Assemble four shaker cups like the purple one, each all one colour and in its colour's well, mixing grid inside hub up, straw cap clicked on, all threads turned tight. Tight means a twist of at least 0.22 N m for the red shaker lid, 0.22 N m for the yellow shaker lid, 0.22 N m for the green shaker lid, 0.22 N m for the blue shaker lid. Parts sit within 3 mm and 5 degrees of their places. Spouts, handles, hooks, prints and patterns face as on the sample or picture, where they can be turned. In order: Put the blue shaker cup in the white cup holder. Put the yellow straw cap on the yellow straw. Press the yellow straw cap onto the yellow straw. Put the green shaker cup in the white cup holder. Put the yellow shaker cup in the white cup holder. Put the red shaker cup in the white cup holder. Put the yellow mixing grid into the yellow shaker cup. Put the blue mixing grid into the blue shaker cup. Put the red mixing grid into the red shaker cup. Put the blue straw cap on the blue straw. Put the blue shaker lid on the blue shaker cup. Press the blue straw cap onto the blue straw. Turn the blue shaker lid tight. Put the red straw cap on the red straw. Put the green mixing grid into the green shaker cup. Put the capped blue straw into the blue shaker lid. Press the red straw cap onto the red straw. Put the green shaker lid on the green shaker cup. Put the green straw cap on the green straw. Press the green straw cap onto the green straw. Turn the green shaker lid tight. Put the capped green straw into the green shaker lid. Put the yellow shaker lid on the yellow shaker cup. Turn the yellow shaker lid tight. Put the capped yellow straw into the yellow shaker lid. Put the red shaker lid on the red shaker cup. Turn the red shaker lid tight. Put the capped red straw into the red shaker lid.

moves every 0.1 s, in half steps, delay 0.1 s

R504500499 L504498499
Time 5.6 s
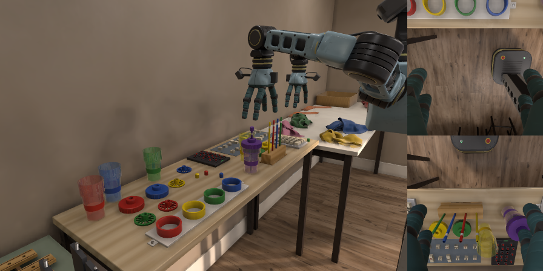C516 R601555554500600500437500422112t519434631i519566631m481566631r481434631e663510598 L541545462500600500563500578112t519566631i519434631m481434631r481566631e590505405

B501502500
B503507500
B506514500
B510521500
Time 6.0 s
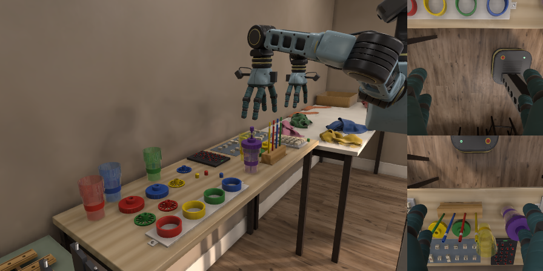C516 R600555554500600500437500422112t519434631i519566631m481566631r481434631e662510598 L540545461500600500563500578112t519566631i519434631m481434631r481566631e589505404

B513528500
B516534500
B518540500
R502498498 B520545500
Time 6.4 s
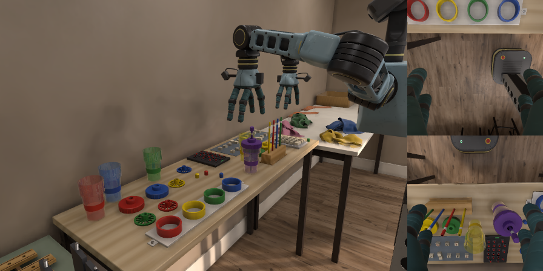C516 R587555548500600500437500422112t519434631i519566631m481566631r481434631e651510592 L527545455500600500563500578112t519566631i519434631m481434631r481566631e578505399

B522550500
B524554500
B526557500
B527560500
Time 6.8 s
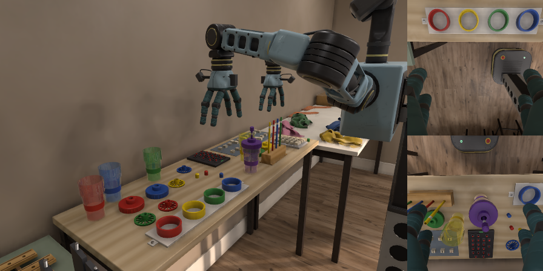C516 R566555537500600500437500422112t519434631i519566631m481566631r481434631e631510582 L507545444500600500563500578112t519566631i519434631m481434631r481566631e558505389

L502500500 B528562500
B529562500
B529562500
B528562500
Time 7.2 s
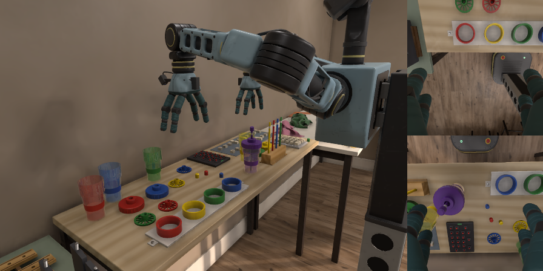C516 R540555524500600500437500422112t519434631i519566631m481566631r481434631e606510570 L481545431500600500563500578112t519566631i519434631m481434631r481566631e533505376

B527560500
B526557500
B525554500
B523551500
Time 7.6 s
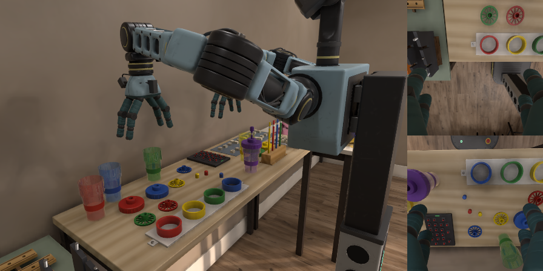C516 R516555512500600500437500422112t519434631i519566631m481566631r481434631e581510558 L456545419500600500563500578112t519566631i519434631m481434631r481566631e508505364

B521546500
B519541500
B516535500
B513529500
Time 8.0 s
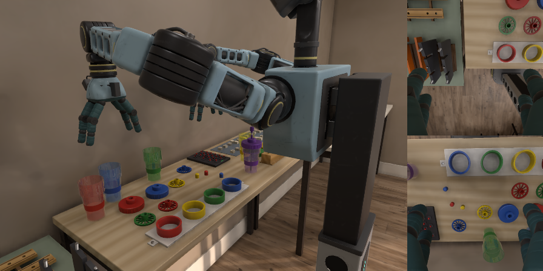C516 R497555503500600500437500422112t519434631i519566631m481566631r481434631e562510548 L438545410500600500563500578112t519566631i519434631m481434631r481566631e489505354

B510522500
B507515500
B504508500
hold
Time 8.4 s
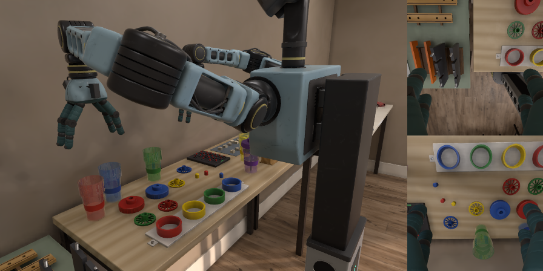C516 R489555499500600500437500422112t519434631i519566631m481566631r481434631e552510543 L429545406500600500563500578112t519566631i519434631m481434631r481566631e479505349

hold
hold
hold
hold
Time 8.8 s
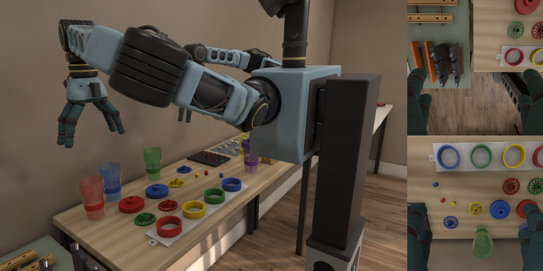C516 R489555499500600500437500422112t519434631i519566631m481566631r481434631e551510543 L430545406500600500563500578112t519566631i519434631m481434631r481566631e478505349

hold
L498502500502500500500
L490512501508498501500
L472530502518496500500e485546494
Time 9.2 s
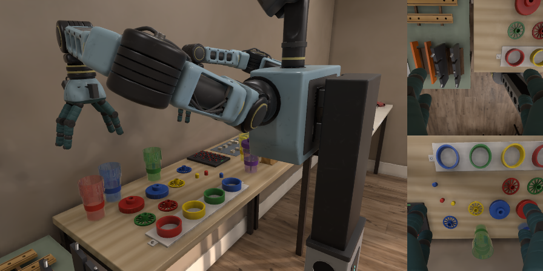C516 R489555499500600500437500422112t519434631i519566631m481566631r481434631e551510543 L429545406501600500563499578112t519566631i519434631m481434631r481566631e478505349

L451552509530494498500e471580496
L432578523538496495500e462608501
L420602551542498495500
L417620592540506497500e432638549
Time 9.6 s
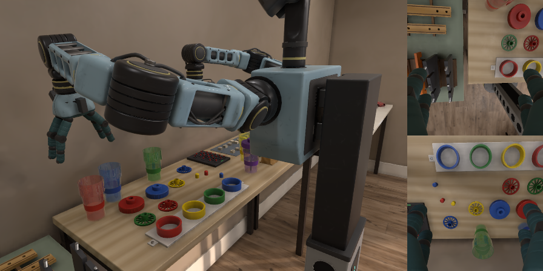C516 R489555499500600500437500422112t519434631i519566631m481566631r481434631e551510543 L421554408502599516561486578112t519566631i519434631m481434631r481566631e475515348

L424628641536514499500e422634583
L436622690529526506500e415614618
L452604730520536514500e413586651
L471576752511544525500e419554670
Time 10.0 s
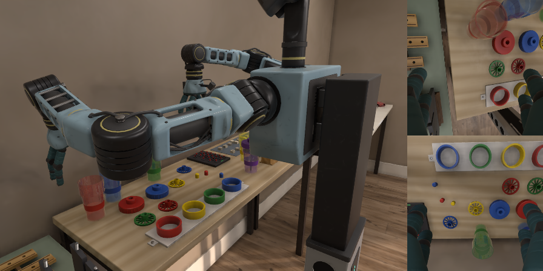C516 R489555499500600500437500422112t519434631i519566631m481566631r481434631e551510543 L409573429506594535566470569112t519566631i519434631m481434631r481566631e464536358

L487544756502548534500e433520678
L501514740497548541500e450494672
L507490709494544545500e466474656
L510476668492536543500e481466630
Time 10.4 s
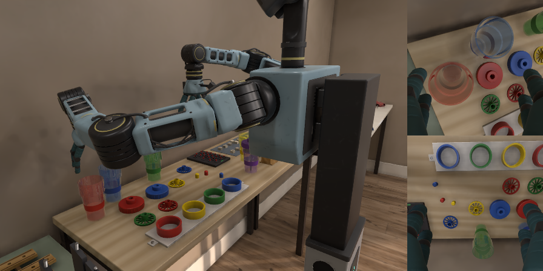C516 R489555499500600500437500422112t519434631i519566631m481566631r481434631e551510543 L405582467501594535585480550112t519566631i519434631m481434631r481566631e452542385

L510474624493528537500e491468598
L508478578495518527500e496476563
L505486542
hold
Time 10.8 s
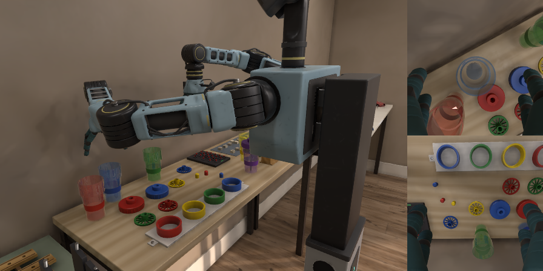C516 R489555499500600500437500422112t519434631i519566631m481566631r481434631e551510543 L406578486489594532593498537112t519566631i519434631m481434631r481566631e450538402

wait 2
L504498499
hold
R504502501t500508500i500492500m500492500r500508500 L504500499498498500500t500495500i500505500m500505500r500495500
R503508506500498500500t500512500i500488500m500488500r500512500 L504510499494494499500
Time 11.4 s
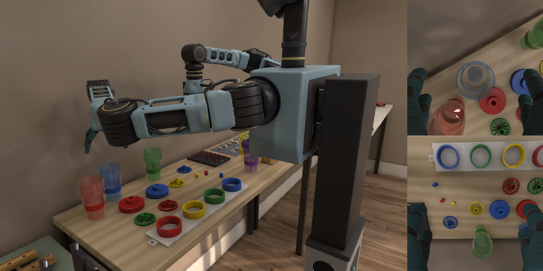C516 R489555499500600500437500422112t519434631i519566631m481566631r481434631e551510543 L406578488488594532593500536112t519566631i519434631m481434631r481566631e450537403

R502524512500494500500t500511500 L504526501487486496500t500495500i500505500m500505500r500495500
R498554529500488498500t500511499i500489499m500489499r500511499 L504554503478470489500t500495500i500505500m500505500r500495500
R494586545498480498500t500511500i500489500m500489500r500511500 L505572505472460484500t500495500i500505500m500505500r500495500
R492614560498474498500t500511500i500489500m500489500r500511500 L507568505472462484500t500499500i500502500m500502500r500498500
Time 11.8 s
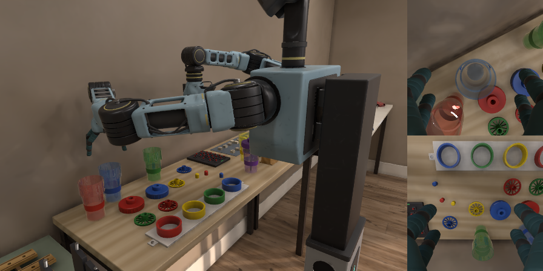C516 R489558500501600500439500421091t519447631i519554631m481554631r481446631e551511544 L406581487488596526591500542104t519560631i519440631m481440631r481560631e450537406

R491632570498470498500t500512500i500488500m500488500r500512500e515564524 L504552503478470489500t500489502i500517503m500517503r500483503
R491640572498468498500t500512500i500489500m500489500r500511500e508564517 Lt500497501i500504501m500504501r500496501
R491642572500468498500t500512500i500489500m500489500r500511500 L506512497t500489501i500517502m500517502r500483502
R491642570500468498500t500512500i500488500m500488500r500512500 Lt500504498i500494498m500494498r500506498
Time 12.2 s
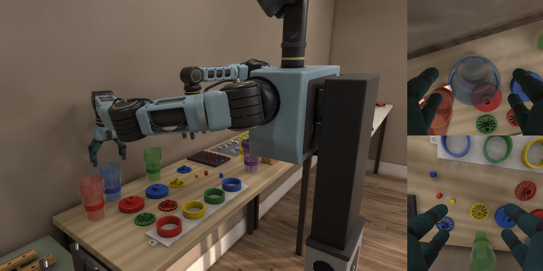C516 R487577510502600498451500413064t519461631i519541631m481541631r481459631e553521547 L406591488492599512582500557086t519552633i519450633m481450633r481550633e452538416

R489644572500468498500t500512500i500488500m500488500r500512500
R490644574499468496500t500505500i500488500m500488500r500512500
R490642574500468498500t500505500i500494500m500494500r500506500
R491634570500470498500i500495500m500495500r500505500e484560482
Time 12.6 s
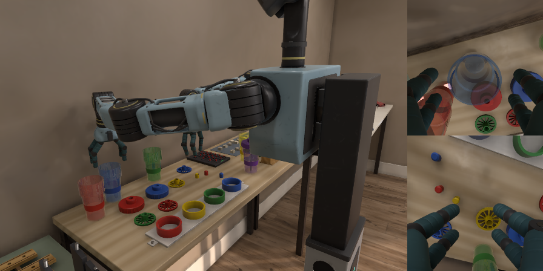C516 R485599521505600498467500406038t519475631i519528631m481528631r481472631e553532548 L407592488492599511581500558093t519555631i519446632m481446632r481554632e452539416

R492618560500474498500t500506499i500494498m500494498r500506498
R494586545502480500500t500501500i500498500m500498500r500502500
R498556529i500499500m500499500r500501500
R500528514502492502500
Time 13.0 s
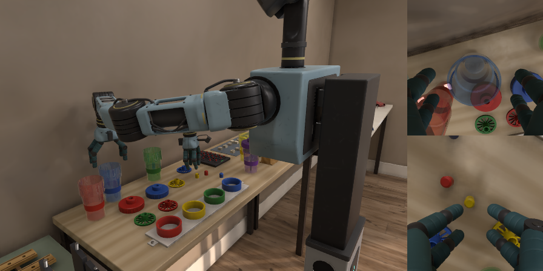C516 R483619531507600498481499402027t519479631i519522631m481522631r481478631e551540545 L407592488492599511581500558095t519555631i519444631m481444631r481556631e452539416

hold
hold
hold
hold
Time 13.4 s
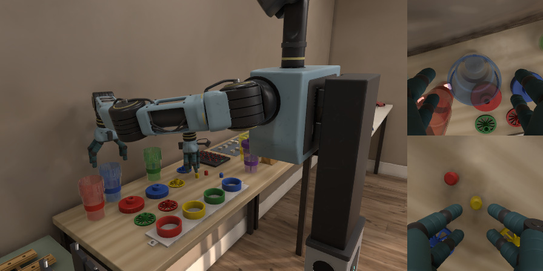C516 R483622533507600499485500401030t519477631i519523631m481523631r481477631e551542544 L407592488492599511581500558095t519555631i519444631m481444631r481556631e452539416

hold
hold
L506496497
R504496499
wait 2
L504498499
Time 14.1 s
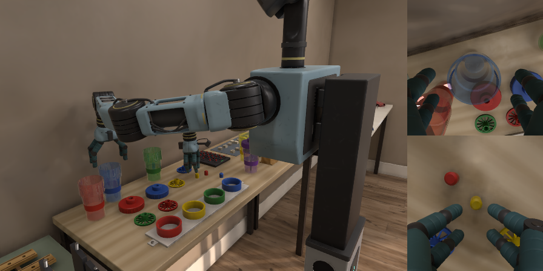C516 R483622533507600499484500401030t519477631i519523631m481523631r481477631e551542545 L407591488492599511581500558095t519556631i519444631m481444631r481556631e452539416

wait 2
R502508498 L504514497
R501520496 L502528498
R499532494 L502548498
R499538496 L500556498
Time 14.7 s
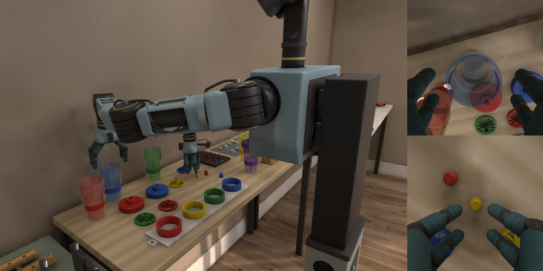C516 R483624533507600499484500401030t519477631i519523631m481523631r481477631e551543544 L407594488492599511581500558095t519556631i519444631m481444631r481556631e452539416

R500534498 L502552498
R502526498t500505500i500495500m500495500r500505500 L502540498t500493501i500506500m500506500r500495500
R504516497 L504524497t500487501i500512500m500512500r500488500
Rt500505500i500495500m500495500r500505500 Lt500487500
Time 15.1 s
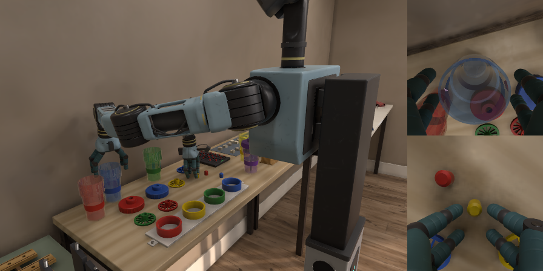C516 R482629533507600499484500401026t519479631i519521631m481521631r481479631e550546542 L407602488492599511581500558090t519552631i519446631m481446631r481554631e453542417

Rt500506500i500495500m500495500r500505500 Lt500489500i500511500m500511500r500489500
Rt500501500i500498500m500498500r500502500 Lt500491500i500511500m500511500r500489500
Rt500509497i500486495m500486495r500514495 Lt500494500i500510500m500510500r500490500
Rt500517492i500474488m500475488r500525488 Lt500480497i500531495m500531495r500470495
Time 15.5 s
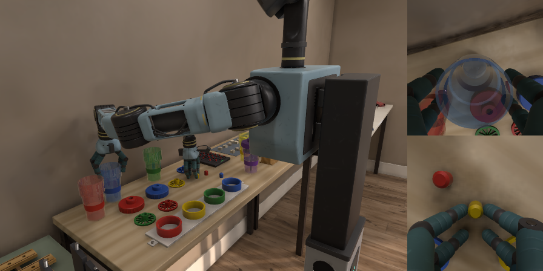C516 R482630533507600499484500401017t519484631i519517631m481516631r481484631e550546542 L407603487492599511581500558069t519542631i519456631m481456631r481542631e453543416

Rt500521490i500470484m500471484r500529484 Lt500467491i500550484m500550484r500452484
Rt500518491i500474486m500482489r500518489 L502494500t500463489i500554480m500554480r500448480
Rt500516493i500475487m500485492r500515492 L504478499t500465490r500449481
Rt500519491i500471484m500481489r500519489 L510458501
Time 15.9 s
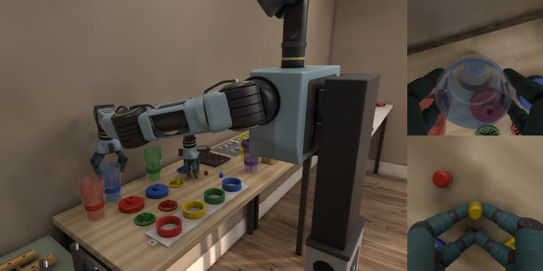C516 R482630533507600499484500401012t519487630i519514631m481505627r481495627e550546542 L407603487492599511581500558065t519539630i519458631m481458631r481540631e453543417

R502492500t500528484i500459470m500470477r500530477 L533428502
R504482499t500530482i500457466m500467473r500533473 L561410506
R510458503i500456466 L602422511
R523434507500498500500 L637448516
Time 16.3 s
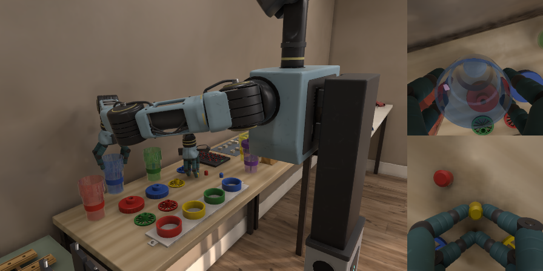C516 R482628533507600499484500401011t519488630i519514630m481505627r481495627e550546542 L411593488492599512581500558065t520539630i519458631m481458631r481540631e452540414

R551412522500492500500e549448548 L664474519498500498500
R581398534500486500500 L676490521
R611392546498482498500 L680496523
R630388553498478498500 L682498522
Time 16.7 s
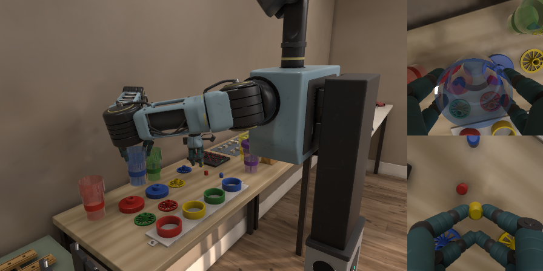C516 R490615536506600500489500401011t519487630i519514631m481505627r481495627e557539549 L435588491491599511581501558065t520539630i519458631m481458631r481540631e451540409

R641386558500476498500 L682498522
R643386558500476498500 L682498522
R643386558500476498500e650452525 L682500520
R643386558499476496500e651458510 L680500521
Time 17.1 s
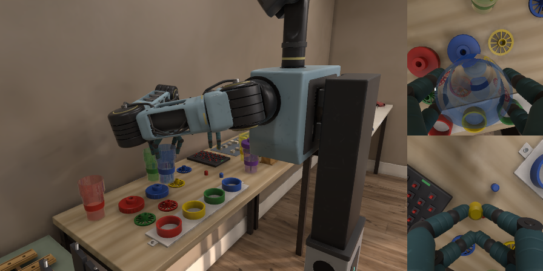C516 R510598545506600500501500400011t519487630i519514631m481505627r481495627e578530559 L463588495491599511581501558065t520539630i519458631m481458631r481540631e452542413

R643386558499476496500e649466497 L680500519
R643390556499476496500e647478485 L680500521499500496500
R643402556499476496500 L678502519
R643420556500476498500 L678506519
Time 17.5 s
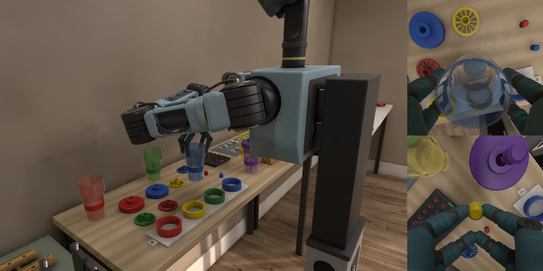C516 R532580554506600501514500401011t519487630i519514631m481505627r481495627e603524559 L490588499492599510581500559065t520539630i519458631m481458631r481540631e456544425

R643446556499474496500 L668510518
R641470556500476498500 L653510516
R634486553499476496500 L616508511
R623496548500480498500 L577506506
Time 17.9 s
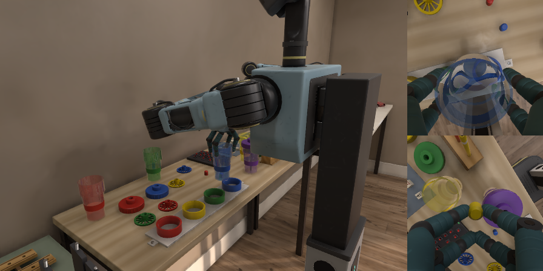C516 R554572563506600502526500404011t519487630i519514631m481505627r481495627e624526553 L516590502492599510581500559065t520539630i519458631m481458631r481540631e466546441

R595506536499484496500 L540502501
R563512522502488498500i500456465e542518466
R534512510e520512481
Re509508491
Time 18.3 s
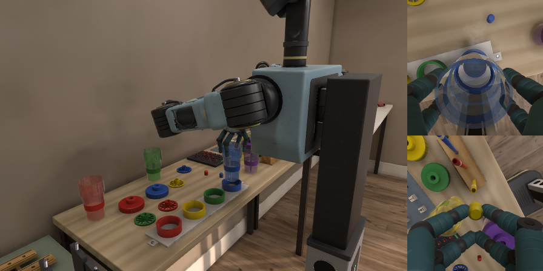C516 R568573569506600502535500406011t519487630i519514630m481505627r481495627e636529545 L523590503493599510581500559065t520539630i519458631m481458631r481540631e471547446

Lt499466491i501554480m501553480r501450481
Li501554480m501553480r501450481
Li501554480m501553480r501450481
Li501554480m501553480r501450481
Li501554480m501553480r501450481
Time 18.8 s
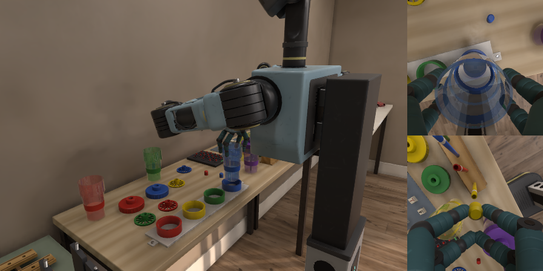C516 R569574570507600502536500407011t519487630i519514630m481505627r481495627e637530544 L523590503493599510581500558065t520539631i519458631m481458631r481540631e471547446

Li501554480m501553480r501450481
L497500496i501554480m501553480r502450481
R497498496 L497500494i502554480m502553480r502450481
L497500494i502554480m502553480r502450481
Li502554480m502553480r502450481
Li502554480m502553480r502450481
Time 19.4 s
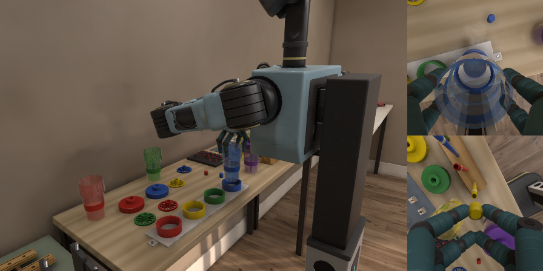C516 R569574570507600502536500407011t519487630i519514630m481505627r481495627e637530544 L523591503493599510581500558065t520539631i519458631m481458631r481540631e471547446

Li502554480m502553480r502450481
Li502554480m502553480r502450481
Li502554480m502553480r502450481
R504500497 L500502498i502554480m502553480r502450481
R510502501 L500510498i502554480m502553480r502450481
R515504504 L499520496i502554480m502553480r502450481
R519504506 L499526496i502554480m502553480r502450481
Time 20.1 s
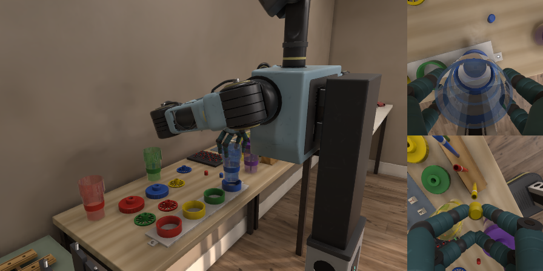C516 R570574570507600502536500407011t519487630i519514630m481505627r481495627e637530544 L523592503493599510581500558065t520539631i519458631m481458631r481540631e471547446

R519506506 L499532496i502554480m502553480r502450481
R512508502 L500536498i502554480m502553480r502450481
R506512499 L500536498i502554480m502553480r502450481
R502514498t500529483i500456464 L499532496i502554480m502553480r502450481
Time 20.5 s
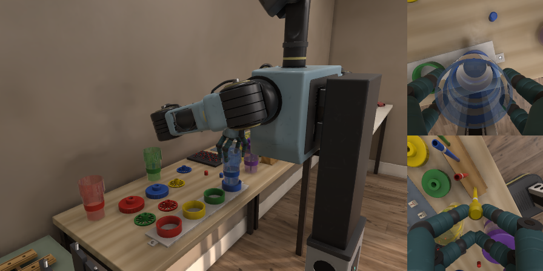C516 R572575571507600502536500407011t519487630i519514630m481505627r481495627e639530542 L523597503493599510581500559065t520539631i519458631m481458631r481540631e471549445

R501516496 L499524496t499480497i501533494m501532494r501470494
R501516496 L501514496t500498500i500503500m500503500r500497500
R501516496 Lt500502500i500498500m500498500r500502500
R500516498 Lt500504500i500496500m500496500r500504500
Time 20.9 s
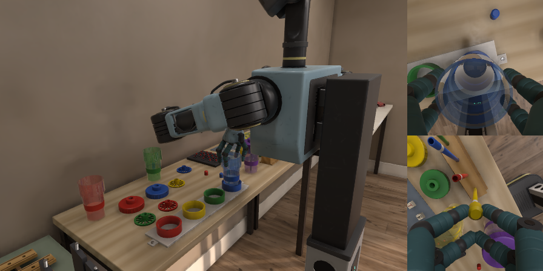C516 R572578571507600502536500407011t519487630i519514630m481505627r481495627e639530542 L523601503493599510581500558068t519540631i519456631m481457631r481541631e471551445

R500512498t500517492i500471484m500480487r500520487 Lt500510500i500492500m500492500r500509500
Rt500502499i500497499m500498499r500502499 Lt499513500i500488500m500488500r500512500
R499502496t500498500i500502500m500502500r500498500 Lt499510500i500493500m500492500r500509500
Rt500496500i500504500m500504500r500496500 Lt499504500i500498500m500498500r500504500
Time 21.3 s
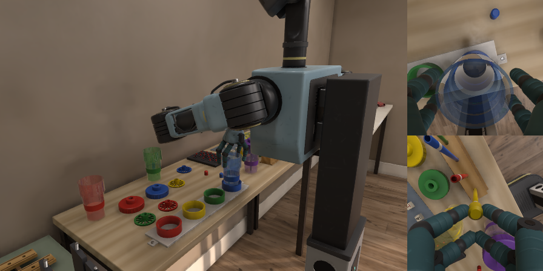C516 R572580571507600502536500407013t519486630i519515631m481506627r481494627e639530542 L523601503493599510581500558088t519551631i519448631m481448631r481550631e471551445

Rt500494500i500506500m500508501r500492501 Lt500499501
Rt500493501i500506500m500510502r500490502
Rt500496501i500504500m500511503r500489503 Lt500499500
Ri500501500
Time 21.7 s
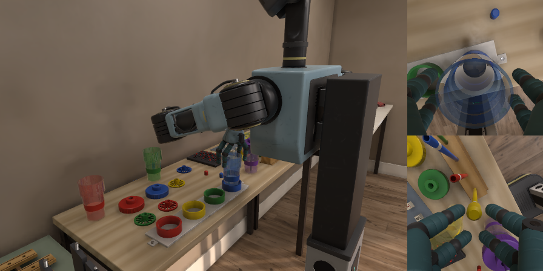C516 R572580571507600502536500407026t519480630i519521631m481514629r481486629e640530542 L523601503493599510581500558089t519552631i519447631m481447631r481552631e471551445

Rm500506502r500494502 L500490498
L500474498
L500448498t500504500i500496500m500496500r500504500
L498420498
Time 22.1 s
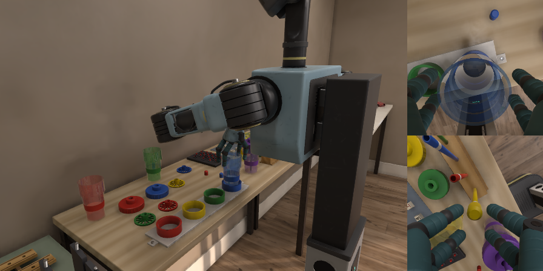C516 R572580571507600502536500407027t519479631i519521631m481520631r481480631e640530542 L523599503493599510581500559089t519552631i519447631m481448631r481552631e471550445

R501494496 L486412502i500497500e489444509
R501484492 L463432509502504502500e482448498
R501474490 L430462519504506503500e471458482
R500466486 L393484532507510505500
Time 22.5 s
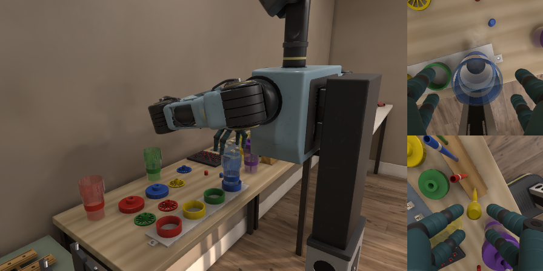C516 R572579571507600502536500407027t519479631i519521631m481521631r481479631e640530542 L520587504493599511582500558096t519556631i519444631m481444631r481556631e469544446

R500468488t500505500i500496500m500495500r500505500 L362494540509512507500
L345496547509514507500
Ri500496500 L337498548511514507500
Rt500505500i500496500m500495500r500505500 L335498550511514509500
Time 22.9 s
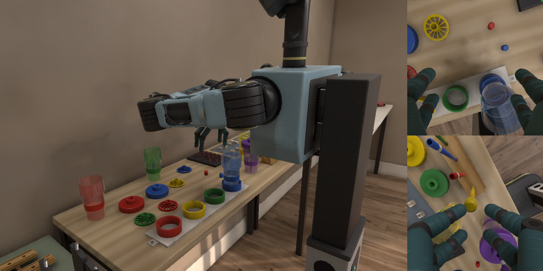C516 R572575570507600503535500407020t519483631i519519631m481517631r481483631e640530541 L500586511491598515585500552096t519556631i519444631m481444631r481556631e463540439

Rt500505500i500496500m500495500r500505500 L333500550513514508500
Rt500505500i500496500m500495500r500505500 L333500550513514508500
R499498496t500505500i500496500m500495500r500505500 L331504550513514508500
Rt500505500i500496500m500495500r500505500 L331510550513514508500
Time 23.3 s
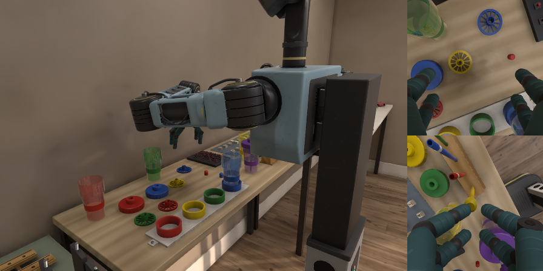C516 R572575570507600502536500407010t519488631i519514631m481512631r481488631e640530541 L474586519489597522589500546096t519556631i519444631m481444631r481556631e459538434

Rt500505500i500496500m500495500r500505500 L335518550513514508500
Rt500505500i500496500m500495500r500505500 L345526547513514506500
R502504498t500504500i500496500m500495500r500505500 L368528538511512507500
R500512498i500496500 L407522526509508505500
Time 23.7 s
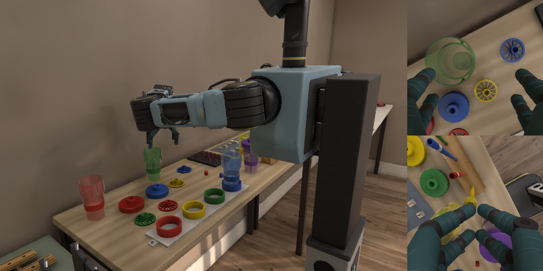C516 R572575570507600503536500407000t519494631i519510631m481507631r481493631e640530541 L449589528489595528592499539096t519556631i519444631m481444631r481556631e460538435

R500522500i500498500 L441514514
R500528500t500508496i500489495m500488494r500512494 L472508506504502503500
R500532500t500517490i500473483m500472482r500528482
R500534502t500524483i500459468m500460466r500540466
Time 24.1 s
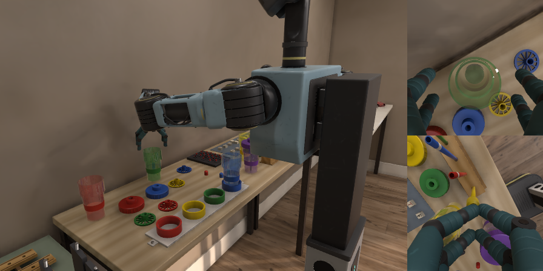C516 R572577570507600503536500407000t519500629i519510632m481506631r481494631e640530541 L439591530488594531593500536096t519556631i519444631m481444631r481556631e462538438

R501534504t500520487i500461471m500463470r500537470
Rt500514492i500465476m500468476r500532476
R503520504t500511495i500469481m500471481r500529481
R504482497t500513493i500468479m500470479r500530479
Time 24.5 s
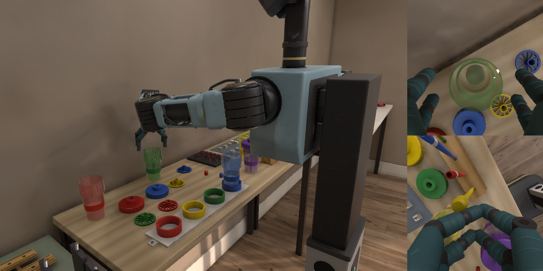C516 R572581570507600502536500407000t519503627i519511632m481505631r481495631e639530542 L439592531488594532593500536096t519556631i519444631m481444631r481556631e462539438

R505462491t500513492i500466478m500469478r500531478 L501496494
R505456489t500515491i500466477m500468477r500532477
R501462494t500513492i500468480m500471480r500529480
R498476500t500499499i500483490m500487491r500513491
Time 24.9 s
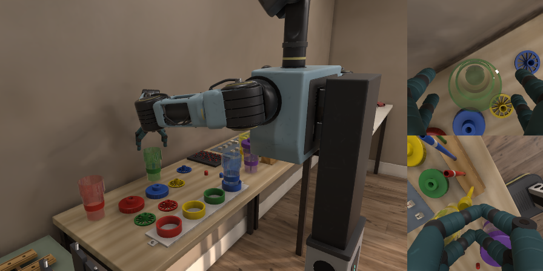C516 R572577570507600503535500407000t519502627i519510632m481505631r481495631e640530541 L439591531488594532593500536096t519556631i519444631m481444631r481556631e462539438

R497486504t500481503i500504498m500509499r500491499
R497494504t500474503i500514499m500520500r500480500
Rt500478503i500516501m500519501
hold
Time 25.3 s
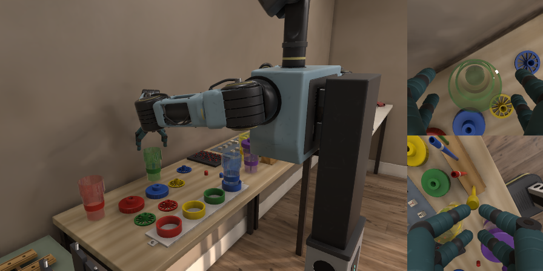C516 R572574571507600502536500407017t519483630i519515630m481515630r481485630e639530542 L439592531488594532593500536096t519556631i519444631m481444631r481556631e462539438

Ri500506501
Rt500499500i500502500m500502500r500498500
hold
Rt500501500
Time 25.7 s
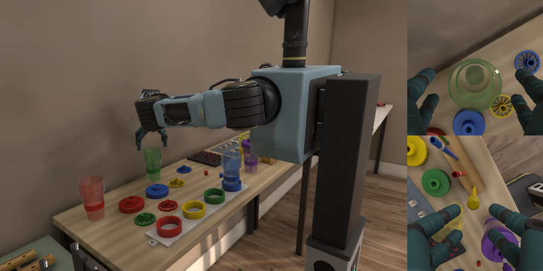C516 R572574571507600502536500407033t519475631i519524631m481524631r481475631e639530542 L439591531488594532593500536096t519556631i519444631m481444631r481556631e462539438

Ri500499500m500499500r500501500
hold
R501492496 L501504496
R501478496 L499518496
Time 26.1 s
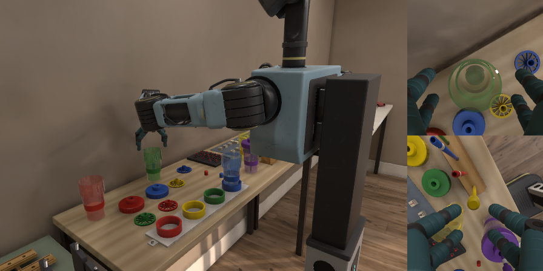C516 R572574571507600502536500407032t519476631i519524631m481524631r481476631e639530542 L439592531488594532593500536096t519556631i519444631m481444631r481556631e462539438

R498472498 L499536496
R492476501501498496500 L499552496
R475488509503492492500t500489500i500511500m500511500r500489500 L501556496
R450500519506484483500t500477500i500523500m500523500r500477500 L501548496
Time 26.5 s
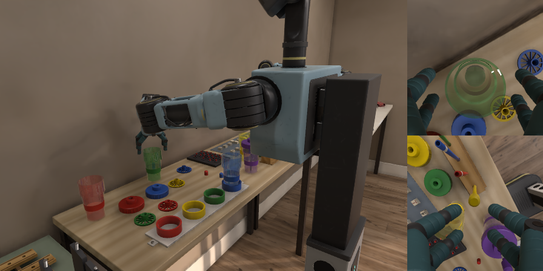C516 R571571571507600503536500407032t519476631i519524631m481524631r481476631e638529543 L439597531488594532593500536096t519556631i519444631m481444631r481556631e462541438

R423518530511476476500t500469500i500531500m500531500r500469500 L501534496t500489500i500510500m500510500r500490500
R404546539516468470500e378480570 Lt500488500i500511500m500511500r500489500e505510505
R400574539518466469500i500515499e371486563 Lt500488500i500511500m500511500r500489500
R412598536519470473500e380496550 Lt500488500i500511500m500511500r500489500
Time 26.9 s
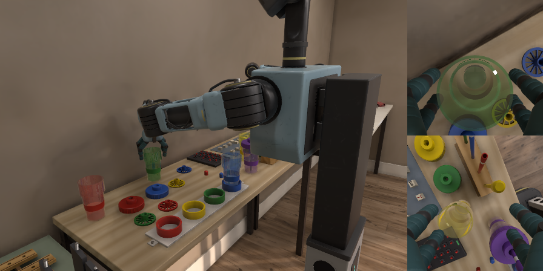C516 R560575576519598509547499412090t519446631i519552632m481552632r481448631e626527551 L439603531488594532593500536078t519546631i519452632m481452632r481548631e463543439

R435598527516476482500e407506532 Lt500495500i500511500m500511500r500489500
R462580515511486491500e440510518 Lt500499500i500500499m500500499r500500499
R483552506 Lt500488499i500518499m500520499r500482499
R494526501504496499500 Lt500473495i500539491m500540491r500460491
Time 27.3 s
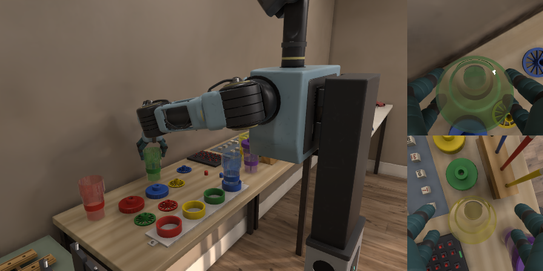C516 R550589581528594519557499418096t519444631i519555631m481555631r481445631e611527558 L439603531488594532593500536069t519542631i519457631m481455631r481544631e463544438

L499494496t500462489i500554480m500556480r500445480
L499490496
R499500496 L499478496
L501460496500502500500t499465490
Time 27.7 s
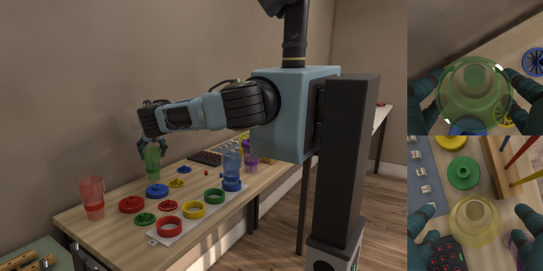C516 R550591582528594520558500419096t519444631i519555631m481555631r481445631e609528558 L439602531488594532593500536064t519539630i519459631m481457631r481541631e463544438

L515442488500510500500
L537430471500524500500
L565434445500544500500
L598448417498568500500
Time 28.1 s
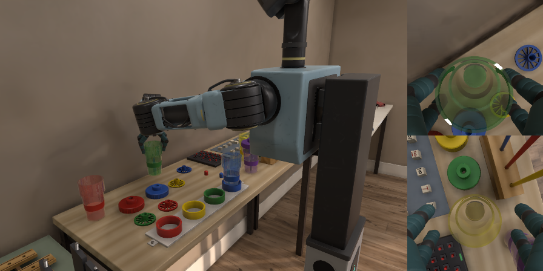C516 R550591582528594520558500419096t519444631i519555631m481555631r481445631e609528558 L441594529490594532596500530064t519539630i519459631m481457631r481541631e461541436

L624466397498588498500
L642482382496600499500
L649492377496604499500
L653498377496606499500
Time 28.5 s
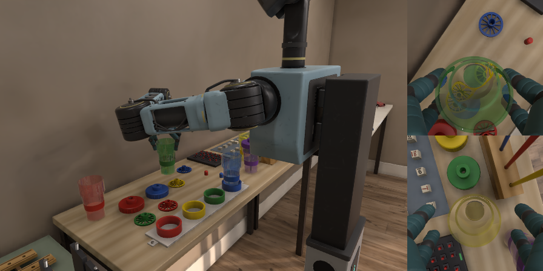C516 R550591581528594520558500419096t519444631i519555631m481555631r481445631e609528558 L460589514504594533599501486064t519539630i519459631m481457631r481541631e454540421

L655500377496608499500
L655502377496608499500
L652504379496606499500
L642508386496600499500
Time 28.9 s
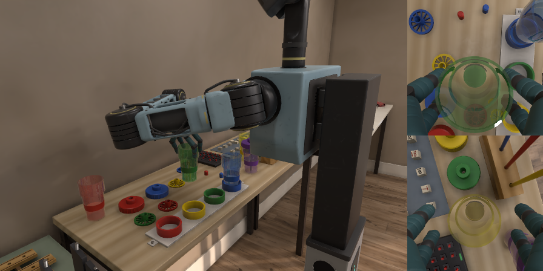C516 R550591581528594520558500419096t519444631i519555631m481555631r481445631e609528558 L484589496520595525576502435064t519539630i519459631m481457631r481541631e451542409

L620510403496586499500
L589510428498564498500
L557508454498540498500
hold
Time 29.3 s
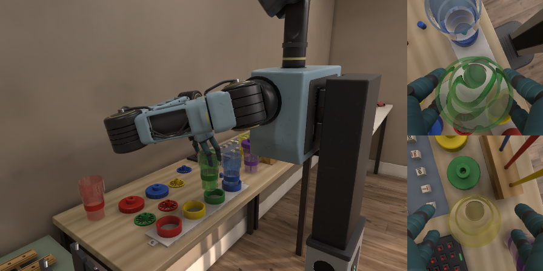C516 R550591581528594520558500419096t519444631i519555631m481555631r481445631e609528558 L502590482528595513541501409064t519539630i519459631m481457631r481541631e451543406

hold
L505500493
hold
L501498496
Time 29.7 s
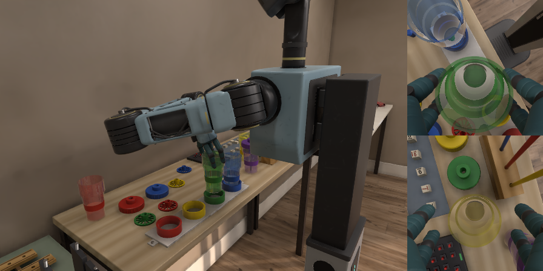C516 R550591581528594520558500419096t519444631i519555631m481555631r481445631e609528558 L504591480529595511536500407064t519539630i519459631m481457631r481541631e451544407

hold
R502504498 L500502498
R500518498 L500512498
R500536498 L499522496
R500552498 L501528496
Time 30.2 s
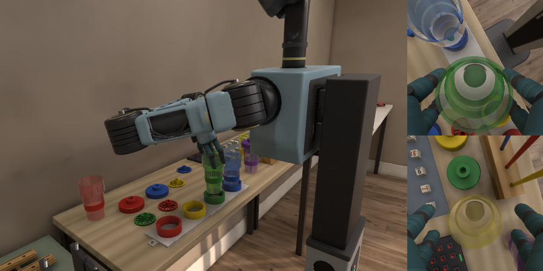C516 R550593581528594520558500419096t519444631i519555631m481555631r481445631e609528558 L504592480529595511536500407064t519539630i519459631m481457631r481541631e451544407

R499554496 L501532496
R501546496 L502536498
R501532496t500511500i500489500m500489500r500511500 L502538498
R502518498t500513500i500488500m500488500r500512500 L500532498
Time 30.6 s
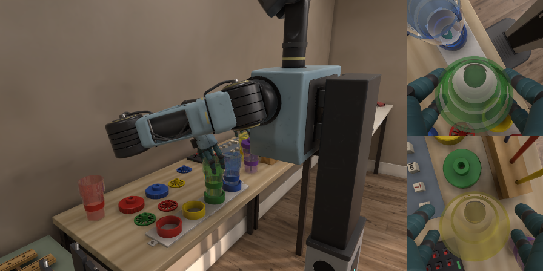C516 R550601581528594520558500419096t519444631i519555631m481555631r481445631e608530559 L504597480529595511536499407064t519539630i519459631m481457631r481541631e452546406

Rt500512500i500488500m500488500r500512500 L499524496t499480497i501532494m501533494r501469494
Rt500512500i500488500m500489500r500512500 L499514496t500498500i500503500m500503500r500497500
Rt500505500i500493500m500493500r500507500 Lt500502500i500498500m500498500r500502500
Rt500518498i500472496m500471496r500529496 Lt500504500i500496500m500496500r500504500
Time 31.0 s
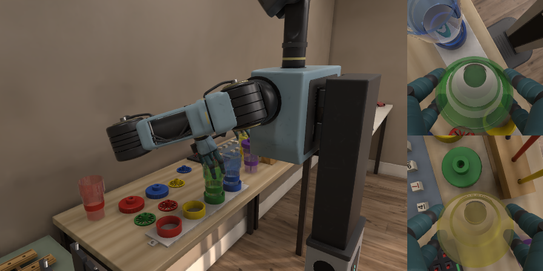C516 R550603582528594520558500419070t519458631i519544631m481545631r481456631e607531559 L504601480529595511536500407067t519540630i519458631m481456631r481543631e452548406

Rt500531493i500453486m500451486r500547486 Lt500510500i500492500m500491500r500508500
Rt500536490i500446480m500444480r500554480 Lt500513500i500488500m500488500r500512500
Rr500554480 Lt499510500i500492500m500493500r500508500
Rt499533491 Lt499503501i500497500m500499500r500503500
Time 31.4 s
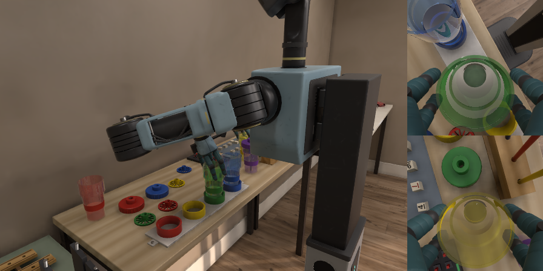C516 R550602581528594520558500419064t519461630i519541631m481543631r481458631e607531559 L504601479529595511536500407087t519551631i519449631m481447631r481551631e452548406

Rm500445479
hold
Lt500499500
hold
R499494496 L502490498
R499486496 L502472498
R500460498 L500450498t500504500i500496500m500497500r500504500
R502420498 L497428496
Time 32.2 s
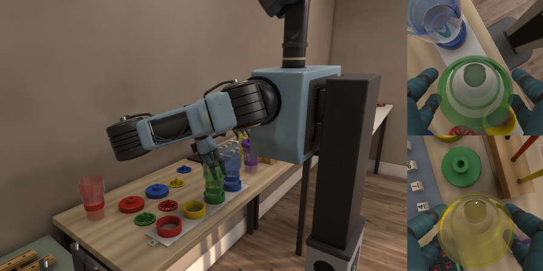C516 R550602581528594520558500419064t519461630i519541631m481543631r481458631e607530559 L504600480529595511536500407088t518552631i519448631m481447631r481553631e452548406

R497380494500504500500 L487426494500496500500
R492348485500510500500 L462444487500490502500
R475334465500526500500e474454503 L427470479499480504500
R451334434500550500500e441446508 L385488471497468504500
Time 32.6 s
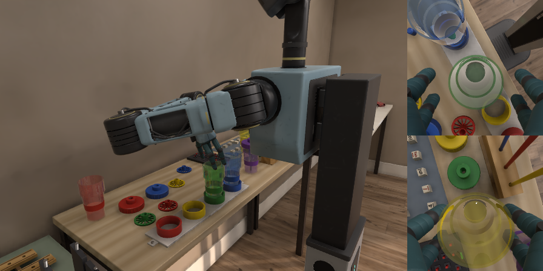C516 R549587581528594519557500418064t519461630i519541631m481543631r481458631e609527558 L502589479529595511538500407095t518556631i519444631m481445631r481556631e451544405

R425354403500574500500e408442508 L354496465497458506500
R405390379500594500500e388448505 L336498461497452506500
R397430364500608498500e385462499 L327500458495450509500
R396462354498614498500e388470493 L325498458495448509500
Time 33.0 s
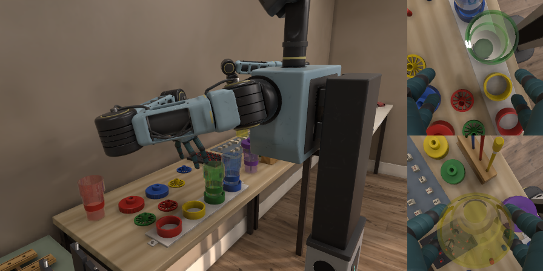C516 R540564569532594510528500404064t519461630i519541631m481543631r481458631e599519559 L482588475524596515555500416096t518556631i519444631m481445631r481556631e451540393

R398484350498618500500 L325498458493448509500
R401494348498618500500 L325498458493448507500
R405498345500618502500 L325498458493448507500
R411498342498618502500e435490484 L325498458493448507500
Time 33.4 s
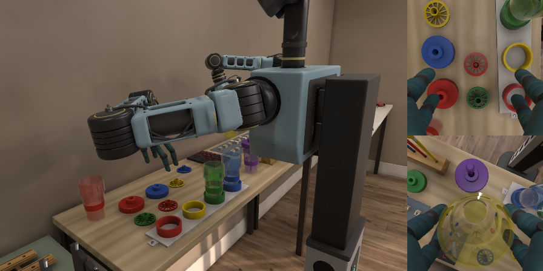C516 R524560547531594490468501405064t519461630i519541631m481543631r481458631e583515558 L455588469516597517575499434096t518556631i519444631m481445631r481556631e452538383

R414498340498620502500e443488483 L325500458493448507500
R420498337498620502500e447482481 L325500458491448507500
R426498334498620502500e451478478 L330500462491450505500
R431498332498618502500e450472474 L340500465491452505500
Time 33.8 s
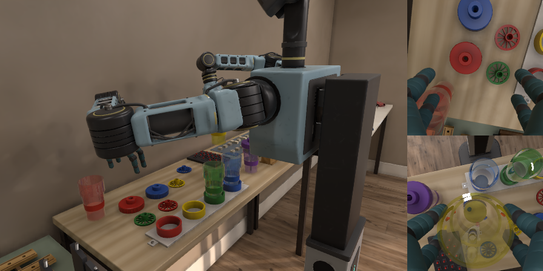C516 R509560523519595475418501442064t519461630i519541631m481543631r481458631e573513556 L427588463509598517591499458096t518556631i519444631m481445631r481556631e452537383

R437498329498618502500e447464469 L365504469493458505500
R441498326496618503500e440454457 L404518476495470505500
R445498324496620503500e432442442 L442524485497482504500
R448498321496620503500e423430421 L471520494499490504500
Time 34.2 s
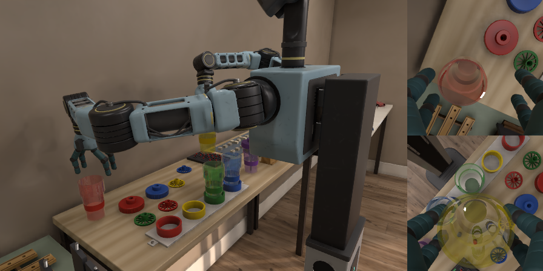C516 R498560497500595470400500501064t519461630i519541631m481543631r481458631e565508551 L404589458505599514598498480096t518556631i519444631m481445631r481556631e450536390

R455506324496616503500e418424400
R460522332496608503500e416426380
R467550357496592503500e421444377
R476592396496568503500e428476395
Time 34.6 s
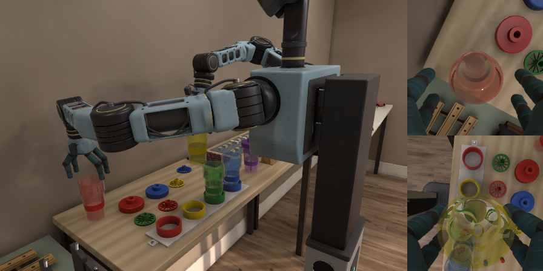C516 R489561470482595476419500559064t519461630i519541631m481543631r481458631e553496537 L400592457503599514599499484096t518556631i519444631m481445631r481556631e450537392

R487624435498544502500e435508420 L504498501
R496644468e443530447
R502632488e453538464
R505600495e467534476
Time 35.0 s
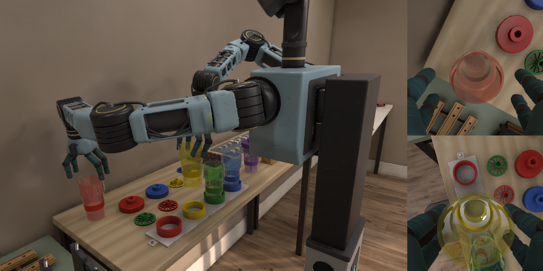C516 R485577457475595483441499580064t519461630i519541631m481543631r481458631e542494523 L400592457502599514599500484096t518556631i519444631m481445631r481556631e450537392

R506562499e480524486
Re489514493
R504512499
hold
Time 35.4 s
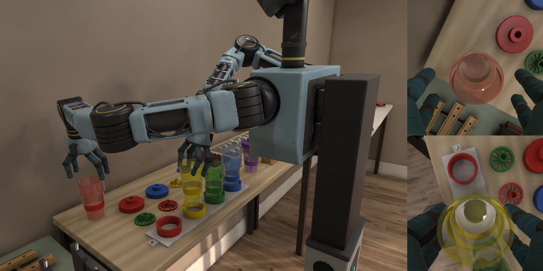C516 R485590456475595482442500581064t519461630i519541631m481543631r481458631e538498520 L400592457502599514599500484096t518556631i519444631m481445631r481556631e450537392

hold
hold
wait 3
R506500501 L506496501
R506500503 L508496503
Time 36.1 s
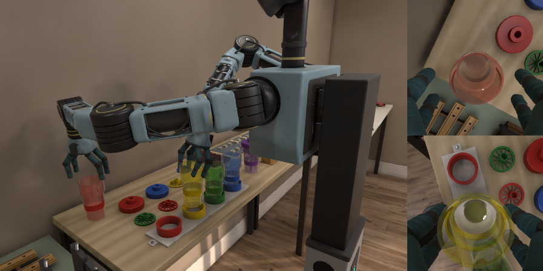C516 R485590456475595482442500581064t519461630i519541631m481543631r481458631e538498519 L400592457502599514599500484096t518556631i519444631m481445631r481556631e450537392

hold
hold
R504498501
Rt499533492i501448480m501445479r501553480
Ri501448480m501445479r501553480
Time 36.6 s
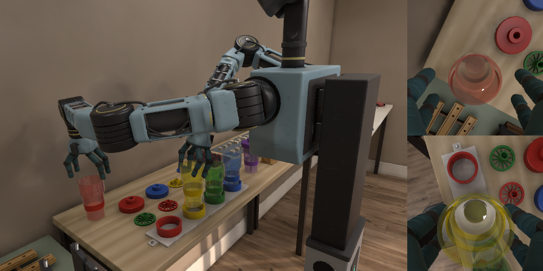C516 R486591457475595482442500581064t519461630i519541631m481543631r481458631e538498520 L401591458502599514599500484096t518556631i519444631m481445631r481556631e450537392

Ri501448480m501445479r501553480
R504502499i501448480m501445479r501553480 L502506500
R504510499i501448480m501445479r501553480 L504520499
R504520499i501448480m501445479r501553480 L504538501
R504528499i501448480m501445479r501553480 L504552501
R502534500i501448480m501445479r501553480 L504554499
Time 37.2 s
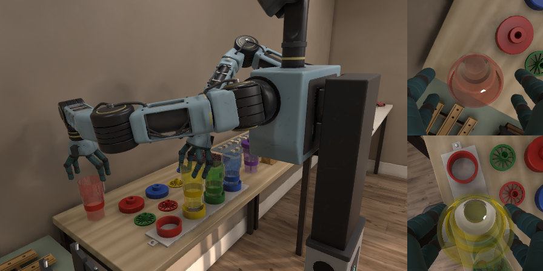C516 R486592457475595482442500581064t519461630i519541631m481543631r481458631e537499519 L401594458502599514599500484096t518556631i519444631m481445631r481556631e450538392

R502538500i501448480m501445479r501553480 L504544499
R504536501i501448480m501445479r501553480e489514489 L504530499t500489500i500511500m500511500r500489500
R504530499t499531493i501450482m501447481r501551482e489514489
R504520499t499515498i501474496m501472496r501527496e493508493 L504506499t500489500i500511500m500511500r500489500
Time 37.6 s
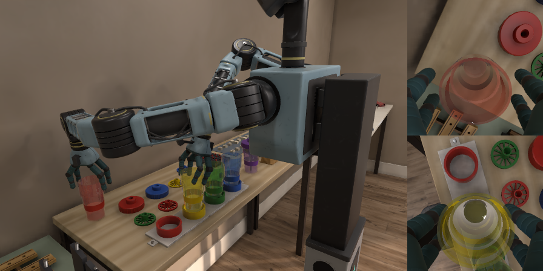C516 R486598456475595482442500581064t519461630i519541631m481543631r481458631e535502518 L401602458502599514599500484093t518554632i519445631m481446632r481555632e451540393

Rt500499500i500501500m500501500r500499500e496508497 Lt500489499i500511499m500510499r500490499
R504504499t500498500i500502500m500502500r500498500 Lt500490500i500511500m500510500r500489500
Rt500496500i500504500m500504500r500496500 Lt500494500i500510500m500510500r500490500
Rt500487500i500511500m500511500r500489500 Lt500480497i500531495m500532494r500470495
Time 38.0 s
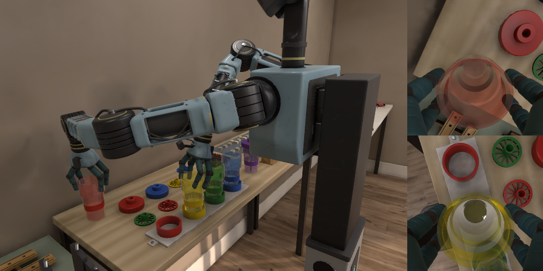C516 R486600456475595482442500581068t519459630i519543631m481546631r481456631e535502517 L401603458502599514599500484069t518542631i519457631m481456631r481543631e451541393

Rt499486500i500512500m500512500r500488500 Lt500467492i500550484m500551483r500452485
Rt499491501i500508500m500506500r500494500 Lt500464490i500553480m500554480r500448481
Rt500498501i500502500m500499500r500499500
Rt500502501r500502500 Li500553480
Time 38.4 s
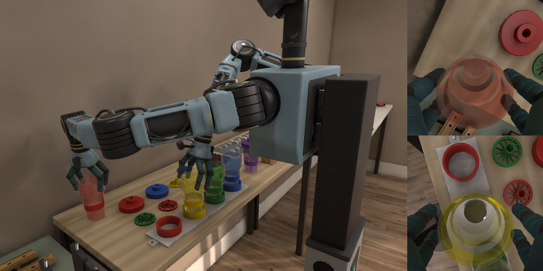C516 R486601456475595482442500581092t519446630i519553631m481555631r481446631e535502517 L401603458502599514599500484065t519540631i519458631m481458631r481541631e451541393

Rt500502500
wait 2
R502488502 L504486499
R502470502t500501500i500499500r500501500 L504468499
R502440502t500512500i500488500m500489500r500512500 L510440499500504500500
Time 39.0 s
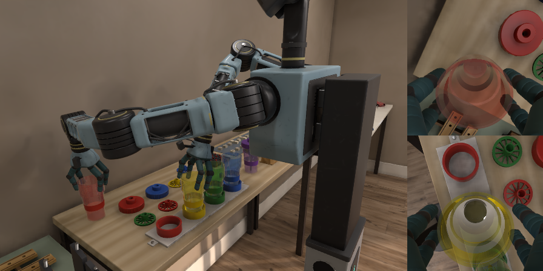C516 R486600456475595482442500581089t519448631i519553631m481552631r481447631e535502517 L401603458502599514599500484065t519539631i519458631m481458631r481541631e451541393

R504410501e529464522 L520414495500508500500
R500410514498504500500t500512500i500488500m500489500r500512500 L547416486500520500500
R494432531496512503500t500512500i500488500m500489500r500512500 L583440471500536500500
R483464557497522504500t500512500i500488500m500489500r500512500 L622468458498552500500
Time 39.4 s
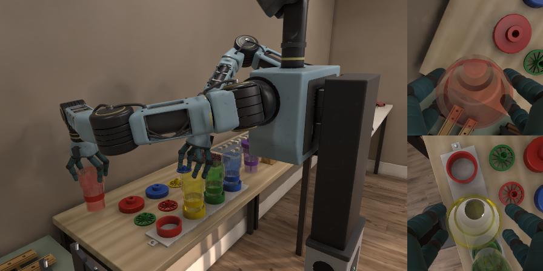C516 R486589457474595482442500581067t519459631i519542631m481543631r481458631e539498520 L403592457503599514598500480065t519539631i519458631m481458631r481541631e451537390

R472484580495530509500t500512500i500488500m500488500r500512500 L648488446498566500500
R463496602495538511500t500505500i500488500m500488500r500512500 L666496442498574500500
R461504614494542513500t500505500i500495500m500495500r500505500e531494538 L674500439498576498500
R459520620496544513500t500503500i500495500m500494500r500505500e524500531 L677502438498578498500
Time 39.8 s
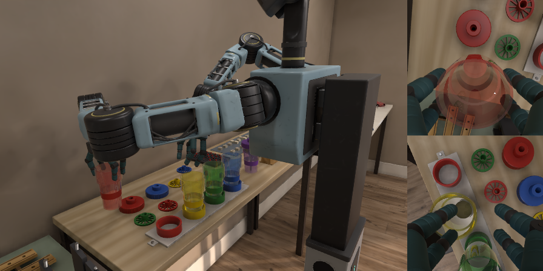C516 R481585467469594484454500589042t519472631i519530631m481531631r481470631e544496526 L422589450505599512587501451065t519539631i519458631m481458631r481541631e454536375

R457542621496544515500t500505499i500494499m500494499r500505499e511510523 L677506438498578498500
R457568621498544514500t500511497i500484495m500483495r500516495e500542532 L672508439498576498500
R457588621498544514500t500501500i500499500m500498500r500501500e497584553 L662508442498572498500
R457602621498544514500t500498501e501628570 L633508454497560496500
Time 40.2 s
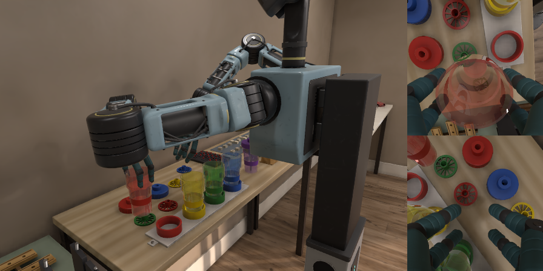C516 R474590486459591489476501597028t519478630i519522630m481523631r481478630e547497531 L449589440508599508561502421065t519539631i519458631m481458631r481541631e461533361

R457610621500544514500e512656575 L597504469497542496500
R459612618500544514500e521666564 L558502482497526496500
R463608614502542514500t500499500m500502500e524664545 Le505500495
R472588592504536512500e521636525 L513500494500506498500
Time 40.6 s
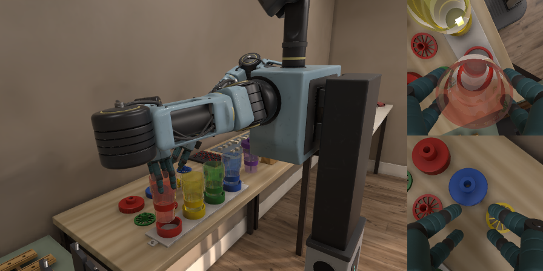C516 R467606504452588498498501600032t519476631i519524631m481523631r481476631e548518542 L466590434511599505538500407065t519539631i519458631m481458631r481541631e466531355

R483564567503526510500e522600515
R491536540503516506500e515564506
R496518519e506532501 L504498499
hold
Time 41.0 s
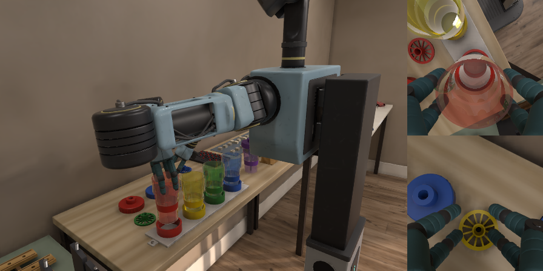C516 R462618517448585507514501599033t519476631i519524631m481524631r481476631e551535546 L467590434512599505535500406065t519539631i519458631m481458631r481541631e466531355

hold
hold
hold
R504500499 L504500499
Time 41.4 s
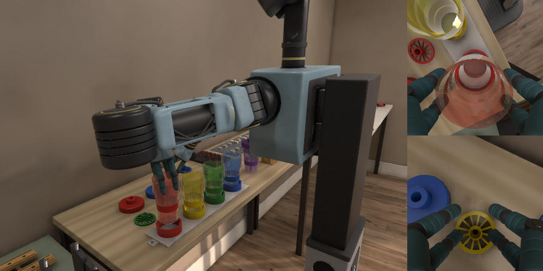C516 R462618518448585508516500599033t519476631i519524631m481525631r481476631e551537546 L467590434512599504535500406065t519539631i519458631m481458631r481541631e466531355

R504508499 L504508501
R502516502 L504516501
R502528502e501528496 L502526502t499467491i501553480m501554479r501449481
R502534500e505540495 L502530500i501553480m501554479r501449481
R502532500 L502536500i501553480m501554479r501449481
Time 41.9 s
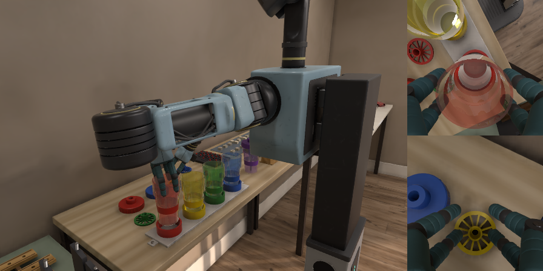C516 R462621518448585508516500599033t519476631i519524631m481525631r481476631e551538545 L467593434512599504535500406065t519539631i519458631m481458631r481541631e466532355

R502524500t500505500i500495500m500495500r500505500 L504536499i501553480m501554479r501449481
L504534499i501553480m501554479r501449481
R504506499t500505500i500495500m500495500r500505500 L504528499t499474495i501542488m501543488r501460489
Rt500505500i500495500m500495500r500505500 Lt500491499i500515499m500515499r500486499
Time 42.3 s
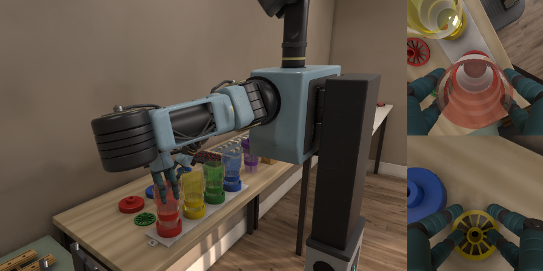C516 R462625518448585508516500599027t519479631i519521631m481522631r481479631e551543545 L467599434512599504535500406065t519539631i519458631m481458631r481541631e466533356

Rt500505500i500495500m500495500r500505500 Lt500501500i500499500m500499500r500501500
Rt500503499i500495499m500495499r500505499 Lt500503500i500497500m500497500r500503500
Rt500511496i500482493m500482493r500518493 Lt500505500i500495500m500495500r500505500
Rt500518491i500472485m500471485r500529485 Lt500512500i500489500m500489500r500511500
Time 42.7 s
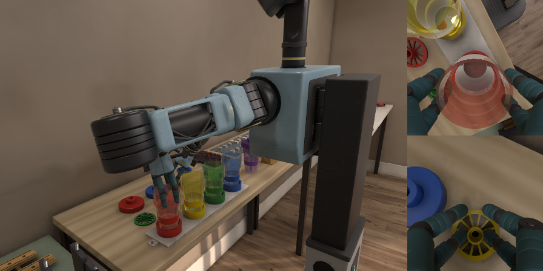C516 R462625518448585508516500599016t519484631i519516631m481517631r481483631e551543545 L467601434512599505535500406070t519542630i519456631m481456631r481543631e465534356

Lt500512500i500489500m500489500r500511500
Rt500493503i500510504m500499500r500501500 Lt499507501i500495500m500495500r500506500
Rt500492504i500512505m500499501r500501501 Lt499501501
hold
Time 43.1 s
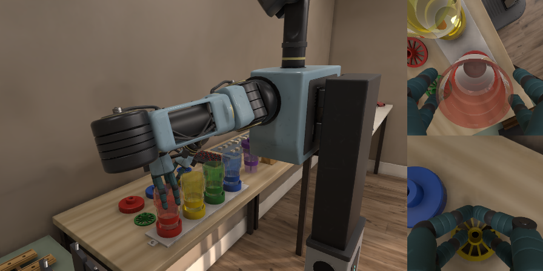C516 R462625518448585508516500599000t519492627i519504626m481515630r481484631e551543545 L467601434512599504535500406091t519554631i519446631m481446631r481553631e465534356

Lt500499500m500501500
Rm500497500r500503499
Rm500496499r500504499
hold
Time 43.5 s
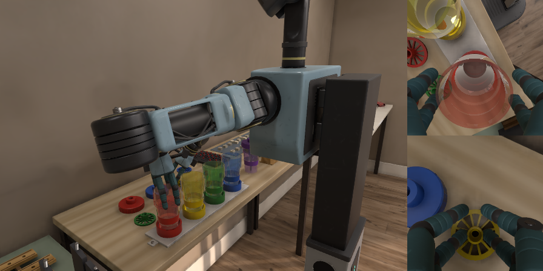C516 R462625518448585508516500599014t519485631i519515631m481517632r481483632e551543545 L467601434512599504535500406089t518552631i519448631m481447631r481552631e465534356

Rr500504499
Rm500495498r500505498 L502492502
L502482502
R502494500 L502460502
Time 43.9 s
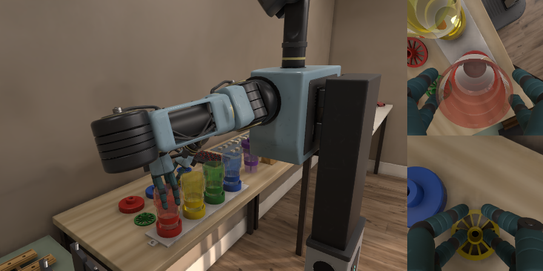C516 R462625518448585508516500599014t519485631i519515631m481517632r481483632e551543545 L467601434512599504535500406089t518552631i519448631m481447631r481552631e465534356

R502486500m500495498r500506498 L502438498
R505464495500492500500m500494498 L497428492500494500500
R510442487500480500500 L489432479500486500500
R519422463500452498500r500507498 L465450450500466500500
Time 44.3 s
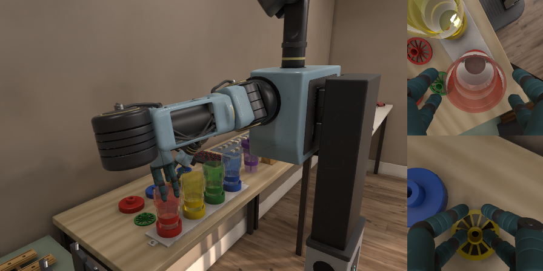C516 R462624518448585508515500599014t519485631i519515631m481516631r481483632e552543545 L467593434512599505536500407089t518552631i519448631m481447631r481552631e466532355

R528412440499424496500m500493498e517432522 L439470421500446500500
R537404416501396494500 L415486390500426500500e585468428
R542402402501378494500r500508497 L403494374500414500500
R542398394501366496500 L400498370498412500500
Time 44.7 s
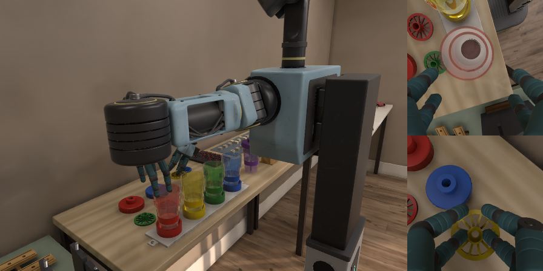C516 R465611510450586491482500598014t519485631i519515631m481516631r481484632e555533549 L459587424511599507557500418089t518552631i519448631m481447631r481552631e475527346

R544398389501360496500m500492498 L407498377498418500500
R544398387501358496500r500508497 L429498406498436502500
R545402385503358496500 L453500436498458502500
R545414385503358496500m500491497r500509497e430498445 L475500465498476502500
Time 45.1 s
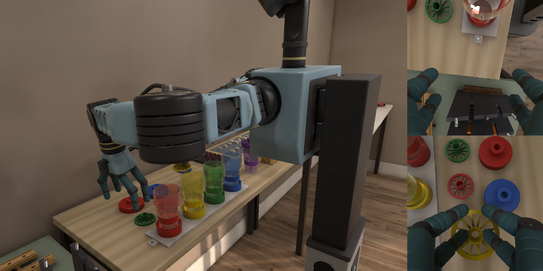C516 R472596493469588464422499563015t519485631i519515631m481516632r481484631e554529548 L444587405507599511586500450089t518552631i519448631m481447631r481552631e487523339

R547430383504358497500e416496426
R547454383504358497500e409498409 Le500502500
R547478381504358499500m500490497e407506393
R544494387504366501500e416506386
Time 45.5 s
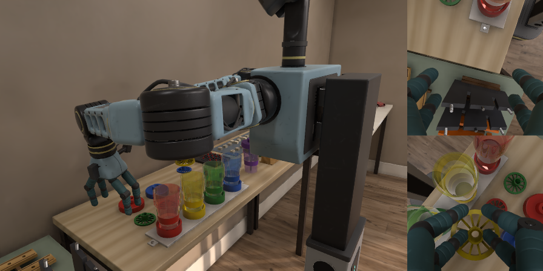C516 R479585475503590456400500493015t519485631i519515631m481516632r481484631e543528539 L441587401505599512591500459089t518552631i519448631m481447631r481552631e489522338

R541504398504378501500m500490496r500510497
R532506423502408502500
R523506448502438502500m500489496
R515504474
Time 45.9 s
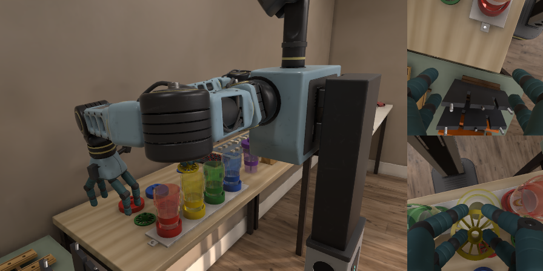C516 R485585459528591469426500432015t519485631i519515631m481516631r481484631e531529522 L440587401505599511591500459089t518552631i519448631m481447631r481552631e489522338

R511502489r500511496
hold
R504500499500498500500m500489496
Rr500512496
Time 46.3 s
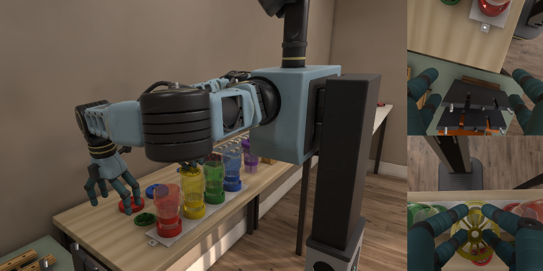C516 R487585456532591474437500423015t519485631i519515631m481516631r481484632e529529518 L441587401505599511591500459089t518552631i519448631m481447631r481552631e489522338

R502498500
hold
R504498499
R510500497r500513495
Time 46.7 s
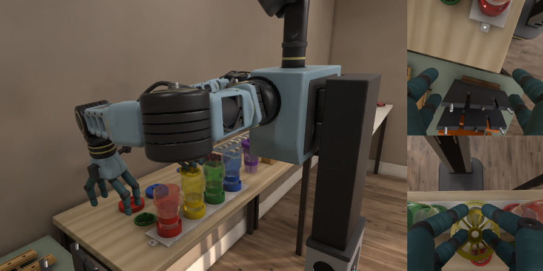C516 R487585456532591474437500422015t519485631i519515631m481516631r481484632e529530518 L441587401505599511591500459089t518552631i519448631m481447631r481552631e489522338

R515504492500500502500m500488495
R515508490
R513512492
R509516495r500514495
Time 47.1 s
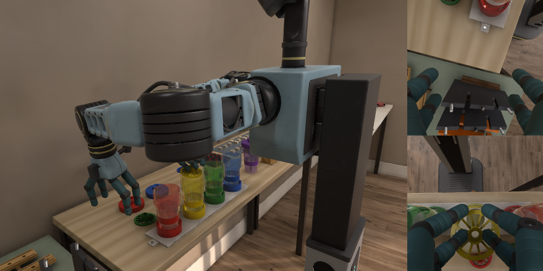C516 R488586455532591474437500422015t519485631i519515631m481516631r481484631e529530518 L441587401505599511591500459089t518552631i519448631m481447631r481552631e489522338

R506518497
R506520497
R506520497m500487495
R504524499495500495500
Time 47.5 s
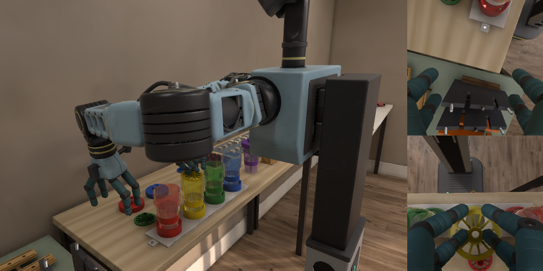C516 R489589454532591474437500422015t519485631i519515631m481516631r481484631e529531518 L441587401505599511591500459089t518552631i519448631m481447631r481552631e489522338

R503526504488500487500
R499524506486500484500r500514494
R499520506485500482500t500494500i500506500m500493496r500508495
R499514504490500487500t500492500i500508500m500497496r500504496
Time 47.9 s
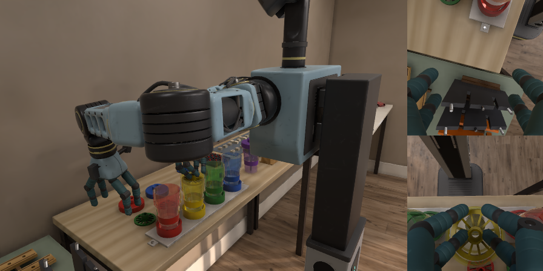C516 R489593454537588470437500422015t519485631i519515631m481516631r481484631e529535517 L441587401505599511591500459089t518552631i519448631m481447631r481552631e489522338

Rm500498497r500503496
Rt500496500m500499497r500501497
Rm500500498r500500498
Ri500501500m500500499r500499499
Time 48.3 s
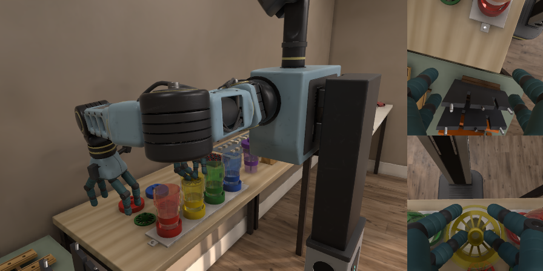C516 R488594454541585467437500422030t519477631i519523631m481518629r481483628e529538516 L441587401505599511591500459089t518552631i519448631m481447631r481552631e489522338

Rm500501501r500498501 L502498502t500495500i500505500m500505500r500495500
R502494500m500502501r500497501 L505498509502502500500t500489500i500511500m500511500r500489500
R502488500m500504502r500496502 L509498525504502497500t500489500i500511500m500511500r500489500
R504472499m500504502r500495502e498480500 L522496560509506495500t500489500i500511500m500511500r500489500
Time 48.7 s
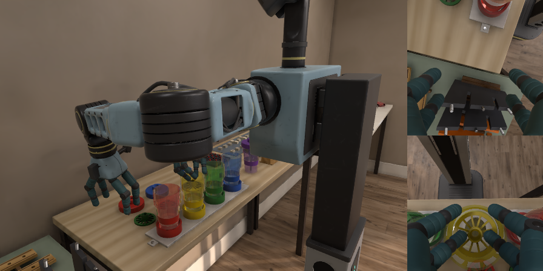C516 R488594454541585467437500422031t519477631i519523631m481519629r481481629e529538516 L441587401505599512591500459076t518546631i519453631m481453631r481547631e489523338

R504458501500502500500t500499500i500501500m500505502r500495502 L533496597515510494500t500489500i500511500m500511500r500489500
R502448512500508500500 L544494631521514491500t500488500i500511500m500511500r500489500
R498450529500520500500 L549494655523516489500t500488500i500512500m500512500r500488500
R490462566500548500500i500501500 L552494667524516487500t500495500i500511500m500512500r500489500
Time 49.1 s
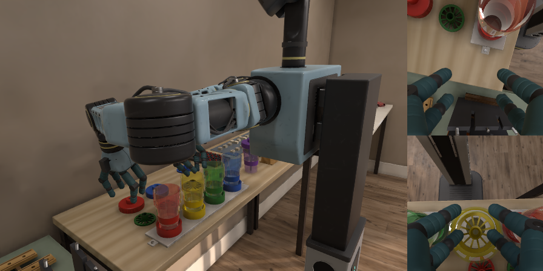C516 R488588455540585466435500424032t519476631i519524631m481524631r481476631e529535517 L445586416510598519589500454051t518532631i519466631m481465631r481534631e483524341

R486480607498576500500 L555494670526518484500t500494500i500505500m500505500r500495500
R479498644498604500500e593494637 L557494672526518484500t500499500
R476514669498622500500e615494640 L559498674526518484500t500491498i500510497m500510497r500490497
R475534679500632500500 L557518672526516484500t500499499i500502499m500502499r500498499
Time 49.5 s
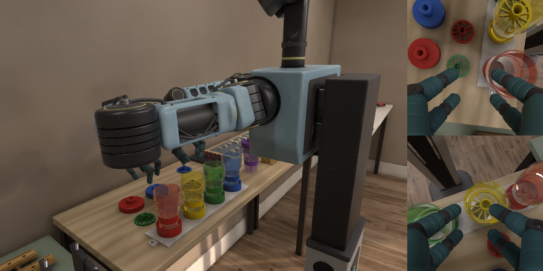C516 R485585471523585453410500456033t519476631i519524631m481524631r481476631e537533532 L453586442520594529584500446038t518526631i519473632m481473631r481527632e469529352

R473552681500636500500 L556546666526516484500t500493498i500511497m500511497r500489497e430546614
R473566681500638500500 L547590643522514485500t500502501i500498501m500498501r500502501
R471576679500638500500 L537626614519512487500r500502501
R471580679500638500500e591510545 L526648573
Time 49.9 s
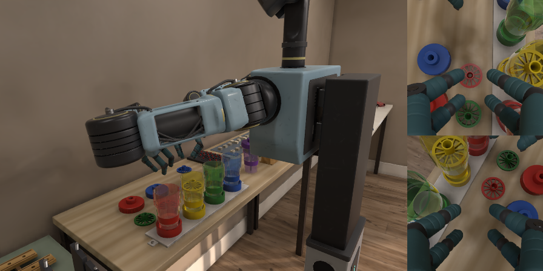C516 R479593499486585449404500527033t519476631i519525631m481524631r481476631e556533550 L461594467530587538579499439027t518522630i519479630m481479630r481521630e457537369

R471582679500638502500e566504530 L517648540
R471582677500640502500e545496518 L510618515
R471580675500638502500e515498506 L504580503
R469576665502632502500 L502544498
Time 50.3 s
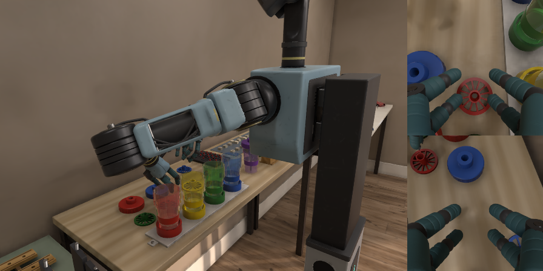C516 R473606527456585472448501585033t519476631i519525631m481524631r481476631e569534556 L464615475534585540577499437032t518524631i519476631m481476631r481524631e455546379

R469568651502620502500
R477552614502592502500
R484534577502562502500
R491518541504534501500
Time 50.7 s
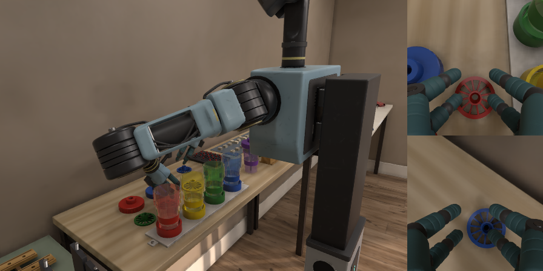C516 R469617550448585502506501600033t519476631i519525631m481524631r481476631e567536555 L463618475534585541578500437033t518524631i519476631m481476631r481524631e455548380

hold
hold
hold
hold
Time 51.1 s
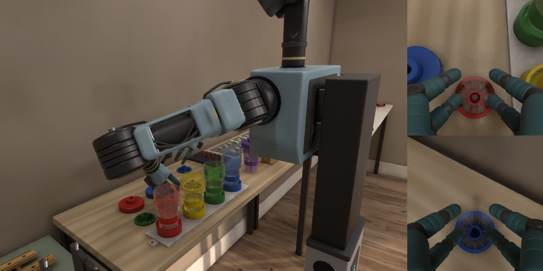C516 R468618554448585509516500599033t519476631i519525631m481524631r481476631e565537554 L463618475533585541578500437033t518524631i519476631m481476631r481524631e455548380

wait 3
R502498498 L502500500
L500500500
hold
hold
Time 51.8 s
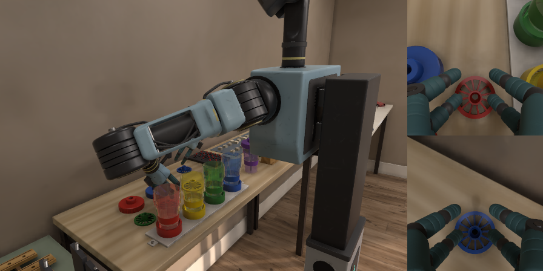C516 R468618554448585509516499599033t519476631i519525631m481524631r481476631e565537554 L463619475533585541578500437033t518524631i519476631m481476631r481524631e455548380

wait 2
R502508498 L504508497
R502518498 L504516497
R502530498 L504528497
R502534500 L504534499
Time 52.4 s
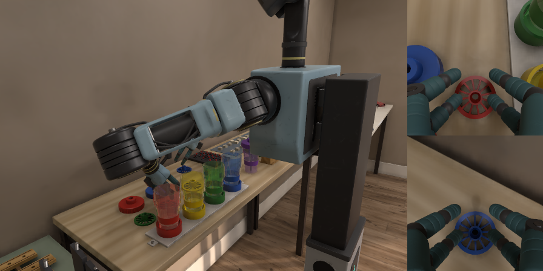C516 R468619554448585509516499599033t519476631i519525631m481524631r481476631e565538554 L463620475533585541578500437033t518524631i519476631m481476631r481524631e455548380

R502532500e489514491 L502532500
R502524500t500505500i500494500m500495500r500505500 L502524500t500495500i500505500m500505500r500495500
R502514498i500490500
Rt500505500i500495500m500495500 L502506500t500495500i500505500m500505500
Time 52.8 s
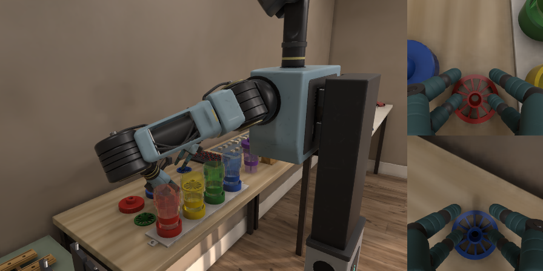C516 R467625554448585509516499599032t519476631i519524631m481524631r481476631e563540553 L463625475534585541578500437031t518524631i519476631m481476631r481524631e456550381

Rt500505500i500495500m500495500r500505500 Lt500494500i500505500m500505500r500495500
R504500499t500505500i500497500m500495500r500505500 Li500505500m500505500r500495500
Rt500501500i500498500m500498500r500501500 Lt500499500i500501500m500501500r500499500
Rt500506497i500490496m500489496r500510496 Lt500494498i500510497m500510497r500490497
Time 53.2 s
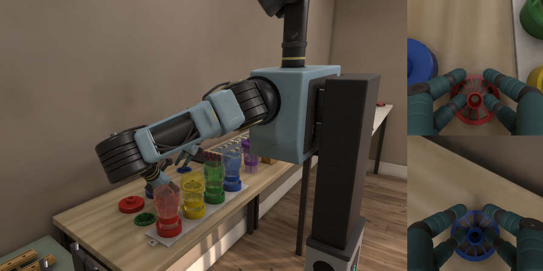C516 R467625554448585509516499599018t519483631i519517631m481518631r481482631e563540552 L463626475533585541578500437018t518516631i519482631m481482631r481518631e456551381

Rt500512494i500481491m500480490r500520491 Lt500488495i500519492m500519492r500481492
R502498500t500514493i500478489m500476488r500524489 L502496498t500485493i500522489m500523489r500477489
R502492500m500476488r500523489 L502488498t500491496i500514493m500520491r500480491
R502484500t500504499i500493497m500481492r500519492 L502474498t500507504i500490505m500501501r500499501
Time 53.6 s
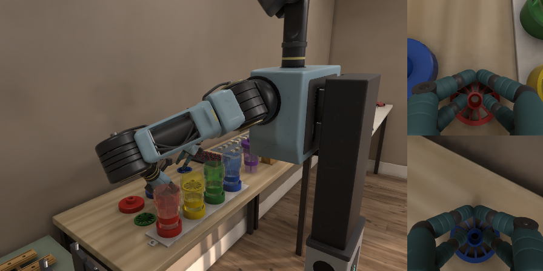C516 R468626554448585509516499599000t519492627i519504626m481515630r481484630e563540552 L463626475533585541578500437000t518507628i519495627m481485630r481516631e456551381

R504466497t500497502i500503502m500491497r500510497 L504438499t500508504i500489505
R507448495500494500500t500492503i500510504m500498499r500502499 L504398499r500498501
R518430484500476500500m500498499 L504360497i500495502
R535418471500454498500t500497501i500504501m500494498r500506498 L503340494t500501500m500503499r500496499
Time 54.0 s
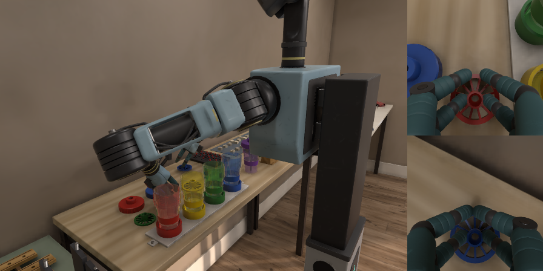C516 R468622554448585509516499599001t519489629i519506627m481516630r481483631e564538553 L463618475533585541578500437011t518514631i519487630m481483632r481517632e455548379

R556412452499420496500t500506498i500492496m500485494r500515494 L505334475m500504499r500496499
R574410436499392494500t500514494i500479489m500474488r500526488 L510344452496502503500r500495499
R587408424499372492500t500519490i500473484m500467481r500533481e567478519 L515380417495502505500m500505499r500495498
R592406415501360494500t500512494i500482490m500471484r500530484 L518422389491500507500
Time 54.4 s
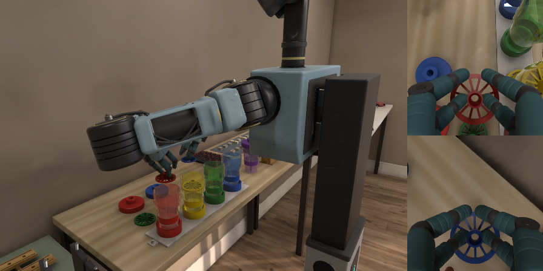C516 R474609548450586492483499598000t519491628i519504626m481515630r481484630e573533557 L463594472533585541578500437013t518515631i519485631m481483632r481517632e456539373

R593404409501356494500t500505498i500492496m500479490r500522490 L519462366489500508500m500505498r500495498
R593404407501354496500t500498500i500502500m500488495r500512495 L520488358489500508500m500506498r500494498
R595410407501352496500t500492503i500511504m500498500r500502500e488478498 L520502362489502508500e557470426
R595420409501352496500t500492503i500512504m500498500e473476493 L520508372489502506500m500506498e581462413
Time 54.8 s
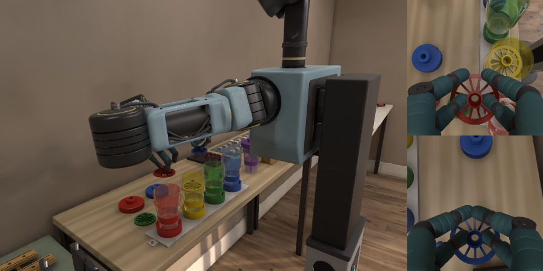C516 R489595534470588464421499561000t519491628i519503626m481515630r481484630e580530559 L466584454528588537578501437013t518515631i519485631m481483632r481516632e464532358

R595438409503354496500t500497501i500506502m500494498r500506498e462478491 L516508403491502505500m500507497r500494497e568470435
R595458409506354497500t500507497i500491496m500483493r500517493e454482488 L511504434r500493497e549478457
R597478409506354497500t500516493i500478488m500473486r500528486e450490486 L507502463
R595494409506356499500t500517491i500475485m500469482r500531482e445492483 Lm500507497
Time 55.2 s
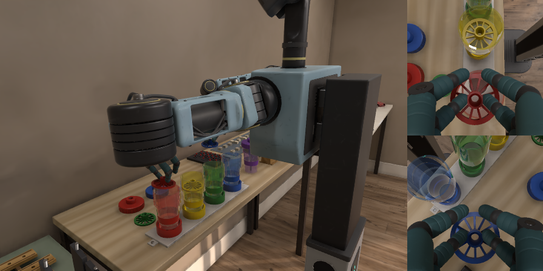C516 R504585520504590456401499489008t519487629i519510628m481515630r481484630e576527558 L468585437526591533578501437013t518515631i519485631m481484631r481517631e476527346

R591504413504362499500t500511495i500484490m500471484r500529484e447498483 Lr500492497
R584510420502374502500t500504498i500493496m500479490r500521490e451496482
R567508439502404500500t500498501i500502501m500488495r500512495 Lm500508498
R547506460500434500500t500491503i500511504m500498499r500502499 Lr500491497
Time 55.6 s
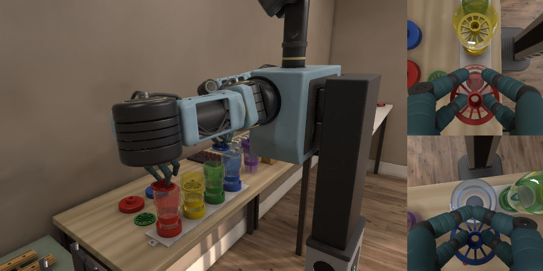C516 R518584507531591473434500425000t519492627i519503625m481514630r481485630e569526556 L468585435526591532577500437013t518515631i519485631m481484631r481516631e477526345

R527504478500464500500t500491503i500512504m500499499r500501499 Lm500509498
Rt500496501i500506502m500494498r500506498
Rt500508497i500490496m500482493r500518493
Rt500519491i500474485m500469483r500531483
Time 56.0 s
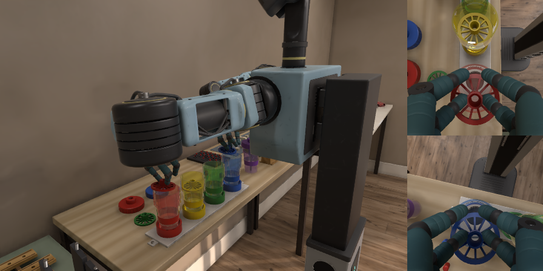C516 R524585502537591483458500409013t519484630i519512628m481516630r481484630e566525555 L468585435526591532577500437013t518515631i519485631m481484632r481516631e477526345

Rt500525486i500466475m500460472r500540472 Lm500510497r500490497
Rt500516491i500476483m500463475r500537476 Lm500510496
Rt500510495i500485490m500470482r500530483
Rt500504498i500493496m500478489r500521489 L504500501
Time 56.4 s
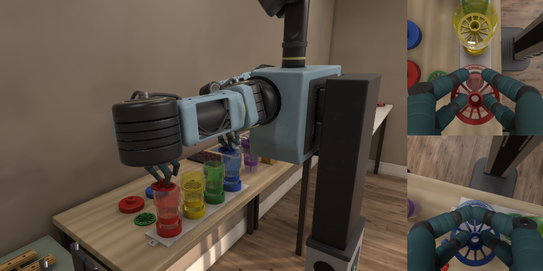C516 R524585502537591484459500409000t519492626i519502624m481513630r481486630e566525555 L468585435526591532577500437013t518515631i519485631m481484632r481516631e477526345

R510500497t500498501i500502501m500487494r500512495 L509502507498500502500m500510496r500489497
R515502494t500491503i500511504m500497499r500503499 L514506512499500504500
R521504493498500500500t500490504i500513505m500499500r500501500 L514510512m500511496r500488496
R523506493t500496502i500506503m500494498r500506498 L511512511
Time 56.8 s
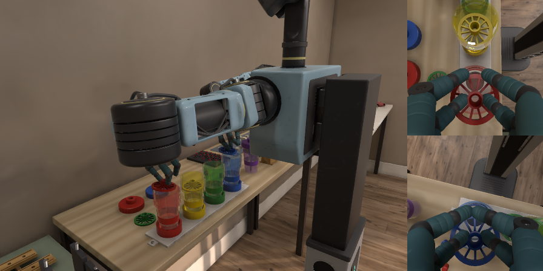C516 R525585501537591484459500409000t519489628i519505625m481514630r481485630e566525555 L469586435525591532577501437013t518515631i519485631m481484631r481516632e477527345

R519510493t500509496i500489494m500481491r500519491 L509516505
R516514496t500521489i500472483m500467480r500532481 L506516503
R510516497t500523487i500469479m500463475r500537476 L504520503r500487495
R508518497t500514492i500480486m500466478r500534479 L504520503
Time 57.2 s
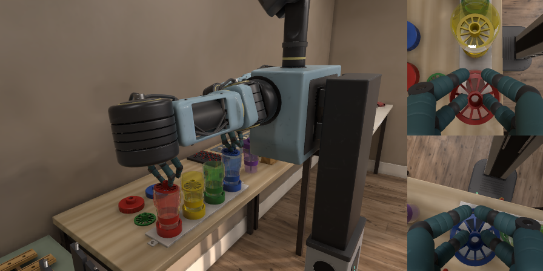C516 R527587500537591483459500409000t519492626i519503624m481513630r481486629e567526555 L470588437524592532577501437013t518515631i519485631m481484631r481516632e476527346

R508520497500500502500t500508496i500488493m500474485r500527485 L502524502507500495500
R508522499500500500500t500502499i500497498m500482491r500518491 L499524496513500490500m500512496r500487495
R504522499497500492500t500495502i500506502m500491496r500509496 L499524494519500487500r500486495
R500524502492500485500t500490504i500514505m500500501r500500501 L499520492518500485500t500506500i500494500m500506497r500492496
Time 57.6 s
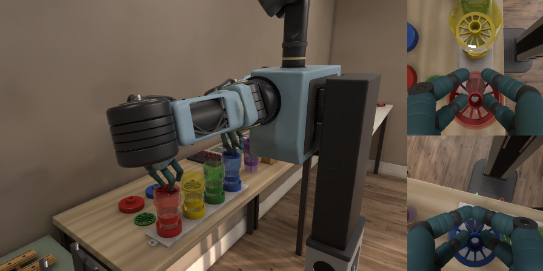C516 R528590500537591483459499409000t519491626i519502624m481513629r481486629e568528556 L470592437526590534577501436013t518515631i519485631m481484631r481516632e475527346

R496522503491500481500i500513505m500499500 Lt500509500i500491500m500502497r500496496
R494520503489500481500t500497501i500504502m500494498r500506498 Lm500500497r500498496
R496514503494500487500t500499500i500502501m500496498r500504498 L500502500m500500498r500499497
Rt500496501i500507502m500503500r500497500 Lm500499498r500501498
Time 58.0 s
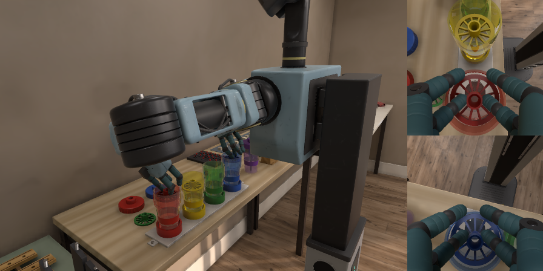C516 R528593500545587479459499409015t519483630i519514628m481515630r481484631e565531554 L470594436532586541577501437027t518522631i519479631m481483630r481516630e477527345

Rt500492502i500512503m500509501r500492501 Lm500499499r500502499
Rm500509501r500492501 Lm500498500r500503500
Lm500497501r500504501
Lm500496502r500505503
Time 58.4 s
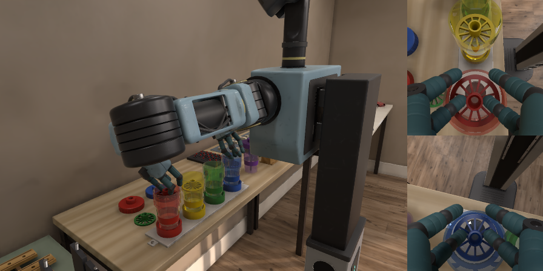C516 R527594500548585478459499409029t519477631i519522631m481520631r481479631e564532554 L469595436532585541577501437031t518524631i519477631m481481629r481518628e477527345

Ri500501500m500501500 Lm500496502
Lr500503502
Rt500501500i500499500 L504494499
L504488499
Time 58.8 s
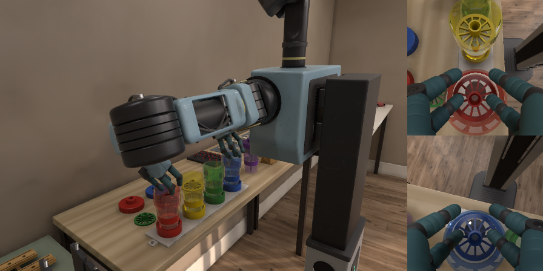C516 R527594500548585478459499409033t519476631i519524631m481523631r481477631e564532554 L469595436532585541577501437031t518524631i519477631m481477631r481523631e477527345

R504496499 L504472499
R504490499 L502458502500498500500t500505500i500494500m500494500r500506500
R502472502 L499450506498492500500t500517500i500482500m500482500r500518500
R501458506500506502500t500501500i500499500m500499500r500501500 L490450515496480503500t500528500i500471500m500471500r500529500
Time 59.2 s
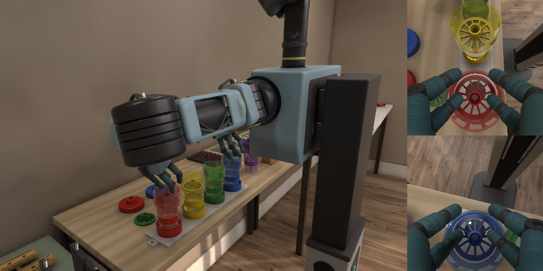C516 R527594500548585478459499409031t519477631i519523631m481523631r481477631e564532554 L469591436532586541577501437033t518525631i519476631m481476631r481524631e478526344

R499450520505524509500 L470464536491450505500t500531500i500468500m500468500r500532500
R493452539513548521500e568460525 L452478561483418508500i500477499
R487466566526580531500 L437490587477388507500t500511499
R481482587539608539500 L429500606472370506500
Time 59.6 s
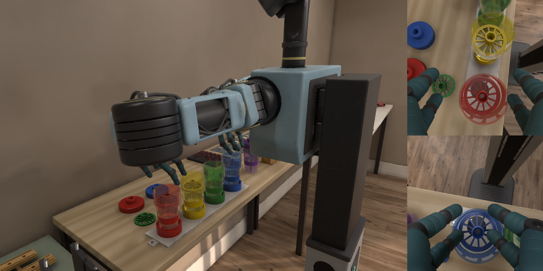C516 R527587503542587476450500413030t519477631i519523631m481523631r481477631e568528556 L465586440521588542589500454095t518557632i519445632m481445632r481555632e477527345

R477508602554628539500 L431518620470360502500e382552643
R472534607563638534500 L436538627469354496500e384558679
R470566607570640523500 L447566634471352492500e402562705
R467594603570638513500 L458592639472352488500e430566719
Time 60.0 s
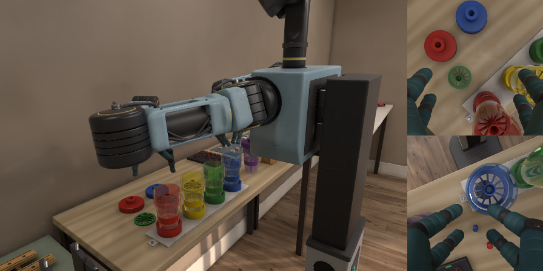C516 R522588517510598484409503459029t519478631i519523631m481523631r481477631e585524560 L454588457495595531597498522103t518560631i519440631m481440631r481560631e460534364

R469614589563620504500 L472610643475352481500e462570721
R475624570552596497500 L485618643479354477500e494570717
R486624544536564497500 L496614638484360474500e520566697
R495616523522536497500 L504604625489374475500
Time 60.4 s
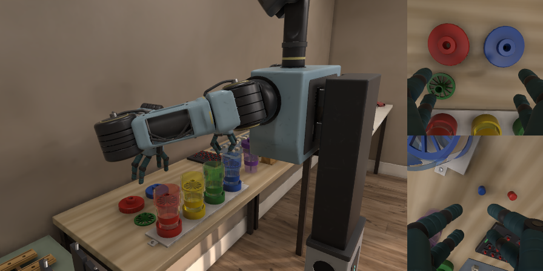C516 R517603533506599514403502526029t519478631i519523631m481523631r481477631e579526559 L447603478489599509552498585104t518560631i519440631m481440631r481560631e451544397

R501588508 L509580596493404481500
R502560500 L510554563498434488500
R502532498 L506530531
L504514512
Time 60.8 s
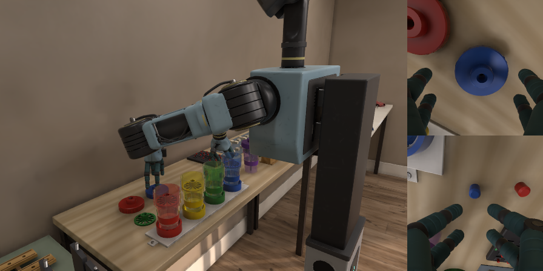C516 R516619536510597522409500541029t519478631i519523631m481523631r481477631e572533557 L448617495499600499497501600104t518560631i519440631m481440631r481560631e456552420

L500506502502494500500
L502502500
hold
hold
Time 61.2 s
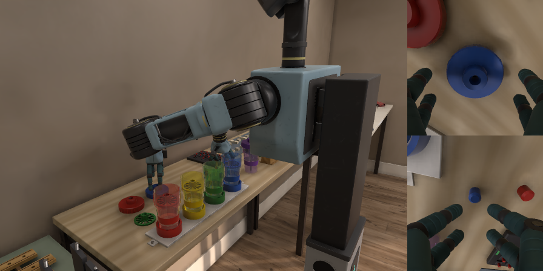C516 R516621536510597522409500541029t519478631i519523631m481523631r481477631e571534557 L448619497500600500489500599104t518560631i519440631m481440631r481560631e457553422

R502508498
R502518498 L502502498
R502530498 L500512498
R500536500 L500526500
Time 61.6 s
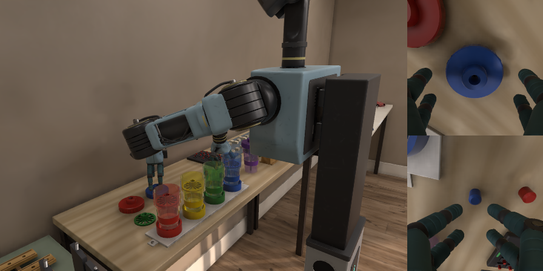C516 R516622536510597522409500541029t519478631i519523631m481523631r481477631e571534556 L448619497500600500489500599104t518560631i519440631m481440631r481560631e458553422

R502534500 L500542500
R502526500t500505500i500495500m500495500r500505500 L502552500
R502516498 L502548498
Rt500505500 L502536498t500494500i500506500m500505500r500495500
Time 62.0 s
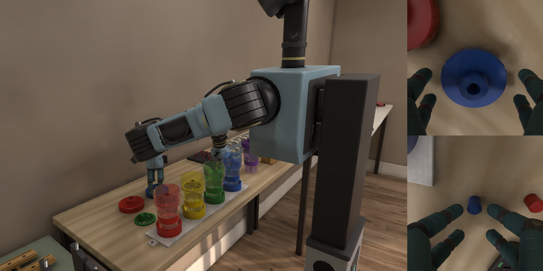C516 R516627536510597522409500541025t519480631i519521631m481521631r481479631e570537556 L448626497501600500490500599104t518560631i519440631m481440631r481560631e459555423

R502502498t500505500i500495500m500495500r500505500 L502522498t500488500i500512500m500511500r500489500
Rt500504500i500495500m500495500r500505500 Lt500488500i500512500m500511500r500489500
Rt500504498i500494498m500494498r500506498 Lt500488500i500512500m500511500r500489500
Rt500513495i500481492m500481492r500519492 Lt500488500i500512500m500511500r500489500
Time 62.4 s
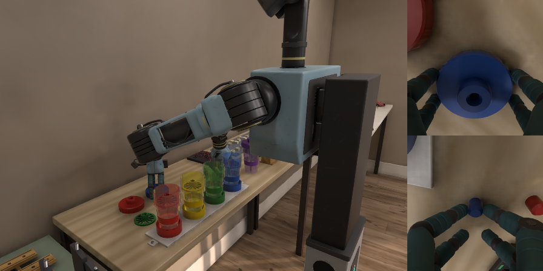C516 R516628536510597522409500541016t519485631i519516631m481515631r481485631e570538556 L448629497500600500490500599083t518549631i519450631m481449631r481550631e460557423

Rt500520489i500470483m500472484r500528484 Lt500501500i500499500m500499500r500495500
Rt500519491i500472485m500476487r500524487 Lt500486500i500522500m500521500r500481500
Rt500518492i500473486m500484491r500516491 Lt500472497i500544493m500543494r500460494
Rt500515493i500475487m500485492r500515492 Lt500460492i500560482m500559483r500444484
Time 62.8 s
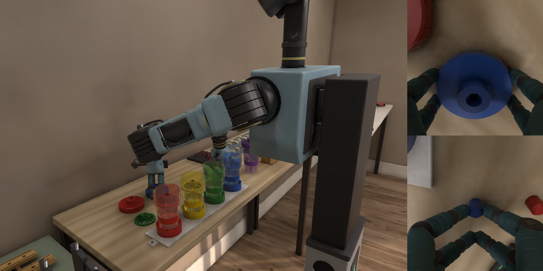C516 R516628536510597522409500541012t519487630i519515630m481505627r481495627e570538556 L448629497500600500490500599079t519547631i519452631m481452632r481547631e460557423

Rt500515494i500475488m500486493r500514493 Lr500445483
Rt500514494i500476488m500487493r500513493
Ri500477489m500488494r500512494 Lm500557482
Rt500513495i500478490r500511494
Ri500479490m500489494
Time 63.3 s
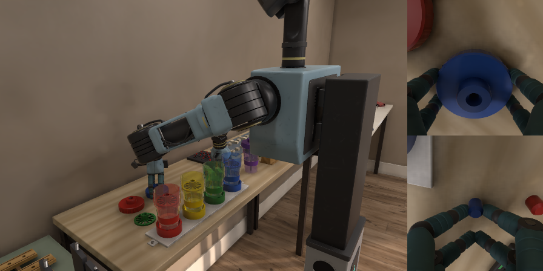C516 R516628536510597522409500541012t519487630i519515630m481505627r481494627e570538556 L448629497500600500489500599078t519546631i519452631m481452632r481545632e460557423

R502498498t500516493i500474487m500485492r500515492 L500498498
R502490498t500525486i500462474m500473480r500527480 L500492498
R502474498t500530481i500456466m500467473r500533473 L502480498
R500436498t500530481m500467472 L510454499500496500500
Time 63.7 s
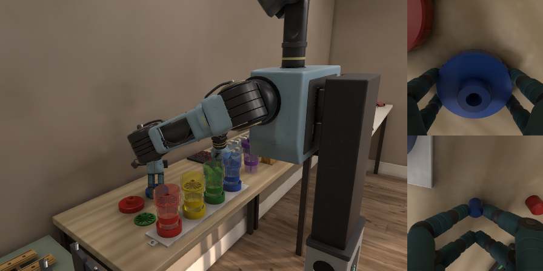C516 R516628536510597522409500541012t519487630i519514630m481505627r481495627e570538556 L448629497500600500489500599078t519546631i519452631m481452632r481545632e460557423

R502398498r500533473e517450510 L522426499500488500500
R500360500t500529482i500456465e526434511 L551400501500472500500e489484495
R502338500e530426510 L579384502500454500500e487474496
R502326500e531424506 L608376506500438500500e491470505
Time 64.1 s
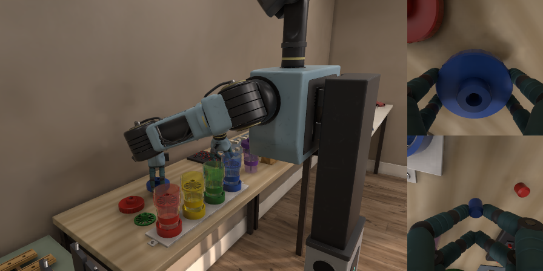C516 R516615536510597522409500541011t519488629i519514630m481505627r481495627e573531557 L450620498500600500484500599078t519546631i519452631m481452632r481545632e458554422

R508322503500498500500e537426503 L624372506500426500500
R526322517500492498500e553434503 L634374507498420500500
R549330538500486498500e583444505 L638380508498418498500
R583360566500476498500e624464504 L640400508498416498500e513466553
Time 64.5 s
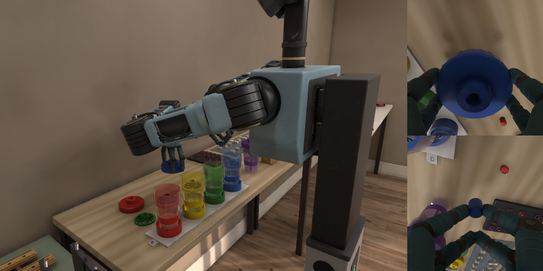C516 R517588537509597522408499540011t519488629i519514630m481505627r481495627e579520558 L467601499500600501451499587078t519546631i519452631m481452632r481545632e457550423

R613394590500466498500 L642426508500416498500e516460558
R635436605502460498500 L642454508500416500500e520460562
R644468612502456498500 L642478508498416498500
R646488614502456498500 L640494508498416498500
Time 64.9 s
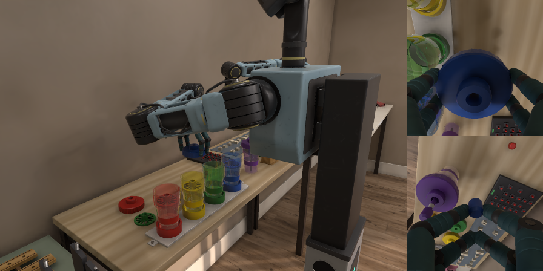C516 R531569549505597523403499525011t519488629i519514630m481505627r481495627e602517558 L489588500499600501418499557078t519546631i519452631m481452632r481545632e459544431

R646496616502456498500 L638502506500418498500e546490571
R646498616502456498500 L632510505500422498500e549492568
R648500616502456498500 L620512504500428498500
R648500616502456498500 L591512502500444498500
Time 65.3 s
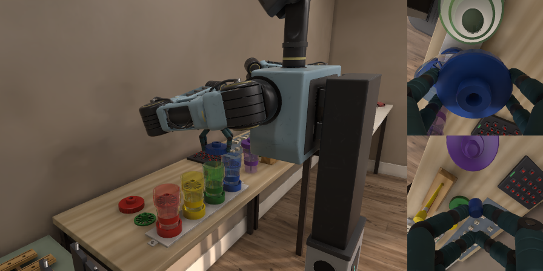C516 R553568568499597523400499502011t519488629i519514630m481505627r481495627e629527550 L510587502499600500401499516078t519546631i519452631m481452632r481545632e465543441

R648500616502456498500e583550423 L561508500500462498500
R642502610504458497500e558542436
R628504600504460497500e542530450 L514502498
R599518576504470497500e528522464
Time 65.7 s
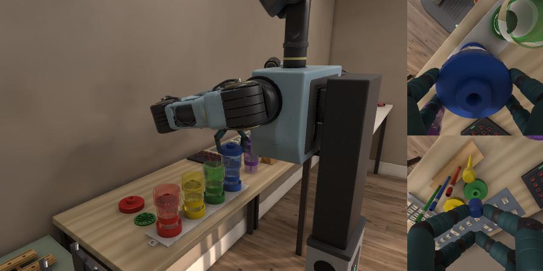C516 R575568586494597522402499478011t519488629i519514630m481505627r481495627e643535538 L522589503500600499400500491078t519546631i519452631m481452632r481545632e470544447

R569530551502480498500
R540528527
hold
L499498496
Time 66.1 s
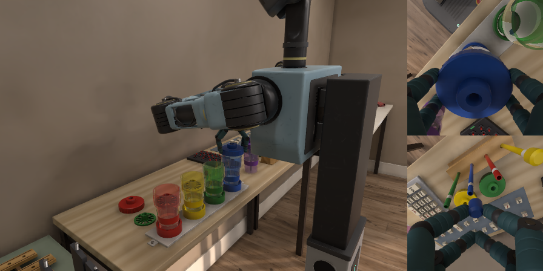C516 R588571596491597522406499465011t519488629i519514630m481505627r481495627e647538533 L523589503500600499401500490078t519546631i519452631m481452632r481545632e471544447

hold
Rt500529484i500456464
hold
Li501558481m501557482r501446483
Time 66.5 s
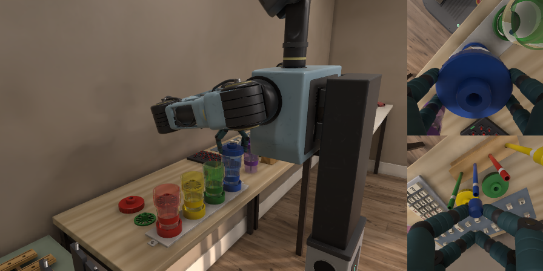C516 R589572597491597522407500464011t519488629i519514630m481505627r481495627e647538533 L523589503500600499400500490078t519546631i519452631m481452632r481545632e471544447

Li501558481m501557482r501446483
R497498496 L499500496i501558481m501557482r501446483
L499500494i501558481m501557482r501446483
Li501558481m501557482r501446483
R499496496 Li501558481m501557482r501446483
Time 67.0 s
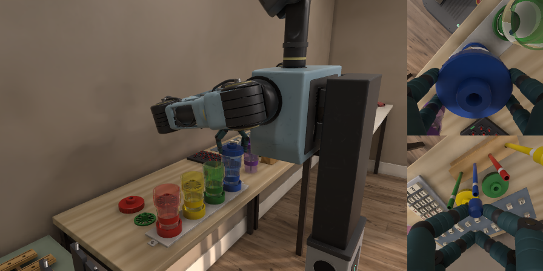C516 R588572597491597522407500464011t519488630i519514630m481505627r481495627e647538533 L523589503500600499400500490078t519546631i519452631m481452632r481545632e471544447

Li501558481m501557482r501446483
Li501558481m502557482r502446483
Li502558481m502557482r502446483
Li502558481m502557482r502446483
R501502494 L498502502496500501500i502558481m502557482r502446483
R503506490 L497510508490500501500i502558481m502557482r502446483
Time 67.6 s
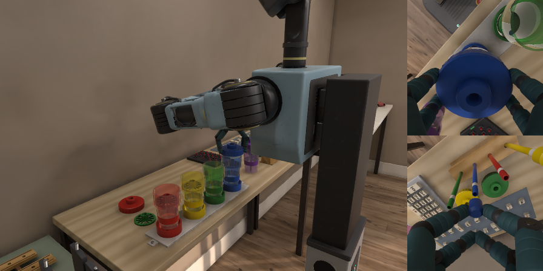C516 R588572596491597522407500464011t519488630i519514630m481505627r481495627e647538533 L523589502500600499400500490078t519546631i519452631m481452632r481545632e471544447

R504510487 L497514510484500502500i502558481m502557482r502446483
R505512489 L499516508484500500500i502558481m502557482r502446483
R503514494 L500514500488500500500i502558481m502557482r502446483
R501516494 L501510494i502558481m502557482r502446483
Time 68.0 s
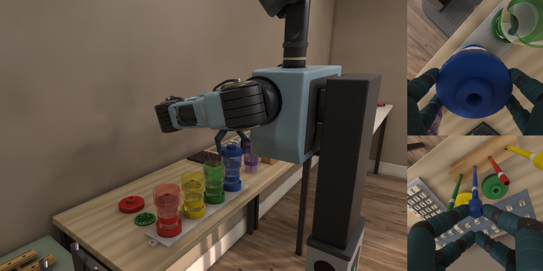C516 R589574595491597522407500464011t519488630i519514630m481505627r481495627e648538532 L522592504500600492400499490078t519546631i519452631m481452632r481545632e473544450

R499516496 L500508488500500500500i502558481m502557482r502446483
R499518496 L500506486506500501500i502558481m502557482r502446483
R501516496 L500506488512500500500i502558481m502557482r502446483
R501514496 L499508492518500500500i502558481m502557482r502446483
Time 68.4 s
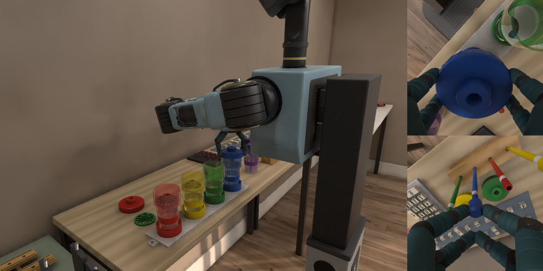C516 R589577595491597522407500464011t519488630i519514630m481505627r481495627e648538531 L522593503500600491400499490078t519546631i519452631m481452632r481545632e473545450

R499510496t500515493i500473486m500481489r500519489 L499510496516500500500i502558481m502557482r502446483
Rt500501500i500501500m500501500r500501500 L500516498i502558481m502557482r502446483
R500502498t500498500i500502500m500502500r500498500 L502516500506510499500i502558481m502557482r502446483
Rt500496500i500504500m500504500r500496500 L500514500502530500500i502558482m502557482r502446483
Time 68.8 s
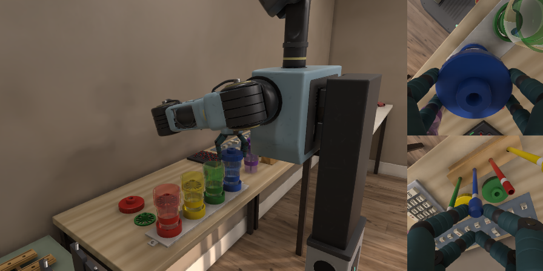C516 R589579595491597522407500464014t519487630i519516631m481506628r481494628e648538531 L522595503500600499400500490078t519546631i519452631m481452632r481545632e471546447

Rt500493500i500505500m500508501r500491501 L500512498500562500500i502558481m502556482r502446483
Rt500492500i500506500m500510502r500489502 L500512500500594500500i502558481m502556482r502446483
R498496500492500497500t500495501i500503500m500510503r500489503 L500512500500620500500i502558481m502556482r502446483
R494488501477500491500m500508502r500492502 L502512500500634500500i502558482m502556483r502446483
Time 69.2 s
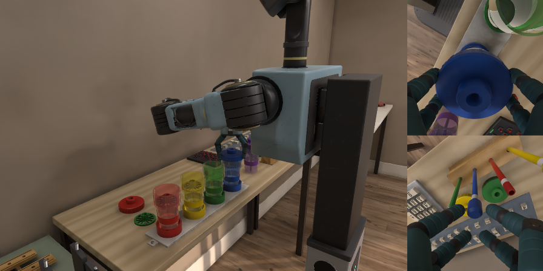C516 R589579595491597522407500464027t519479630i519521631m481514629r481486629e648538531 L523595503500600500403500523078t520546631i519452631m481453631r481545632e471545447

R490480501462500485500 L502512498500640500500i502557482m502556482r502446483
R486474502453500480500m500504501r500497501 L502512498500642502500i502558482m502556483r502446483
R488476502457500481500t500505500i500496500m500497501r500503501 L502512498500642502500i502558481m502556482r502446483
L502512498500642502500i502558482m502556482r502446483
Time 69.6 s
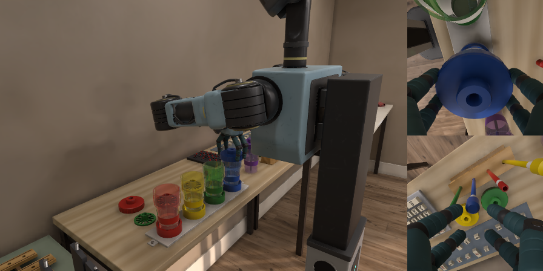C516 R588576595499600503407500465028t519478631i519522631m481520631r481480631e643534538 L523595503500600500444500583078t520546631i519452631m481453631r481545632e470542447

R496490499485500494500t500505500i500496500r500504500 L501512496500642500500i502557482m502556482r503446483
Rt500505500i500496500m500495500r500505500 L501512496500642500500i502557482m503556482r503446483
Rt500505500i500496500m500495500r500505500 L501512496500642500500
Rt500505500i500496500m500495500r500505500 L499512496500642500500
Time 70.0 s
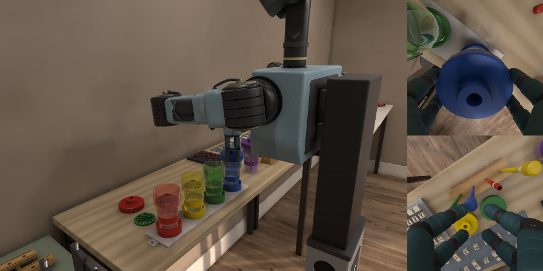C516 R587575595503600494407500464017t519485631i519517631m481515631r481484631e638531543 L523595503500600500516500599078t520546631i519452631m481453631r481545632e470539448

Rt500505500i500496500m500495500r500505500 L499512496500642500500
Rt500505500i500496500m500495500r500505500 L499512496502642500500
Rt500505500i500496500m500495500r500505500 L499512494502642500500
Rt500505500i500496500m500495500r500505500 L499512494500642500500
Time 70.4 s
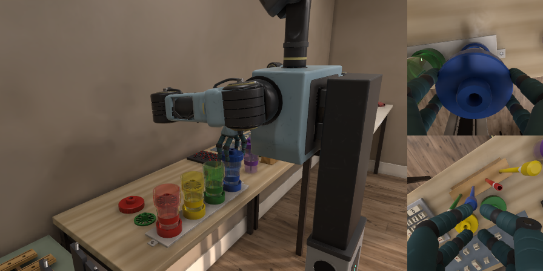C516 R587575595503600493407500464006t519491631i519513631m481510631r481490631e638531543 L523595503500600500579500561078t520546631i519452631m481453631r481545632e470537448

R500504498t500505500i500496500m500495500r500505500 L497512496500642500500
R502514498t500503500i500496500 L497512496500642500500
R504524497t500501499i500500501m500498499r500501499 L497512496500642500500
R504530497t500509496i500487495m500485493r500514493 L497512496500642500500
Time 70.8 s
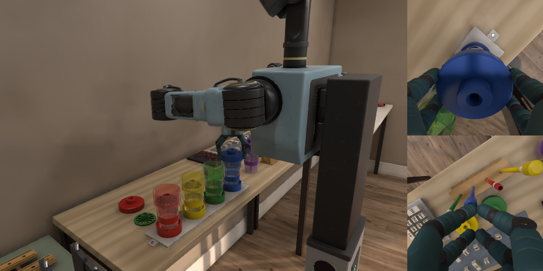C516 R587576595503600494407500464000t519496631i519510631m481507632r481493632e638531543 L523595502500600500600500491078t520546631i519452631m481453631r481545632e469535448

R504534499t500518490i500471483m500470481r500530481 L497512496500642500500
R504536501t500525482i500458466m500459465r500541465 L498512498500642500500
R504536503i500457465m500459464r500541465 L498512500498644500500
R504536503t500520486i500459467m500461466r500539467 L498514502498644500500
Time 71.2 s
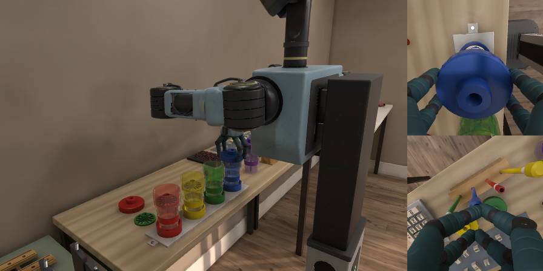C516 R588577595502600493407500464000t518503626i519510632m481505631r481495631e638531543 L523596502500600501566501425078t520546631i519452631m481453631r481545632e469534448

R504524503t500515491i500462473m500465472r500535473 L498514502498644500500
R498488502i500463474m500465473 L498512502498642500500
R495462495t500516490i500462472m500464472r500536472 L496512499500630500500
R493454493t500517489i500461471m500464470r500536471 L498512498500610500500
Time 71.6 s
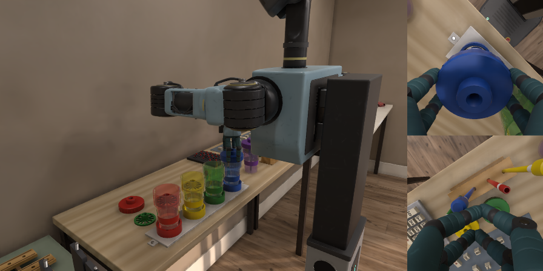C516 R588580595503600493406500465000t519502627i519510632m481505631r481495631e638532543 L522596502500600500496500400078t520546631i519452631m481453631r481545632e469533448

R497462496t500514491i500465475m500467475r500533475 L498508498500580500500
R504476499t500499499i500482489m500485489r500515490 L498502498498548500500
R508488501t500481504i500504498m500510499r500491499 L498500498t499480499i500532497m500531497r500470497
Rt500474504i500514500m500519500r500481500 Lt500501500i500501500m500501500r500501500
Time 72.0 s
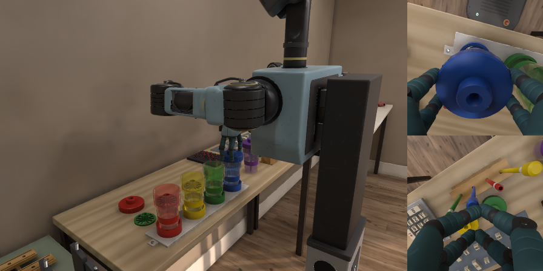C516 R588575595503600493407500464000t519500627i519510631m481505631r481495631e638531543 L522596503500600500456500410078t520546631i519452631m481453631r481545632e469532448

Rm500518501r500481501 Lt500502500i500498500m500498500r500502500
Rr500486501 Lt500504500i500496500m500496500r500504500
Rt500496500 Lt500509500i500492500m500492500r500508500
Rt500500501i500502500m500502500r500498500 Lt499509500i500492500m500491500r500509500
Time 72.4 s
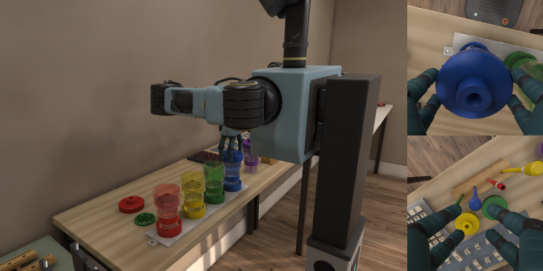C516 R589574595503600493407500465031t519476631i519523631m481522631r481477631e638531543 L522596503500600499454499411085t520550631i519448631m481449631r481549632e469532448

Rt500501500 Lt499506500i500495500m500496500r500506500
Lt499501500i500499500r500502499
L501498496502490500500i500502500
L501498496502470500500
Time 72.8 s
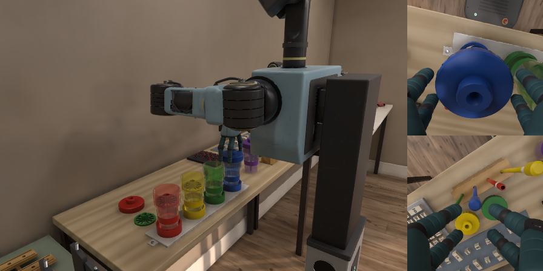C516 R589574595503600493407500465031t519477631i519524631m481524631r481476631e638531543 L522596503500600499454499411098t519557631i519443631m481444631r481556631e469532448

L501498496502440500500
L501500496500406500500
L501500496500384500500
L501500496500370500500
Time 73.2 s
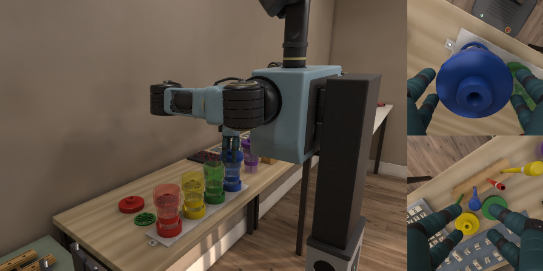C516 R588574595503600493407500465031t519477631i519524631m481524631r481476631e638531543 L522596502500600500485500401096t519556631i519445631m481444631r481555631e469532448

L501500496500364500500
L501500496500362500500e500516498
L501498496500362500500
L501498496500362500500
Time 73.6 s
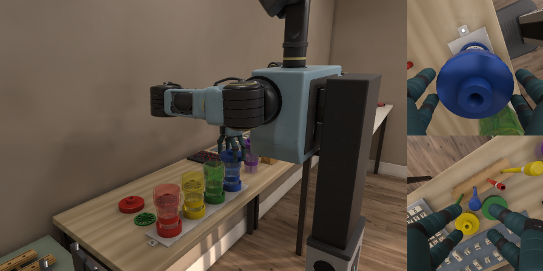C516 R589574595503600493407500464031t519477631i519524631m481524631r481476631e638531543 L522596502500600500554500416095t519556631i519445631m481444631r481555631e469533448

L501500496502372500500
L502500498502392500500
L502500498500422500500t500487500i500512500m500511499r500487500
hold
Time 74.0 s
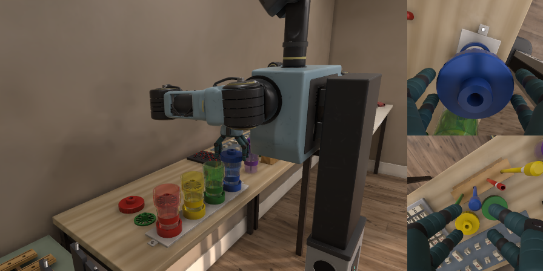C516 R588574595503600493407500464031t519477631i519524631m481524631r481476631e638531543 L523596502500600500594500467095t519556631i519445631m481444631r481555631e469535447

L501500496500480500500t500487500i500512500m500511500r500487500
Lt500499500i500501500m500501500r500499500
Lt500486500i500523500m500522500r500479500
Lt500471497i500545493m500544493r500458493
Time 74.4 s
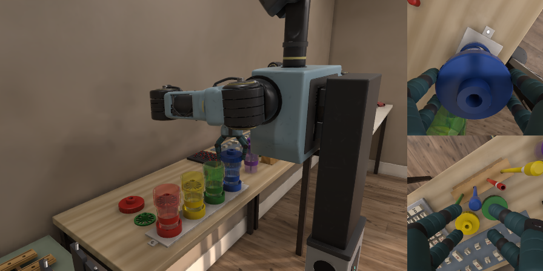C516 R589574595503600493407500465031t519477631i519524631m481524631r481476631e638531543 L523596502500600500598500480080t519547631i519451631m481451631r481546631e469535448

Lt500460492i500559482m500558483r500444482
Lm500557482
L500504498
L500510498i500558481
L500518498500508500500
L499522496500524500500
L499526496500550500500
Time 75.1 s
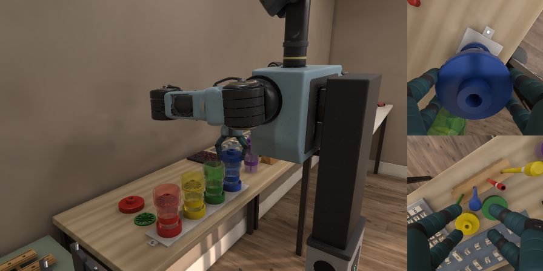C516 R589574595503600493407500465031t519477631i519524631m481524631r481476631e638531543 L523596502500600500598500480076t520545631i519452631m481453631r481544631e469535448

L497526496500576500500
L497526496500596500500
L497526496500608500500
L496526497500612500500
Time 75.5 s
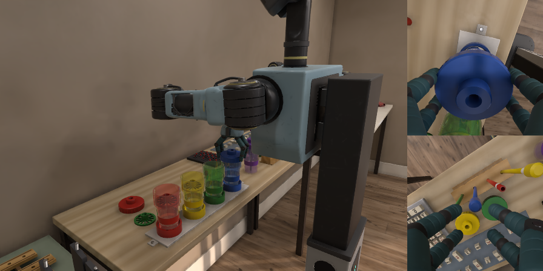C516 R589574595503600494407500465031t519477631i519524631m481524631r481476631e638531543 L523596502500600500586500449076t520544631i519452631m481453631r481544631e469534448

R498498500 L496526497498614500500
L496526499498606500500
L498526498498590500500
L498526498500570500500
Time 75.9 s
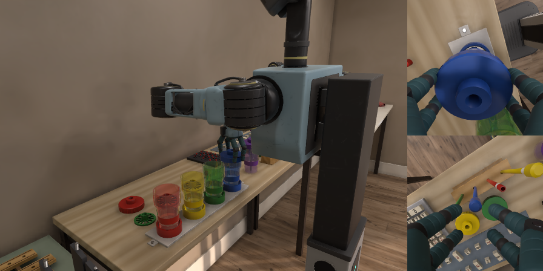C516 R589574595503600494407500465031t519477631i519524631m481524631r481476631e638531543 L523596502500600500544500410076t520544630i519452631m481453631r481544631e469533448

L498526498500552498500
L497526496500538498500
L498526498498528500500
L498526498498520500500
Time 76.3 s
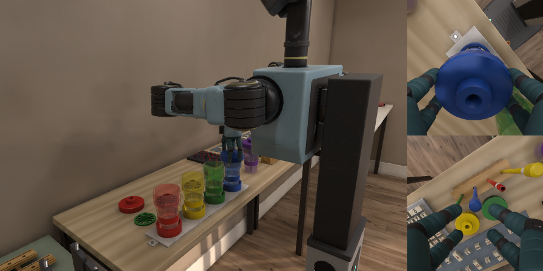C516 R589574595503600494407500464031t519477631i519524631m481524631r481476631e638531543 L523596502500600500513500401076t520544630i519452631m481453631r481544631e469533448

hold
hold
hold
hold
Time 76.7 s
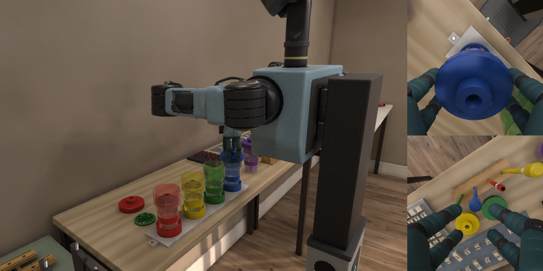C516 R589574595503600494407500464031t519477631i519524631m481524631r481476631e638531543 L523596502500600500506500400076t520544630i519452631m481453631r481544631e469532448

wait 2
R496500503
R496502503
R496502503
hold
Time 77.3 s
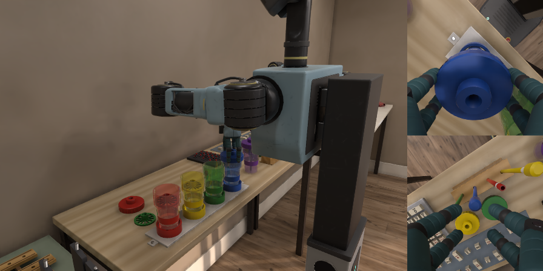C516 R589574595503600494407500464031t519477631i519524631m481524631r481476631e638531543 L523596502500600500505500400076t520544630i519452631m481453631r481544631e469532448

hold
L497526496500506500500
L497526496500510500500
L497526496500514500500
L498526498498514498500
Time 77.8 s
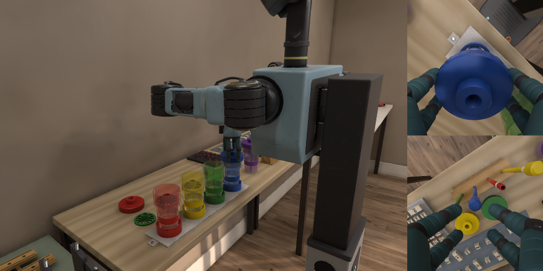C516 R589574595503600494407500464031t519477631i519524631m481524631r481476631e638531543 L523596502500600501503501400076t520544630i519452631m481453631r481544631e469532448

L498526498498512498500
hold
hold
L497526496500504500500
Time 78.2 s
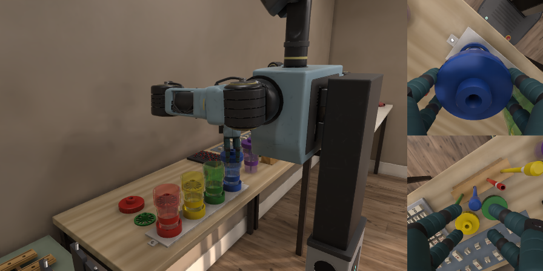C516 R588574595503600494407500464031t519477631i519524631m481524631r481476631e638531543 L523596502500600500499500400076t520544630i519452631m481453631r481544631e469532448

hold
hold
hold
R496482501 L498512498
R494468497i500499500m500499500r500501500 L498500498t499471496i500545491m500545491r500457490
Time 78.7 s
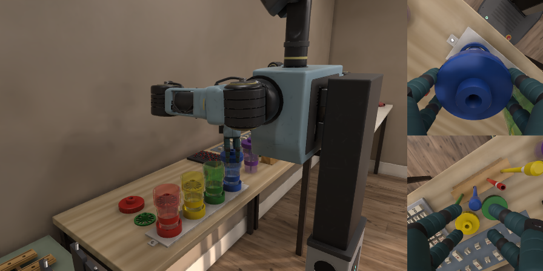C516 R589574595503600494407500465031t519477631i519524631m481524631r481476631e638531543 L523596502500600500498500400076t520544630i519452631m481453631r481544631e469532448

R476466487502506502500t500504499i500493498m500494498r500506498 L498498498t500490500i500516500m500516500r500485499
R454476472504514501500t500499500i500499500m500499500r500501500 Lt500501500i500499500m500499500r500501500
R423486450508526503500t500500501 Lt500503500i500497500m500497500r500503500
R398492433510534503500t500499501 L499498496t500504500i500495500m500495500r500504500
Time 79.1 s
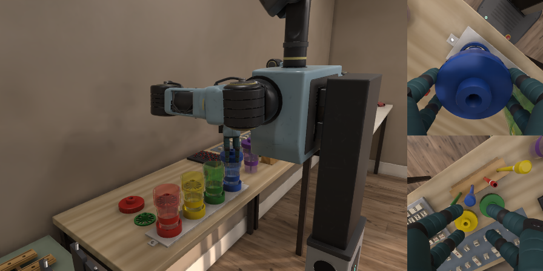C516 R586570595502600494406500467026t519479630i519520630m481521630r481479630e637530544 L522596503500600500497500400079t520546630i519451631m481452631r481546631e469532448

R383496421512542502500 L499482496t499511500i500490500m500490500r500510500
R372500416512544502500 L499462496t499493501i500509501m500508501r500491501
R368508415513546504500 L493442493500498498500t499475499i500535498m500535498r500466497
R366518415513546504500 L484434486499492496500t499459493i500557488m500557487r500444485
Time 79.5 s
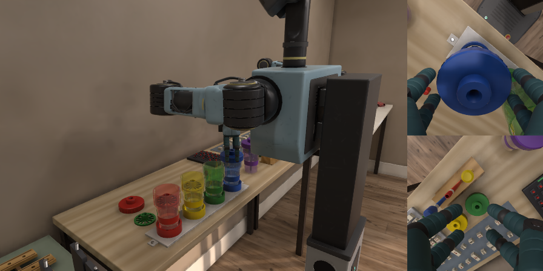C516 R569569584501600501401501486029t519478631i519522631m481522631r481478631e634529547 L522594502500600500497500400091t519553631i519445631m481446632r481551631e469531448

R365544413512546502500e419474543 L458448469501480492500t500498500i500500499m500500499r500499499
R365574413512546500500e401474547 L431468453500470486500t500500501i500494500m500494500r500505501
R365600413512546500500e379474546 L403488436502458482500t500504503i500493503m500492503r500510505
R365618413514544500500 L385498426503452477500t500494500i500504500m500503500r500500501
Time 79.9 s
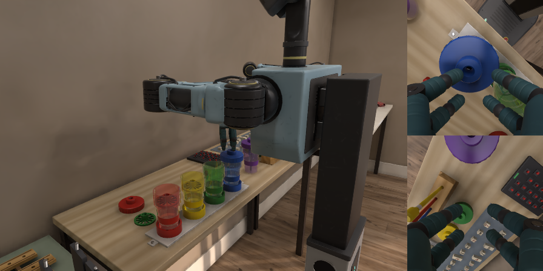C516 R548575572502600508401501511029t519478631i519522631m481522631r481478631e622525554 L517585499504600501505500400043t519531631i519472631m481473631r481524630e464528442

R365626413514544498500 L379500421505448475500i500506500
R365632413514544498500 L378500419507446475500
R367634413512546498500 L378500417507446477500t500499500
R367634413512546498500 L378500417509446477500
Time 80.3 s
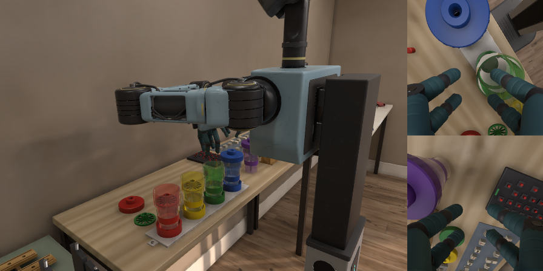C516 R527593560507599514406502535029t519478631i519522631m481522631r481478631e598523560 L499585488516599506531501405034t519525631i519475631m481475631r481524631e452531419

R374626416512542498500e313556462 L378502415511446478500
R383616423512538498500e331562446 L378502415514446480500
R411588439508530499500e374552448 L378502415514446480500
R442560457506520499500 L378504417516446482500
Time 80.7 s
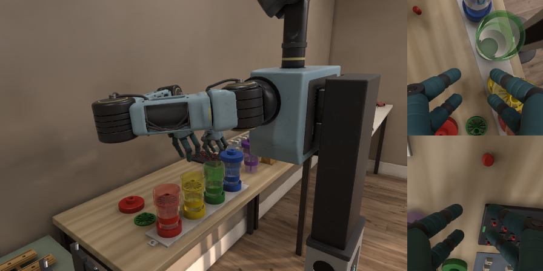C516 R507613548513597518417501556029t519478631i519522631m481522631r481478631e569531556 L480585476525595518557500418034t519525631i519475631m481475631r481524631e450534392

R471534476 L380524419516444484500
L383550421518444485500
L387592424519448487500
L396628429517452490500
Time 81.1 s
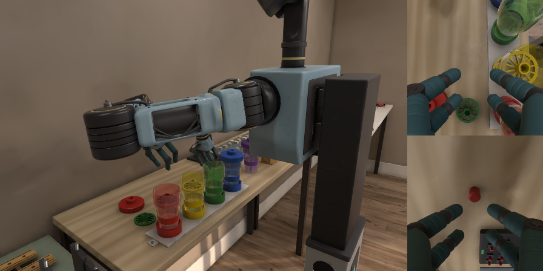C516 R500620542516597519422500563029t519478631i519522631m481522631r481478631e559536551 L461588464527590534579500438034t519525631i519475631m481475631r481524631e457534370

L420648444513464492500
L448648460508476497500
L475618477
L493580491502494502500
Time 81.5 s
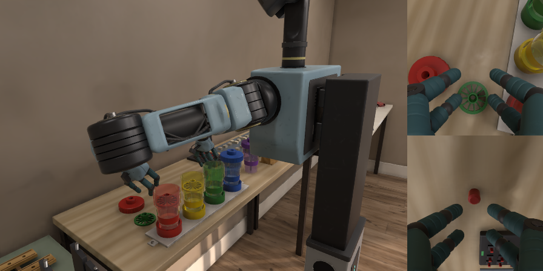C516 R499621542516597519422500563029t519478631i519522631m481522631r481478631e558536551 L447608455524585547590499457033t519525631i519475631m481475631r481524631e461537362

L502542498
L504520499
hold
hold
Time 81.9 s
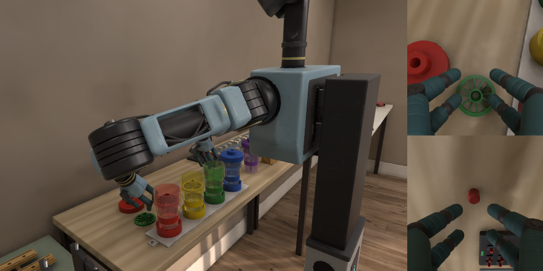C516 R499621542516597519422500563029t519478631i519522631m481522631r481478631e558536551 L445618454522585548591500459033t519525631i519475631m481475631r481524631e461540363

hold
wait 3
R504498501 L504498501
R506498501 L504496503
hold
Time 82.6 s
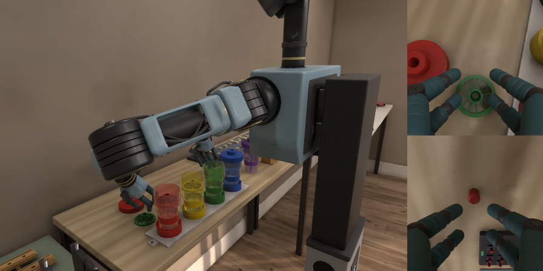C516 R499621542516597519422500563029t519478631i519522631m481522631r481478631e558536551 L445619454522585548591500459033t519525631i519475631m481475631r481524631e461540363

hold
hold
R504500499
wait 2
R504508499 L504508499
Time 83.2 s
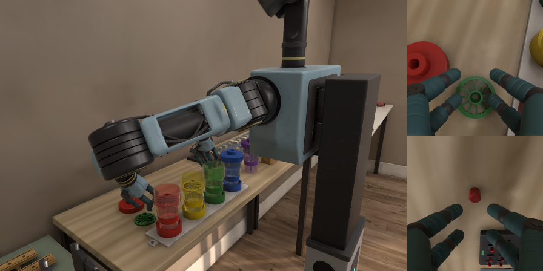C516 R500621542516597519422500563029t519478631i519522631m481522631r481478631e559536551 L446618454522585548591500459033t519525631i519475631m481475631r481524631e461540363

R504518501 L504518499
R502532502 L504530499
R502538502 L504536499e492508515
R502534500 L502532500
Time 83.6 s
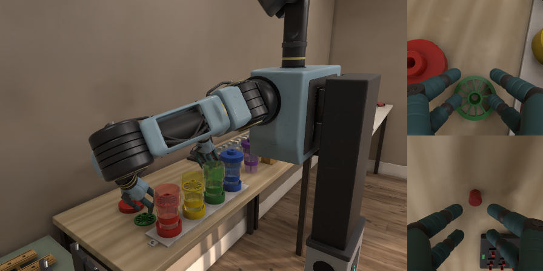C516 R500624543516597519422500563029t519478631i519522631m481522631r481478631e559537551 L446621454522585548591500459033t519525631i519475631m481475631r481524631e461541364

R504526499t500506500i500495500m500495500r500504500 L502524500t500495500i500505500m500506500r500496500
R502516500 L504514499t500490500m500510500
Rt500506500i500495500m500495500r500504500 Lt500493500i500505500m500505500r500496500
Rt500505500i500495500m500495500r500504500 Lt500495500i500505500m500505500r500496500
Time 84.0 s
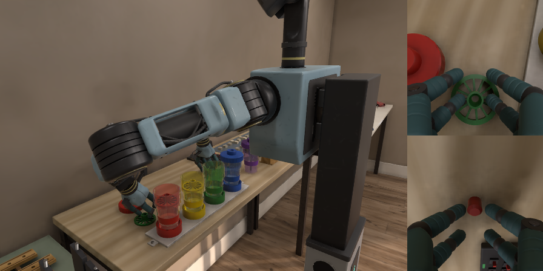C516 R500628543516597519422500563021t519482631i519519631m481519631r481480631e558540550 L446625454522585548591500459024t519519631i519479631m481481631r481521631e460542365

Ri500495500m500496500r500504500 Lt500497500i500505500m500503500r500496500
Rr500504500 Lt500498500i500505500r500496500
Rt500505498i500493498m500494498r500505499 Lt500501500i500501500m500501500r500500501
Rt500513494i500482492m500483493r500516493 Lt500497499i500506498m500507498r500493498
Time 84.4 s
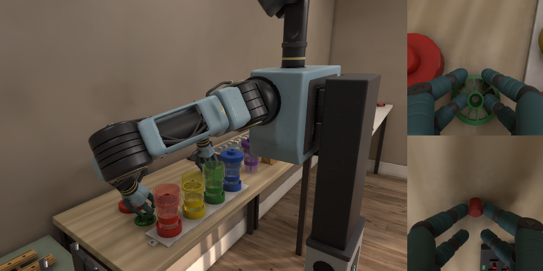C516 R500628543516597519422500563015t519485632i519516632m481514631r481484631e558540550 L446626454522585548591500459015t519515631i519484631m481483631r481519631e460542366

R504498499t500520489i500472484m500474485r500525486 L502498500t500492496i500513494m500515494r500486494
R504490499t500528483i500460471m500466475r500535475 L502490500t500487495i500519491m500520491r500480491
R504478501t500530481i500456465m500468473r500532474 L502474500t500491496i500514493r500481492
R511450505500498500500r500532474 L502436500i500507497m500517493r500483493
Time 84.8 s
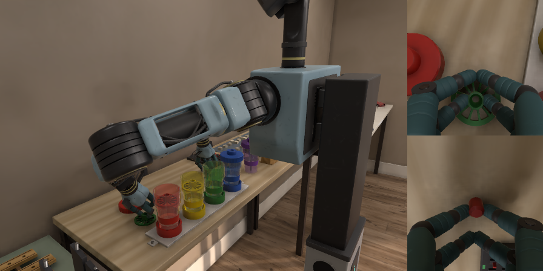C516 R500628543516597519422500563011t519488629i519515631m481504626r481494627e558540550 L446625454522585548591500459000t519507628i519495626m481485630r481517630e460542365

R521420509500494500500i500455464e531456522 L504396501t500507504i500490505m500500501r500497501
R548390524500484500500t500522486i500465471m500468473r500533474e565436538 L511360505498504500500
R578374540500474500500i500466472e599424546 L526340511498508500500e508470483
R602368555500464500500t500495505i500503504m500505505r500496505e629424546 L553338523496520503500t500503501r500495500e503470490
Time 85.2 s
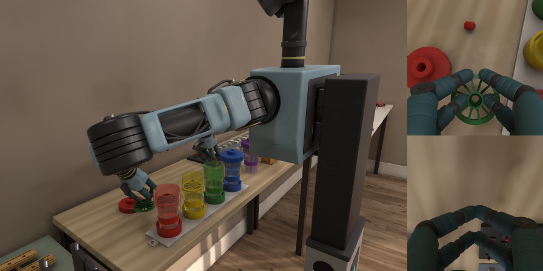C516 R504615545514597520419500559000t519496626i519505627m481504626r481494627e562534553 L446610454522585548591500459008t519513631i519489630m481483632r481518632e462537362

R587400545500470500500m500504505 L553380523496520503500r500495499
Rt500497504i500502503m500503504r500497504 L541430517m500503499r500495499
R524476511t500501501i500498501m500498501r500502501 Lm500504499r500495498
R506492503t500504500i500496500r500505500 L504492501m500505499r500494498
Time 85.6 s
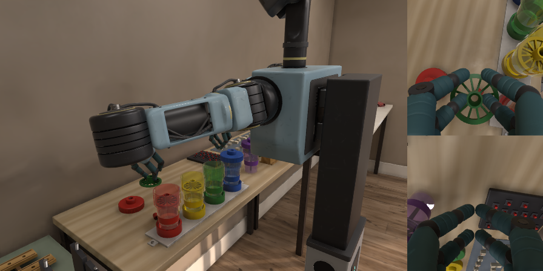C516 R516601551510597522411499546000t518492631i519508631m481507631r481491631e579524559 L453592457524586544587500451013t519515631i519486631m481483632r481517632e462533360

R500496500500500498500t500510495i500485492m500485492r500516492
Rt500521487i500468478m500468478r500532478 Lm500506498r500494498
Rt500522486i500467476m500467476r500533476
Rt500514492i500476485m500476485r500524485 Lm500507497r500494497
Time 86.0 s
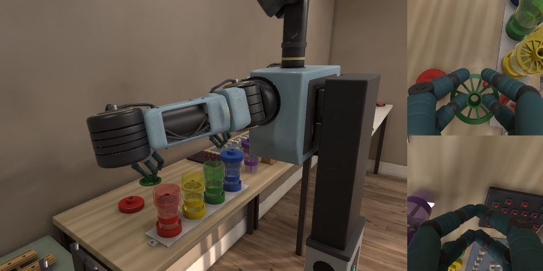C516 R515600551511597522411500546000t518496630i519505630m481505630r481495630e580524559 L453591457525586544587500450013t519515631i519486631m481483632r481516632e462533361

Rt500507496i500486492m500486492r500514492
Rt500501500i500496498m500496498r500504498 Lm500507498r500493497
Rt500499500i500498499m500498499r500501499 Lm500507498
Ri500498499m500498499 Lm500508498
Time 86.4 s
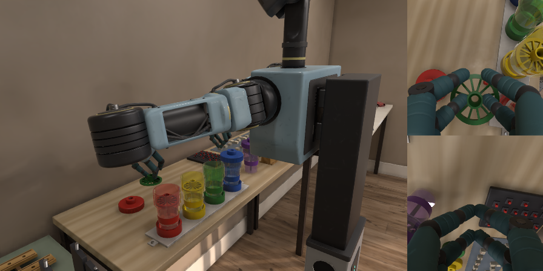C516 R516600551511597522411500546000t518494630i519506630m481505630r481493631e580524559 L453591458525586544587500450013t519515631i519486631m481483632r481516631e462533361

Lm500508497r500492497
Rr500503498
Lm500509497
Lr500491497
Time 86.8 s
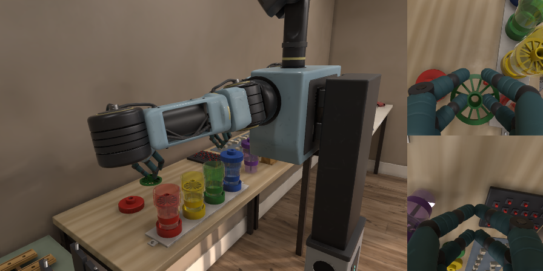C516 R516600551511597522411500546000t518493630i519506630m481506630r481493630e580524559 L453591458525586544587500450013t519515631i519486631m481484631r481516631e462533361

hold
Lm500509497
Lr500490497
Lm500510497
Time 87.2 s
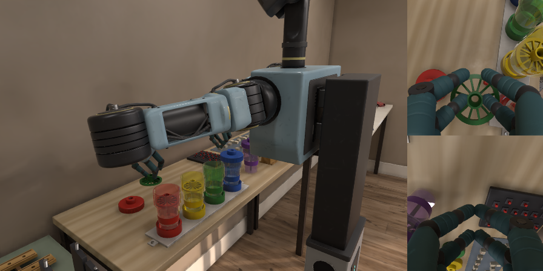C516 R516600551511597522411500546000t518493630i519506630m481506630r481492630e580524559 L453591458525586544587500450013t519515631i519486631m481484631r481516631e462533361

hold
Lr500489496
Lm500511497
Lm500511496
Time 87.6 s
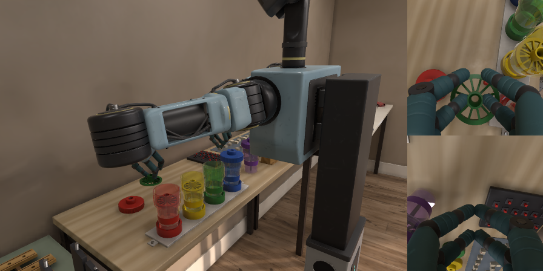C516 R516600551511597522411500546000t518493630i519506630m481506630r481492630e580524559 L453591458525586544587500450013t519515631i519486631m481484631r481516631e462533361

R508494503500496500500t500499500i500500499m500501499r500500499 L508486503500502500500
R517486508500488500500t500491501i500509501m500510501r500492501 L519466508498506500500r500488496
R546464524500468500500t500485501i500516501m500517501r500485501 L549452520498518502500m500511496
R580436542500442500500t500485501i500516501m500517501r500484501 L588450537497532504500
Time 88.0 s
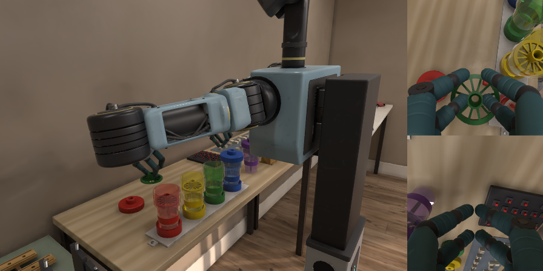C516 R517599552510597522410500543006t518488631i519510631m481510630r481489630e581524559 L454589458526586543586500449013t519515631i519486631m481484631r481516631e462533361

R615410562500418500500r500489500 L624462552495546505500m500512496r500487495
R639390575500400500500t500496500m500505500r500495500 L650480565493554507500
R650382581500390500500 L663494571493560507500e448512624
R654382585502386498500 L667504573493562507500m500512495
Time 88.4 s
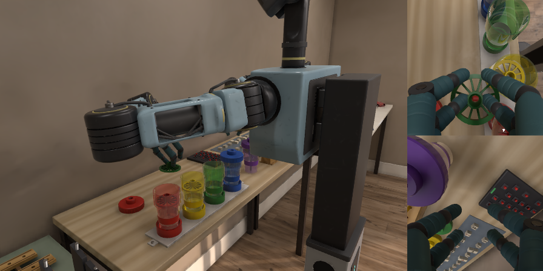C516 R533585561499597524400499502031t518476631i519523631m481524631r481477631e604522559 L473584466532588534572500430013t519515631i519486631m481484632r481516631e457534369

R656400584502384498500t500501500 L662506569495562507500r500486495
R656426584502382498500 L651508563495558507500
R657456586502382498500i500499500m500499500r500501500e611572407 L622506551497546506500m500513495
R659478586502382498500e580562419 L587504533499532504500
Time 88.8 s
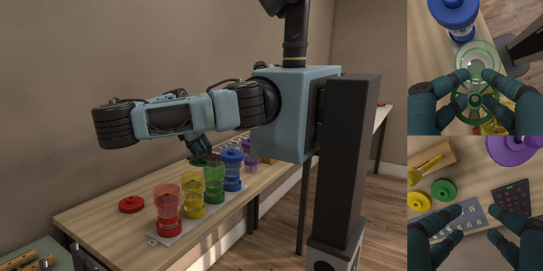C516 R556571575485597519418499443031t518477631i519524631m481523631r481476631e634530546 L497585477537591519546500411013t519515631i519486631m481484631r481516631e450536392

R652498583502388500500e556550434 L551502518500518502500r500485494
R641510574502394500500e532536455
R613514558502416500500e519518473
R578514540502440498500e507510489 Lm500514495
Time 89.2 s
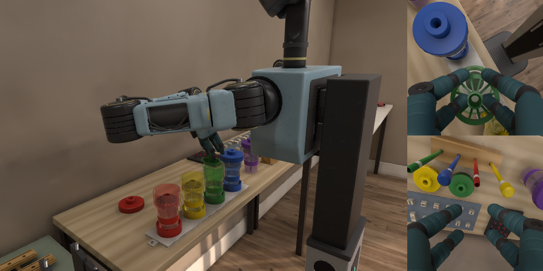C516 R579570588476597508464499407030t518477631i519523631m481523631r481477631e645539535 L506585480538592514536500407013t519515631i519486631m481484631r481516631e450537404

R547510522502466498500e503502496
Lr500484494
hold
hold
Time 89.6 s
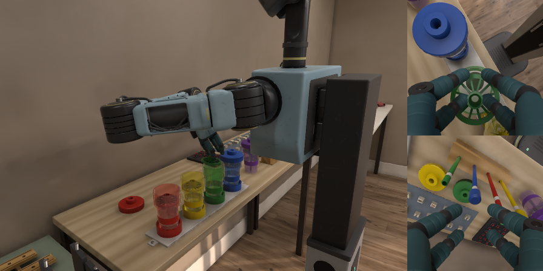C516 R586572592476597503483499401030t518477631i519523631m481523631r481477631e646540533 L506585480538591514536500407013t519515631i519486631m481484631r481516631e450537404

hold
Lm500515495
Lm500515494
Lr500484494
Lm500516494
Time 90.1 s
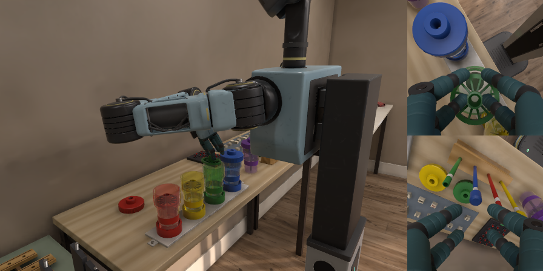C516 R587572592476597504484500401030t518477631i519523631m481523631r481477631e646540533 L506585480538591514536500407013t519515631i519486631m481484631r481516631e450537404

R497498494 L497500494r500483493
hold
hold
hold
Lm500517493
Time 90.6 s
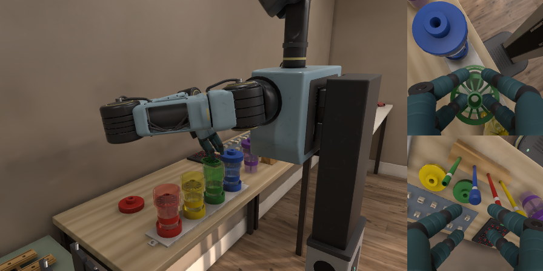C516 R586572592476597504484500401030t518477631i519523631m481523631r481477631e646540533 L506585480538591514536500407013t519515631i519486631m481484631r481516631e450537404

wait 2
R497506496 L506502499r500482493
R497516496 L512504502502500502500
R497526496 L514510502m500518493
R498532498 L512512500
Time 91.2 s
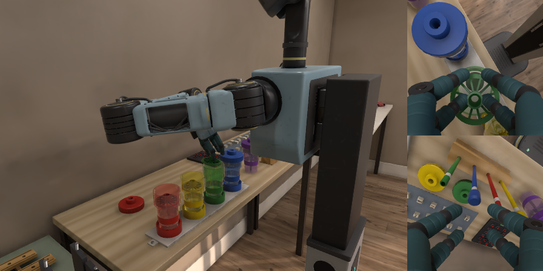C516 R586573592476597504484500401030t518477631i519523631m481523631r481477631e646540533 L507586480538591515536500407013t519515631i519486631m481484631r481516631e450537404

R500530498 L508516499
R499524496t500505500i500494500m500495500r500505500 L506518499r500482492
R501514496 L504520499m500518492
Rt500506500m500495500r500505500 L504520499502500498500r500481492
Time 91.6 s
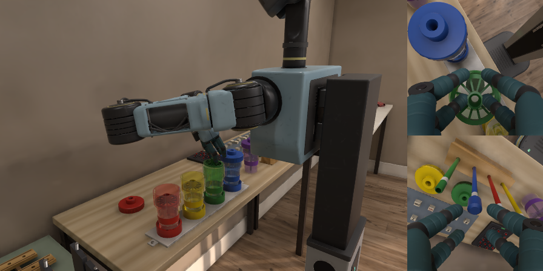C516 R586578592476597503484499401026t518479631i519521631m481521631r481479631e647540532 L508588481537592515536501407013t519515631i519486631m481484631r481516631e450538405

Rt500506500i500494500m500495500r500505500 L500524498505500491500
Rm500495500r500505500 L497526494508500485500m500519492
Rt500508497i500488496m500488496r500511496 L493524493508500481500
R499498496t500514493i500478489m500479490r500521490 L493520493507500479500t500506500i500494500m500513493r500486493
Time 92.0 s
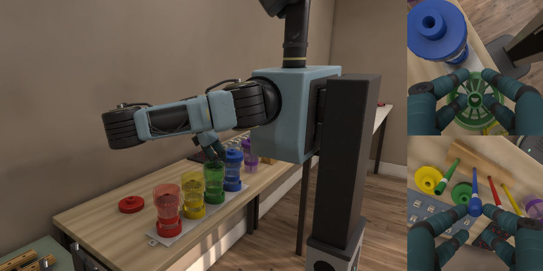C516 R586578592476597504484499401015t518485632i519516632m481515631r481485631e647540532 L508592481542589517536501407013t519515631i519486631m481484631r481516631e450541404

Rt500515492i500475487m500479489r500521489 L493514495506500485500t500509500i500491500m500509494r500491494
Rt500512495i500480490m500489494r500511494 Lm500507495r500492494
Rt500511495i500481491m500492496r500508496 Lm500506496r500493495
Rt500508497i500486494m500497498r500503498 Lm500505497r500495496
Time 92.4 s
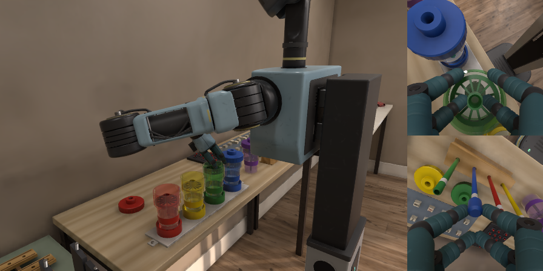C516 R586578592476597504483500401012t518486630i519514631m481505627r481494627e647540532 L507594481549585520536501407028t519523631i519478631m481484629r481516629e451544399

Rt500504499i500491497m500501501r500499501 Lm500504497r500496497
Rt500505499 Lm500503498r500497498
Rt500506498i500490496m500499500r500501500 Lm500501499r500498499
R499496496t500508497i500487495m500496498r500504498 Lm500501500r500499500
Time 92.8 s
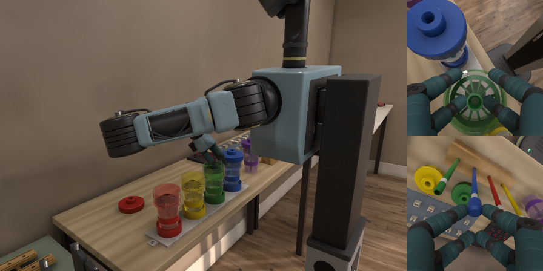C516 R586579592476597504483500401014t518485631i519514631m481507628r481492628e647540532 L507594481549585520536501407031t519524631i519477631m481483628r481517628e451544399

R500488498t500513494i500480490m500489494r500511494 Lm500499501r500501501
R500472498t500514494i500477489m500487493r500513493 Lm500498501r500502501
R500436498t500515494i500476488m500486493r500513493 L502494498m500498502r500503502
R499398496 L501488496m500496502r500504502
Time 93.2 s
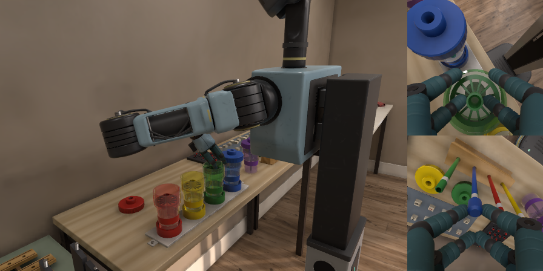C516 R586576592476597504483500401012t518486630i519514631m481505627r481494627e647540532 L507594481549585520536501407031t519524631i519477631m481481629r481518629e451544399

R499362496500498500500e474478536 L501472496m500496502r500505502
R491338495500496500500t500518492i500472485m500483490r500517491e462466549 L499458496t500499500i500501500r500503501
R467330492500488500500t500521490i500468481m500479487r500521487e446450564 L497452494498494502500
R434334487500478500500t500524487i500464476m500475482r500525483 L491454491497486508500
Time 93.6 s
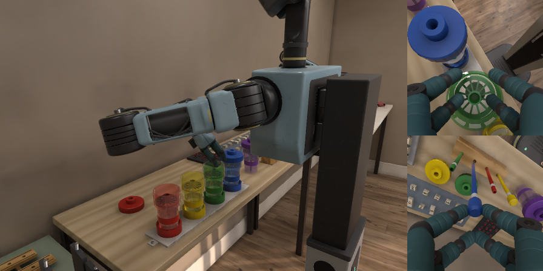C516 R585556592476597504485500401012t518486630i519514631m481505627r481494627e644537536 L507590481548585520536501407030t519523631i519477631m481478631r481522631e451543399

R386362479500464500500t500526485i500460471m500472478r500528479 L475466481488464520500
R349398471500450500500t500528483i500457467m500469475r500531475 L458480469480440533500
R324438463500442500500t500529482i500456464m500467472r500533473 L442490459467418543500e497444504
R317468456500436500500m500468473 L434496456458404548500
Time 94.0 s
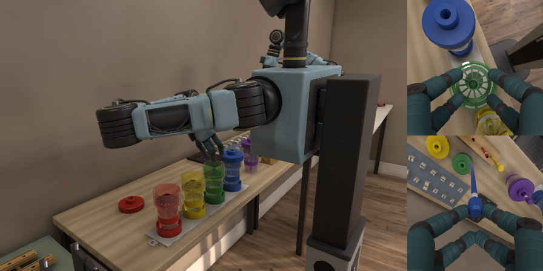C516 R568535589476597499504500400011t518487629i519514631m481504627r481495627e632526547 L503585478534591522554500416029t519523631i519478631m481478631r481522631e450538397

R322488449500436500500 L428496455447396545500
R333498441500434502500 L426498455441392540500
R348500431500434502500e396456524 L422498456433392531500
R363500421501434504500e405460515 L422498456428392524500
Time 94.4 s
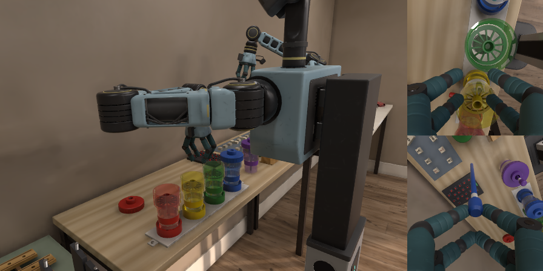C516 R541533582479597491537499407011t518487629i519514631m481505627r481495627e615516555 L491585471504600505590498457029t519523631i519478631m481477631r481522631e449530401

R381500409500436502500 L420498456427394512500
R398500396500436502500e442480502 L419500454426394502500e505484536
R416500384498434502500e432482503 L417500452426394492500e505480524
R435500371498434502500e441486500 L417506452429394481500e502480516
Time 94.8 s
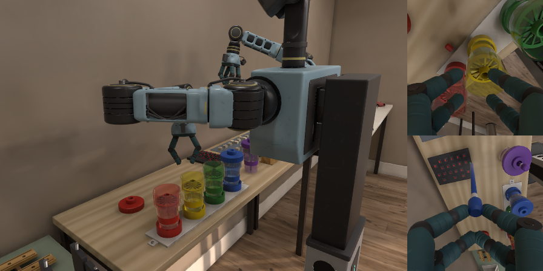C516 R523533568482597484566500425011t518487629i519514631m481505627r481495627e602510557 L478585464506595468599498514029t519523631i519478631m481477631r481522631e450527408

R453500359498434502500e451488498 L419528454436398474500e501506510
R472500348500434502500 L426556459445408469500
R489498336500434500500 L443598467460430475500
R506500328498434500500 L462632475475454481500
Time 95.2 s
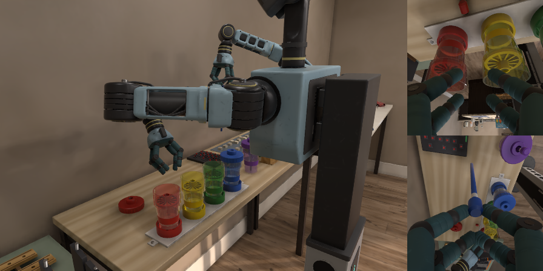C516 R515533547488597479588501453011t518487629i519514631m481505627r481495627e594508557 L467590457542576451577499563029t519523631i519478631m481477631r481522631e450527410

R520500318498434500500e467486494 L482652484
R532500314498436500500e464480491 L493650491496490497500
R539500317498438500500e458474487 L501618496
R540502329498444500500e456474486 L504580497
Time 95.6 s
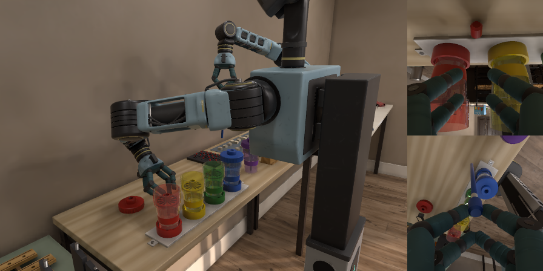C516 R518533520496597477599501486011t518487629i519514631m481505627r481495627e589506556 L463612455554569451567500575029t519523631i519478631m481477631r481522631e452539414

R535508368496456499500 L504544497
R526514410498470498500
R516512452t500528483i500456463
R509508477498492500500
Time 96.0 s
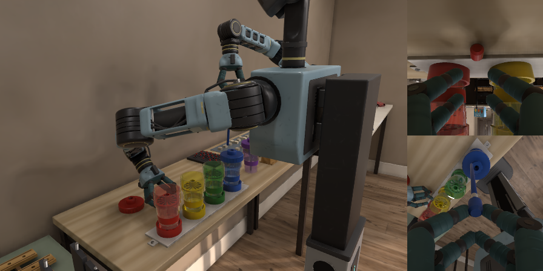C516 R522534500502597477600500509011t518487629i519514631m481505627r481495627e583502554 L463619454554569452567500574029t519523631i519478631m481477631r481522631e453544417

Rt500524488i500460471m500473480r500527480
Rt500518492i500467479m500479487r500520487
R502500498498500500500t500513495i500474486m500487493r500513493
Rt500513495i500475487m500488493r500512494
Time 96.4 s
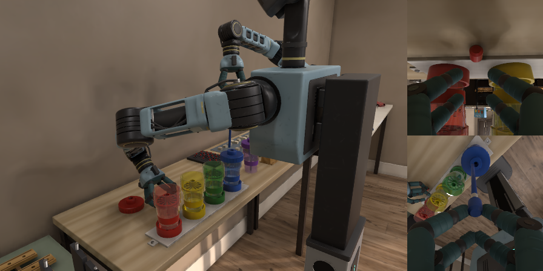C516 R523535498502597476599500511011t518487630i519514631m481505627r481495627e582502554 L463620455553569452567500574029t519523631i519478631m481477631r481522631e453544417

hold
hold
R504500499 L502498500
hold
hold
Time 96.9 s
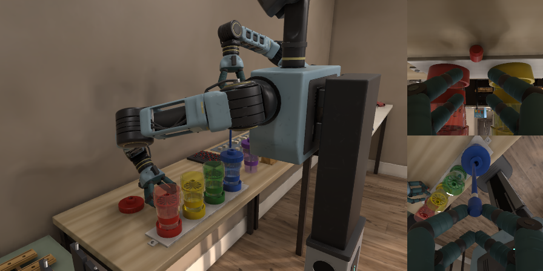C516 R523535498502597475599500511012t518486630i519514631m481505627r481494627e582502554 L463620455553569452567500574029t519523631i519478631m481477631r481522631e453544417

hold
R504504497502500498500 L502500500
R504508497503500496500
R504510497
R502508498
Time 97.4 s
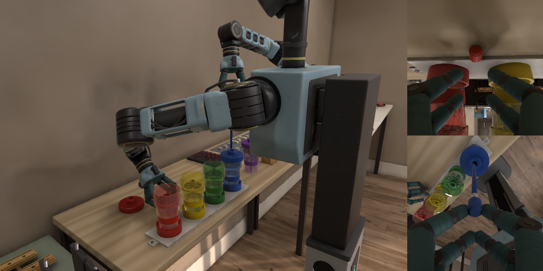C516 R523536498503597476599499511012t518486630i519514631m481505627r481494627e582503554 L463620455553569452567500574029t519523631i519478631m481477631r481522631e453544417

R502508498
R502510498
R502514498
R502514498
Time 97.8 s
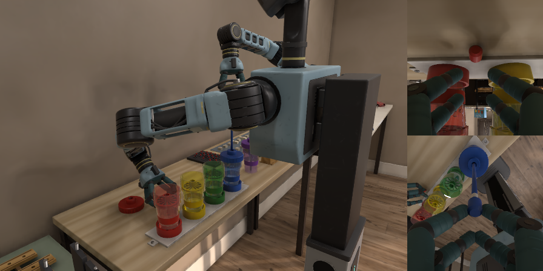C516 R523537498504597477599498511012t518486630i519514631m481505627r481494627e581503554 L463620455553569452567500574029t519523631i519478631m481477631r481522631e453544417

hold
R502506498
hold
hold
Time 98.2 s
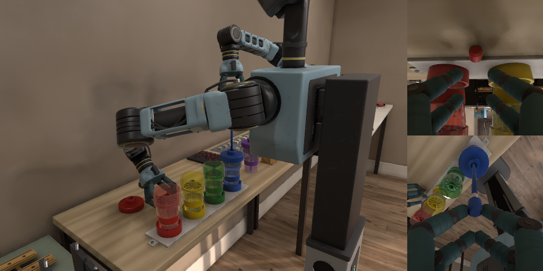C516 R523539498504597477599498511012t518486630i519514631m481505627r481494627e581504554 L463620455553569452567500574029t519523631i519478631m481477631r481522631e453544417

hold
R502510500 L504508497
R502522498 L504518497
R502540498 L504530497
R502556498e503520508 L504536499
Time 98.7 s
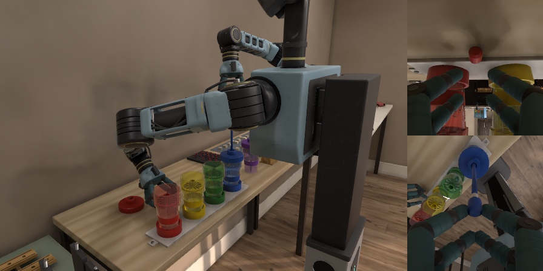C516 R523540498504597477599498511012t518486630i519514631m481505627r481494627e581504555 L463621455553569452567500574029t519523631i519478631m481477631r481522631e454545417

R504574499e505526509 L502532500
R504586499e506530511 L502526500t500494500i500505500m500506500r500495500
R504598499t500517493i500471483m500483490r500517490e502538512
R504606497t500520490i500467479m500478486r500521486e500540512 Lt500494500i500505500
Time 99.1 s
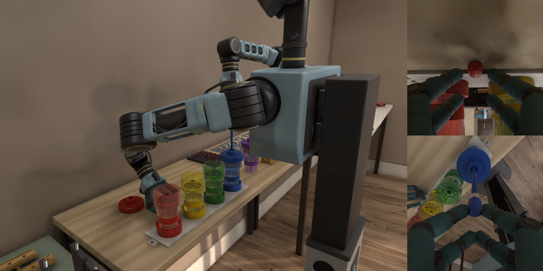C516 R523551498504597477599498511012t518486630i519514631m481505627r481494627e582508556 L464626455554569452567500574027t519522631i519478631m481478631r481522631e455548419

R502606498t500523489i500463475m500475483r500525483e495544511 Lt500495500i500505500m500506500r500495500
R502598498t500526486i500460471m500471479r500528479e495540509 L502500498i500505500r500495500
R504580497t500528484i500457466m500468474r500531475e497532506 Lt500494498i500508497m500508497r500493498
R504562499t500530482i500456463m500467472r500533472e499524504 Lt500487494i500520491m500519491r500482492
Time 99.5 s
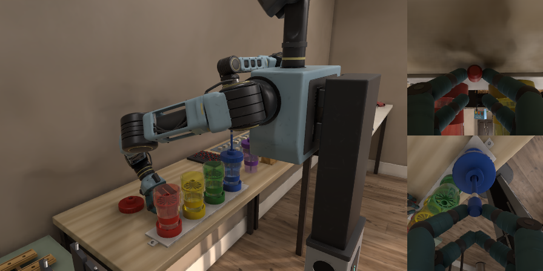C516 R523567498505597476599498511011t518486630i519513630m481505627r481495627e581514558 L464627455553569452567500574016t519515632i519484631m481485631r481516631e455548419

R502542500i500457464r500533473 Lt500483491i500525487m500523487r500478488
R502528498t500528484i500459467m500470475r500530476 Lt500487494i500520491m500514493r500486493
R502516498t500522489i500464475m500476483r500524483 Lt500490497i500516494m500506498r500494498
R502510498t500517493i500471483m500483490r500517490 L502498498t500492497i500517493
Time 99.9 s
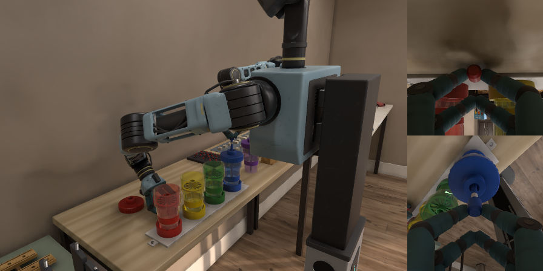C516 R523575498504597476599498511011t518487630i519513630m481504627r481495627e581517558 L464627455553569452567500574011t519512630i519485631m481495627r481506627e455549419

R502506500t500513495i500476487m500488493r500512493 L502488498t500487495i500523489m500512494r500488494
R502506500t500510496i500481491m500491495r500509495 L502474500502498502500t500486494i500524488m500513493r500486493
Rt500504498i500493497m500496498r500503498 L501436508509494509500t500485494i500525488m500514493
R502502498t500500499i500501500m500501500r500499500 L500396516517490520500
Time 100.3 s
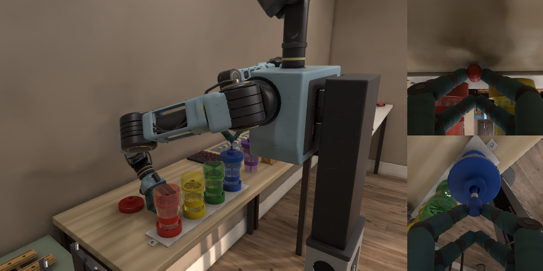C516 R523577498504597477599498511012t518486630i519513630m481505628r481494627e581518558 L464626455553570452567500574012t519513630i519485631m481495628r481507628e455548418

Rt500498500i500503500m500503500r500498500 L497358527527484535500e469398419
Rt500496500i500505500m500504500r500496500 L497334535536480546500t500483492i500530484m500518489r500482489e474386413
Rt500492501i500507500m500511502r500490502 L497322541542474555500t500480490i500534480m500522486r500477486
R502496500i500507501m500512503r500488503 L500318544542472559500t500477487i500537475m500526481r500474482
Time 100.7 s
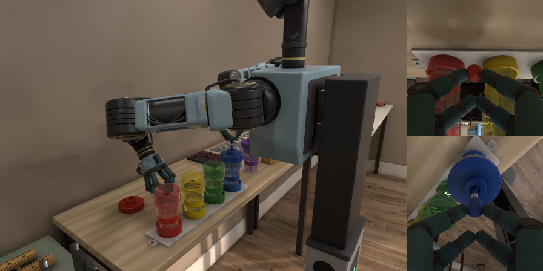C516 R523577498504597477599498511018t518483630i519516631m481508628r481492628e581518558 L463608459544582465562501579011t519512630i519485631m481496628r481506628e450535408

R504480499t500497501i500504501m500511503r500489503 L500324546541472563500t500474485i500540471m500529477r500470478
R505460505500504500500i500502500m500507502 L500340548539472565500t500471482i500543466m500532473r500467473
R516448528504514501500m500504501r500496501 L501376550537472568500t500471482i500545464m500533472r500466472
R528444559510530501500 L501418550535472568500
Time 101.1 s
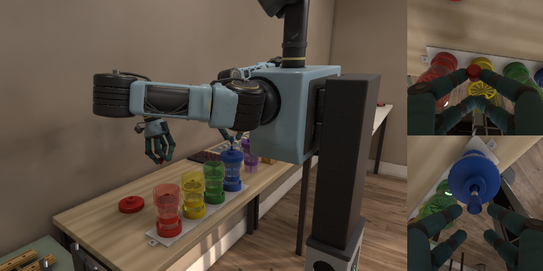C516 R523575498504597476599498510029t518477631i519522631m481520631r481480631e581518558 L461581467517598490550501587010t519511630i519485631m481496627r481506628e450519396

R546458601520552499500m500502500r500498500e603488505 L501456552531472570500e509452519
R560476637526570499500e627500499 L501478552529472571500e512454543
R572490662529582494500e636514492 L501492554528472573500t500476487i500540472m500528479r500472479e511460567
R577496673531588492500e627524485 L501498554526472573500t500481491i500534479m500521486r500478486e513466587
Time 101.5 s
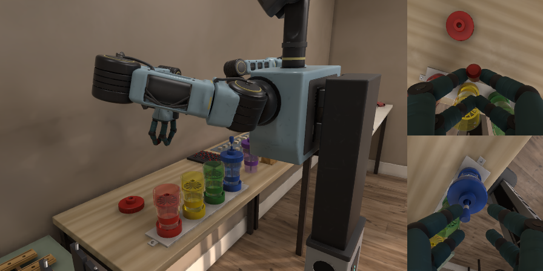C516 R528568511499599484599499488029t518478631i519522631m481522631r481478631e595516559 L460571475480598507535501594010t519511629i519486631m481496627r481506628e452511398

R575498670531586488500 L501500550521474570500t500480490i500536477m500523484r500476484
R567500655528580486500 L498502547519478564500t500477487i500539473m500527480r500473480
R552500618521562487500 L498502534513482551500t500474485i500542468m500530476r500469476
R536500578515542490500 L499500522509488535500t500471482i500545463m500533471r500466471
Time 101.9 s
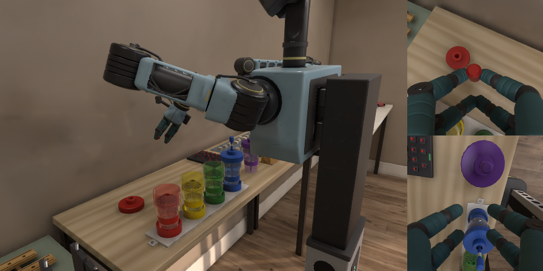C516 R539568537500600499584499446029t518478631i519522631m481522631r481478631e613520556 L459571483444582512521501598010t519512630i519486631m481496627r481506628e454506412

R520500542 Lt500473484i500543467m500531475r500468475
Lt500478489i500537475m500525482r500475482
R504498503504504497500 L499500496t500484493i500530483m500518489r500482489
Lt500488495i500525487m500513493r500487493
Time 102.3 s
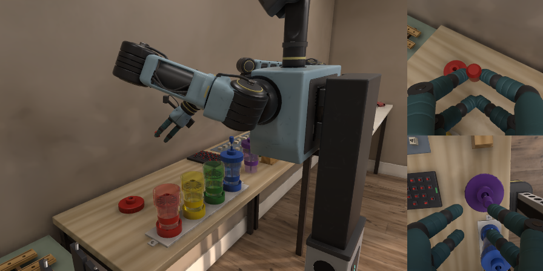C516 R544568548504600504573500431029t518478631i519522631m481522631r481478631e617521555 L459571486432572511516500599010t519512630i519486631m481496627r481506628e456506420

Lt500487495
hold
hold
hold
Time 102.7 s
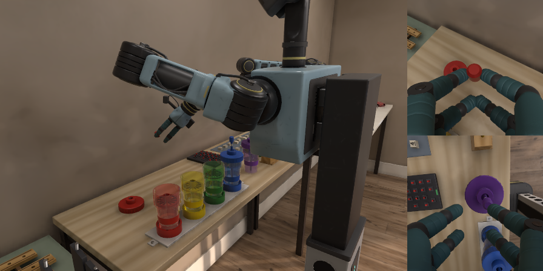C516 R544568548505600505572500431029t518478631i519522631m481522631r481478631e617521555 L459571486431572511516500599011t519513630i519486631m481496628r481506628e457506420

R499498496
R497498494 L499500494
hold
hold
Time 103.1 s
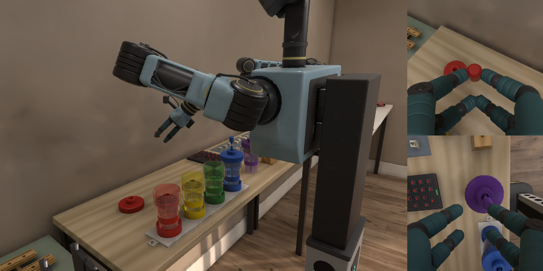C516 R544568548505600505572500431029t518478631i519522631m481522631r481478631e617521555 L459571486431572511516500599011t519513630i519486631m481496628r481506628e457506420

hold
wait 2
B500497500
B499492500
B498485500
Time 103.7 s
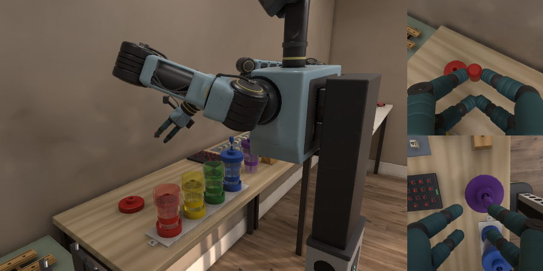C516 R544567548505600505572500431029t518478631i519522631m481522631r481478631e617521556 L459571486432572511516500599011t519513630i519486631m481496628r481506628e457506420

B497479500
B496473500
B495468500
B495463500
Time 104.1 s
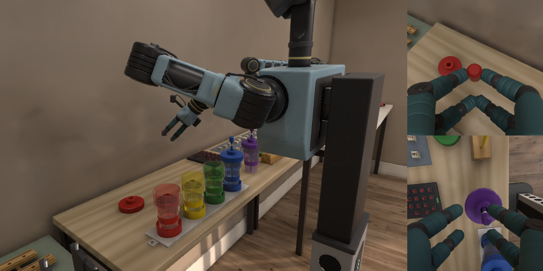C516 R551568554505600505572500431029t518478631i519522631m481522631r481478631e623521561 L466571493432572511516500599011t519513630i519486631m481496628r481506628e463506425

B494458501
B494453501
B493448500
B492445500
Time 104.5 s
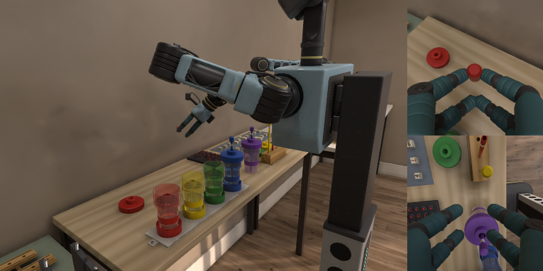C516 R564567567505600505572500431029t518478631i519522631m481522631r481478631e635521573 L479571505432572511516500599011t519513630i519486631m481496628r481506628e475506437

B491442500
B491439501
B491436501
B491435501
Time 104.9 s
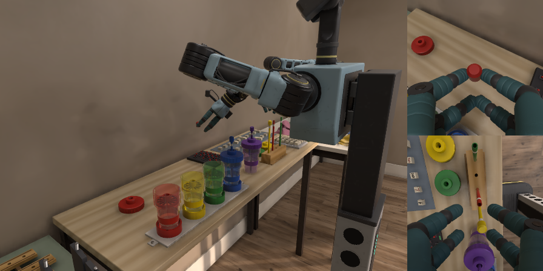C516 R583568584505600505572500431029t518478631i519522631m481522631r481478631e653521590 L498571522431572511516500599011t519513630i519486631m481496628r481506628e493506454

B491434500
B491433500
B491433500
B491434500
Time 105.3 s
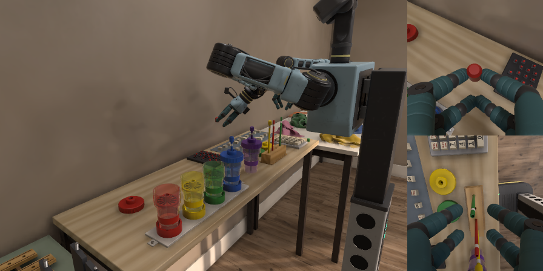C516 R603568604505600505573500431029t518478631i519522631m481522631r481478631e673521609 L518571542431572511516500599011t519513630i519486631m481496628r481506628e514506473

B491435500
B491437501
B491439501
B492442500
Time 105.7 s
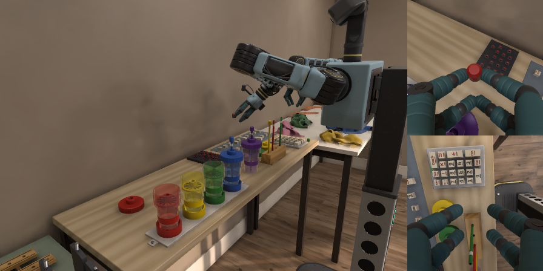C516 R623568622505600505573500431029t518478631i519522631m481522631r481478631e693521628 L538571560431572511515500599011t519513630i519486631m481496628r481506628e534506491

B492445500
B493449500
B493453501
B494457500
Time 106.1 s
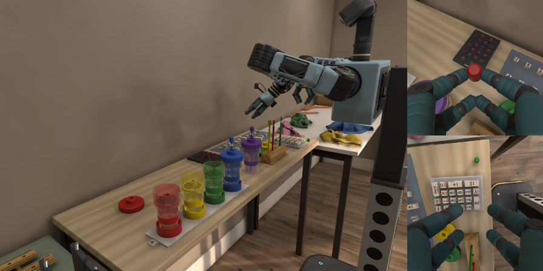C516 R640568638505600505573500431029t518478631i519522631m481522631r481478631e710521644 L555571576431572511515500599011t519513630i519486631m481496628r481506628e551506507

B495462500
B496468500
B496474501
B497480500
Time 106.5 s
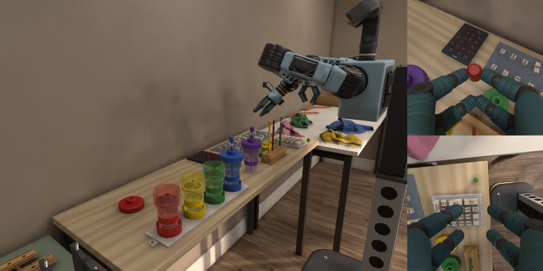C516 R651568649505600505573500431029t518478631i519522631m481522631r481478631e722521656 L566571586431572511515500599011t519513630i519486631m481496628r481506628e563506518

B498486500
B499492500
hold
hold
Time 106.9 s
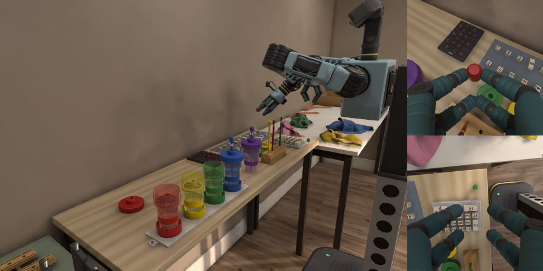C516 R655568652505600505573500431029t518478631i519522631m481522631r481478631e727521660 L570571590431572511515500599011t519513630i519486631m481496628r481506628e568506523

hold
hold
hold
R502506500500508500500 L511496494
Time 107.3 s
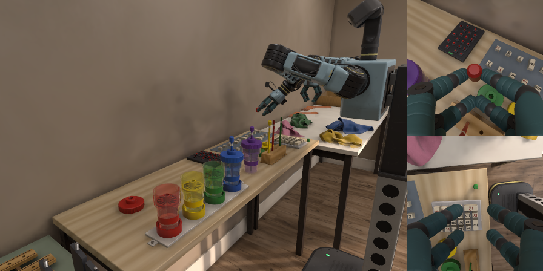C516 R654568652505600505573500431029t518478631i519522631m481522631r481478631e727521660 L569571589431572511515500599011t519513630i519486631m481496628r481506628e568506523

R502518500500518500500 L521494487
R500548502500544500500 L547490476
R499578504500572500500 L570490465
R499606508500600500500 L581500459
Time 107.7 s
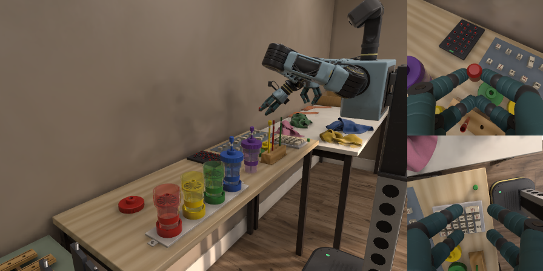C516 R654572652506600504563500423029t518478631i519522631m481522631r481478631e727522660 L574570588431572511515500599011t519513630i519486631m481496628r481506628e568505523

R502624512502616500500 L578518462t500483493i500530483m500518489r500482489e517490534
R502632512502624500500 L555538473t500480490i500534478m500522485r500477485e519488538
R502636514502628500500 L532548482498500500500t500477488i500537474m500526481r500474482e517494536
R502638512502630502500 L515540490t500474485i500540470m500529477r500470478
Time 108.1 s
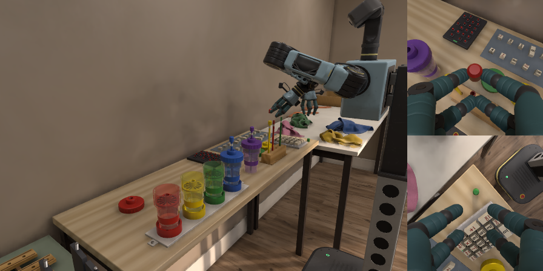C516 R654591654508600500508499400029t518478631i519522631m481522631r481478631e726526661 L585573583431572511516500599010t519513631i519486630m481496628r481506628e570504528

R500638512502630502500 Lt500475486i500539472m500528479r500471479
R501632510502624502500 Lt500480490i500532480m500521486r500478486
R501618510500612502500e472526506 Lt500486495i500525487m500513493r500486493
R503590506500586502500 Li500524487r500487493
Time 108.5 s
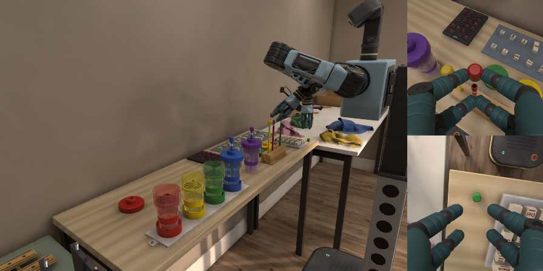C516 R654612657506600496443500418029t518478631i519522631m481522631r481478631e723531662 L586577582431572511516500599010t519513630i519487630m481496627r481506628e572504531

R503560504500558502500
R500532500502532502500
hold
R500502498
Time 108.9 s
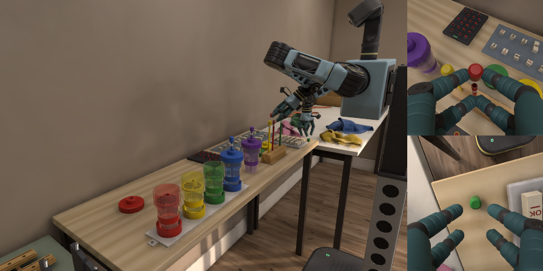C516 R654622657504600494420500440029t518478631i519522631m481522631r481478631e721533662 L586577582431572511516500599011t519514631i519487630m481496628r481506628e572504531

R500498498500502500500
hold
hold
hold
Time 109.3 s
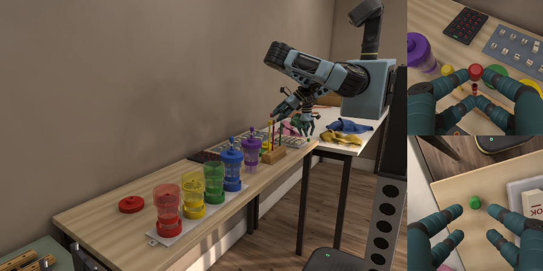C516 R654622658504600494419500442029t518478631i519522631m481522631r481478631e721533662 L586577582431572511516500599011t519514631i519487630m481496628r481506628e572504531

L505502495
L509504495t500484493i499523488
L515508494
L515508494
L513510494
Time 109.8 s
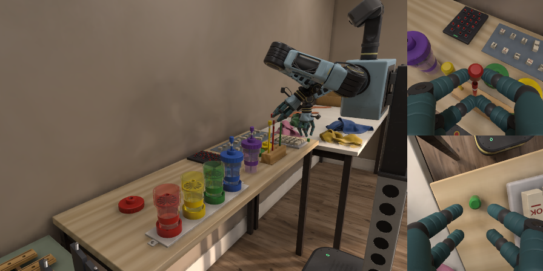C516 R654622658504600494419500442029t518478631i519522631m481522631r481478631e720533662 L587578582431572511516500599011t519514631i519487630m481496628r481506628e572504532

L508512497
L504516497
L502518498
L499518496
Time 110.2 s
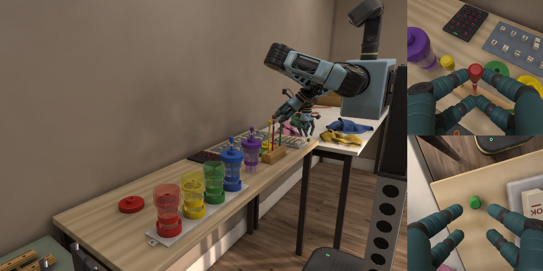C516 R654622658504600494419500442029t518478631i519522631m481522631r481478631e720533662 L588580582431572511516500599011t519514631i519487630m481496628r481506628e573505534

L499518496
L499516496
L502514498t500488495i500518492m500510494r500489494
Lt500496499i500506498m500504499r500496499
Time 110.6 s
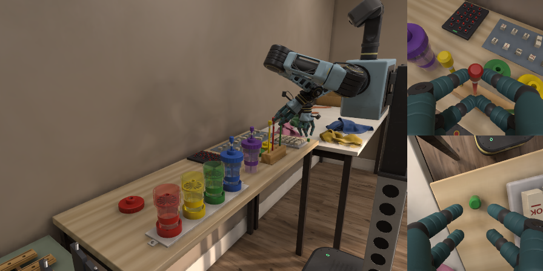C516 R654622658504600494419500442029t518478631i519522631m481522631r481478631e720533662 L588583582431572511516500599011t519514631i519487630m481496628r481506628e572507535

Lt500501500i500499500m500499500r500501500
Lt500503500i500497500m500497500r500503500
L499500496t500505500i500496500m500495500r500505500
Lt500508499i500492500m500489501r500510501
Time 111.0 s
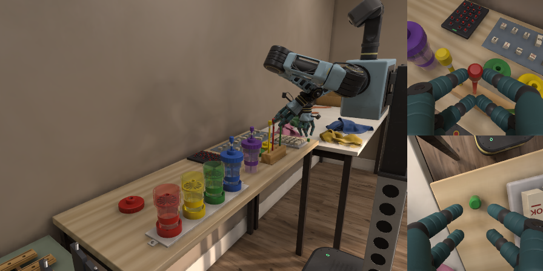C516 R654622658504600494419500442029t518478631i519522631m481522631r481478631e720533662 L588584582431572511516500599015t519516632i519484631m481494628r481508629e573507536

Lt500506500i500493500m500488502r500510502
Lt500503500i500497500m500489502r500509502
hold
L499496496499500496500t500499500m500496501r500504501
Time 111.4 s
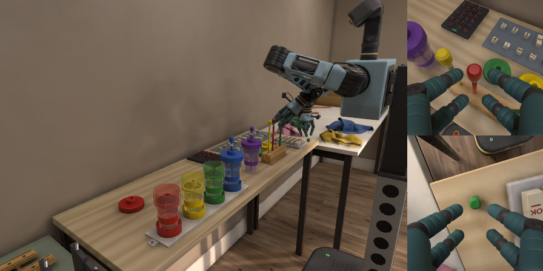C516 R654622658504600494419500442029t518478631i519522631m481522631r481478631e720533662 L588584582431572511516500599029t519522631i519478631m481483630r481518630e573507536

L499492496498500488500
L497484494496500470500
L497476494494500452500
L495468493491500435500
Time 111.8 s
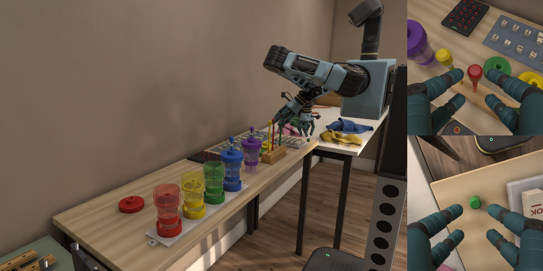C516 R654622658504600494419500442029t518478631i519522631m481522631r481478631e720533662 L588583582435576510516501599027t519522631i519479631m481479631r481521631e571507533

L493462493490500425500
L493460493490500423500
L493462495492500426500
L496470497494500442500
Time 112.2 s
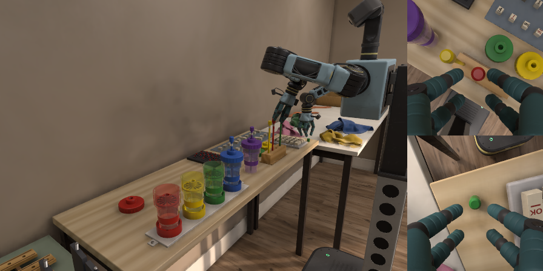C516 R654622657504600494419500442029t518478631i519522631m481522631r481478631e721533662 L588578580467594504516501599027t519522631i519479631m481479631r481521631e565508516

L498480498497500460500t500495500i500504500m500504500r500495500
hold
Lt500495500
Lt500494500i500504500m500504500r500495500
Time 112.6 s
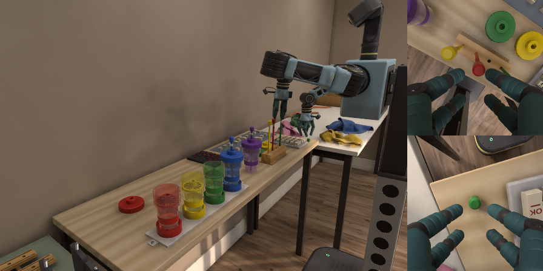C516 R654622657504600494419500442029t518478631i519522631m481522631r481478631e721533662 L588575580492600502516499599021t519518631i519481631m481481631r481519631e563511509

Lt500495500i500504500m500504500r500495500
Lt500494499m500504500
Lt500494499i500504500m500504500r500495500
Lt500495500i500504500m500504500r500495500
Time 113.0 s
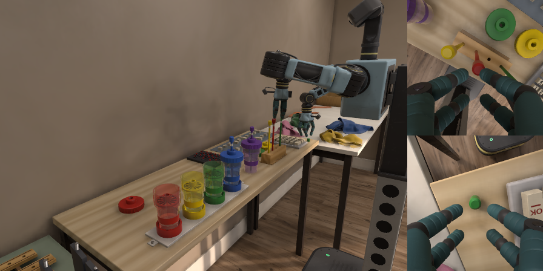C516 R654622658504600494419500442029t518478631i519522631m481522631r481478631e721533662 L588575580493600502516499599011t519512631i519485631m481486631r481513631e563512509

Lt500496500m500504500
Lt500496500i500504500m500504500r500495500
Li500504500m500504500r500495500
Lm500504500r500495500
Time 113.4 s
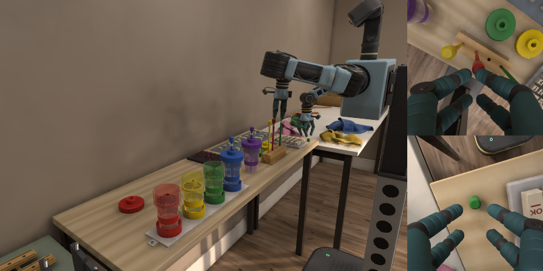C516 R654622658504600494419500442029t518478631i519522631m481522631r481478631e721533662 L588575580493600502516499599002t519507631i519489631m481490631r481509631e563512509

L499500496i500504500m500499500r500497500
L500508498t500499500i500504500
L500518500i500505500
L502526502t500497499i500505498m500506498r500494498
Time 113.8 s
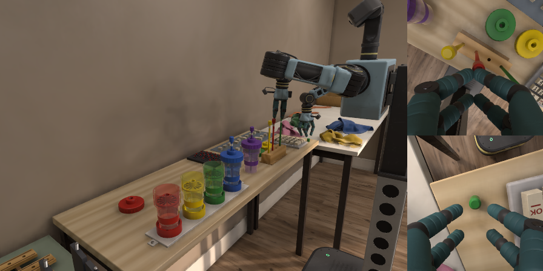C516 R654622658504600494419500442029t518478631i519522631m481522631r481478631e721533662 L588575580493600502516499599000t519505631i519491631m481490631r481505631e563512509

L502528502
L502532500t500488494i500521488m500522489r500479488
L498534498t500483490i500531479m500531481r500470479
L498534498t500488493i500527484m500525485r500475484
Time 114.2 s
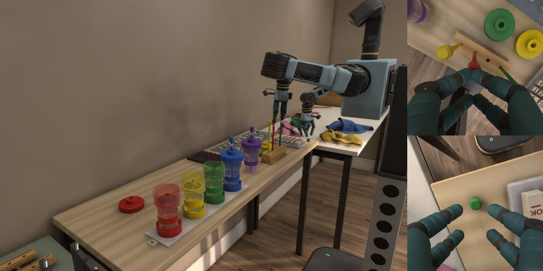C516 R655622657504600494419500442029t518478631i519522631m481522631r481478631e720533662 L589577581492600503516499599000t519501628i519490632m481492631r481504631e563513510

L496530497t500488494i500529483m500525485r500475483
L495514495t500491496i500526485m500524486r500476484
L497498490t500495499i500521489m500518490r500482489
L497486490t500499501i500515493m500512494r500488493
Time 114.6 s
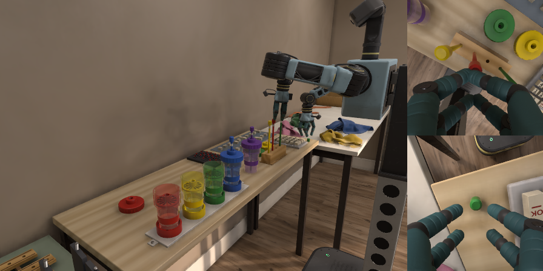C516 R655622657504600494419500442029t518478631i519522631m481522631r481478631e720533662 L588578581491600502515499599000t519498626i519490631m481493630r481503631e563513510

L499478492t500500502i500512495m500509496r500491495
L502478498t500505502i500506497m500503498r500498497
L504482503t500514502i500495499m500492500r500510500
Lt500520502i500487500m500485501r500518500
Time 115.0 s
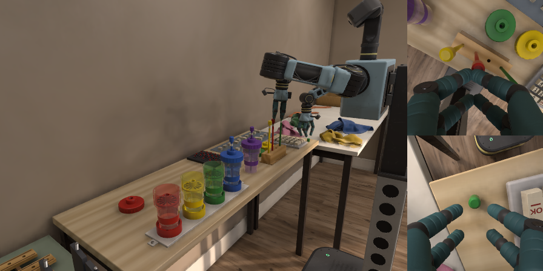C516 R654622658504600494419500442029t518478631i519522631m481522631r481478631e720533662 L588575581493600502516499599000t519502629i519490631m481492630r481504631e563512509

Lt500518502i500486501m500485501r500518501
Lt500511501i500489501
R500500498 Lt500504500
hold
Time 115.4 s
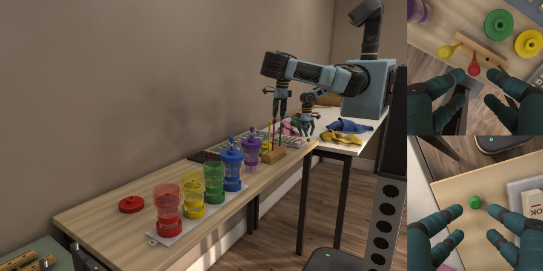C516 R654622658504600494419500442029t518478631i519522631m481522631r481478631e721533662 L588574582493600502516499599027t519522632i519479631m481479631r481521631e563512510

hold
hold
L500484498
L496470503500498500500t500506500i500494500m500494500r500505500
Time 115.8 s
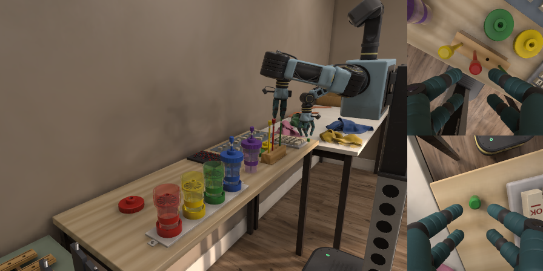C516 R654622658504600494419500442029t518478631i519522631m481522631r481478631e721533662 L588574581493600502516499599030t519523631i519477631m481477631r481524631e563512510

L482466516500494498500t500517500i500483500m500483500r500517500
L466476535499488496500t500528500i500471500m500471500r500528500e507490525
L440488562499478494500t500531500i500468500m500468500r500532500
L420502583499472492500r500524499
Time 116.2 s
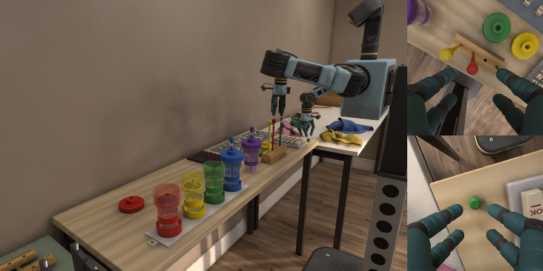C516 R654622657504600494419500442029t518478631i519522631m481522631r481478631e721533662 L586570584494600501513500599058t519538632i519464632m481464632r481536632e564510511

L409528593499468492500
L411560590499468492500
L430604570501474496500
L451638545502482498500
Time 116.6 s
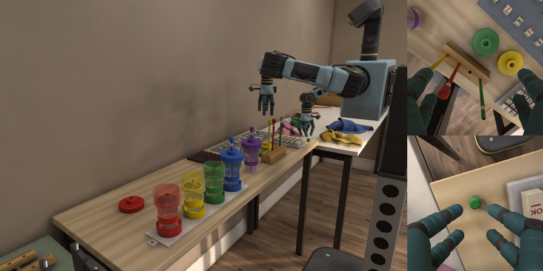C516 R654622658504600494419500442029t518478631i519522631m481522631r481478631e721534662 L573573597499600499498501600103t519560632i519441632m481441632r481559631e565513522

L475664521
L489674508
L498670500
L502656498e511568523
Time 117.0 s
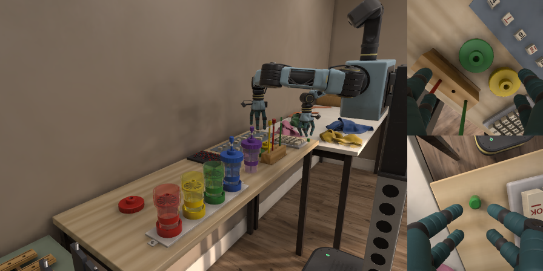C516 R654622658504600494419500442029t518478631i519522631m481522631r481478631e721534662 L567595603501600499490502599103t519560631i519440631m481440632r481560631e566524529

L501620496e511554519
L501582496
L501544496
L501520496
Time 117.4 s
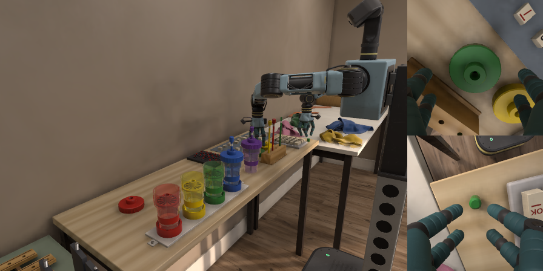C516 R654622658504600494419500442029t518478631i519522631m481522631r481478631e721533662 L567616604501600499490501599103t519560631i519440631m481440632r481560631e567534532

hold
hold
hold
hold
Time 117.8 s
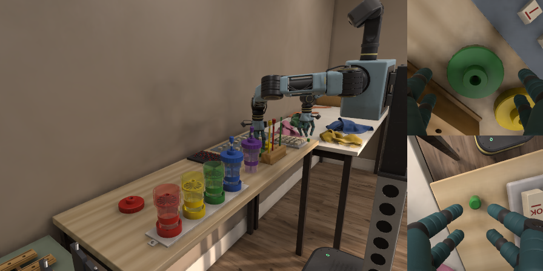C516 R654622658504600494419500442029t518478631i519522631m481522631r481478631e721533662 L567619603500600499490501599103t519560631i519440631m481440632r481560631e568535532

R500508498 L500512498
R500518498 L500526498
R500530498 L500544498
R499536496 L500552498
R499534496 L500548498
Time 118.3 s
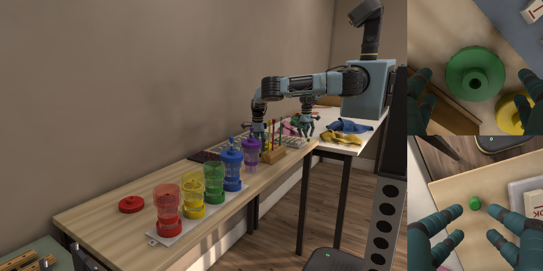C516 R654624658504600494419500442029t518478631i519522631m481522631r481478631e720534662 L567622604500600499490501599103t519560631i519440631m481440632r481560631e568537533

R499526496t500506500i500496500m500495500r500504500 L502538498t500495500i500505500m500505500r500494500
Lt500489500i500511500m500511500r500488500
Rt500506500i500496500m500495500r500504500 Lr500488500
Rt500505500i500496500m500495500r500504500 Lt500490500i500510500m500510500r500488500
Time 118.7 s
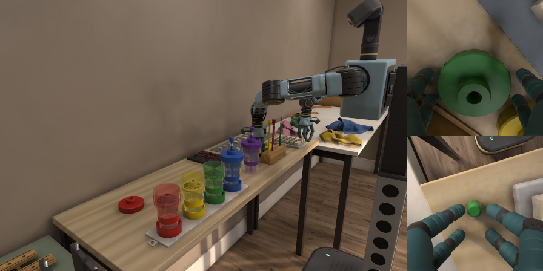C516 R654629658505600494419500442023t518482631i519520631m481520631r481480631e718536663 L567629604500600499490501599095t519555632i519444632m481444632r481555631e570541535

R500500498i500496500m500495500r500504500 Lt500490500i500510500m500510500r500488500
Ri500496500r500504500 Lt500501500i500500499m500499500r500499500
Rt500504498i500495498m500495498r500504498 L500500498t500488500i500521500m500521500r500479500
Rt500512495i500485494m500486494r500514494 Lt500473497i500544493m500543493r500458492
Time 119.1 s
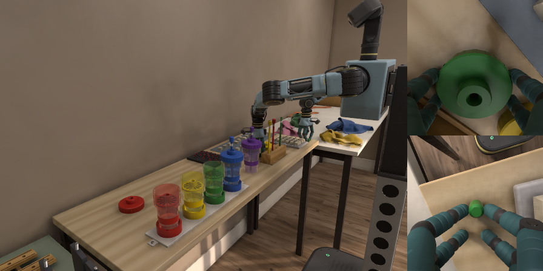C516 R654630658504600494419500442016t518486632i519517631m481514631r481484631e718536663 L567629604500600499490501599082t519548631i519450631m481450631r481548631e570541535

Rt500516493i500478490m500480490r500520491 L500498498t500461492i500558483m500558483r500443482
Rt500513495i500481492m500485493r500515494 L502490498t500463493i500557483
Rt500516493i500476489m500486493r500513494 L501474496
R502492498t500525486i500463477m500474482r500525483 L501436496
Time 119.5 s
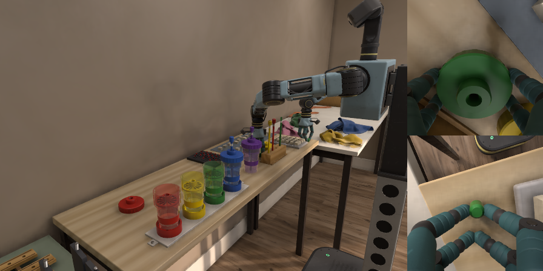C516 R654630658504600494419500442013t518488631i519516631m481505627r481494627e718536663 L567629604500600499490501599077t520545631i519452631m481452632r481545631e570541535

R499482496t500530480i500456467m500467473r500533474 L499396496
R495456491500502500500i500455466r500533473 L500360498
R484432482500506500500t500530480i500455465m500468472r500533473e500478502 L500338498
R461408461500516500500t500529481e487470506 L499326496
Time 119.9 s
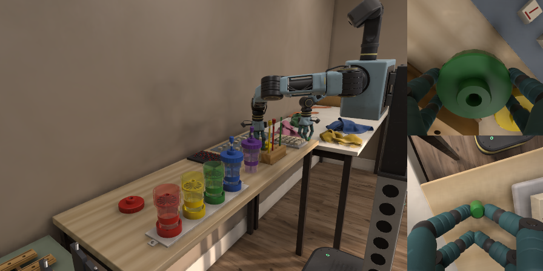C516 R654627657504600494419500442011t518490630i519516631m481504627r481494627e718535663 L567616604500600500490500599077t520545631i519452631m481453632r481545631e567534532

R435394438500526500500 L497320490500494500500
R410384415500536500500 L488320469500478500500e493416461
R394382401500544500500 L472326441500454500500e492416437
R387380392500546500500 L452350399500420498500
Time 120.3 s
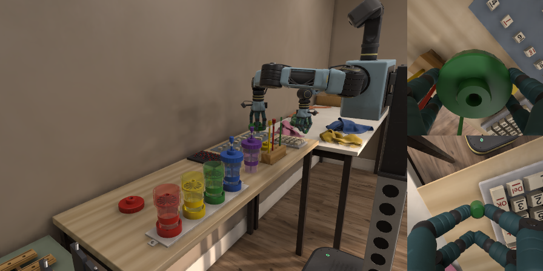C516 R645612650503600494413500451011t518490630i519516631m481504627r481494627e715531664 L567590603500600500487500599076t520545631i519452631m481453632r481545631e565521527

R385380390500548500500 L436382365500392498500
R384380388500548500500 L425424342500372498500
R384380388500548500500e366450475 L419458331498362498500
R384384388498548500500e366446463 L417482329498358498500
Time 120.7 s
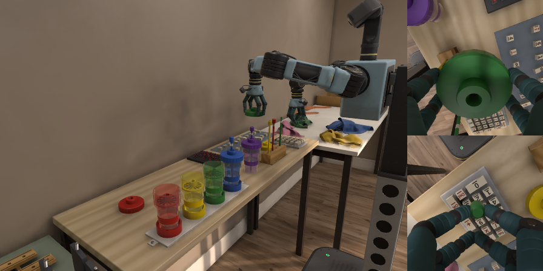C516 R627594634502600494403500475011t518490630i519516631m481504627r481494627e697525664 L558569586500600501442499581076t520545631i519452631m481453632r481545631e563512508

R387390390498548500500e368446451 L417494327498356500500
R391410395498546502500e375456442 L417498327498354500500
R403434404500542502500e389466438 L419500327498354500500
R426466425500532502500e417482448 L419500327498354498500
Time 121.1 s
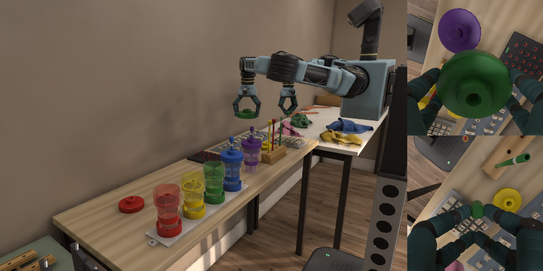C516 R609577617501600493400501500011t518490630i519516631m481504627r481494627e676517658 L545567560499600501402499519076t520545631i519452631m481453632r481545631e565514485

R453494452500522502500e445496465 L419500329498356498500
R477506475t501529482i500454464e471502482 L419498329498356500500
L419498331498356500500
L419498329498354500500
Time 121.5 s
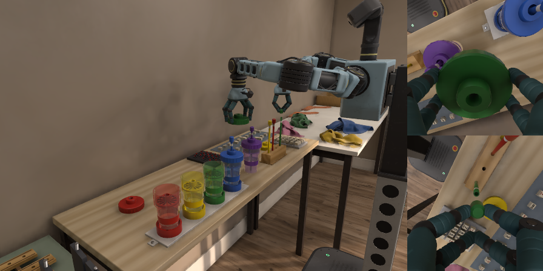C516 R599573607500600494401501515011t518490630i519516631m481504627r481494627e665514651 L531567533500600501417500445076t520545631i519452631m481453632r481545631e572519468

L419500327498354500500i501557483m501556483r501446482
L419500327498354500500i501557483m501556483r501446482
L419504327498356500500i501557483m501556483r501446482
L424522337498362500500i501557483m501556483r501446482
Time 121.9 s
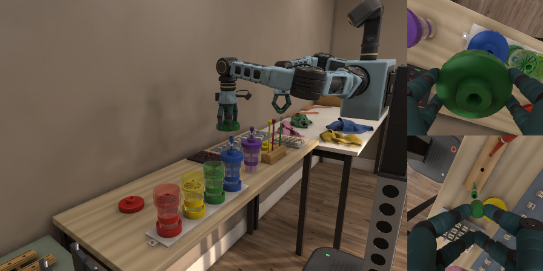C516 R599574607499600494401500516011t519490630i519516631m481504627r481494627e665515651 L518567508500600501479501402076t520545631i519452631m481453632r481545631e577524460

L430546352498374500500i501557483m501556483r501446482
L449586386496404501500i502557483m502556483r502446482
L465616420496434501500i502557483m502556483r502446482
L484612454i502557483m502556483r502446482
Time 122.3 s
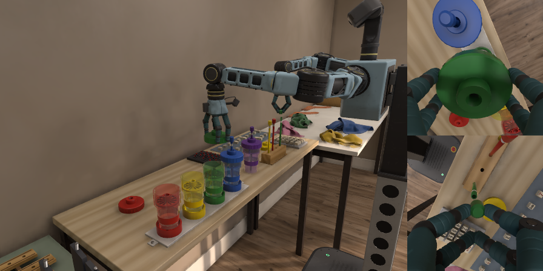C516 R598574607499600494401500516011t519490630i519516631m481504627r481494627e665515651 L507573485501600501545500411076t520545631i519452631m481453632r481545631e578526458

Rt499528483 L493586477498482502500i502557483m502556483r502446482
L501550490i502557483m502556483r502446482
Li502557483m502556483r502446482
Li502557483m502556483r502446482
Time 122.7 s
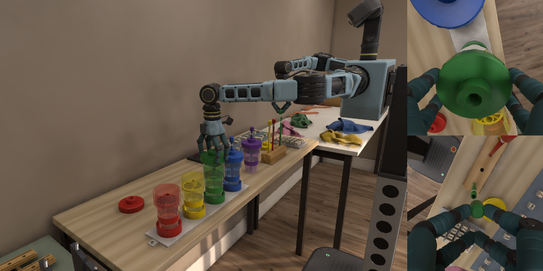C516 R598574607499600494401500516011t519490630i519516631m481504627r481494627e665515651 L504588479501600500558500419076t520545631i519452631m481453632r481545631e578527459

L504502499i502557483m502556483r502446482
Ri500454463 Li502557483m502556483r502446482
Li502557483m502556483r502446482
Li502557483m502556483r502446482
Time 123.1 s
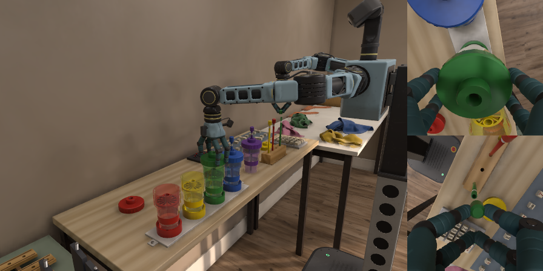C516 R598574607499600494401500516011t518490630i519516631m481504627r481494627e665515651 L504589479500600500559500419076t520545631i519452631m481453632r481545631e578528459

Li502557483m502556483r502446482
R504500501 L504496501i502557483m502556483r502446482
R506500503 L506494503t498465494i502557483m502556483r502446482
Li502557483m502556483r502446482
L506496503i502557483m502556483r502446482
R504498503 Li502557483m502556483r502446482
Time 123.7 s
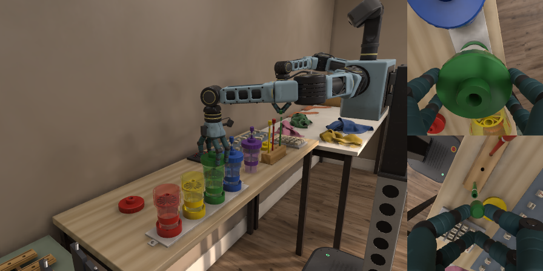C516 R599574607499600494401500516011t518490630i519516631m481504627r481494627e665515651 L504589479500600500559500419077t519545631i519452631m481452632r481545631e578528458

R504498501 Li502557483m502556483r502446482
Li502557483m502556483r502446482
Li503557483m503556483r502446482
R504500499 L504500499498500502500i503557483m503556483r502446482
R503502494 L508506501497500508500i503557483m503556483r503446482
R504504485 L510512501496500517500i503557483m503556483r503446482
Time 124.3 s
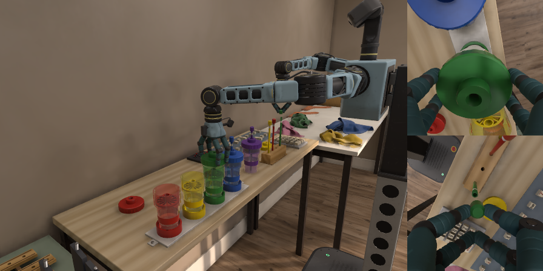C516 R599574608499600494401500516011t518490630i519516631m481504627r481494627e665515651 L504589479500600500559500419077t519545631i519452631m481452632r481545631e578528458

R504504481 L510514503496500519500i503557483m503556483r503446482
R503506479t500528484i500454462 L508514501498500516500i503557483m503556483r503446482
R504508485 L502510500i503557483m503556483r503446482
R503512494 L498506500i503557483m503556483r503446482
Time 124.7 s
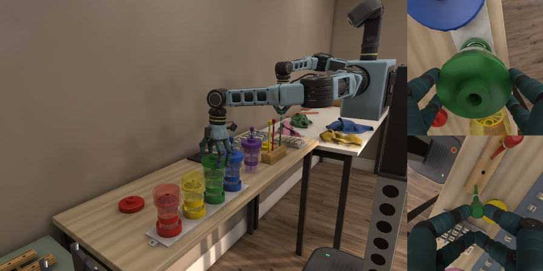C516 R599575605499600494401500516011t518489630i519516630m481504627r481494627e664515650 L505592479491600498558503419077t519545631i519452631m481452632r481545631e582529455

R504516499 L494504499501500496500i503557483m503556483r503446482
R504518501 L494504499503500490500i503557483m503556483r503446482
R504518501 L498506498504500483500i503557483m503556483r503446482
R504516499 L502510500504500483500i503557483m503556483r503446482
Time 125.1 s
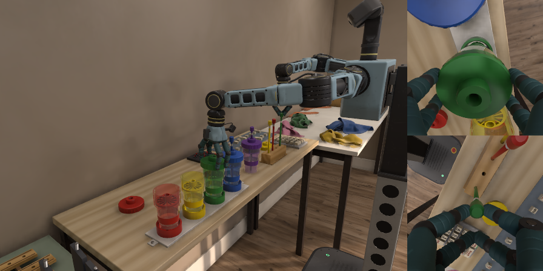C516 R599577604499600494401500515011t518489630i519515630m481504627r481494627e663516650 L504593479493600499559503419077t519545631i519452631m481452632r481545631e581529456

R502516500 L504514501502500488500i503557483m503556483r503446482
R502512500t500520490i500466479m500477484r500523484 L504516501501506494500i503557483m503556483r503446482
R502508500t500505498i500491497m500494497r500506497 L504512501500526498500i503556483m503556482r503446482
R502504500t500498500i500502500m500502500r500498500 L502512500500552500500i503556483m503556483r503446482
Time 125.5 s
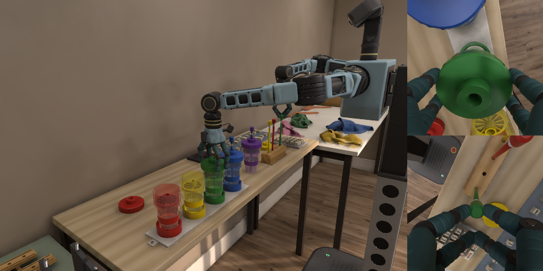C516 R599580604499600494401500516011t518489630i519516630m481504627r481494627e663517650 L504595479500600500558500418077t519545631i519452631m481453632r481545631e578528459

Rt500497500i500504500m500503500r500497500 L502512500498586500500i503556483m503556483r503446482
Rt500493500i500506500m500508501r500493501 L500512500498612498500i503556483m503555483r503446482
Rt500491500i500508500m500511502r500491502 L500512500498630498500i503556483m503555483r503446482
R500496500t500493500i500505500m500512503r500490503 L500512500498640498500i503556483m503555483r503446482
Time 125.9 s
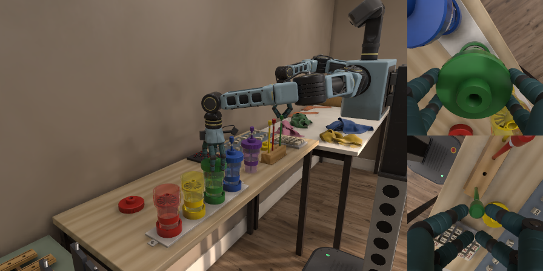C516 R599580604499600494401500516022t518483631i519520631m481509628r481489628e663518650 L504595479499600500517500401077t519545631i519452631m481453632r481545631e577528459

R496486501t500497500i500500501m500509502r500492502 L502510500498642500500i503556483m503555483r503446482
R492476501i500498500m500506502r500494502 L502512500498644500500i503556483m503555483r503446482
R490468501m500504501 L502512500498644500500i503556483m503555483r503446482
R490470501t500504500i500495500m500497501r500503501 L502512502498644500500i503556483m503555483r503446482
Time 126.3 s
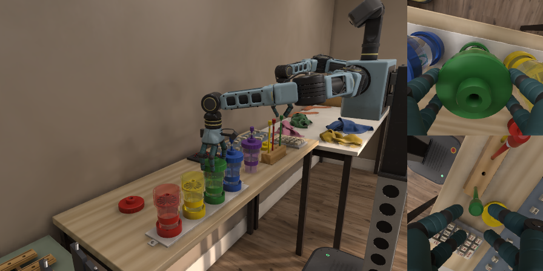C516 R599578605499600494401500516029t518478631i519523631m481519630r481481630e663517650 L504595480499600500445500416077t519545631i519452631m481453631r481545631e577529459

R492478501i500495500 L502512502498642500500i503556483m503555483r503446482
R496488501t500504500 L502512502498642500500i503556483m503555483r503446482
Rt500504500i500495500m500495500r500505500 L502512502498642500500i503556483m503555483r503446482
Rt500504500i500495500m500495500r500505500 L502512500498644500500i503556483m503555483r503446482
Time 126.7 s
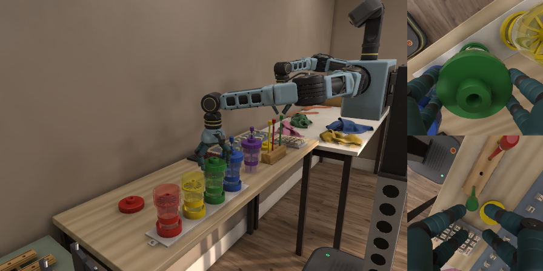C516 R597575605499600494401500515020t518482631i519518631m481516631r481484631e662516649 L504595480500600501403500477077t519545631i519452631m481453631r481545631e577529460

Rt500504500i500495500m500495500r500505500 L502512500498644500500i503556483m503555483r503446482
Rt500504500i500495500m500495500r500505500e500500498 L502512500498644502500i503556483m503555483r503446482e498496502
Rt500504500i500495500m500495500r500505500 L504512499500644502500i503556483m503555483r503446482
Rt500504500i500495500m500495500r500505500 L504510499500642502500i503556483m503555483r503446482
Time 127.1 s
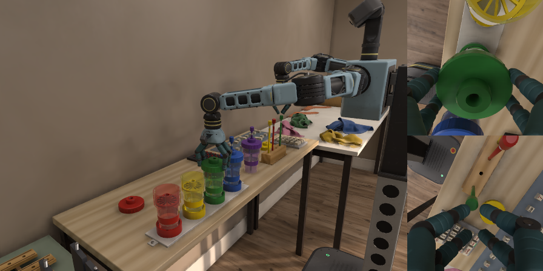C516 R597575605499600494401500516010t518487631i519513631m481511631r481489631e662516649 L504595480500600500414500551077t519545631i519452631m481453631r481545631e577529460

Rt500504500i500495500m500495500r500505500 L504510499500642502500i503556483m503555483r503446482
R500502500t500504500i500495500m500495500r500505500 L504512499500642502500i503556483m503555483r503446482
R502510500t500504500i500495500 L504512499500644500500i503556483m503555483r503446482
R504520499t500504500 L504510499500644500500i503556483m503555483r503446482
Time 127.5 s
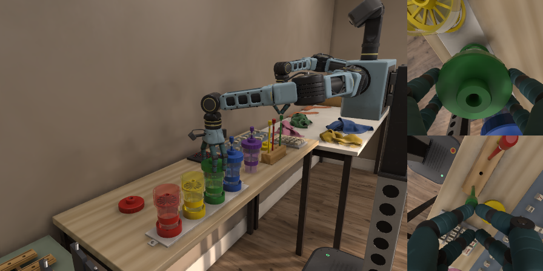C516 R597575605499600494401500516000t518492631i519507631m481507632r481493632e662516649 L504595480500600500472500596077t519545631i519452631m481453631r481545631e577529460

R506526499t500504498i500492497m500490496r500510496 L504510497500644500500i503556483m504555483r503446482
R506530497t500515492i500476486m500474485r500526485 L504510497502642500500i504556483m504555483r503446482
R506532499t500523485i500462470m500461469r500539469 L504512497502642500500i504556483m504555483r503446482
R504534499t500522487i500463472m500463471r500537471 L502512498502642500500i504556483m504555483r503446482
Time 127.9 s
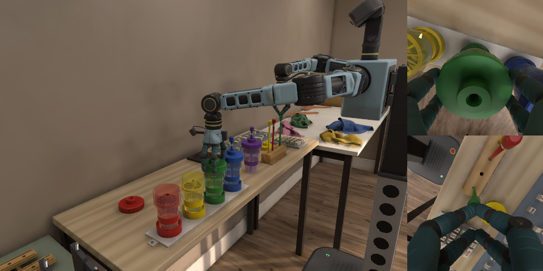C516 R598577605498600493401499516000t518496629i519506631m481505632r481495632e663517650 L505595480500600500546500589077t519545631i519452631m481453631r481545631e577529460

Rt500517490i500466476m500466475r500534475 L500512498500644500500i504556483m504555483r504446482
R500526502502500498500t500517491i500466475m500466474r500534474 L500512498500638500500i504556483m504555483r504446482
R498512502t500513494i500470480m500470479r500530479e495494495 L498512498500618500500i504556483m504555483r504446482
R494496503t500509497i500475486m500475485r500525485 L500510498500592498500i504556483m504555483r504446482e500498498
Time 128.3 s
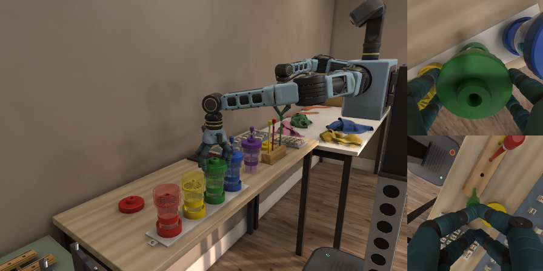C516 R598577604498600492401499516000t518498627i519507631m481505631r481495631e663518650 L505596480500600500594500533077t519545631i519452631m481453631r481545631e577529460

R494486501t501506499i500481490m500481489r500519489 L500504498500558498500i504556483m504555483r504446482e500496498
R496478499t501504499i500484491m500484491r500516491 L500498498t499476498i503539494m503538494r503463493
R503480496t500498500i500493495m500494495r500506495 Lt500494500i501509500m501509500r501491500
R510484497t500487502i500508499m500509499r500491499 Lt500502500i500498500m500498500r500501500
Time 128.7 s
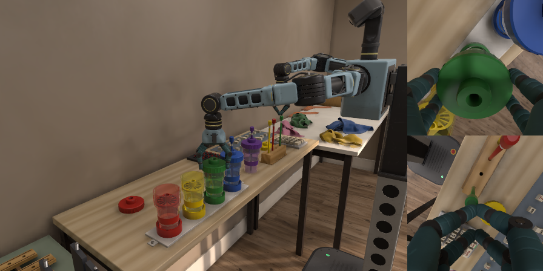C516 R597576605499600493401500516000t519496629i519507631m481505632r481495632e663515649 L504596480500600500600500502077t519545631i519452631m481453631r481545631e577529459

R512492498t500481502i500516500m500517500r500482500 Lt500503500i500496500m500496500r500503500
Ri500516501m500517501 L504498501500494500500t500507500i500494500m500494500r500507500
L504498501500476500500t499510500i500491500m500491500r500510500
Ri500506500m500506500 L502498502500450500500t499509500i500493500m500493500r500509500
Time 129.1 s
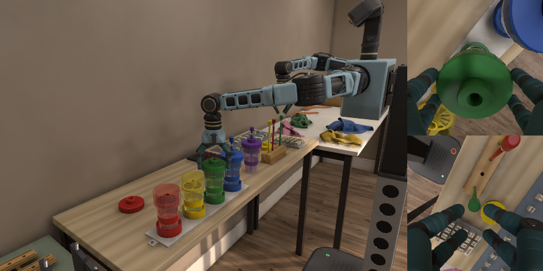C516 R598574604499600493401500516026t519478631i519520631m481520631r481480631e663514650 L504596479501600500600499503088t519551631i519447631m481448631r481550631e577529459

L504498501500418500500t499504500i500498500m500498500r500504500
L504498501500392502500t500499500
L504498501500374502500t500498500i500502500r500499500
L502498502500368502500
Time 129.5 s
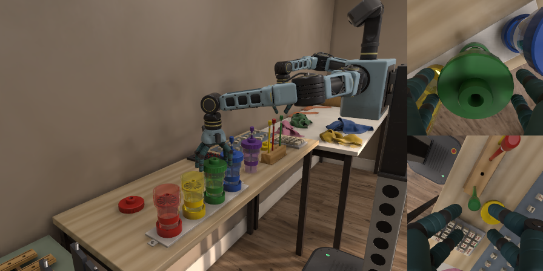C516 R598574604499600493401500516031t519477631i519523631m481523631r481477631e663514650 L504596480501600500590499544097t519556631i519443631m481444631r481556631e577529459

L502498502500364500500
L502498502500364500500
L502498502500364500500
L502498502500370500500
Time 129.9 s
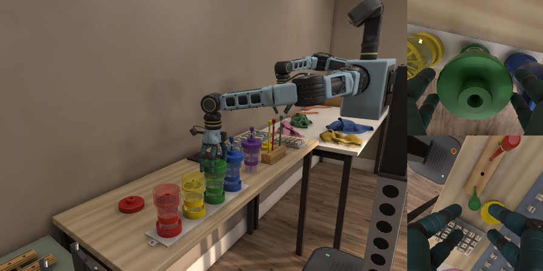C516 R598574605499600493401500516031t519477631i519524631m481523631r481477631e663514650 L504596480500600500538500593095t519556631i519444631m481444631r481556631e578529459

L502498502500388500500
L502498500500414500500t500491500i500508500m500507500r500492500
L504500499500446500500t500488500i500511500m500511500r500488500
Lt500488500i500511500m500511500
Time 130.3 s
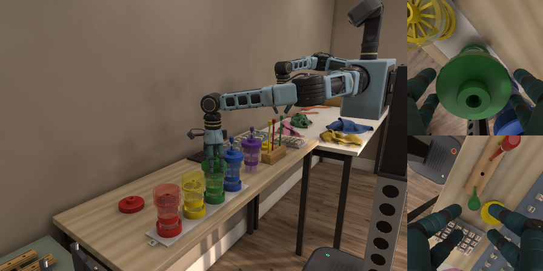C516 R598574605499600493401500516031t519477631i519524631m481523631r481477631e663514650 L504596480500600500481500598088t519551631i519447631m481447631r481553631e577529459

L504498501t500489500i500511500m500511500r500489500
Li500513500m500514500r500486500
Lt500477498i500536496m500536496r500464496
Lt500464493i500555485m500555486r500446485
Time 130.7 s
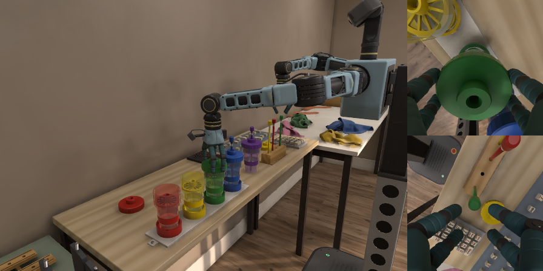C516 R598574604499600493401500516031t519477631i519524631m481523631r481477631e663514650 L504596480500600500473500596078t519546631i519452631m481451631r481547631e578529459

Lt500462492i500557483m500558483r500444483
L504500499
L504506499
L504514499500504500500
L504520499500520500500
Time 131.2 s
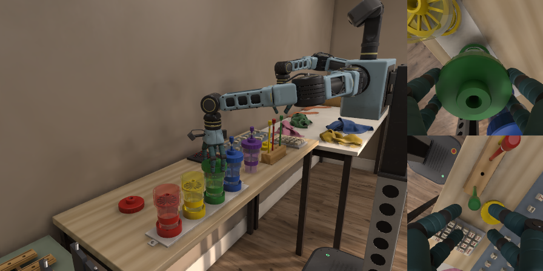C516 R598574605499600493401500516031t519477631i519524631m481523631r481477631e663514650 L504596480500600501473500596075t520544631i519453631m481452631r481546631e577529459

L504524499500540500500
L502524500500568500500
L502524498500588500500
Re500502498 L502524498500602500500e498498502
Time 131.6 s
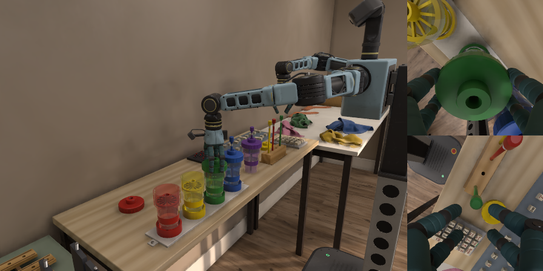C516 R599574605499600493401500516031t519477631i519524631m481523631r481477631e663514650 L504596480500600500489500599075t520544631i519453631m481452631r481545631e577529460

L504524497500608500500e498498500
L503524496500612500500
L503524496500608498500
L501524496500594498500
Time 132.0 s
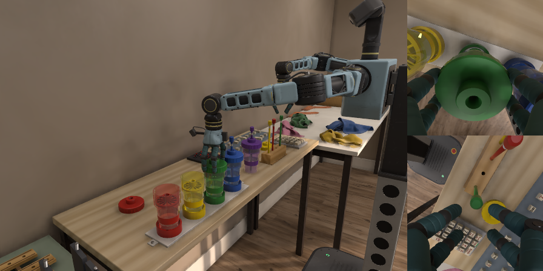C516 R599574605499600493401500516031t519477631i519524631m481523631r481477631e663514650 L505596480499600500543500590074t520543631i519453631m481452631r481545631e577529460

L501526494500576498500
L501524494500556500500
L501524494500542500500
L501526494500530498500
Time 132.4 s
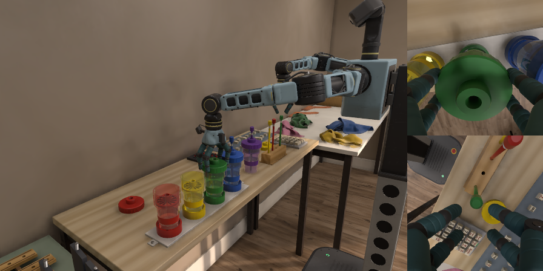C516 R599574605499600493401500516031t519477631i519524631m481523631r481477631e663514650 L505596480500600500577500563074t520543630i519453631m481452631r481545631e577529460

L501526494500522498500
L501526494500514498500
hold
hold
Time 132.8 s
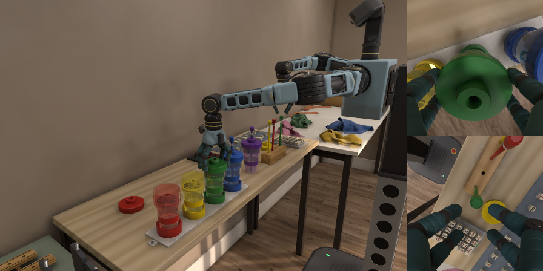C516 R599574605499600493401500516031t519477631i519524631m481523631r481477631e663514650 L505596480500600500585500553074t520543630i519453631m481452631r481545631e577529460

hold
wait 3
R493500493
R491500491
hold
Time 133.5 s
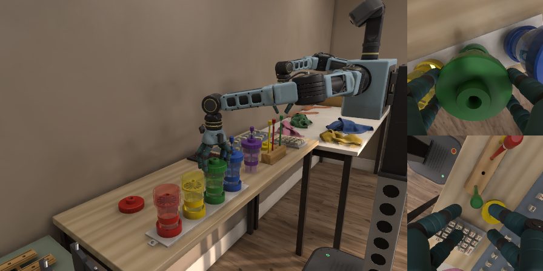C516 R599574605499600493401500516031t519477631i519524631m481523631r481477631e663514650 L505596480500600500585500552074t520543630i519453631m481452631r481545631e577529460

hold
hold
R496500497
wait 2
L501526494500506498500
L501528494500510498500
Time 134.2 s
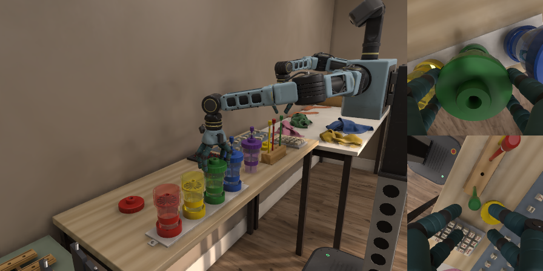C516 R598574604499600493401500516031t519477631i519524631m481523631r481477631e662514649 L505596480500600500585500552074t520543630i519453631m481452631r481545631e577529460

L501530494500514500500
L501530494500514500500
hold
L501530494500508498500
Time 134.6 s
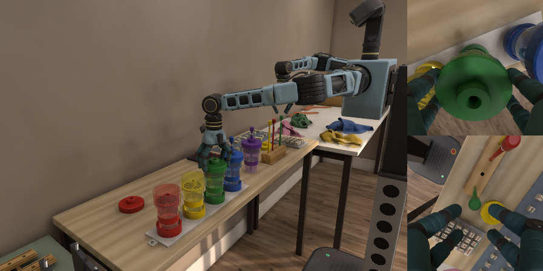C516 R598574605499600493401500516031t519477631i519524631m481523631r481477631e662514649 L505596480499600500588500548074t520543630i519453631m481452631r481545631e577529460

hold
hold
hold
R497508496 L501514494
R500516498 L501500494t499472496i500544491m500545492r500457491
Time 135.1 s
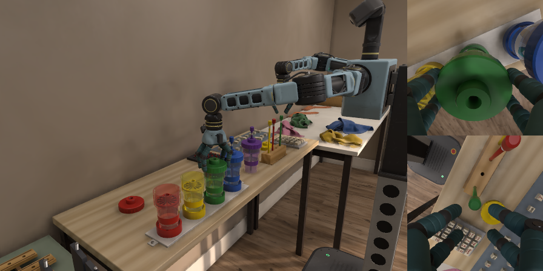C516 R598574605499600493401500516031t519477631i519524631m481523631r481477631e662514649 L505596480500600500589500546074t520543630i519453631m481452631r481545631e577529460

R502526498 L499498494t500490500i500516500m500516500r500485500
R504530497 L501498494t500501500i500499500m500499500r500501500
R506528499 Lt500503500i500497500m500497500r500503500
R506522499t500506500i500495500m500494500r500506500 L506496497t500504500i500495500m500495500r500504500
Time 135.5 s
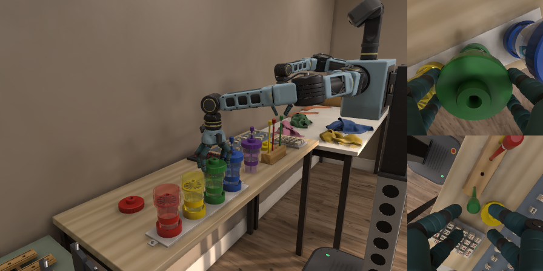C516 R598577604499600493401500516031t519477631i519524631m481523631r481477631e663516650 L504596480501600500589499545077t520545631i519452631m481451631r481547631e577529459

Rt500510500 L504488499t499512500i500489500m500489500r500510500
Rt500505500i500495500r500506500 L504474499t499509500i500492500m500492500r500507500
Rt500505500i500495500m500494500r500506500 L504438501t499511500i500491500m500491500r500510500
Ri500495500m500495500 L504400503i500496500m500498500r500506500
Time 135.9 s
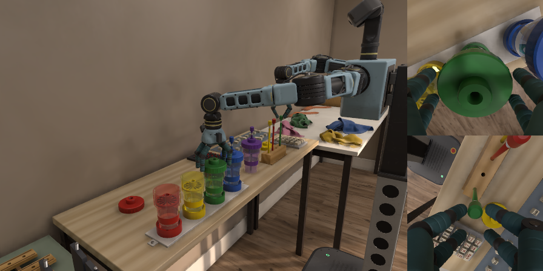C516 R598580604499600493401500516020t519484631i519519631m481519631r481482631e663517650 L504595479501600500589500545095t519555631i519443631m481442631r481555631e578529459

Rt500501499i500498499m500498499r500502499 L509370509500498500500t499503501i500498500r500504500
Rt500506497i500490496m500491496r500510496 L517360524500496500500
Rt500512495i500482492m500483492r500518492 L534382556500490500500
Rt500517493i500476488m500477488r500524488 L553416594500484500500
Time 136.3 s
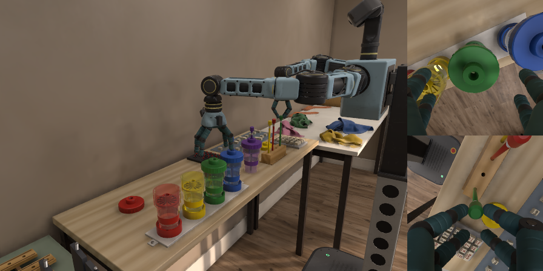C516 R598580604499600493401500516015t519485630i519516631m481514630r481486631e663517650 L505578481500600500589500546105t518560631i519439631m481440631r481560631e579527458

Rt500518492i500473486m500479488r500521488 L571452626500476498500
R502498502t500520490i500469482m500478486r500522486 L584476648500472498500
R502484502t500528483i500458469m500468475r500531474 L592490659500470498500
R502462502t500529482i500457468m500467474r500532473 L596498665500470498500
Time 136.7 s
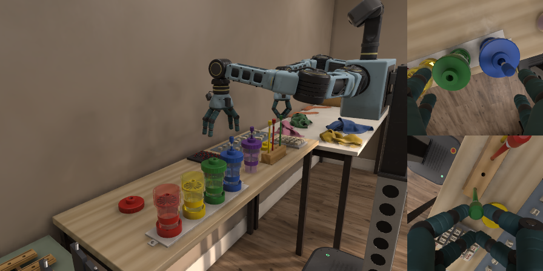C516 R598580604499600493401500516012t519487630i519515630m481506627r481495627e663517650 L514567497500600500584500555104t518560632i519440631m481440631r481560631e579526458

R504422499i500457467m500467473r500533472 L597500667502470498500e469486542
R504390501 L597500667502470498500e463478553
R509390507500502500500 L597500667502470500500
R515410522500506500500 L598500665502470500500
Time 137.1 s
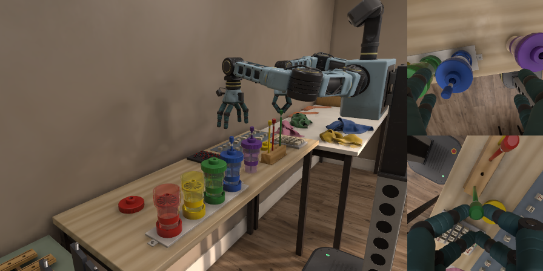C516 R598571604499600493401500516011t519488629i519515630m481505627r481496627e663513650 L527567522500600499574500567104t518560632i519440631m481440631r481560631e575524463

R529446555500516500500e541478521 L599500667502470500500
R544472591500528500500e565490538 L599504669502470498500
R558490621500538500500e591500551 L597516669502468498500
R569496642500544500500e606508553 L599534669502468498500
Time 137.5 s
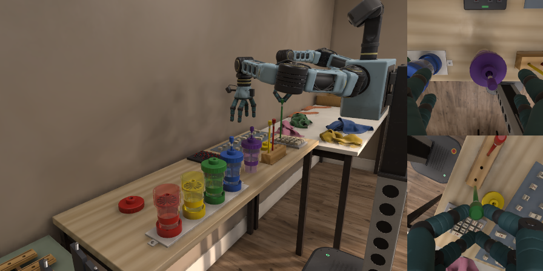C516 R601560611498600493402500522011t519488629i519515630m481505627r481496627e669509652 L541567548500600499562501578104t518560632i519440631m481440631r481560631e567520476

R575500654500546500500e613514548 L599558667502470500500
R577500655500548498500e608518538 L599578667502470500500
R577500657500548498500e603518529 L596594665502470500500
R575500658500548498500 L597600667502470500500
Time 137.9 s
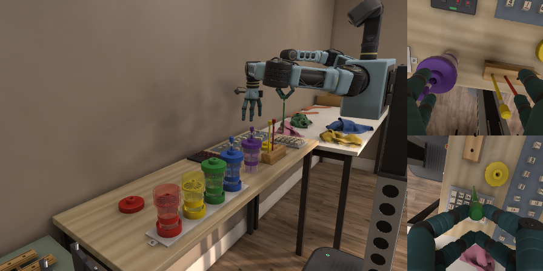C516 R611559634496600493411500545010t519489629i519515630m481505627r481496627e687510660 L555574573500600499548501588104t518560632i519440631m481440631r481560631e562519497

R575500658502548498500 L597604667502470500500
R575500658502548498500 L598604665504470499500
R574500650502546500500 L598604663504470499500
R568500636502542500500 L594604659504470499500
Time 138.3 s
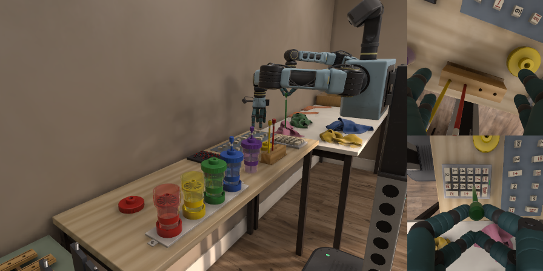C516 R623559658495600494425501566010t519489629i519515630m481505627r481496627e702514663 L569589599500600498534502594104t518560632i519440631m481440631r481560631e564524524

R552500602502532500500e532504500 L583604638504474501500
R533500566502522498500 L567602610504478501500
R517498534 L545598569
L525588535
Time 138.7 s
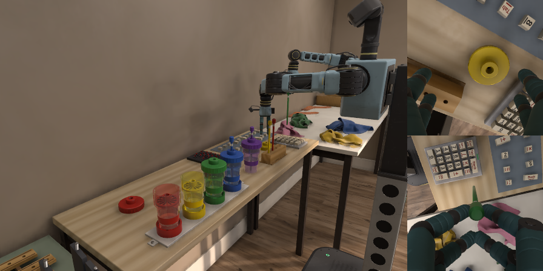C516 R632560677494600495439501579010t519489629i519515630m481505627r481496627e709515663 L582605622501600498520501598104t518560632i519440631m481440631r481560631e577534547

L512568513
R501498496502502500500 L506546503
Rt500528483i500457466 L504526499
hold
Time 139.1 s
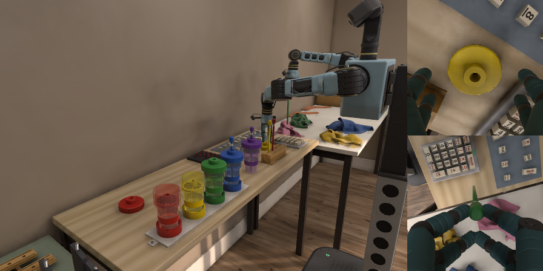C516 R632559679495600495441501581010t519489629i519515630m481505627r481496627e709515663 L585617627501600500516500599104t518560632i519440631m481440631r481560631e583541553

hold
hold
R499498496
hold
hold
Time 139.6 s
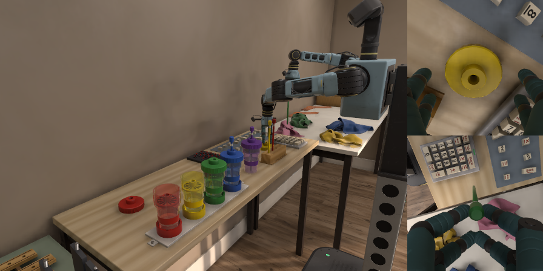C516 R633559679495600496441500581010t519488629i519515630m481505627r481496627e709515663 L585619627500600500517500599104t518560632i519440631m481440631r481560631e584542553

hold
R502498498 L499498494
R504498497 L499498492
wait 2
L499500496
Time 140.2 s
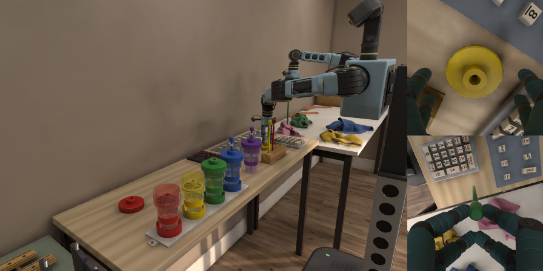C516 R633559679495600496441500581010t519488629i519515630m481505627r481496627e710515663 L585619627500600500517500599104t518560632i519440631m481440631r481560631e583541552

hold
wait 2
L502512498
L502526498
L502542498
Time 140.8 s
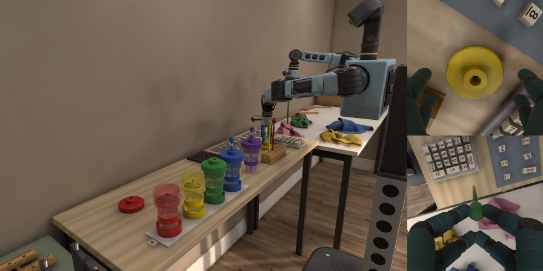C516 R633559679495600496441500581010t519488629i519515630m481505627r481496627e710515663 L585619627500600500516500599104t518560632i519440631m481440631r481560631e583542553

L500550498
L500546498
L501538496t500495500i500505500m500505500r500494500
L499522496t500489500i500512500m500511500r500488500
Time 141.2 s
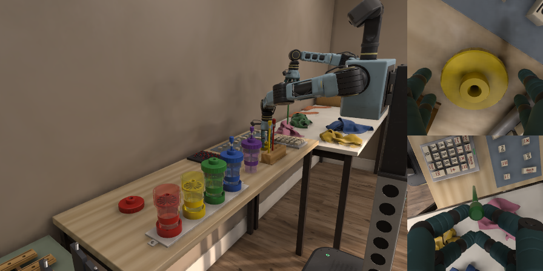C516 R633559679495600496441500581010t519488629i519515630m481505627r481496627e710515663 L585626627500600500517500599104t518560632i519440631m481440631r481560631e586546554

Lm500511500
Rt500527484i500456465 Lt500490500i500511500m500511500r500489500
Lt500490500i500511500m500511500r500489500
Lt500502500i500511500m500499500r500489500
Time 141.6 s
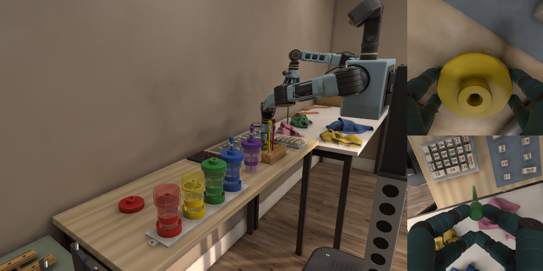C516 R633559679495600496441500581010t519488629i519514630m481505627r481496627e710515663 L585629627500600500517500599083t518549632i519450631m481450631r481549631e588547554

Lt500488500i500520500m500520500r500480500
Lt500473497i500541493m500542493r500460493
L501496496t500461492i500556483m500558482r500444483
L501488496r500444482
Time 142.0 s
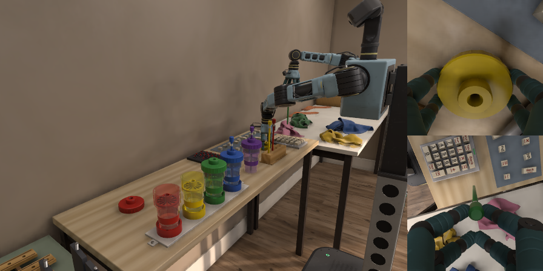C516 R633559679495600496441500581010t519488629i519514630m481505627r481496627e710515663 L585629627500600500517500599078t519547631i519453631m481453631r481547631e588547554

L501474496t500464493i500556482
L502438498
L502400498i500557482m500557482
L499362496
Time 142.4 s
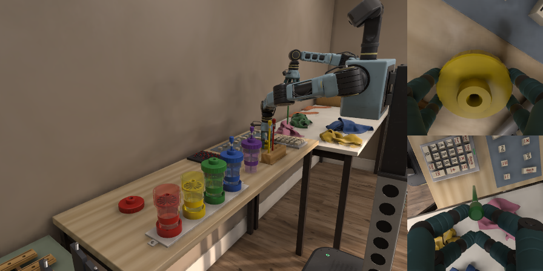C516 R633559679495600496441500581010t519488629i519514630m481505627r481496627e710515663 L585626627500600500517500599076t520545631i519453631m481453631r481545631e586545554

L501342496
L499336496
L501348496
L501382496
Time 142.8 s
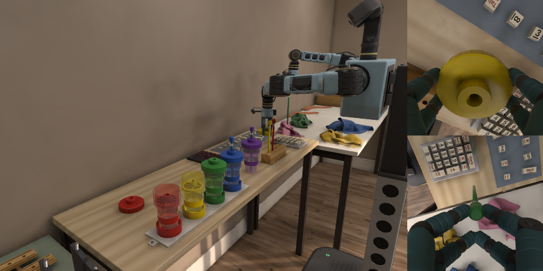C516 R633559679495600496441500581010t519488629i519514630m481505627r481496627e710515663 L585604627500600501516499599076t520545631i519453631m481453631r481545631e580534551

L501420496
L501456496
hold
hold
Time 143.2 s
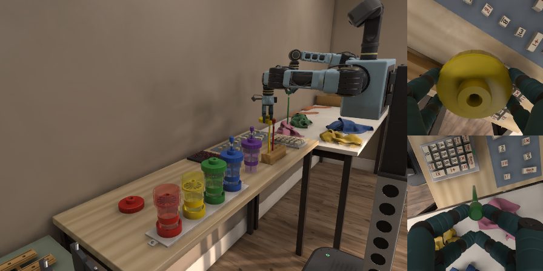C516 R633559679495600496441500581010t519488629i519514630m481505627r481496627e710515663 L585589627500600501517499599076t520545631i519453631m481453631r481545631e579527550

hold
hold
hold
B500503500
B500509500
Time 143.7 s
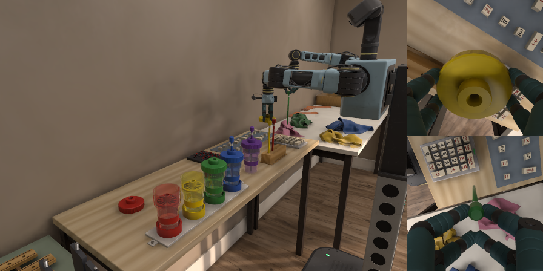C516 R633559679495600496441500581010t519488629i519514630m481505627r481496627e710515663 L585588627500600500516500599076t520545631i519453631m481453631r481545631e579526550

B501516500
B501522500
B501529500
B501535500
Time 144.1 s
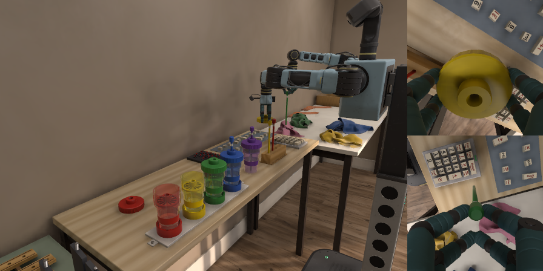C516 R628559674495600496441500581010t519488629i519514630m481505627r481496627e706515659 L580588622500600500517500599076t520545631i519453631m481453631r481545631e575526545

B502541500
Li501557482m501557482r501445482 B502545499
Li501557482m501557482r501445482 B502551499
L499498496i501557482m501557482r501445482 B502556500
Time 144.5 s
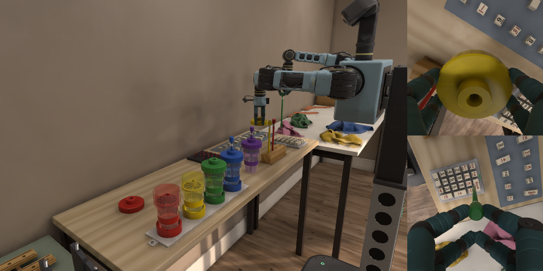C516 R617559660495600496442500581010t519488629i519514630m481505627r481496627e695515646 L569588608500600500517500599076t520545631i519453631m481453631r481545631e564526533

Rt499527485i501457464 Li501557482m501557482r501445482 B502560500
Li501557482m501557482r501445482 B502563500
Li502557482m502557482r502445482 B502567499
Li502557482m502557482r502445482 B503570499
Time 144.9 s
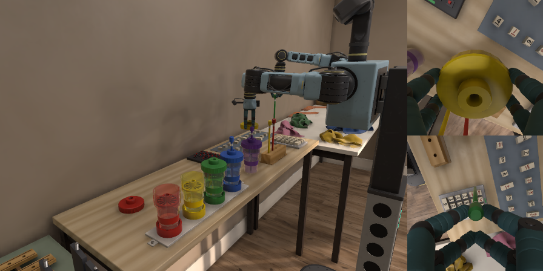C516 R600559641495600496442500581010t518488629i519514630m481505627r481496627e679515628 L552588589500600500517500599076t520545631i519453631m481453631r481545631e548526515

Li502557482m502557482r502445482 B503573500
Li502557482m502556482r502445482 B503574500
Lt499464493i502557482m502556482r502445482 B502576500
Li502557482m502556482r502445482 B503576499
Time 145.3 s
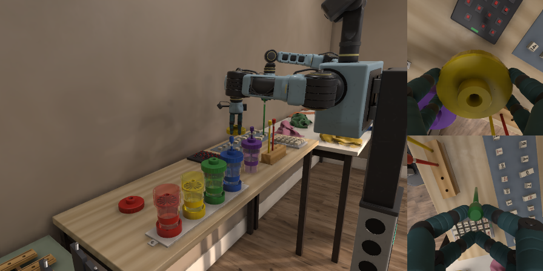C516 R580559618495600496442500581010t518488630i519514630m481505627r481496627e659515605 L532588566500600500517500599076t520545631i519453631m481453631r481545631e528526492

Li502557482m502556482r502445482 B503576499
Li502557482m502557482r502445482 B503575499
Li502557482m502557482r502445482 B502574500
R502498498 Li502557482m502556482r502445482 B502573500
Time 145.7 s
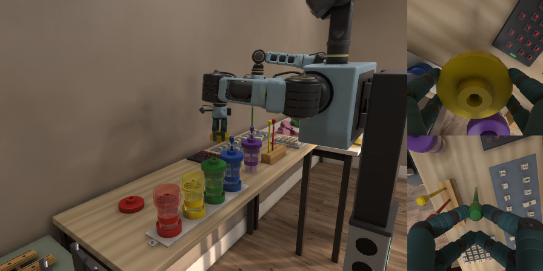C516 R560559594495600496442500581010t518488630i519514630m481505627r481496627e639515581 L511588542500600500517500599076t520545631i519453631m481453631r481545631e508526468

Li502557482m502556482r502445482 B503571500
Li502557482m502556482r502445482 B503568499
Li502557482m502556482r502445482 B502564500
Rt501528484i500458465 Li502557482m502556482r502445482 B502560500
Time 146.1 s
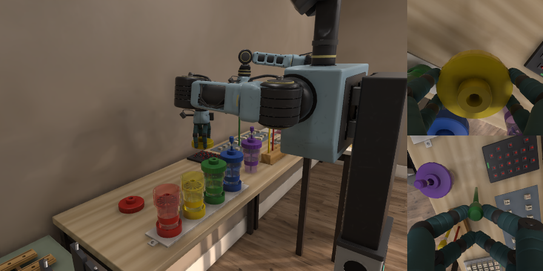C516 R540559572495600496442500581010t518488630i519514630m481505627r481496627e619515558 L492588520500600500517500599076t520545631i519453631m481453631r481545631e488526446

Li502557482m502556482r502445482 B502556500
Li502556482m502556482r502445482 B502551499
Li502556482m502556482r502445482 B502546499
Li502557482m502556482r502446482 B502541500
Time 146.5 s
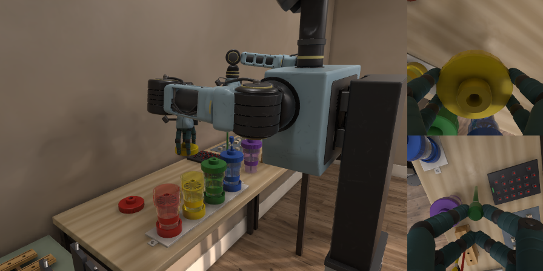C516 R525559554495600496442500581010t519488630i519514630m481505627r481496627e604515540 L477588503500600500517500598076t520545631i519453631m481453631r481545631e472526428

Li503557482m503556482r503446482 B501535500
Li503556482m503556482r503446482 B501529500
Li503556482m503556482r503446482 B501522500
Li503557482m503556482r503446482 B501516500
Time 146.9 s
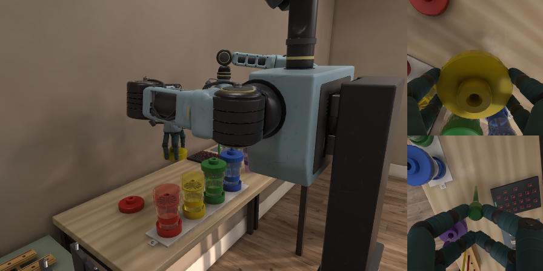C516 R516559544495600496442500581010t519488630i519514630m481505627r481496627e594515528 L468588492500600500517500598076t520545631i519453631m481453631r481545631e462526417

Li503557482m503556482r503446482 B500510500
Lt498464493i503557482m503556482r503446482
Li503556482m503556482r503446482
Li503556482m503556482r503446482
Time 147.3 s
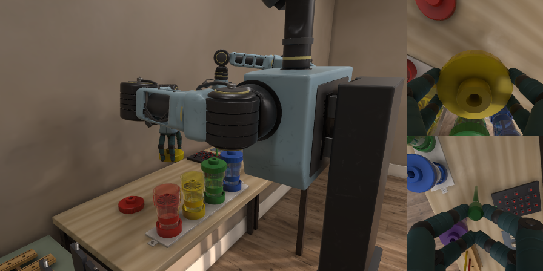C516 R514559541495600496442500581010t519488630i519514630m481505627r481496627e591515525 L465588489500600500517500599076t519545631i519453631m481453631r481545631e459526413

Li503556482m503557482r503446482
Li503556482m503557482r503446482
Li503556482m503557482r503446482
Li503556482m503557482r503446482
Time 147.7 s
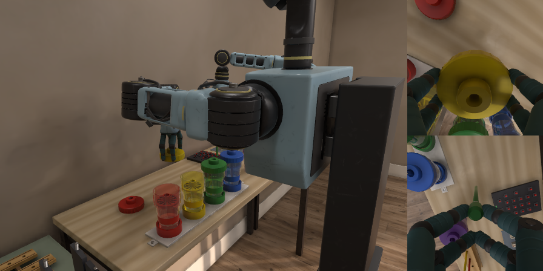C516 R514559542495600496442500582010t519488630i519514630m481505627r481496627e591515525 L466588490500600500517500598076t519545631i519453631m481453631r481545631e459526413

Li503556482m503557482r503446482
Li503556482m503557482r503446482
Li503556482m503556482r503446482
Li503556482m503556482r503446482
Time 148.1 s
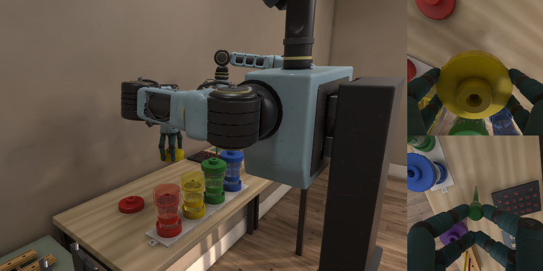C516 R514559541495600496442500581010t519488630i519514630m481505627r481496627e591515525 L466588490500600500517500599076t519545631i519453631m481453631r481545631e459526413

Li503556482m503556482r503446482
Li503556482m503556482r503446482
Li503556482m503556482r503446482
R501494490500496500500 L497498490i503556482m503556482r503446482
R497486480500492500500 L489498481i503556482m503556482r503446482
R491460451500476500500 L468498456i503556482m503556482r503446482
R485432415500458500500 L442498425i503556482m503556482r503446482
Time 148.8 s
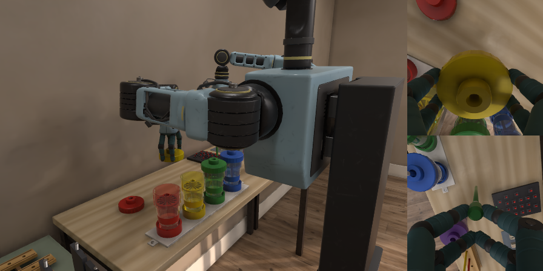C516 R514558540495600496440500580010t519488630i519514630m481505627r481496627e591515525 L465588489500600500517500598076t519545631i519453631m481453631r481545631e458526412

R478404380502438500500 L415498392i503556482m503556482r503446482
R475390354500426500500 L398498368i503556482m503556482r503446482
R473394340500418500500e448450487 L388498357i503556482m503556482r503446482
R472412336500414500500e439450484 L386498352i503556482m503556482r503446482
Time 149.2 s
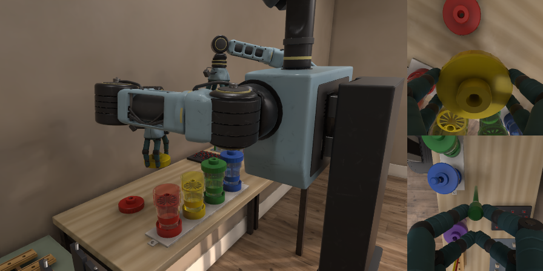C516 R510545523496600495418500557010t519488630i519514630m481505627r481496627e587511524 L452588473500600501517499598076t519545631i519453631m481453631r481545631e449525399

R474442334500412500500e433456483 L390500357i503556482m503556482r503446482
R474470336500414498500e425466482 L396500366i503556482m503556482r503446482
R479492354500422498500e431476483 L417500392i503556482m503556482r503446482
R482502377498436498500 L441498423i503556482m503556482r503446482
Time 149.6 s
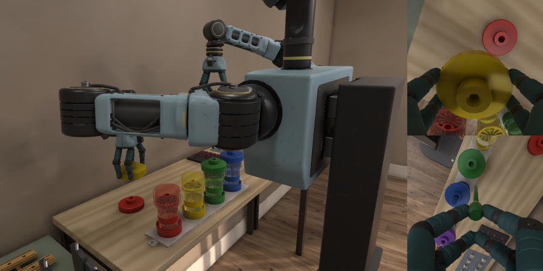C516 R506536498499600495401500515010t519488630i519514630m481505627r481496627e578504522 L435588452500600501517499598076t519545631i519453631m481453631r481545631e442525377

R489506415498454500500 L468498456i503556482m503556482r503446482
R495504450 Li503556482m503556482r503446482
Li503556482m503556482r503446482
Li503556482m503556482r503446482
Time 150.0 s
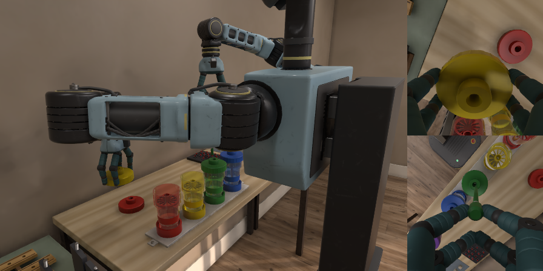C516 R504536484501600495400500491010t519488630i519514630m481505627r481496627e570502520 L429588444501600501517499598076t519545631i519453631m481453631r481545631e441525369

R502500498498498500500 Li503556482m503556482r503446482
Li503556482m503556482r503446482
Li503556482m503556482r503446482
Li503556482m503556482r503446482
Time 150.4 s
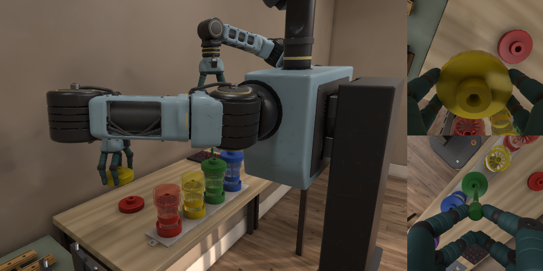C516 R504536484501600494401500490010t519488630i519514630m481505627r481496627e570502520 L429588444500600500517500598076t519545631i519453631m481453631r481545631e441525369

Li503556482m503556482r503446482
Li503556482m503556482r503446482
R504500499 Li503556482m503556482r503446482
R506500501 L504498501i503556482m503556482r503446482
Li503556482m503556482r503446482
R504500501 Li503556482m503556482r503446482
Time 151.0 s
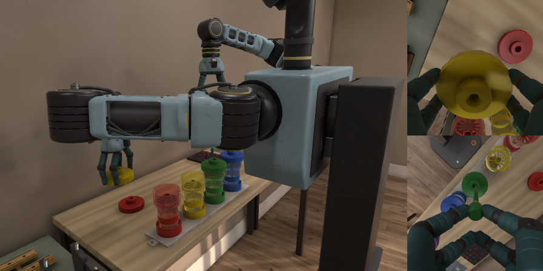C516 R504536484501600494401500490010t519488630i519514630m481505627r481496627e570502520 L429588444500600500517500598076t519545631i519453631m481453631r481545631e441525369

Li503556482m503556482r503446482
Li503556482m503556482r503446482
Li503556482m503556482r503446482
Li503556482m503556482r503446482
R504500497 Li503556482m503556482r503446482
R503506496502500498500 Li503556482m503556482r503446482
R505512495 Li503556482m504556482r504446482
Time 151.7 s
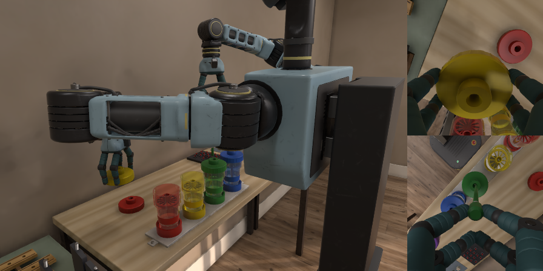C516 R504537484501600494401500490010t519488630i519514630m481505627r481496627e570502520 L429588445500600500517500598076t519545631i519453631m481453631r481545631e441525369

R503512496 Li504556482m504556482r504446482
R504510497 Li504556482m504556482r504446482
R502510498 Li504556482m504556482r504446482
R504510497 Li504556482m504556482r504446482
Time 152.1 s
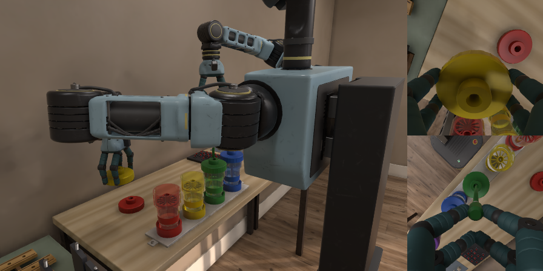C516 R504538484502600494401501490010t519488630i519514630m481505627r481496627e570502520 L429588445500600500517500598076t519545631i519453631m481453631r481545631e441525369

R504512497 Li504556482m504556482r504446482
R502512498 Li504556482m504556482r504446482
R502510498 Li504556482m504556482r504446482
Li504556482m504556482r504446482
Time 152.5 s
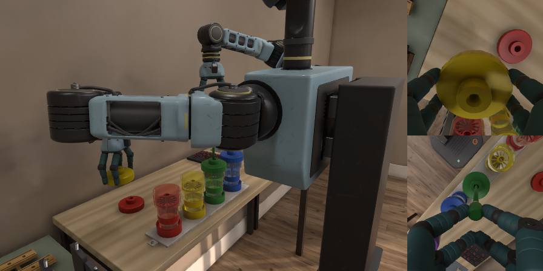C516 R504540484502600494401501490010t519488630i519514630m481505627r481496627e570503520 L429588445500600500517500598076t519545631i519453631m481453631r481545631e441525369

Li504556482m504556482r504446482
Li504556482m504556482r504446482
Li504556482m504556482r504446482
Li504556482m504556482r504446482
R502502500 Li504556482m504556482r504446482
R502512500500500498500 Li504556482m504556482r504446482
R504526501 Li504556482m504556482r504446482
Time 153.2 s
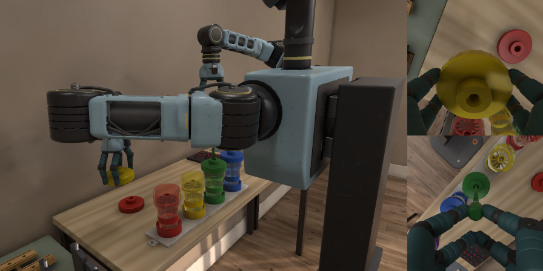C516 R504541484502600494401501490010t519488630i519514630m481505627r481496627e570504520 L429588445500600500517500598076t519545631i519453631m481453631r481545631e441525369

R504544499t499528483i501458466 Li504556482m504556482r504446482
R504560499 Li504556482m504556482r504446482
R502576500 Li504556482m504556482r504446482
R502590500e503528510 Li504556482m504556482r504446482
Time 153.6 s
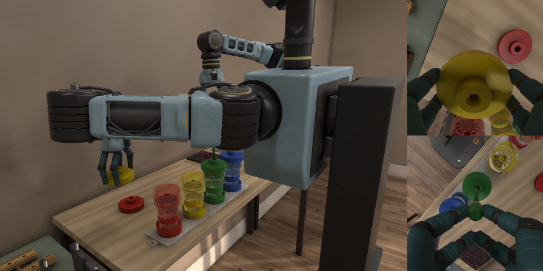C516 R504547484503600494401502490010t518488630i519514630m481505627r481496627e570506521 L429588445500600500517500598076t519545631i519453631m481453631r481545631e441525369

R502600500e501534510 Li504556482m504556482r504446482
R504606497e501536510 Li504556482m504556482r504446482
R504604497 Li504556482m504556482r504446482
R504594497 Li504556482m504556482r504446482
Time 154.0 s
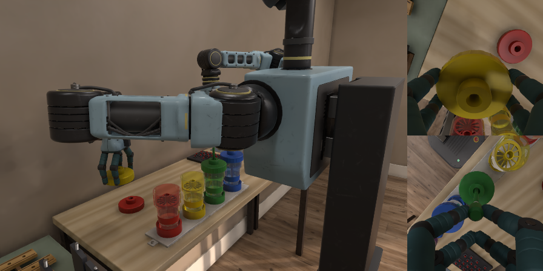C516 R504562484503600494401502490010t518488630i519514630m481505627r481496627e570511523 L429588445500600500517500598076t519545631i519453631m481453631r481545631e441525369

R504576497 Li504556482m504556482r504446482
R504558497 Li504556482m504556482r504446482
R504540499 Li504556482m504556482r504446482
R502526500 Li504556482m504556482r504446482
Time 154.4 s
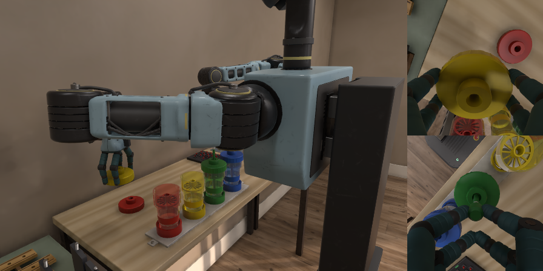C516 R504575484503600494401502490010t518488630i519514630m481505627r481496627e570517524 L429588445500600500517500598076t519545631i519453631m481453631r481545631e441525369

R502514500 Li504556482m504556482r504446482
R502508498 Li504556482m504556482r504446482
R502506498 Li504556482m504556482r504446482
R502506498t501519491i500469481m500477484r500524484 Li504556482m504556482r504446482
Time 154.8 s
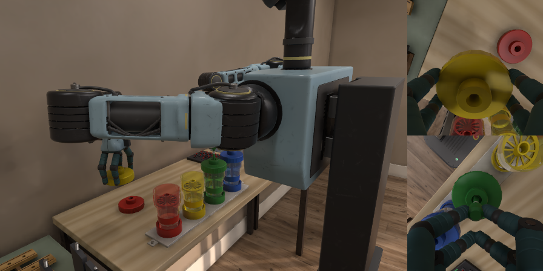C516 R504578484503600494401502490010t518488630i519514630m481505627r481496627e570518524 L429588445500600500517500598076t519545631i519453631m481453631r481545631e441525369

Rt500505498i500492497m500494497r500506497 Lt499464494i504556482m504556482r504446483
Rt500498500i500502500m500502500r500498500 Li504556482m504556482r504446483
Rt500497500i500503500m500503500r500497500 Li504556482m504556482r504446482
Rt500494500i500506500m500508501r500491501 Li504556482m504556482r504446482
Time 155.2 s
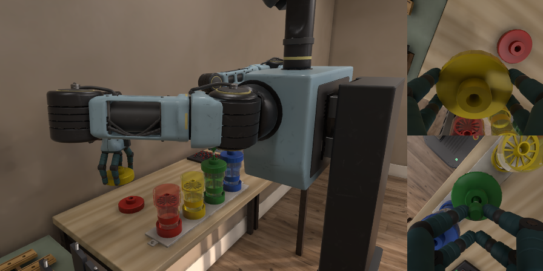C516 R504579484502600494401502490015t518486630i519516630m481507627r481493628e570518524 L429588445500600500517500598076t519545631i519453631m481453631r481545631e441525369

Rt500492501i500508501m500511502r500488502 Li504556482m504556482r504446482
Ri500506501m500512503r500488503 Li504556482m504556482r504446482
Ri500503501m500509503r500491502 Li504556482m504556482r504446482
Rt501499501m500506502r500494502 L504498499500498500500i504556482m504556482r504446482
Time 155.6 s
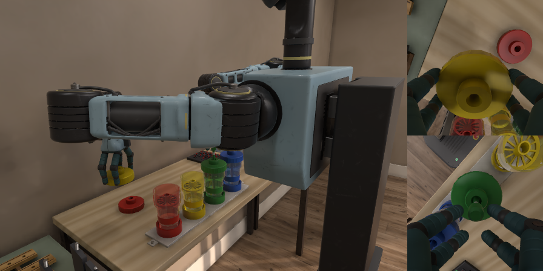C516 R504579484503600494401502490029t518478631i519523631m481517629r481483630e570518524 L429588445500600500517500598076t519545631i519453631m481453631r481545631e441525369

L514500500500490500500i504556482m504556482r504446482
R502496500m500502500 L533500506500474500500i504556482m504556482r504446482
R502490500 L572500513500444500500i504556482m504556482r504446482
R504476499m500501500r500499500 L612498522500412500500i504556482m504556482r504446482
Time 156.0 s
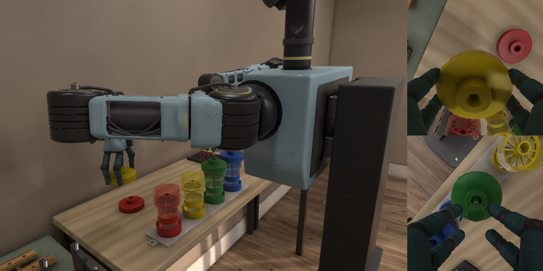C516 R504579484503600494401502490030t519478631i519523631m481521631r481478631e570518524 L432588445500600500510500600076t519545631i519453631m481453631r481545631e441525369

R504452499 L647498529500384500500i504556482m504556482r504446482
R511434509500506502500 L670498534500368500500i504556482m504556482r504446482e508490558
R526434529500522502500e541474503 L680498537500358498500i504556482m504556482r504446482e511488571
R550450556500544500500 L680500535500356498500i504556482m504556482r504446482
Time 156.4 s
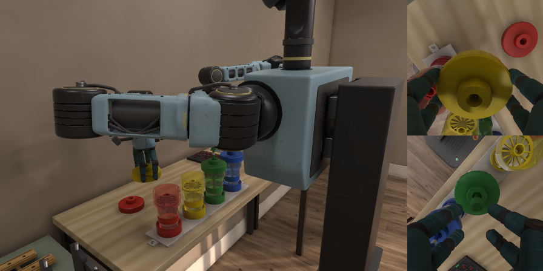C516 R505572485502600494400501491030t519478631i519523631m481522631r481478631e571517524 L453588450499600501452499588076t519545631i519453631m481453631r481545631e441525373

R579472593500570500500 L674502534500362498500i504556482m504556482r504446482
R600494618500590500500 L655506528500378498500i504556482m504556482r504446482
R610508629500598502500 L618508521500408498500i504556482m504556482r504446482
R602514620502594500500 L576506512500440498500i504556482m504556482r504446482
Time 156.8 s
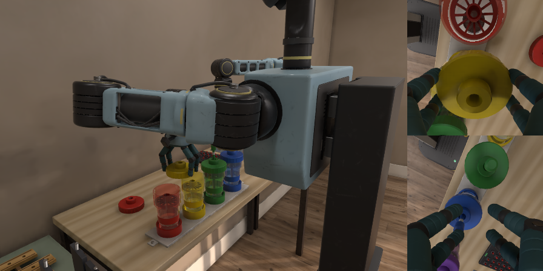C516 R516568499499600494404501527030t519478631i519523631m481522631r481478631e586516525 L479588455499600500406499535076t519545631i519453631m481453631r481545631e444523386

R578512589502572500500 L539504505500468498500i504556482m504556482r504446482
R550508556502548498500 Li504556482m504556482r504446482
R526504527 Li504556482m504556482r504446482
Li504556482m504556482r504446482
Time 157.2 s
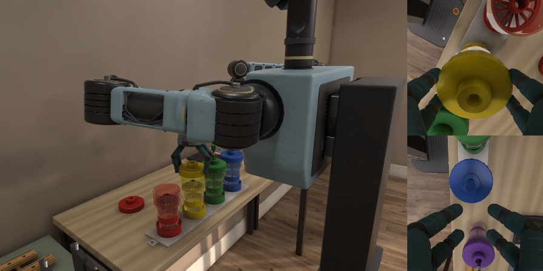C516 R528570513496600494421500561030t519478631i519523631m481522631r481478631e605521523 L486589457500600500401500516076t519545631i519453631m481453631r481545631e446524392

Li504556482m504556482r504446482
Li504556482m504556482r504446482
Li504556482m504556482r504446482
Li504556482m504556482r504446482
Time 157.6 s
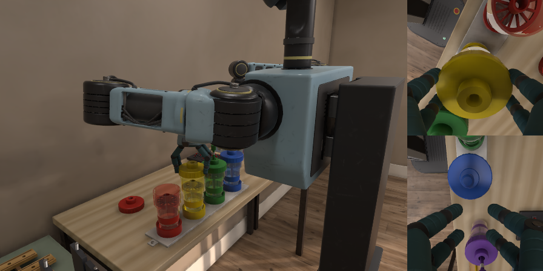C516 R529570514497600495422501563030t519478631i519523631m481522631r481478631e607522522 L486589457500600500401500516076t519545631i519453631m481453631r481545631e446524392

Li504556482m504556482r504446482
Li504556482m504556482r504446482
R497498496 L497500496i504556482m504556482r504446482
R497498494 L497500494i504556482m504556482r504446482
R497498494 Li504556482m504556482r504446482
Li504556482m504556482r504446482
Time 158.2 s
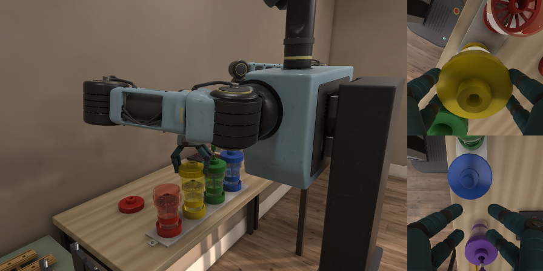C516 R529570514497600495422501563030t519478631i519523631m481522631r481478631e606522522 L485589457500600500401500516076t519545631i519453631m481453631r481545631e446524392

Li504556482m504556482r504446482
Li504556482m504556482r504446482
Li504556482m504556482r504446482
Li504556482m504556482r504446482
L500502500496500499500i504556482m504556482r505446482
L501508506490500497500i504556482m505556482r505446482
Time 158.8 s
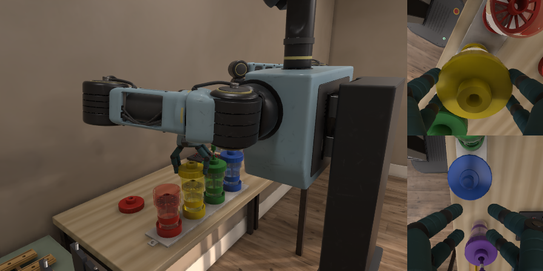C516 R528570514497600495422501563030t519478631i519523631m481522631r481478631e606522523 L485589456500600500401500516076t519545631i519453631m481453631r481545631e446524392

L501514508485500496500i505556482m505556482r505446482
L501516508483500496500i505556482m505556482r505446482
L502514502487500496500i505556482m505556482r505446482
L503510494i505556482m505556482r505446482
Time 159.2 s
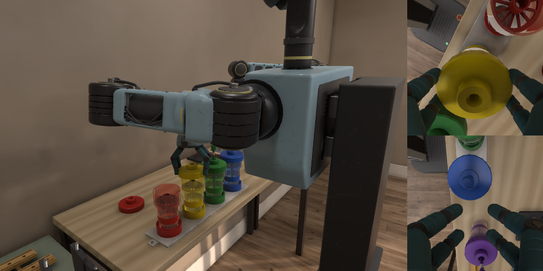C516 R528570514497600495422501563030t519478631i519523631m481522631r481478631e606522523 L485591458502600492401503516076t519545631i519453631m481453631r481545631e447525395

L502506488500500500500i505556482m505556482r505446482
L502504486506500503500i505556482m505556482r505446482
R502498500500496500500 L501506490513500504500i505556482m505556482r505446482
R507498507500488500500 L501508494517500504500i505556482m505556482r505446482
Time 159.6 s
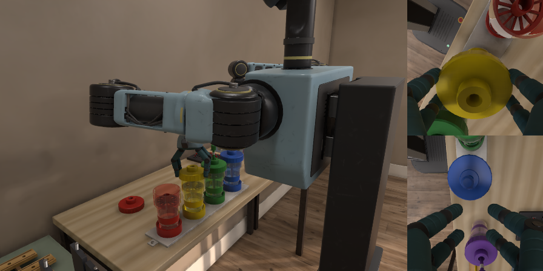C516 R528570514497600495422501563030t519478631i519523631m481522631r481478631e606522523 L486593457502600492401503516076t519545631i519453631m481453631r481545631e447526396

R522498527500466500500 L502512498517500504500i505556482m505556482r505446482
R544498555500436502500 L502516498i505556482m505556482r505446482
R563498580500404502500 L502516498506512501500i505556482m505556482r505446482
R580496602500380502500 L502512498502530500500i505556482m505556482r505446482
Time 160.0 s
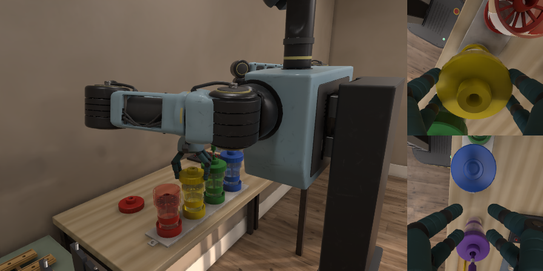C516 R532570519497600494411500546030t519478631i519523631m481522631r481478631e608523522 L486595457500600500401500516076t519545631i519453631m481453631r481545631e446526393

R588496616500364500500 L502512498500560500500i505556482m505556482r505446483
R591496621500358500500 L500512498500592500500i505556482m505555482r505446482
R591498623502354498500 L500512498500618500500i505556482m505555482r505446482e503500506
R593496623502354500500 L500512498498632500500i505556482m505555482r505446482e503498506
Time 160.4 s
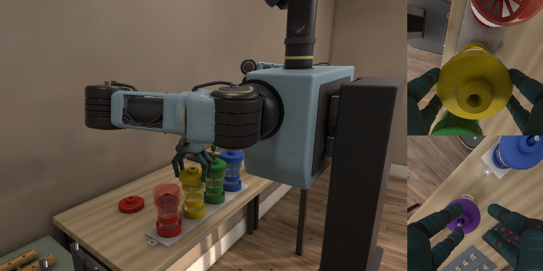C516 R545569537501600493403499477029t519478631i519523631m481522631r481478631e616525518 L486595457500600500412500547076t519545631i519453631m481453631r481545631e446526392

R593498623502354498500 L502512498498638500500i505556482m505555482r505446482e503498508
R595502623502354498500 L502512498500640500500i505556482m505555482r505446482
R590508619502358498500 L502512498500640500500i505556482m505555482r505446482
R586516614502364498500 L502512498500642500500i505556482m505555482r505446482
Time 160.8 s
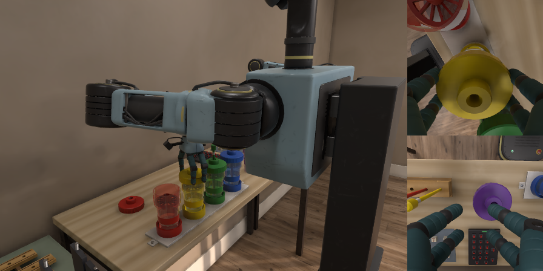C516 R559569556505600495447498415029t519478631i519523631m481522631r481478631e619526517 L486595457500600500465500594076t519545631i519453631m481453631r481545631e446526393

R573520593504386499500 L502512498500642500500i505556482m505555482r505446482
R553518568504418499500 L501512496500642500500i505556482m505555482r505446482
R532512540504450499500 L501512496500640500500i505555482m505555482r505446482
L501512496500640500500i505555483m505555483r505446483
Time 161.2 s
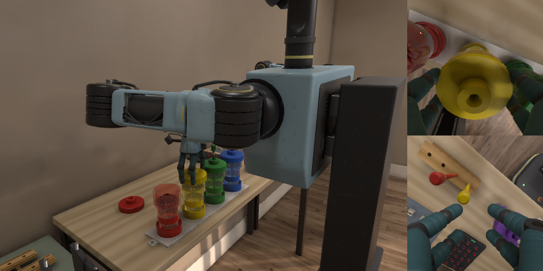C516 R570572570506600499503498400029t519478631i519523631m481522631r481478631e620526516 L486595457500600500539500592076t519545631i519453631m481453631r481545631e446526393

L501512496500640500500i505556482m505555482r505446482
L501512496500640500500i505556482m505555482r505446482
L501512496500640500500i505556482m505555482r505446482
L501512496500642500500i505556482m505555482r505446482e500498500
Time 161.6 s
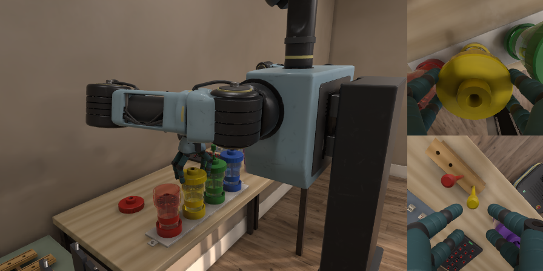C516 R572573572507600500510499400029t519478631i519523631m481522631r481478631e620526516 L486595457500600500591500542076t519545631i519453631m481453631r481545631e446526393

L501512494500642500500i505556482m505555482r505446482e500498500
R500498498 L499512494500642500500i505556482m505555482r505446482e500500500
L499512496500640500500i505555483m505555483r505446483e500500500
L499512496500640500500i505556482m505555482r505446482
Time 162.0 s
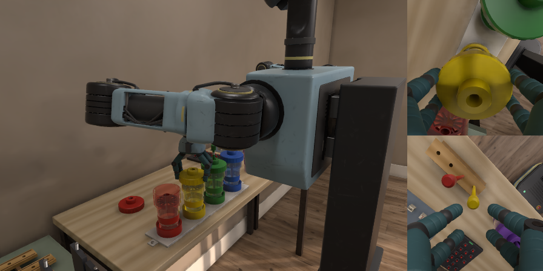C516 R572573572507600500510500400029t519478631i519523631m481522631r481478631e620527516 L486595457500600500595500468076t519545631i519453631m481453631r481545631e446525393

L499512496500640500500i505556482m505555482r505446482
L499512496500640500500i505556482m505555482r505446482
L499512496500640500500i505556482m505555482r505446482
L499512496500640500500i505556482m505555482r505446482
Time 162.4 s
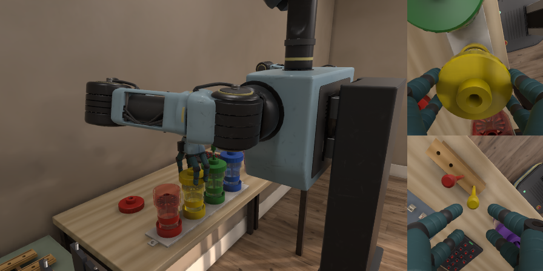C516 R572573572507600500510500400029t519478631i519523631m481522631r481478631e620527516 L486596457500600500548500413076t519545631i519453631m481453631r481545631e446525393

L499512496500630500500i505556482m505555482r505446482
L499512496500610500500i505556482m505555482r505446482
L499508496500580500500i505556482m505555482r505446482
L499502496500548500500i505556482m505555482r505446482
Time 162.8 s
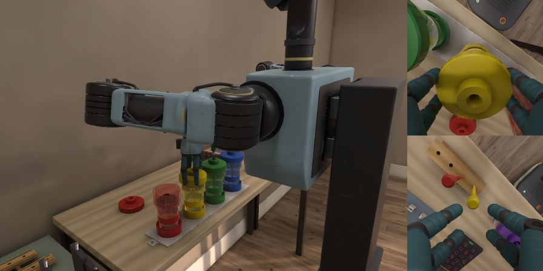C516 R572573572507600500510500400029t519478631i519523631m481522631r481478631e620527516 L486596456500600500484500401076t519545631i519453631m481453631r481545631e446525393

L499498496t499481499i503530496m503530496r503471496
Lt500500499i500501500m500501500r500501500
Lt500502500i500498500m500498500r500502500
Lt500504500i500496500m500496500r500504500
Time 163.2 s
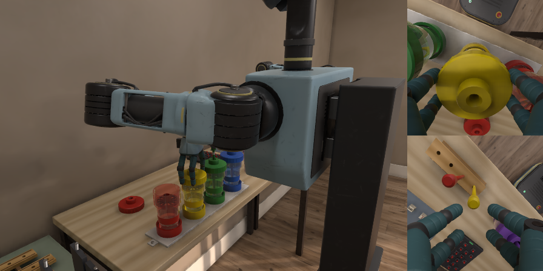C516 R571573572507600500510500400029t519478631i519523631m481522631r481478631e620527516 L486596456500600500470500405079t519547631i519452631m481451631r481547631e446525392

Lt500509500i500492500m500492500r500509500
Lt500510500i500491500m500491500r500509500
Lt500506500i500495500m500495500r500507500
Li500499500m500499500r500502500
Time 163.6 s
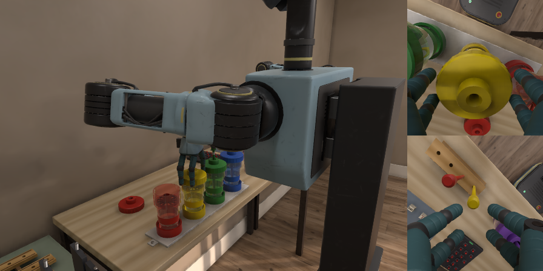C516 R571573572507600500510500400029t519478631i519523631m481522631r481478631e620527516 L486595456500600500470500405096t519556631i519444631m481444631r481555631e446525392

L500500498500488500500t500499500
L502500498500468500500
L502500498500436500500m500501500e503492506
L502500498500404500500
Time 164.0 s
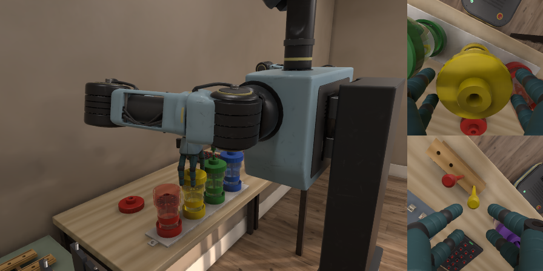C516 R571573572507600500510500400029t519478631i519523631m481522631r481478631e620527516 L486596456500600500478500402096t519556631i519444631m481444631r481556631e446525392

L501498496500378500500
L501498496500364500500
L501498496500358500500
L502500498500356500500
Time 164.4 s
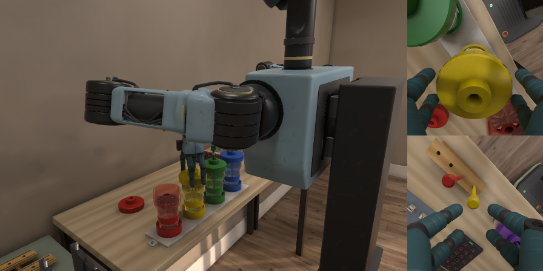C516 R571573572507600500510500400029t519478631i519523631m481522631r481478631e620527516 L486595456500600500540500408096t519556631i519444631m481444631r481556631e446524393

L500500498500356500500
L500500498500356500500
L500500498502356500500
L502500498502356500500
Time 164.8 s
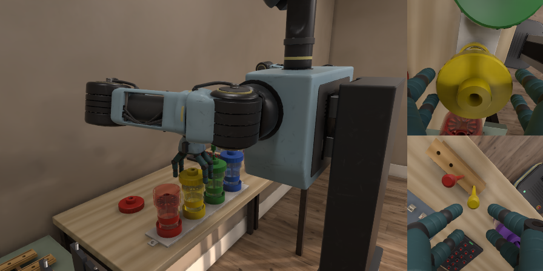C516 R571573572507600500510500400029t519478631i519523631m481522631r481478631e620527516 L486595457500600499593500462096t519556631i519444631m481444631r481556631e446525393

L502500498500368500500e503498506
L502498498500388500500
L500498498500420500500t500487500i500512500m500512500r500488500
L500500498500452500500
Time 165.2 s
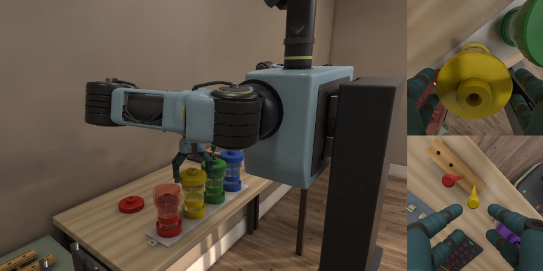C516 R571573572507600500510500400029t519478631i519523631m481522631r481478631e620527516 L486595457500600500596500530095t519556631i519444631m481444631r481556631e446525393

Lt500488500i500512500m500512500r500489500
Lt500499500i500500499m500501500r500501500
Lt500485500i500522500m500522500r500480500
Lt500471497i500543493m500544493r500458493
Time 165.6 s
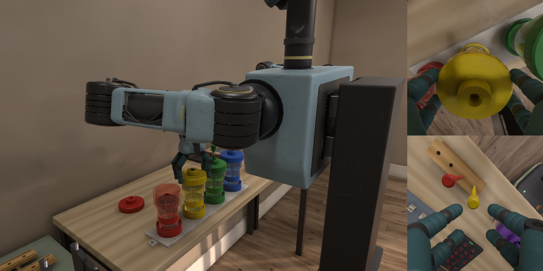C516 R571573572507600500510500400029t519478631i519523631m481522631r481478631e620527516 L486596457500600500590500543082t519548631i519450631m481450631r481549631e446525393

Lt500460491i500558483m500559482r500443482
hold
L502502498t499462492
L500510498i500557482
L499518496500510502500r500446483
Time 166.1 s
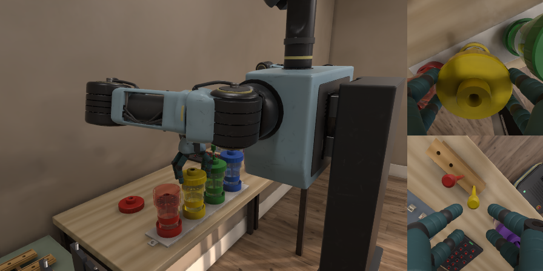C516 R571573572507600500510500400029t519478631i519523631m481522631r481478631e620527516 L486596457500600500590500543077t520545630i519452631m481452631r481545631e446525393

L499522496500528500500
L499526496500554500500
L499526496500584500500
L499526496500606500500
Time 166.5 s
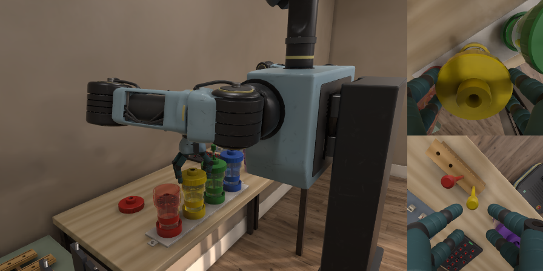C516 R572573572507600500510500400029t519478631i519523631m481522631r481478631e620526516 L486596457500600500596500528077t520545630i519452631m481452631r481545631e446525393

L499526496500618500500
L497526496500622500500
L497526496500624500500
L497526496498626500500
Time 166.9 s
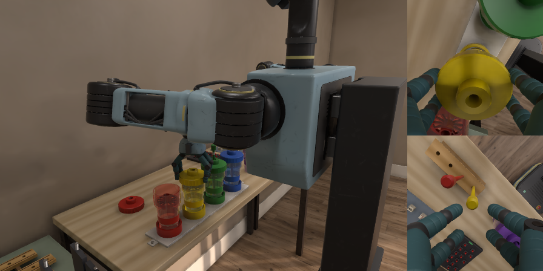C516 R572573572507600500510500400029t519478631i519523631m481522631r481478631e620527516 L486596457499600501595501468076t520545630i519452631m481452631r481545631e446525393

L497526496498626500500
L497526496498616500500e500504502
L497526496500596500500e503504506
L497526496500574500500
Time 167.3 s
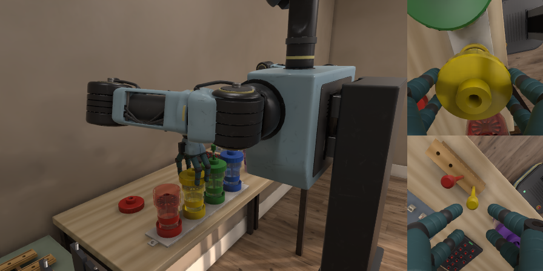C516 R572573572507600500510500400029t519478631i519523631m481522631r481478631e620527516 L486596457499600500557501418076t520545630i519452631m481452631r481545631e446525393

L497526496500554498500
L499526496500538498500
L499526496500528500500
L499526496500520500500
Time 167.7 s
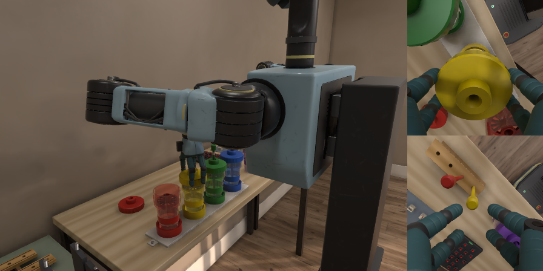C516 R572573572507600500510500400029t519478631i519523631m481522631r481478631e620526516 L486596457500600501532501405076t520545630i519452631m481452631r481545631e446524393

hold
hold
hold
hold
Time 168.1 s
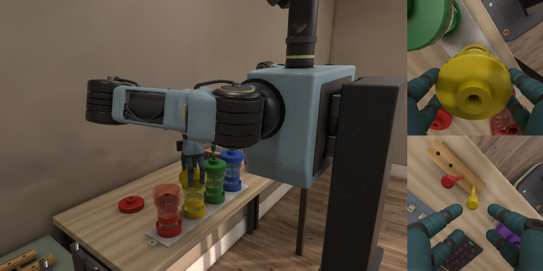C516 R572573572507600500510500400029t519478631i519523631m481522631r481478631e620526516 L486596457500600501526501403076t520545630i519452631m481452631r481545631e446524393

hold
hold
R498500500
R496500503
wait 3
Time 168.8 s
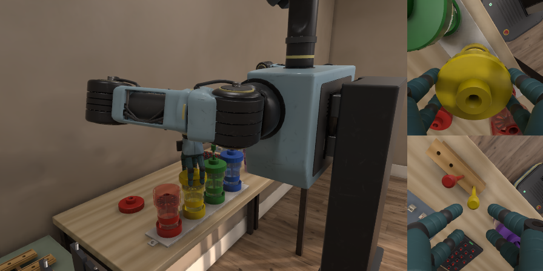C516 R572573572507600500510500400029t519478631i519523631m481522631r481478631e619526517 L486596457500600501526501403076t520545630i519452631m481452631r481545631e446524393

hold
R500508498 L499512496
R500518498 L499500496t499471496i500545491m500545491r500457490
R500530500 L499498496t500490500i500516500m500516500r500485500
R500534498 Lt500501500i500499500m500499500r500501500
R501530496 L499500496500502500500t500503500i500497500m500497500r500503500
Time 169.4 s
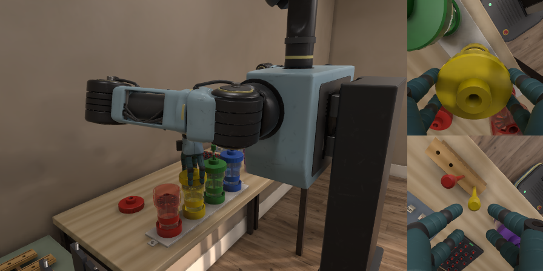C516 R571575573507600500510500400029t519478631i519523631m481522631r481478631e620527516 L486596457500600500525500403077t520545630i519452631m481451631r481546631e446524393

R501524496t500506500i500495500m500496500r500505500 L501496496t500504500i500495500m500495500r500505500
R501514496 L501482496t499511500i500491500m500491500r500510500
Rt500506500m500496500r500505500 L499460496t499509500i500494500m500493500r500507500
Rt500505500i500495500m500496500r500505500 L492430499500494500500t499510501i500492500m500492500r500509500
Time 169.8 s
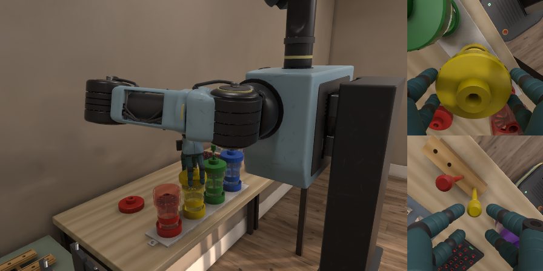C516 R572580573507600500510500400023t519482632i519520631m481520631r481480631e620527516 L486595456500600500525500403088t520551630i519447631m481446631r481551631e446524393

R501500496i500495500m500496500r500505500 L478412503500482500500i500496500m500497500
Rm500496500 L449424511500456500500
Rt500507497i500491496m500492497r500509496 L418452521500430500500
Rt500514494i500482492m500484493r500517492 L387480529500406500500t500499500
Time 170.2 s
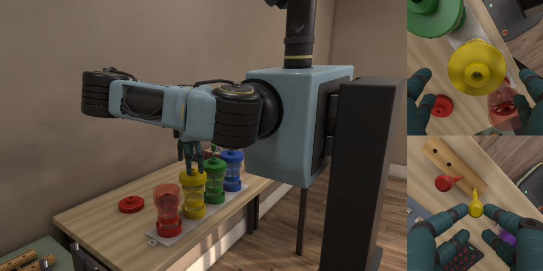C516 R572580573507600500510500400016t519485632i519517631m481515631r481486631e620527516 L483584457500600500532500405105t519561631i519440631m481440631r481559631e446519391

Rt500513494 L365502534500390500500
Rt500511496i500484494m500491496r500509496 L355530535500380500500
Rt500513495i500480492m500490496r500509496 L351558536500376502500e502528514
R501494496t500523488i500466480m500477486r500522486 L352586538500374502500e508540529
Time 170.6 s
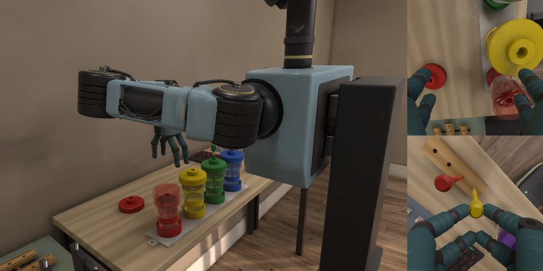C516 R572580573507600500510500400013t519487631i519516631m481507627r481495627e620527516 L465583463501600500577499436104t519560631i519439631m481440631r481560631e445519389

R502486498t500531480i500456466m500467473r500533473 L352608538501376504500
R502466498m500467473 L357622535501382504500
R500446498t500531480i500455465m500467473r500533472 L371628531501392504500
R497426496 L402624521501418504500
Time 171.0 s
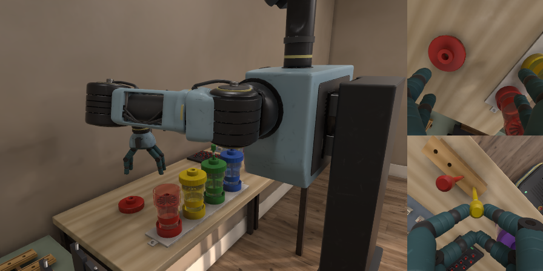C516 R572578573507600500510500400011t519489630i519515631m481506627r481496627e620527516 L442597469501600499600499497104t519560631i519439631m481440631r481560631e447527395

R491414495 L435612511503444504500
R468408488500496498500 L466586504503470504500
R437404480500494498500 L484558500
R391404470500490500500 L496532499
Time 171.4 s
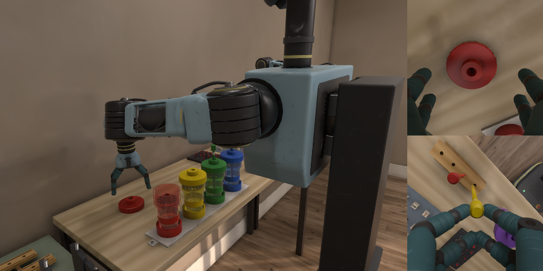C516 R570566573507600500510500401011t519489630i519515631m481506627r481496627e619525517 L429614472501600499594499534104t519560631i519439631m481440631r481560631e452538403

R353404459500488500500
R330404452500486500500e372454539
R321404445500486500500e361444528
R322408437500484500500e357436515
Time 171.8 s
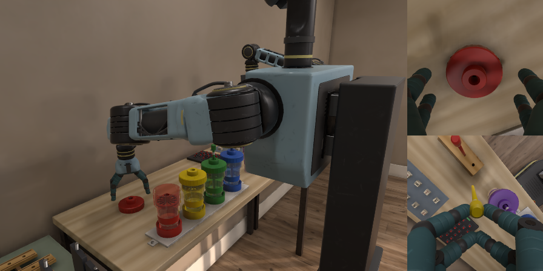C516 R551552568507600501516500401011t519489630i519515631m481506627r481496627e605521523 L428618473500600499593500536104t519560631i519439631m481440631r481560631e454540404

R330414432500484500500e359426498
R339430424500484502500e369422485
R348448419502484502500e380432475
R359468412502486502500t499530482i500455464e391452472
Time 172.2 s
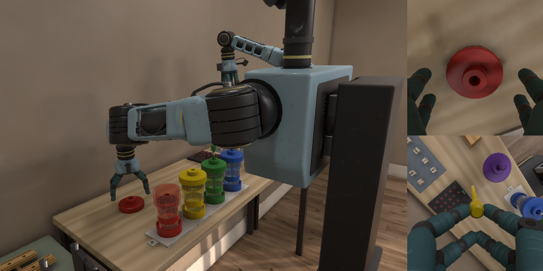C516 R524539559508600501524499403011t519489630i519515631m481506627r481496627e583510524 L428619473500600500593500536104t519560631i519439631m481440631r481560631e453540404

R370484404502486502500e399470471 L501500496
R381494395500486502500e410482472
R392498385500484502500e419488470
R407500375498484502500e430492473
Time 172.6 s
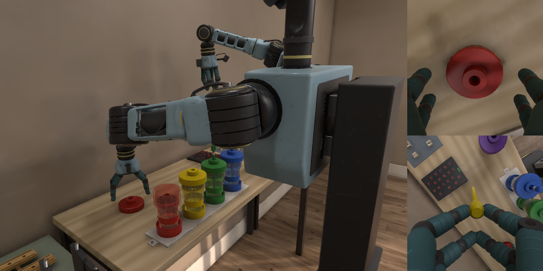C516 R502535545507600502532500405011t518489630i519515631m481506627r481496627e568503520 L428619473500600500593500536104t519560631i519439631m481440631r481560631e453540404

R420500365498484502500e438492472
R433500358498484502500e446492473
R446500348500484500500e450488470
R457500340500484500500e457478467
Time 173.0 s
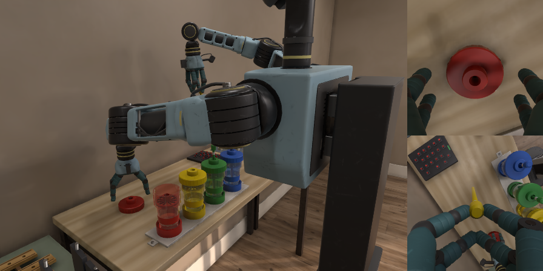C516 R488534525507600503540500408011t518489630i519515631m481506627r481496627e558501516 L428619473500600500593500536104t519560631i519439631m481440631r481560631e453540404

R468500333500484500500e459472463
R479500325498484500500e463472463
R488500318498484500500e460476459
R497500311498484500500e456480455
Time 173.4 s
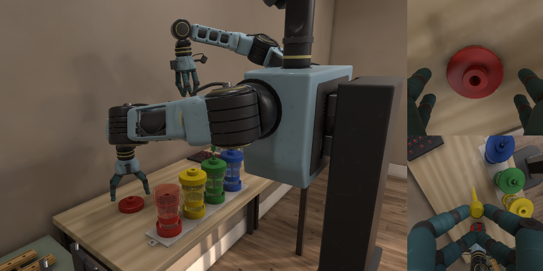C516 R482534500507600505547501412011t518489630i519515631m481506627r481496627e552497510 L428619473500600500593500536104t519560631i519439631m481440631r481560631e453540404

R503500308498486500500e451480448
R508500313498486500500e450482444
R510500329498488500500e452484442
R511506367498490500500e461490453
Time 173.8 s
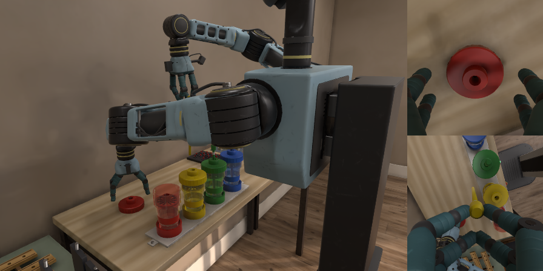C516 R481535471506600505554501416011t518489630i519515631m481506627r481496627e545493503 L428619473500600500593500536104t519560631i519439631m481440631r481560631e453540404

R510514410
Rt501529482i499455463
R506508481496498501500
hold
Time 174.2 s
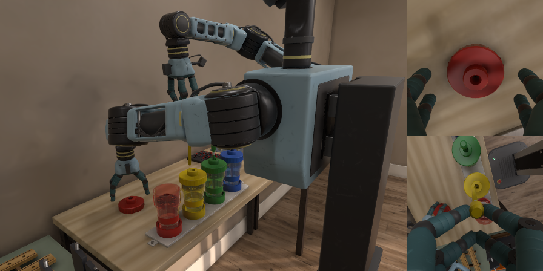C516 R482536454506600505558501418011t518489630i519515631m481506627r481496627e539492496 L428619472500600500593500536104t519560631i519439631m481440631r481560631e454540404

R504500497
hold
hold
hold
hold
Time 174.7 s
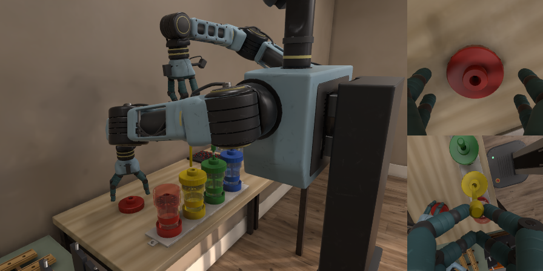C516 R482536453506600504558500419011t519488630i519515631m481506627r481496627e539492496 L428619472500600500593500536104t519560631i519439631m481440631r481560631e453540404

R506500499 L506498499
hold
L506496499
hold
R504498499
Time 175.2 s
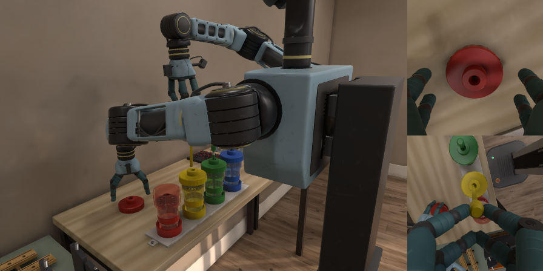C516 R482537453506600504558500419011t519488630i519515631m481506627r481496627e540492497 L428619473500600500593500536104t519560631i519439631m481440631r481560631e453540404

hold
hold
R501502506498500498500
R499506510494500497500
R499508510
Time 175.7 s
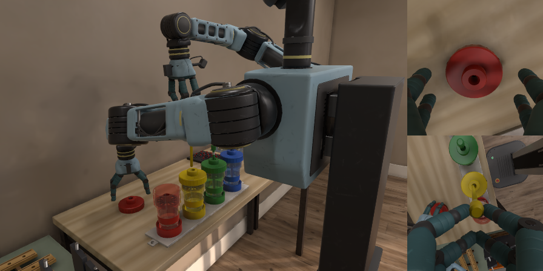C516 R482537454506600503558499419011t519488630i519515631m481506627r481496627e540492497 L428619473500600500593500536104t519560631i519439631m481440631r481560631e453540404

R501508506
R502508502
R504510499t500529483i499455463
R504512497
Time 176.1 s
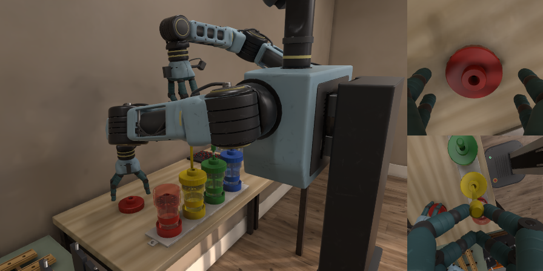C516 R482538455508600501558496419011t519488630i519515631m481506627r481496627e540494498 L428619473500600500593500536104t519560631i519439631m481440631r481560631e453540404

R504514497
Ri499455462
R502506500
hold
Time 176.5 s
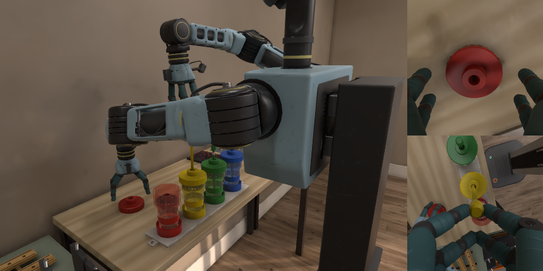C516 R482540455508600501558496419011t519488630i519515631m481506627r481496627e539495499 L428619473500600500593500536104t519560631i519439631m481440631r481560631e453540404

hold
hold
R502510498
R502524498
R502542498
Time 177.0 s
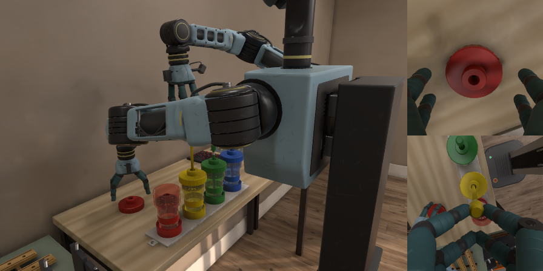C516 R482541455507600501558496419011t519488630i519515630m481506627r481496627e539495499 L428619473500600500593500536104t519560631i519439631m481440631r481560631e453540404

R502556500e495520509
R504574499e493526511
R504586499e491530511
R504600499500500500500e490538513
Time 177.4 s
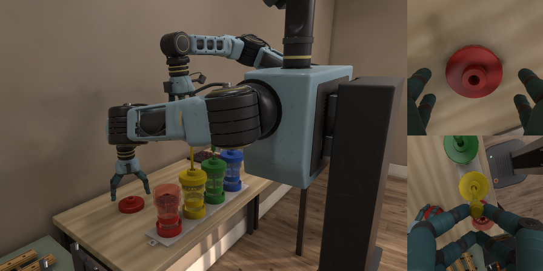C516 R482550455508600501558497419011t519488630i519515630m481506627r481496627e539498500 L428619473500600500593500536104t519560631i519439631m481440631r481560631e453540404

R504606497e487542512
R504606497e487542510
R502598500
R504580499
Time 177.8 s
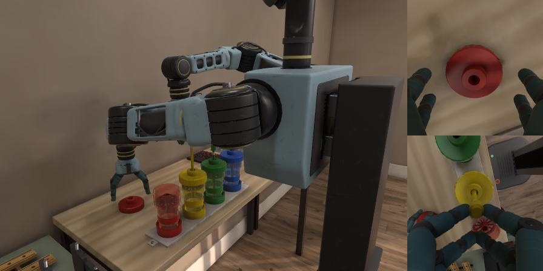C516 R482566454508600501558496419011t519488630i519515630m481506627r481496627e537504502 L428619473500600500593500536104t519560631i519439631m481440631r481560631e453540404

R504562499
R504542497
R504528497
R502516498
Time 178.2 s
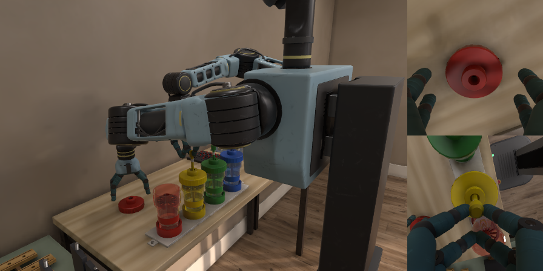C516 R482576455508600501558496419011t519488630i519515630m481506627r481496627e535509503 L428619473500600500593500536104t519560631i519439631m481440631r481560631e453540404

R502510500
R502506500
R502506500t500523488i499462474m500473481r500526481
Rt500508497i500485494m500490495r500510495
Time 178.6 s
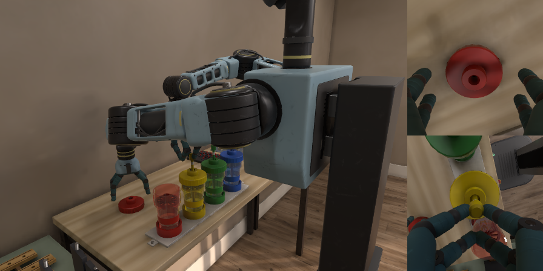C516 R482578454508600501558496419011t519488630i519515630m481506627r481496627e535510503 L428619473500600500593500536104t519560631i519439631m481440631r481560631e453540404

Rt500499500i500501500m500501500r500499500
Rt500497500i500503500m500503500r500497500
Rt500495500i500505500m500505500r500495500
Rt500491500i500508500m500510502r500488502
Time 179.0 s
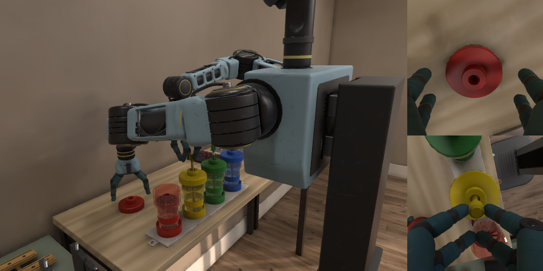C516 R482579454508600501558496419017t519485630i519518631m481508628r481494628e535510503 L428619473500600500593500536104t519560631i519439631m481440631r481560631e453540404

Rt500492500i500508500m500511503r500487503
Rt500495500i500503500m500510503r500488503
Rm500507502
Ri500498500r500495501
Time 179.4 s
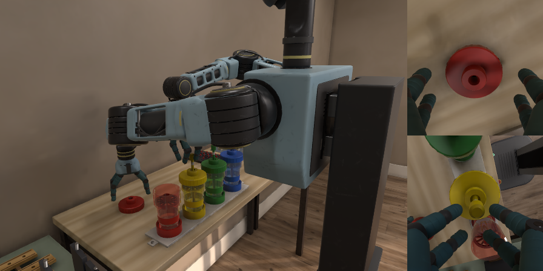C516 R482579454508600501558496419031t519477631i519524631m481519630r481481630e535510503 L428619473500600500593500536104t519560631i519439631m481440631r481560631e453540404

L502500498
Rm500502500 L502512498
R502496500 L502526498
R504480499 L504544497
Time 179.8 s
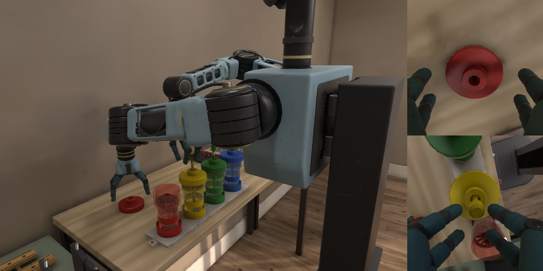C516 R482579454508600501558496419030t519477631i519523631m481522631r481478631e535510503 L428620473501600500593500536104t519560631i519439631m481440631r481560631e454540404

R507460505500504500500 L502552498
R523438523500520500500 L504548497
R542430547500540498500e553464535 L504536497t500495500i500506500m500506500r500495500
R569442582502566498500e586464559 L504522497t500489500i500512500m500512500r500488500
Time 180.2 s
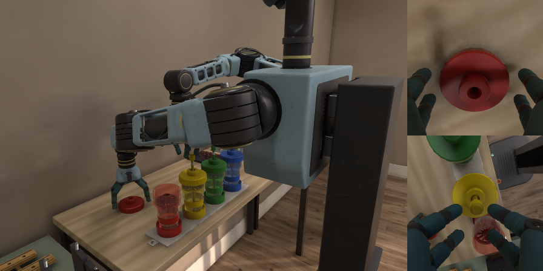C516 R483573456508600501554496416030t519477631i519523631m481523631r481478631e537508504 L428627472501600499593499536104t519560631i519440631m481440631r481560631e456544406

R593466609502588498500e617472573 Lt500489500i500512500m500512500
R610484629504604497500e644484580 Lt500489500i500512500m500511500r500489500
R619494640503614496500e659500576 Lt500489500i500512500m500512500r500489500
R623498641501618496500e670512562 Lt500501500i500501500m500499500r500489500
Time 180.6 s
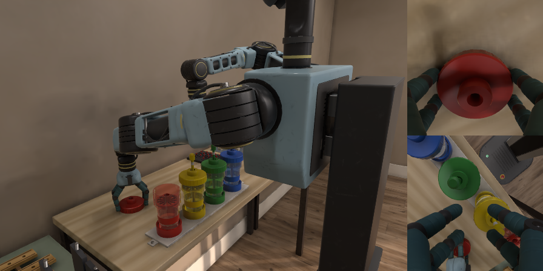C516 R496567473508600498512497401030t519477631i519523631m481523631r481478631e553503514 L428629473501600500593500536081t519548631i519451631m481451631r481549631e458546407

R623500641501620496500e676522547 Lt500487500i500521500m500521500r500480500
R623500641501620496500e678534531 Lt500473497i500543493m500543493r500460493
R623500641503620496500e674546516 L502496498t500461492i500559482m500559481r500445483
R623500641503618496500e667558500 L502490498
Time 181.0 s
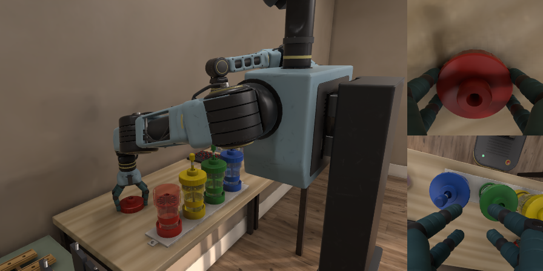C516 R515567495506600494450498413030t519477631i519523631m481523631r481478631e580506523 L428629473500600500593500536077t519546631i519453631m481453632r481546631e458546407

R623502641503618496500e653564486 L502478498m500557481
R623502641501620496500 L501452496
R623502639501620496500 L505422491500496500500
R623500639503620496500 L516394482500480500500
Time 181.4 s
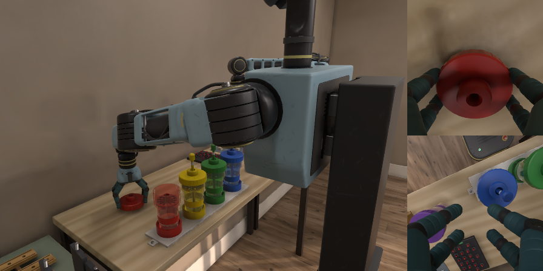C516 R533567517502600491409499459029t519477631i519523631m481523631r481478631e606515522 L428625473500600500593500536076t520545631i519453631m481453631r481545631e457545407

R625500639503620496500 L530376466500458500500
R625500639503620496500 L551368445500430500500
R625500641503620496500e541534474 L571364426500406500500e449408402
R625502641504620497500e535534475 L583370412500390498500e458412399
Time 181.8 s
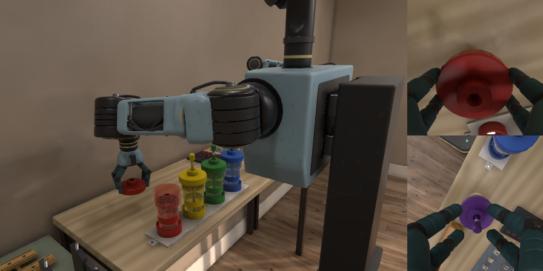C516 R552567539498600491402500522029t519477631i519523631m481523631r481478631e621526515 L433607468499600500583500556076t520545631i519453631m481453631r481545631e448534397

R625502641504620497500e522524483 L591380407500380498500e473420401
R625502639504620497500e511516491 L592408403498376498500e482438410
R623502639502618498500 L594438405497376496500e489456419
R616506632504612497500 L594468403497376496500
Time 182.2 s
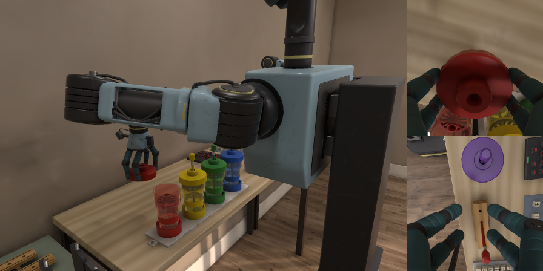C516 R571567562494600494434501575029t519477631i519523631m481523631r481478631e626530512 L447589455499600501534500594076t520545631i519453631m481453631r481545631e443520381

R607512621504604497500 L592490405497376496500
R583528592504580497500 L587504410498380498500
R556538561504554497500 L580512417498392498500
R532534532504530497500 L562512435500416498500
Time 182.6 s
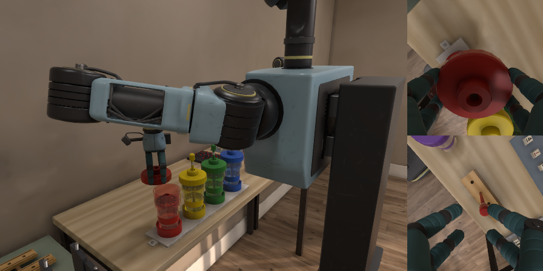C516 R586569580492600497481501598029t519477631i519523631m481523631r481478631e624529513 L460587441499600500470499595076t520545631i519453631m481453631r481545631e442517369

L543510456500444498500
L523506475500468498500
hold
L505502493
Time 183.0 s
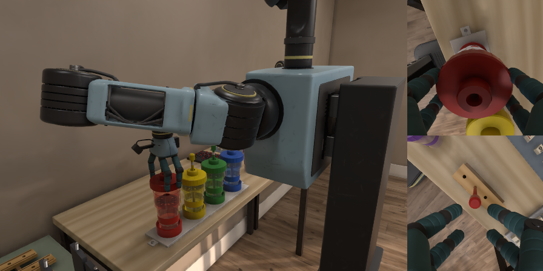C516 R589573583492600499490500599030t519477631i519523631m481523631r481478631e624528514 L467589434499600500442499582076t520545631i519453631m481453631r481545631e442517364

hold
L501500496498500498500
hold
hold
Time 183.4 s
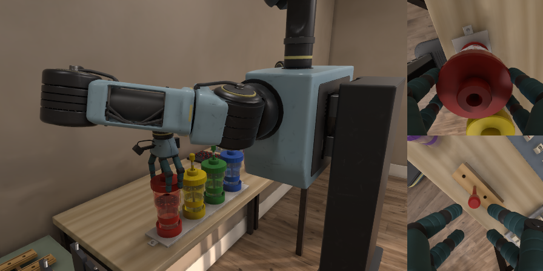C516 R589573583493600499490500599030t519477631i519523631m481523631r481478631e624528514 L467589434500600500441500581076t520545631i519453631m481453631r481545631e442517364

hold
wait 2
R499498494 Li501557481m501557481r501446482
R497496494 L497500496i501557481m501557481r501446482
Li501557481m501557481r501446482
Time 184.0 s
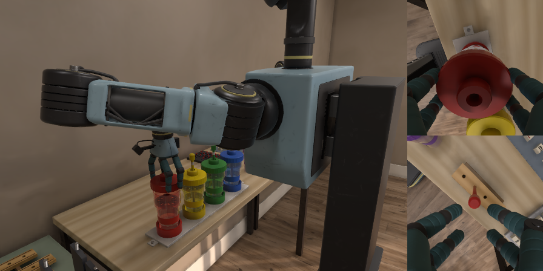C516 R589573583493600499490500599030t519477631i519523631m481523631r481478631e624528514 L467589434500600499441501581076t520545631i519453631m481453631r481545631e442517364

Li501557481m501557481r501446482
R499498496 Li501557481m501557481r501446482
Li501557481m501557481r502446482
Lt498463492i502557481m502557481r502446482
Li502557481m502557481r502446482
L500504500498500498500i502557481m502557481r502446482
L499510504491500495500i502557481m502557481r502446482
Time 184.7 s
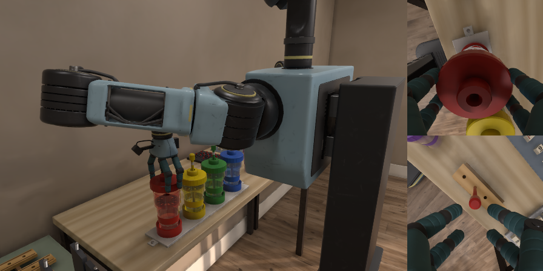C516 R588573583493600499490500599030t519477631i519523631m481523631r481478631e624528514 L467589434500600499441501581076t519545631i519453631m481453631r481545631e442517364

L499516506487500492500i502557481m502557481r502446482
L499516506487500492500i502557481m502557481r502446482
L500514502489500493500i502557481m502557481r502446482
L503510496i502557481m502557481r502446482e500500512
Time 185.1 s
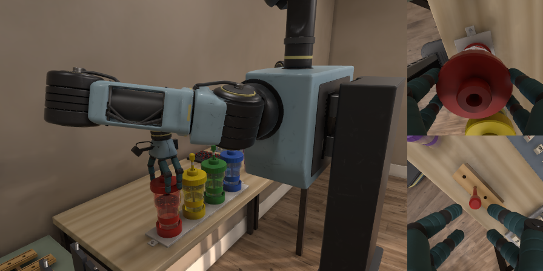C516 R588573583493600499490500599030t519477631i519523631m481523631r481478631e624528514 L467591435504600494441507581076t519545631i519453631m481453631r481545631e441518368

L505506489500500500500i502557481m502557481r502446482e500496498
L506506487506500503500i502557481m502557481r502446482
L505506489511500507500i502557481m502557481r502446482
L503508494515500508500i502557481m502557481r502446482
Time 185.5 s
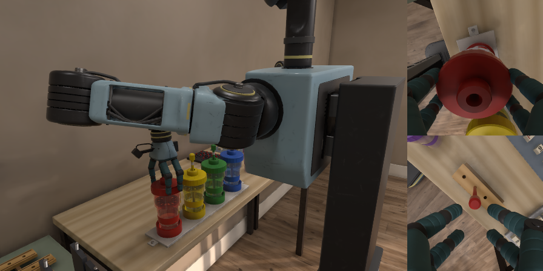C516 R588573583493600499490500599030t519477631i519523631m481523631r481478631e624528514 L467593434505600492442509581076t519545631i519453631m481453631r481545631e441518368

L501512496513500508500i502557481m502557481r502446482
L500516498i502557481m502557481r502446482
L500516498504512503500i502557481m502557481r502446482
L500512498502532502500i502557481m502557481r502446482
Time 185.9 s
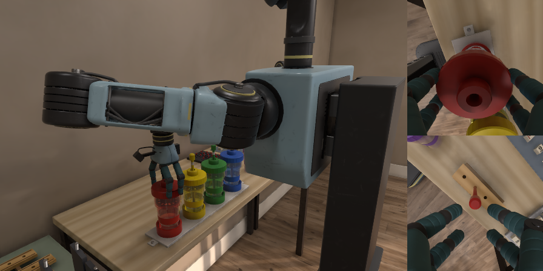C516 R588573583493600499490500599030t519477631i519523631m481523631r481478631e624528514 L468595434500600499441501581076t519545631i519453631m481453631r481545631e441519366

L500512498502564500500i502557482m502556482r502446483
L500512498500598500500i502557482m502557481r502446483
L502512498500622500500i502557481m502557481r502446483e501498506
L501512496500636500500i502557482m502556482r502446483
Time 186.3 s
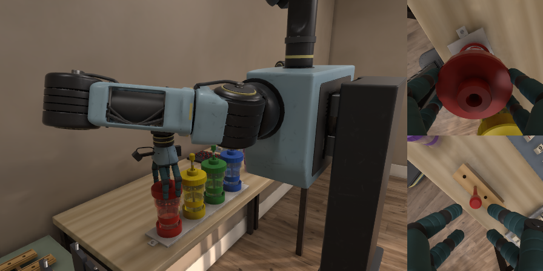C516 R588573582493600499490500599030t519477631i519523631m481523631r481478631e624528514 L467595434500600500465500593076t519545631i519453631m481453631r481545631e441519365

L501512496500642500500i502557482m502556482r502446483
L501512496500646500500i502557482m502556482r502447483
L501512496500646500500t499464493i502557482m502556482r502447483
L501512494500646500500i502557482m502556482r502447483e501500504
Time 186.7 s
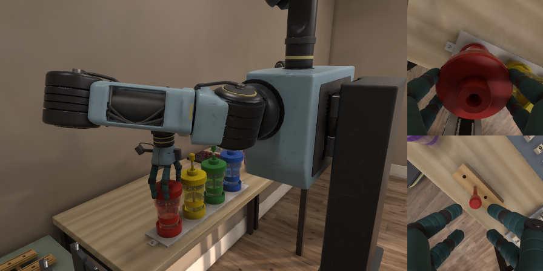C516 R588573583493600499490500599030t519477631i519523631m481523631r481478631e624528514 L468595434500600500536500593076t519545631i519453631m481453631r481545631e441519365

L499512494500646500500i502557482m502556482r502447483
L499512494500646500500i502557481m502557481r502446483
L499512494500646500500i502557481m502557481r502446483
L499512494500646500500i502557481m502557481r502446483
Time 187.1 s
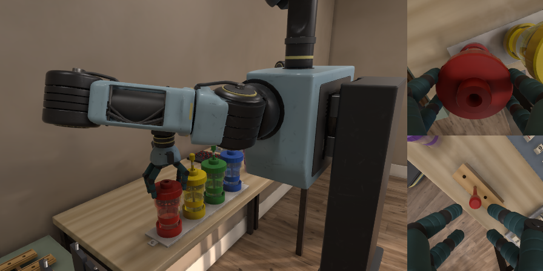C516 R588573583493600499490500599030t519477631i519523631m481523631r481478631e624528514 L468595434499600500591501541076t519545631i519453631m481453631r481545631e441518365

L499512496500646500500i502557482m502556482r502446483e498502500
L497512496500646500500i502557482m502556482r502446483e501498504
L497512496500646500500i502557481m502557481r502446483
L497512496500646500500i502557481m502557481r502446483
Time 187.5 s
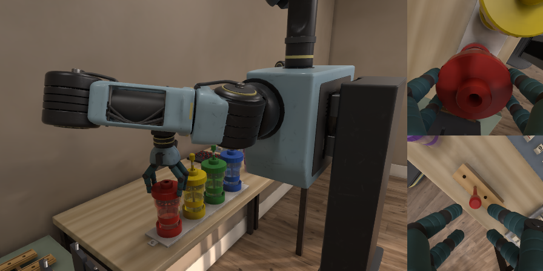C516 R588573583493600499490500599030t519477631i519523631m481523631r481478631e624528514 L468595434499600500594501465076t519545631i519453631m481453631r481545631e441518365

L497512496500646500500i502557481m502557481r502446483
L497512496500646498500i502557481m502557481r502446483
L497512496500636498500t499463493i502557481m502556481r502446483e501502506
L498512498500614500500i502557481m502556481r502446483
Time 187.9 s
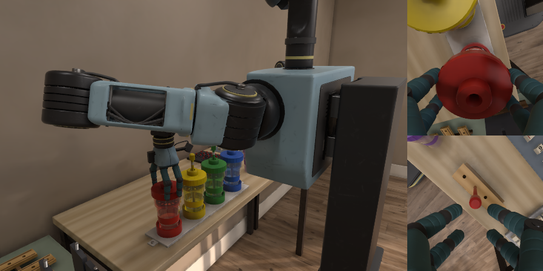C516 R588573583493600499490500599030t519477631i519523631m481523631r481478631e624529514 L467595434500600500543500410076t519545631i519453631m481453631r481545631e441519365

L500508498500584500500i502557482m502556482r502446483
L500502498i502557482m502556482r502446483
L499498496t499481499i501531497m501531497r501471497
Lt500501500i500500499m500500499r500501500
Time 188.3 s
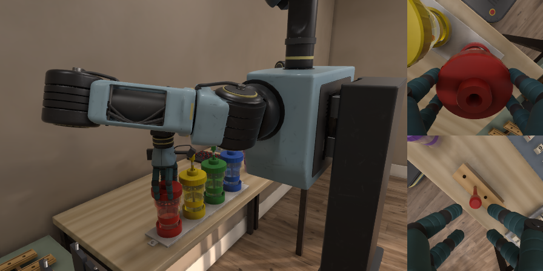C516 R588573582493600499490500599030t519477631i519523631m481523631r481478631e624529514 L467595434500600500493500400076t519545631i519453631m481453631r481545631e441518365

Lt500502500i500498500m500498500r500502500
L502500498500502500500t500504500i500496500m500496500r500504500
Lt500510500i500491500m500491500r500508500
Lt499510500i500491500m500490500r500509500
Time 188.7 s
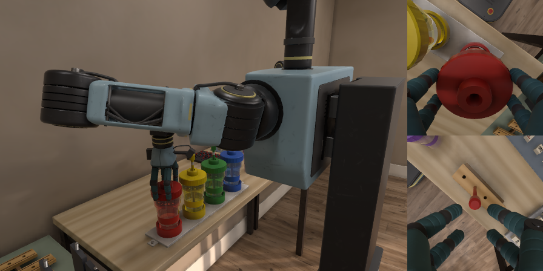C516 R588573583493600499490500599030t519477631i519523631m481523631r481478631e624529514 L467595434500600500489500401082t519548631i519450631m481450631r481548631e441518365

Lt499507500i500496500m500495500r500507500
Lt499501500m500499500r500503500
L499500496500488500500t500499500i500502500m500502500
L501500496500466500500
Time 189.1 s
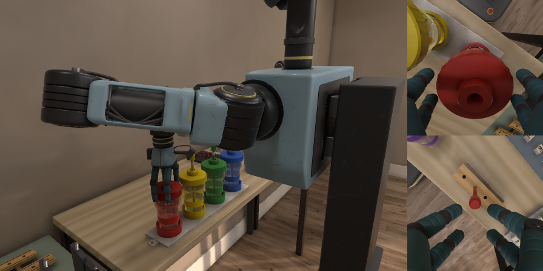C516 R588573583493600499490500599030t519477631i519523631m481523631r481478631e624529514 L467595434500600500488500401098t519557631i519443631m481443631r481556631e441518365

L501500496500432500500
L501500496500396500500
L501500496502394500500
L499500496502424500500e500496498
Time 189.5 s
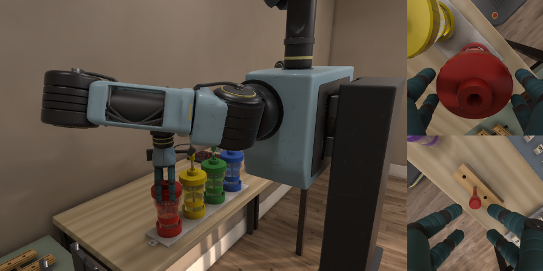C516 R588573583493600499490500599030t519477631i519523631m481523631r481478631e624529514 L467595434500600500517500401095t519556631i519445631m481444631r481556631e441518365

hold
hold
L502500498500496500500
L502498498
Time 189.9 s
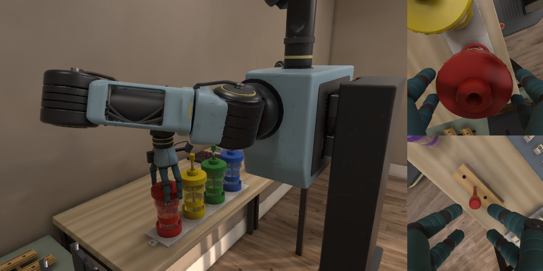C516 R588573583493600499490500599030t519477631i519523631m481523631r481478631e624528514 L467595434500600500548500412095t519556631i519445631m481445631r481556631e441518364

hold
hold
L500500498500454500500
L502500498500408500500
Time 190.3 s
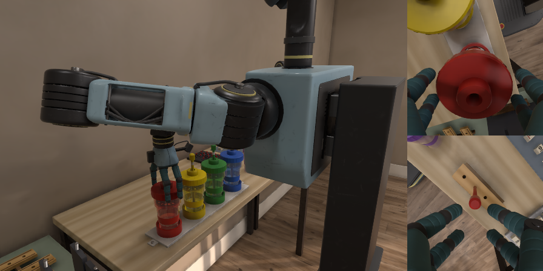C516 R588573583493600499490500599030t519477631i519523631m481523631r481478631e624528514 L467595434500600500548500413095t519556631i519445631m481445631r481556631e441518365

L502500498500370500500
L502500498500354500500e501500504
L502500498500348500500
L502500498500346500500
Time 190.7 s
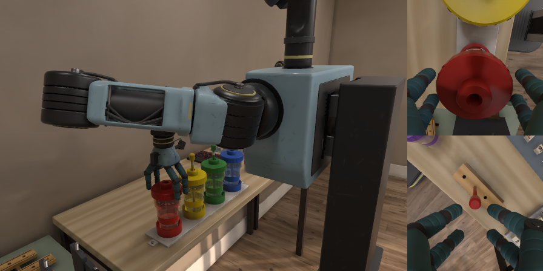C516 R588573583493600499490500599030t519477631i519523631m481523631r481478631e624528514 L468595434500600500587500451095t519556631i519445631m481445631r481556631e441518365

L502500498500346500500
L502500498500346500500e501496506
L502500498500346500500
L500498498500346500500
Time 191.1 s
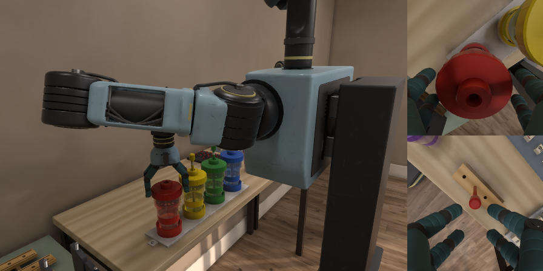C516 R588573583493600499490500599030t519477631i519523631m481523631r481478631e624529514 L468595434500600500595500531095t519556631i519445631m481445631r481556631e441519365

L500498498500346500500
L500498498500350502500
L500500498500368502500
L500500498500394500500t500494500i500506500m500505500r500495500e501496506
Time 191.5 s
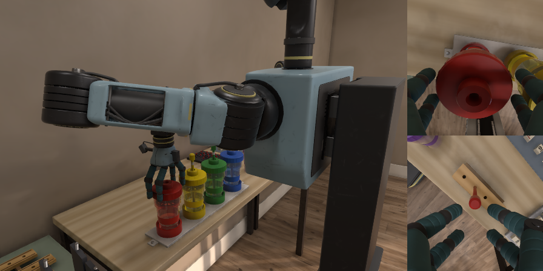C516 R588573583493600499490500599030t519477631i519523631m481523631r481478631e624529514 L468595434500600500542500591095t519556631i519445631m481445631r481556631e441519365

L500500498500432500500t500488500i500512500m500511500r500489500
Lt500488500i500512500m500511500r500489500
Lt500488500i500501500m500511500r500489500
Lt500494501i500510501
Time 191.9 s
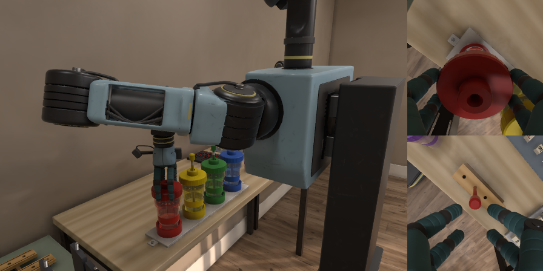C516 R588573583493600499490500599030t519477631i519523631m481523631r481478631e624529514 L468595434500600499496501600081t519548631i519451631m481451631r481549631e441518366

Lt500479499i500534497m500532497r500470498
Lt500467495i500555487m500553488r500451489
Lt500461491i500559481m500558482r500445483
L502500498r500445483
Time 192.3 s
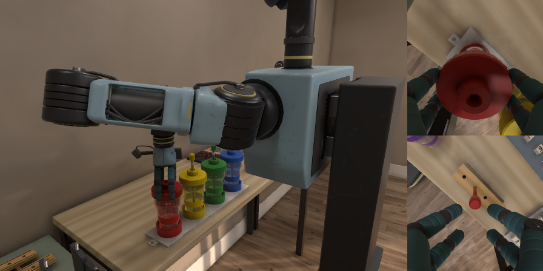C516 R588573583493600499490500599030t519477631i519523631m481523631r481478631e624529514 L467595434500600499495501600078t519546631i519452631m481452631r481547631e441518366

L502506498t499462492
L502514498500502500500
L499520496500518500500m500557482
L499524496500538500500
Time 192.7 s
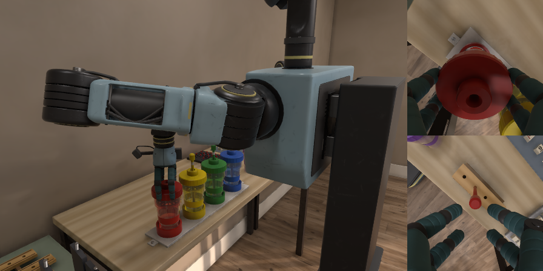C516 R588573582493600499490500599030t519477631i519523631m481523631r481478631e624528514 L468596434500600499495501600076t520545631i519452631m481453631r481546631e441518366

L501526496500570500500
L501526496500594500500
L501526496500612498500
L499526496500620498500e498506502
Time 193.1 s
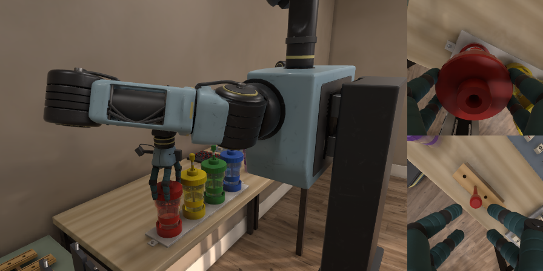C516 R589573582492600499490500599030t519477631i519523631m481523631r481478631e624528514 L468596434499600500531501595076t520545631i519452631m481453631r481545631e441518366

L499526494500624498500
L499526494500624498500
L499526494500624500500
L499526494500624498500
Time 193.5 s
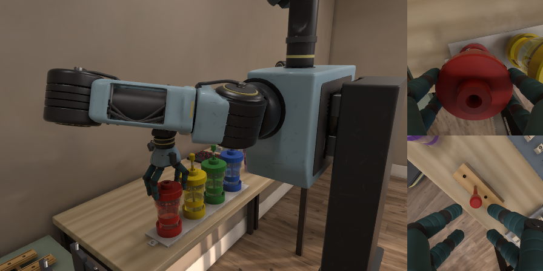C516 R589573582492600499490500599030t519477631i519523631m481523631r481478631e624528514 L468596434499600500582501557076t520545631i519452631m481453631r481545631e441518366

L499526494500624498500e501506506
L497526494498624498500
L497526494498624500500
L497526494500624500500
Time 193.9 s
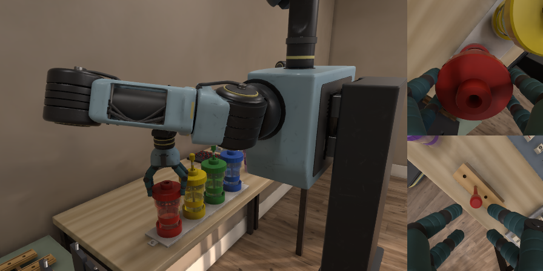C516 R589573582492600500490500599030t519477631i519523631m481523631r481478631e624528514 L468596434499600500600501495076t520545631i519452631m481453631r481545631e441518366

L497526494500624498500
L496526497500622498500e499506506
L496526497498606500500
L497526496498586500500
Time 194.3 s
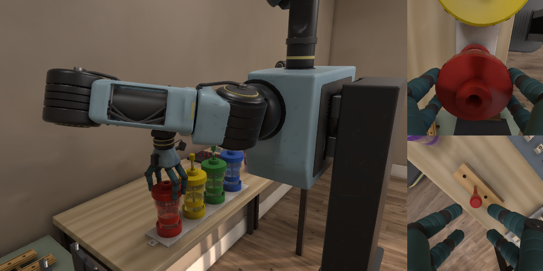C516 R589573582492600500490500599030t519477631i519523631m481523631r481478631e624529514 L468596434500600501577501436076t520545631i519452631m481453631r481546631e441518365

L497526496498562500500
L497526496500546500500
L497526496500534498500
L497526496500524498500
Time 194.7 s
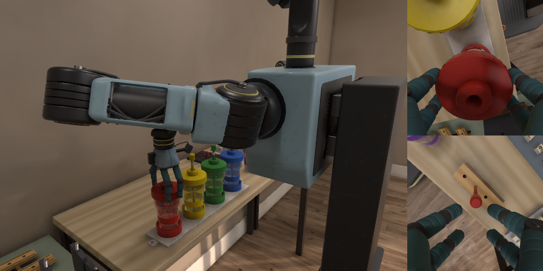C516 R589573582492600499490500599030t519477631i519523631m481523631r481478631e624528514 L468596434500600501551501414076t520545631i519453631m481453631r481546631e441518365

L497526496498516498500
L497526496498510500500
hold
hold
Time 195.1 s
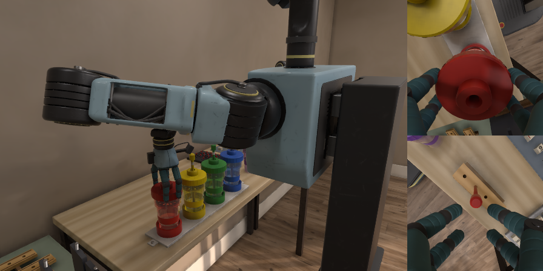C516 R589573582492600500490500599030t519477631i519523631m481523631r481478631e624528514 L467596434500600501545501411076t520545631i519453631m481453631r481546631e441518365

hold
R496508499 L497512496
R496518501 L497502496t499471496i500545490m500545491r500457491
R496528501 L497500496t500490500i500516500m500516500r500485500
R498532500 L499500496t500501500i500499500m500499500r500501500
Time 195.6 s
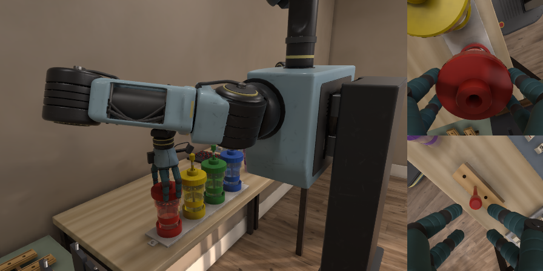C516 R588575583493600499490500599030t519477631i519523631m481523631r481478631e624528514 L467596434500600500544500410077t520545631i519452631m481452631r481546631e441518365

R500530498 Lt500503500i500497500m500497500r500503500
R501524496t500505500i500496500m500495500r500504500 L501498496t500504500i500495500m500495500r500504500
Rt500509500 L501482496t499511500i500491500m500491500r500509500
Rt500504500i500496500r500504500 L499460496i500491500m500491500r500509500
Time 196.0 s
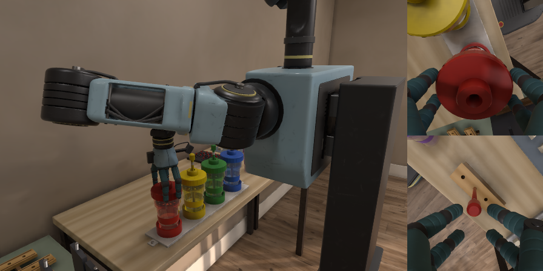C516 R588579583493600499490500599026t519480631i519521631m481521631r481479631e624529514 L467596434500600500544500410085t520549630i519448631m481449631r481550631e441518365

Rt500504500i500496500m500495500r500504500 L494420489502498500500t499506500i500496500m500497500r500505500
Rt500503500i500496500m500495500r500504500 L485392478500492500500t499500500i500501500
Ri500496500r500504500 L459398447500480500500e515470417
Rt500504499i500493498m500493498r500507498 L434426414500468500500e523488386
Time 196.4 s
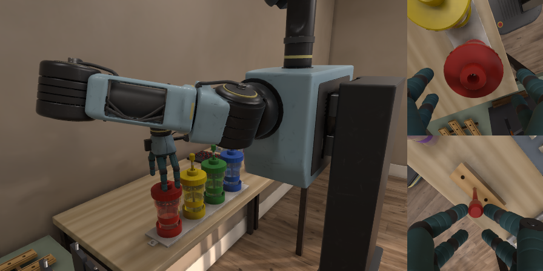C516 R588580583493600499490500599016t519485631i519517631m481515631r481484631e624529513 L466584432500600500545501411098t519557631i519443631m481444631r481556631e442514361

Rt500514493i500477489m500478489r500522489 L408460383500456498500
Rt500522488i500465479m500468479r500532480 L393482363500448498500
Rt500519490i500470483m500476485r500524486 L386494352498444498500
Rt499522489i500465479m500476484r500524485 L381500348498442500500
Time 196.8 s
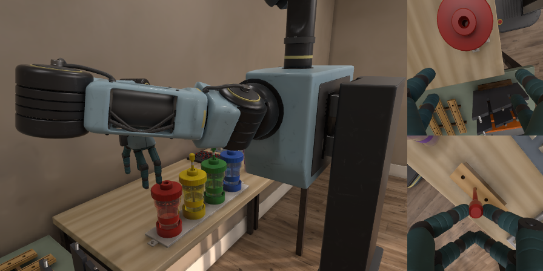C516 R588580583493600499490500599012t519487629i519515630m481505627r481494626e624529513 L452577415501600501564501423096t519556631i519444631m481444631r481556631e447515341

R502490498t499528484i500458469m500469476r500531476 L381502346496440501500
R502474498t500529482i500457467m500468474r500533474 L383502348496440501500
R500438498m500468473 L388502353496444501500
R500398498 L397502364496448501500
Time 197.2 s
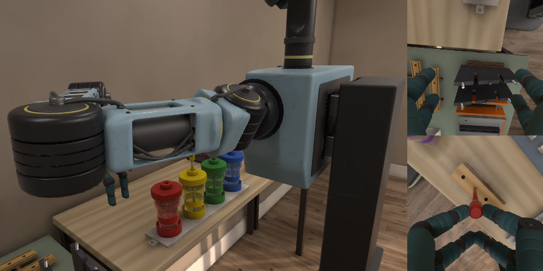C516 R588578583493600499490500599011t519488629i519515630m481504627r481495627e624529513 L434576393501600501585500447096t519556631i519444631m481444631r481556631e457524322

R497362496i500457466 L421504393498460500500
R493340495 L446502426498472500500
R472332484500496500500 L472502457
R443342469500490500500
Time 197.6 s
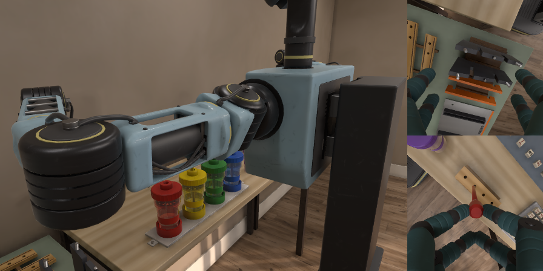C516 R588557583492600500490499599011t519488629i519515630m481504627r481495627e622525515 L422577378501600501594499465096t519556631i519444631m481444631r481556631e464529315

R402374448500484498500e456444518
R368410431500478498500
R346448415500474498500
R337474409498472500500
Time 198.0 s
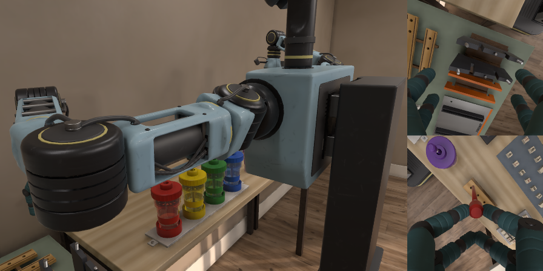C516 R573538575493600500481499598011t519488629i519515630m481504627r481495627e615517518 L421577376501600500594499467096t519556631i519444631m481444631r481556631e465529314

R334492403498470500500 L500500498
R336498401498470502500e445464513
R341502396498470502500
R345500391498472502500
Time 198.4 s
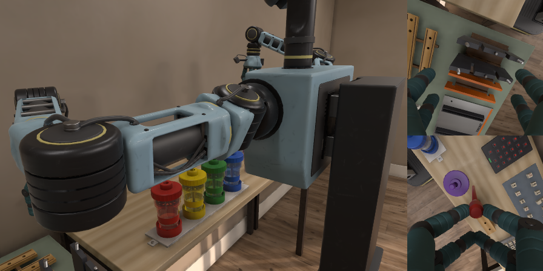C516 R547536561494600499466499594011t519488629i519515630m481504627r481495627e608512520 L420577376501600500594499467096t519556631i519444631m481444631r481556631e465529314

R352500386498472502500
R357502382498470502500e420460504
R365502377498470502500
R372502372498470502500
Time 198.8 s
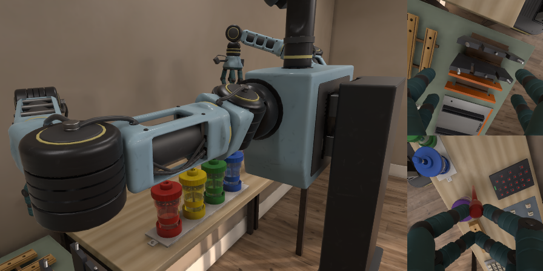C516 R524536544494600498452499588011t519488629i519515630m481504627r481495627e597506522 L420577376501600500594499467096t519556631i519444631m481444631r481556631e465529314

R379502365498472502500
R385502360498472502500
R394502353496470503500e407470482
R401502348496470503500e406468476
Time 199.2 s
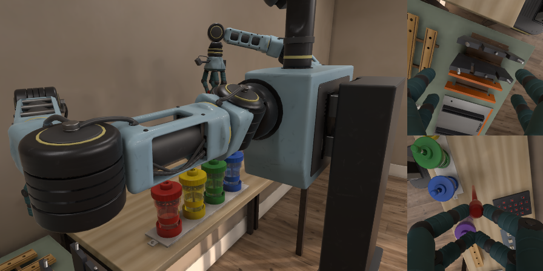C516 R505536524495600497440499580011t519488629i519515630m481504627r481495627e584501521 L420577376501600500594499467096t519556631i519444631m481444631r481556631e465529314

R408502341498470502500e405468468
R416500336498470502500e402472462
R421502331498472502500e399474455
R427500326498472502500e398478447
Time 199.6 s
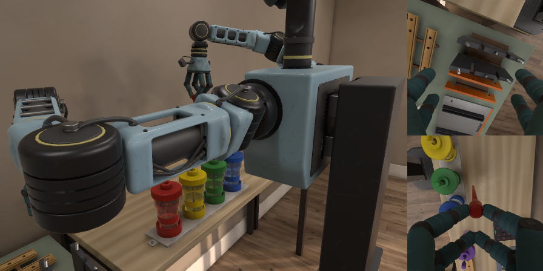C516 R490536500495600496428499569011t519488629i519515630m481504627r481495627e569496517 L420577376501600500594499467096t519556631i519444631m481444631r481556631e465529314

R434502323498472502500e399478439
R440500318498470502500e398482429
R445502316498470502500e398484417
R447500313498470502500e401488406
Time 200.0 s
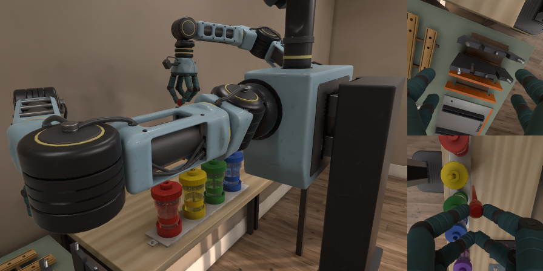C516 R479536473495600496418499557011t519488629i519515630m481504627r481495627e553492508 L420577376501600500594499467096t519556631i519444631m481444631r481556631e465529314

R454502318498472502500e406492399
R460502334496474501500e418498400
R471502373496480503500
R483500414
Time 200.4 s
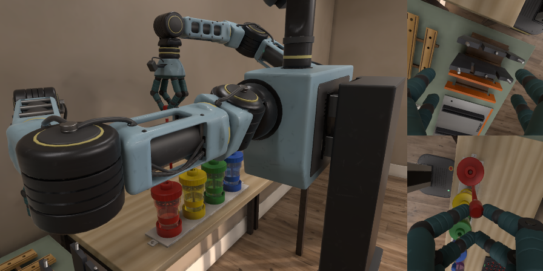C516 R471536446496600495411499545011t519488629i519515630m481504627r481495627e538490493 L420577376501600500594499467096t519556631i519444631m481444631r481556631e465529314

R492500455498494502500
R499500480t499528483i500456465
hold
hold
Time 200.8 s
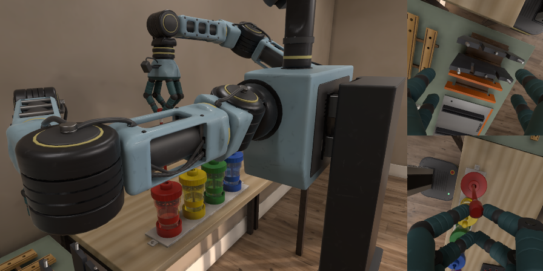C516 R469536438496600494409499541011t519488629i519515630m481504627r481495627e534490486 L420577376501600500594499467096t519556631i519444631m481444631r481556631e465529314

hold
hold
hold
L504498501
R507498505 L506498503
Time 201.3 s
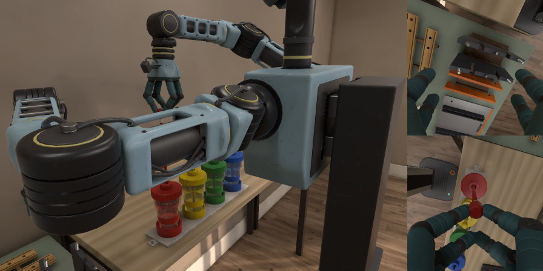C516 R469537438496600494409499541011t518488629i519515630m481504627r481495627e534490486 L420577376501600500594499467096t519556631i519444631m481444631r481556631e465529314

hold
hold
L504498501
hold
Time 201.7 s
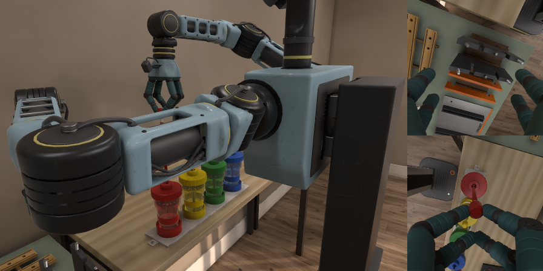C516 R469536438496600494409499541011t518488629i519515630m481504627r481495627e534490486 L420577376501600500594499467096t519556631i519444631m481444631r481556631e465529314

R504500499
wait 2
R506504497498500502500
R508506497499500504500
R506508497
R506508499
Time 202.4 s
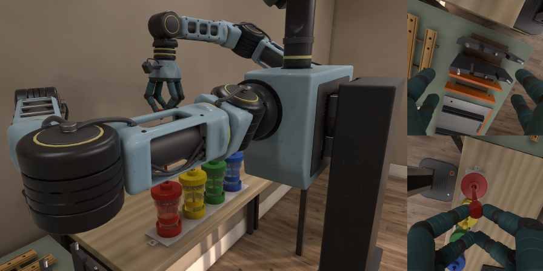C516 R470537438495600494409498541011t518488629i519515630m481504627r481495627e534490487 L420577376501600500594499467096t519556631i519444631m481444631r481556631e465529314

R504508499500500502500
R504510499
R504512499
R504514501
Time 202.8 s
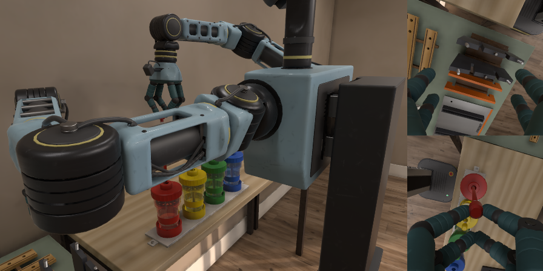C516 R470539438494600494409497541011t518488629i519515630m481504627r481495627e534491487 L421577376501600500594499467096t519556631i519444631m481444631r481556631e465529314

hold
hold
hold
hold
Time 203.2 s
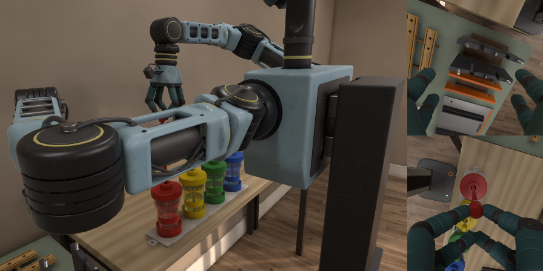C516 R470540438494600494409497541011t518488629i519515630m481504627r481495627e534491488 L421577376501600500594499467096t519556631i519444631m481444631r481556631e465529314

R502510500
R502522500t501528484i499456464
R502542500
R504556501
R504574501e491522509
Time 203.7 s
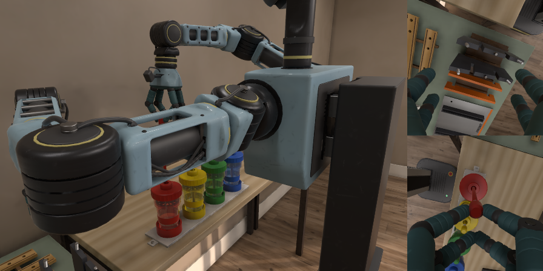C516 R470543438494600494409497541011t519488629i519514630m481504627r481495627e534492489 L421577376501600500594499467096t519556631i519444631m481444631r481556631e465529314

R504588501e489526509
R504598499
R504606499
R504604499
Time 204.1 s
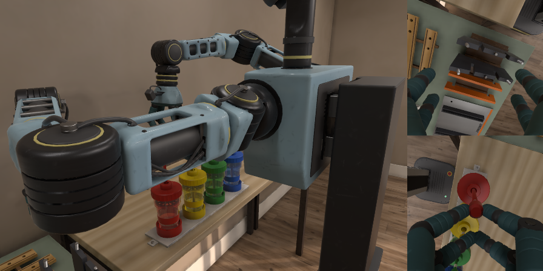C516 R469556438494600494409497541011t519488629i519514630m481504627r481495627e532496490 L421577376501600500594499467096t519556631i519444631m481444631r481556631e465529314

R504598501
R504580501
R504562499e490522499
R504542499
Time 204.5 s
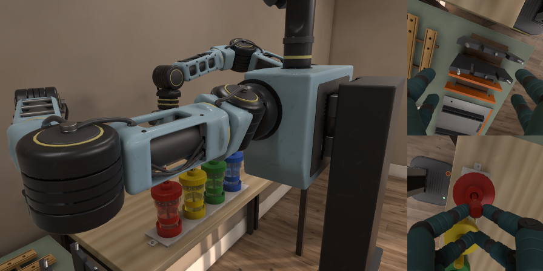C516 R469572438494600494409497541011t519488629i519514630m481504627r481495627e530503491 L420577376501600500594499467096t519556631i519444631m481444631r481556631e465529314

R504526499
R504516499
R504510499
R504508499
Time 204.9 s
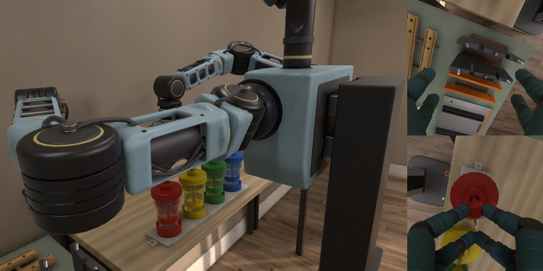C516 R470577438494600494409497541011t519488629i519514630m481504627r481495627e529504491 L421577376501600500594499467096t519556631i519444631m481444631r481556631e465529314

Rt500522489i499464476m500474482r500526482
Rt500508497i500486494m500490495r500510495
R502502502t500499500i500501500m500501500r500499500
Rt500497500i500503500m500503500r500497500
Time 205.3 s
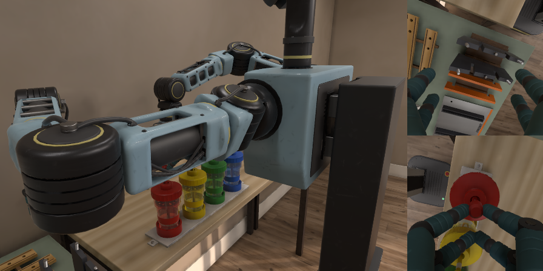C516 R470578438494600494409497541012t519487630i519515630m481505627r481494627e529505491 L421577376501600500594499467096t519556631i519444631m481444631r481556631e465529314

Rt500495500i500505500m500505500r500495500
Rt500492501i500507500m500511502r500490502
Rt499492501m500512503r500488503
R504498499t499495501i500503500m500511503r500489503
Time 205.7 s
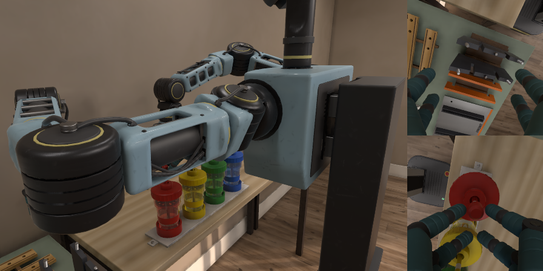C516 R469579438494600494409497541025t519481630i519521631m481512628r481488628e528505491 L420577376501600500594499467096t519556631i519444631m481444631r481556631e465529314

R504496499m500507502
R504488499m500505501r500496501
R504476501t500494500i500506500m500509501r500491501
R509448509t500482501i500518501m500520501r500480501
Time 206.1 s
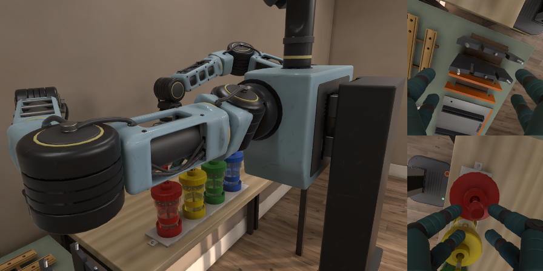C516 R470578438494600494409497541030t518477631i519523631m481521631r481479630e529505491 L421577376501600500594499467096t519556631i519444631m481444631r481556631e465529314

R521420519t500476500i500524500m500526500r500474500
R543406549500500498500i500520500m500521500r500479500e552456542
R569410580e577458566
R591436611499500496500e600470588
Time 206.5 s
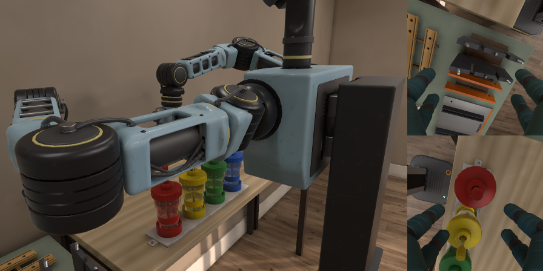C516 R473567442494600494409497541074t518454631i519544631m481545631r481456631e532501494 L420577376501600500594499467096t519556631i519444631m481444631r481556631e465529314

R607462627e618488599
R610484631497500494500t500499500e623502595
R603494622e620510581
R579498593
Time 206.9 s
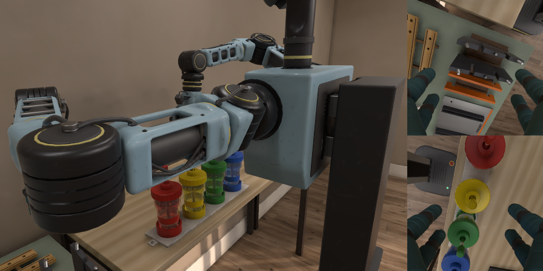C516 R488560461494600492409498541079t518452631i519547631m481547631r481452631e550497509 L421577376501600500594499467096t519556631i519444631m481444631r481556631e465529314

R554500561
R530502532
hold
hold
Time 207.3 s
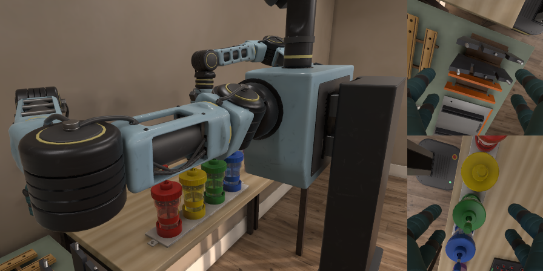C516 R496560471496600492409499541080t518452631i519547631m481548631r481452631e562499516 L421577376501600500594499467096t519556631i519444631m481444631r481556631e465529314

hold
hold
hold
hold
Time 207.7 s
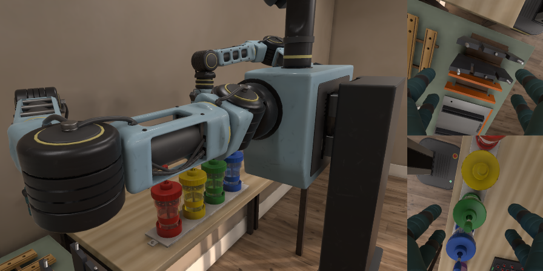C516 R496560471496600492409500541080t518452631i519547631m481548631r481452631e563499517 L420577376501600500594499467096t519556631i519444631m481444631r481556631e465529314

R504498499
hold
hold
hold
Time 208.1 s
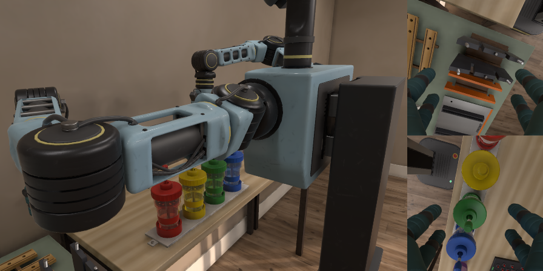C516 R496560471496600492409500541080t518452631i519547631m481548631r481452631e563499516 L420577376501600500594499467096t519556631i519444631m481444631r481556631e465529314

done
